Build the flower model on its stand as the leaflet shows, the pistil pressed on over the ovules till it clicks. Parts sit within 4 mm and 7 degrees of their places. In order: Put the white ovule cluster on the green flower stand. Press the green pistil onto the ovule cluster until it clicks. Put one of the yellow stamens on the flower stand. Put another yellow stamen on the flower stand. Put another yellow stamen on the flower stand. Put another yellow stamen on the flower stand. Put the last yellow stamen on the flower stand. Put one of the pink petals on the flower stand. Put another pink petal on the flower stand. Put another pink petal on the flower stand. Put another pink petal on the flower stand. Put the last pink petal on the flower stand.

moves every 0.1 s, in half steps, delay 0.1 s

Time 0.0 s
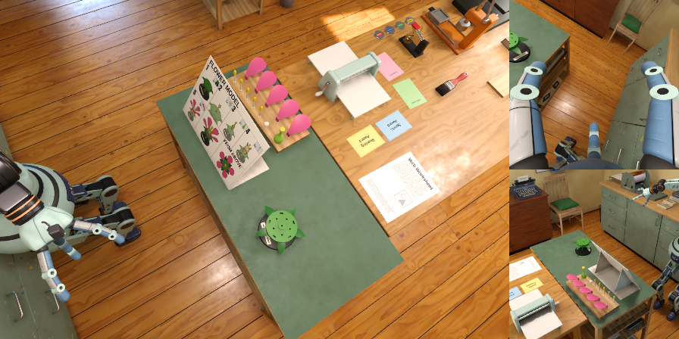C569 R428675257553564444420514441142t500418647i571541647m429541647e327623344

hold
R500496500
R500484500e500484500
R500468500e500466498
R502456500e498456498
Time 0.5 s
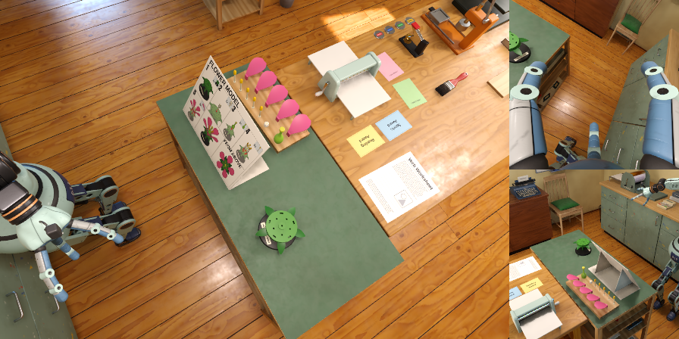C569 R428671257553564444420514441142t500418647i571541647m429541647e327620344

R502448502e498458498
R500450500e498458498
R500454500e498456498
R500460500e498454498
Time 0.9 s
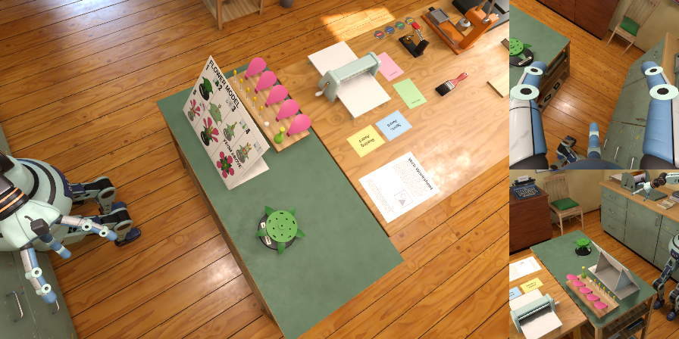C569 R428660257553564444420514441142t500418647i571541647m429541647e326611343

R502460500500500498500e498454496
R502462500e498454496
R500462500e498454496
R500466500e498454494
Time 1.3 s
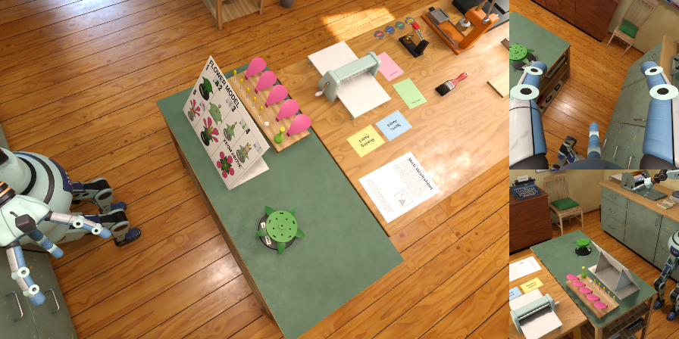C569 R428652257554563444421515441142t500418647i571541647m429541647e326600343

R500476500500500502500e499456492
Re500474494
R500500500
hold
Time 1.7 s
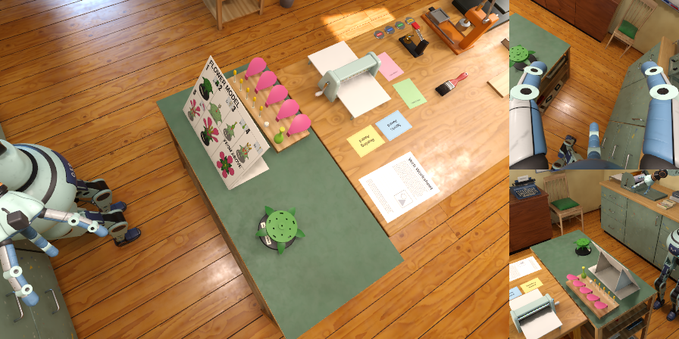C569 R429649257553564444420514441142t500418647i571541647m429541647e326594342

hold
R498496500
Rt500504500i496498500m504498500
R505502510496494504500t500512500i490494500m510494500
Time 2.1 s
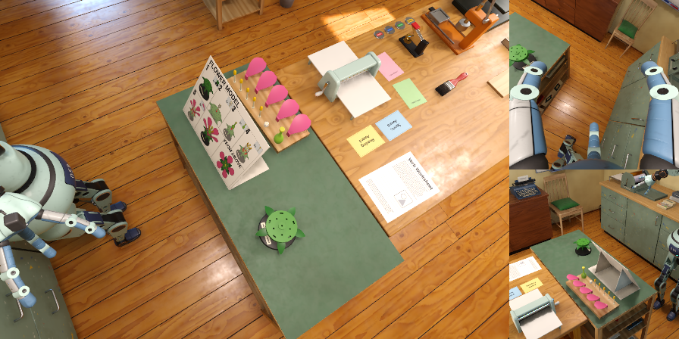C569 R428649257553564444420514441142t500419647i570540647m430540647e325595342

R505504518493486511500i490494500m510494500
R506506530487474517500t500510499i491495499m509495499
R509508541482464524500t500506500i491495500m509495500
R512510551478456526500t500505500i490495500m510495500
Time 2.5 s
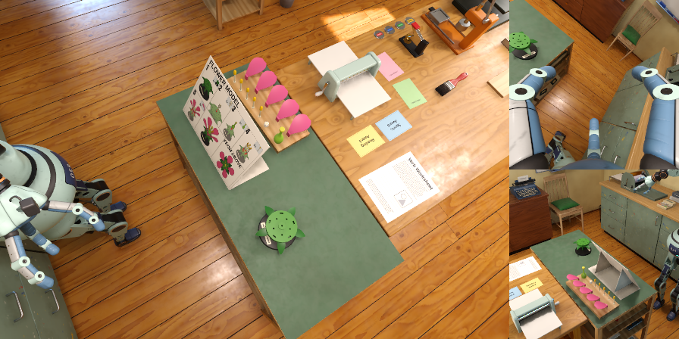C569 R430650263555565448432498427117t500433647i557533647m443533647e323595342

R510510553476454526500t500505500i490494500m510494500
R508510553476452526500t500507500i490494500m510494500
R506512554476452526500t500508500i490494500m510494500
R507512556476452524500t500508500i490494500m510494500
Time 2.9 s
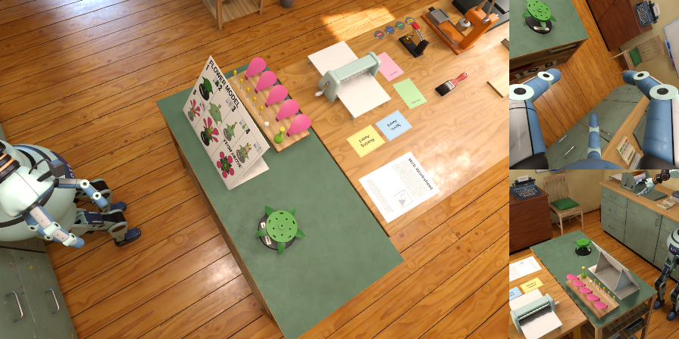C569 R432653275559567455465472411093t500441647i545526647m455526647e319596341

R505512556476452524500t500508500i490494500m510494500
R502512554476452522500t500508500i490494500m510494500
R502512552474450522500t500509500i489494500m511494500
R500512552474450520500t500511500i490495500m510495500
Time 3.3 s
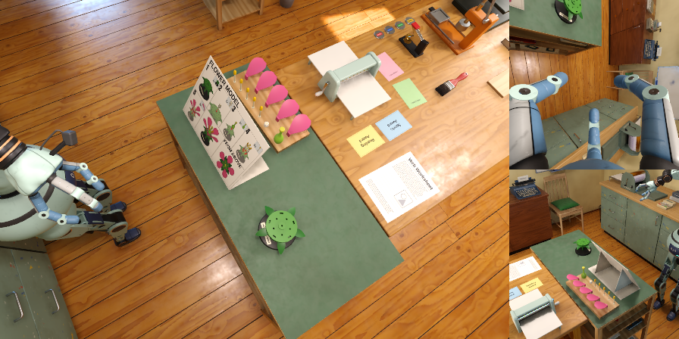C569 R433655287562570463505450413068t500451647i533519647m467519647e314597340

R498512552474452520500t500512500i495497500m505497500
R496510552474450520500t500512500i497498500m503498500
R494510553473450518500t500505500
R494512551473450516500t500506498i489494496m510494496
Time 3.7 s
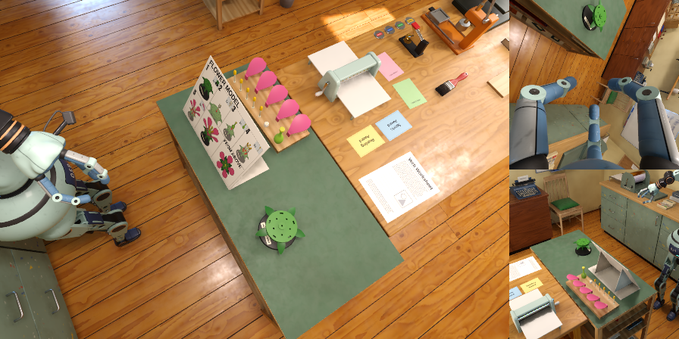C569 R432658299563572472542437434050t500464647i528516647m472516647e310598338

R492512549473448516500t500504500i499500500m501500500
R490512549473448514500t500507499i493496498m507496498
R490512549473450514500t500501501i505502502m496502502
R488512549473448514500t500501500i504502501
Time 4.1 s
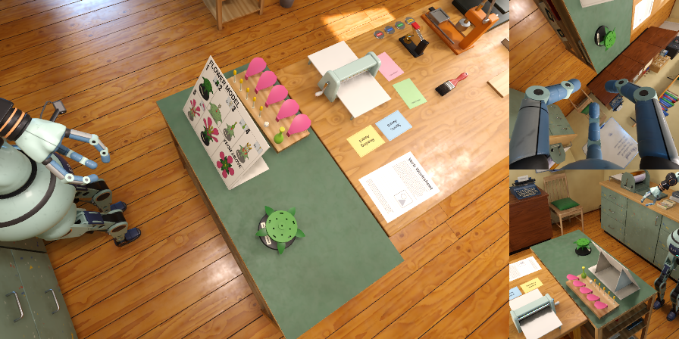C569 R430661310564574480568433470038t500470646i522513645m478513645e306599335

R488512547473448512500
R486512545473448510500
R484512545473448510500m499501500
R484510545473448508500
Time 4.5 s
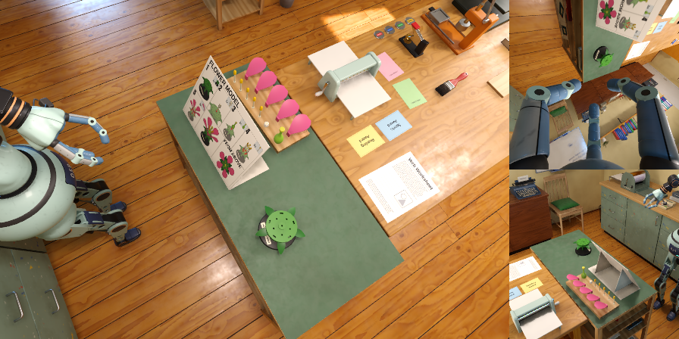C569 R427664320563577489577438514045t500469646i527515647m474515647e302600331

R482510544473448508500
R480512544473448508500
R479512542474448506500
R479512540474446504500
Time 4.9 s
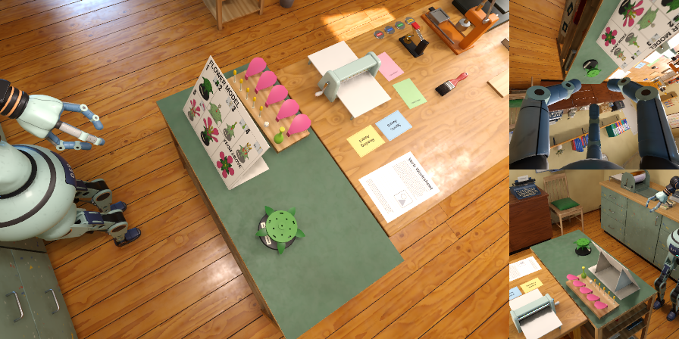C569 R422666330562578498566449555046t500469646i527515647m473516647e298601327

R477512540474446504500
R477512540474446502500
R475510540474446502500
R475510538474446502500
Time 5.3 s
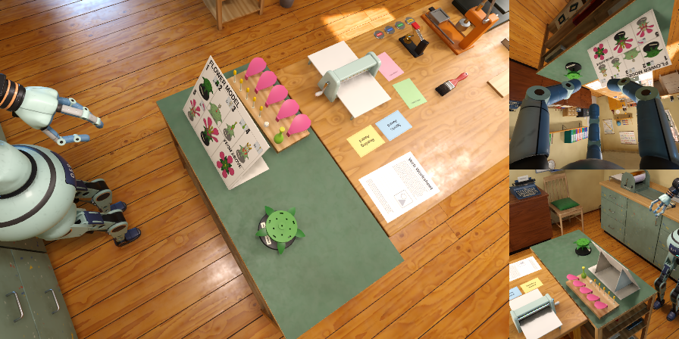C569 R417669339560580506538465586046t500469646i527515647m473516647e296602322

R473512536474446500500
R475512532476450498500
R476510530480452498500
R480506524484462499500
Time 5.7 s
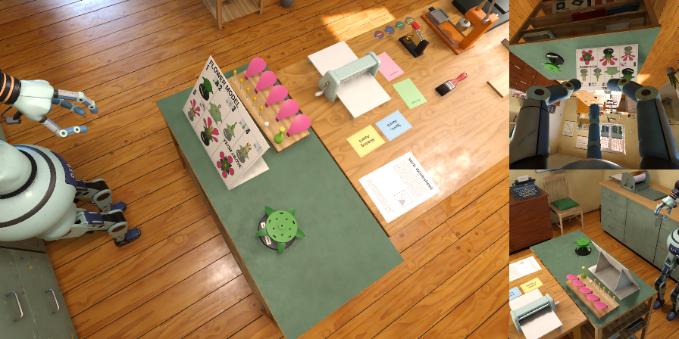C569 R411671346557581514501483598046t500469646i527515647m473516647e293604317

R487504515488476501500
R493502507494488500500
hold
R500500500
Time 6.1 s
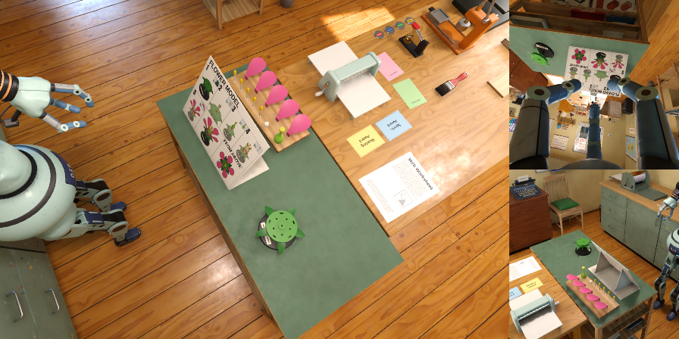C569 R409672348555582515489489599046t500469646i527515647m473516647e293604315

hold
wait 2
B505498499
B516493497
B528488495
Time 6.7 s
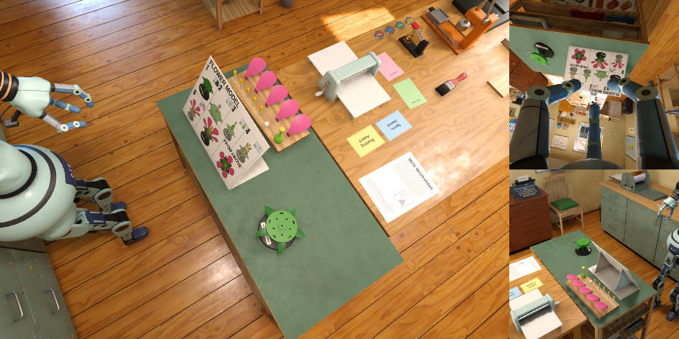C569 R410672348555582515490488599046t500469646i527515647m473516647e296604316

B538483493
B547479492
B553476490
B556474490
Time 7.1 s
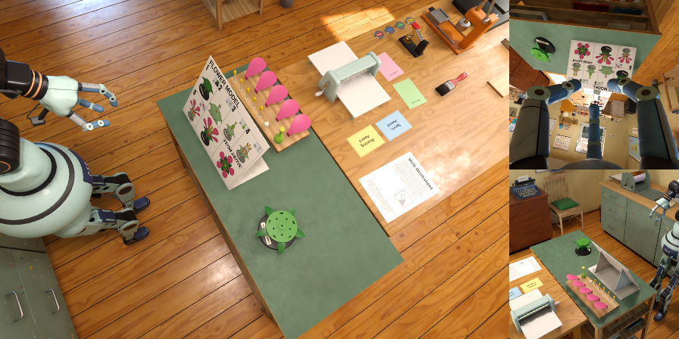C569 R430672350555582514492488599046t500469646i527515647m473516647e317604321

B557474490
B555475490
B550477490
B544480491
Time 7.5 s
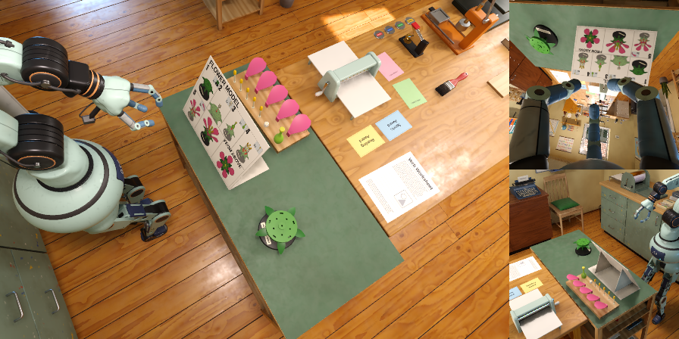C569 R459672352556582512495488599046t500469646i527515647m473516647e343604326

B535485494
B525489496
B513494498
hold
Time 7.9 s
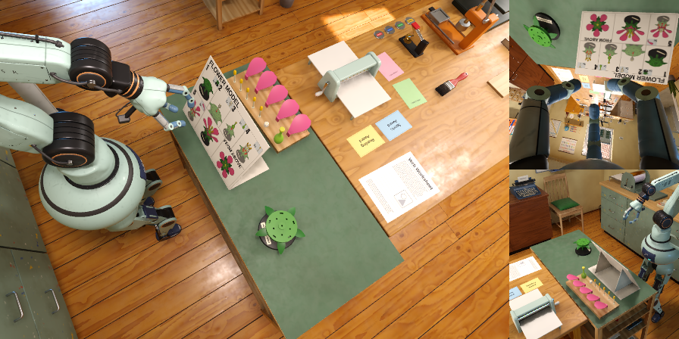C569 R475672352556582511497488599046t500469646i527515647m473516647e356604328

hold
hold
hold
hold
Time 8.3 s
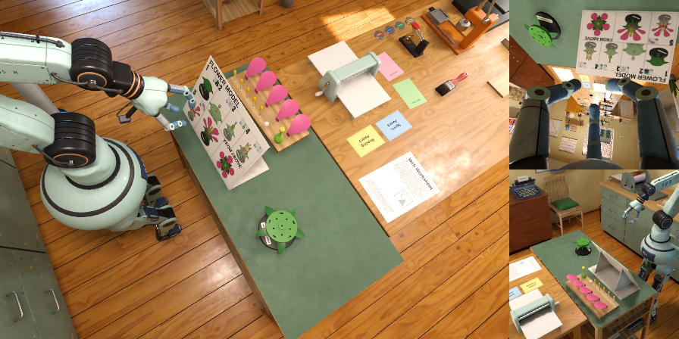C569 R473672352556582511497488599046t500469646i527515647m473516647e355604328

hold
hold
R513502511
R534504523502504502500
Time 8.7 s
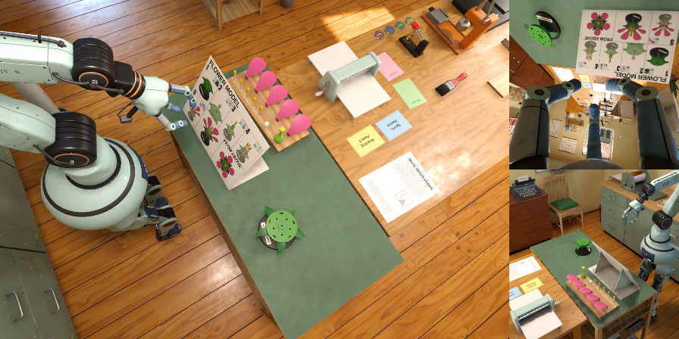C569 R474672352556582511497488599046t500469646i527515647m473516647e357603327

R557512537507512509500
R574522550509518513500
R583532557511526517500
R583538559514532521500
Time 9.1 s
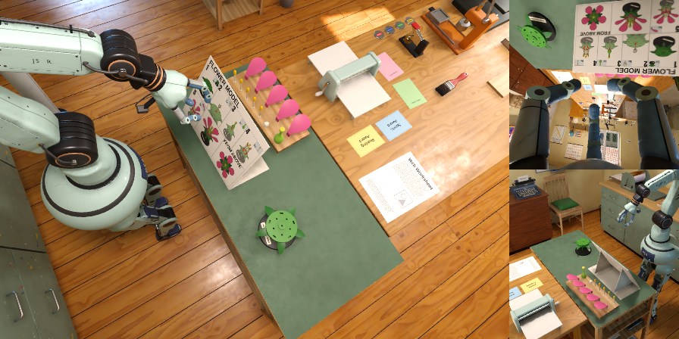C569 R487675361550586510509484598046t500469646i527515647m473516647e381595330

R583542559514534523500
R583546559514534521500
R581550556512536521500
R579552556510538521500
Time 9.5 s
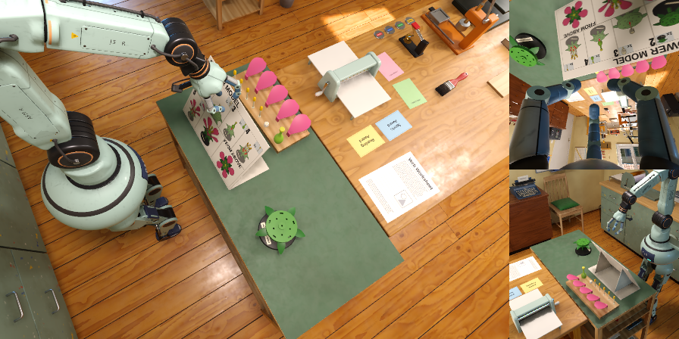C569 R505685374537593507537478590046t500469646i527515647m473516647e412594341

R579556556510538521500
R579558554510536519500
R576562552508538519500
R574566550506538520500
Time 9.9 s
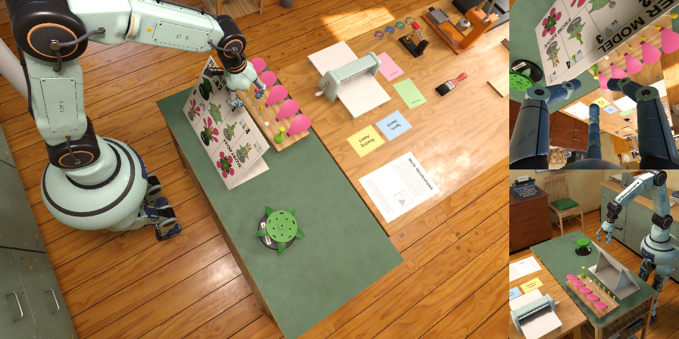C569 R522698386522597504564482574046t500469646i527515647m473516647e439603353

R572570550504538520500
R568572547501538518500
R564580543499538516500
R557586539499534514500
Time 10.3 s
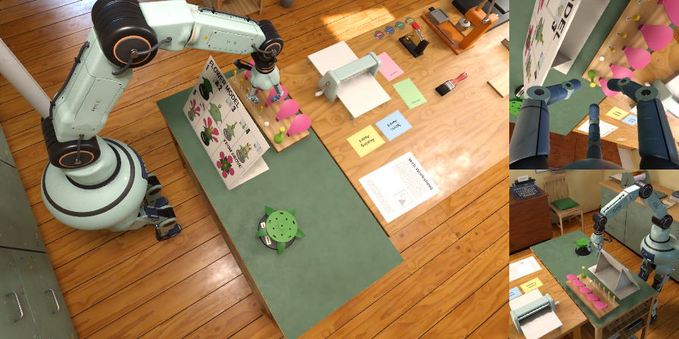C569 R537713397508600501585493552046t500469646i527515647m473516647e461622364

R542592529499524510500
R528594518500514506500
R511592507
R502590502
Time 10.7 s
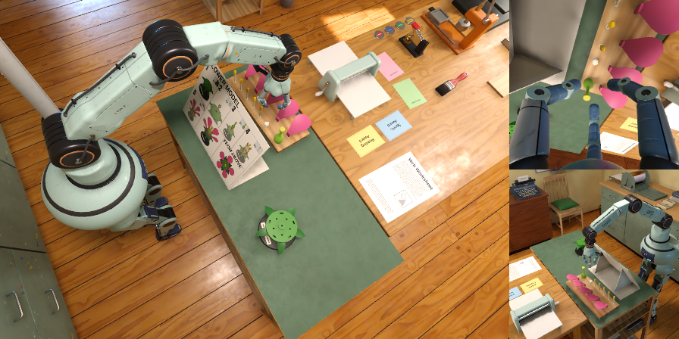C569 R545734402499600500593501537046t500469646i527515647m473516647e473639370

R500588500
R500590500
R500586498
R500582498
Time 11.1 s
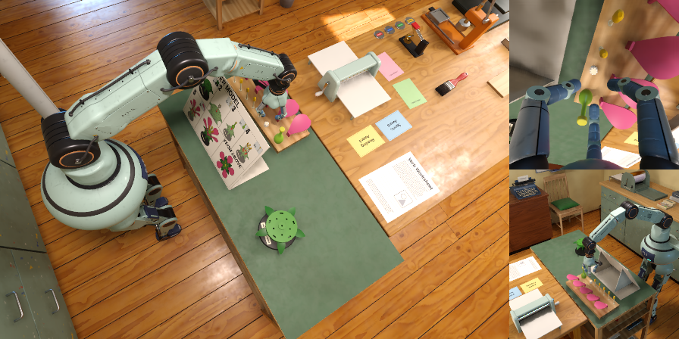C569 R545754402500600500593500537046t500469646i527515647m473516647e478649372

R500562500
R500542500
R500520500
hold
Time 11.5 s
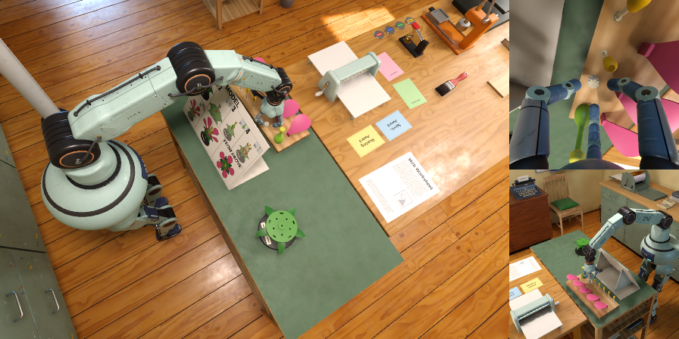C569 R546766402500600500593500537046t500469646i527515647m473516647e480655373

hold
hold
hold
R494512502t500504501i496498500m505497500
R490524503
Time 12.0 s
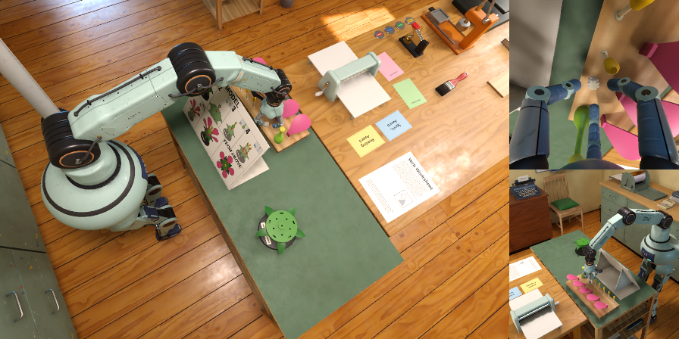C569 R545767402500600500593500537044t500470646i526515647m474515647e480655373

R494528500t500505500i496498500m505497500
R498524500t500506500i496497500m505497500
R500514500t500506500i496497500m505497500
Rt500505500i496497500m505497500
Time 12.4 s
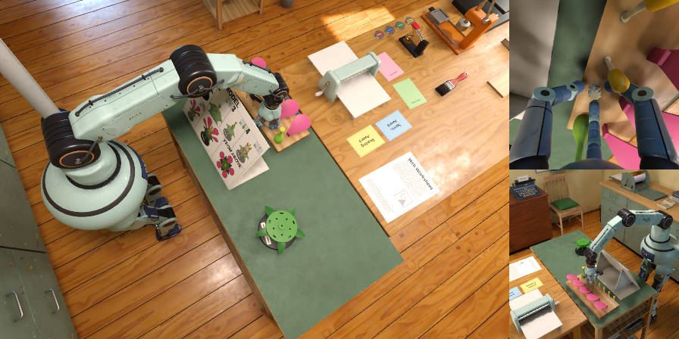C569 R544772403500600500593500537031t500477647i521512647m480512647e480658374

Rt500506500i495498500m505497500
Rt500506500i495498500m505497500
Rt500506500i495498500m505497500
Rt500506500i495497500m505497500
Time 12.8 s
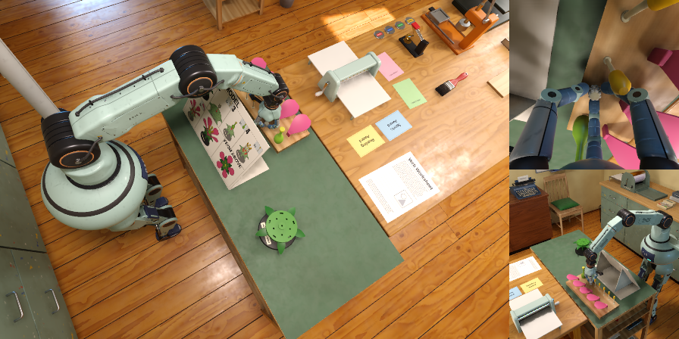C569 R544772402500600500593500537019t500484647i516510647m485509647e480658374

Rt500501499m501499499
Rt500504498i496497498m506496497
Rt500507496i492495495m510494494
hold
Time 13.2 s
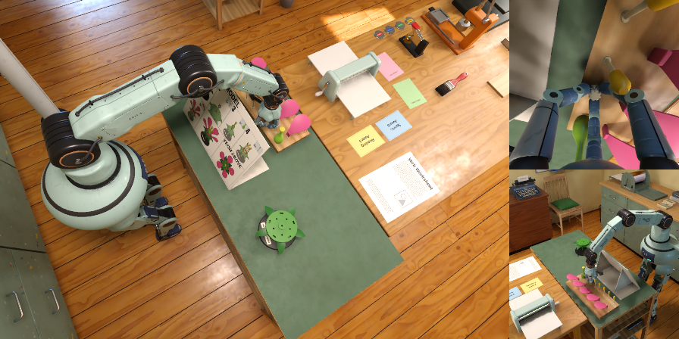C569 R544772403500600500593500537017t500484647i515509647m486508647e480658374

hold
hold
R500490500
R500478500
R500472500
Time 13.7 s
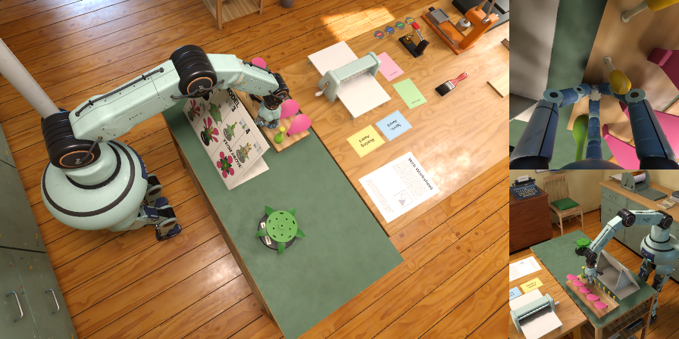C569 R544771402500600500593500537016t500485647i515508646m486508647e480656373

R500468500
R500454500
R500436498
R503426486500502500500
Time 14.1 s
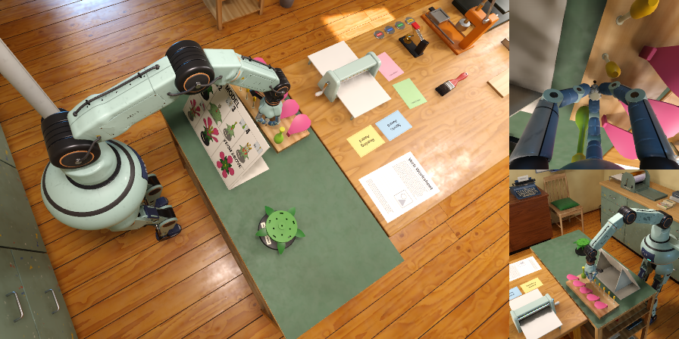C569 R544762402501600500593499537016t500485647i515508646m486508647e478650372

R507424467500506502500
R515432443500510502500
R522442424498514500500
R525452412498516500500
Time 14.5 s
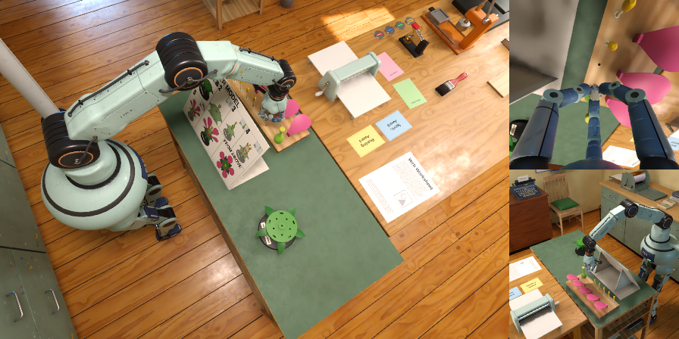C569 R546746393500600500595500532016t500485647i515508646m486508647e476640365

R529460407500518500500
R530466403500518500500
R528470403500518500500
R526476404498518500500
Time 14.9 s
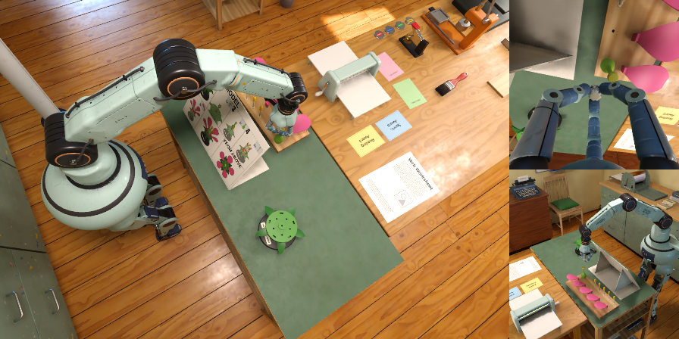C569 R552737373501600500598499519016t500485647i515508646m487508647e477636354

R522480402498518502500
R518484400500518500500
R514484399500518500500
R508486397498520500500
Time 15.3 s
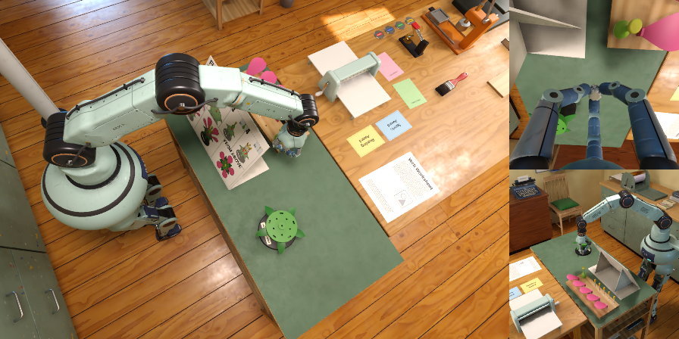C569 R557733350500600500600500505016t500485647i515508646m487508647e478635343

R504490397498518500500
R497492396500518500500
R493494396500518500500i492497496m508494496
R490498397498518500500
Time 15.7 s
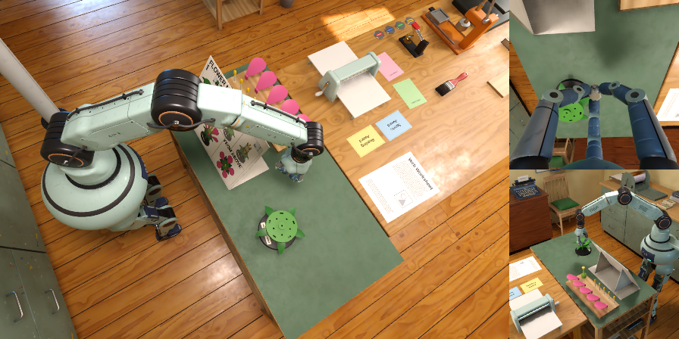C569 R557731327500600501600500491016t500485647i515508646m487508647e477634332

R488502397498518500500
R486508397500518500500
R486514399500516500500
R491524410498512500500
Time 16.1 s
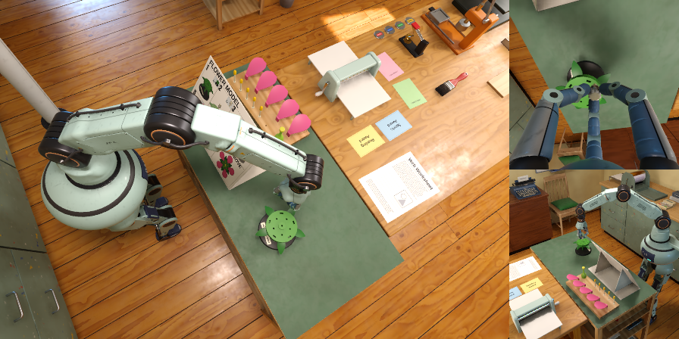C569 R554732305500600501597500477016t500485647i515509646m486508647e477635321

R494534426498508500500
R498540454
R500542480
R500538496
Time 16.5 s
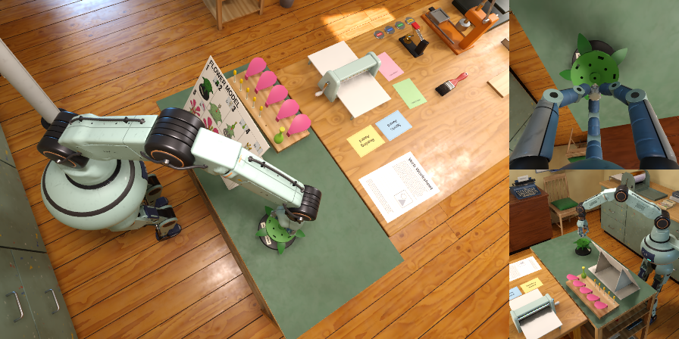C569 R553739291500600500596500473016t500485647i515509646m486508647e479641315

R500528500
R500514500
hold
hold
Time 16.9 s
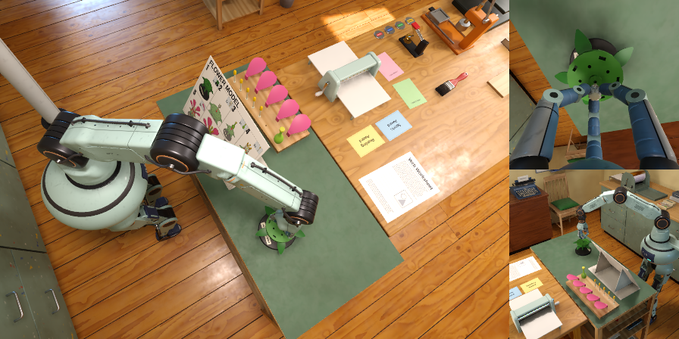C569 R553745291500600500596500473016t500485647i515509646m486508647e480642315

hold
Ri493496497m509495496
hold
hold
R502506500
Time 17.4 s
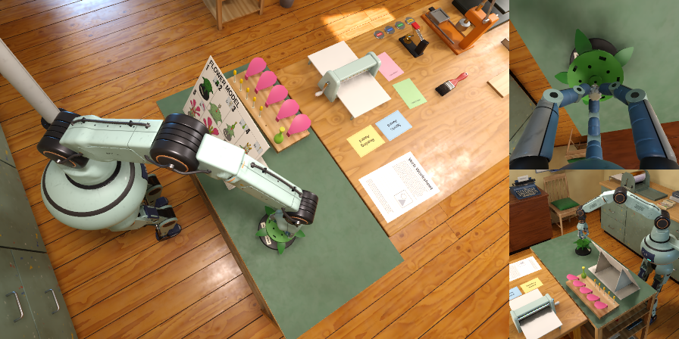C569 R553744291500600500596500473016t500485647i515509646m486508647e480642315

R502512500
R502512500
R500508500
R500508500
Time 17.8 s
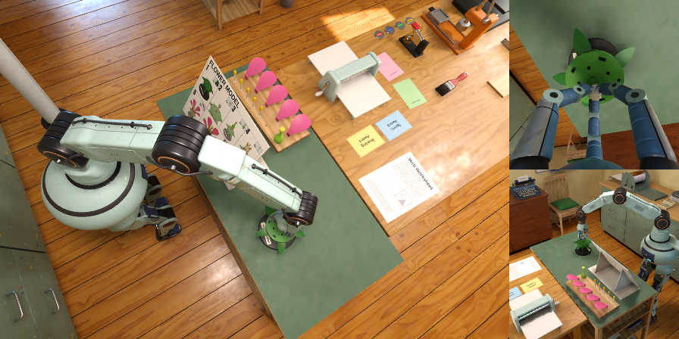C569 R553747291500600500596500473016t500485647i515509646m486508647e481644315

R500510500
hold
hold
hold
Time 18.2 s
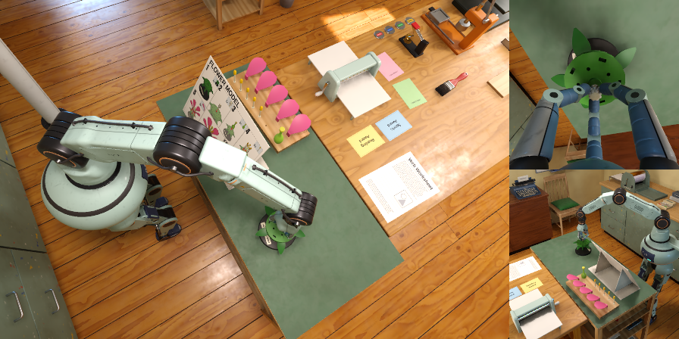C569 R553748291500600500596500473016t500485647i515509646m486508647e481644314

R500506500
R500512500
R500516500
R500514500
R500508500
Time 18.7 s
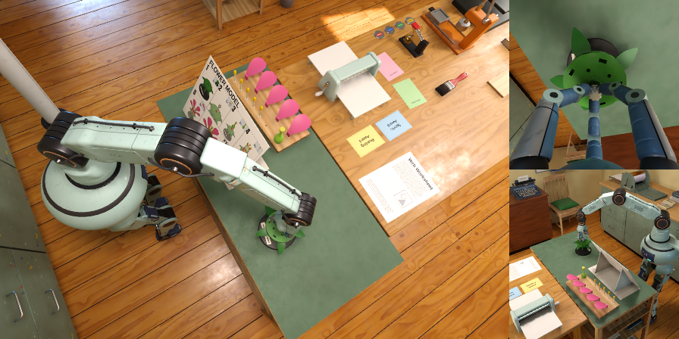C569 R553751291500600500596500473016t500485647i515509646m486508647e482646314

hold
Rt500507497i492495496m510495495
Rt500508496i491494495m512494494
Rt500509496i490494495m513493493
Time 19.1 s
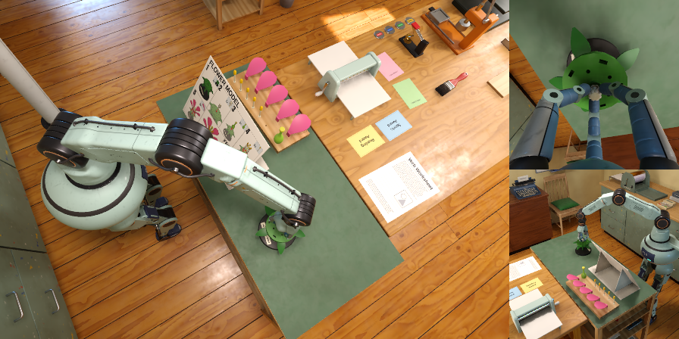C569 R553751291500600500596500473016t500485647i515509646m487508647e482646314

hold
Rt500507497i492496496m509495495
Rt500502499i497499499m503498499
Rt500499500i501501500m499501500
Rt500497500i503501500m497502500
Rt500495500i504502500m496502500
Rt500489500i509505500m491505500
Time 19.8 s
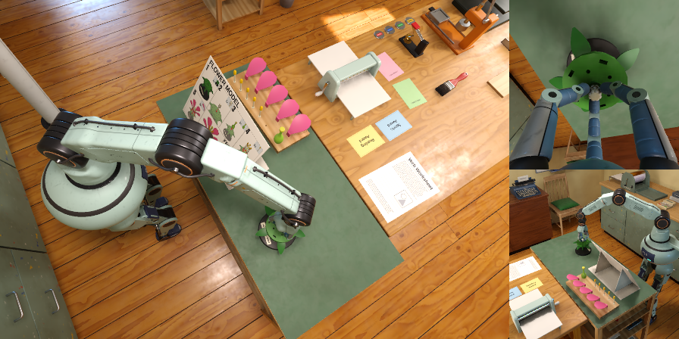C569 R553751291500600500596500473022t500482647i518510646m484510647e482646314

Rt500491500i506504500m493504500
Rt500495500i503502500
hold
hold
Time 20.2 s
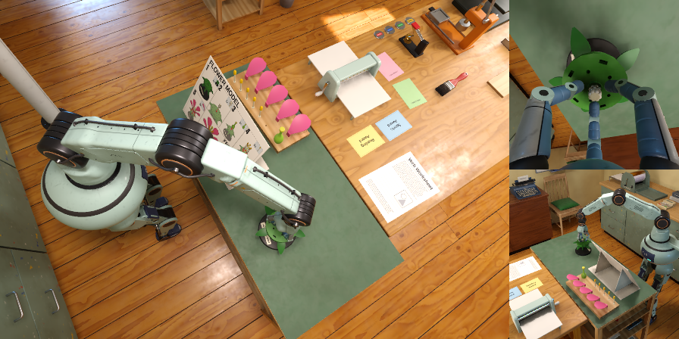C569 R553751291500600500596500473037t500474647i523513646m477514647e482646314

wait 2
R500484500t500492500i507504500m493503500
R500466502
R501456510
R504452524500498500500
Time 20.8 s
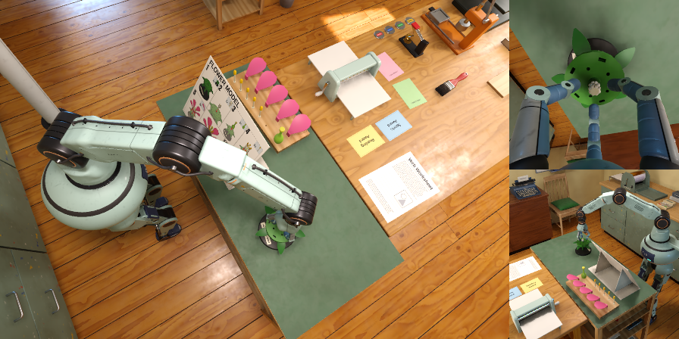C569 R553745291500600500596500473050t500466647i529516646m471516647e480643315

R512454551500492500500
R518460577500486500500
R525470590500482500500
R528476594500480500500
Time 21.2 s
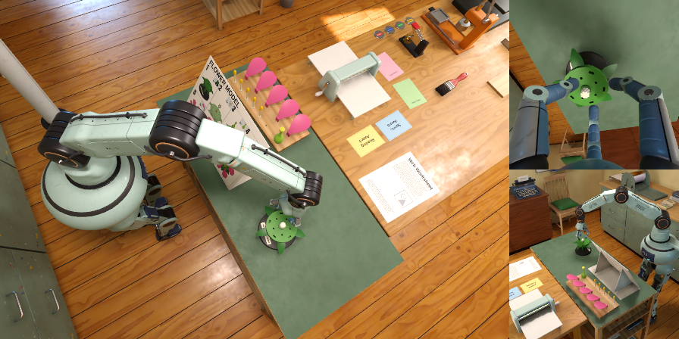C569 R557736307501600500598499482052t500466647i530517646m470517647e480639323

R526484594500478502500
R524488598502478500500
R520492599502478500500
R514492599500478500500
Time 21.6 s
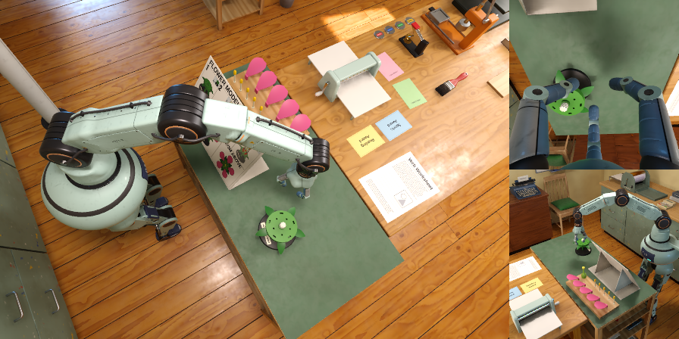C569 R563733328500600500600500499052t500466647i530517646m470517647e481640333

R508496602500478500500
R500500600502480500500
R492502601502480500500
R488504601500478500500
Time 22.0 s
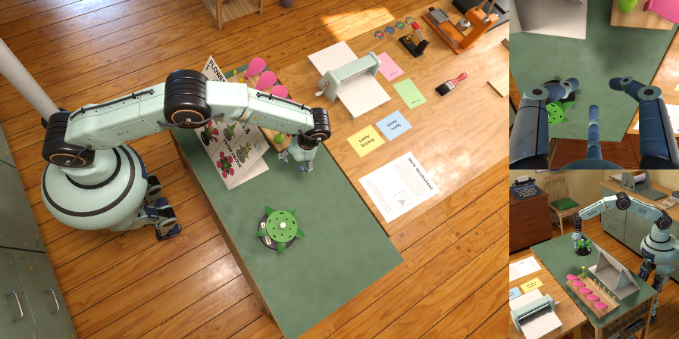C569 R563733350500600500599500515052t500466647i530517646m470517647e481641344

R484506598500478500500
R480512598502478500500
R478518596502480500500
R478524594500482500500
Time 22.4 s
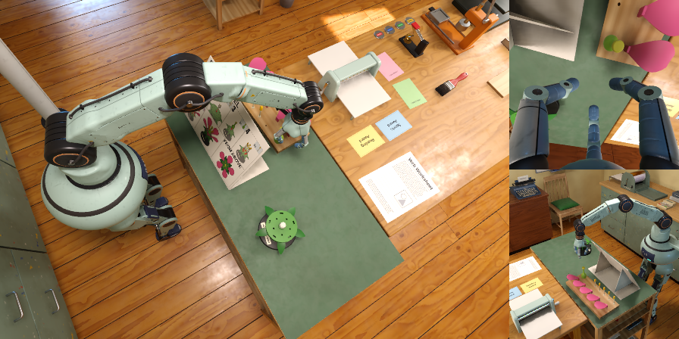C569 R559735372500600500595500531052t500466647i530517646m470517647e480642355

R484532578500488500500
R493538557500492500500
R496538530
R499534512
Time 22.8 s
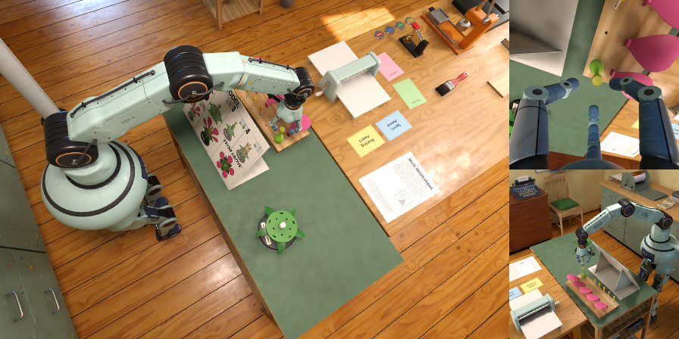C569 R557743385500600499593500537052t500466647i530517646m470517647e480646362

R500518502502500500500
hold
R500500498
hold
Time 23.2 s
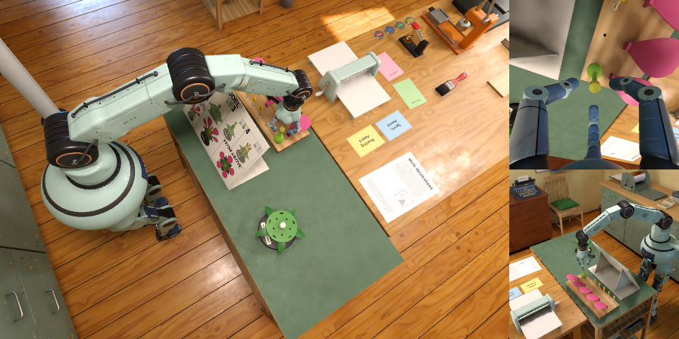C569 R556746385500600500593500537052t500466647i530517646m470517647e481648362

hold
hold
R500516500
R500536500
R502556500
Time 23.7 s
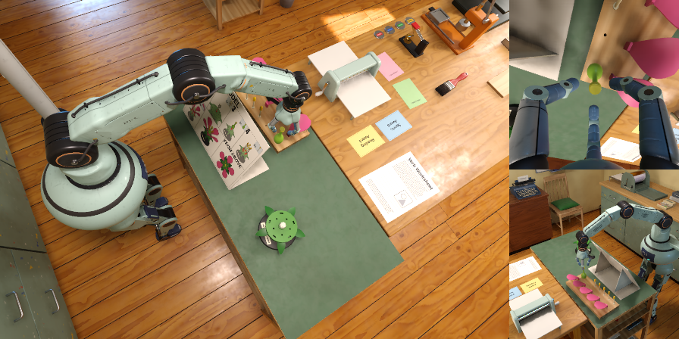C569 R556749385500600500593500537052t500466647i530517646m470517647e482650362

R502568500
R500574500
R500572500
R500558500
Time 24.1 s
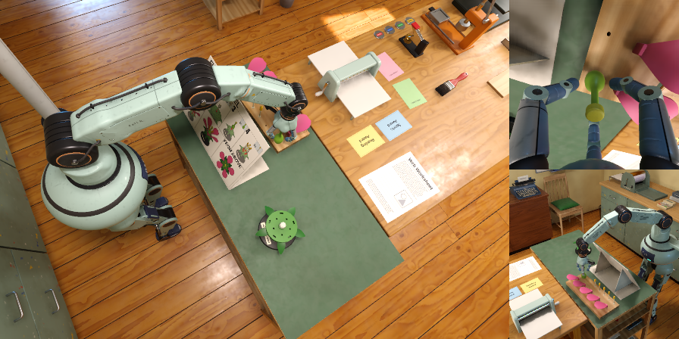C569 R557765385500600500593500537052t500466647i530517646m470517647e485659363

R500538500
R500518500
hold
R500500500
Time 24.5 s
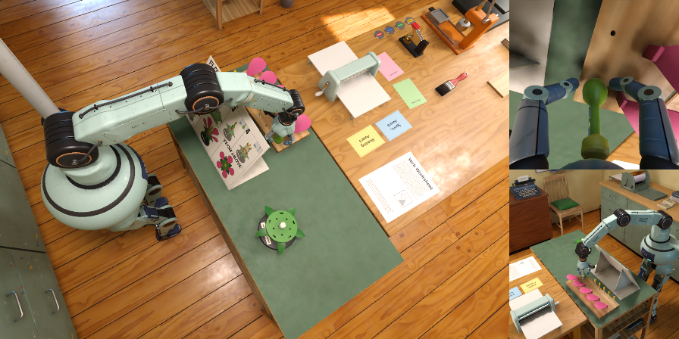C569 R557770385500600500593500537052t500466647i530517646m470517647e486662364

hold
Rt500505500i496498500m505497499
hold
Rt500505500i496498500m505498500
Rt500505500i496498500m504498500
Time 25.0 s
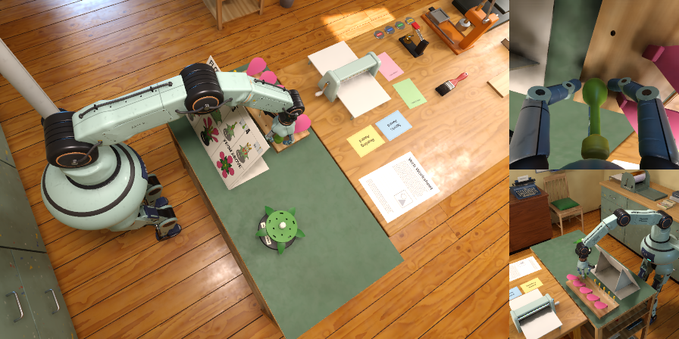C569 R557770385500600500593500537043t500471647i526515646m475514646e486662364

Rt500505500i496498500m504498500
Rt500505500i496498500m504498500
Rt500505500i496498500m504498500
Rt500501500i499499500m501499500
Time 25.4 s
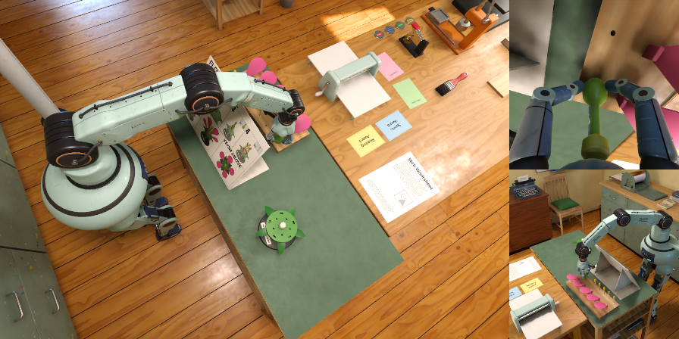C569 R557770385500600500593500537035t500476647i523514647m478513647e486662364

Rt500509496i488493495m512493494
Rt500518491i478487488m523487487
Rt500523488i471483482m529484482
Ri472484483
Rm527484483
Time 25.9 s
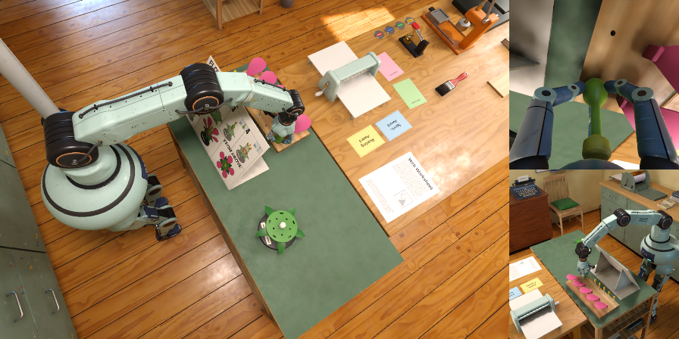C569 R557770385500600500593500537031t500478646i522513646m480512646e486662364

hold
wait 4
R500488500
R500474498
R499458484500502500500
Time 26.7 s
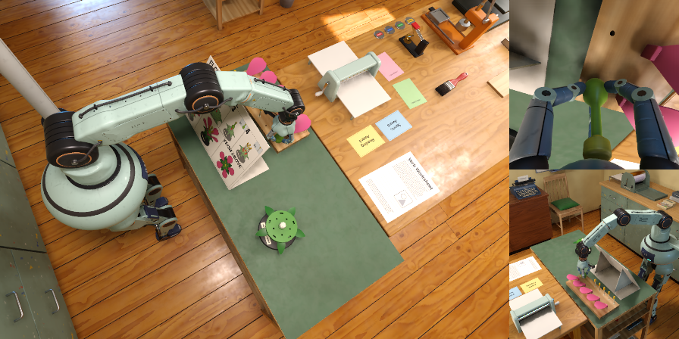C569 R557767385500600500593500537031t500478646i522513646m480512646e485660363

R497448466500506500500
R499438444500510500500
R498438426500514502500
R497440416500518502500
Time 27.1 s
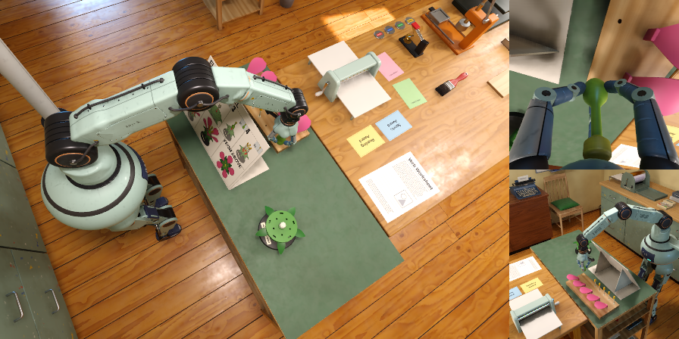C569 R556755373500600500595500530031t500478646i522513646m480512646e483649357

R497444414500520500500
R497448410498520500500
R496452408498520502500
R496456406500520502500
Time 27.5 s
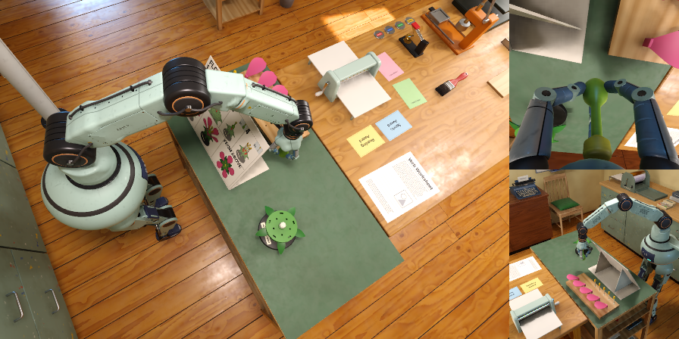C569 R555743354500600500599500516031t500478646i522513646m480512646e480639346

R498458406500520500500
R496462404498520500500
R496466404498520500500i471485482m526483483
R498470402500520500500
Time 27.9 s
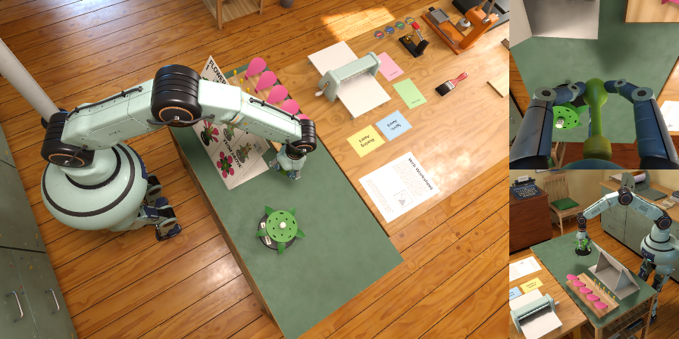C569 R555734333501600500600499500031t500478646i522513646m480512646e477633336

R498474400500520502500
R498480398498520500500
R496488398498520500500i473484483m527484483
R496500400500520500500
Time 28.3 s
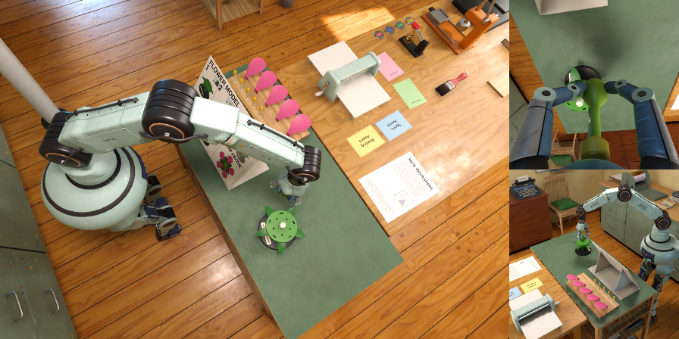C569 R554730310500600500599500485031t500478646i521513645m479511646e476633325

R498516404500520500500
R497538418498516500500
R499556440498510500500
R499560468
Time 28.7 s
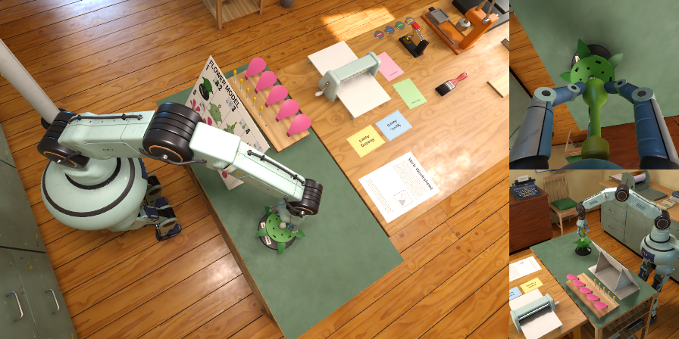C569 R553738292500600500596500473031t500478646i521513645m479512646e478639316

R499556488500502500500
R500544498
R500530500
R500514500
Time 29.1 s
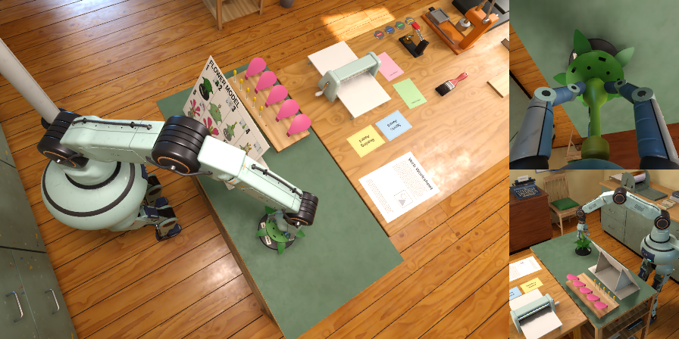C569 R553747291500600500596500472031t500478646i521513645m479512646e481644314

hold
hold
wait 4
R500506502
R500514502
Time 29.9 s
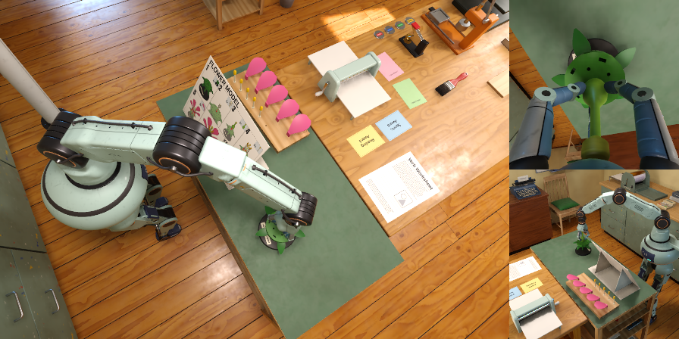C569 R553748291500600500596500472031t500478646i521513645m479512646e481644314

R500516500
R500516500
R500514500
R498518500i473484484m528485483
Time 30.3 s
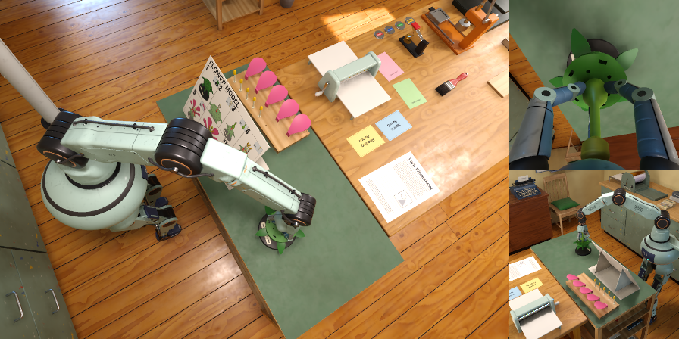C569 R553750291500600500596500472031t500478646i521513645m479512646e482646314

R500522500
R500524500
hold
R500518502
R500510502
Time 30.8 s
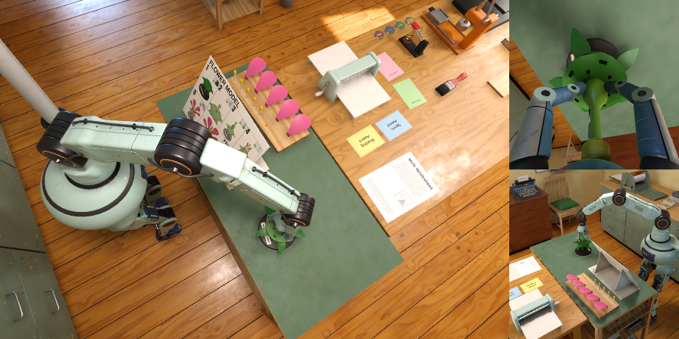C569 R553751291501600500596499472031t500478645i521513645m479512645e482646314

R500502500
R500502500500500500500
hold
hold
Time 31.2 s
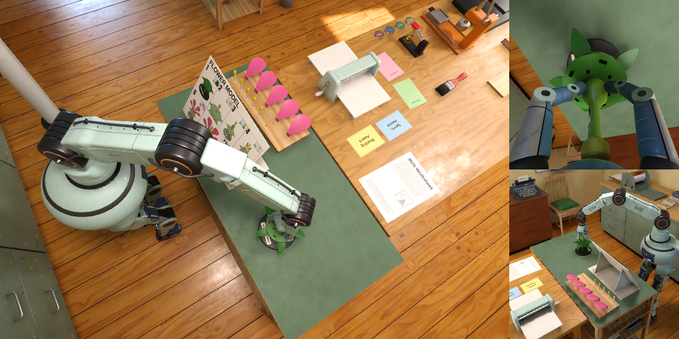C569 R553751291500600500596500472031t500478645i521513645m479512645e481645314

hold
hold
R500500502
R500498502
R500498500
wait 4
Rt500511495i486491493m515492493
Rt500501500i499500500m501500500
Rt500498500i502501500m498501500
Rt500496500i503502500m497502500
Rt500494500i505503500m496503500
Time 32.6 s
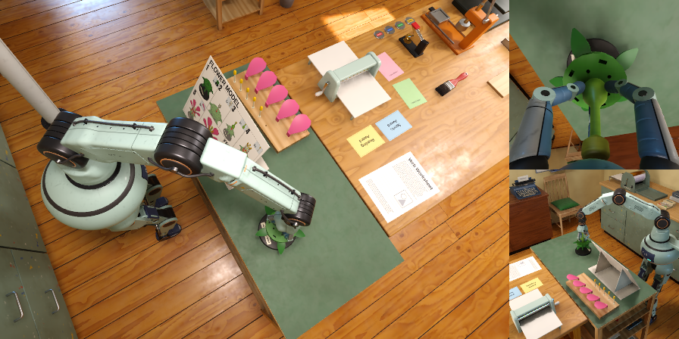C569 R553750291500600500596500472036t500475646i523514646m477513646e481645314

Rt500493500i505502500m495503500
Ri503501500
Rm498501500
R500500500t500500501i500500501
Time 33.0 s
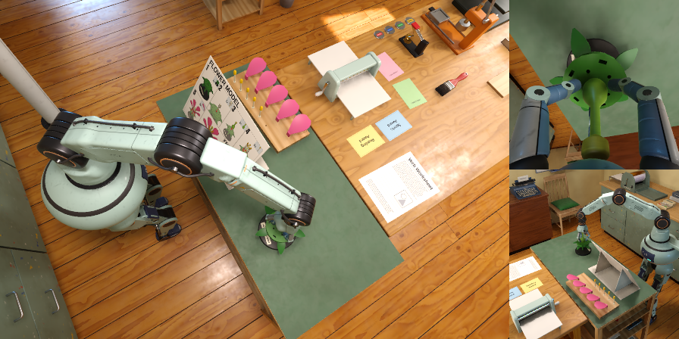C569 R553750291500600500596500472048t500468647i528516647m472516646e481645314

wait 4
R500482500
R500460500
R500434500
R500414500
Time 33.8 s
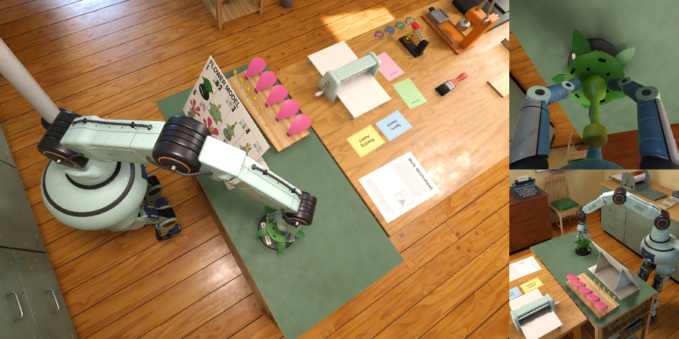C569 R553744291500600500596500472047t500469647i528516647m472516646e479641315

R500410500
R498420504
R500436520500498502500
R503454542500496502500
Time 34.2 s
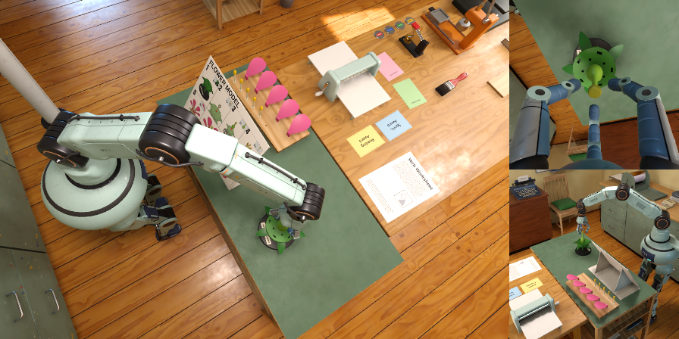C569 R553726292501600500596499473047t500469647i528516647m472516646e475633317

R512470571500492500500
R520482595500488500500
R525492606500484500500
R527500606500480500500
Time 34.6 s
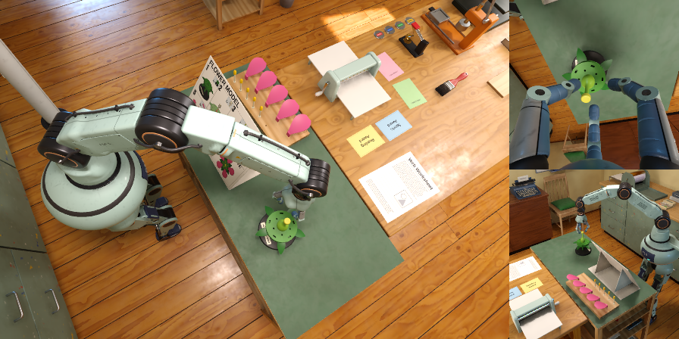C569 R556720309500600500598500480047t500469647i528516647m472516646e475632326

R527504604500480500500
R525508606502480500500
R519512607502480500500
R513512605500480500500
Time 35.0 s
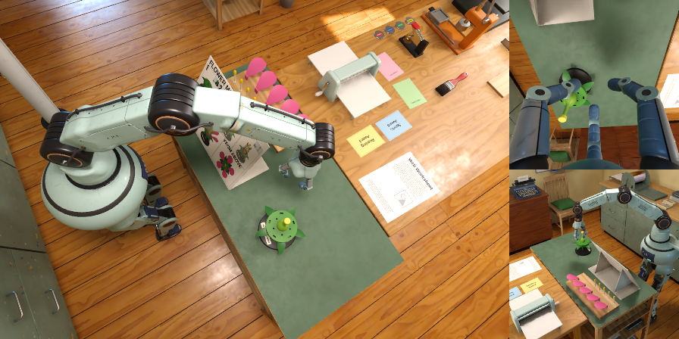C569 R562721332500600500600500495047t500469647i528516647m472516646e478636337

R505516606500480500500
R497518607502480500500
R489518605502480500500
R478520604500480500500
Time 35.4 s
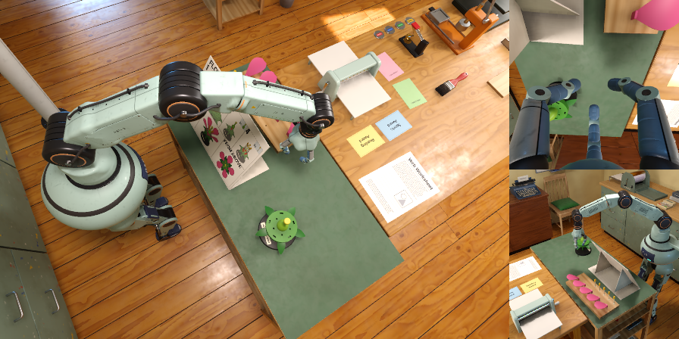C569 R562724355500600500599500510047t500469647i528516647m472516646e479638348

R470524601500480500500
R464524599502480500500
R458526596502480500500
R453526592500480500500
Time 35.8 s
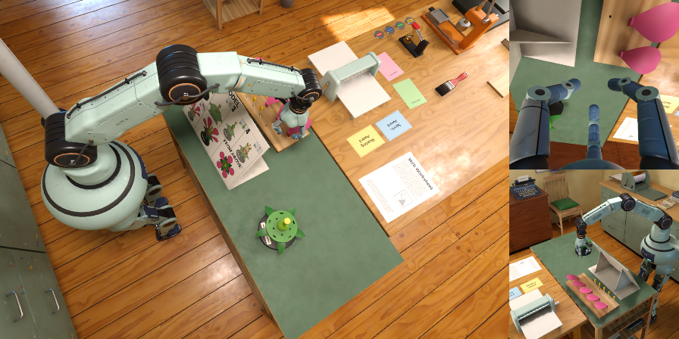C569 R555730378500600500597500525047t500469647i528516647m472516646e476637359

R451530590500480500500
R449534590502480500500
R451538588502482500500
R453542586500484500500
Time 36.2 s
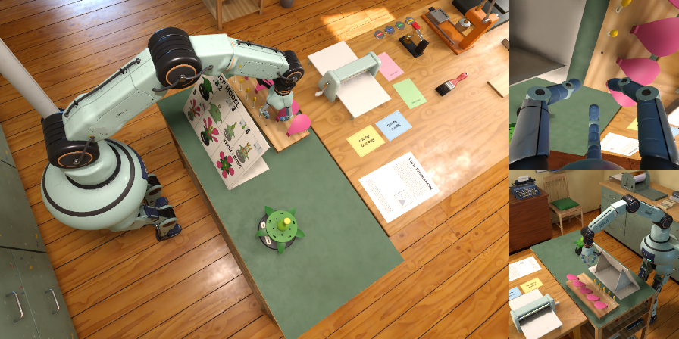C569 R545737398500600500592500540047t500469647i528516647m472516646e472637369

R462550575500488502500
R475554560
R487550535502496500500
R497538512
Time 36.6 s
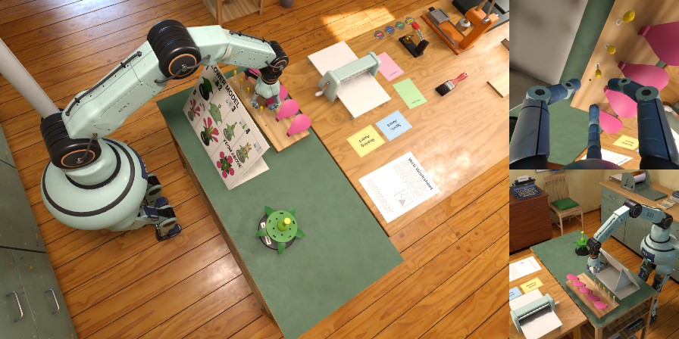C569 R537748413500600499589501546047t500469647i528516647m472516646e472643377

R500520502
hold
hold
hold
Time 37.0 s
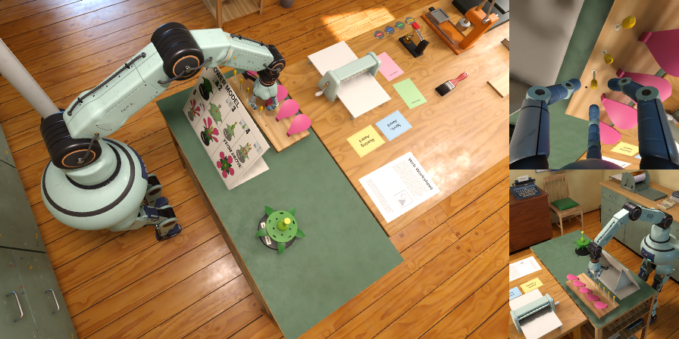C569 R537752414500600500588500547047t500469647i528516647m472516646e472644377

hold
R500514500t500506500i495497500m504498501
R500526500
R500528500t500506500i495497500m504498500
R500524498t500506500i495497500m505497500
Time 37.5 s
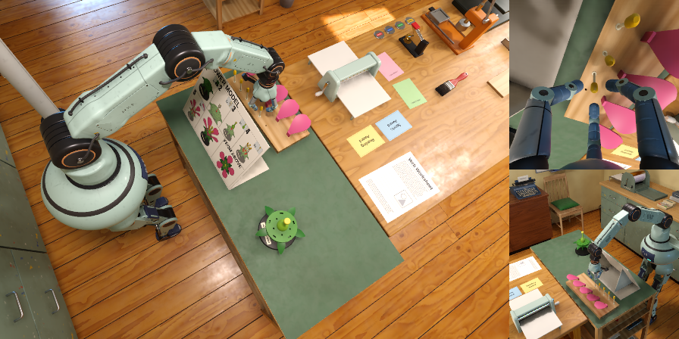C569 R537756414500600500588500547038t500474647i523513647m476514647e473647378

R500516498t500506500i495497500m505497500
Rt500506500i495497500m505497500
Rt500506500i495497500m505497500
Rt500506500i495497500m505497500
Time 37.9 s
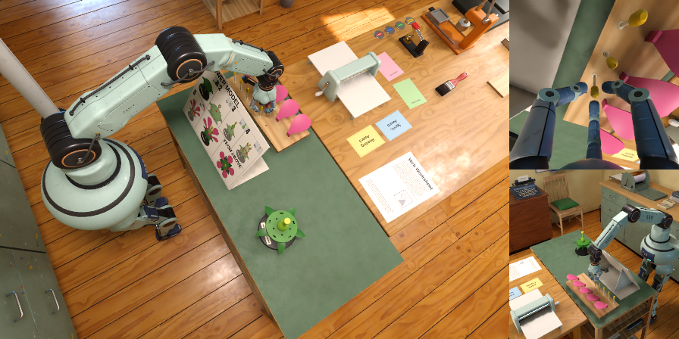C569 R537758413500600500588500547024t500482647i518510647m481511647e474648378

Rt500506500i495497500m505497500
Rt500506500i495497500m505497500
Rt500506500i495497500m505497500
Rt500506499i495497499m505497499
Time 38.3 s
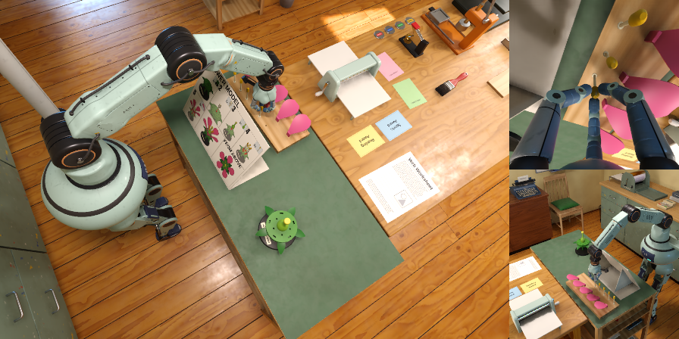C569 R537758413500600500588500547011t500489647i512507647m487508647e474648378

Rt500502499i498499499m503498499
Rt500505497i493496496m507496496
Rt500510495i487492492m513492492
Rt500514493i482490489m517490489
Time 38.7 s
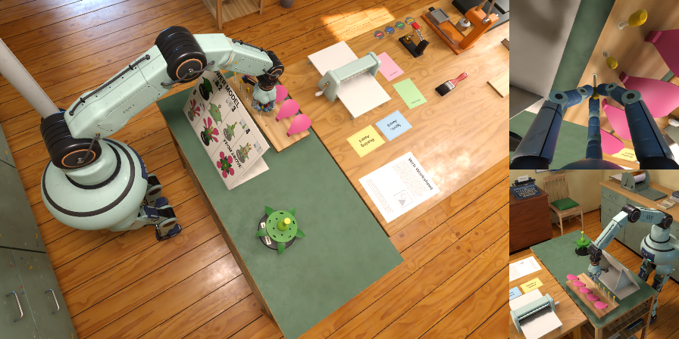C569 R537758413500600500588500547008t500491647i511506647m488507647e474648378

Rt500513493
hold
hold
R500490500
R500478500
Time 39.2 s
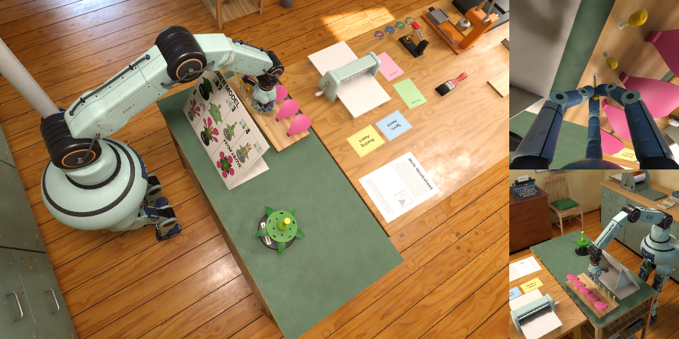C569 R537757413500600500588500547007t500492646i511506647m488507646e474647378

R500470500
R502468496
R506456477500504500500
R512448455500506500500
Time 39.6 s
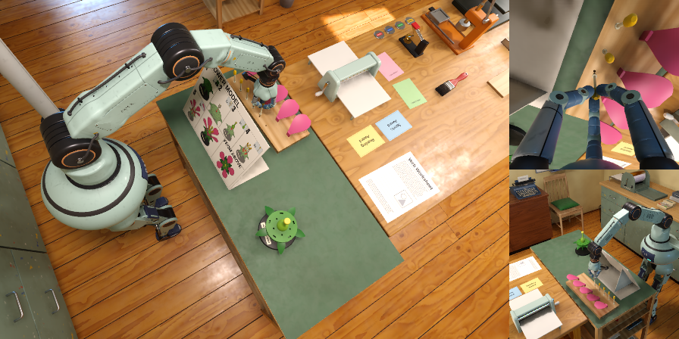C569 R538749411500600500589500546007t500492646i511506647m488507646e472642375

R525446432500510500500
R533450417498516502500
R537456409498518502500
R538460407500520500500
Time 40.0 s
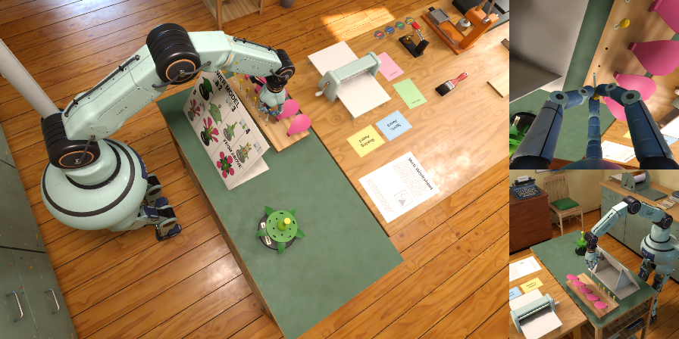C569 R544738394500600500593500536007t500492646i511506647m488507646e473636366

R538466405500520500500
R536468405498520500500
R534470403498520500500
R530474401500520500500
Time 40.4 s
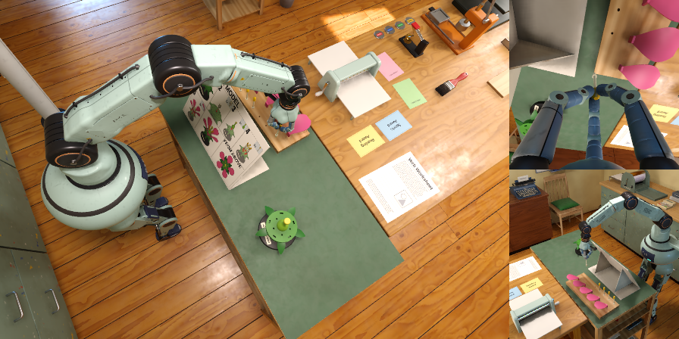C569 R552731373500600500598500521007t500492646i511506647m488507646e475634355

R526476400500520500500
R522476398498520500500
R518478396498520500500
R514480397500520500500
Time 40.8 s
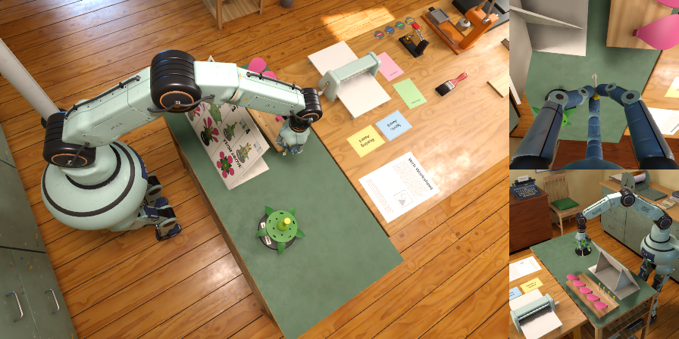C569 R557726350500600500600500506007t500492646i511506647m488507646e476633344

R509482395500520500500
R505486391498520500500
R501488392498520500500
R499490394498520500500
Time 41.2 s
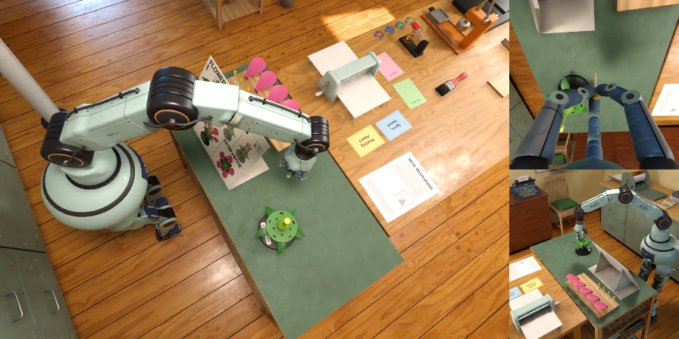C569 R558722327500600500600500491007t500492646i511506647m488507646e476633333

R497496392500520500500
R497504394500518500500
R500514406498512500500
R501522420498508500500i482492489m517491490
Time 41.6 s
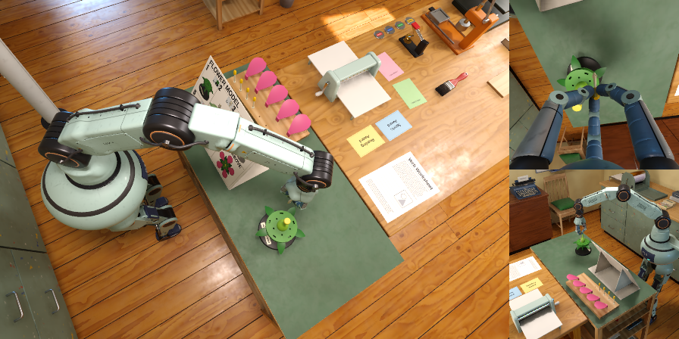C569 R558723304500600500598500478007t500492646i511506647m488507646e477635322

R502534448
R502542476
R502540494
R500530500
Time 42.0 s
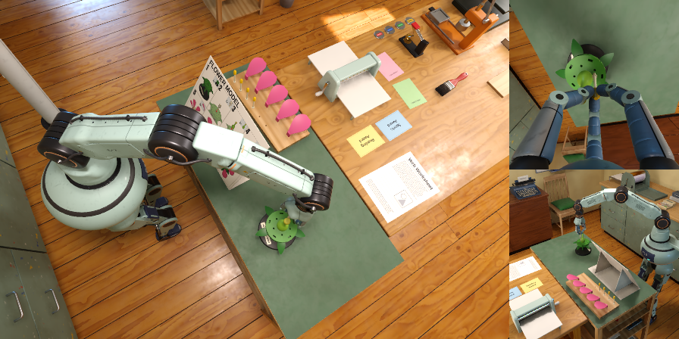C569 R558731297499600500597501477007t500492646i511506647m488507646e479640318

R500516502
hold
hold
hold
hold
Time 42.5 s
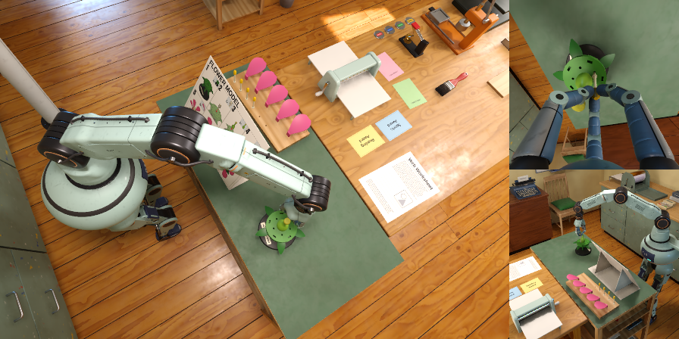C569 R558733297500600500597500477007t500492646i511506647m488507646e480641318

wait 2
R500504500
R500508500
R500512502
R500512502
R500508500
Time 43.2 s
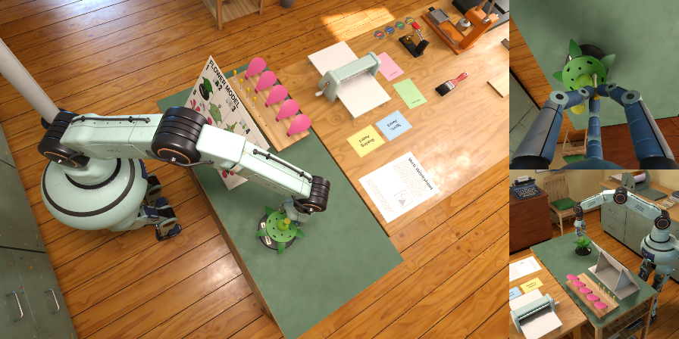C569 R558735297500600500597500477007t500492646i511506647m488507646e480642318

hold
hold
R498506500
R496512500
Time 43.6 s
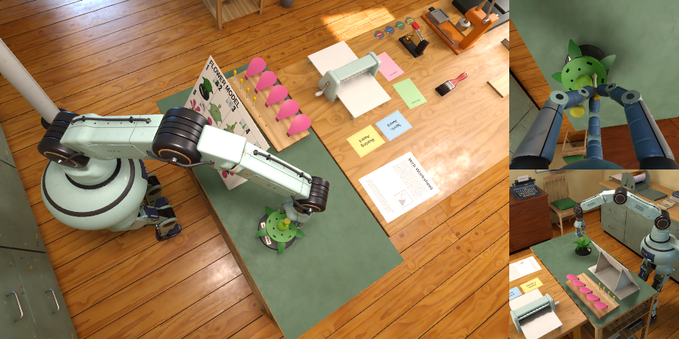C569 R558736297500600500597500477007t500492646i511506647m488507646e480642318

R496514500
R498512502
R498508502
hold
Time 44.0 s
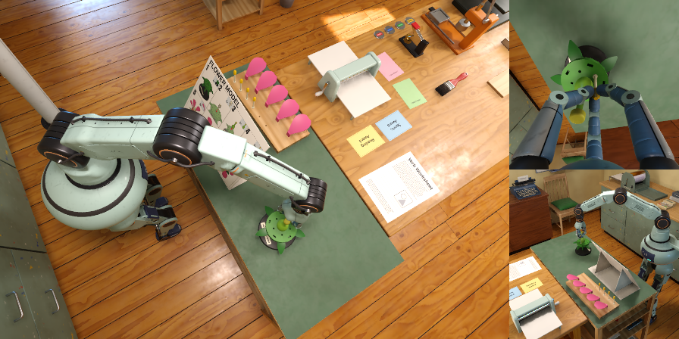C569 R558738297500600500597500477007t500492646i510506646m488507646e481642318

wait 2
Rt500506497i491496495m509496496
Rt500499500i499500500m501500500
Rt500498500i502501500m498501500
Rt500496500i503502500m496502500
Rt500492500i505503500m495503500
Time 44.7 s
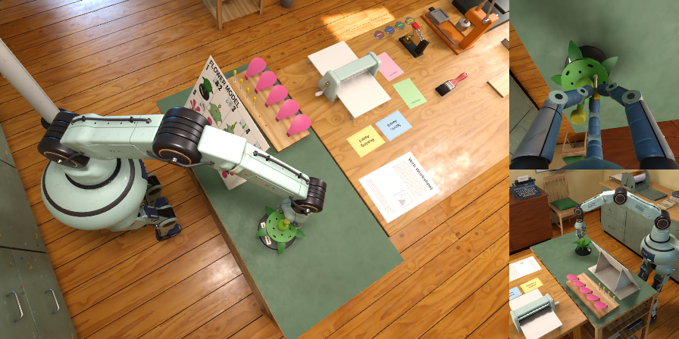C569 R557738297500600500597500477011t500490647i512507647m487508647e481642318

Ri505503500m495503500
Ri502501500m499500500
Rm501499500
Ri499499500
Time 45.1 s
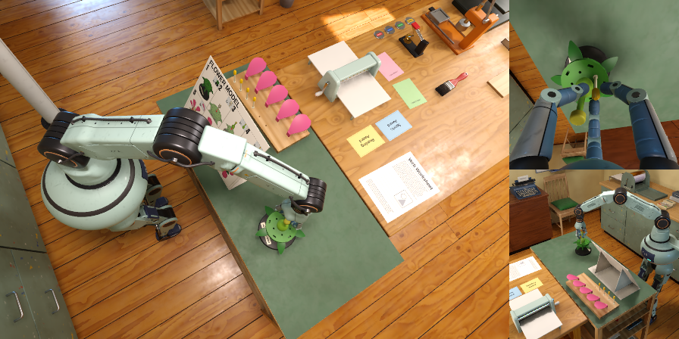C569 R558739297500600500597500477021t500482647i516510647m484510647e481642318

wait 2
R500482500
R500462500
R500446500
R498442506
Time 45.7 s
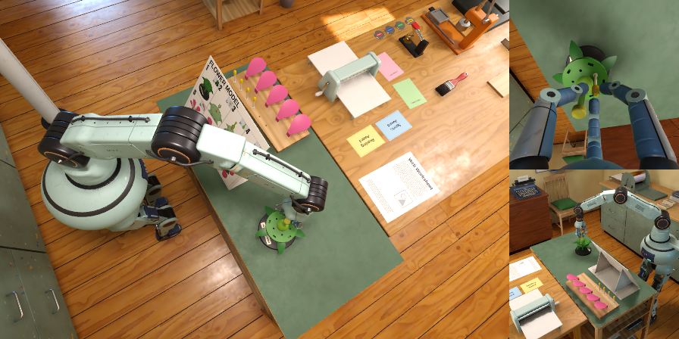C569 R558733297500600500597500477020t500482647i516509647m484509647e479639319

R497448532
R495458561
R495474585500498500500
R496486601500496500500
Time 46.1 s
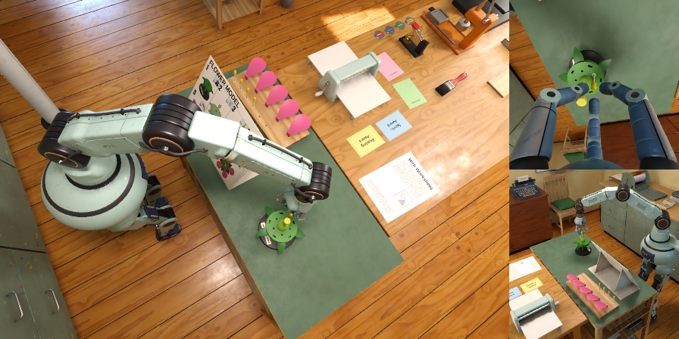C569 R557723306500600500597500477020t500482647i516509647m484509647e476633325

R499494606500494500500
R499498608
R497504609502496500500
R495506607502494500500
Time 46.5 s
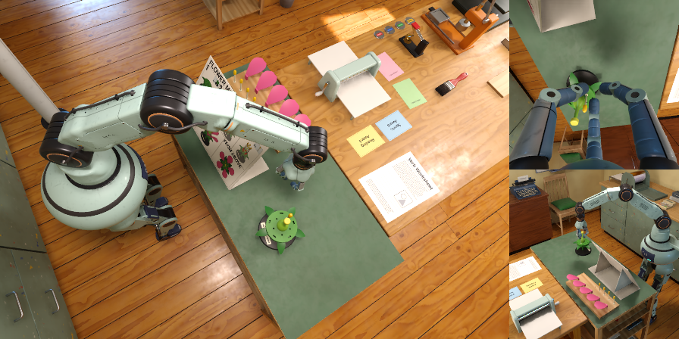C569 R556722330500600499598500480020t500482647i516509647m484509647e474630336

R493508605500494500500
R489512605500494500500
R485514606
R481514606502496500500
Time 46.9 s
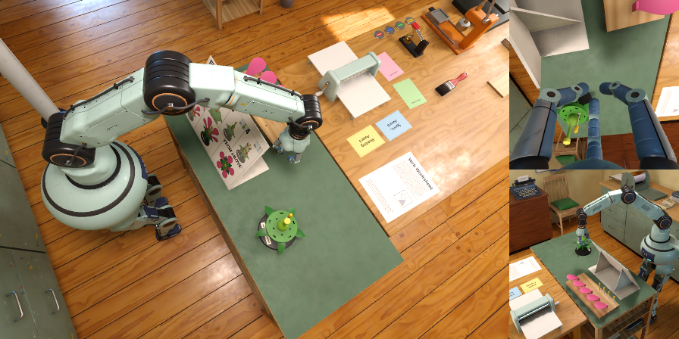C569 R554724353500600499599500485020t500482647i516509647m484509647e473630347

R476516604502494500500
R474518602502494500500
R470522601500494500500
R466524599500494500500
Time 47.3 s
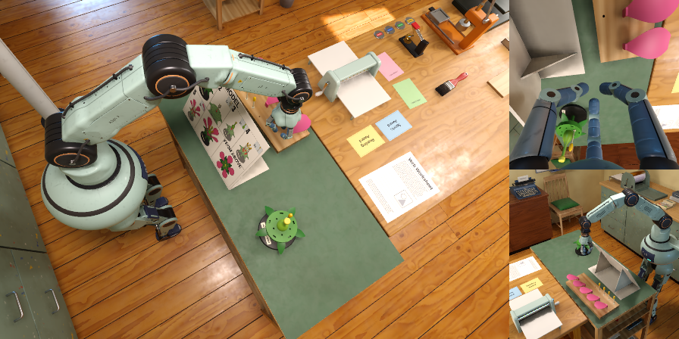C569 R549728376500600500599500488020t500482647i516509647m484509647e471631358

R464524597
R462526597502496502500
R460530596502494500500
R460532594500494500500
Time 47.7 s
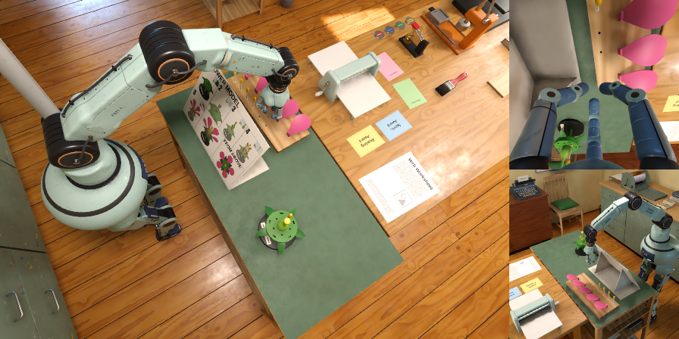C569 R541733398500600500600500492020t500482647i516509647m484509647e469633369

R461536591500494500500
R463544589
R470550579502498500500
R479554562
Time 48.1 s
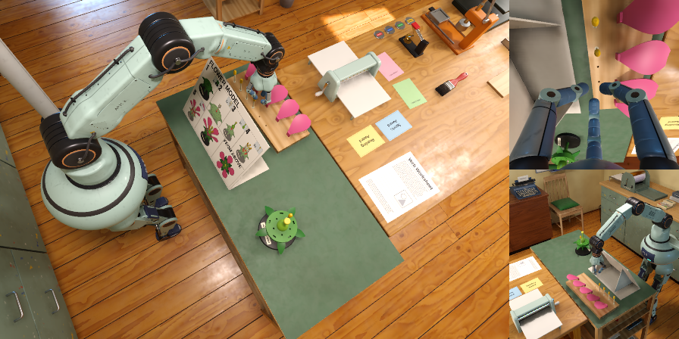C569 R533742418500600499600500495020t500482647i516509647m484509647e468639379

R489548535502498500500
R495538512
R500520502
hold
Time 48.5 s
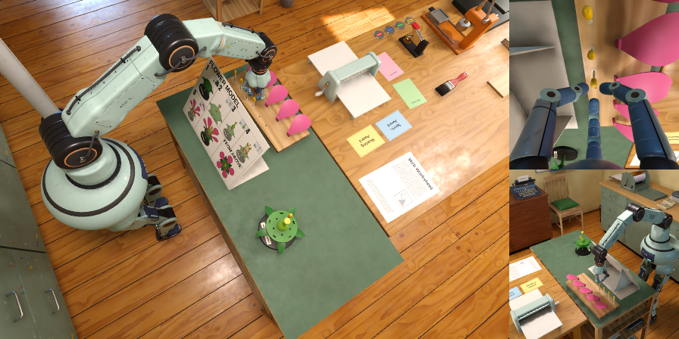C569 R530752425500600500600500496020t500482647i516509647m484509647e469645383

hold
hold
hold
R498512498t500498500i502501500m499501500
R498524498
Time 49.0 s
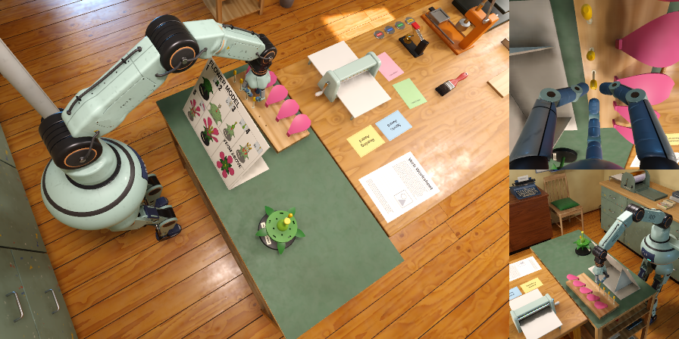C569 R530753424500600500600500496021t500482647i516509647m484509647e469645383

R498528498
R500524500m499500500
R500514500
hold
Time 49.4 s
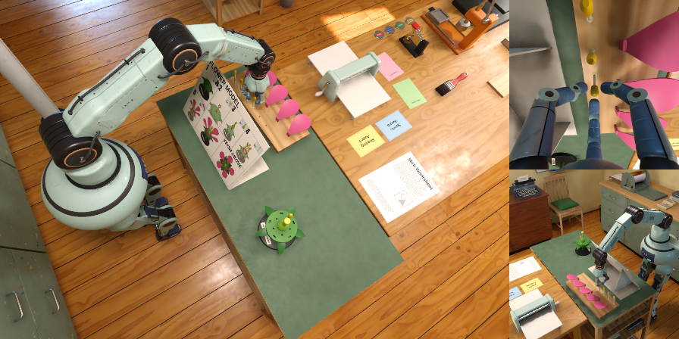C569 R530758424500600500600500496024t500480647i517510647m483510647e470648383

hold
Rt500505500i495497500m505497500
hold
Rt500505500i495497500
Rt500505500i495497500m505497500
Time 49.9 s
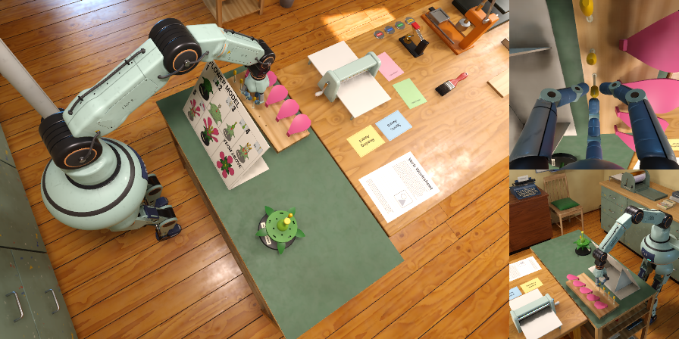C569 R530758424500600500600500496015t500484647i514508647m487508647e470647383

Rt500505500i495497500m505497500
Rt500505500i495497500m505497500
Rt500503498i495497497m505497497
Rt500508495i489493492m511494492
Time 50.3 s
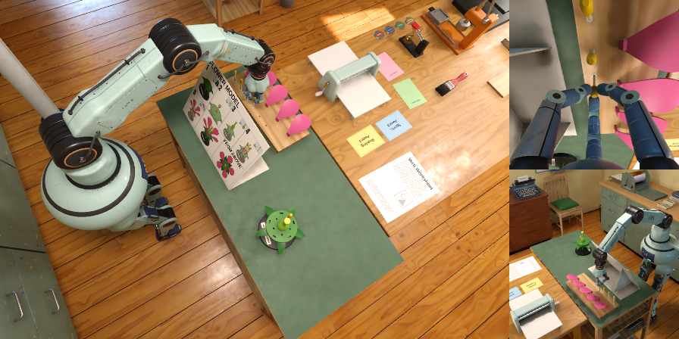C569 R530757424500600500600500496009t500487648i511506648m489506648e470647383

Rt500512492i483490488m517491488
Rt500513493
hold
Rt500512494m515491490
hold
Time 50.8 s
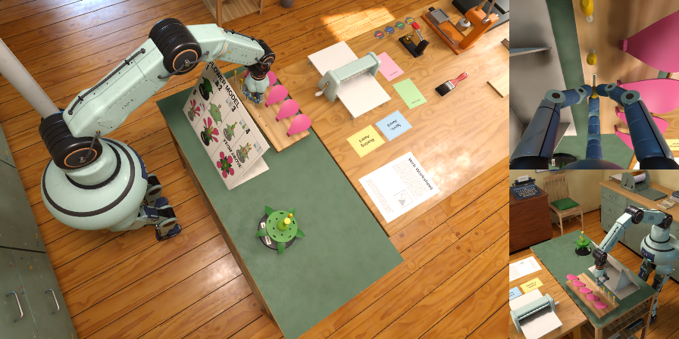C569 R530758424500600500600500496007t500488646i510506646m490506646e470647383

hold
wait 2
R500490500
R500478500
R500472500
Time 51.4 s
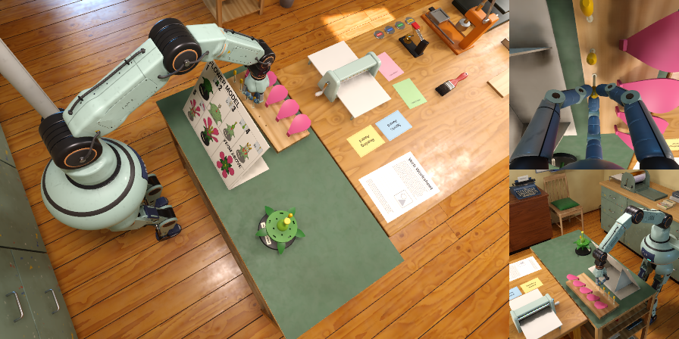C569 R530756424500600500600500496007t500488646i510506646m490505646e469646383

R500466498
R503450486500504500500
R507438467498510500500
R514432445500516500500
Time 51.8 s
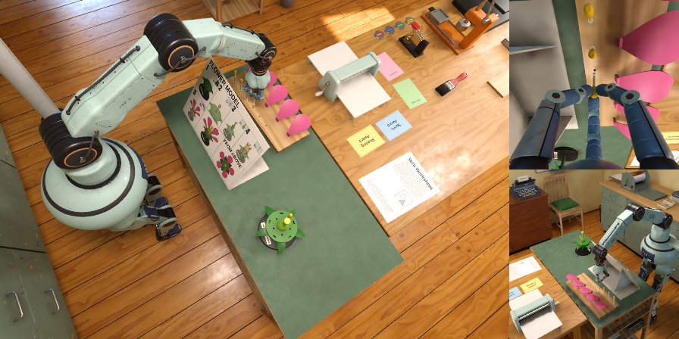C569 R531747422501600500600499494007t500488646i510506646m490505646e467639380

R516434426500524502500
R519440416500530502500
R521448412498534500500
R522452406498536500500
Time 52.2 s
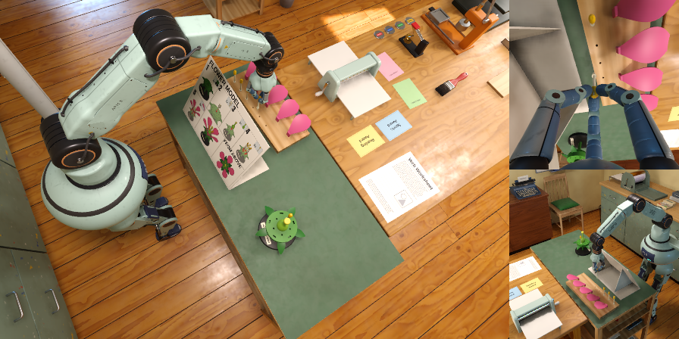C569 R534733406500600501597500475007t500488646i510506646m490505646e466629369

R522456404500536500500
R522460404500536500500
R522462402498536500500
R522466402498536502500
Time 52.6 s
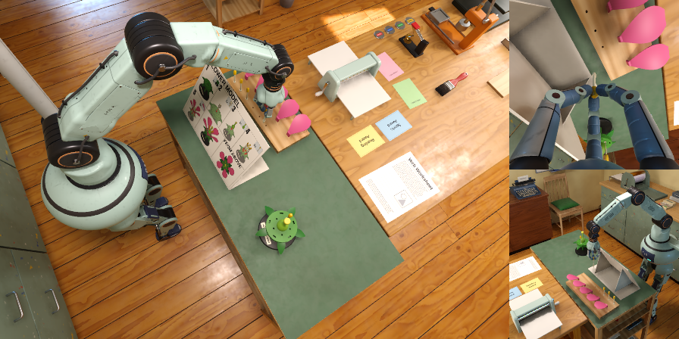C569 R539724384500600501586500450007t500488646i510506646m490505646e465623358

R524468402498536500500
R524470402498534500500
R522470400500534500500
R522474400500536500500
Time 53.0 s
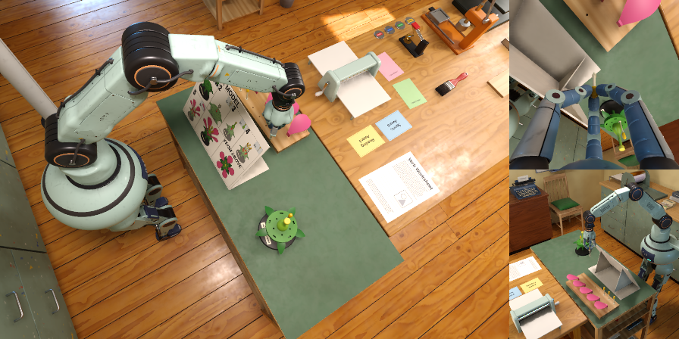C569 R544717363500600500570500428007t500488646i510506646m490505646e465621348

R524476400498536500500
R524478400498536500500
R524480398498536500500
R522482398498534500500
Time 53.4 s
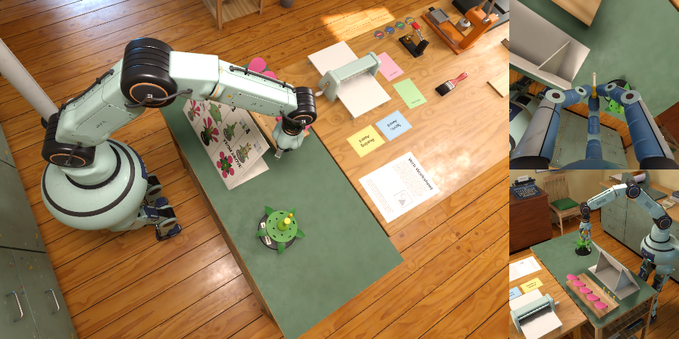C569 R549711340500600500547500412007t500488646i510506646m490505646e467622338

R522484398500536500500
R524486398500536500500m515492491
R524488396498534500500
R524494396498534500500
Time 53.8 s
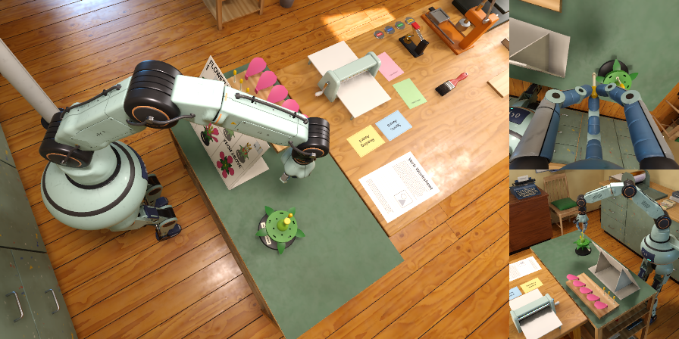C569 R554708317500600501522501402007t500488646i510506646m490505646e471626328

R524500398498532500500
R522508402500526498500
R521518412500518498500
R515530437498510500500
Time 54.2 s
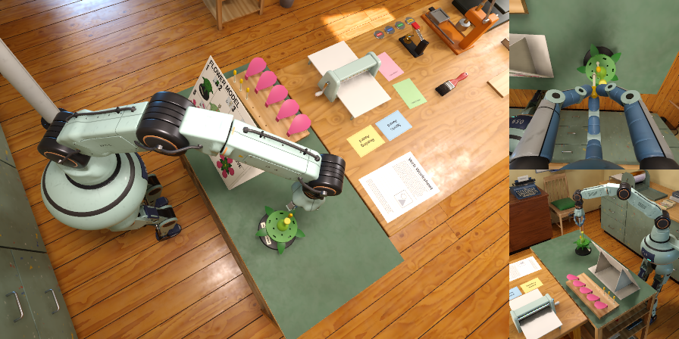C569 R559708295500600501500501400007t500488646i510506646m490505646e477636317

R507544463
R503562486
R500576496
R502572500
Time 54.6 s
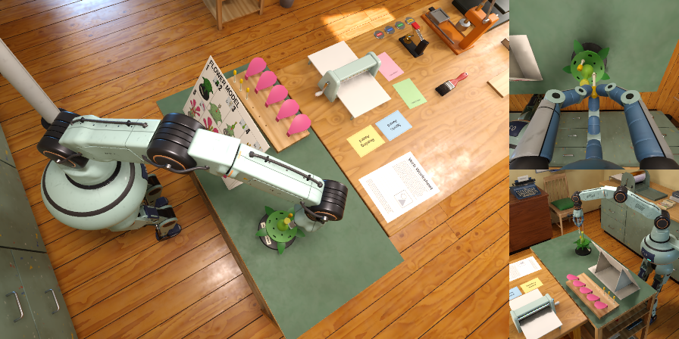C569 R560720288499600500497500400007t500488646i510506646m490505646e480642314

R500562500
R500546500
R500530500
R500514500
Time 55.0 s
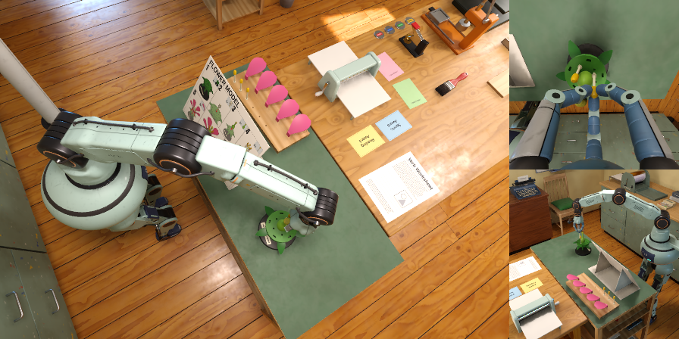C569 R561732288500600500497500400007t500488646i510506646m490505646e482646313

hold
hold
hold
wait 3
R502502502
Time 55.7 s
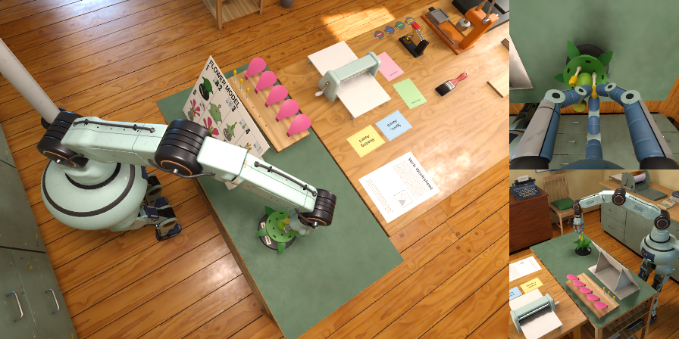C569 R561733288500600500497500400007t500488646i510506646m490505646e481646314

R502506504
R502506502
R502506500
R500508500
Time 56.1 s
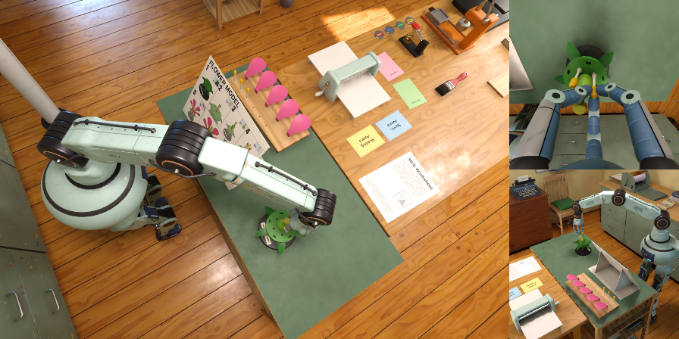C569 R561734288500600500497500400007t500488646i510506646m490505646e482647314

R500510500
R500508500
hold
hold
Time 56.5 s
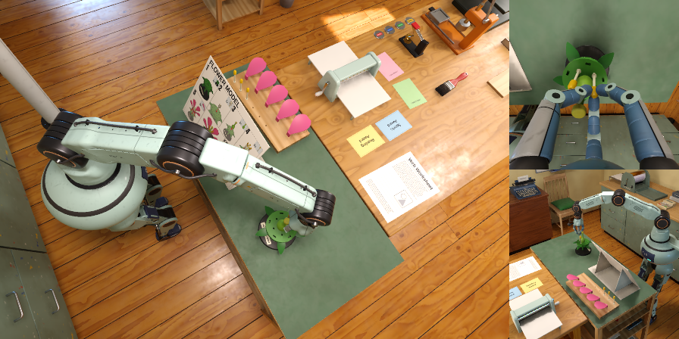C569 R561735288500600500497500400007t500488646i510506646m490505646e482647314

hold
R500506500
R498512500
R498514500
R500512500
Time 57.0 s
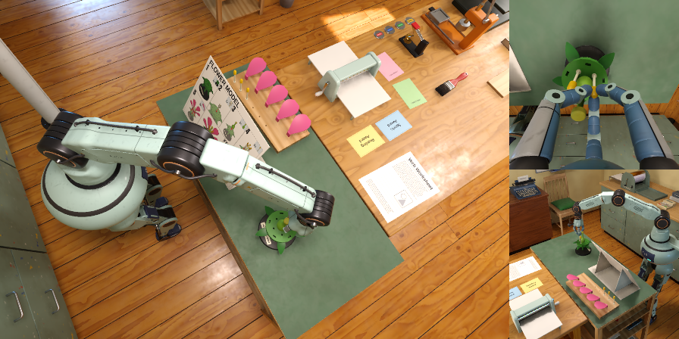C569 R561737288500600500497500400007t500488646i510506646m490505646e482648313

R500508500
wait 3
Rt500506497i491495495m508496496
Rt500499500i499500500m501500500
Rt500498500i502501500m498501500
Rt500496500i504502500m497502500
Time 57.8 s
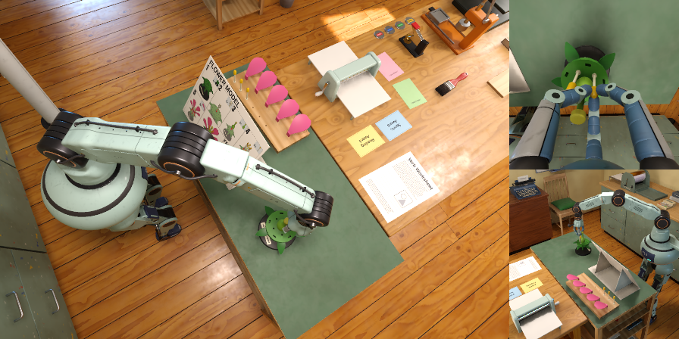C569 R561738288500600500497500400009t500487646i511506647m489506647e483648313

Rm497502500
Rt500497500
Ri502501500m498501500
Rm498501500
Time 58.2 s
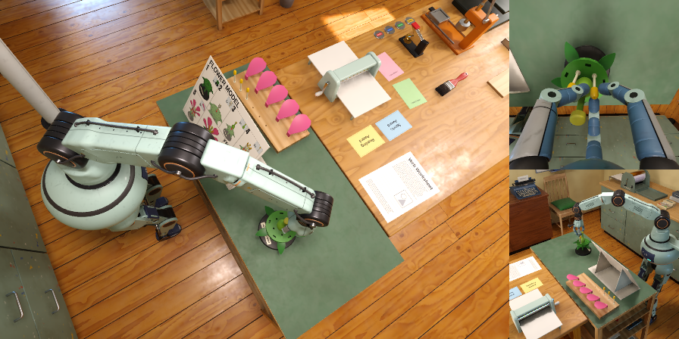C569 R561739288500600500497500400018t500483646i515508647m485508647e483648313

Ri501501500
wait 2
R500482500
R500464500
R500448500
R498442506
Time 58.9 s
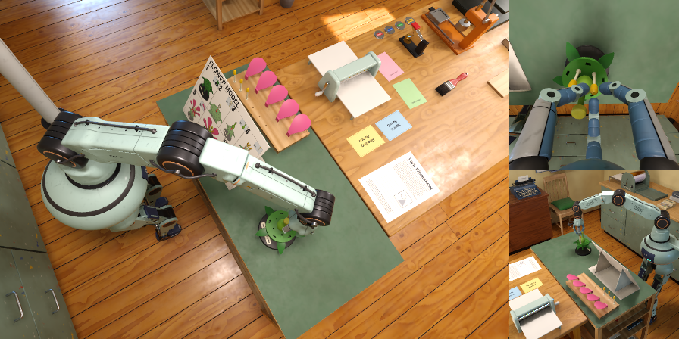C569 R561733288500600500497500400019t500483646i515509647m484509647e481646314

R494446531
R491458557
R489470583500498500500
R488480599
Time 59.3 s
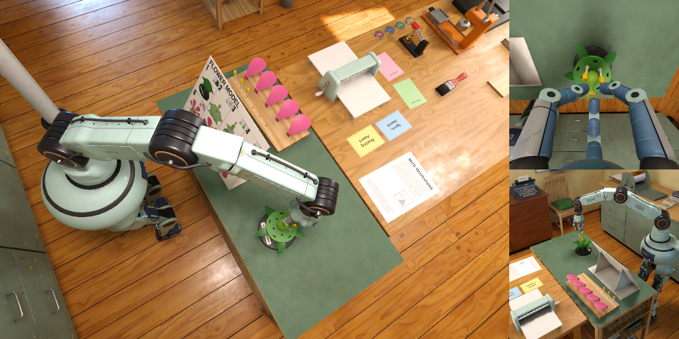C569 R560723297500600500497500400019t500483646i515509647m484509647e478637320

R489490605500496500500
R491496605
R491500607502496502500
R491502605502494502500
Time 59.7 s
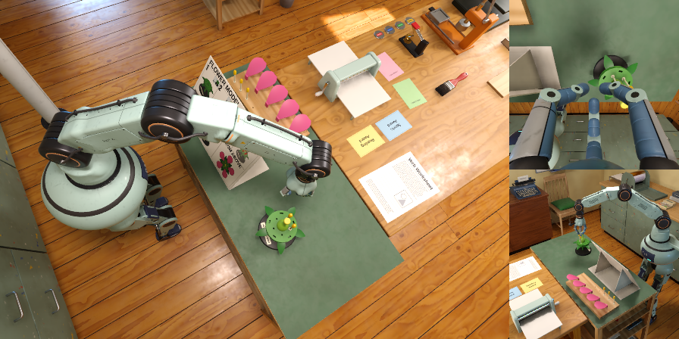C569 R557721320500600499500499400019t500483646i515509647m484509647e475631332

R489504605500494500500
R487506605500496500500
R485508606502496500500
R482510604502496500500
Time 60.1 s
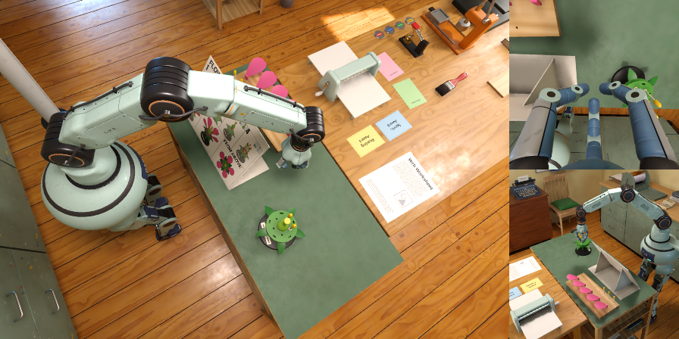C569 R555722344500600499504499400019t500483646i515509647m484509647e473629343

R480512602500496500500
R476514602500496500500
R472514603502494500500
R470514601
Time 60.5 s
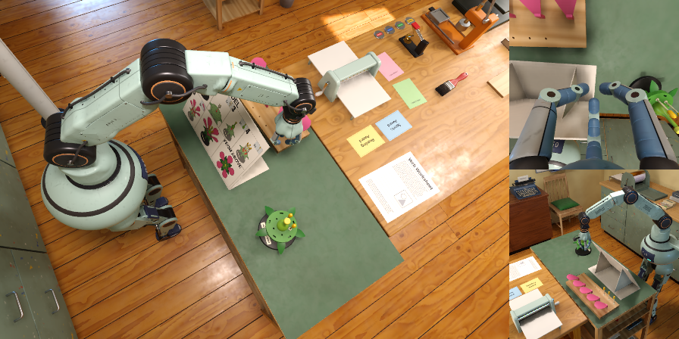C569 R550725366500600499507499400019t500483646i515509647m484509647e471628353

R468516599500496500500
R466518599500496500500
R464520597502496500500
R462522597502494502500
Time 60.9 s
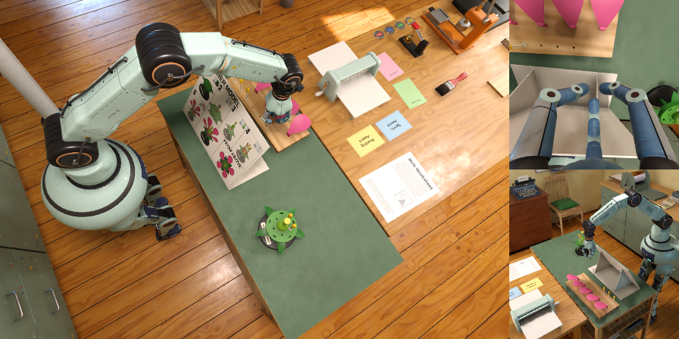C569 R543728388501600499510499401019t500483646i515509647m484509647e468629363

R460524596
R460526594500496500500
R460528594500496500500
R458532594502496500500
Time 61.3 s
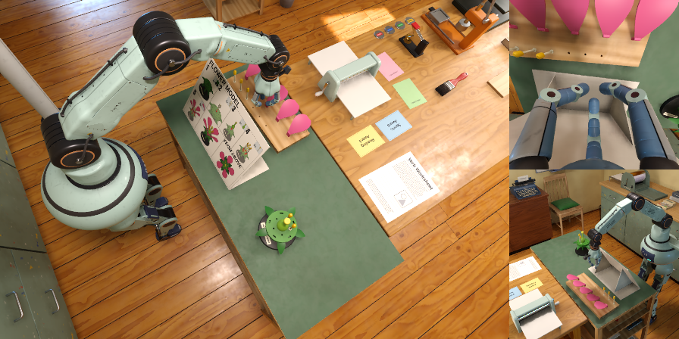C569 R534734409500600499514499401019t500483646i515509647m484509647e466632374

R459538592502496500500
R463542587502496500500
R470548577
R479552558500498500500
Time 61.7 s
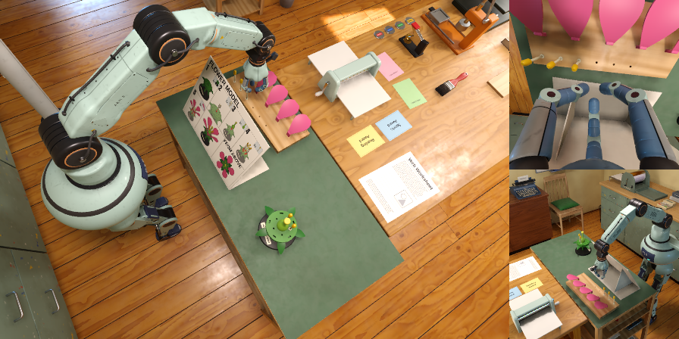C569 R525742429500600500517500401019t500483646i515509647m484509647e464640385

R489548533
R495536512
R500520502
hold
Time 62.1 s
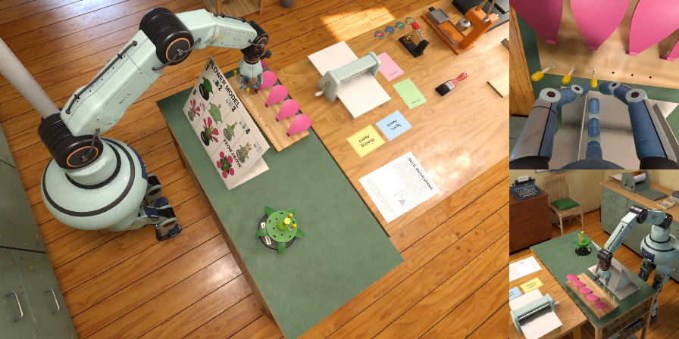C569 R523751435500600499517500402019t500483646i515509647m484509647e465645388

hold
hold
hold
R500512500t500497500i502501500m498501500
R500524500
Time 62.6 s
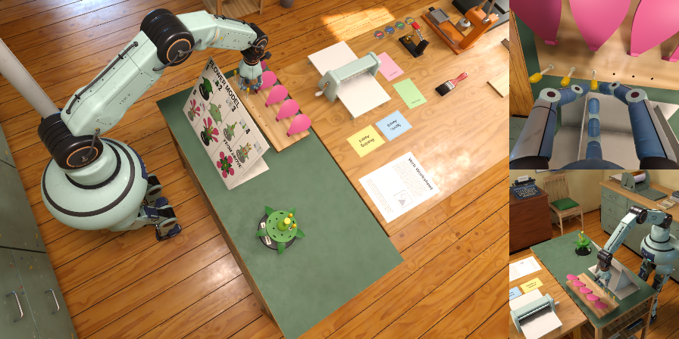C569 R523753435500600500517500402020t500482646i516509647m484509647e465646389

R500526500
R500522500
R500514500
hold
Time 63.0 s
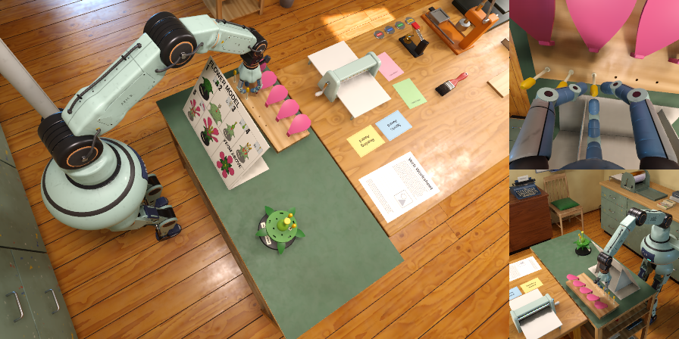C569 R523757435500600500517500402024t500480646i517510647m483510647e466649389

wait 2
Rt500504500i495497500m505498500
hold
Rt500504501m505498500
Rt500504501i495497500m505497500
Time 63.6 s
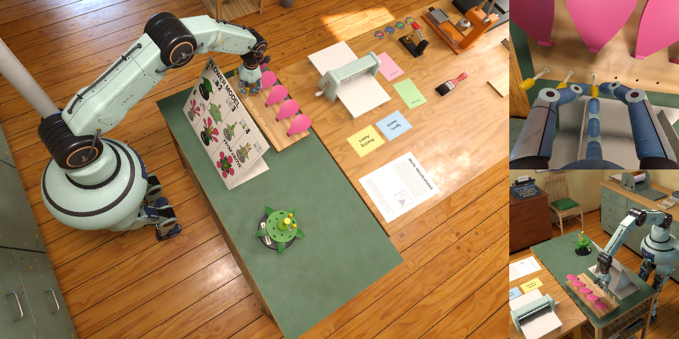C569 R523757435500600500517500402016t500483646i514508647m486508647e466649389

Rt500505500i495497500m505497500
Rt500506500i495497500m505497500
Rt500503498i497498498m503498498
Rt500507496i490495494m509494494
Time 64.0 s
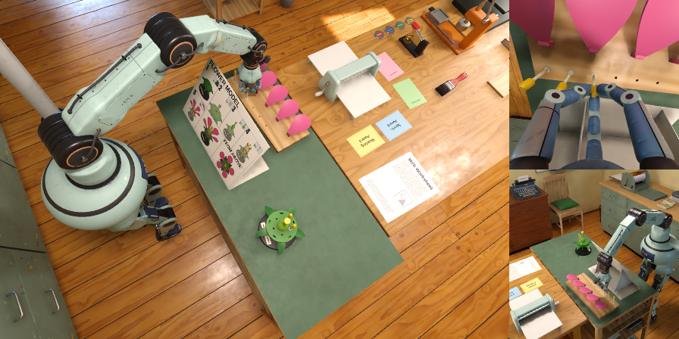C569 R523757435500600500517500402010t500487648i511506648m489507648e466649389

Rt500512493i485491489m515491489
Rt500514493i483490489m517490489
Rt500513493i484491490m516491490
hold
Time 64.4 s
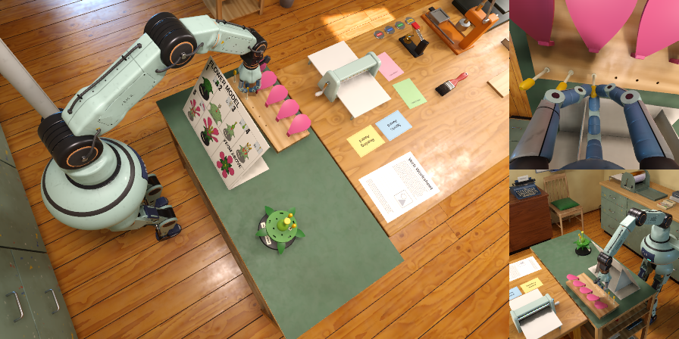C569 R523757435500600500517500402007t500487646i510505646m491506646e466649389

hold
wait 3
R500490500
R500478500
R500470500
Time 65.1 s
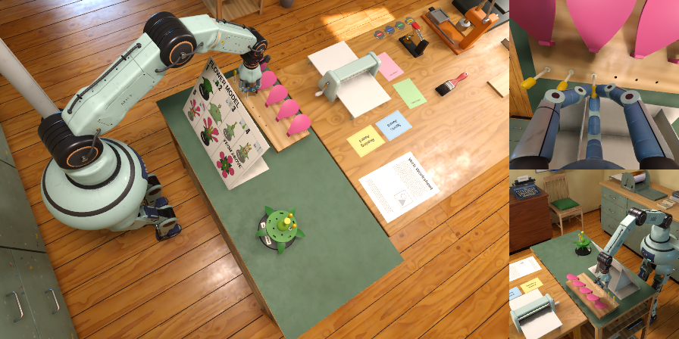C569 R523755435500600500517500402007t500487646i510505646m491506646e466647389

R500468496500502500500
R504456480500504500500
R513444459500508500500
R521440436500514500500
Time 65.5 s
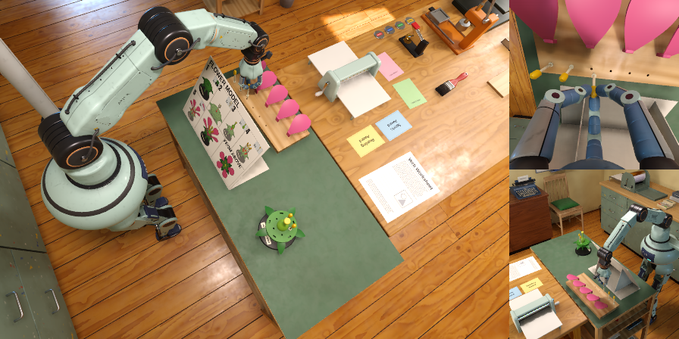C569 R525745431500600500514500401007t500487646i510505646m491506646e464640385

R528442419500518500500
R531446413500524500500
R533452411498530502500
R533456409498532502500
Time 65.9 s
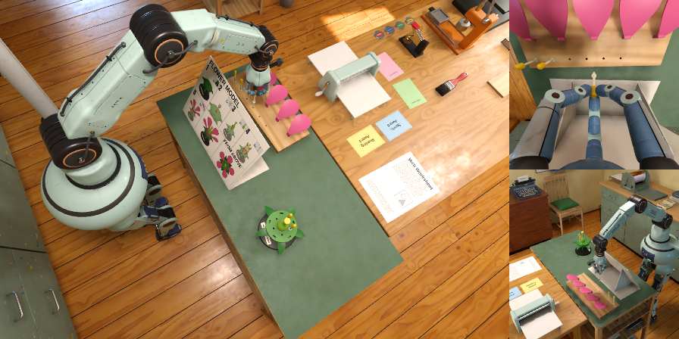C569 R531734412500600500496500400007t500487646i510505646m491506646e465631373

R535458409500532500500
R535458407500532500500
R533460407498530500500
R532462405498532500500
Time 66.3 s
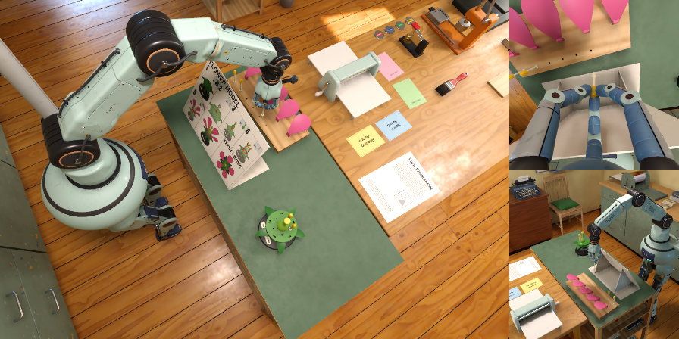C569 R538724392500600501472501404007t500487646i510505646m491506646e465625363

R532464403498532500500
R530466401498532500500
R526466402498530500500
R524468402500530500500i484491490m515490490
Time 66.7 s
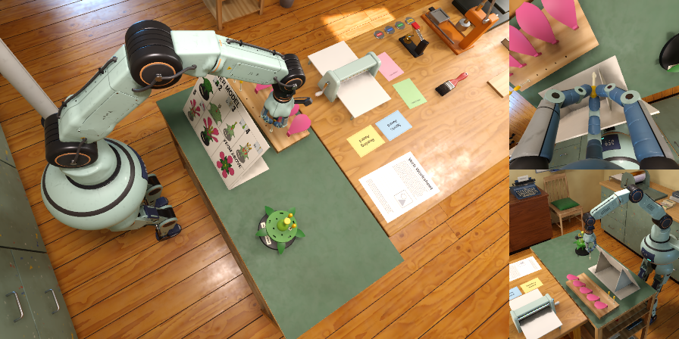C569 R545717370500600500450500414007t500487646i510505646m491506646e466622352

R522470402500532500500
R518470400498532500500
R516470398498532500500
R514472399500532500500
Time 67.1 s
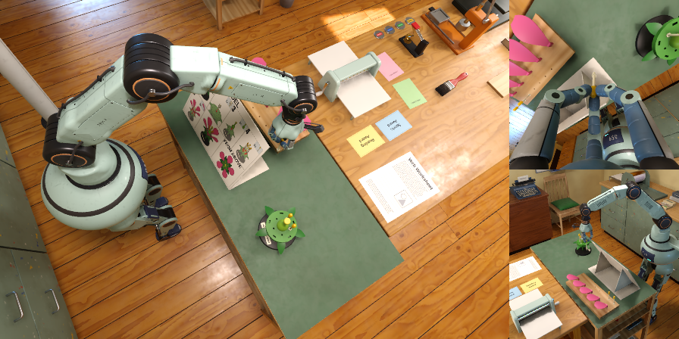C569 R549710348500600500430500428007t500487646i510505646m491506646e466621343

R512474397500530500500
R509476395498530500500
R508478397498532500500
R505480395498532500500
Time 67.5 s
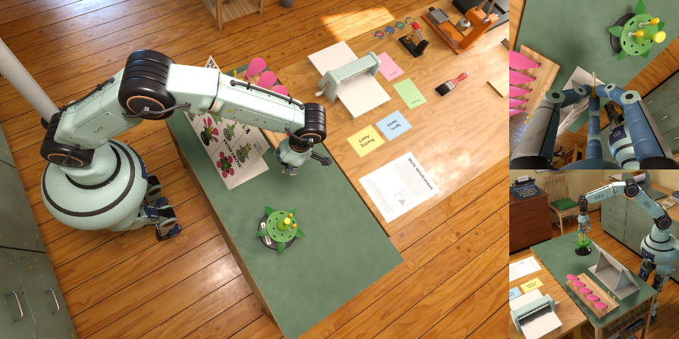C569 R551704325500600501415500447007t500487646i510505646m491506646e467621333

R503482393498532500500
R503486393498530500500
R505488393500528500500
R505496395500522500500
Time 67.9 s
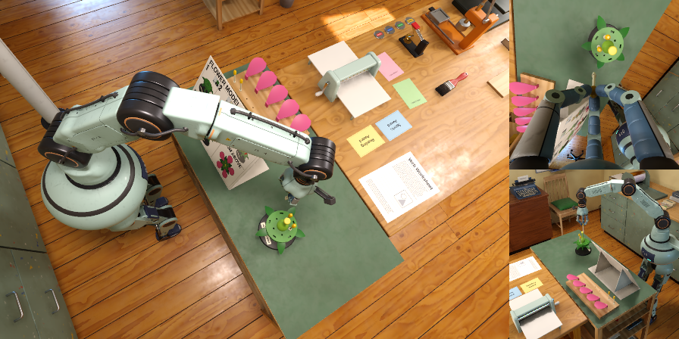C569 R552701301500600500405500468007t500487646i510505646m491506646e469625322

R506504399498518500500
R506518423498512500500
R506534449
R504554476
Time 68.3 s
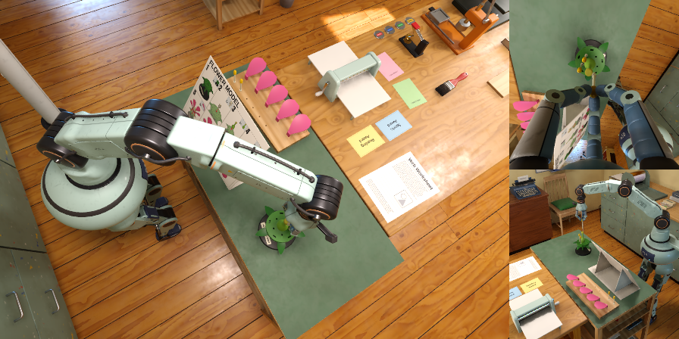C569 R553705284500600500403500477007t500487646i510505646m491506646e472631313

R502570494
R500582500
R500582502
R500574502
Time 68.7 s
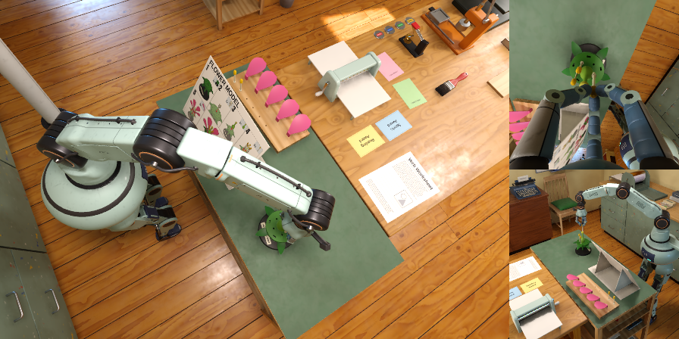C569 R553721283500600500403500477007t500487646i510505646m491506646e475636312

R500564500
R500546500
R500530500
R500514500
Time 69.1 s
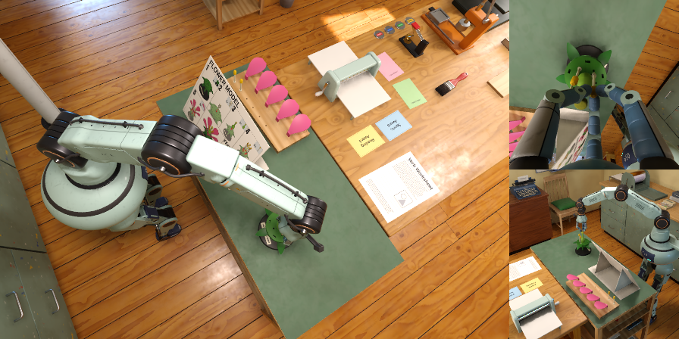C569 R553732283500600500403500476007t500487646i510505646m491506646e477639312

hold
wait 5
R500504500
R502508500
R502510500
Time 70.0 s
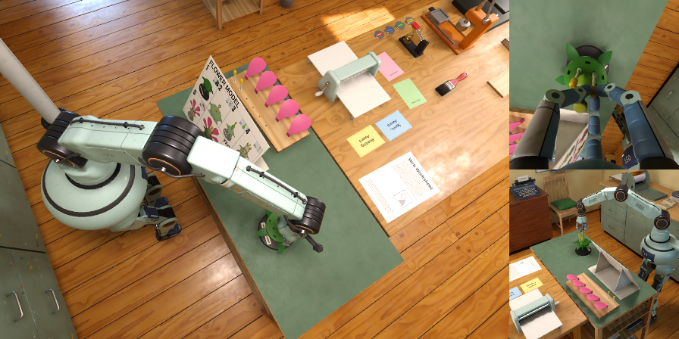C569 R553733283500600500403500476007t500487646i510505646m491506646e478640312

R500512500
hold
hold
R500500500
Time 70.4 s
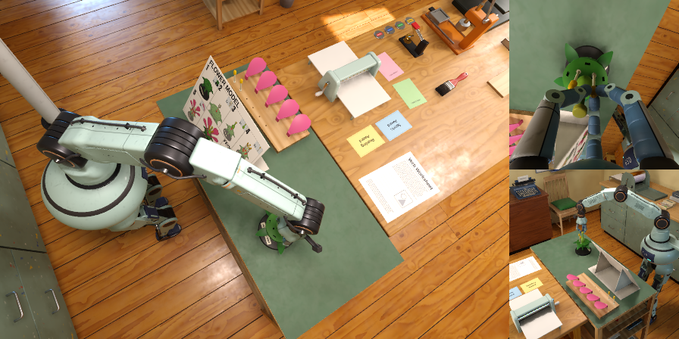C569 R553735283500600500403500476007t500487646i510505646m491506646e478641311

hold
hold
R500506500
R500512500
R500514500
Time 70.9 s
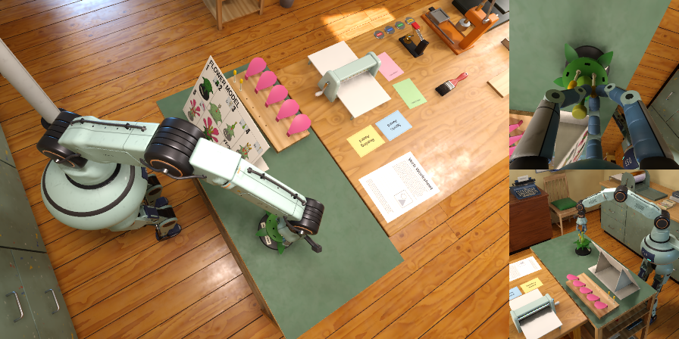C569 R553737283500600500403500477007t500487646i510505646m491506646e478641311

R498512500
R498508500
hold
hold
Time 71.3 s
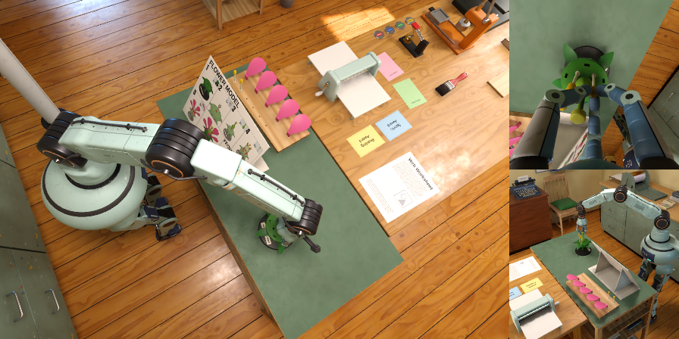C569 R553738283500600500403500476007t500487646i510505646m491506646e478642311

Rt500506497i492495495m508494495
R500502500t500499500i499500500m501500500
Rt500498500i502501500m498501500
Rt500496500i503502500m496502500
Ri503502500
hold
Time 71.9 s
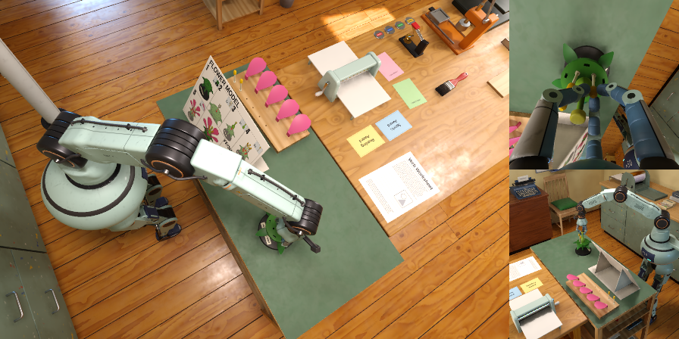C569 R553738283500600500403500476014t500483646i513507646m487508646e479642311

Ri503502500m498501500
Rm498501500
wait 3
R500482500
R500462500
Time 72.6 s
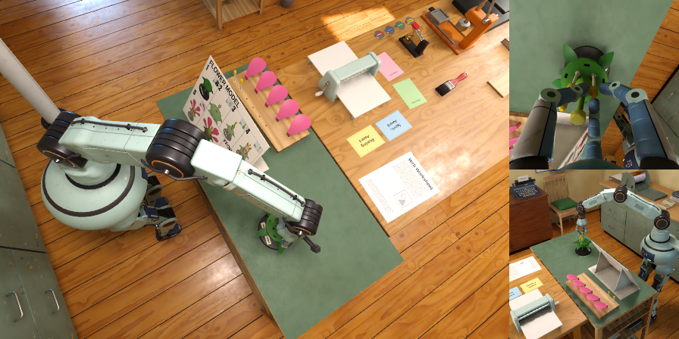C569 R553737283500600500403500476019t500483646i515509646m485509646e478641311

R500446502
R499440508
R497446534500494500500
R495458565500488500500
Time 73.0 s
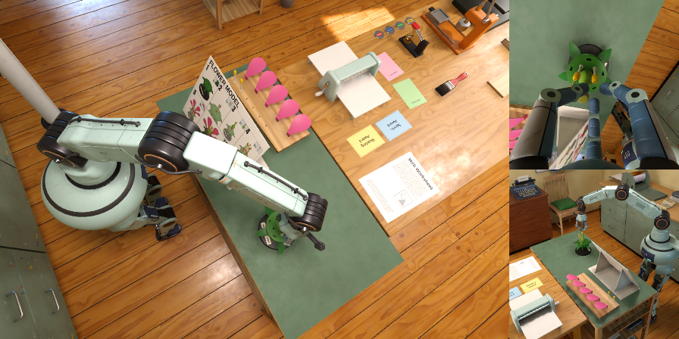C569 R553725286500600500403500475019t500483646i515509646m485509646e475635314

R499470590500478500500
R503480606500470502500
R507488610500462502500
R507494610502458500500
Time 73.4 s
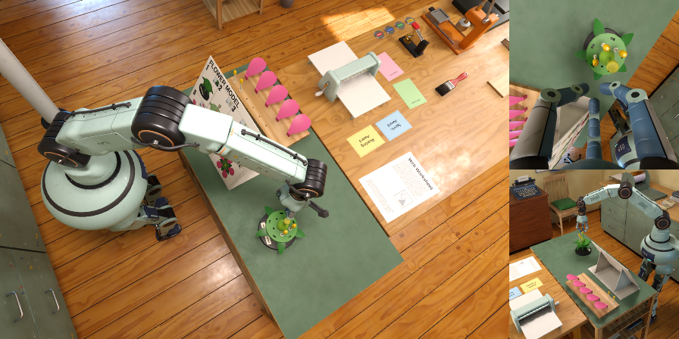C569 R553720308500600499411500454019t500483646i515509646m485509646e473629325

R507498610502456500500
R507500608500454500500
R505504608500454500500
R503506610502454502500
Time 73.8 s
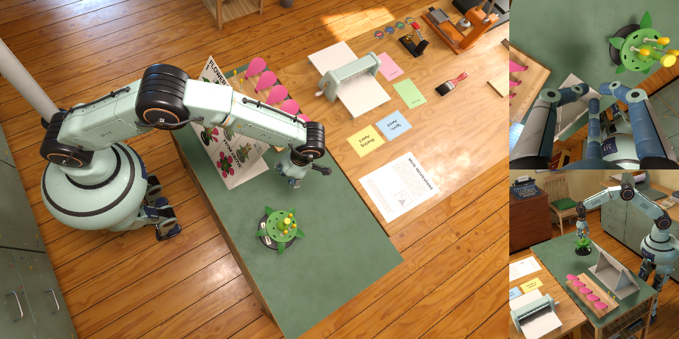C569 R555720332500600499432500427019t500483646i515509646m485509646e473628336

R499506608502456502500
R495508611502456500500
R491510609502456500500
R487512607500454500500
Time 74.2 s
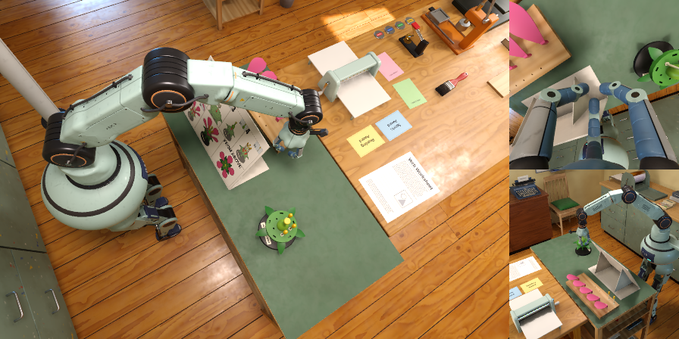C569 R554722356500600500460500408019t500483646i515509646m485509646e473629347

R481512606500454500500
R475512606502456500500
R470514605502456500500
R466516603502454500500
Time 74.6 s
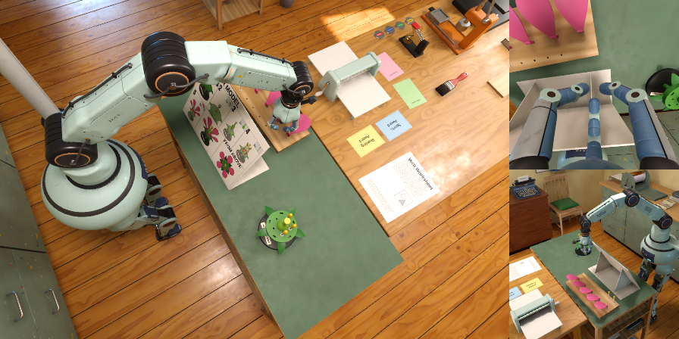C569 R549725380500600500494500400019t500483646i515509646m485509646e471630358

R462518599502454500500
R456518600500456500500
R454520598500456500500
R452522596502456500500
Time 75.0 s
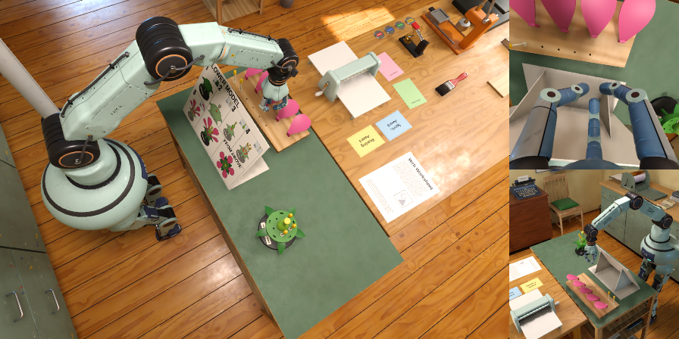C569 R540729402500600499528499404019t500483646i515509646m485509646e468631369

R448524595502454502500
R447524593500454502500
R447526593500456500500
R449530592502458500500
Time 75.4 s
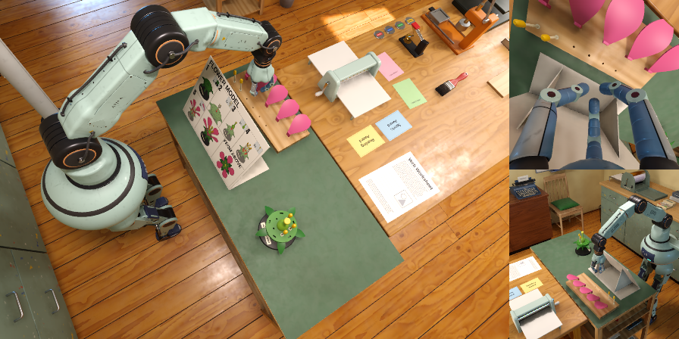C569 R528734423500600499559499419019t500483646i515509646m485509646e464634379

R451536590502462500500
R453542588500468500500
R462546577500478500500
R473552562502488500500
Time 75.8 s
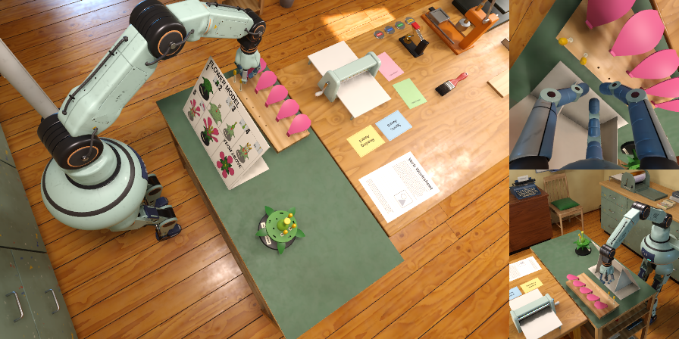C569 R518743442500600499577499436019t500482646i515509646m485509646e461641390

R487548537502494500500
R495538512
R498522502
hold
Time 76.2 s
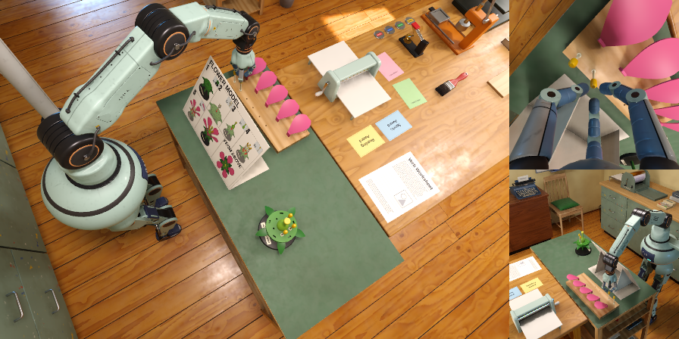C569 R516751446500600500579499438019t500482646i515509646m485509646e461647394

hold
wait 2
R500514500t500498500i502501500m498501500
R500526500
R500528500t500498500
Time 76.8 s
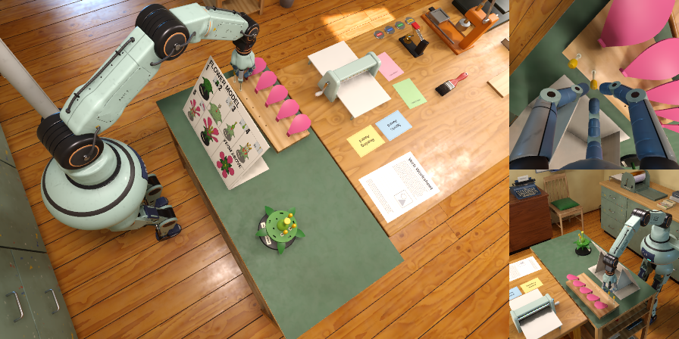C569 R516754446500600500579500438021t500482646i516509646m484509646e462649394

R500524500
R500516500
hold
hold
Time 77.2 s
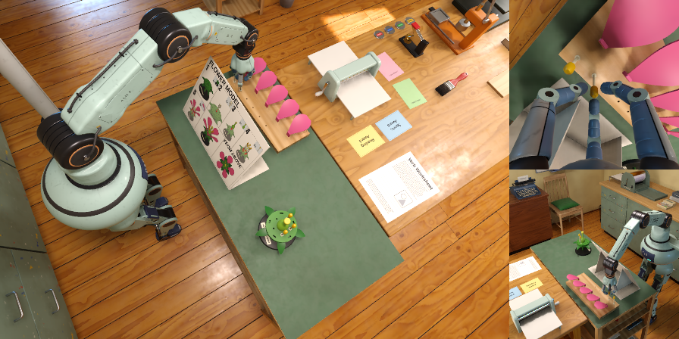C569 R516758446500600500579500438023t500480646i517510646m483510646e462651395

hold
Rt500505500i496498500m504498500
hold
Rt500505500i496498500m504498500
Rt500505500i496497500m504497500
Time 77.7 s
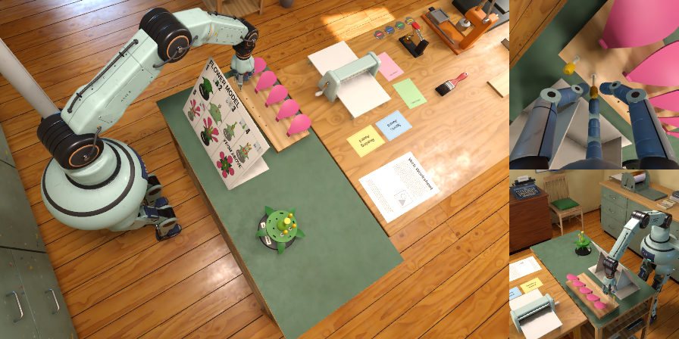C569 R516758446501600500579500438016t500484646i514508647m486508646e462651395

Rt500505500i496497500m504497500
Rt500505500i496497500m504497500
Rt500501499i498499499m502499499
Rt500505497i492496496m507496496
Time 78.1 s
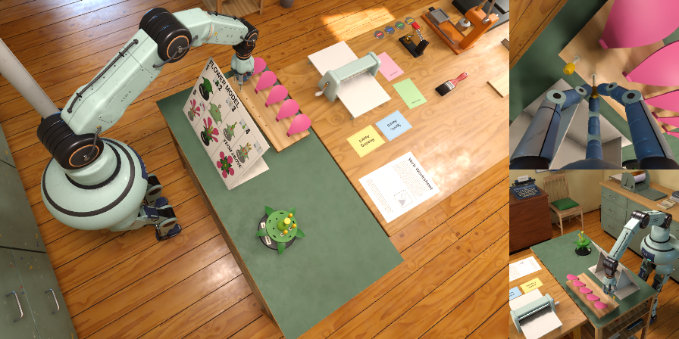C569 R516758446501600500579499438010t500488647i512507647m488507647e462650395

Rt500510494i486492491m513492491
Rt500513493i484491489m516491489
Rm516491490
Rm515492491
Ri485491491
hold
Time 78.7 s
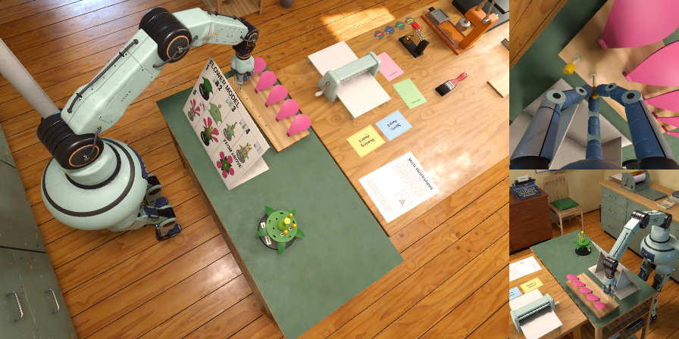C569 R516758446501600500579500438007t500489646i511506646m490506646e462651395

hold
hold
R500490500
R500478500
R500470498
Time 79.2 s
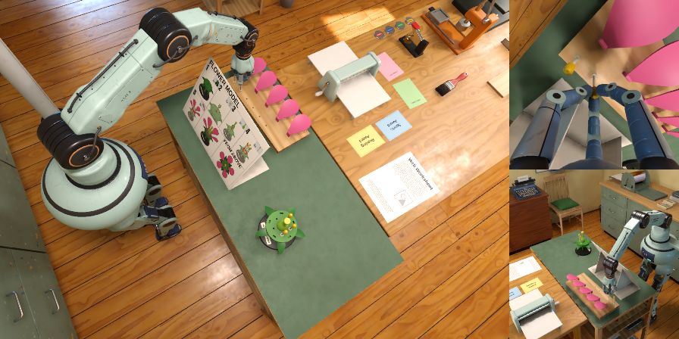C569 R516756447501600500579499438007t500489646i511506646m490506646e462649395

R500466494
R508456477
R518448454
R533446433500500502500
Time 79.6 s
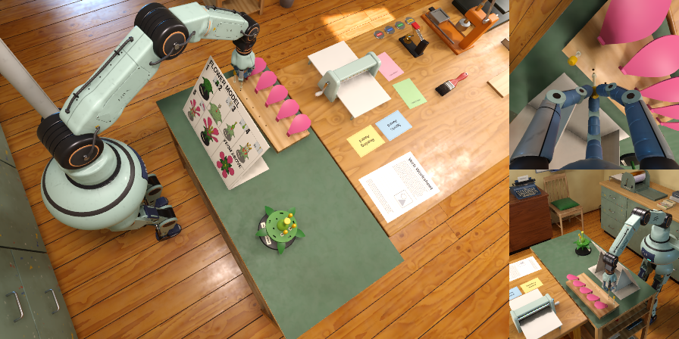C569 R518748443501600500579499438007t500489646i511506646m490506646e461642390

R543454418
R551460412
R553464411
R553470411
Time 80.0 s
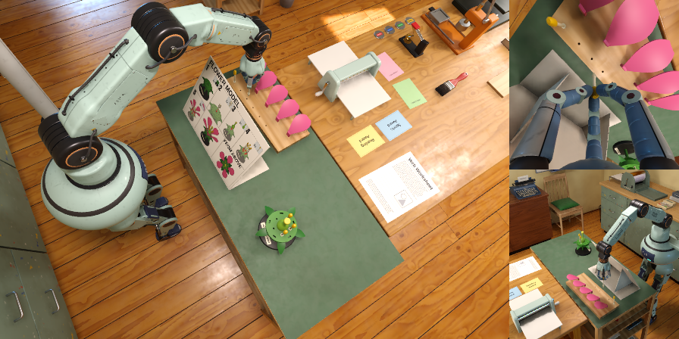C569 R527738425500600500579500438007t500489646i511506646m490506646e465635379

R553472411
R553474409
R551474408
R546476406
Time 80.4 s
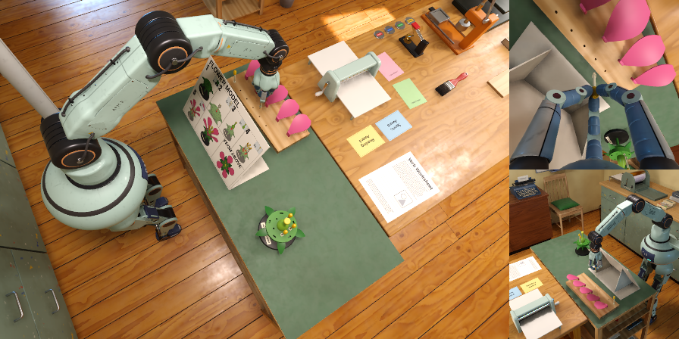C569 R539732405500600500579500438007t500489646i511506646m490506646e469633369

R544478402
R538480401
R534480399
R528482397
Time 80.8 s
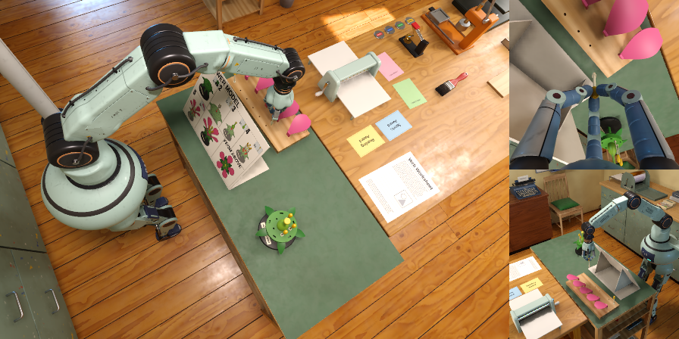C569 R548727383500600500579500438007t500489646i511506646m490506646e472631358

R524482396
R517484394
R509486395
R503488393500498500500
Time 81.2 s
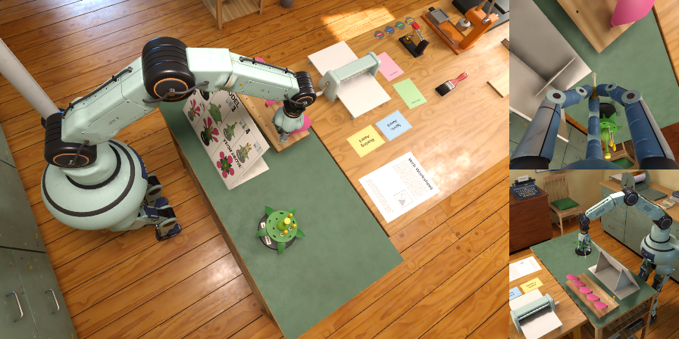C569 R552723360500600500579500438007t500489646i511506646m490506646e472628347

R501490392
R497492392
R493494392
R491496392
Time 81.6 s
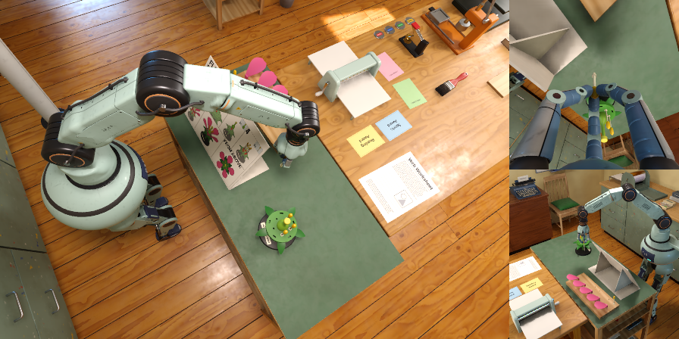C569 R552721336500600501579500439007t500489646i511506646m490506646e471626336

R489498391
R489502393
R491508394
R498520404
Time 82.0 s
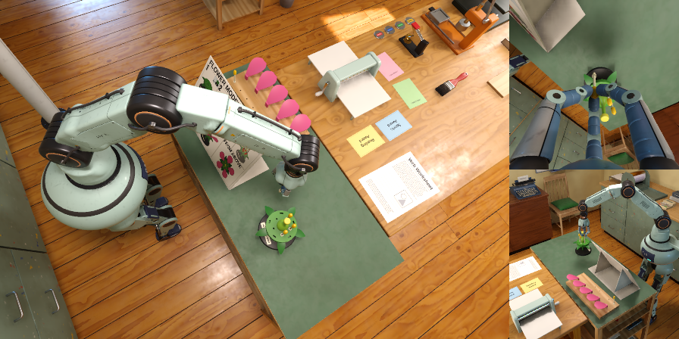C569 R550721313500600501579500439007t500489646i511506646m490506646e471626326

R501530418
R502538448
R502542476
R500538494
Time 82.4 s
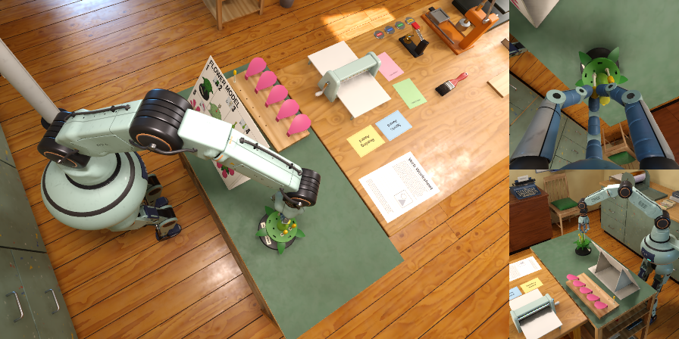C569 R550728298500600501579500439007t500489646i511506646m490506646e474631319

R500530498
R500516500
hold
hold
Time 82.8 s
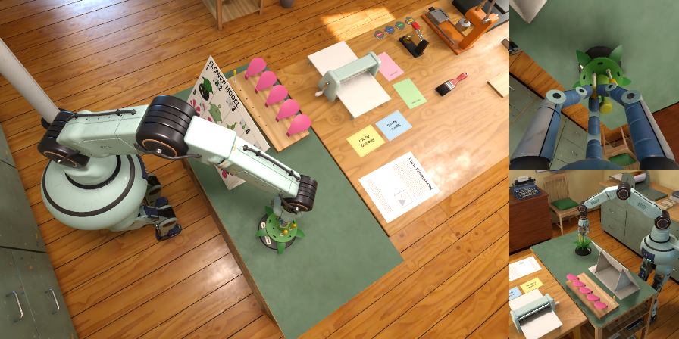C569 R550733297500600500579500439007t500489646i511506646m490506646e475633319

hold
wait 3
R498504500
R496508500
R498512500
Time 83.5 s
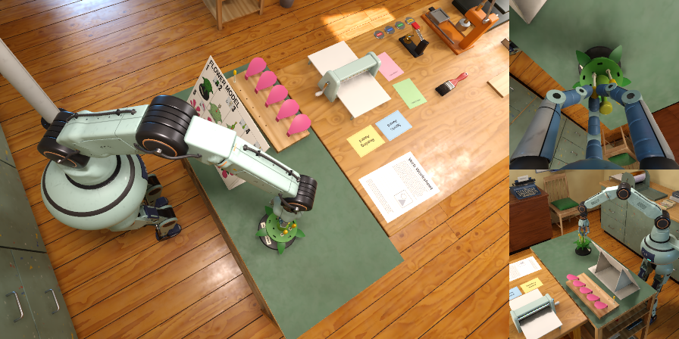C569 R550734297500600500579500439007t500489646i511506646m490506646e475633319

R498512500
R500508500
hold
hold
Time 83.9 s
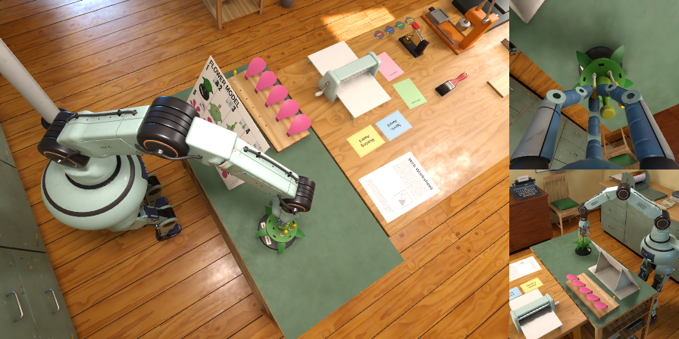C569 R549736297500600500579500439007t500489646i511506646m490506646e475634319

hold
R498506500
R498512500
R500514498
R500514498
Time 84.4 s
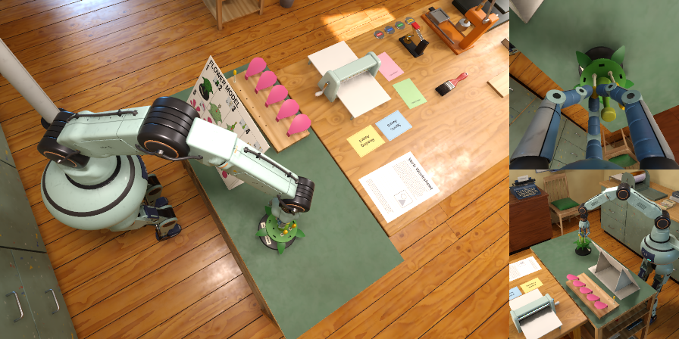C569 R549737297500600500579500439007t500489646i511506646m490506646e476634319

hold
hold
hold
Rt500509495i488493493m511494494
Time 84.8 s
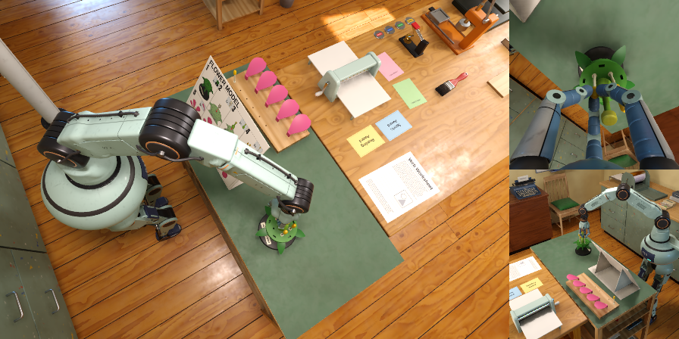C569 R549738297500600500579500439009t500488646i512506646m489506646e476635319

Rt500503498i496498498m504498498
Rt500499500i501500500m499501500
Rt500497500i503502500m497502500
Rt500496500i503502500m497502500
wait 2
Rt500498500i501501500m499501500
Rm499501500
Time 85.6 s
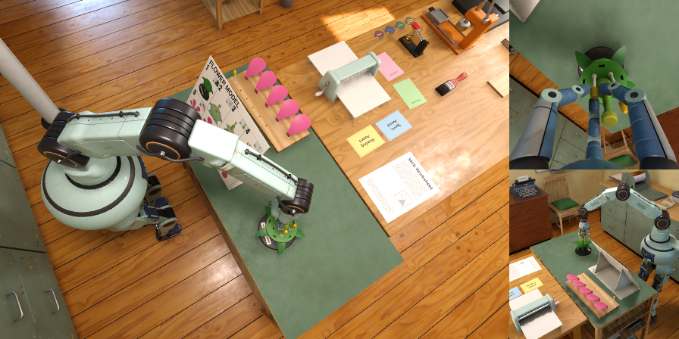C569 R549739297500600500579500439018t500483646i515508646m486508646e476635318

hold
Rt500499501
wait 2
R500482500
R500462502
R498440504
R499428510500498500500
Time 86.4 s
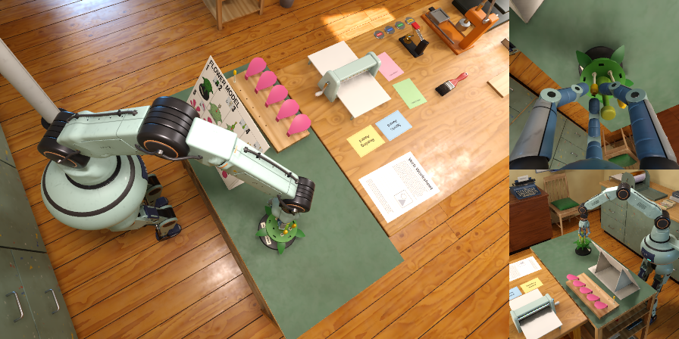C569 R549733297500600500579500439019t500482647i515509646m485509646e474631319

R497430536500494500500
R495442567500490500500m499500501
R497458591500484500500
R500472602500478502500
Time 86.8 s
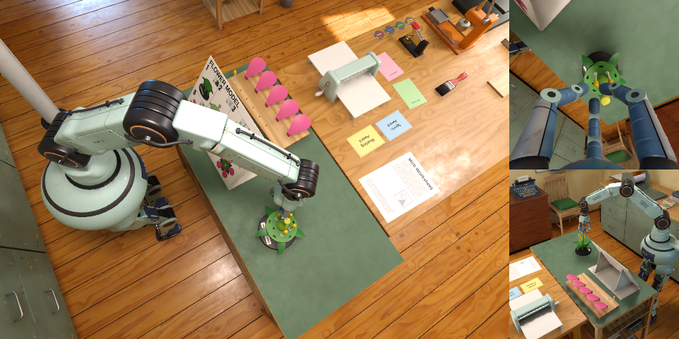C569 R548719307501600500583499444019t500482647i515509646m485509647e469624326

R505484608500474502500
R507492610500472500500
R505496608500472500500
R505500610502470500500
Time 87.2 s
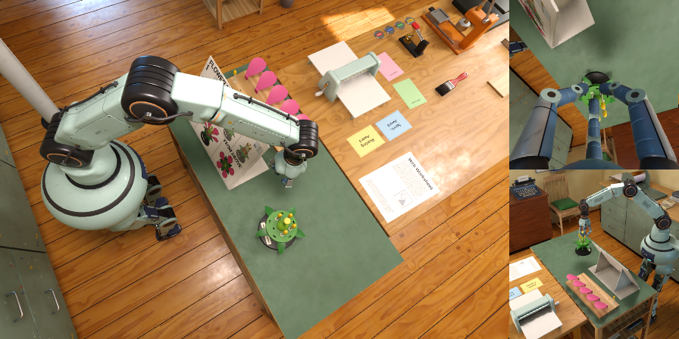C569 R549716331500600499592499461020t500482647i515509646m484509647e468622337

R503504608502470500500
R501506608502472500500
R497508609500472500500
R493510609500470500500
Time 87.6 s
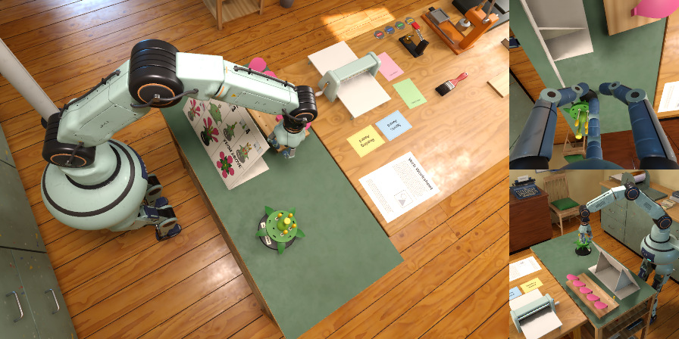C569 R550717355500600500598500482020t500482647i515509646m484509647e469624348

R487512609502470500500
R483514606502472500500
R478516604500472500500
R474516604500470500500
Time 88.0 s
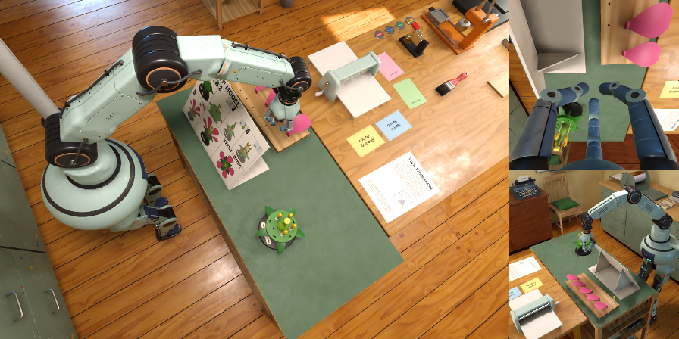C569 R547719379500600499600500505020t500482647i515509646m484509647e468627358

R468518603502470500500
R462520601502472502500
R458522596502472502500
R456524596502472500500
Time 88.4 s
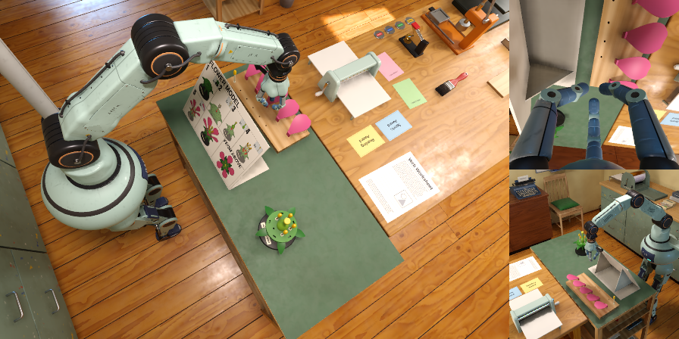C569 R539723401500600500596500527020t500482647i515509646m484509647e466629369

R452524596500470500500
R449526592500470500500
R447528591502472500500
R447530589502472500500
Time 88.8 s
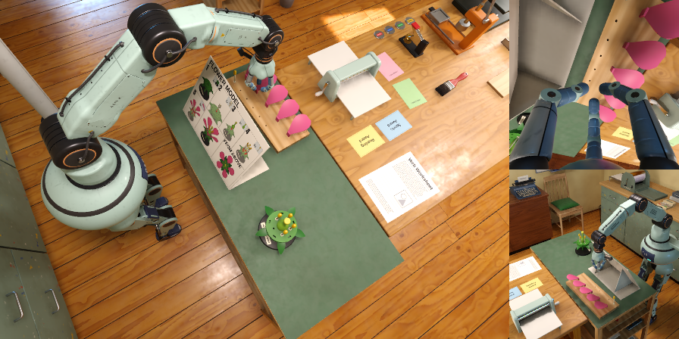C569 R529729422500600500588500547020t500482647i515509646m484509647e462632379

R447532589500472500500
R447534589500472500500
R449540588502476500500
R453544584502480500500
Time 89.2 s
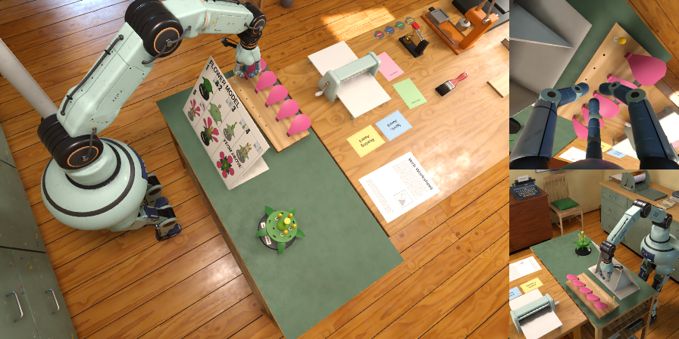C569 R517737442500600499576500565020t500482647i515509646m484509647e458639390

R462552573500486500500
R473556560500492500500
R487550535502496500500
R495540512
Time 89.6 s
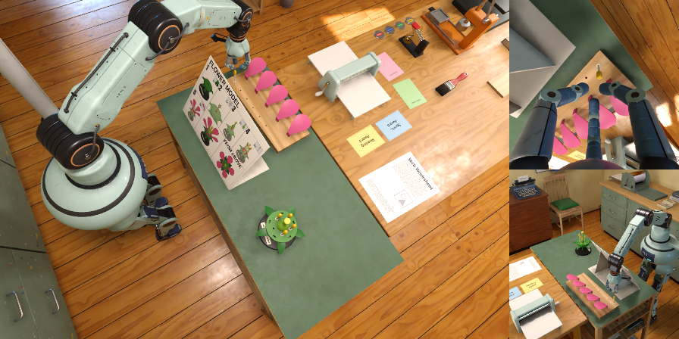C569 R509748457500600499570500572020t500482647i515509646m484509647e457649399

R500522502
hold
hold
hold
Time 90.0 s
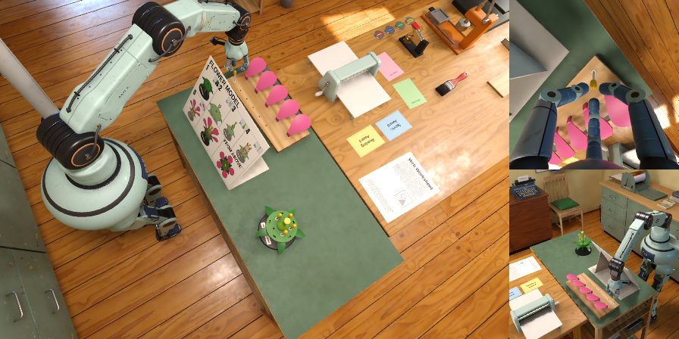C569 R509752458501600500570500572020t500482647i515509646m484509647e458650400

hold
R500512498t500498500i502501501m499501500
R500524496
R500528498
R500522500i501501500
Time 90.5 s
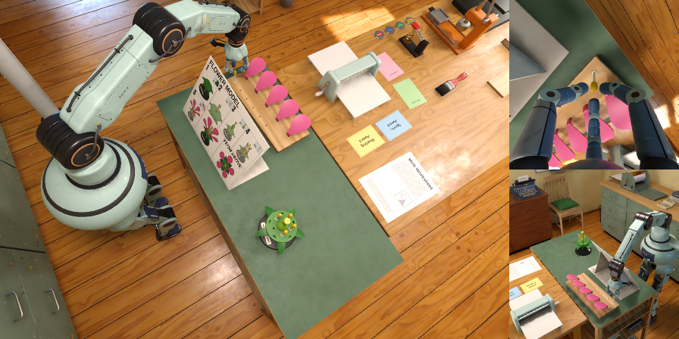C569 R509755457501600500570500572022t500481647i516509647m483510647e458652400

R498514500
hold
R500500500
hold
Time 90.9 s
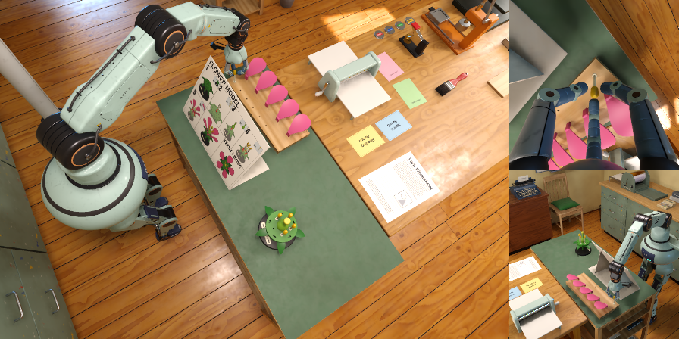C569 R509758457501600500570500572023t500480647i517510647m483510647e458653400

Rt500506500i495497500m505497500
hold
Rt500506500m505497500
Rt500506500i495497500m506497500
Rt500505500i495497500m506497500
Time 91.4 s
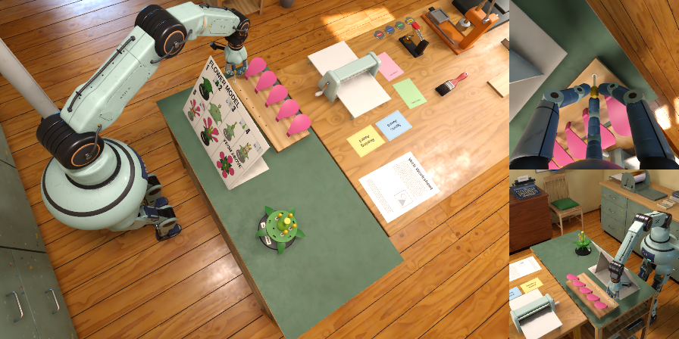C569 R509758457501600500570500572012t500486647i513508647m488507647e458653400

Rt500501499i499499499m502499499
Rt500505497i493495495m508495495
Rt500510494i487492491m514492491
Rt500514492i483490489m517490488
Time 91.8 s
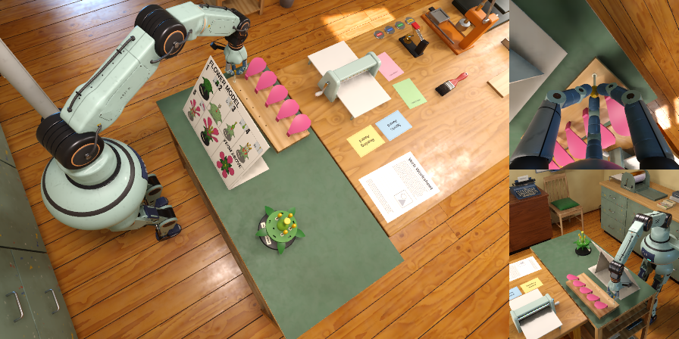C569 R509758457501600500570500572009t500488647i511506647m490506647e458653400

Ri483491490
Rt500513493m516490489
Rm516490490
Rt500512494
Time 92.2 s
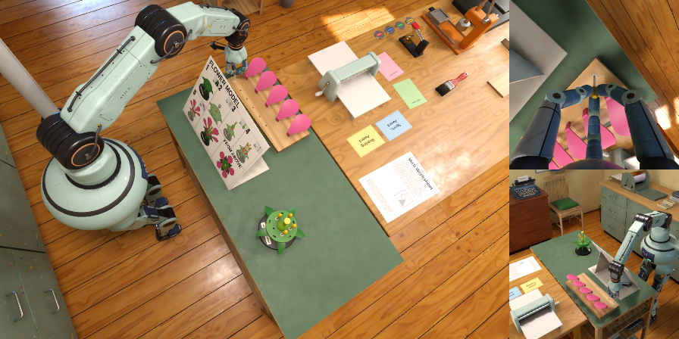C569 R509758457501600500570500572007t500489646i511506646m490506646e458653400

hold
hold
R500490500
R500478500
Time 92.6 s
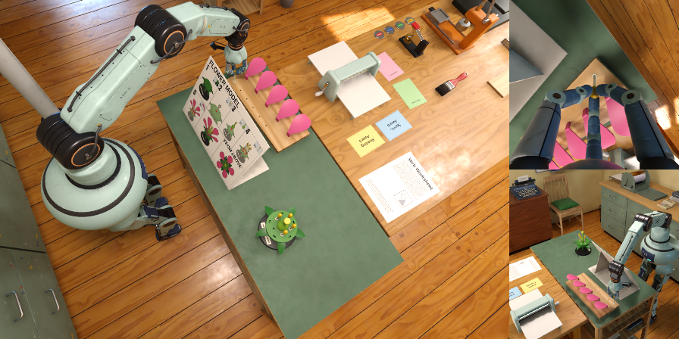C569 R509757457501600500570500572007t500489646i511506646m490506647e458653400

R500470498
R502468496
R508458479500502502500
R515448459500504502500
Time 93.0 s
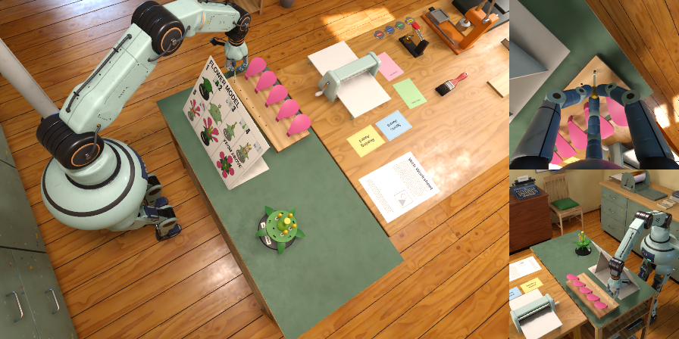C569 R510749455500600500570500571007t500489646i511506646m490506647e458647398

R525444438500506500500
R534448423498508500500
R543452416498512500500
R547458416500516500500
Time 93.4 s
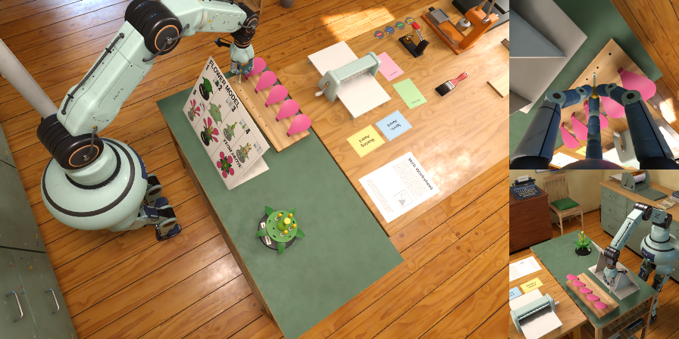C569 R517738439500600500575500567007t500489646i511506646m490506647e459636388

R547462414500516500500
R547464412498516500500
R549466412498516500500
R549468412498516500500
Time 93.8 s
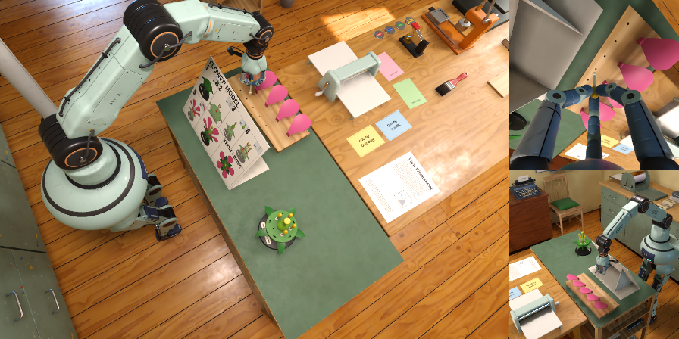C569 R527730420500600500582500557007t500489646i511506646m490506647e462630377

R547468412500516500500
R543470410500516500500
R540472406498518500500
R538474405498518500500
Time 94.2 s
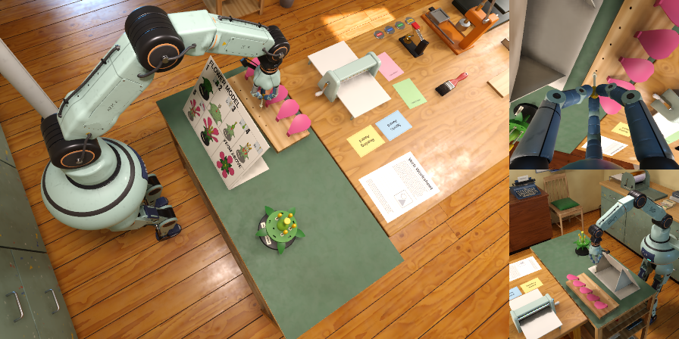C569 R537723400500600500589500546007t500489646i511506646m490506647e465626366

R536474403498516500500
R532474403500516500500
R528474401500516500500
R522476400498516500500
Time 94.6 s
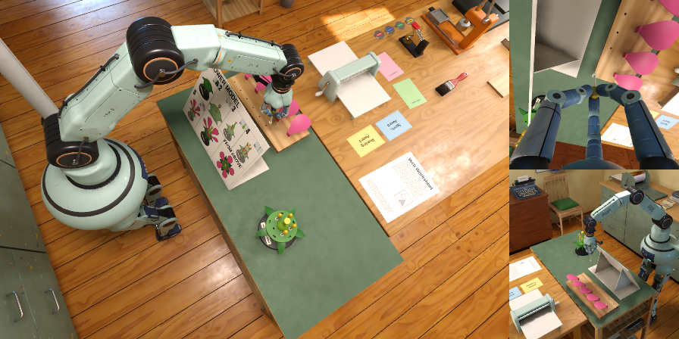C569 R544717378500600501594500534007t500489646i511506646m490506647e466624356

R518478398498516500500
R516480396500516500500
R512480397500518500500
R505480395498518500500
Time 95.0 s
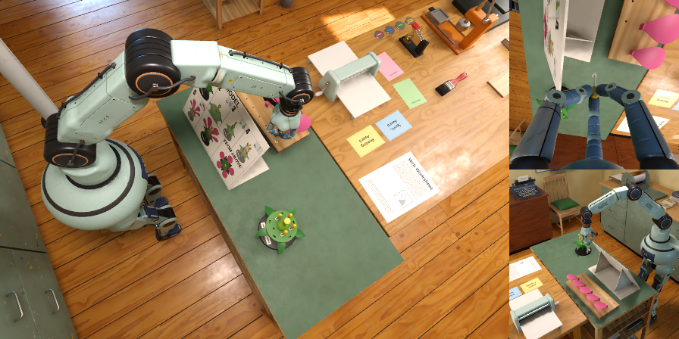C569 R548713356500600501598500522007t500489646i511506646m490506647e466621346

R501482396498516500500
R499484396498516500500
R497486396498516500500
R495488396500516500500
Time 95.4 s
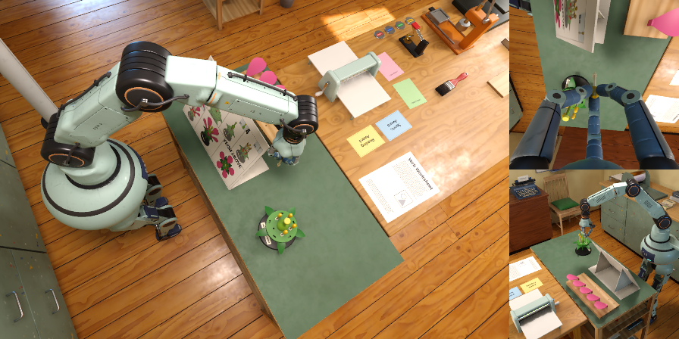C569 R547709332500600500600500510007t500489646i511506646m490506647e465619336

R493490396500516500500i484492491
R493492394498516500500
R493496394498516500500
R493502396498512500500
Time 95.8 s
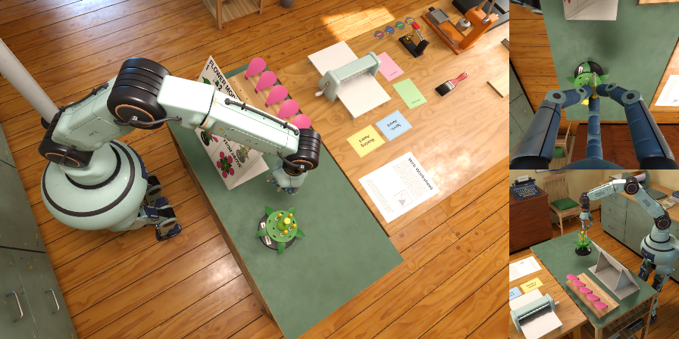C569 R546707309500600500600500497007t500489646i511506646m490506647e465620326

R498510400500510500500
R501518410500508500500
R503530438
R503544466
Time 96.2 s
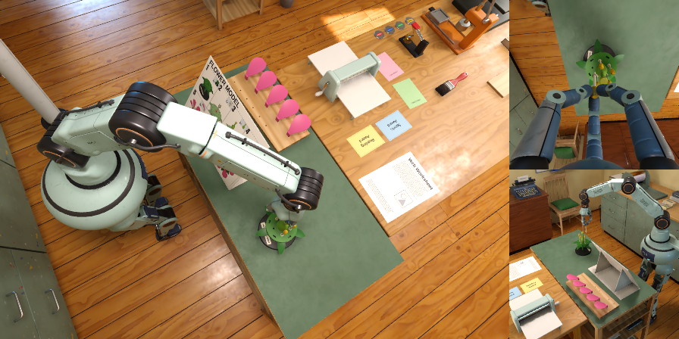C569 R546711290500600501600500492007t500489646i511506646m490506647e467624317

R503564488
R502574498
R500572500
R498562500
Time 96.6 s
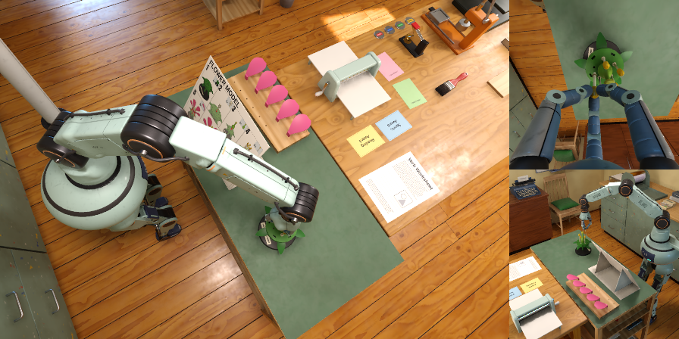C569 R546726288500600500600500492007t500489646i511506646m490506647e471629315

R500544500
R500530500
R500514500
hold
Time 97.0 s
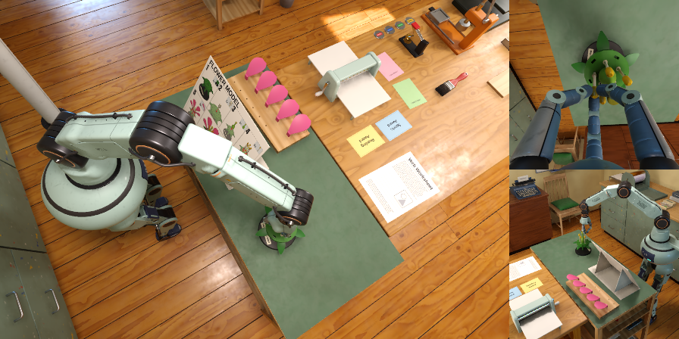C569 R546733288500600500600500492007t500489646i511506646m490506647e473632315

hold
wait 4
R500504500
R500506500
R500510500
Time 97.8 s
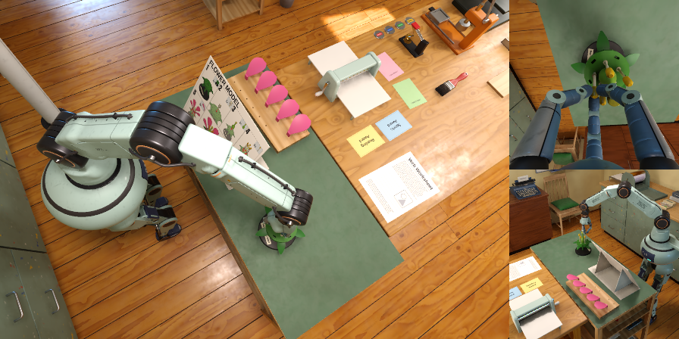C569 R546734288500600500600500492007t500489646i511506646m490506647e473632315

R500512500
R500508500
hold
hold
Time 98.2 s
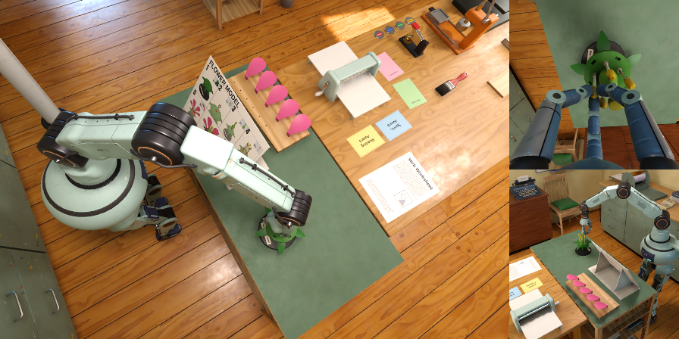C569 R546735288500600500600500492007t500489646i511506646m490506647e474633315

R500506500
R500512500
R500516500
R500514500
hold
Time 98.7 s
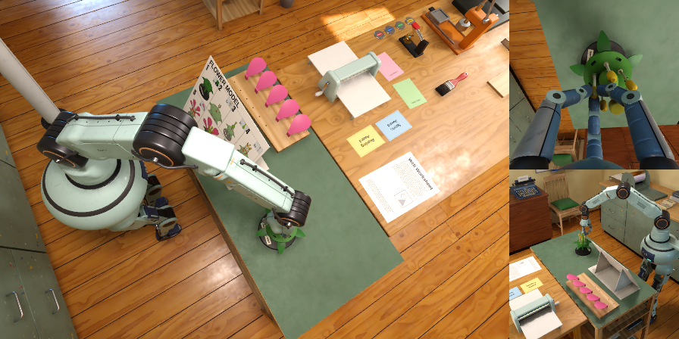C569 R546738288500600500600500492007t500489646i510506646m490506647e475634314

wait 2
Rt500510495i488494493m513492492
Rt500503499i496498498m504497498
Rt500499500i501500500m499501500
Rt500497500i503502500m497502500
Rt500495500i504502500m496502500
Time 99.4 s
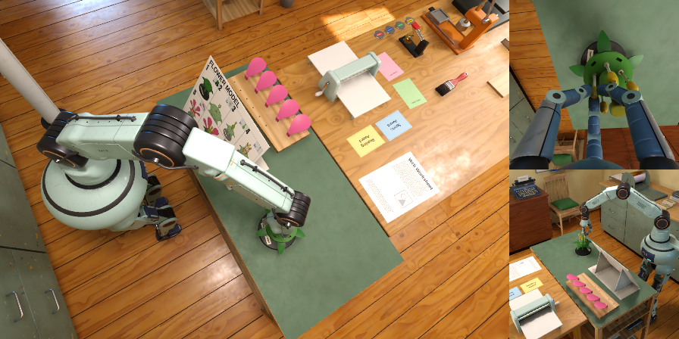C569 R546738288500600500600500492010t500487647i512507647m488506647e475634314

hold
Ri502501500m497502500
hold
Rt500499500
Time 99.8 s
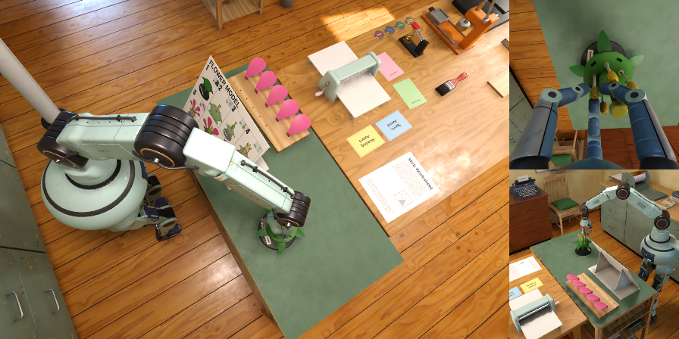C569 R546738288500600500600500492019t500483647i515509646m485509647e475634314

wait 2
R500486500
R500470500
R500454500
R500444500
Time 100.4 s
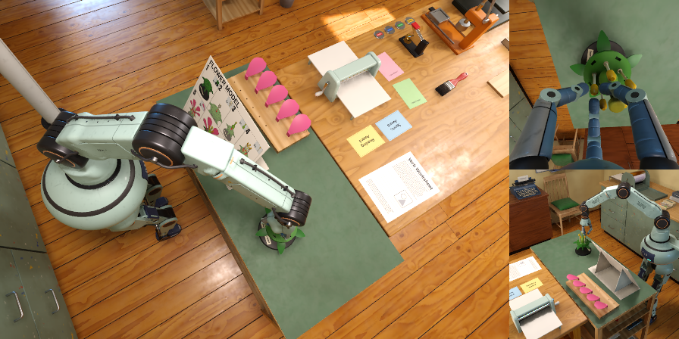C569 R546734288500600500600500492020t500482647i515509646m484509647e473632315

R500452500
R500466500
R500484500
hold
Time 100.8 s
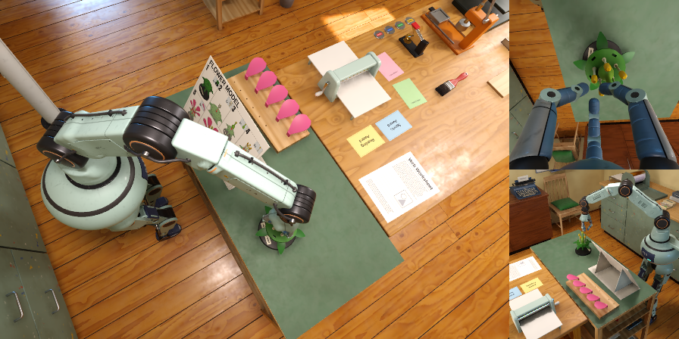C569 R546725288500600500600500492020t500482647i515509646m484509647e471629316

hold
R503486510t500494500i505503500m495503500
R508474523500502498500t500482500i516509500m485509500
R522476550502504496500t500472500i525515500m475514500
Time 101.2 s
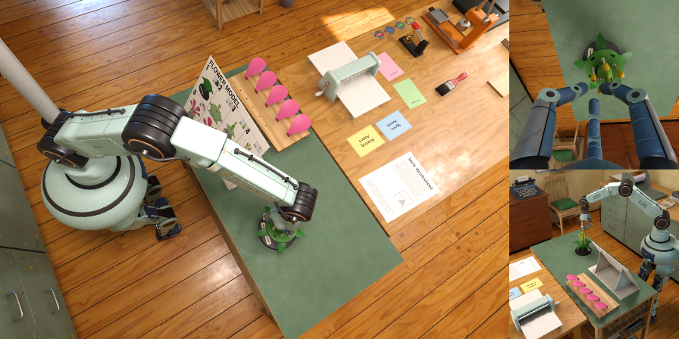C569 R547722291501600500600499491031t500476647i520511646m480512647e470627317

R534486575504506496500t500475500i523513500m478513500
R543498589505508494500
R546506595507510491500i507504500
R546514595507512489500
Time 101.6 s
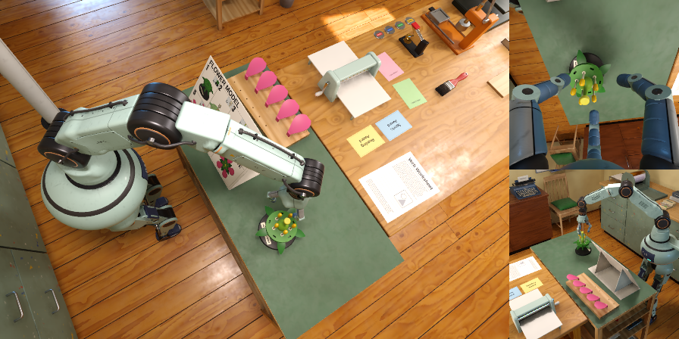C569 R556721309506600504599495485080t500451647i542524647m459524647e473629324

R544518595507512489500
R540520597509512489500
R536524599509512489500m499500500
R532528598509510489500
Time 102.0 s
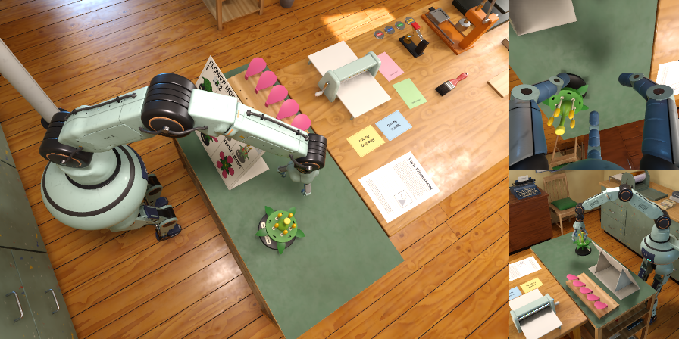C569 R565725331513599508596489476082t500451647i543525647m458525647e476632333

R526528600509512489500
R520530601509512491500
R516532601509510491500
R512534601511510489500
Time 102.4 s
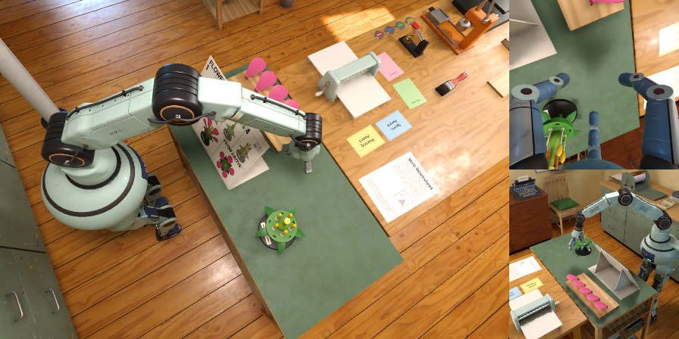C569 R570732354521597513593484467082t500451647i543525647m457524647e478636342

R508536600511512489500
R506538600511512491500
R506542598509510491500
R508544596509510491500
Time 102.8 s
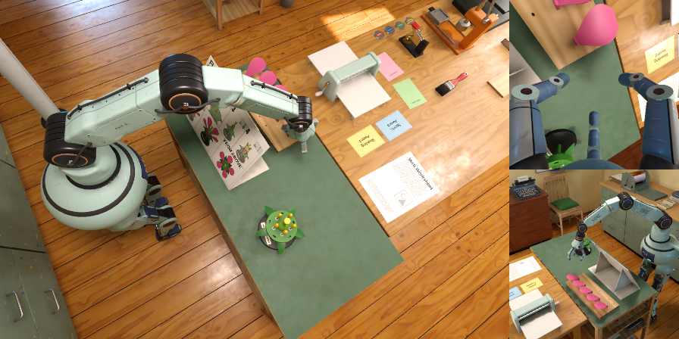C569 R572740376529594518588481458082t500451647i543525647m457524647e479640352

R510548594509510491500
R513554583507506493500
R518556569506504496500
R518548543
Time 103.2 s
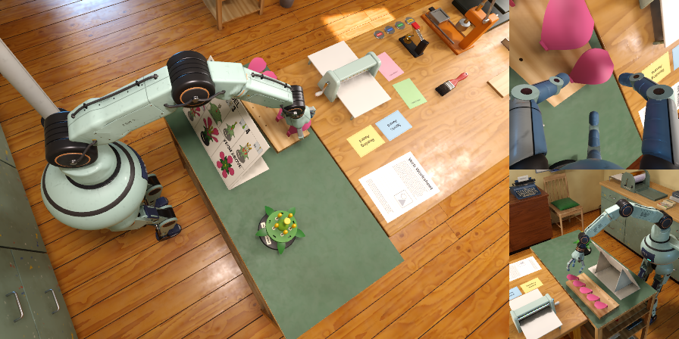C569 R575751394534592521585480452082t500451647i543525647m457524647e482650361

R514536519
R508518505
hold
R500500500
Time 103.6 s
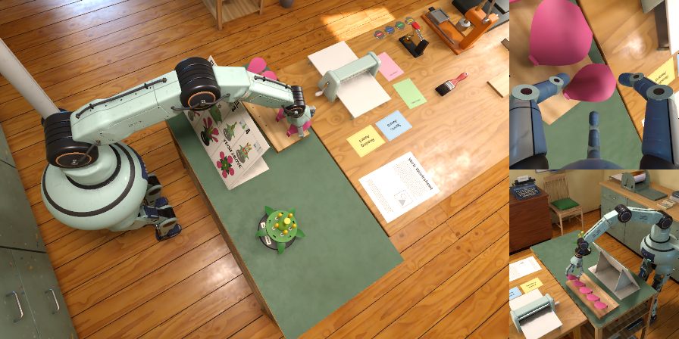C569 R578756397534591521585480451082t500451647i543525647m457524647e484656362

hold
hold
R504510502502500500500
R508520505
R511526509502500498500
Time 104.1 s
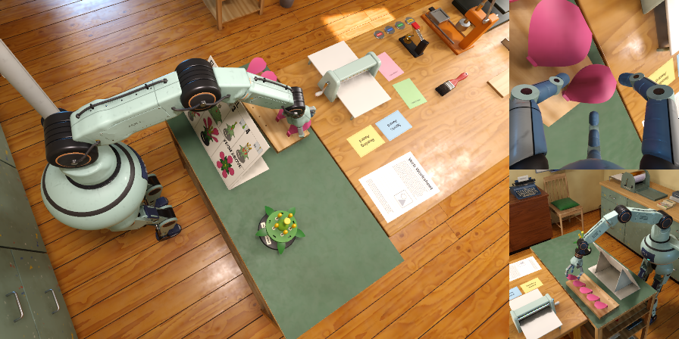C569 R578758397534591522585480451082t500451647i543525647m457524647e485658362

R511528511
R509526507
R508520503
R504510502
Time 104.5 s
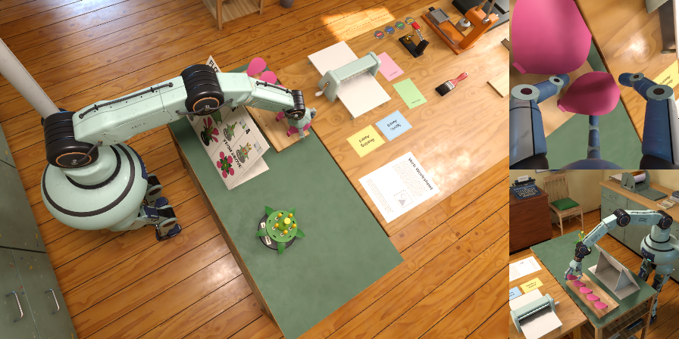C569 R581764399535591523585479451082t500451647i543525647m457524647e486664363

hold
hold
hold
R502502500t500505500i496498500m504498500
R502504502
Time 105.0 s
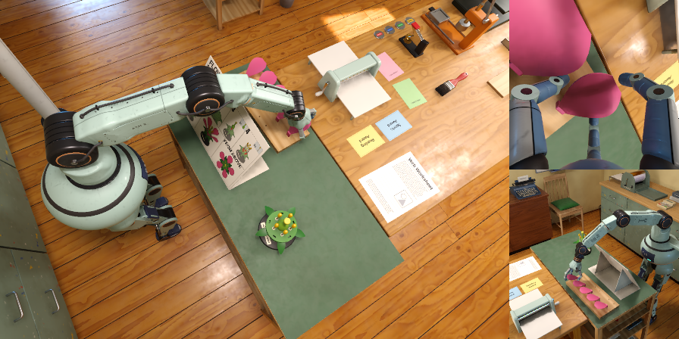C569 R581764399535591523585479451082t500451647i543525647m457524647e486664363

R502506502t500505500i496498500m504498500
R502508502t500505500i496497500m504498500
R504510504t500505500i496497500m505498500
R504510504t500505500i496497500m504497500
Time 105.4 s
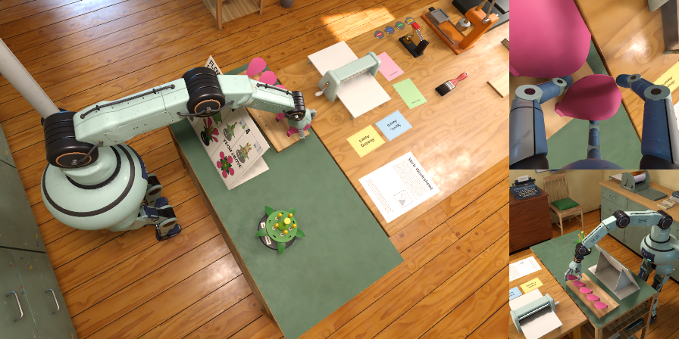C569 R581766399535591523585479451071t500457647i538522647m462522647e487667364

R504512504t500505500i495498500m505497500
R504510502t500505500i495498500m505497500
R504510502t500505500i495497500m505497500
R504510502t500506500i495497500m505497500
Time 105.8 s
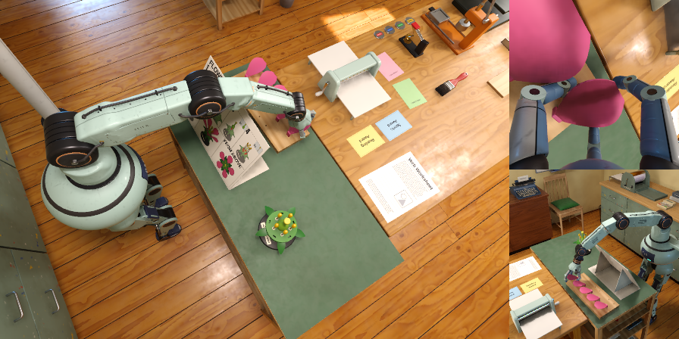C569 R582768400535591523585479451058t500464647i533519647m468519647e487670364

R504510504t500506500i495497500m505497500
R504510504t500506500i495497500m505497500
R502510502t500506500i495497500m505497500
R502508502t500506500i495497500m505497500
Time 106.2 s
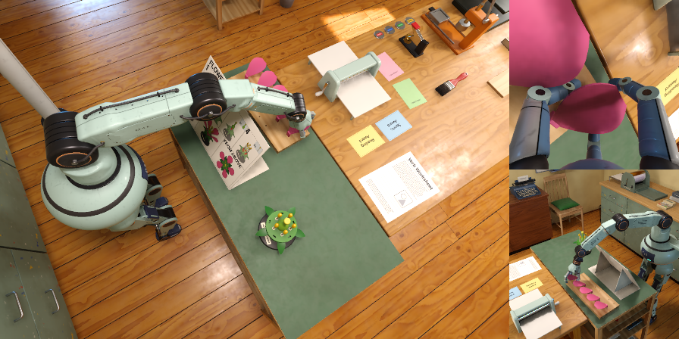C569 R583770401535591523585479451045t500471647i527516647m473515647e488673364

R502508502t500506500i495497500m505497500
R502508502t500506500i495497500m505497500
R502506502t500505500i495497500m505497500
R502504502t500505500i495497500m505497500
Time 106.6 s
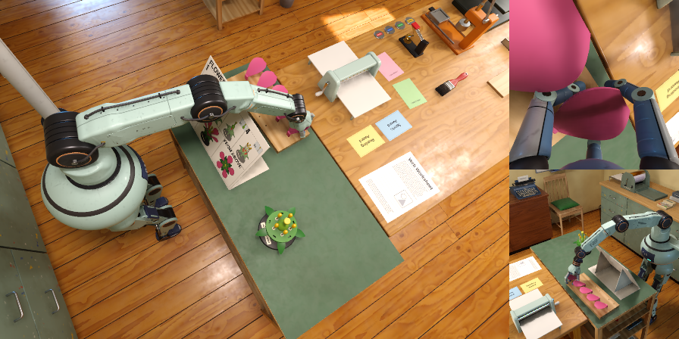C569 R584772401535591523585479451030t500479647i521512647m479512647e488675364

R502506502t500505500i495497500m505497500
Rt500505500i495497500m505497500
Rt500505500i495497500m504497500
Rt500505500i495497499m504497500
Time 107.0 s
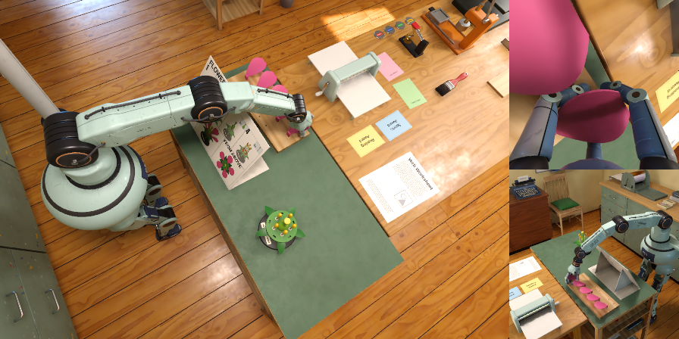C569 R584772401535591523585479451017t500485647i516509647m485509647e488675365

R500504500t500499500i495497499m504497500
Rt500502499i496498498m503498498
Rt500505497i492496496m507496496
Rt500509496i490494494m509494494
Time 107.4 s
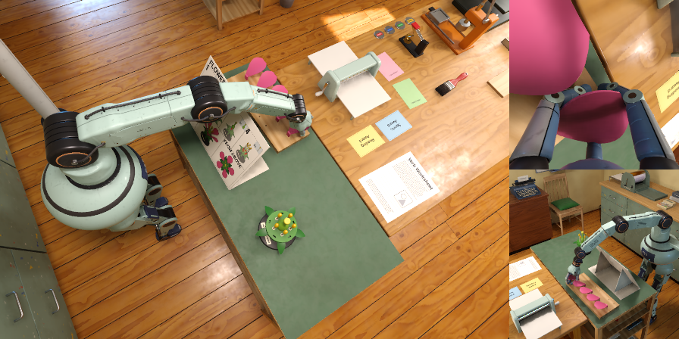C569 R584772401535591523585479451011t500487646i512507646m489507646e488675365

Rt500507497m507495496
hold
Rt500503499
Ri494497498
hold
R500496500
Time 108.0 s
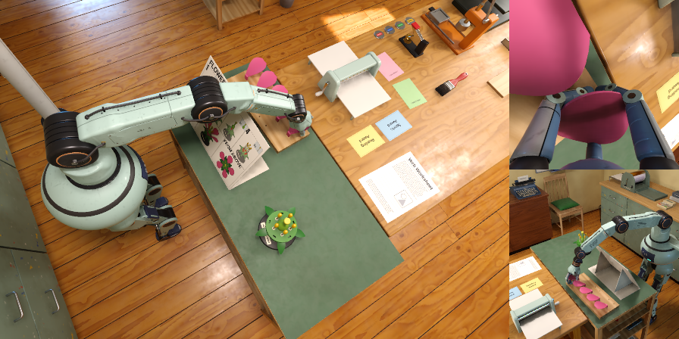C569 R584773401535591522585479451003t500491644i509505644m492505643e488676365

R500488500
R502478502t500502499i496497498m502498499
R502470500t500501500i498498499m501499500
R500462498500498500500
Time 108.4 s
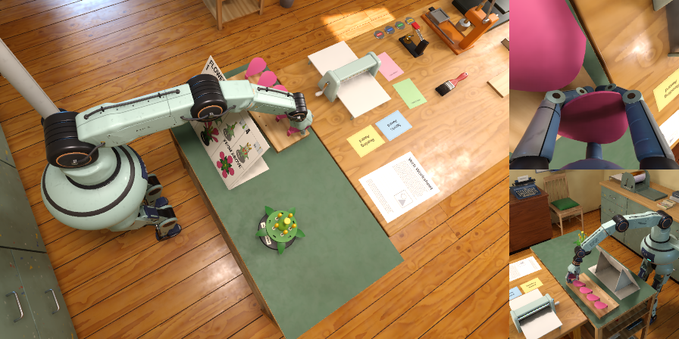C569 R584768401535591523585479451004t500491644i509505644m491505644e488672364

R495454490500494500500
R483442469500486500500
R472434448500476502500
R462434433502462502500
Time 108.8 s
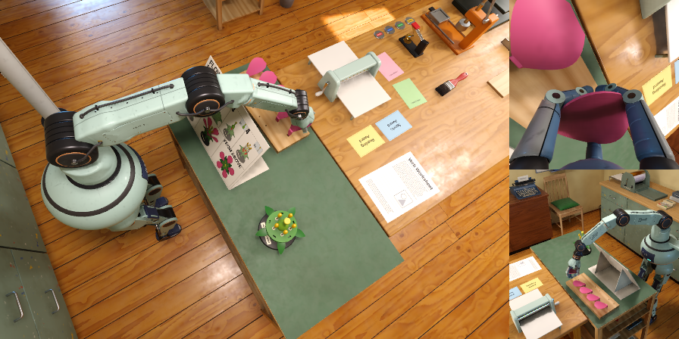C569 R580756395533591526589479460005t500490644i510505644m491505644e486658360

R460438425502450502500t500504499i496497499m503497499
R457442421500444502500t500504498i495497498m504496498
R455446419500442502500t500505498i495496498m505496498
R455450417500440502500t500504498
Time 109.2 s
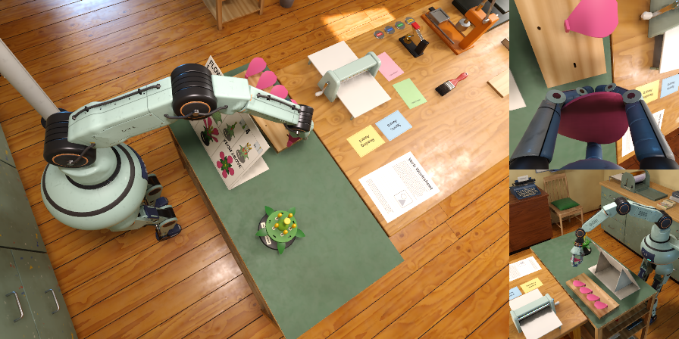C569 R570743379520591537598479498003t500492644i509505644m491505644e483644347

R455454415500440504500
R455456415502442504500i495497498
R455456415502442502500
R453460414500440502500
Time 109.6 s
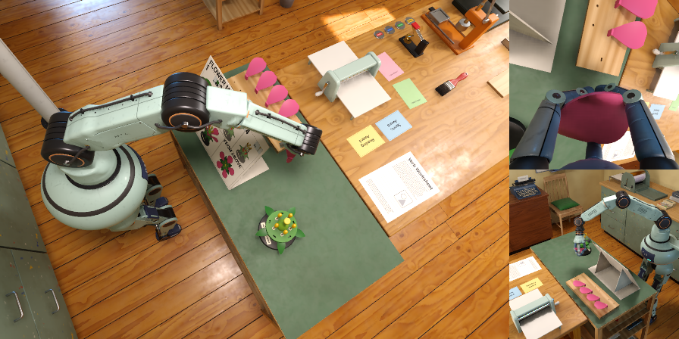C569 R560733361502590543589479540003t500492643i509505644m491505644e481639336

R453464414500440502500
R453466412502440502500
R451468412502442502500
R451472412500442502500
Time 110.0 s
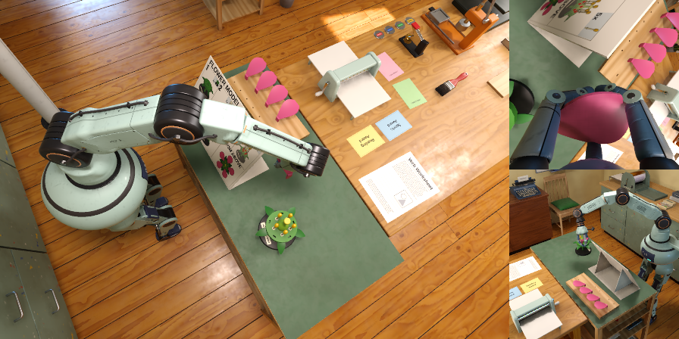C569 R549726342484590541564478574003t500492643i509505644m491505644e479638328

R450476410500440502500
R450482410500440502500
R448486410500442502500
R448496410500442502500
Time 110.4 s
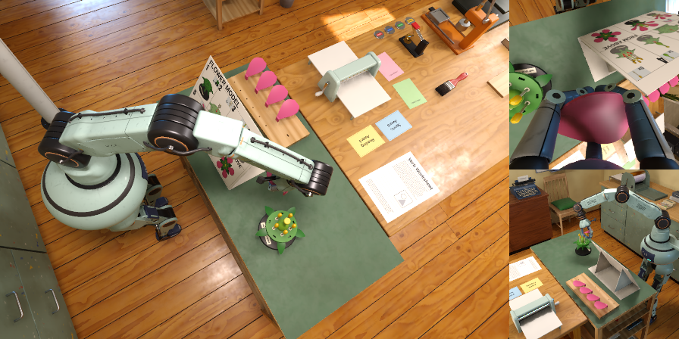C569 R537721322468590530526478594003t500492643i509505644m491505644e478637322

R449508412500444502500
R453528420500452502500
R460548431500462502500
R474568454500476500500i494498497m505497497
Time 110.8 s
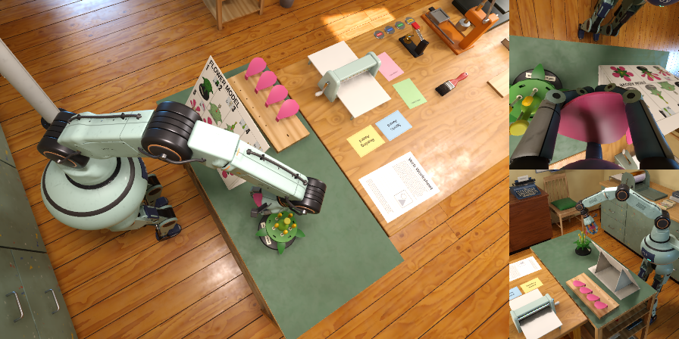C569 R527727304458589518492477597003t500492643i509505644m491505644e477637316

R488580477500488500500
R495576492498494500500
R500562498
R500544500
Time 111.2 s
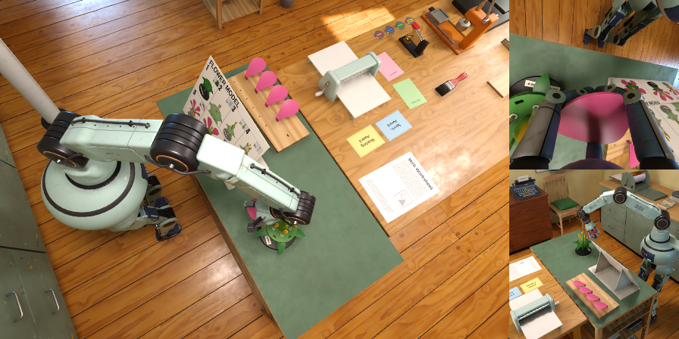C569 R525743301457589516486477596002t500492643i508505643m492504643e481644315

R500532500t500500501i499499500m501499500
R500516500
Rt500501500
Ri499499500
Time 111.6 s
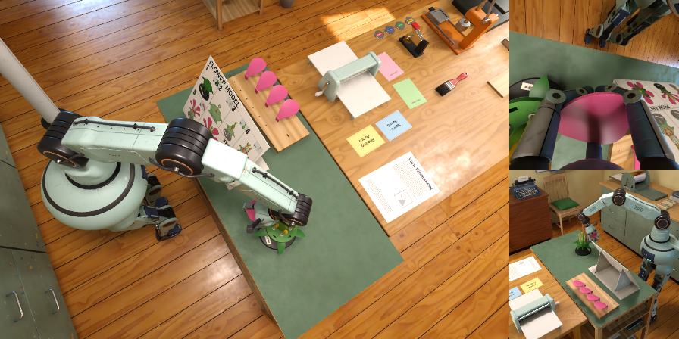C569 R525747301458589515486477596004t500491645i509505644m491505644e482646314

hold
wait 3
R504500498
R506500496
R504502496
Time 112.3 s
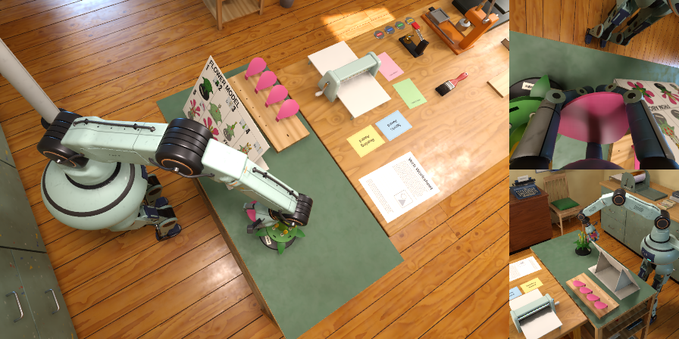C569 R526747301458589515486477596005t500491644i510506645m491505644e482646314

R502504498
R500508500
R500510500
hold
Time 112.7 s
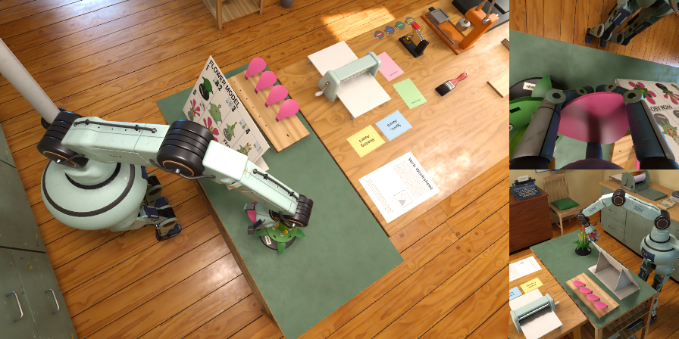C569 R526748300458589515486477596005t500491644i510506645m491505644e482648314

R500502500
Rt500502499i497498499m502499500
hold
R500502500
R500506500
R500512500
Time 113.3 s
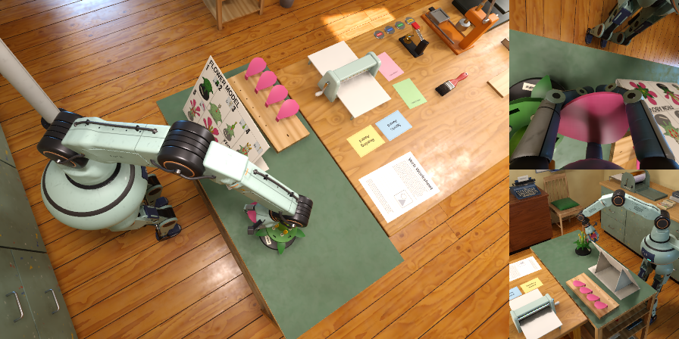C569 R526749300458589515486477596005t500491644i510506645m490506645e483648314

R500514500
R500512500
R500506500
hold
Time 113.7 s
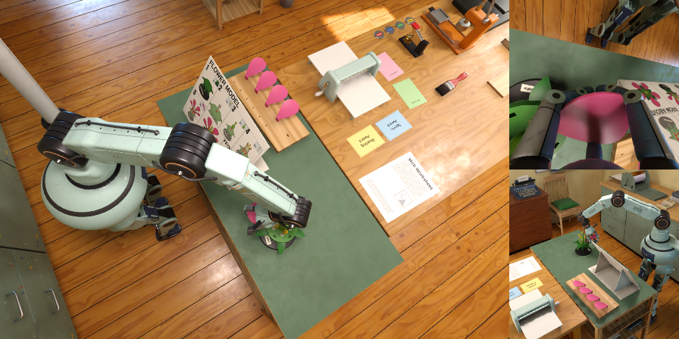C569 R526752300458589515486477596005t500491644i510506645m490506645e483649314

R500500500m504497498
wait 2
Rt500501500i499499500m501499500
Rt500501500i500501500m499500501
Rt500498500i502501500m497502501
Rt500496500i503502500m496502500
Rt500487501i510505500m490505500
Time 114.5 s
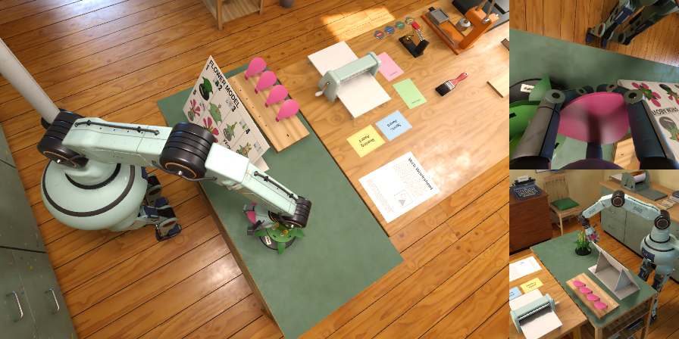C569 R526752300458589515486477596010t500489644i512507645m488507645e483649314

Rt500476501i523513500m477513500
Rt500469502i530517501m470517501
Rt500470501i525515501m475515501
Rt500481501m485509501
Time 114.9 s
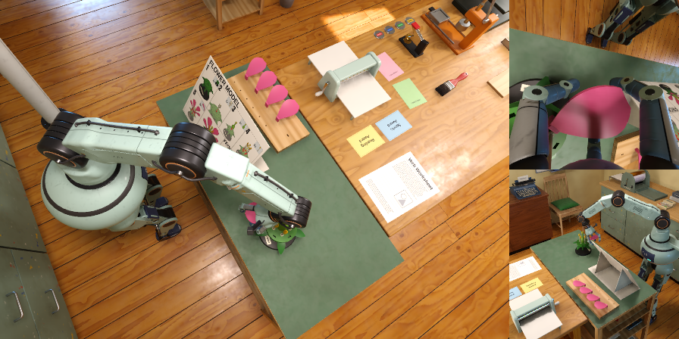C569 R526752300458589515486477596072t500457646i539522646m461522646e483649314

Ri506504500
Rm498501500
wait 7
R506484498t500503500i497498500m503498500
R516468495t500506500i492495500m508495500
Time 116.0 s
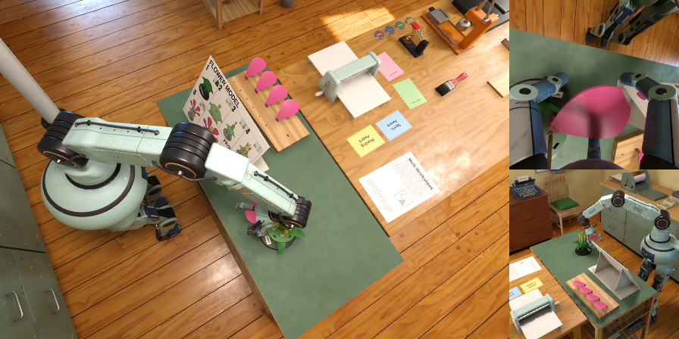C569 R526751300458589515486477596087t500448647i545526646m455526647e483649314

R523450492t500502500i497498500m503498500
R529438492i501500500m499500500
R532440499500502500500i503502500m497502500
R531454513498506500500
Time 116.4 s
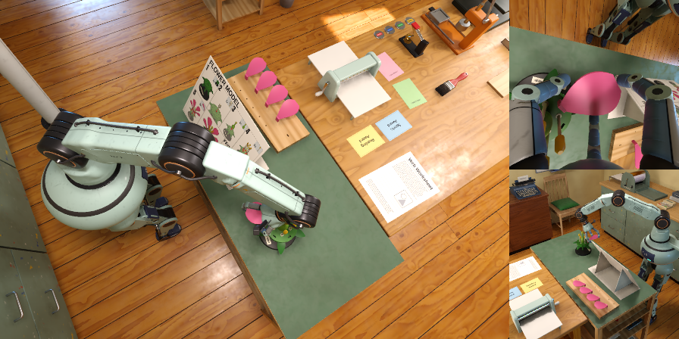C569 R532740299458589515486477596080t500451647i541524646m459524647e483649314

R536466543494518497500
R544474571490530495500
R547484584485542491500
R548494590483552489500
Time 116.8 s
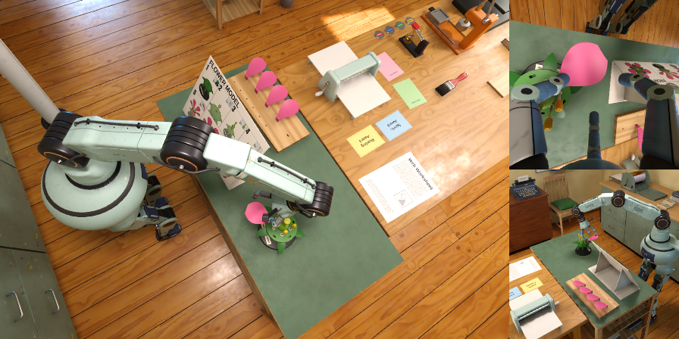C569 R541733310463592516503484599082t500451647i543525646m457525647e484647320

R544498593485556489500
R542500593485558489500
R540504595487560489500
R536506597491560489500
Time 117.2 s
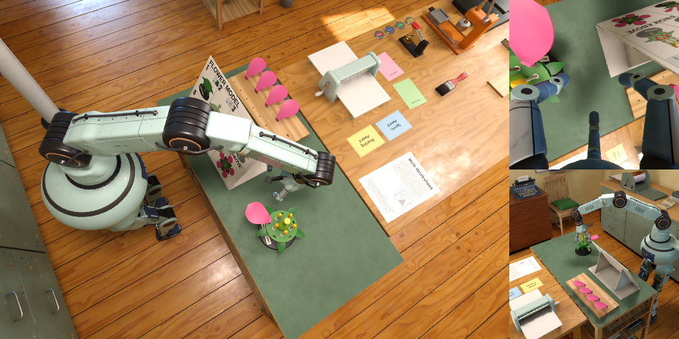C569 R551733330478596517543494590082t500451647i543525646m457525647e483644331

R532508598493560489500
R526512598495560488500
R522512601499562488500
R516514601501562490500
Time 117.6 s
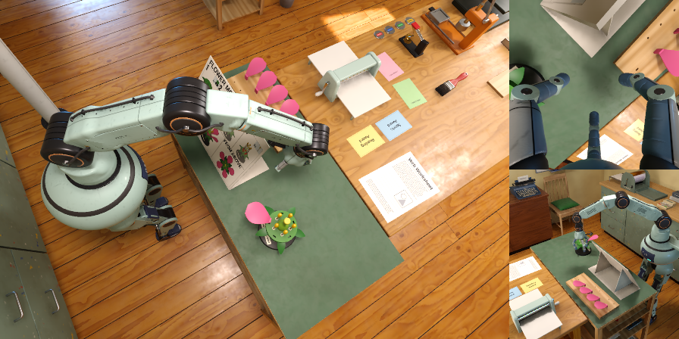C569 R558735352494598518578493562082t500451647i543525646m457525647e481640341

R512516599503560490500
R510518601505560490500
R506518602507560489500
R502520602511560491500
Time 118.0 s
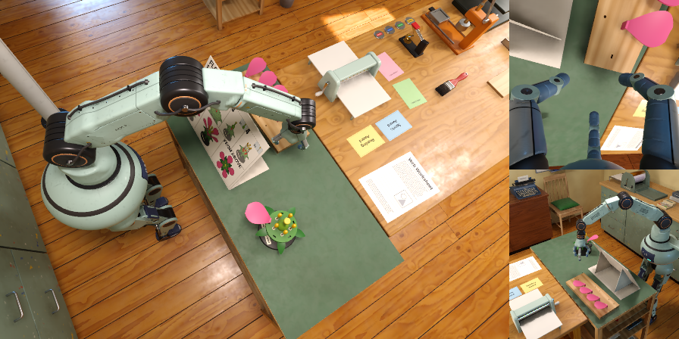C569 R561739375510597520597486520082t500451647i543525646m457525647e478638352

R502524600513560491500
R502528600515560491500
R504532598515554491500
R506536594515548493500
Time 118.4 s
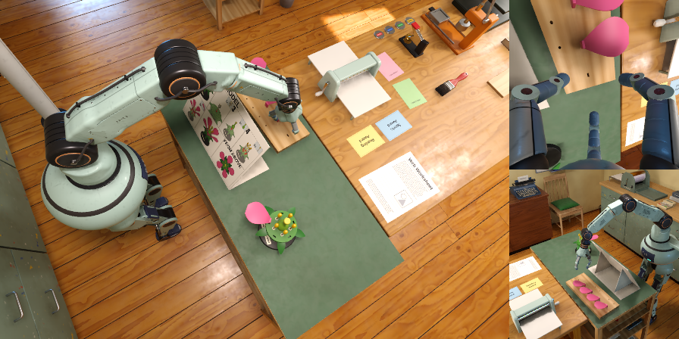C569 R562744397526594521595480475082t500451647i543525646m457525647e476639363

R513544585512536495500
R518546569508522495500
R515542541
R512534519502502498500
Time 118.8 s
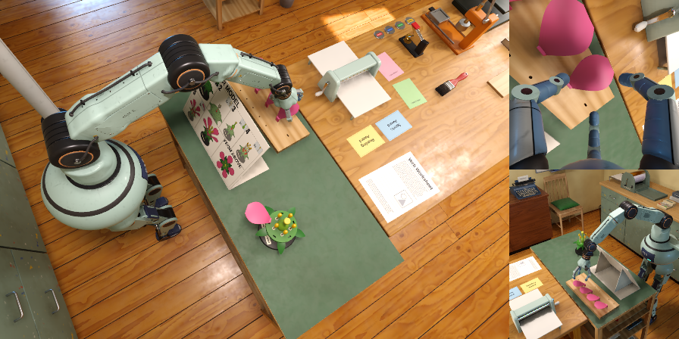C569 R565753414534592521585480452082t500451647i543525646m457525647e478649372

R508518505
hold
R500500498
hold
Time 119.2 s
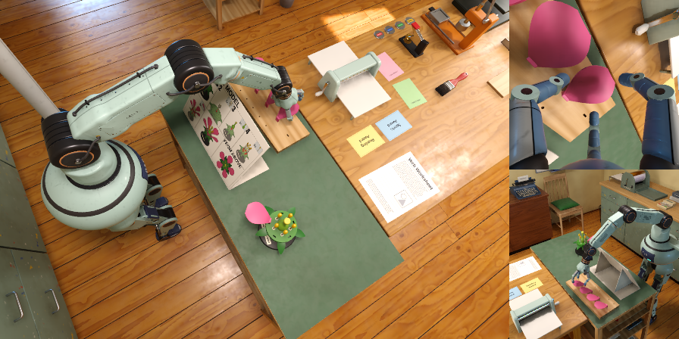C569 R567756415534591521585479451082t500451647i543525646m457525647e479652372

hold
hold
R504510502502500500500
R506520503
R508528505
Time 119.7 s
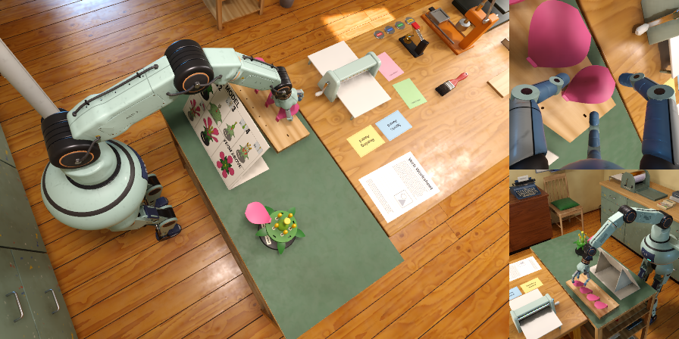C569 R567758415535591522585480451082t500451647i543525646m457525647e479654372

R511528507502498500500
R508526505
R506518503
R502510502
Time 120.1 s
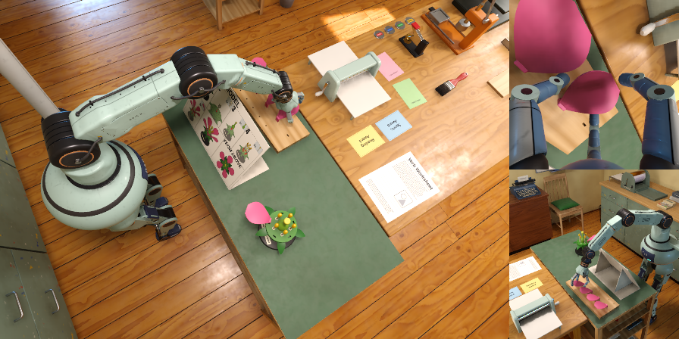C569 R569763417534591523585480452082t500451647i543525646m457525647e481659373

hold
hold
R502502502t500505500i496497500m504497500
R502504502
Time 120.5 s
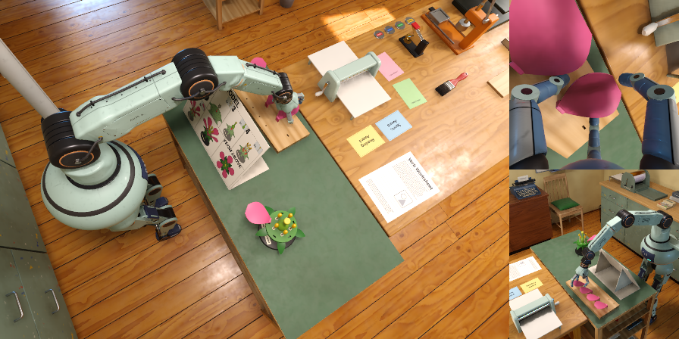C569 R569764417534591523585480452081t500452647i542524646m458524647e481660373

R502506502t500505500i496497500m504498500
R502508502t500505500i496498500m504498500
R502512502t500505500i496498500m504498500
R504512504t500505500i496498500m504498500
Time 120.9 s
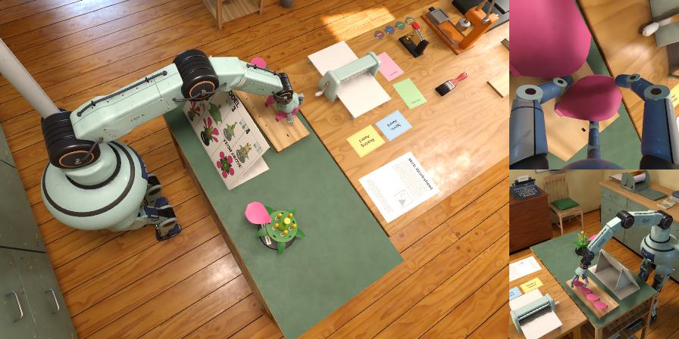C569 R570766417534591523585480452069t500459647i537521646m463521647e482662373

R504510504t500505500i496498500m504498500
R504510502t500506500i496498500m504498500
R504512502t500506500i496498500m504497500
R504512504t500506500i496498500m504497500
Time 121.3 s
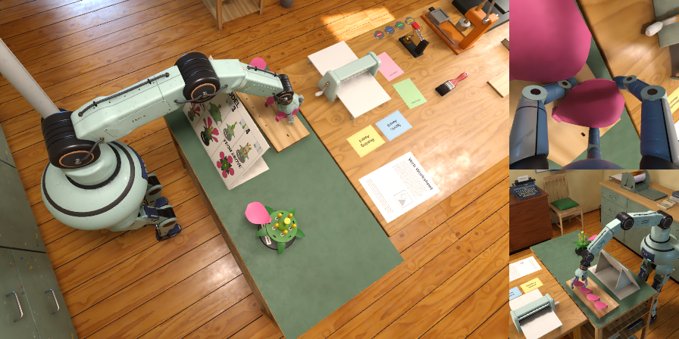C569 R571769418534591523585480452058t500465647i533519647m467519647e483665374

R504508504t500506500i496498500m505497500
R502508502t500506500i496498500m505498500
R502510502t500506500i496498500m505498500
R504510502t500506500i496498500m505498500
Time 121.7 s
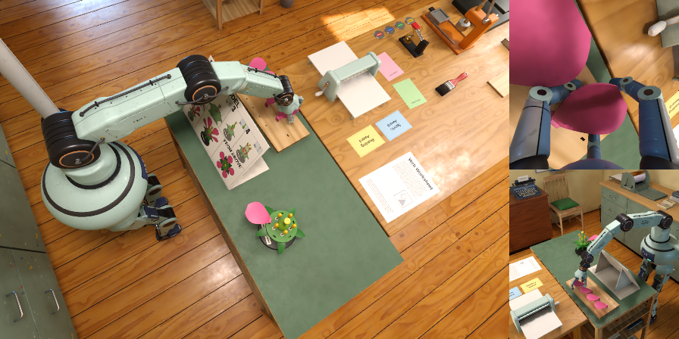C569 R572771418534591523585480452045t500473647i528516647m472516647e483667374

R504508502t500506500i496498500m504497500
R502506502t500506500i496498500m504497500
R502504502t500506500i496497500m504497500
R502506502t500506500i496497500m504497500
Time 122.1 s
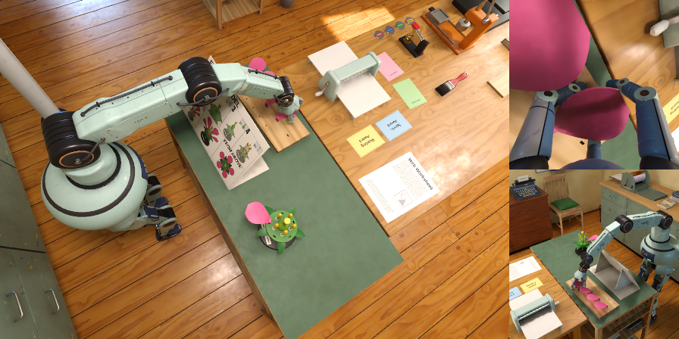C569 R572772419534591523585480452033t500480647i524514646m478513646e483669374

R500506502t500506500i496497500m504497500
R500506502t500506500i496498500m503497500
Rt500501500i496498500m503497501
Ri496498500m503498501
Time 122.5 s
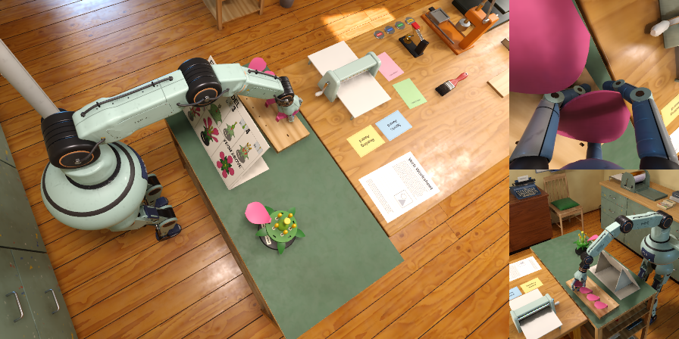C569 R572772419534591523585480452021t500487647i519511647m483511646e483670374

Rt500498500i496498500m503497501
Ri496498500m504497500
Ri496498500m504497500
Ri496497500m502498500
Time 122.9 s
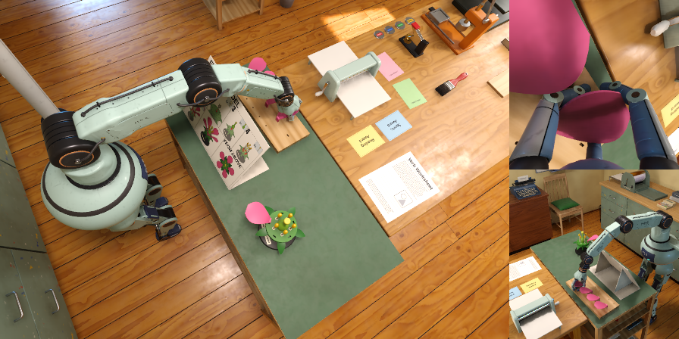C569 R572772419534591523585480452015t500486646i515509647m487508647e483670374

Ri496497500m499500500
Rt500501500i499499499m502498499
Rt500504498i495498497m506496497
Rt500507497i491496495m511494495
Rt500508496i491495495m510494494
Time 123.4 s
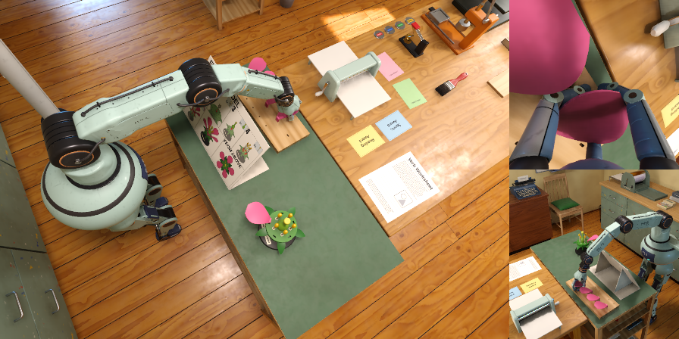C569 R572773419534591523585480452009t500487646i512507646m490506646e483670374

R500496500m507495496
R500488500t500504498m504497498
R500478500t500503499
R500470500i495497498
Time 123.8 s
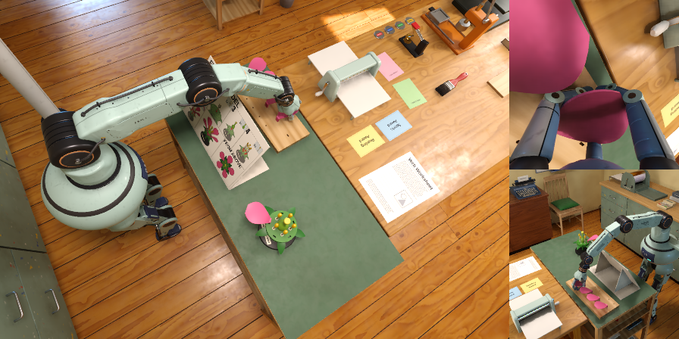C569 R572771419534591523585480452002t500491643i509505643m493504643e483668374

R502458494500502500500
R501450484500504500500
R503444458500508500500
R506440429500514500500
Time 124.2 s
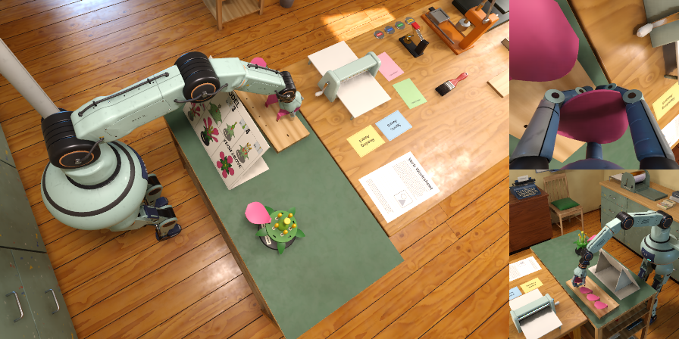C569 R572761416535591523584480450003t500491644i509505644m493504643e482659372

R511442413498522500500
R512448405498528500500
R514454403498530500500
R516456400498534500500
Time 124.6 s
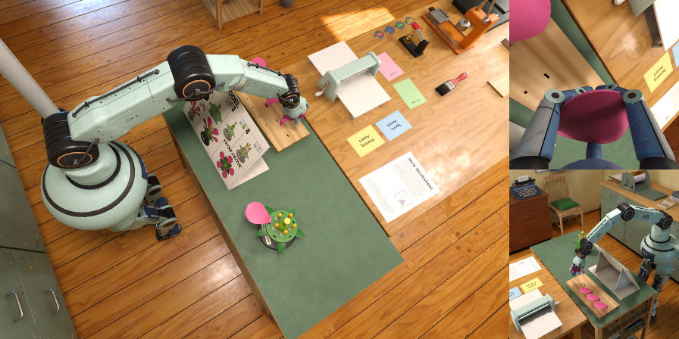C569 R575749397539591516574479436003t500491644i509505644m493504643e480646363

R514462401498534500500
R514462399498534500500
R514464399498534498500
R512468397498534498500
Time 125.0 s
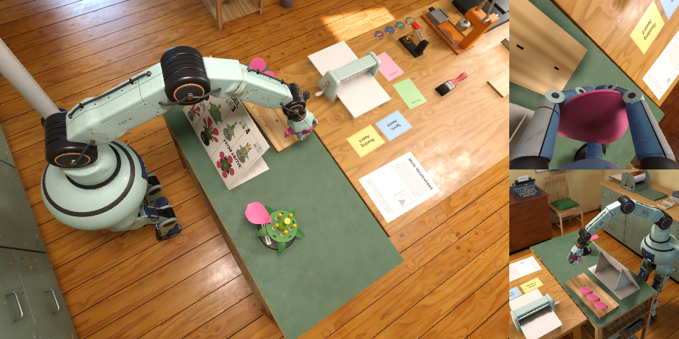C569 R578740374542591505555479419003t500491644i509505644m493504643e478639354

R510468397498534500500
R508468397498534500500
R505470395498534498500m503496499
R501472394498534498500
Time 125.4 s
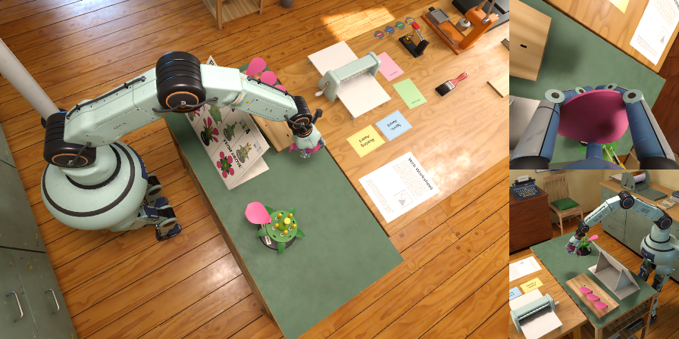C569 R580733351543590493532478408003t500491644i509505644m493504643e477635346

R499472396498534500500
R497474394498536500500
R493476394498534498500
R489478395498534498500
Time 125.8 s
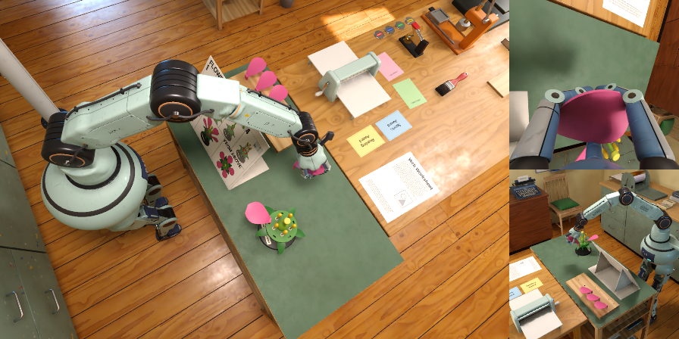C569 R579728327540590482507477403003t500491644i509505643m492504644e476633338

R487478395498534498500
R485480395498534498500
R485482393498534498500
R483486393498534498500t500504499i496497499m505497498
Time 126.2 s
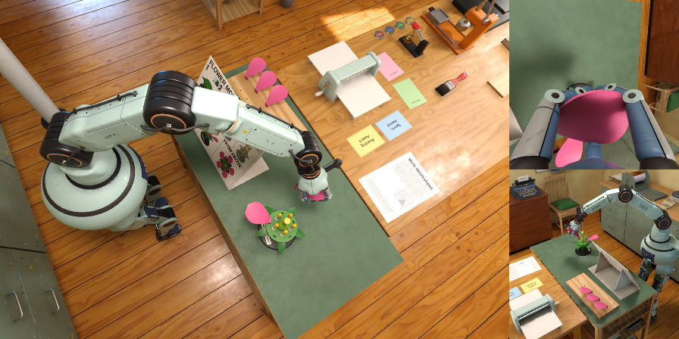C569 R576723303535589472482477404003t500491644i509505643m492504644e476632329

R481490393498532498500
R481492393498530498500
R483502395500524500500
R488512401500518500500
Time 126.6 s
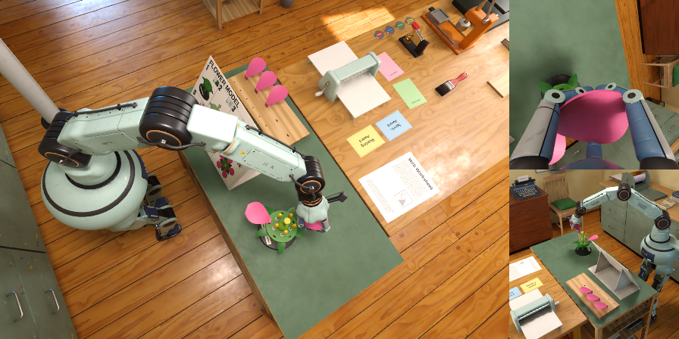C569 R572721279529589464460477411004t500491644i510505644m492504644e476634320

R492524424498512498500
R494540454
R499560482498502500500
R500576496
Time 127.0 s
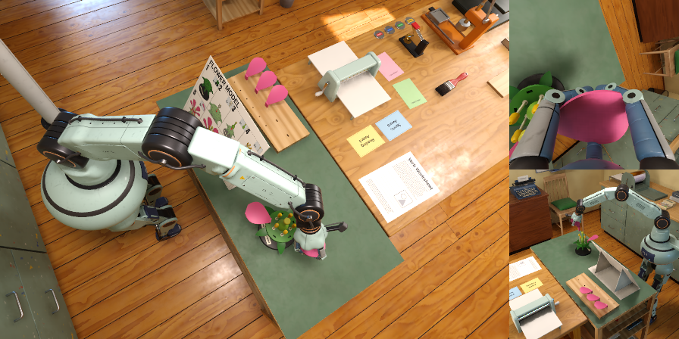C569 R570728265527588461454477415004t500491644i510505644m492505644e478640314

R502576500i494497497
R500564500
R498548500
R500532502
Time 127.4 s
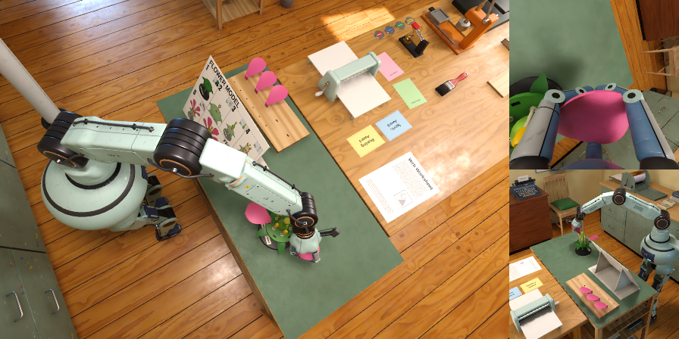C569 R570743265526588461453476415003t500491644i509505644m492505644e482647313

R500516502
Ri496498498m505496497
hold
hold
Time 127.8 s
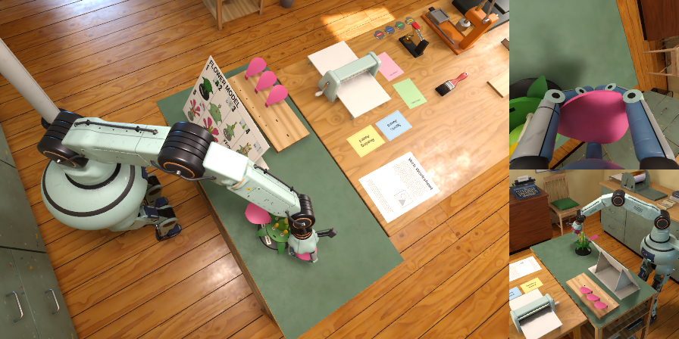C569 R570746265526588461453476415002t500491644i509505643m493504643e482648313

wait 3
R500500502504500502500
R500502504508498501500
R500504504508498503500
R500502504506500503500
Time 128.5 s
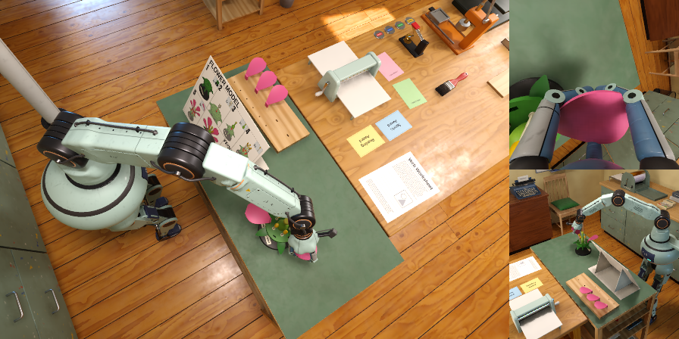C569 R570747266526590464454479414002t500491644i509505643m493504643e483649313

R500502504504500502500t500504498i497498499m503496499
hold
hold
hold
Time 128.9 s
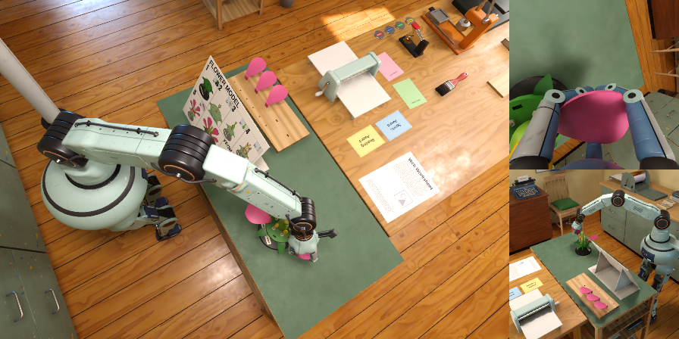C569 R570747266525591467455480413003t500491643i509505644m492504644e483649312

hold
Ri496498499m505496497
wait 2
R500502500
R498506500
R498510500
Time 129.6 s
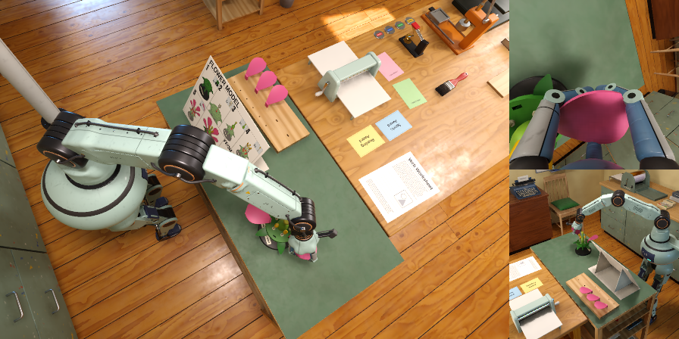C569 R570748266525591467455480413002t500491643i510505644m493504643e483649312

R500512500
hold
R500504500
Ri495497498m504497499
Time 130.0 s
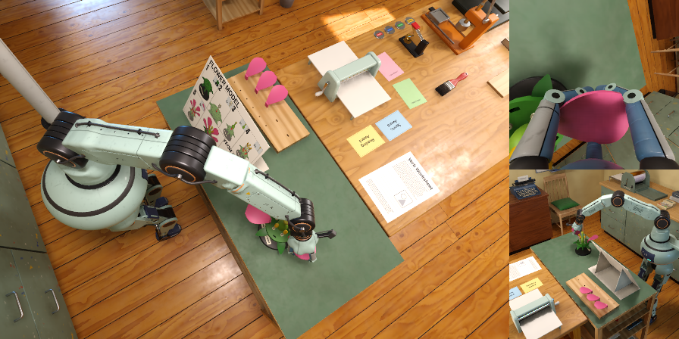C569 R570749266525591467455480413002t500491643i510505644m493504643e483650312

hold
hold
R500506500
R500512500
R500514500
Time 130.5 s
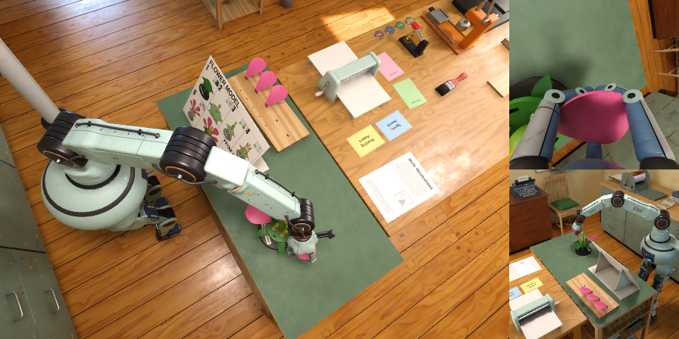C569 R570751266525591467455480413003t500491643i509505644m492505644e483651312

R500512500
hold
R500502500
Rm506496497
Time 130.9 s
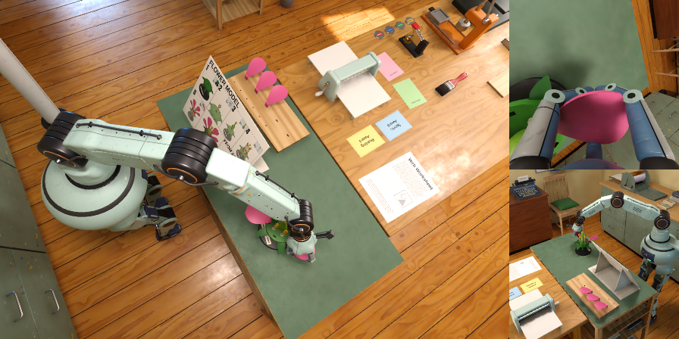C569 R570752266525591467455480413003t500491643i510505644m492505644e484652312

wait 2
Rt500501500i498499499m502498499
Rt500499500i499500500m499500500
Rt500498500i502501500m498501500
Rt500496500i504502500m496502500
Rt500488501i510506501m489506501
Rt500472502i524514501m475514501
Rt500464503i531518502m468519502
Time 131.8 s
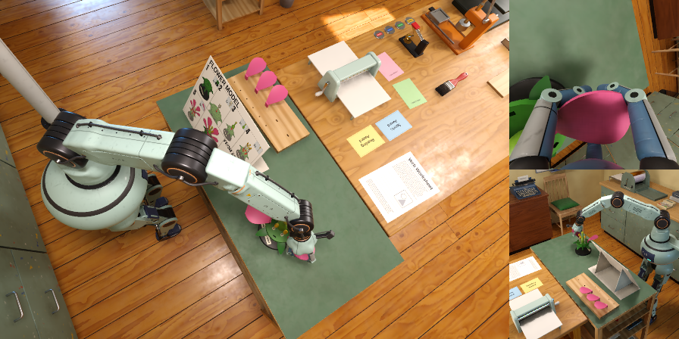C569 R570753266524591467455480413019t500482644i516509645m485509645e484652312

Rt500471501i525515501m474515501
Rt500484501
hold
hold
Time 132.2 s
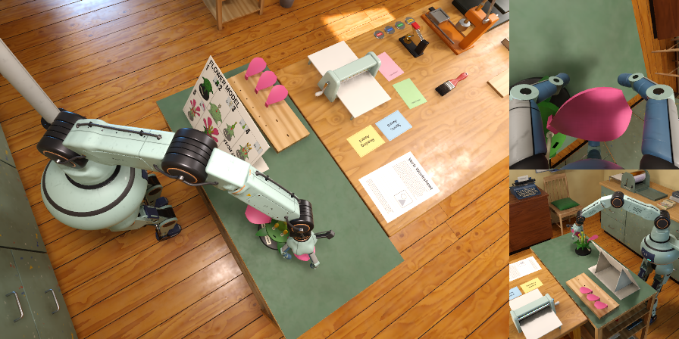C569 R570753266525591467455480413085t500449647i544525646m457525646e484652312

hold
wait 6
R497484506t500502499i497498500m503498500
R491464513t500506499i492496500m508495500
R484440521t500502499i497498500m503498500
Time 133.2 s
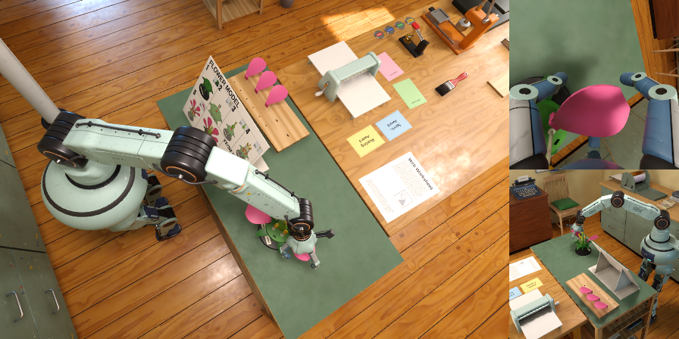C569 R569749268525591467455480413082t500450646i542524646m458524646e483649313

R478422530t500500501i501500500m499501500
R477412536
R477416542500498502500
R479430562500492504500
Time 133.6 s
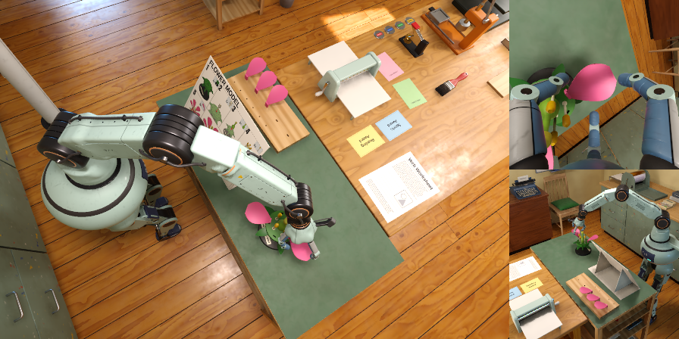C569 R564731275525591467455480413082t500450647i542524646m458525646e475634318

R483446582502488506500t500500499
R490462597502480506500
R496476603505474508500
R501488604505472508500
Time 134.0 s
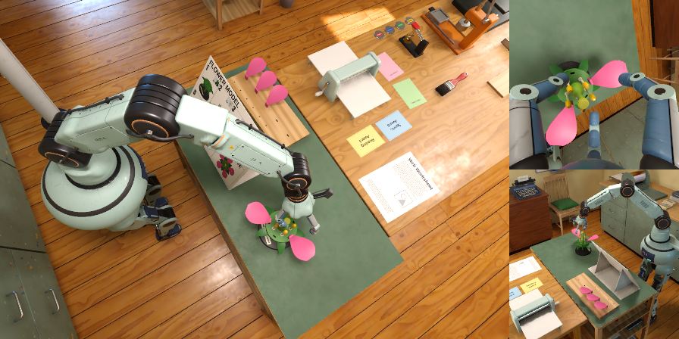C569 R562722296526592472469480407083t500450646i543524646m457525646e470625327

R505494606504470506500
R505500606504468506500
R505502606504468506500
R505504606504466506500
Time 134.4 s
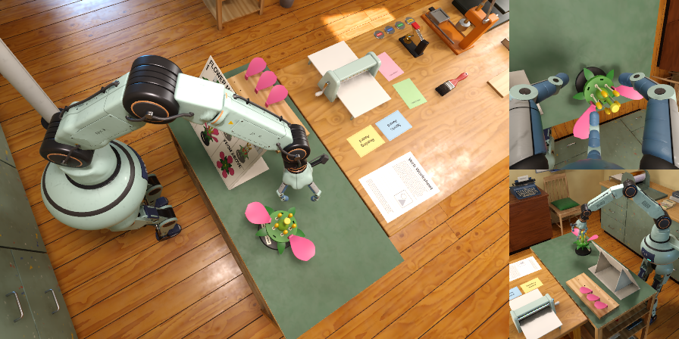C569 R563721319528594480493482402083t500450646i543524646m457525646e469623336

R503508604504468504500
R501512606504468502500
R499512606504468502500
R497514605504468502500
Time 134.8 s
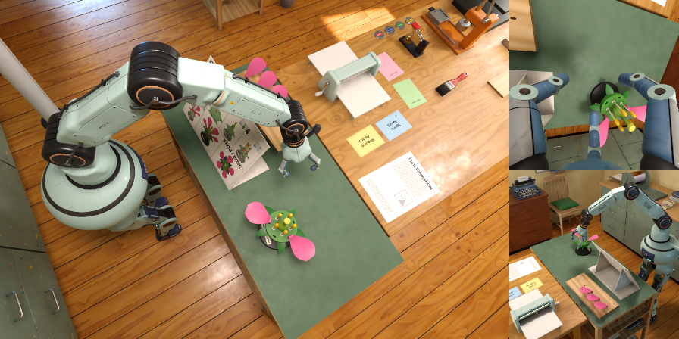C569 R563724343529595489518484403083t500450646i543524646m457525646e468623344

R497516605502466502500
R492520603502468500500
R490522603504468498500
R488522603504468498500
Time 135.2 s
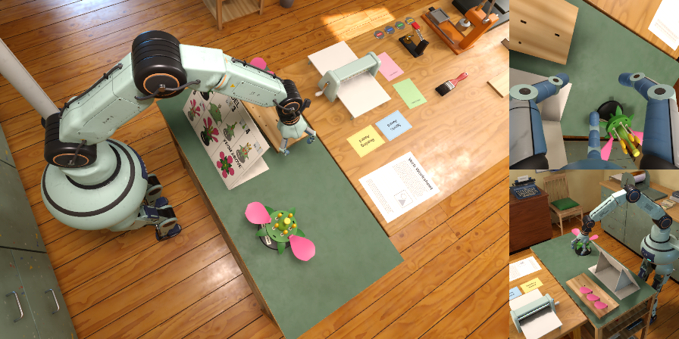C569 R562728366531595498541485410083t500450646i543524646m457525646e469625352

R484522602504466498500
R482524600504466498500
R482528600502468496500
R482530602502468496500
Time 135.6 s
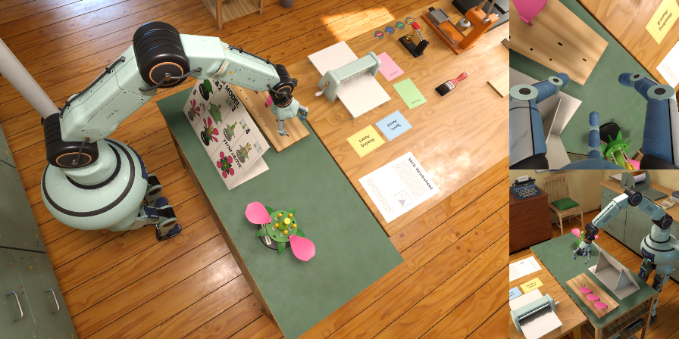C569 R558733389532594507562485423083t500450646i543524646m457525646e468628361

R480530600503468494500
R480534600503468494500
R482538598502468494500
R486542597502472494500
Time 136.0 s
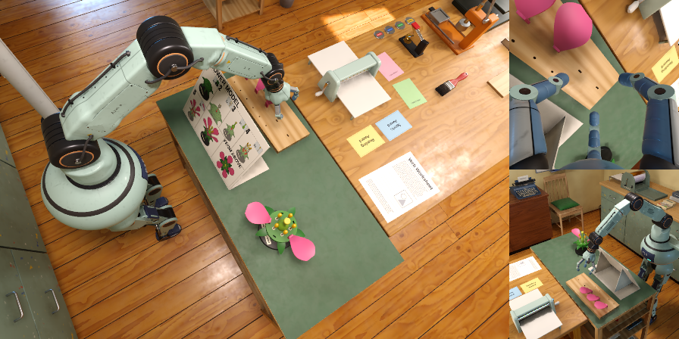C569 R554741412534593516578482440083t500450646i543524646m457525646e469634370

R490546593503478494500
R497552585502484496500
R506554570502490496500
R510548543502494498500
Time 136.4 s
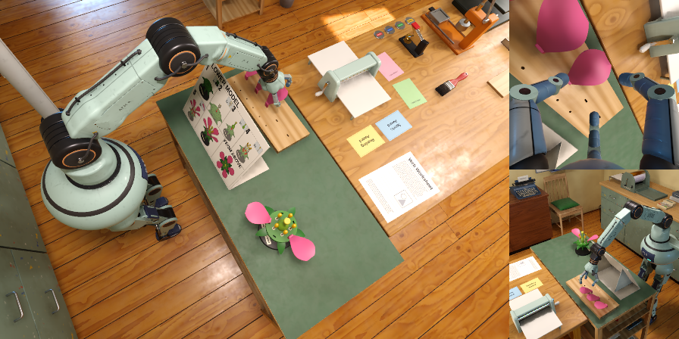C569 R554752430534592521584480450083t500450646i543524646m457525646e471645380

R512536519
R508518505
hold
hold
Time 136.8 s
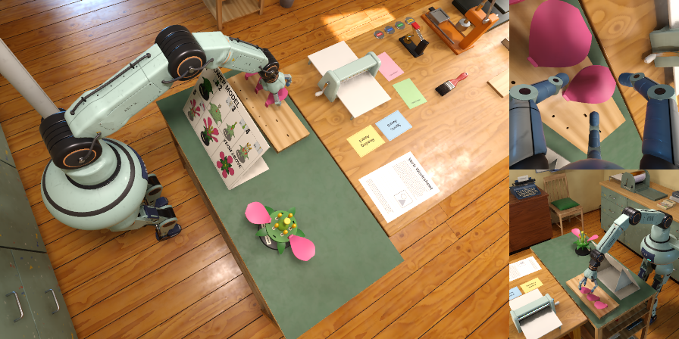C569 R555757433534591522585480451083t500450646i543524646m457525646e473650381

hold
hold
R502510502
R506518503502500498500
R508526505
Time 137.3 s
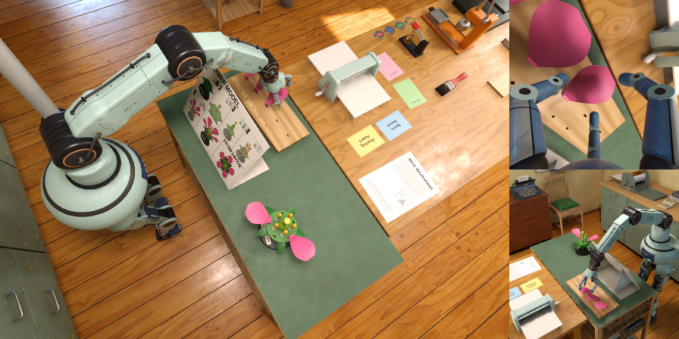C569 R556758433534591522585480451083t500450646i543524646m457525646e473652382

R511528507502498500500
R509526507
R506518503
R504508502
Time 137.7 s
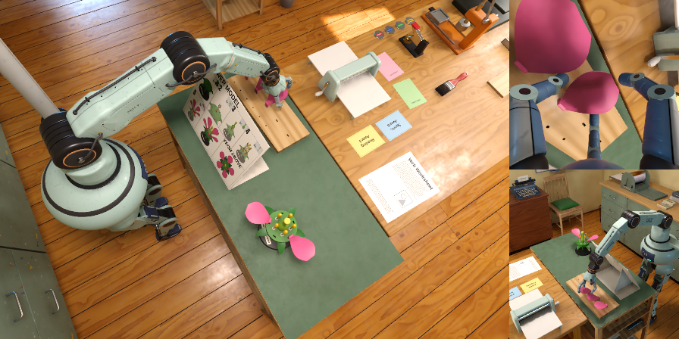C569 R558763434534591523585480452083t500450646i543524646m457525646e475657383

hold
R500502500
hold
hold
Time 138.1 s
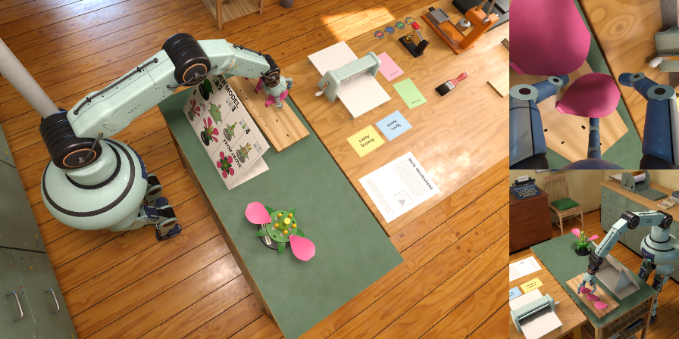C569 R558764435535591523585480452083t500450646i543524646m457525646e475658383

hold
Rt500505500i495498500m504497500
R502504500
R502506502t500505500m504497500
R502508504t500505500i496498500m504498500
R504510504t500505500i496498500m504498500
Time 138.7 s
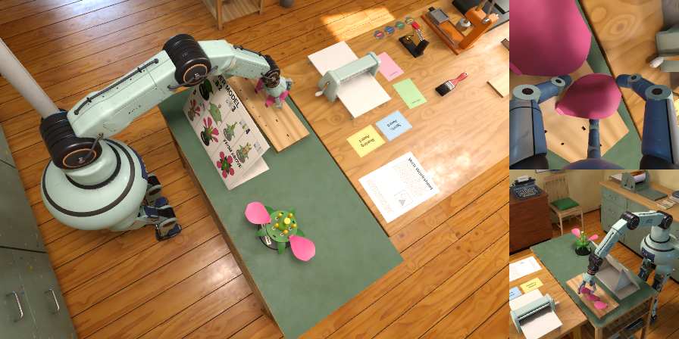C569 R558765435535591523585480452073t500455646i538522646m461522646e476659383

R504512502t500505500i496498500m504498500
R504512502t500504500i496498500m504498500
R504510504t500504500i496498500m504498500
R504510504t500504500i496498500m504498500
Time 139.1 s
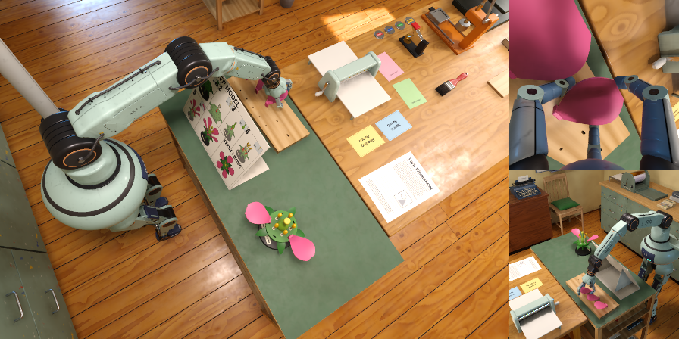C569 R559768435535591523585480452063t500461646i534520646m465520646e476662383

R504510504t500504500i496498500m504498500
R502510502t500504500i496497500m504498500
R502510502t500504500m504498500
R504508502t500504500i497498500m504498500
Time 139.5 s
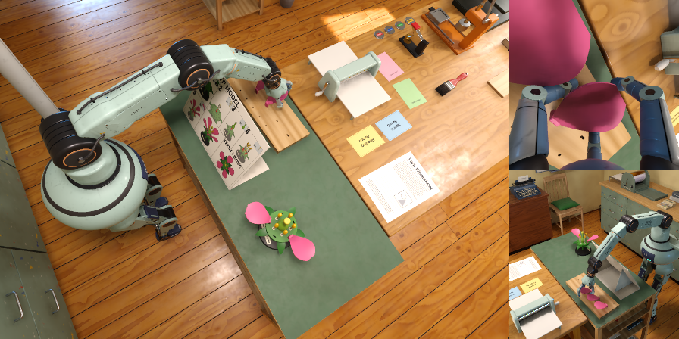C569 R560770436535591523585480452053t500466646i530517646m470518646e477665384

R504508502t500504500i496498500m504498500
R502508502t500504500m504498500
R502506502t500504500i496498500m504498500
R502506502t500504500i497498500m503498500
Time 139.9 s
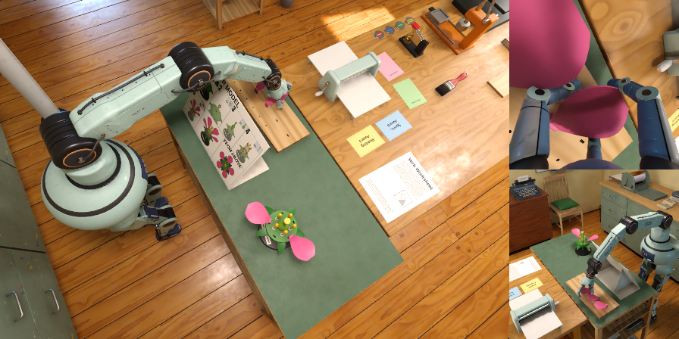C569 R561771436535591523585480452043t500471646i526515646m474515646e477667384

R502506502t500504500i497498500m503497500
Rt500504500i497498500m503497500
R500506502t500504500i497498500m503498500
Rt500504500i497498500m503498500
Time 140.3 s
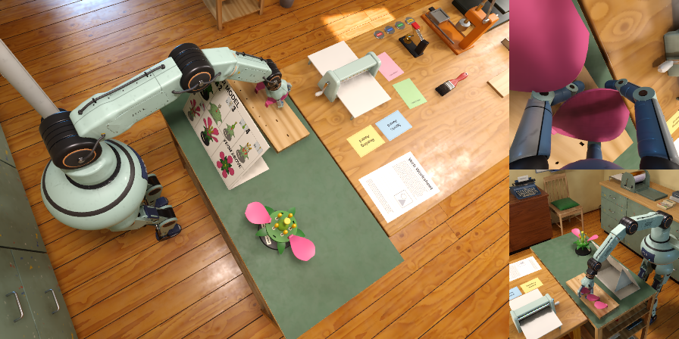C569 R561772437535591523585480452034t500476646i522513646m478513646e478668384

Rt500503501i496498501m503498501
Rt500503501m503498501
Rt500503501i496498500m503498501
R502504500t500504500i495497499m504497500
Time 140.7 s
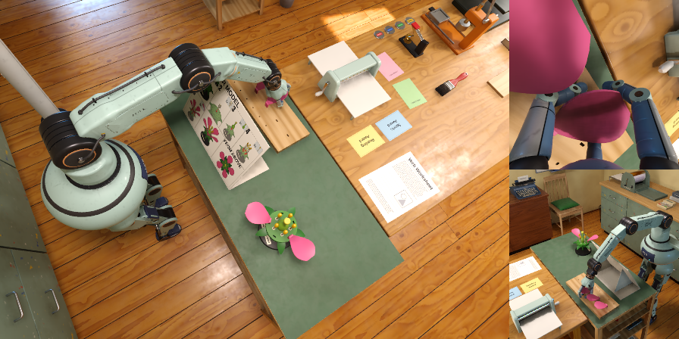C569 R561772437535591523585480452025t500481646i519511647m482511647e478668384

Rt500505500i495497500m504497500
Rt500505500i495497500m504497500
Rt500504500i496497500m504497500
Rt500499500i499499499m500499500
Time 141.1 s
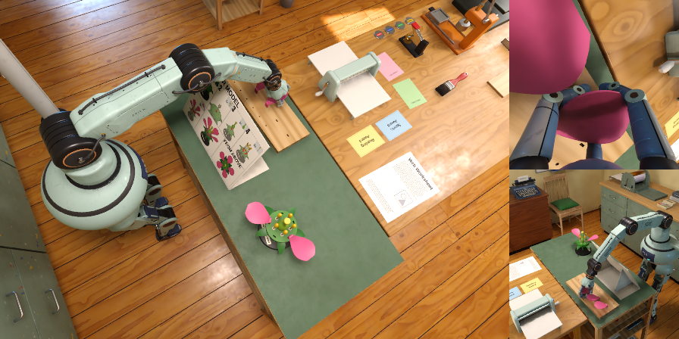C569 R561772437535591523585480452014t500487646i514508647m487508647e478668384

Rt500502498i495497497m504497497
R500500500t500505497i491495495m508495495
R500494500i493496497m506496497
R500488500i496498498m503498499
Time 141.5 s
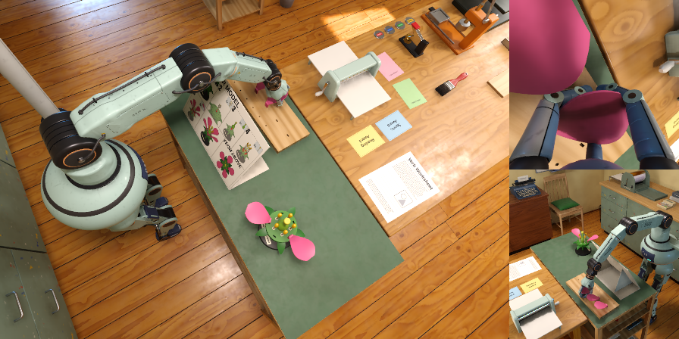C569 R561772437535591523585480452005t500489644i509505644m491505644e478668384

R500478500
R500470500t500502500
R502460494
R505452484500502500500
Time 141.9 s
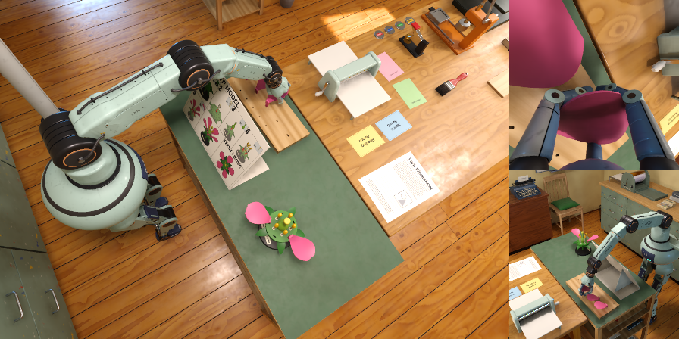C569 R561766436535591523585480452005t500490645i510506644m491506644e477663383

R513448457
R520446430500502500500
R527448414500504500500
R531456407500506500500
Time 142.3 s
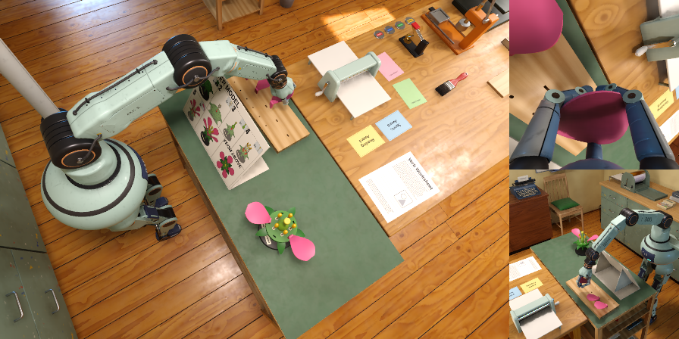C569 R565754423536590523584479450005t500489645i510506644m491506644e477652375

R532462403500506500500i498498500m502498499
R534466401500506500500
R534470401500508498500
R534472401498508498500
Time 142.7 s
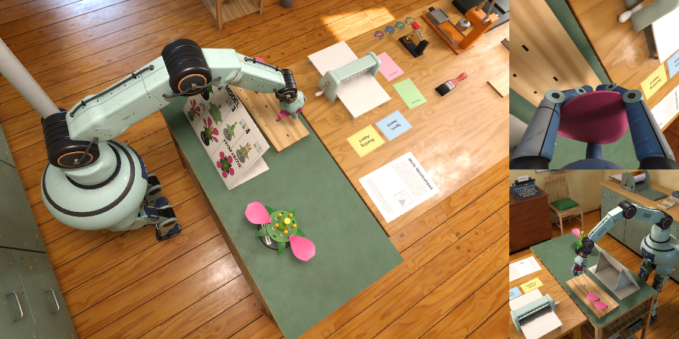C569 R572746401538590522581479445006t500489645i511506645m491505644e479645364

R530472399498506500500i496497498
R528476397500506500500
R526478396500506500500
R521478394500506498500
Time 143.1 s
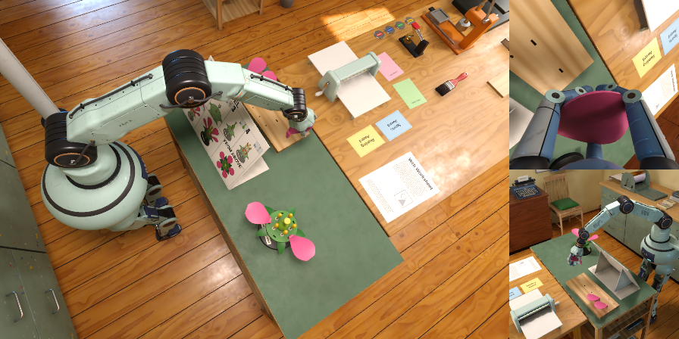C569 R579741378539590519578479442006t500489645i510505645m491505644e480642353

R517480394500508498500
R513482395500508500500
R511484393500506500500
R509486391498506498500
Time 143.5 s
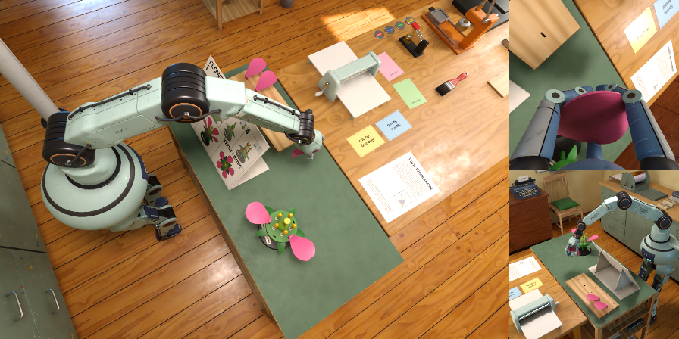C569 R582737355541590518575478438006t500489645i510505645m491505644e480639341

R505488389498508498500
R501490394500508500500
R497494392500506500500
R497496392500506500500
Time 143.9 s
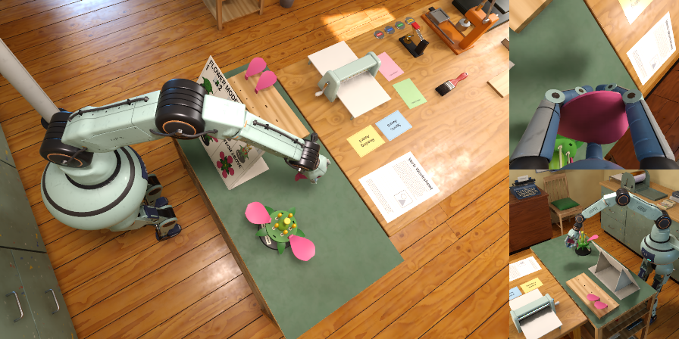C569 R582734330542589515572477434006t500489645i510505645m491505644e480638330

R497500390500506500500
R499506394500506498500
R500516400
R501526416500502500500t500503499i497498499m501499500
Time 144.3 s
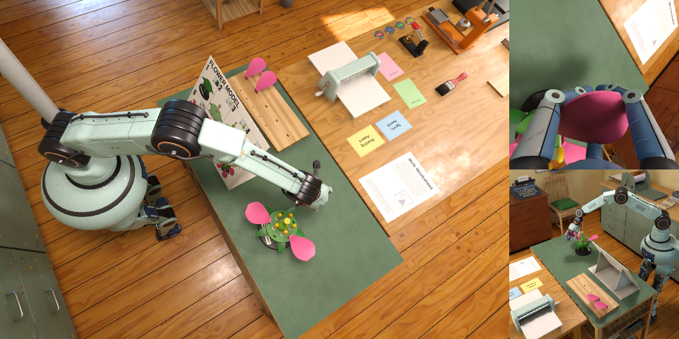C569 R582736307544589514569477431006t500489645i510505645m491505644e480641319

R502538446
R502544474498502500500
R501540492
R500530500m503498499
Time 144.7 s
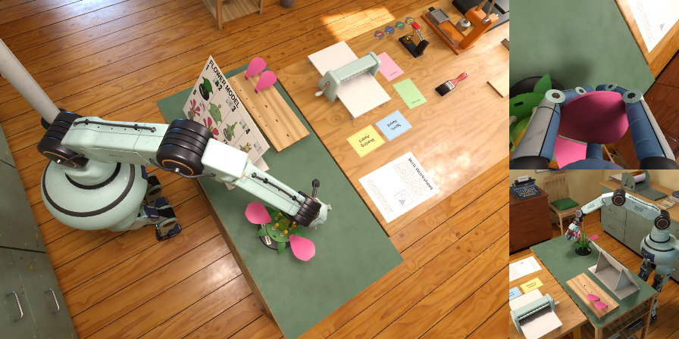C569 R582744299543589513568477431006t500490645i510505645m490506645e482648314

R500516502
hold
hold
hold
hold
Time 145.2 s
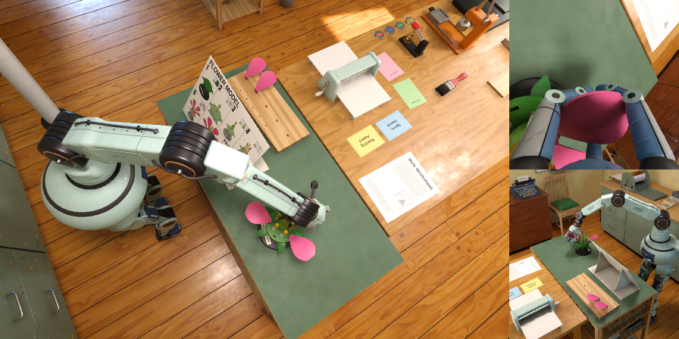C569 R582746299543589513568477431006t500490645i510505645m490506645e483649314

hold
R500500500502500500500
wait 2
R498502500
R496506500
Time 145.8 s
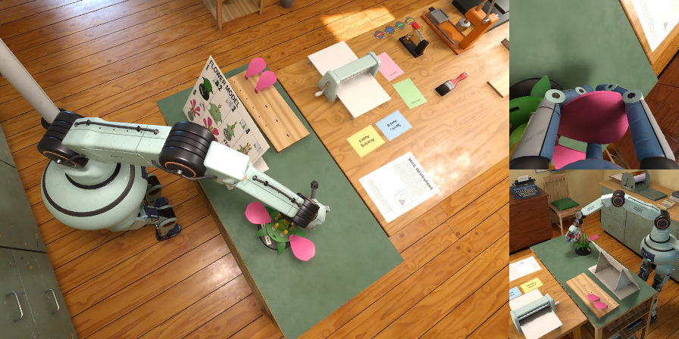C569 R582747299544589514568477431006t500490645i510505645m490506645e483649314

R498510498
R500512498
R500508500
hold
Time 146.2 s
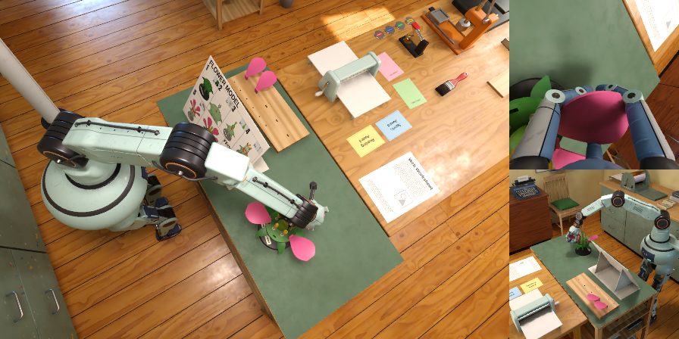C569 R582749299543589514568477431006t500490645i510505645m490506645e483650314

hold
R500500500
R500502500
R500506500
R500512500
R500514500
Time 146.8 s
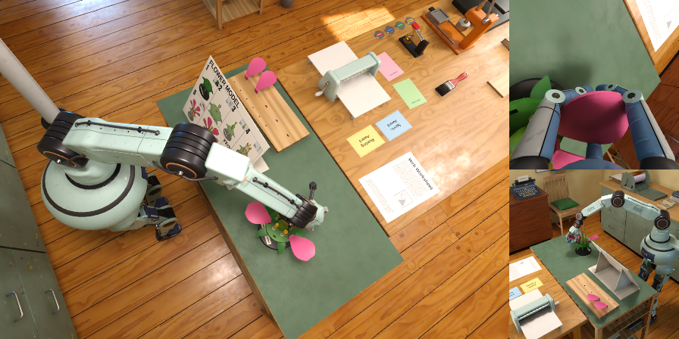C569 R582750299544589514568477431006t500490645i510505645m490506645e484650314

R500512500
R500508500
hold
hold
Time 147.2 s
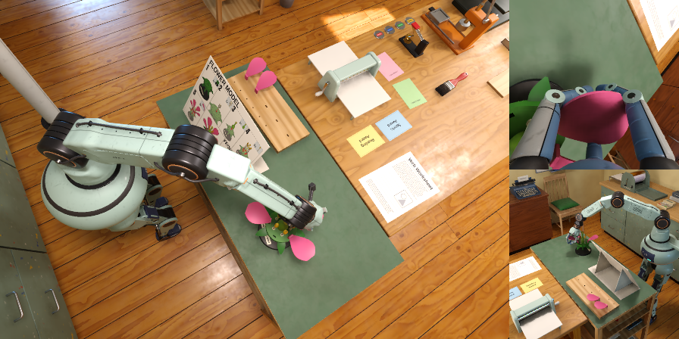C569 R582752299543589514568477431006t500490645i511506645m490506645e484652314

Rt500502499i498499499m502498499
Rt500501500i499500500m501499500
Rt500499500i501500500m499501500
Rt500496500i503501500m497502500
Rt500495500i504502500m495502500
Rt500480501i516509500m483509501
Rt500471501i527516500m474515501
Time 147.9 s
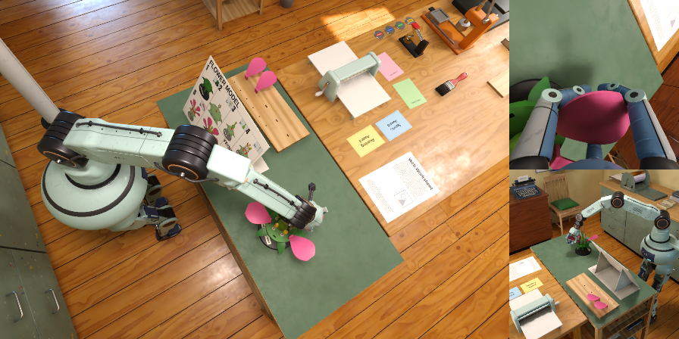C569 R582752299543589514568477431021t500482645i517509645m484509645e484652314

Rt500466501i529517501m471517501
Ri520512501
Rm489506500
hold
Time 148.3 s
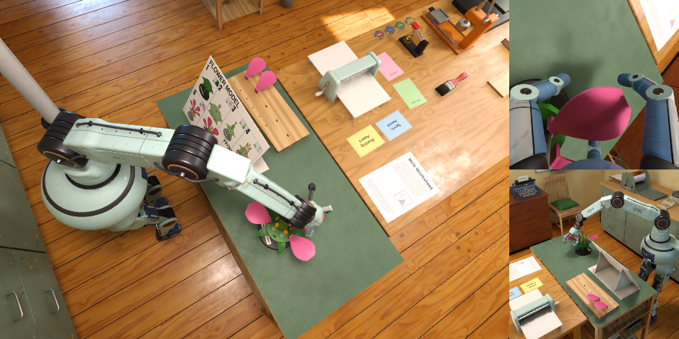C569 R582752299543589514568477431085t500449646i544525647m457525646e484652314

hold
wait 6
R494484498t500503501i497498500m503498500
R486466495t500507500i492496499m508495499
R475448492t500503500i497499500m503498500
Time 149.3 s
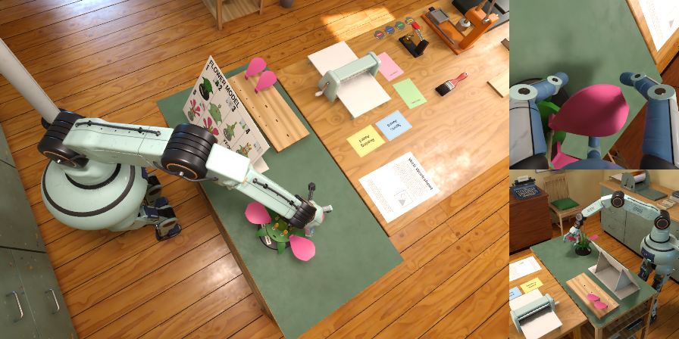C569 R581748299544589514568477431081t500451647i542524647m458524646e483648314

R467438493t500499500i501501500m499501500
R466440503
R469450519
R472458550500498502500
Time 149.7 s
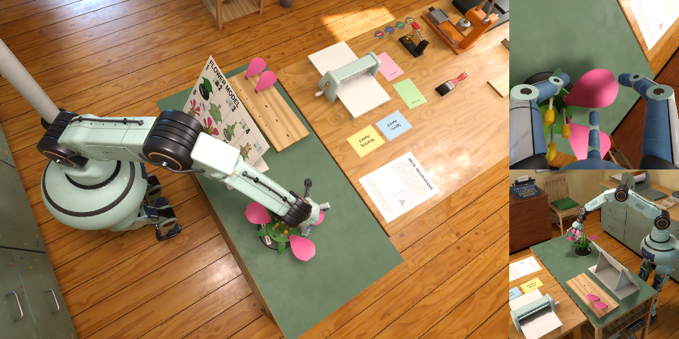C569 R574736300544589514568477431082t500450647i543525647m458525646e476636315

R474466578500496502500
R478474596498496502500
R482482602498496502500
R486488603500494502500
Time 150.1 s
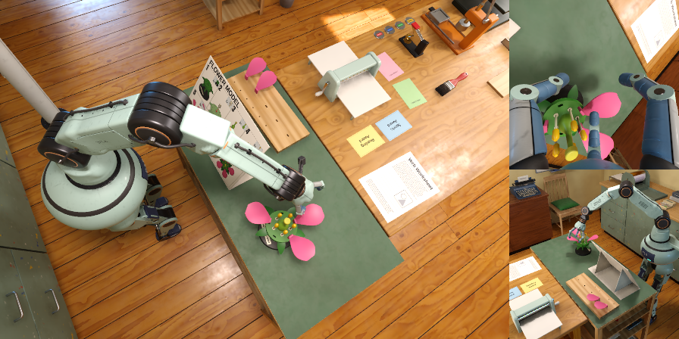C569 R569730319543589514570477433083t500450647i543525647m458525646e471626326

R486492603500494502500
R486496603500494502500
R488496603500494502500
R486498603500494502500
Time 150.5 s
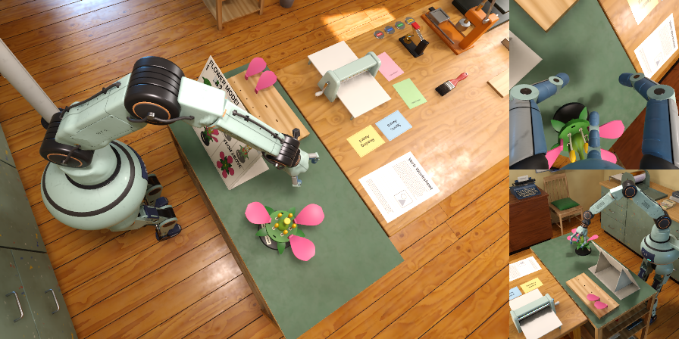C569 R566729342541590516573478436083t500450647i543525647m458525646e469623336

R486500603500494500500
R483502606500494500500
R480504604500494502500
R480504602500494502500
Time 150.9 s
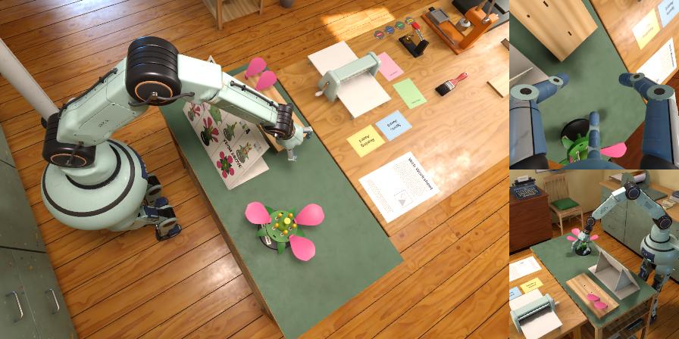C569 R562729365540590517576478439083t500450647i543525647m458525646e467622347

R478506602500494502500
R476508600
R474510600500494500500
R472512601500494500500
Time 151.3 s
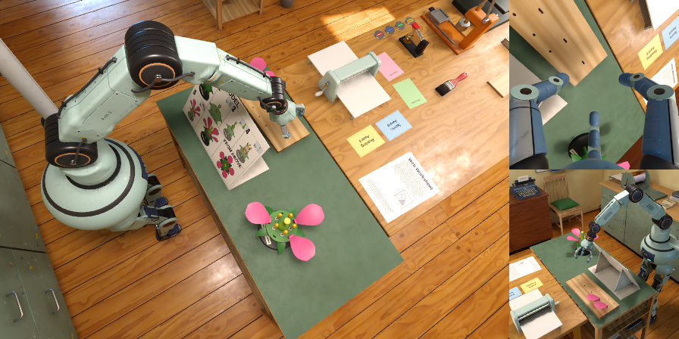C569 R557731388538591518579478442083t500450647i543525647m458525646e465623357

R470514599500494502500
R468514599500494502500
R468516597500494500500
R468520597500494500500
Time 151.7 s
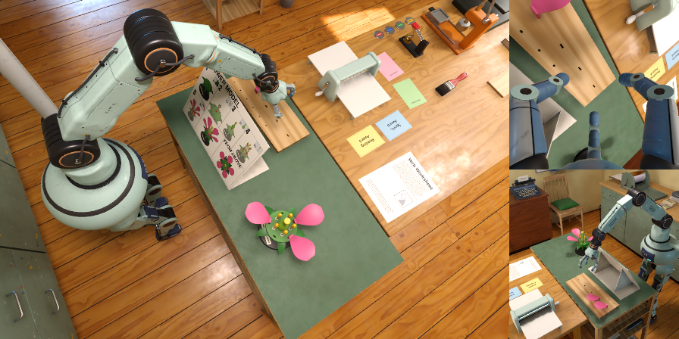C569 R550734410537591519581478446083t500450647i543525647m458525646e464626367

R470524597502494502500
R472528597502494502500
R474530594500494500500
R478536594500496500500
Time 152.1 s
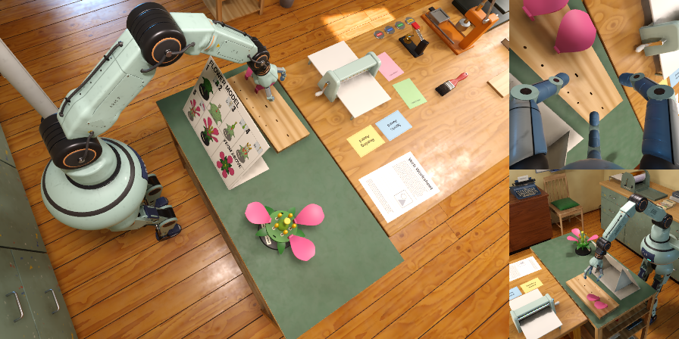C569 R544740431535591521584479449083t500450647i543525647m458525646e463633378

R483544592500496500500
R494554577
R505558560502498500500
R511550537
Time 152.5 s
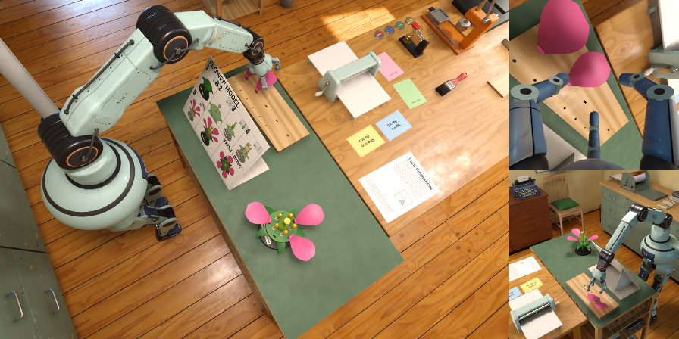C569 R542751448534592521585479451083t500450647i543525647m458525646e465646389

R511536515
R506518503
R502506500
hold
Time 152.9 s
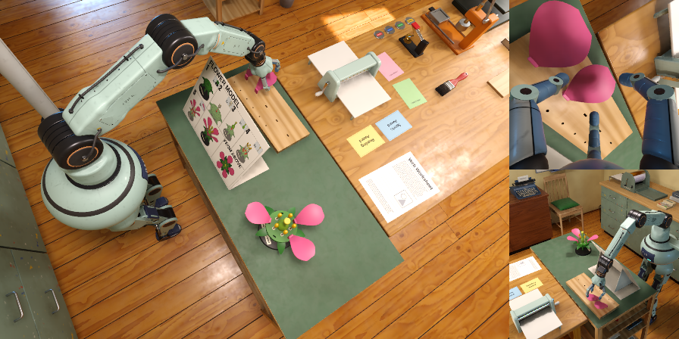C569 R544756451534591522585480451083t500450647i543525647m457525646e467651391

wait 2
R504508502
R506518505
R511528507
R511530507500498498500
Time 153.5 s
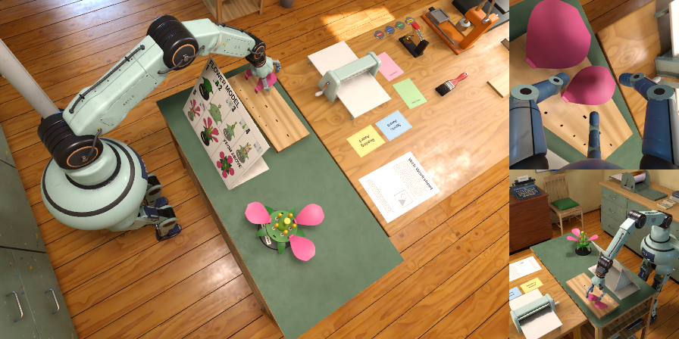C569 R545759451534591522585480451083t500450647i543525647m458525646e468655392

R510524505
R506518503
R504512502
hold
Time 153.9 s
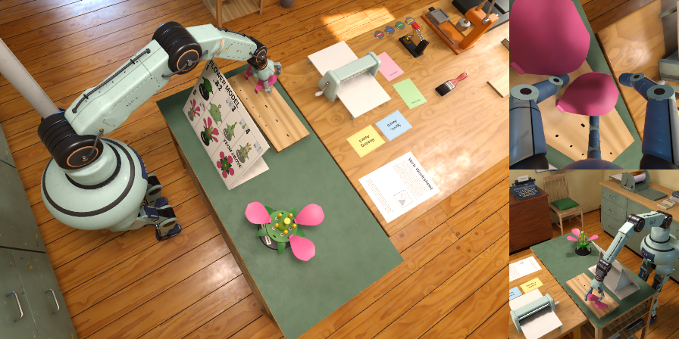C569 R547764452535591522585479452083t500450647i543525647m457525646e469659392

hold
hold
R500500502t500505500i496497500m504497500
R502502502
R502506502t500505500i496497500m504497500
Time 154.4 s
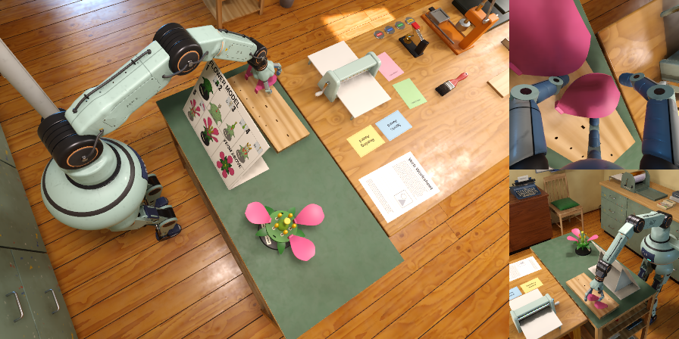C569 R547764453535591522585479452079t500452647i541524647m459524646e469660393

R502510502t500505500i496498500m504498500
R504512502t500505500i495498500m504498500
R504512502t500505500i495498500m504498500
R504510504t500505500i496498500m504498500
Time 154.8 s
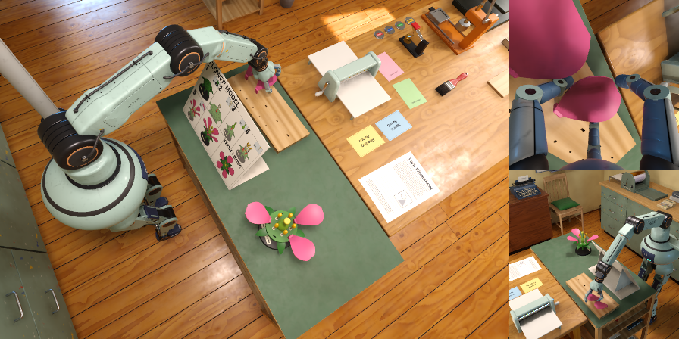C569 R548766453535591522585479452068t500459647i536521647m463521646e470662393

R504510504t500505500i496497500m504498500
R502512502t500505500i496497500m504498500
R502512502t500505500i496497500m504498500
R504508504t500505500i495498500m504498500
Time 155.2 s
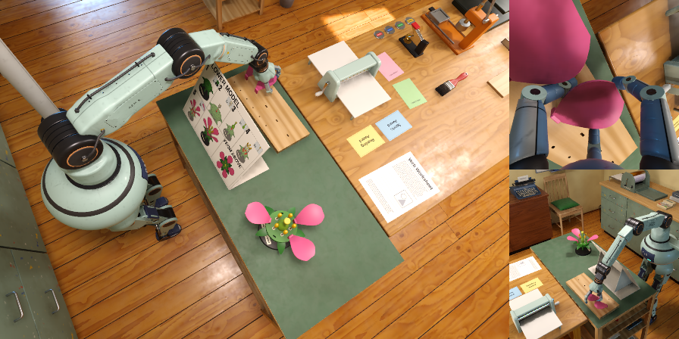C569 R548769454535591522585479452057t500465647i532518647m468519646e470665393

R504508504t500505500i495498500m504498500
R504510502t500505500i495498500m504498500
R504510502t500505500i496497500m504498500
R502508502t500505500i496497500m504498500
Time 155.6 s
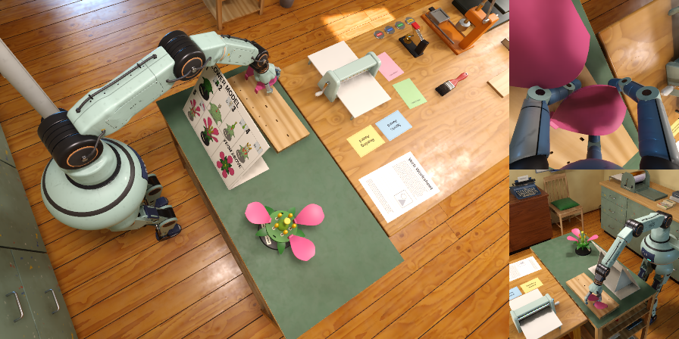C569 R549771454535591522585479452045t500471647i526516647m472516646e471668394

R502506502t500505500i496497500m504497500
R502504502t500505500i496497500m504497500
R502504502t500505500i495497500m504498500
R502504502t500505500i495498500m504498500
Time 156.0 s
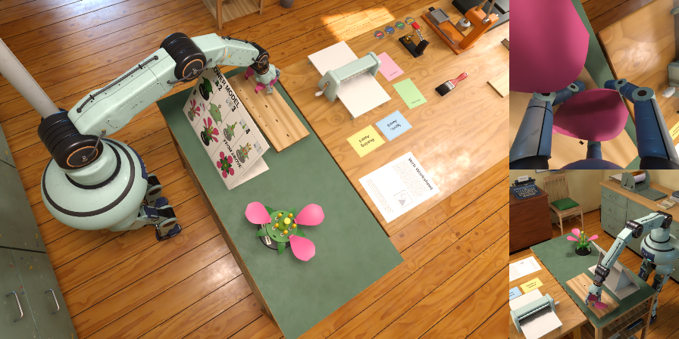C569 R550772455535591522585479452034t500477647i522512647m477513646e471669394

R500504500t500505500i495498500m504498500
R500504500t500505500i495497500m504498500
Rt500505500i495497500m503497500
Rt500504500i495497500m503497500
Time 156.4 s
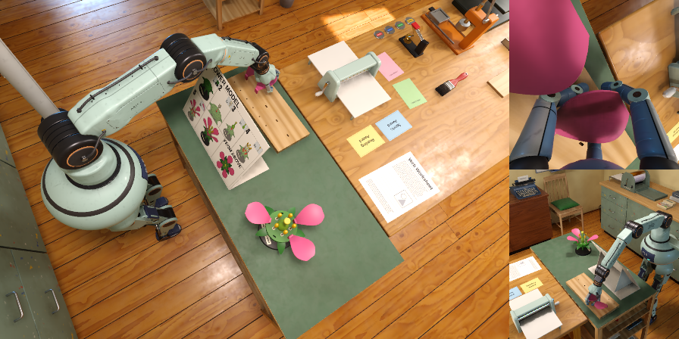C569 R550772455535591522585479452022t500484646i516509647m482511646e471670394

Rt500504500i495497499m503497500
Rt500499500i495497499m503498500
Ri499500500m503498500
Rt500502499i498499499m501499499
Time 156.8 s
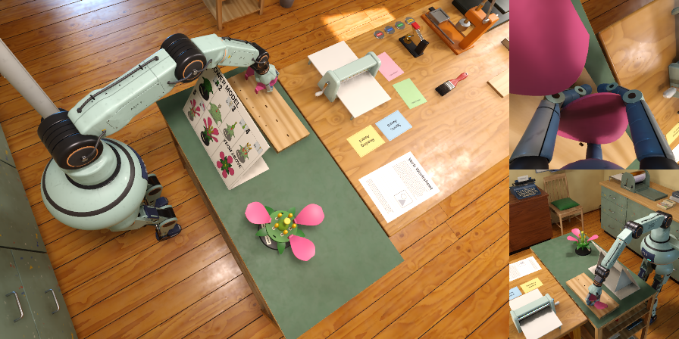C569 R550772455535591522585479452013t500486646i511507646m485509646e471670394

Rt500506498i495497497m504497498
Rt500510496i490494494m508495495
Rt500505498i494496497m505497498
hold
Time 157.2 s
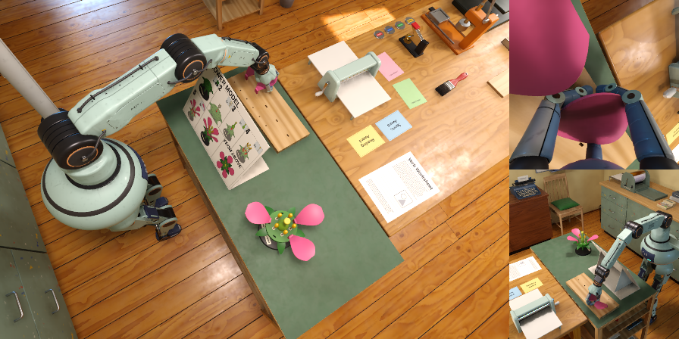C569 R550772455535591522585479452005t500492644i508505644m489506644e471670394

R500496500t500501500
R500488500
R500478500
R500470500
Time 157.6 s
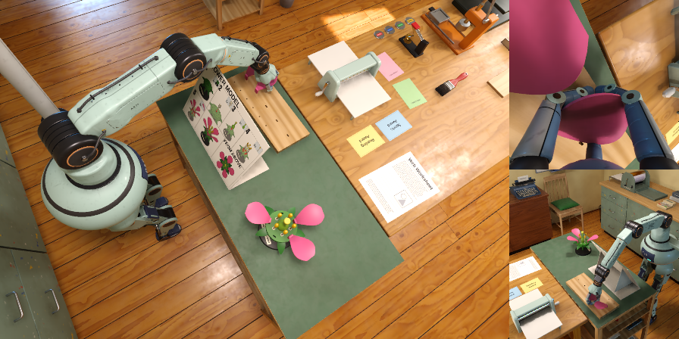C569 R550771455535591522585479452005t500491644i509505644m488507644e471668394

R502460496
R501454486
R507448459500496500500
R511446433500490500500
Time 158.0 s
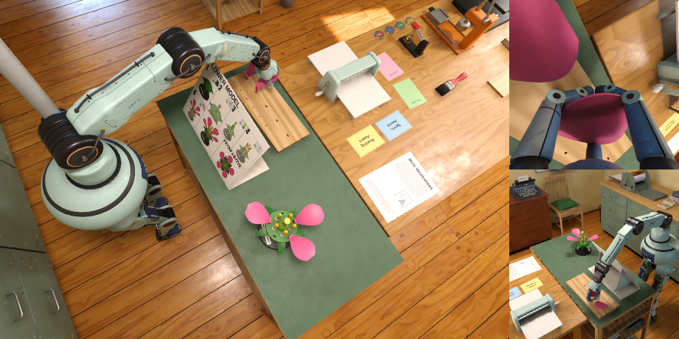C569 R550762452535591522585479452006t500491645i509505644m488507644e470658391

R517448414502484500500
R520456406502480502500t500503499i496497498m504498498
R522462402500476502500i495496498m505497498
R522466402500476500500t500504498i494496497m506497497
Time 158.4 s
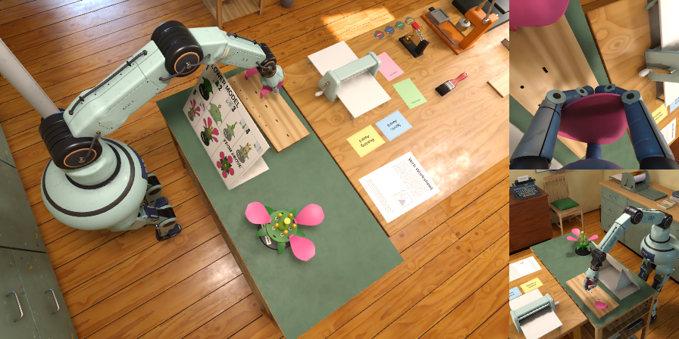C569 R554751433532590528591479464005t500491644i509505644m489507644e472645377

R524468400500476500500t500504498m505497498
R524470398500474500500
R518474398500474500500
R516476396500476500500
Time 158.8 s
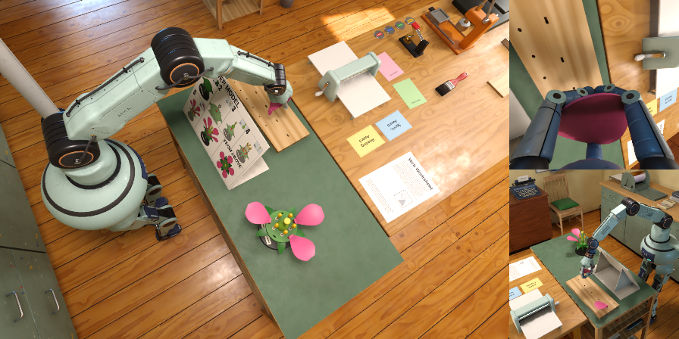C569 R558744411527590534596478481003t500492644i508504644m490506643e475638364

R513478395500476500500
R510480397500474500500
R505482395500474498500
R503482395500476498500
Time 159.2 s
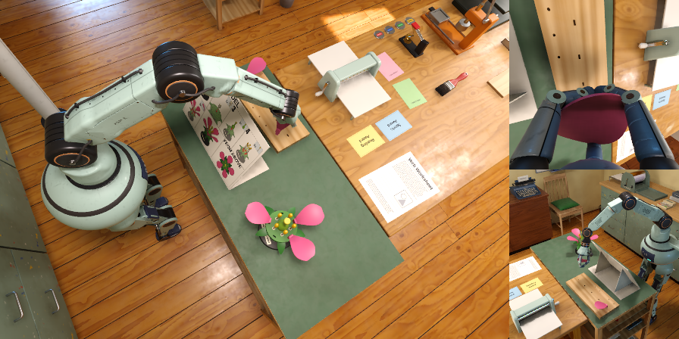C569 R561739388521590539597478499003t500492644i508504644m490506643e476635350

R499482394500476500500
R495486394500476500500
R491488394500476500500
R489490395500476500500
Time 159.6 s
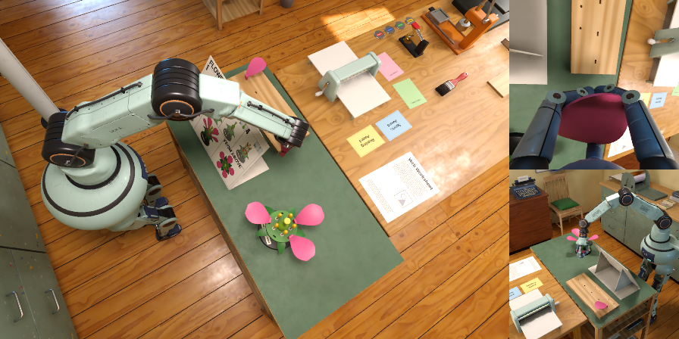C569 R560736365515589542596476517003t500492644i508504644m490506643e477634337

R487494395500476498500
R485496393500476498500
R485500395500478500500
R488506397500480500500
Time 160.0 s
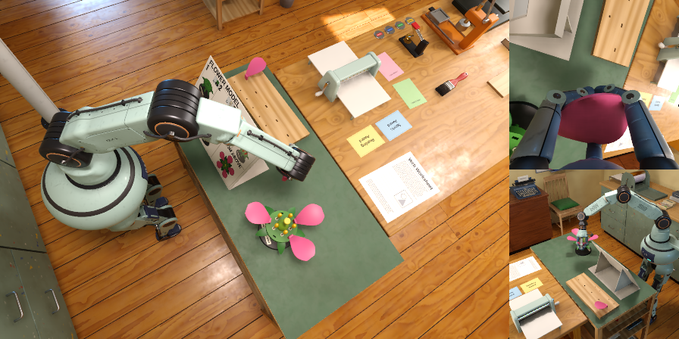C569 R557734342508589545591475534003t500492644i508504644m490506643e478636325

R488518407500484500500t500502500i496496498m501498500
R494526422500490500500t500501500i497497499m500499500
R496538450
R498544478i497498499
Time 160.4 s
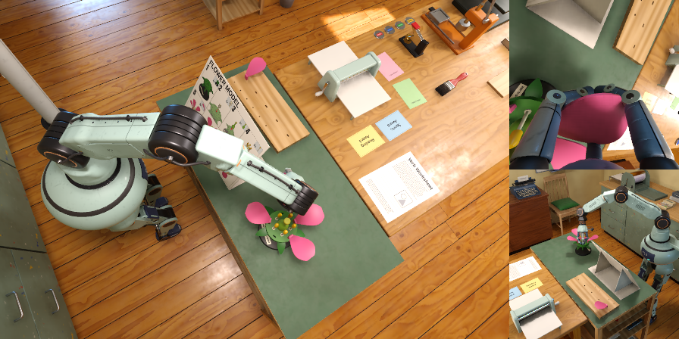C569 R554739323504589546587474543005t500491644i509504644m488506644e480642316

R500538494498500500500
R500528500
R500516500
R500506500
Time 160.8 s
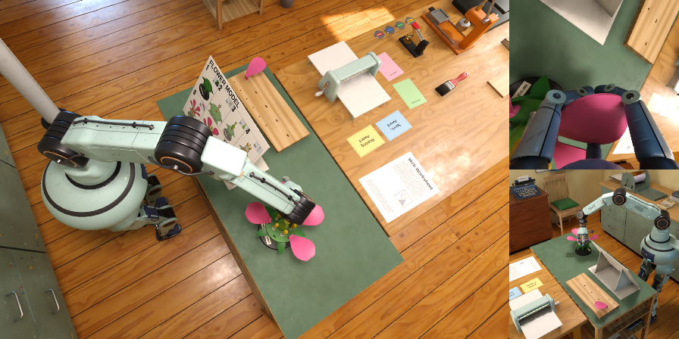C569 R554746321503589545587475543005t500491644i509504645m488506644e482646315

hold
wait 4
R500502500
R500504498
R500510498
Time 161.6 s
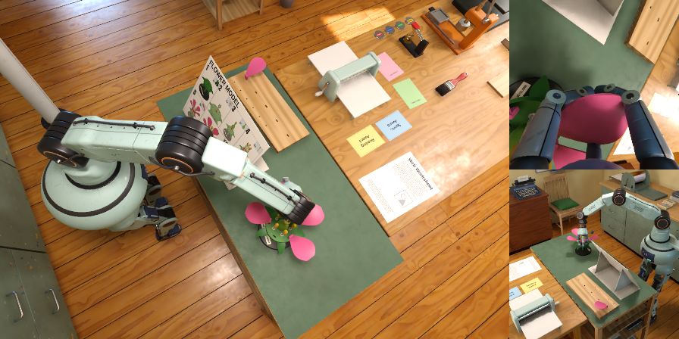C569 R554747321503589545587475543005t500491644i509504645m488506644e482646315

R500512498
R500508500
hold
hold
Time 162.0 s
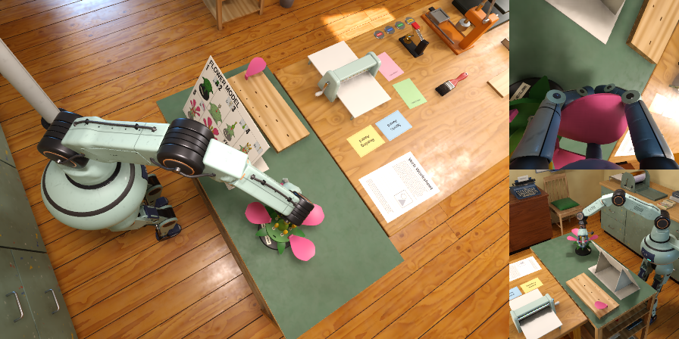C569 R554749321503589545587475543005t500491644i509504645m488506644e482647315

hold
R500506500
R500512500
R502514500
R500512500
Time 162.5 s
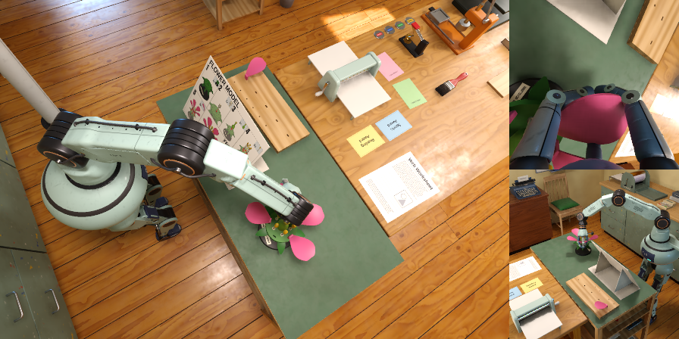C569 R554750321503589545587475543005t500491644i509504645m488506644e483648315

R500508500
hold
hold
hold
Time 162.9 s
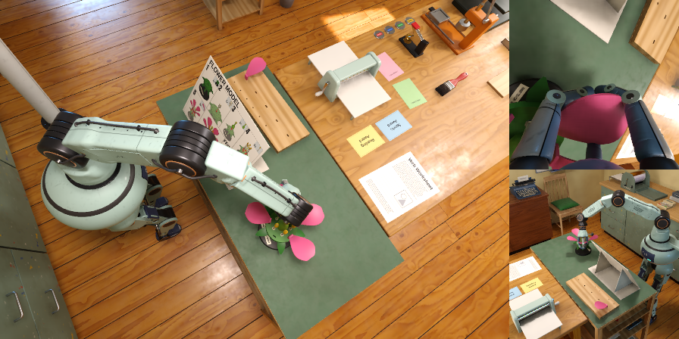C569 R554752321503589545587475543007t500491645i509506645m488507644e483649315

Rt500501500i498499499m501499500
Rt500501500i499500500m501500500
Rt500498500i502501500m498501500
Rt500496500i504502500m496502500
Rt500486501i511506501m490506501
Rt500473501i525514501m476514502
Rt500468501i531518501m469518501
Rt500471501i525515501m476514501
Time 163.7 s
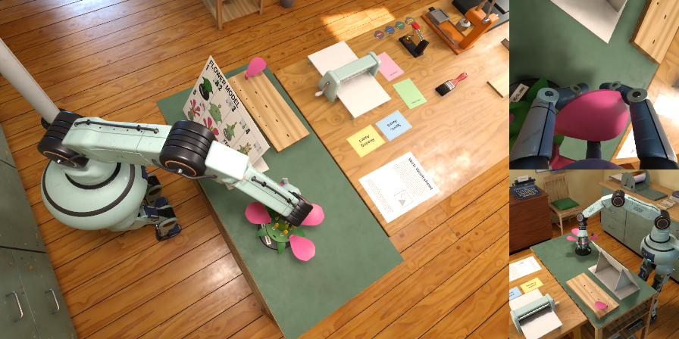C569 R554752321503589545587475543044t500471646i525514646m472515646e483649315

Rm488507500
Rt500492500
hold
hold
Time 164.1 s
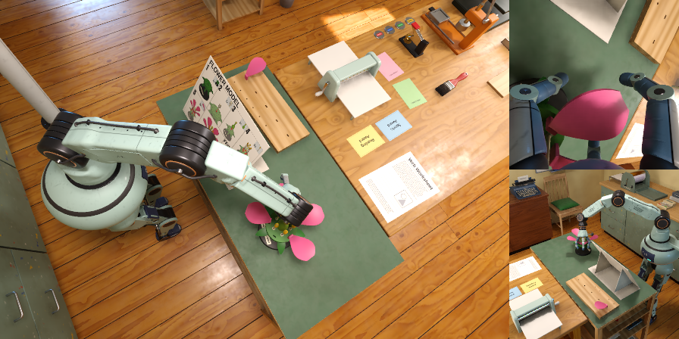C569 R554752321503589545587475543087t500448646i545526647m455526646e483649315

Ri501500500
hold
hold
Rm500501500
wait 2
R499484492t500503500i497498500m503498500
R499464482t500507500i492496500m508495500
R498442470t500502500i497499500m503498500
R495428466i501500500m499500500
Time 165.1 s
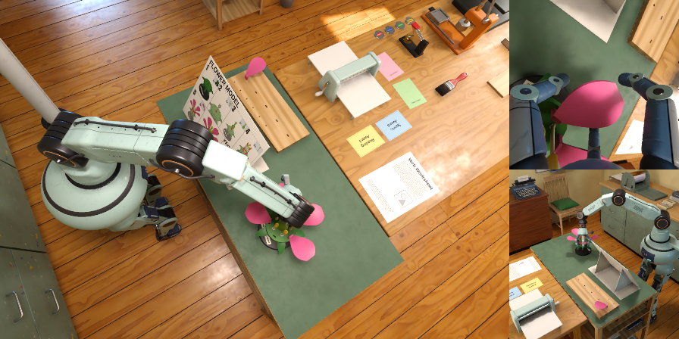C569 R554744317504589545587475543077t500453646i540523647m460523647e481645313

R495430482500496498500
R497438508500490494500i502501500
R500448548497480488500m499501500
R503458582497470482500
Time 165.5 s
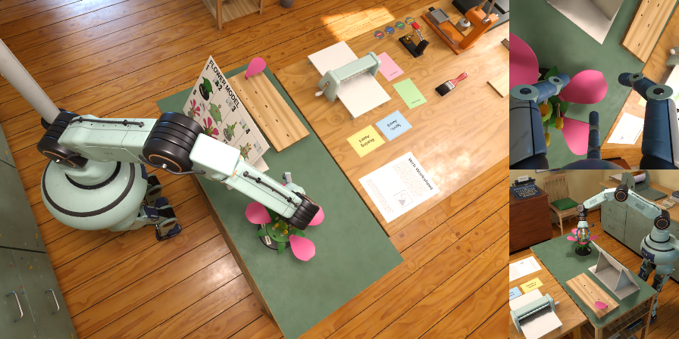C569 R553730319505589544581471550082t500451646i542524647m457524646e477636316

R508472598494458474500
R513480605491448469500
R513488605491444469500
R511492607491442467500
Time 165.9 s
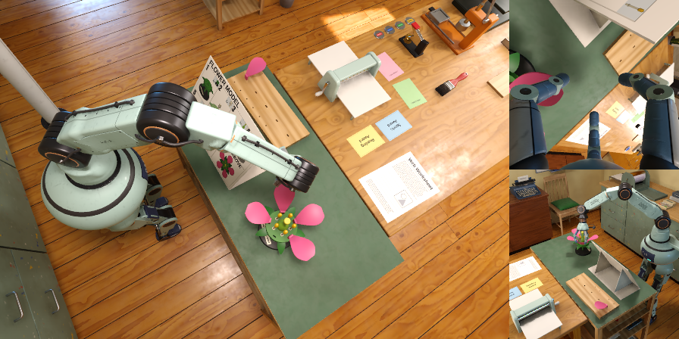C569 R556726342508591541550460577082t500451646i542524647m457525646e474630328

R509496606489444467500
R507496606487444467500
R503502608487442469500
R499504608487442469500
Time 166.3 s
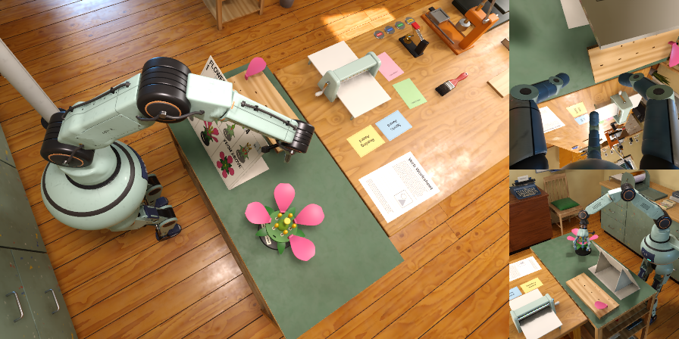C569 R557725365513592538502462592082t500451646i542525647m457525646e472628340

R493506607487442469500
R489506605486442471500
R483508606484440471500
R478510604484442471500
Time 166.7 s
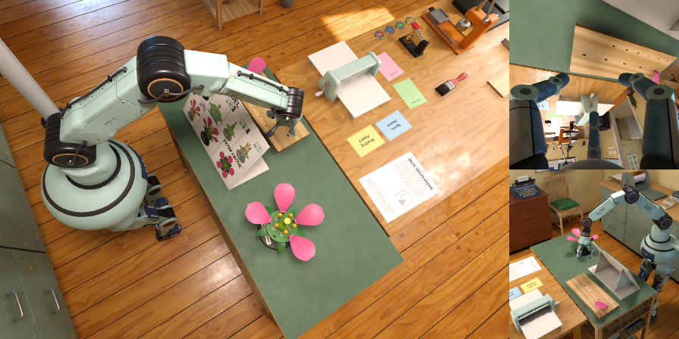C569 R555727389518592534453478585082t500451646i542525647m457525646e470627352

R474512600484444471500
R470514601484442471500
R466514601482442473500
R462518599480442474500
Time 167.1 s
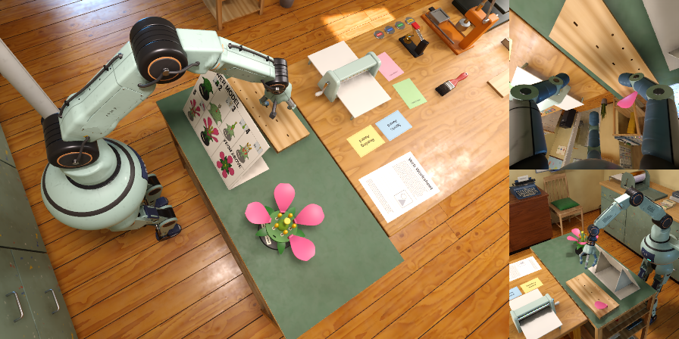C569 R549730411523592530418501558082t500451646i542525647m457525646e466627364

R460520598480442474500
R458520598480440476500
R458522596478440476500
R460526596478442476500
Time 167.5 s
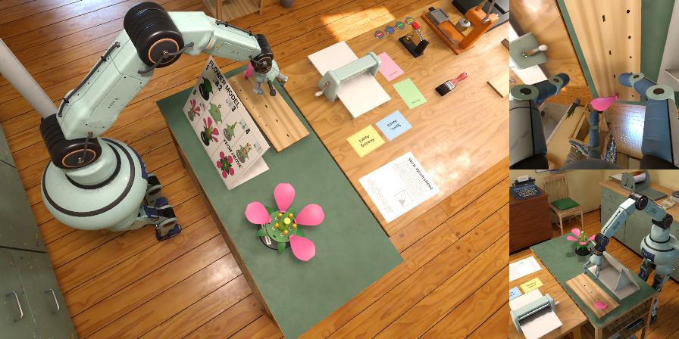C569 R540734432528592527404525514082t500451646i542525647m457525646e462629376

R460530596478442478500
R462532595476444478500
R466540595478448480500
R473546592483456483500
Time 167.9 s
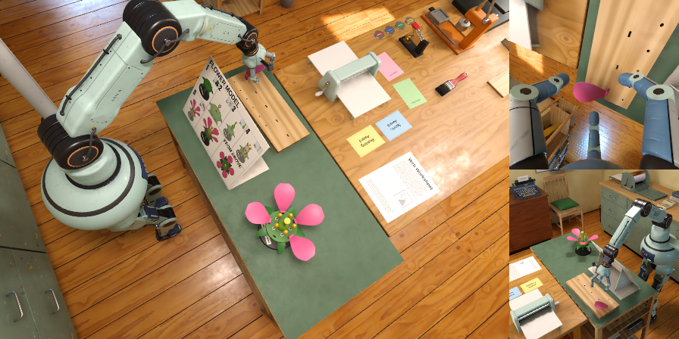C569 R532742453532592523413538468082t500451646i542525647m457525646e459637389

R487556583487470489500
R500560568491480493500
R509552541
R512538519500498498500
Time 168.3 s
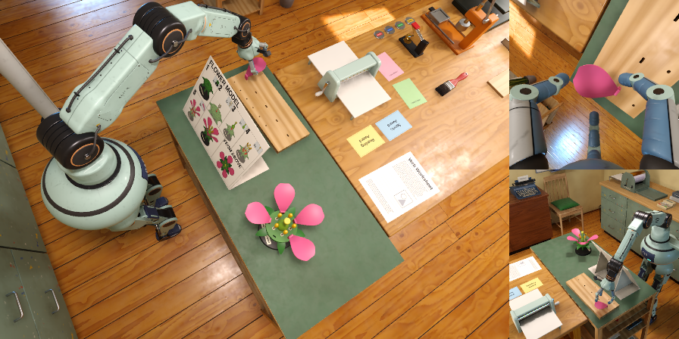C569 R531754468534592521422540451082t500451646i542525647m457525646e459652399

R508520505502500498500
R502506500
hold
R500500500
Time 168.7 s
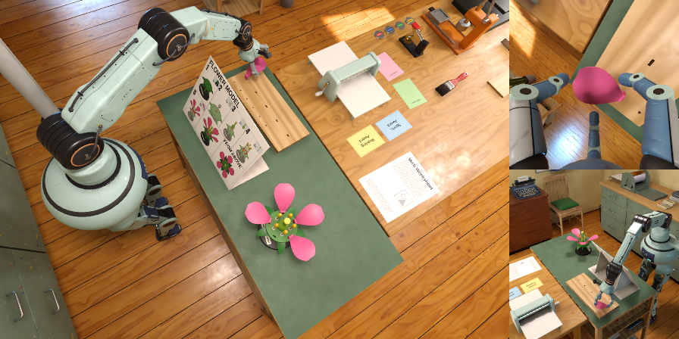C569 R532756469535591522423541451082t500451646i542525647m457525646e460655400

hold
hold
R504510502
R506520505
R511526507
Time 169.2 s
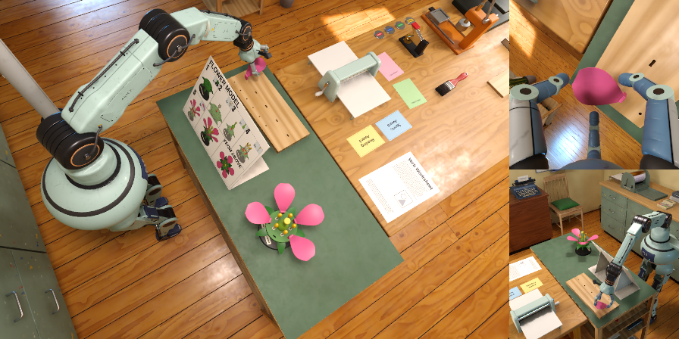C569 R533758469535591522423541451082t500451646i542525647m457525646e461657400

R511528507500500498500
R508526505
R506520505
R504510504
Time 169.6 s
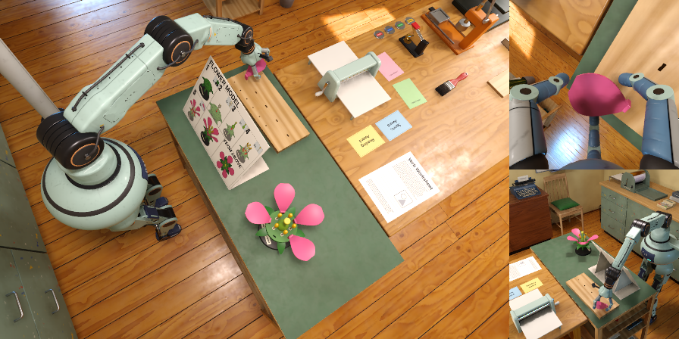C569 R535764471535591522423541451082t500451646i542525647m457525646e462663402

hold
hold
hold
R502502500t500505500i496497500m504497500
R502504500
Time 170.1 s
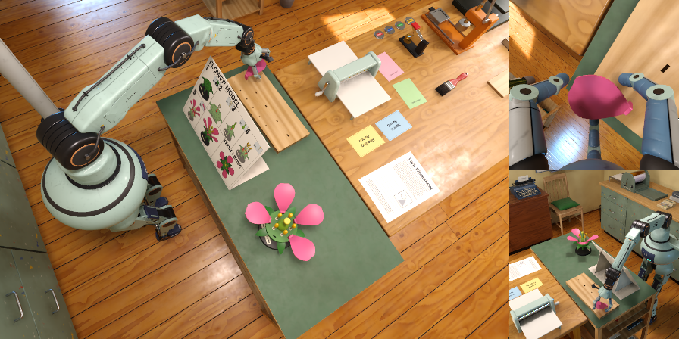C569 R535764471535591522423541451081t500451646i542524647m458524647e462664402

R502506502t500505500i496498500m504497500
R504508502t500505500i495498500m504498500
R504510502t500505500i495498500m504498500
R504510504t500505500i495497500m504498500
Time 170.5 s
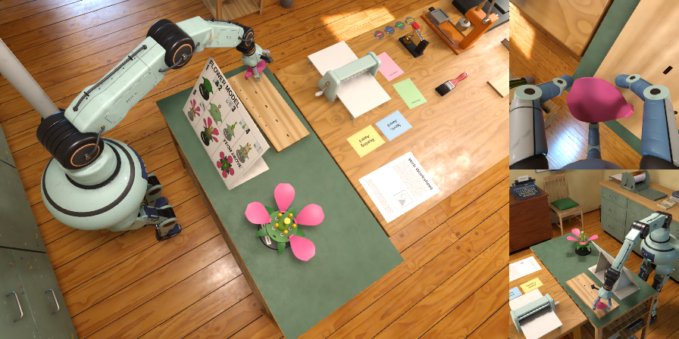C569 R536766471535591522423541451068t500458646i536521647m463521647e462666402

R504512504t500505500i495497500m504498500
R504512502t500505500i495497500m504498500
R504510502t500505500i495497500m504498500
R504510502t500505500i495497500m504498500
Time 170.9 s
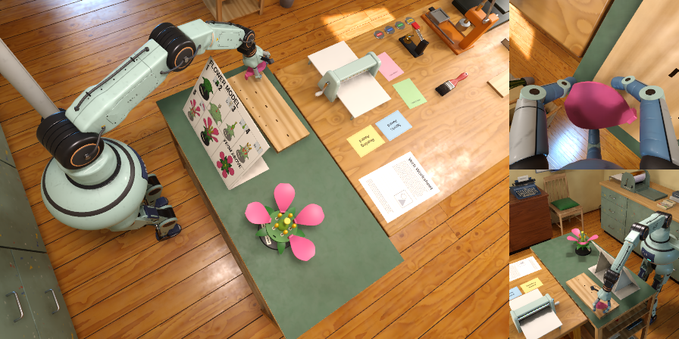C569 R537768472535591522423541451057t500464646i531518647m467519647e463669403

R504510502t500505500i495497500m504498500
R504510504t500505500i495497500m504497500
R502508502t500505500i495497500m504497500
R502508502t500505500i495497500m504497500
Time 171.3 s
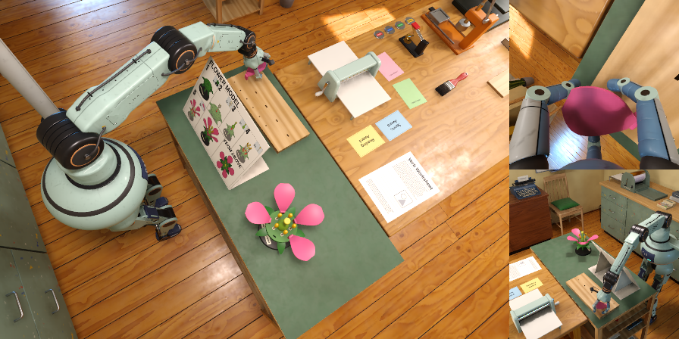C569 R538771472535591522423541451045t500470646i525515647m472516647e463672403

R504508502t500505500i495497500m504498500
R502508502t500505500i495497500m505498500
R502504502t500505500i495497500m505498500
R502506502t500505500i495497499m504498500
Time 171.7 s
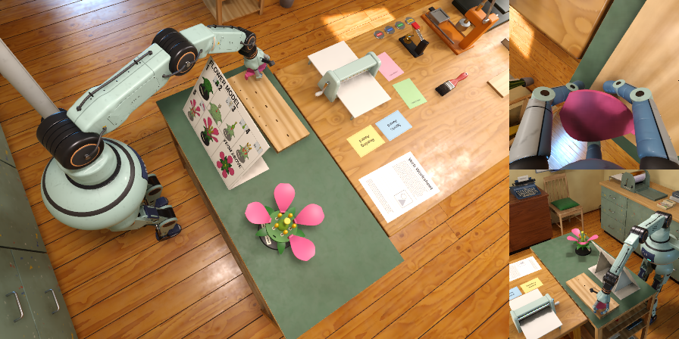C569 R538772473535591522423541451032t500477646i519511647m477513646e464674403

Rt500505500i495497499m504498500
R502506500t500505500i495497499m504498500
Rt500505500i496498500
Rt500505500i497498500m503499500
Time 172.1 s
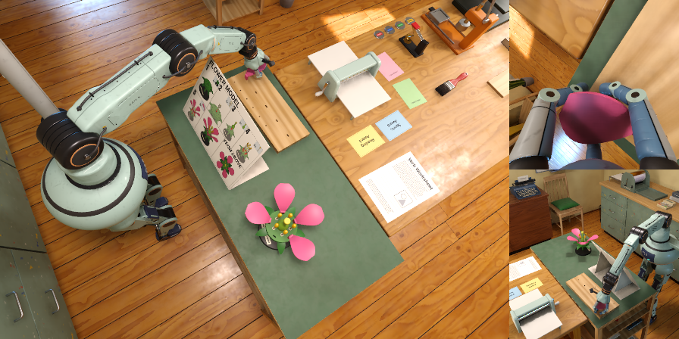C569 R538772473535591522423541451020t500483646i514508646m482510646e464675403

Rt500505500i499499500m503499501
Rt500505500i501500500m503499501
Rt500499500m504499501
Rt500502499i496498498m502500499
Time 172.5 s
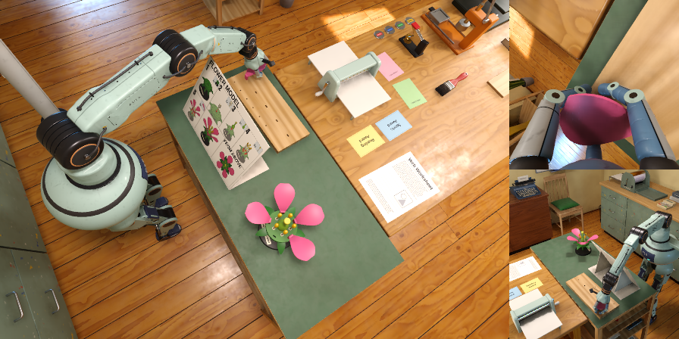C569 R538772473535591522423541451015t500487647i514508646m484508646e464675403

Rt500505497i491495496m506498497
Rt500509496i488493494m509497495
Ri491495496
Ri495497498m506497497
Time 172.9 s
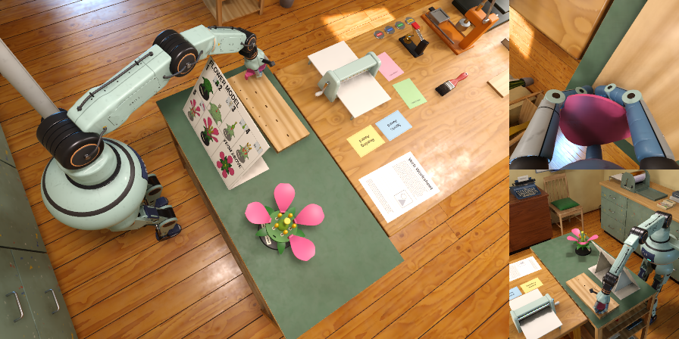C569 R538773473535591522423541451004t500491644i507504643m489506643e464675403

Rm504498499
R500494500
R500488500
R502478502
R502470502
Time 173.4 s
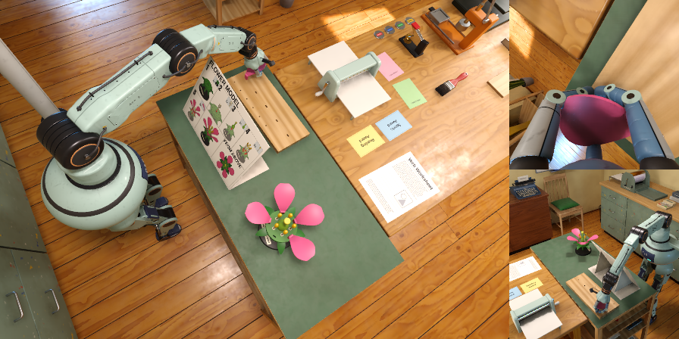C569 R538771472535591522423541451004t500491644i508504643m488506644e463673403

R500460498t500503499m505497498
R499452492500502500500
R502438472500508500500
R506428447498512502500
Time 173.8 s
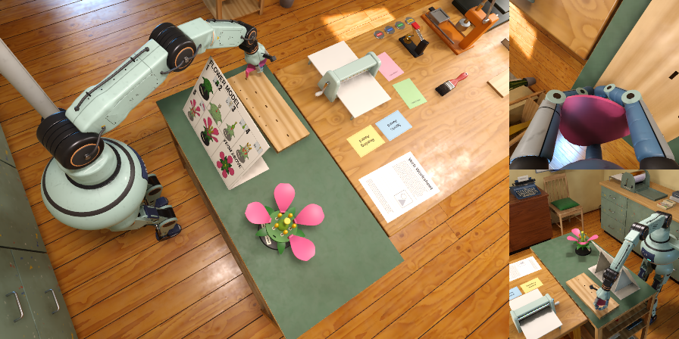C569 R538762471536591521423542452004t500492644i508504643m489505643e463663401

R510430429498520502500
R513436419498526500500
R515444414498532500500
R519448410498538500500
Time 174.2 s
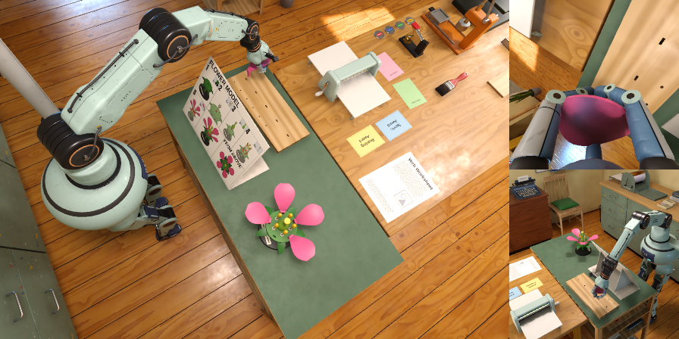C569 R541747455539591515416542465004t500492644i508504643m489505643e462646393

R520454406498542500500
R522458404498544500500
R524460406498544502500
R524462404498544500500
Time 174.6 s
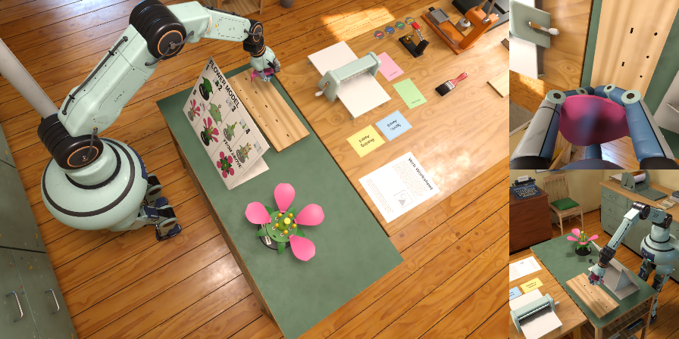C569 R545737434541591502409541493004t500492644i508504643m489505643e461636384

R522466404498544500500
R520468402498542500500
R520468400498542500500
R520470400498544500500
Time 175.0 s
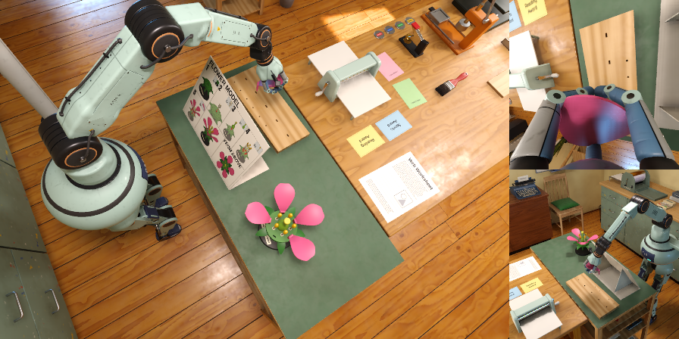C569 R550729412540591489412541522004t500492644i508504643m489505643e462630376

R518470400498544500500
R514472401498544500500
R512474399498542500500
R510476397498542500500
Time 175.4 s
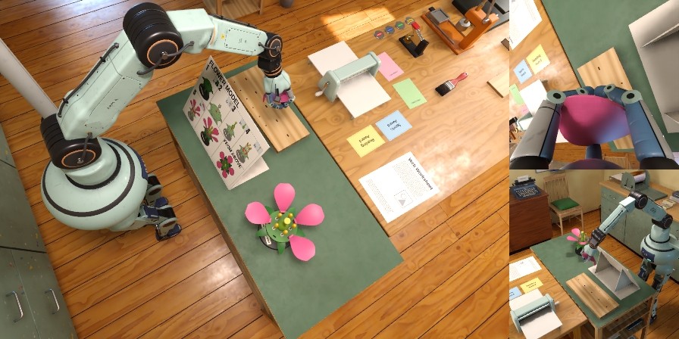C569 R553723390534591476424541549004t500492644i508504643m489505643e463626368

R506478397498542500500
R502480400498542500500
R500482400498542500500
R498482398498542498500
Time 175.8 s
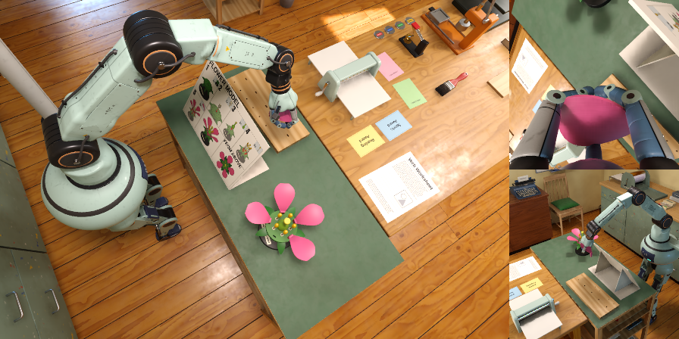C569 R554718367525591466443542571004t500492644i508504643m489505643e465624360

R493482396498544498500
R489484395498544500500
R488488397498542500500
R486490397498542500500
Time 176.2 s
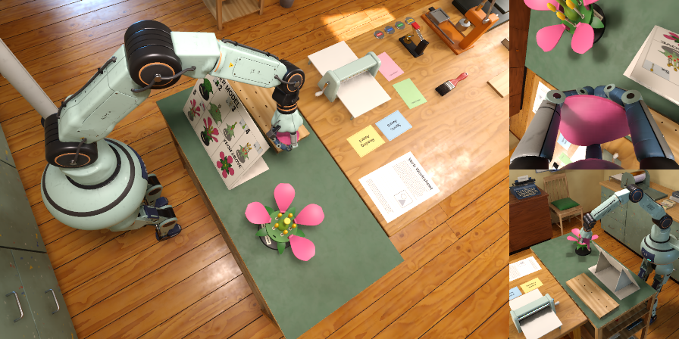C569 R552714344513591460469543585004t500492644i508504643m489505643e466622351

R482492397498542500500
R480494397498542500500
R477496395498542500500
R477498395498542498500
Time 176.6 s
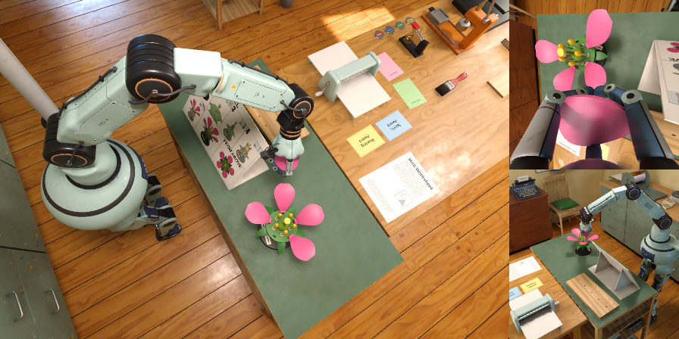C569 R547713321500590457498543590004t500492644i508504643m489505643e468622342

R475502396498542498500
R474506398498542500500
R476512398498542500500
R478518399500540498500
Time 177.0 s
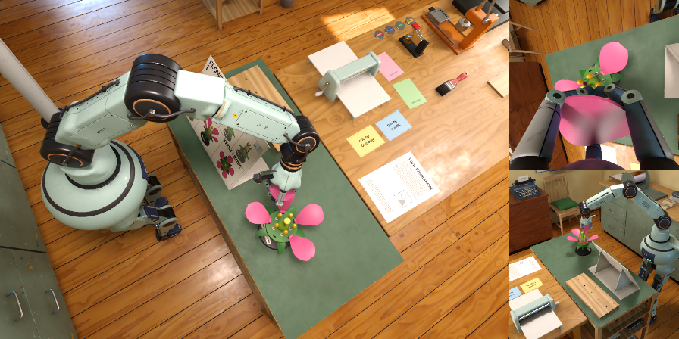C569 R541713298487590458527544586004t500492644i508504643m489505643e470625331

R476526400500536498500
R478534403498532500500
R483550411498526500500
R490568425498518500500
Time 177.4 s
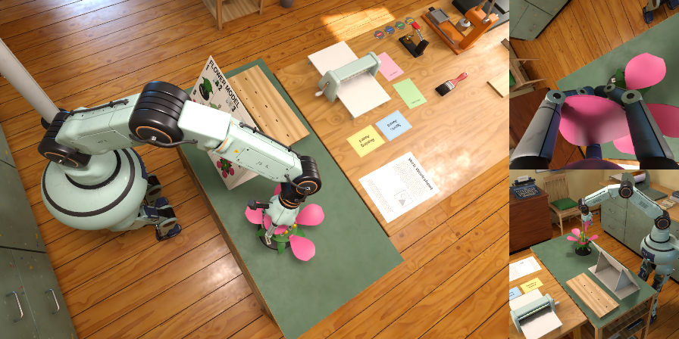C569 R536720276477590463549544576004t500492644i508504643m489505643e474632319

R496582450498512498500
R498586476
R499576490500502500500t501504498i496499499m503498499
R500564498500500500500
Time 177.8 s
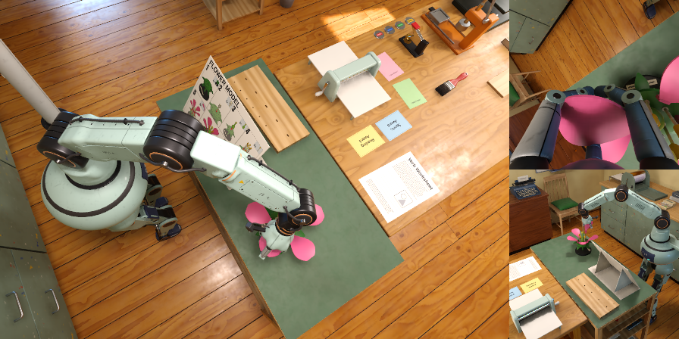C569 R535738267474590465555544571004t500492644i508504643m489505643e479642314

R500546500
R500530502
R500514502
R500504500
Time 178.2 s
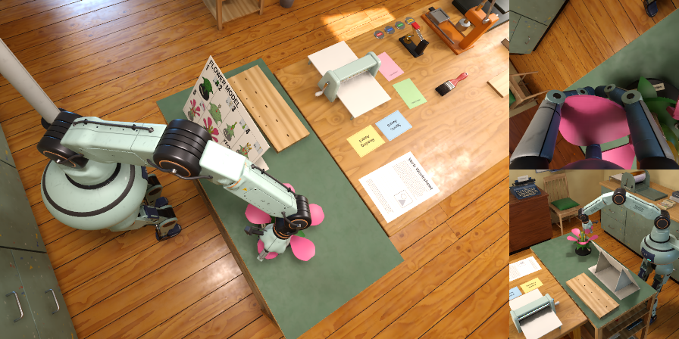C569 R535747267474590465555544571004t500492643i508505644m488504643e481646313

Rt501502499i496497498m504499498
hold
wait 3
R504500504
R506500505
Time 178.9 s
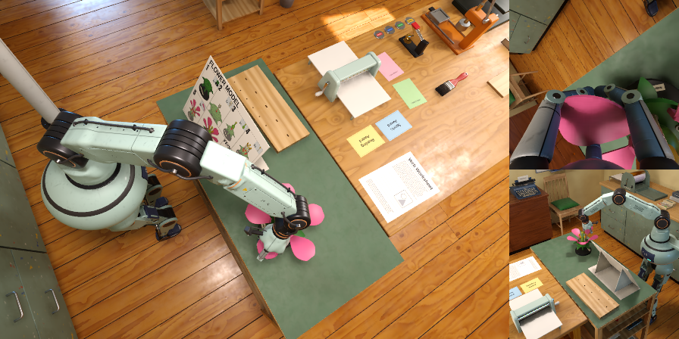C569 R535747267474590465555544571003t500492644i508504644m489504642e481646313

R504502504
R502504502t501503499m503500500
R500508500
R500512500
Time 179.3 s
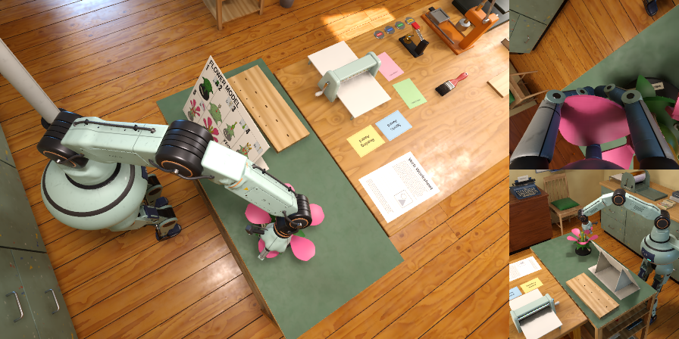C569 R536748267474590465555544571003t500492644i508504644m489505643e482647313

hold
hold
hold
R500506500
R500512500
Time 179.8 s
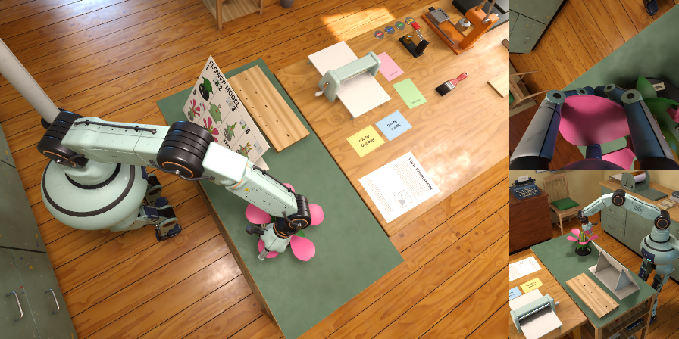C569 R536749267474590464555544571004t500492644i508504644m489505643e482648313

R500516500
R498514500
hold
R500502500
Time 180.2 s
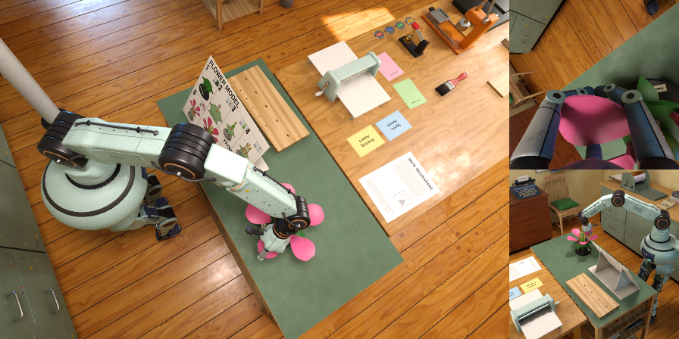C569 R536752267474590465555544571004t500492644i508504644m489505643e483649313

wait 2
Rt501502499i496499499m503499499
Rt500501500i499500500m501500500
Rt500499500i501500500m499501500
Rt500497500i503501500m497502500
Rt500495500i504502500m496503500
Rt500478502i517511502m483511502
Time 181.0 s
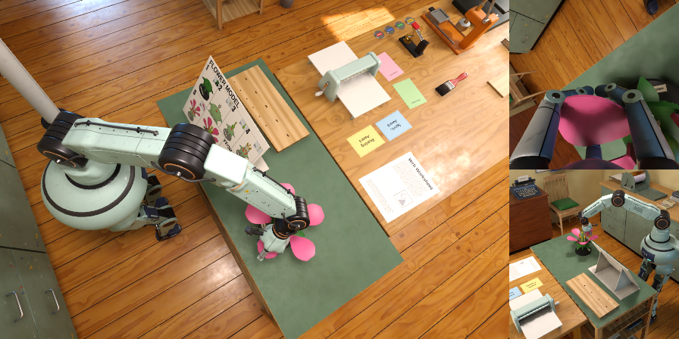C569 R536752267474590465555544571009t500490644i510505644m486507644e483649313

Rt500468502i530518502m470519502
Rt500467502i531519502m470518502
Rt500477501m482511501
Rt500488500i510506500
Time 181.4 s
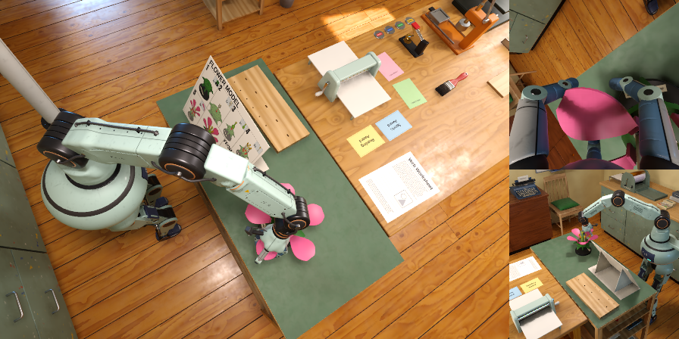C569 R536752267474590465555544571075t500456647i539522647m458524646e483649313

hold
hold
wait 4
R500498500
hold
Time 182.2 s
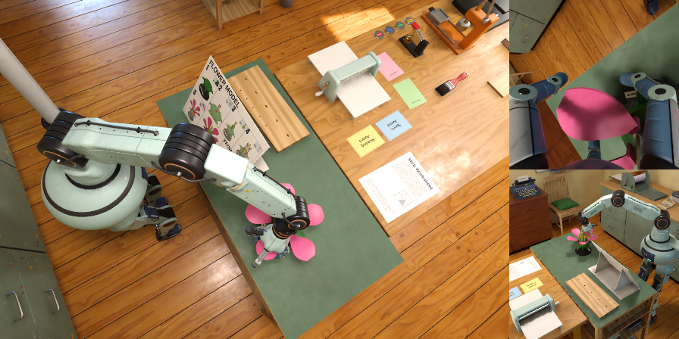C569 R536752267474590465555544571087t500448646i544526647m455526647e483649313

hold
hold
R504486506
R509470511
R514452519
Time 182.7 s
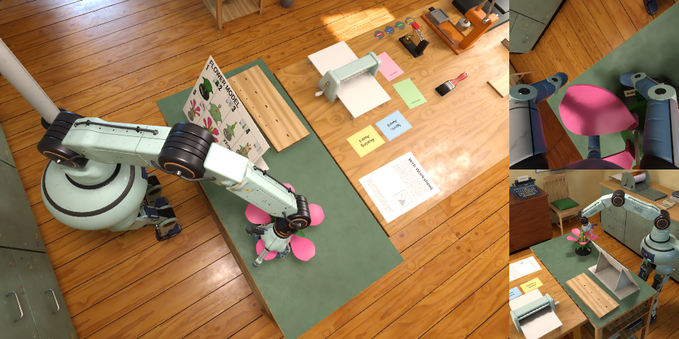C569 R537749268474590464555544571087t500448646i544526647m455526647e482648314

R518438527
R518428529502500496500
R512428529503500490500
R502434526505498482500
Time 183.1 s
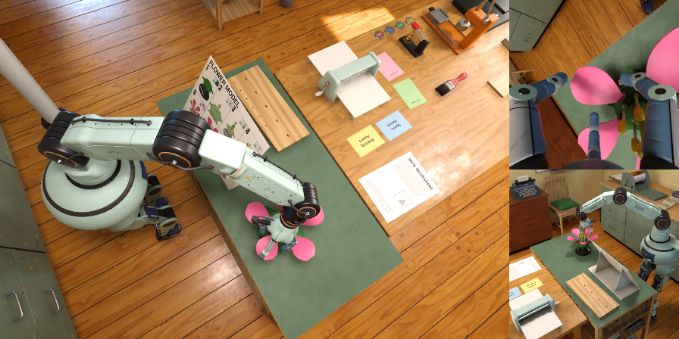C569 R540734274478591465556541572087t500448646i544526647m455526647e479639318

R496440522508496473500
R490450519510494469500
R485458517510494469500
R483464515510496469500
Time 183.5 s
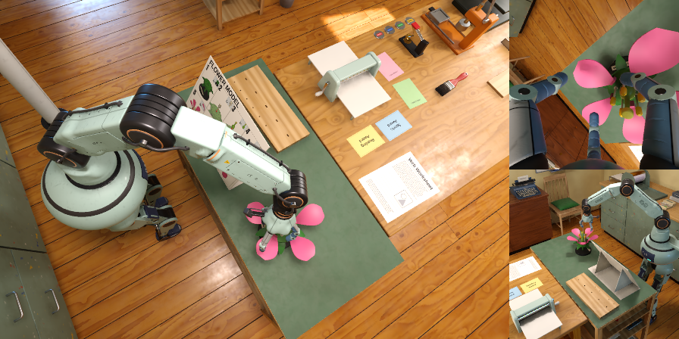C569 R539723279500595470560524576087t500448646i544526647m455526647e466622321

R485466515511496467500
R485464513511496467500
R485464513509496467500
R485466515510494469500
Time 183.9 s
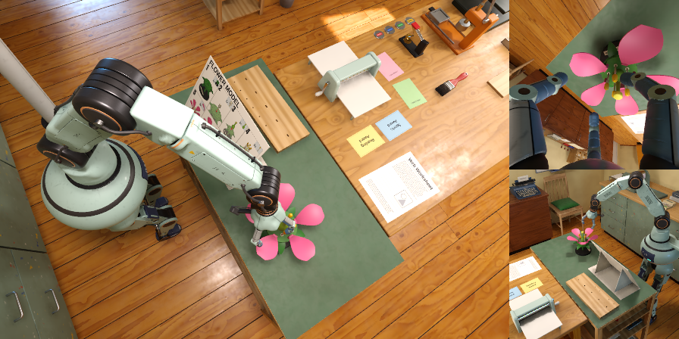C569 R536715283525594477561503579087t500448646i544526647m455526647e452610322

R485466515510494469500
R485468513510496471500
R487472511510496473500
R491478509506496479500
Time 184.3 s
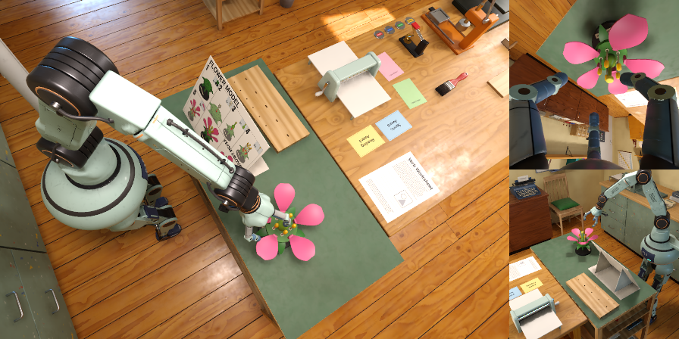C569 R534708286546588485557484581087t500448646i544526647m455526647e441603324

R494486504503498488500
R498494502502500494500
R500498502502500498500
hold
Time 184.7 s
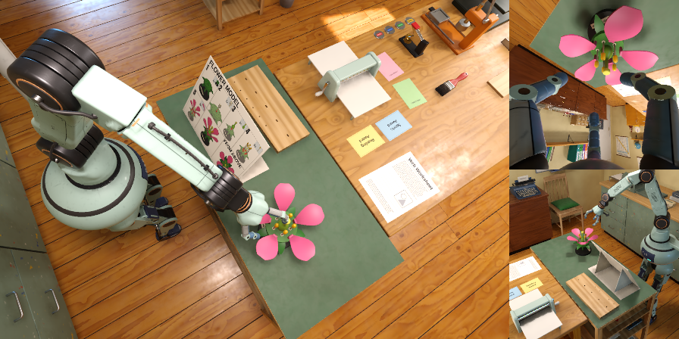C569 R533706287551585487555479581087t500448646i544526647m455526647e438602325

R500500500
hold
hold
hold
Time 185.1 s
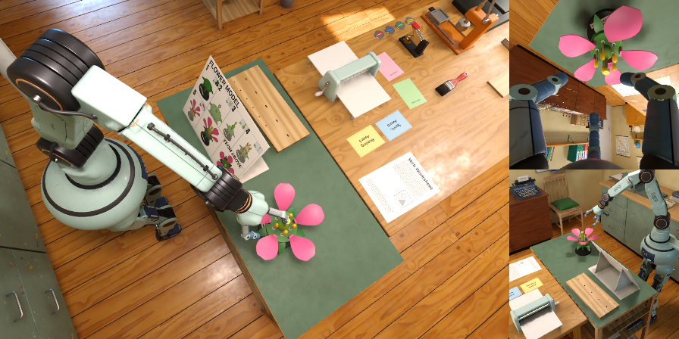C569 R533706287551585487555479581087t500448646i544526647m455526647e438602325

hold
hold
hold
hold
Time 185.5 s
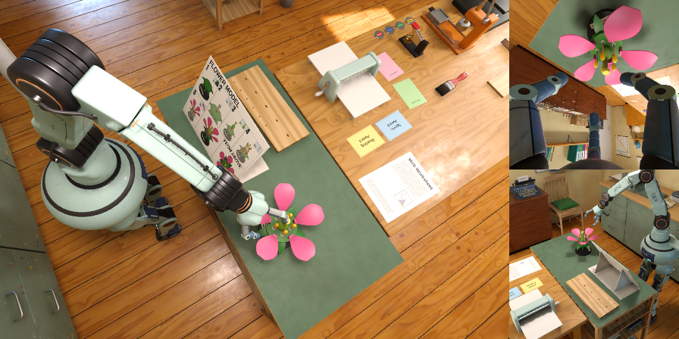C569 R533706287551585487555479581087t500448646i544526647m455526647e438602325

done
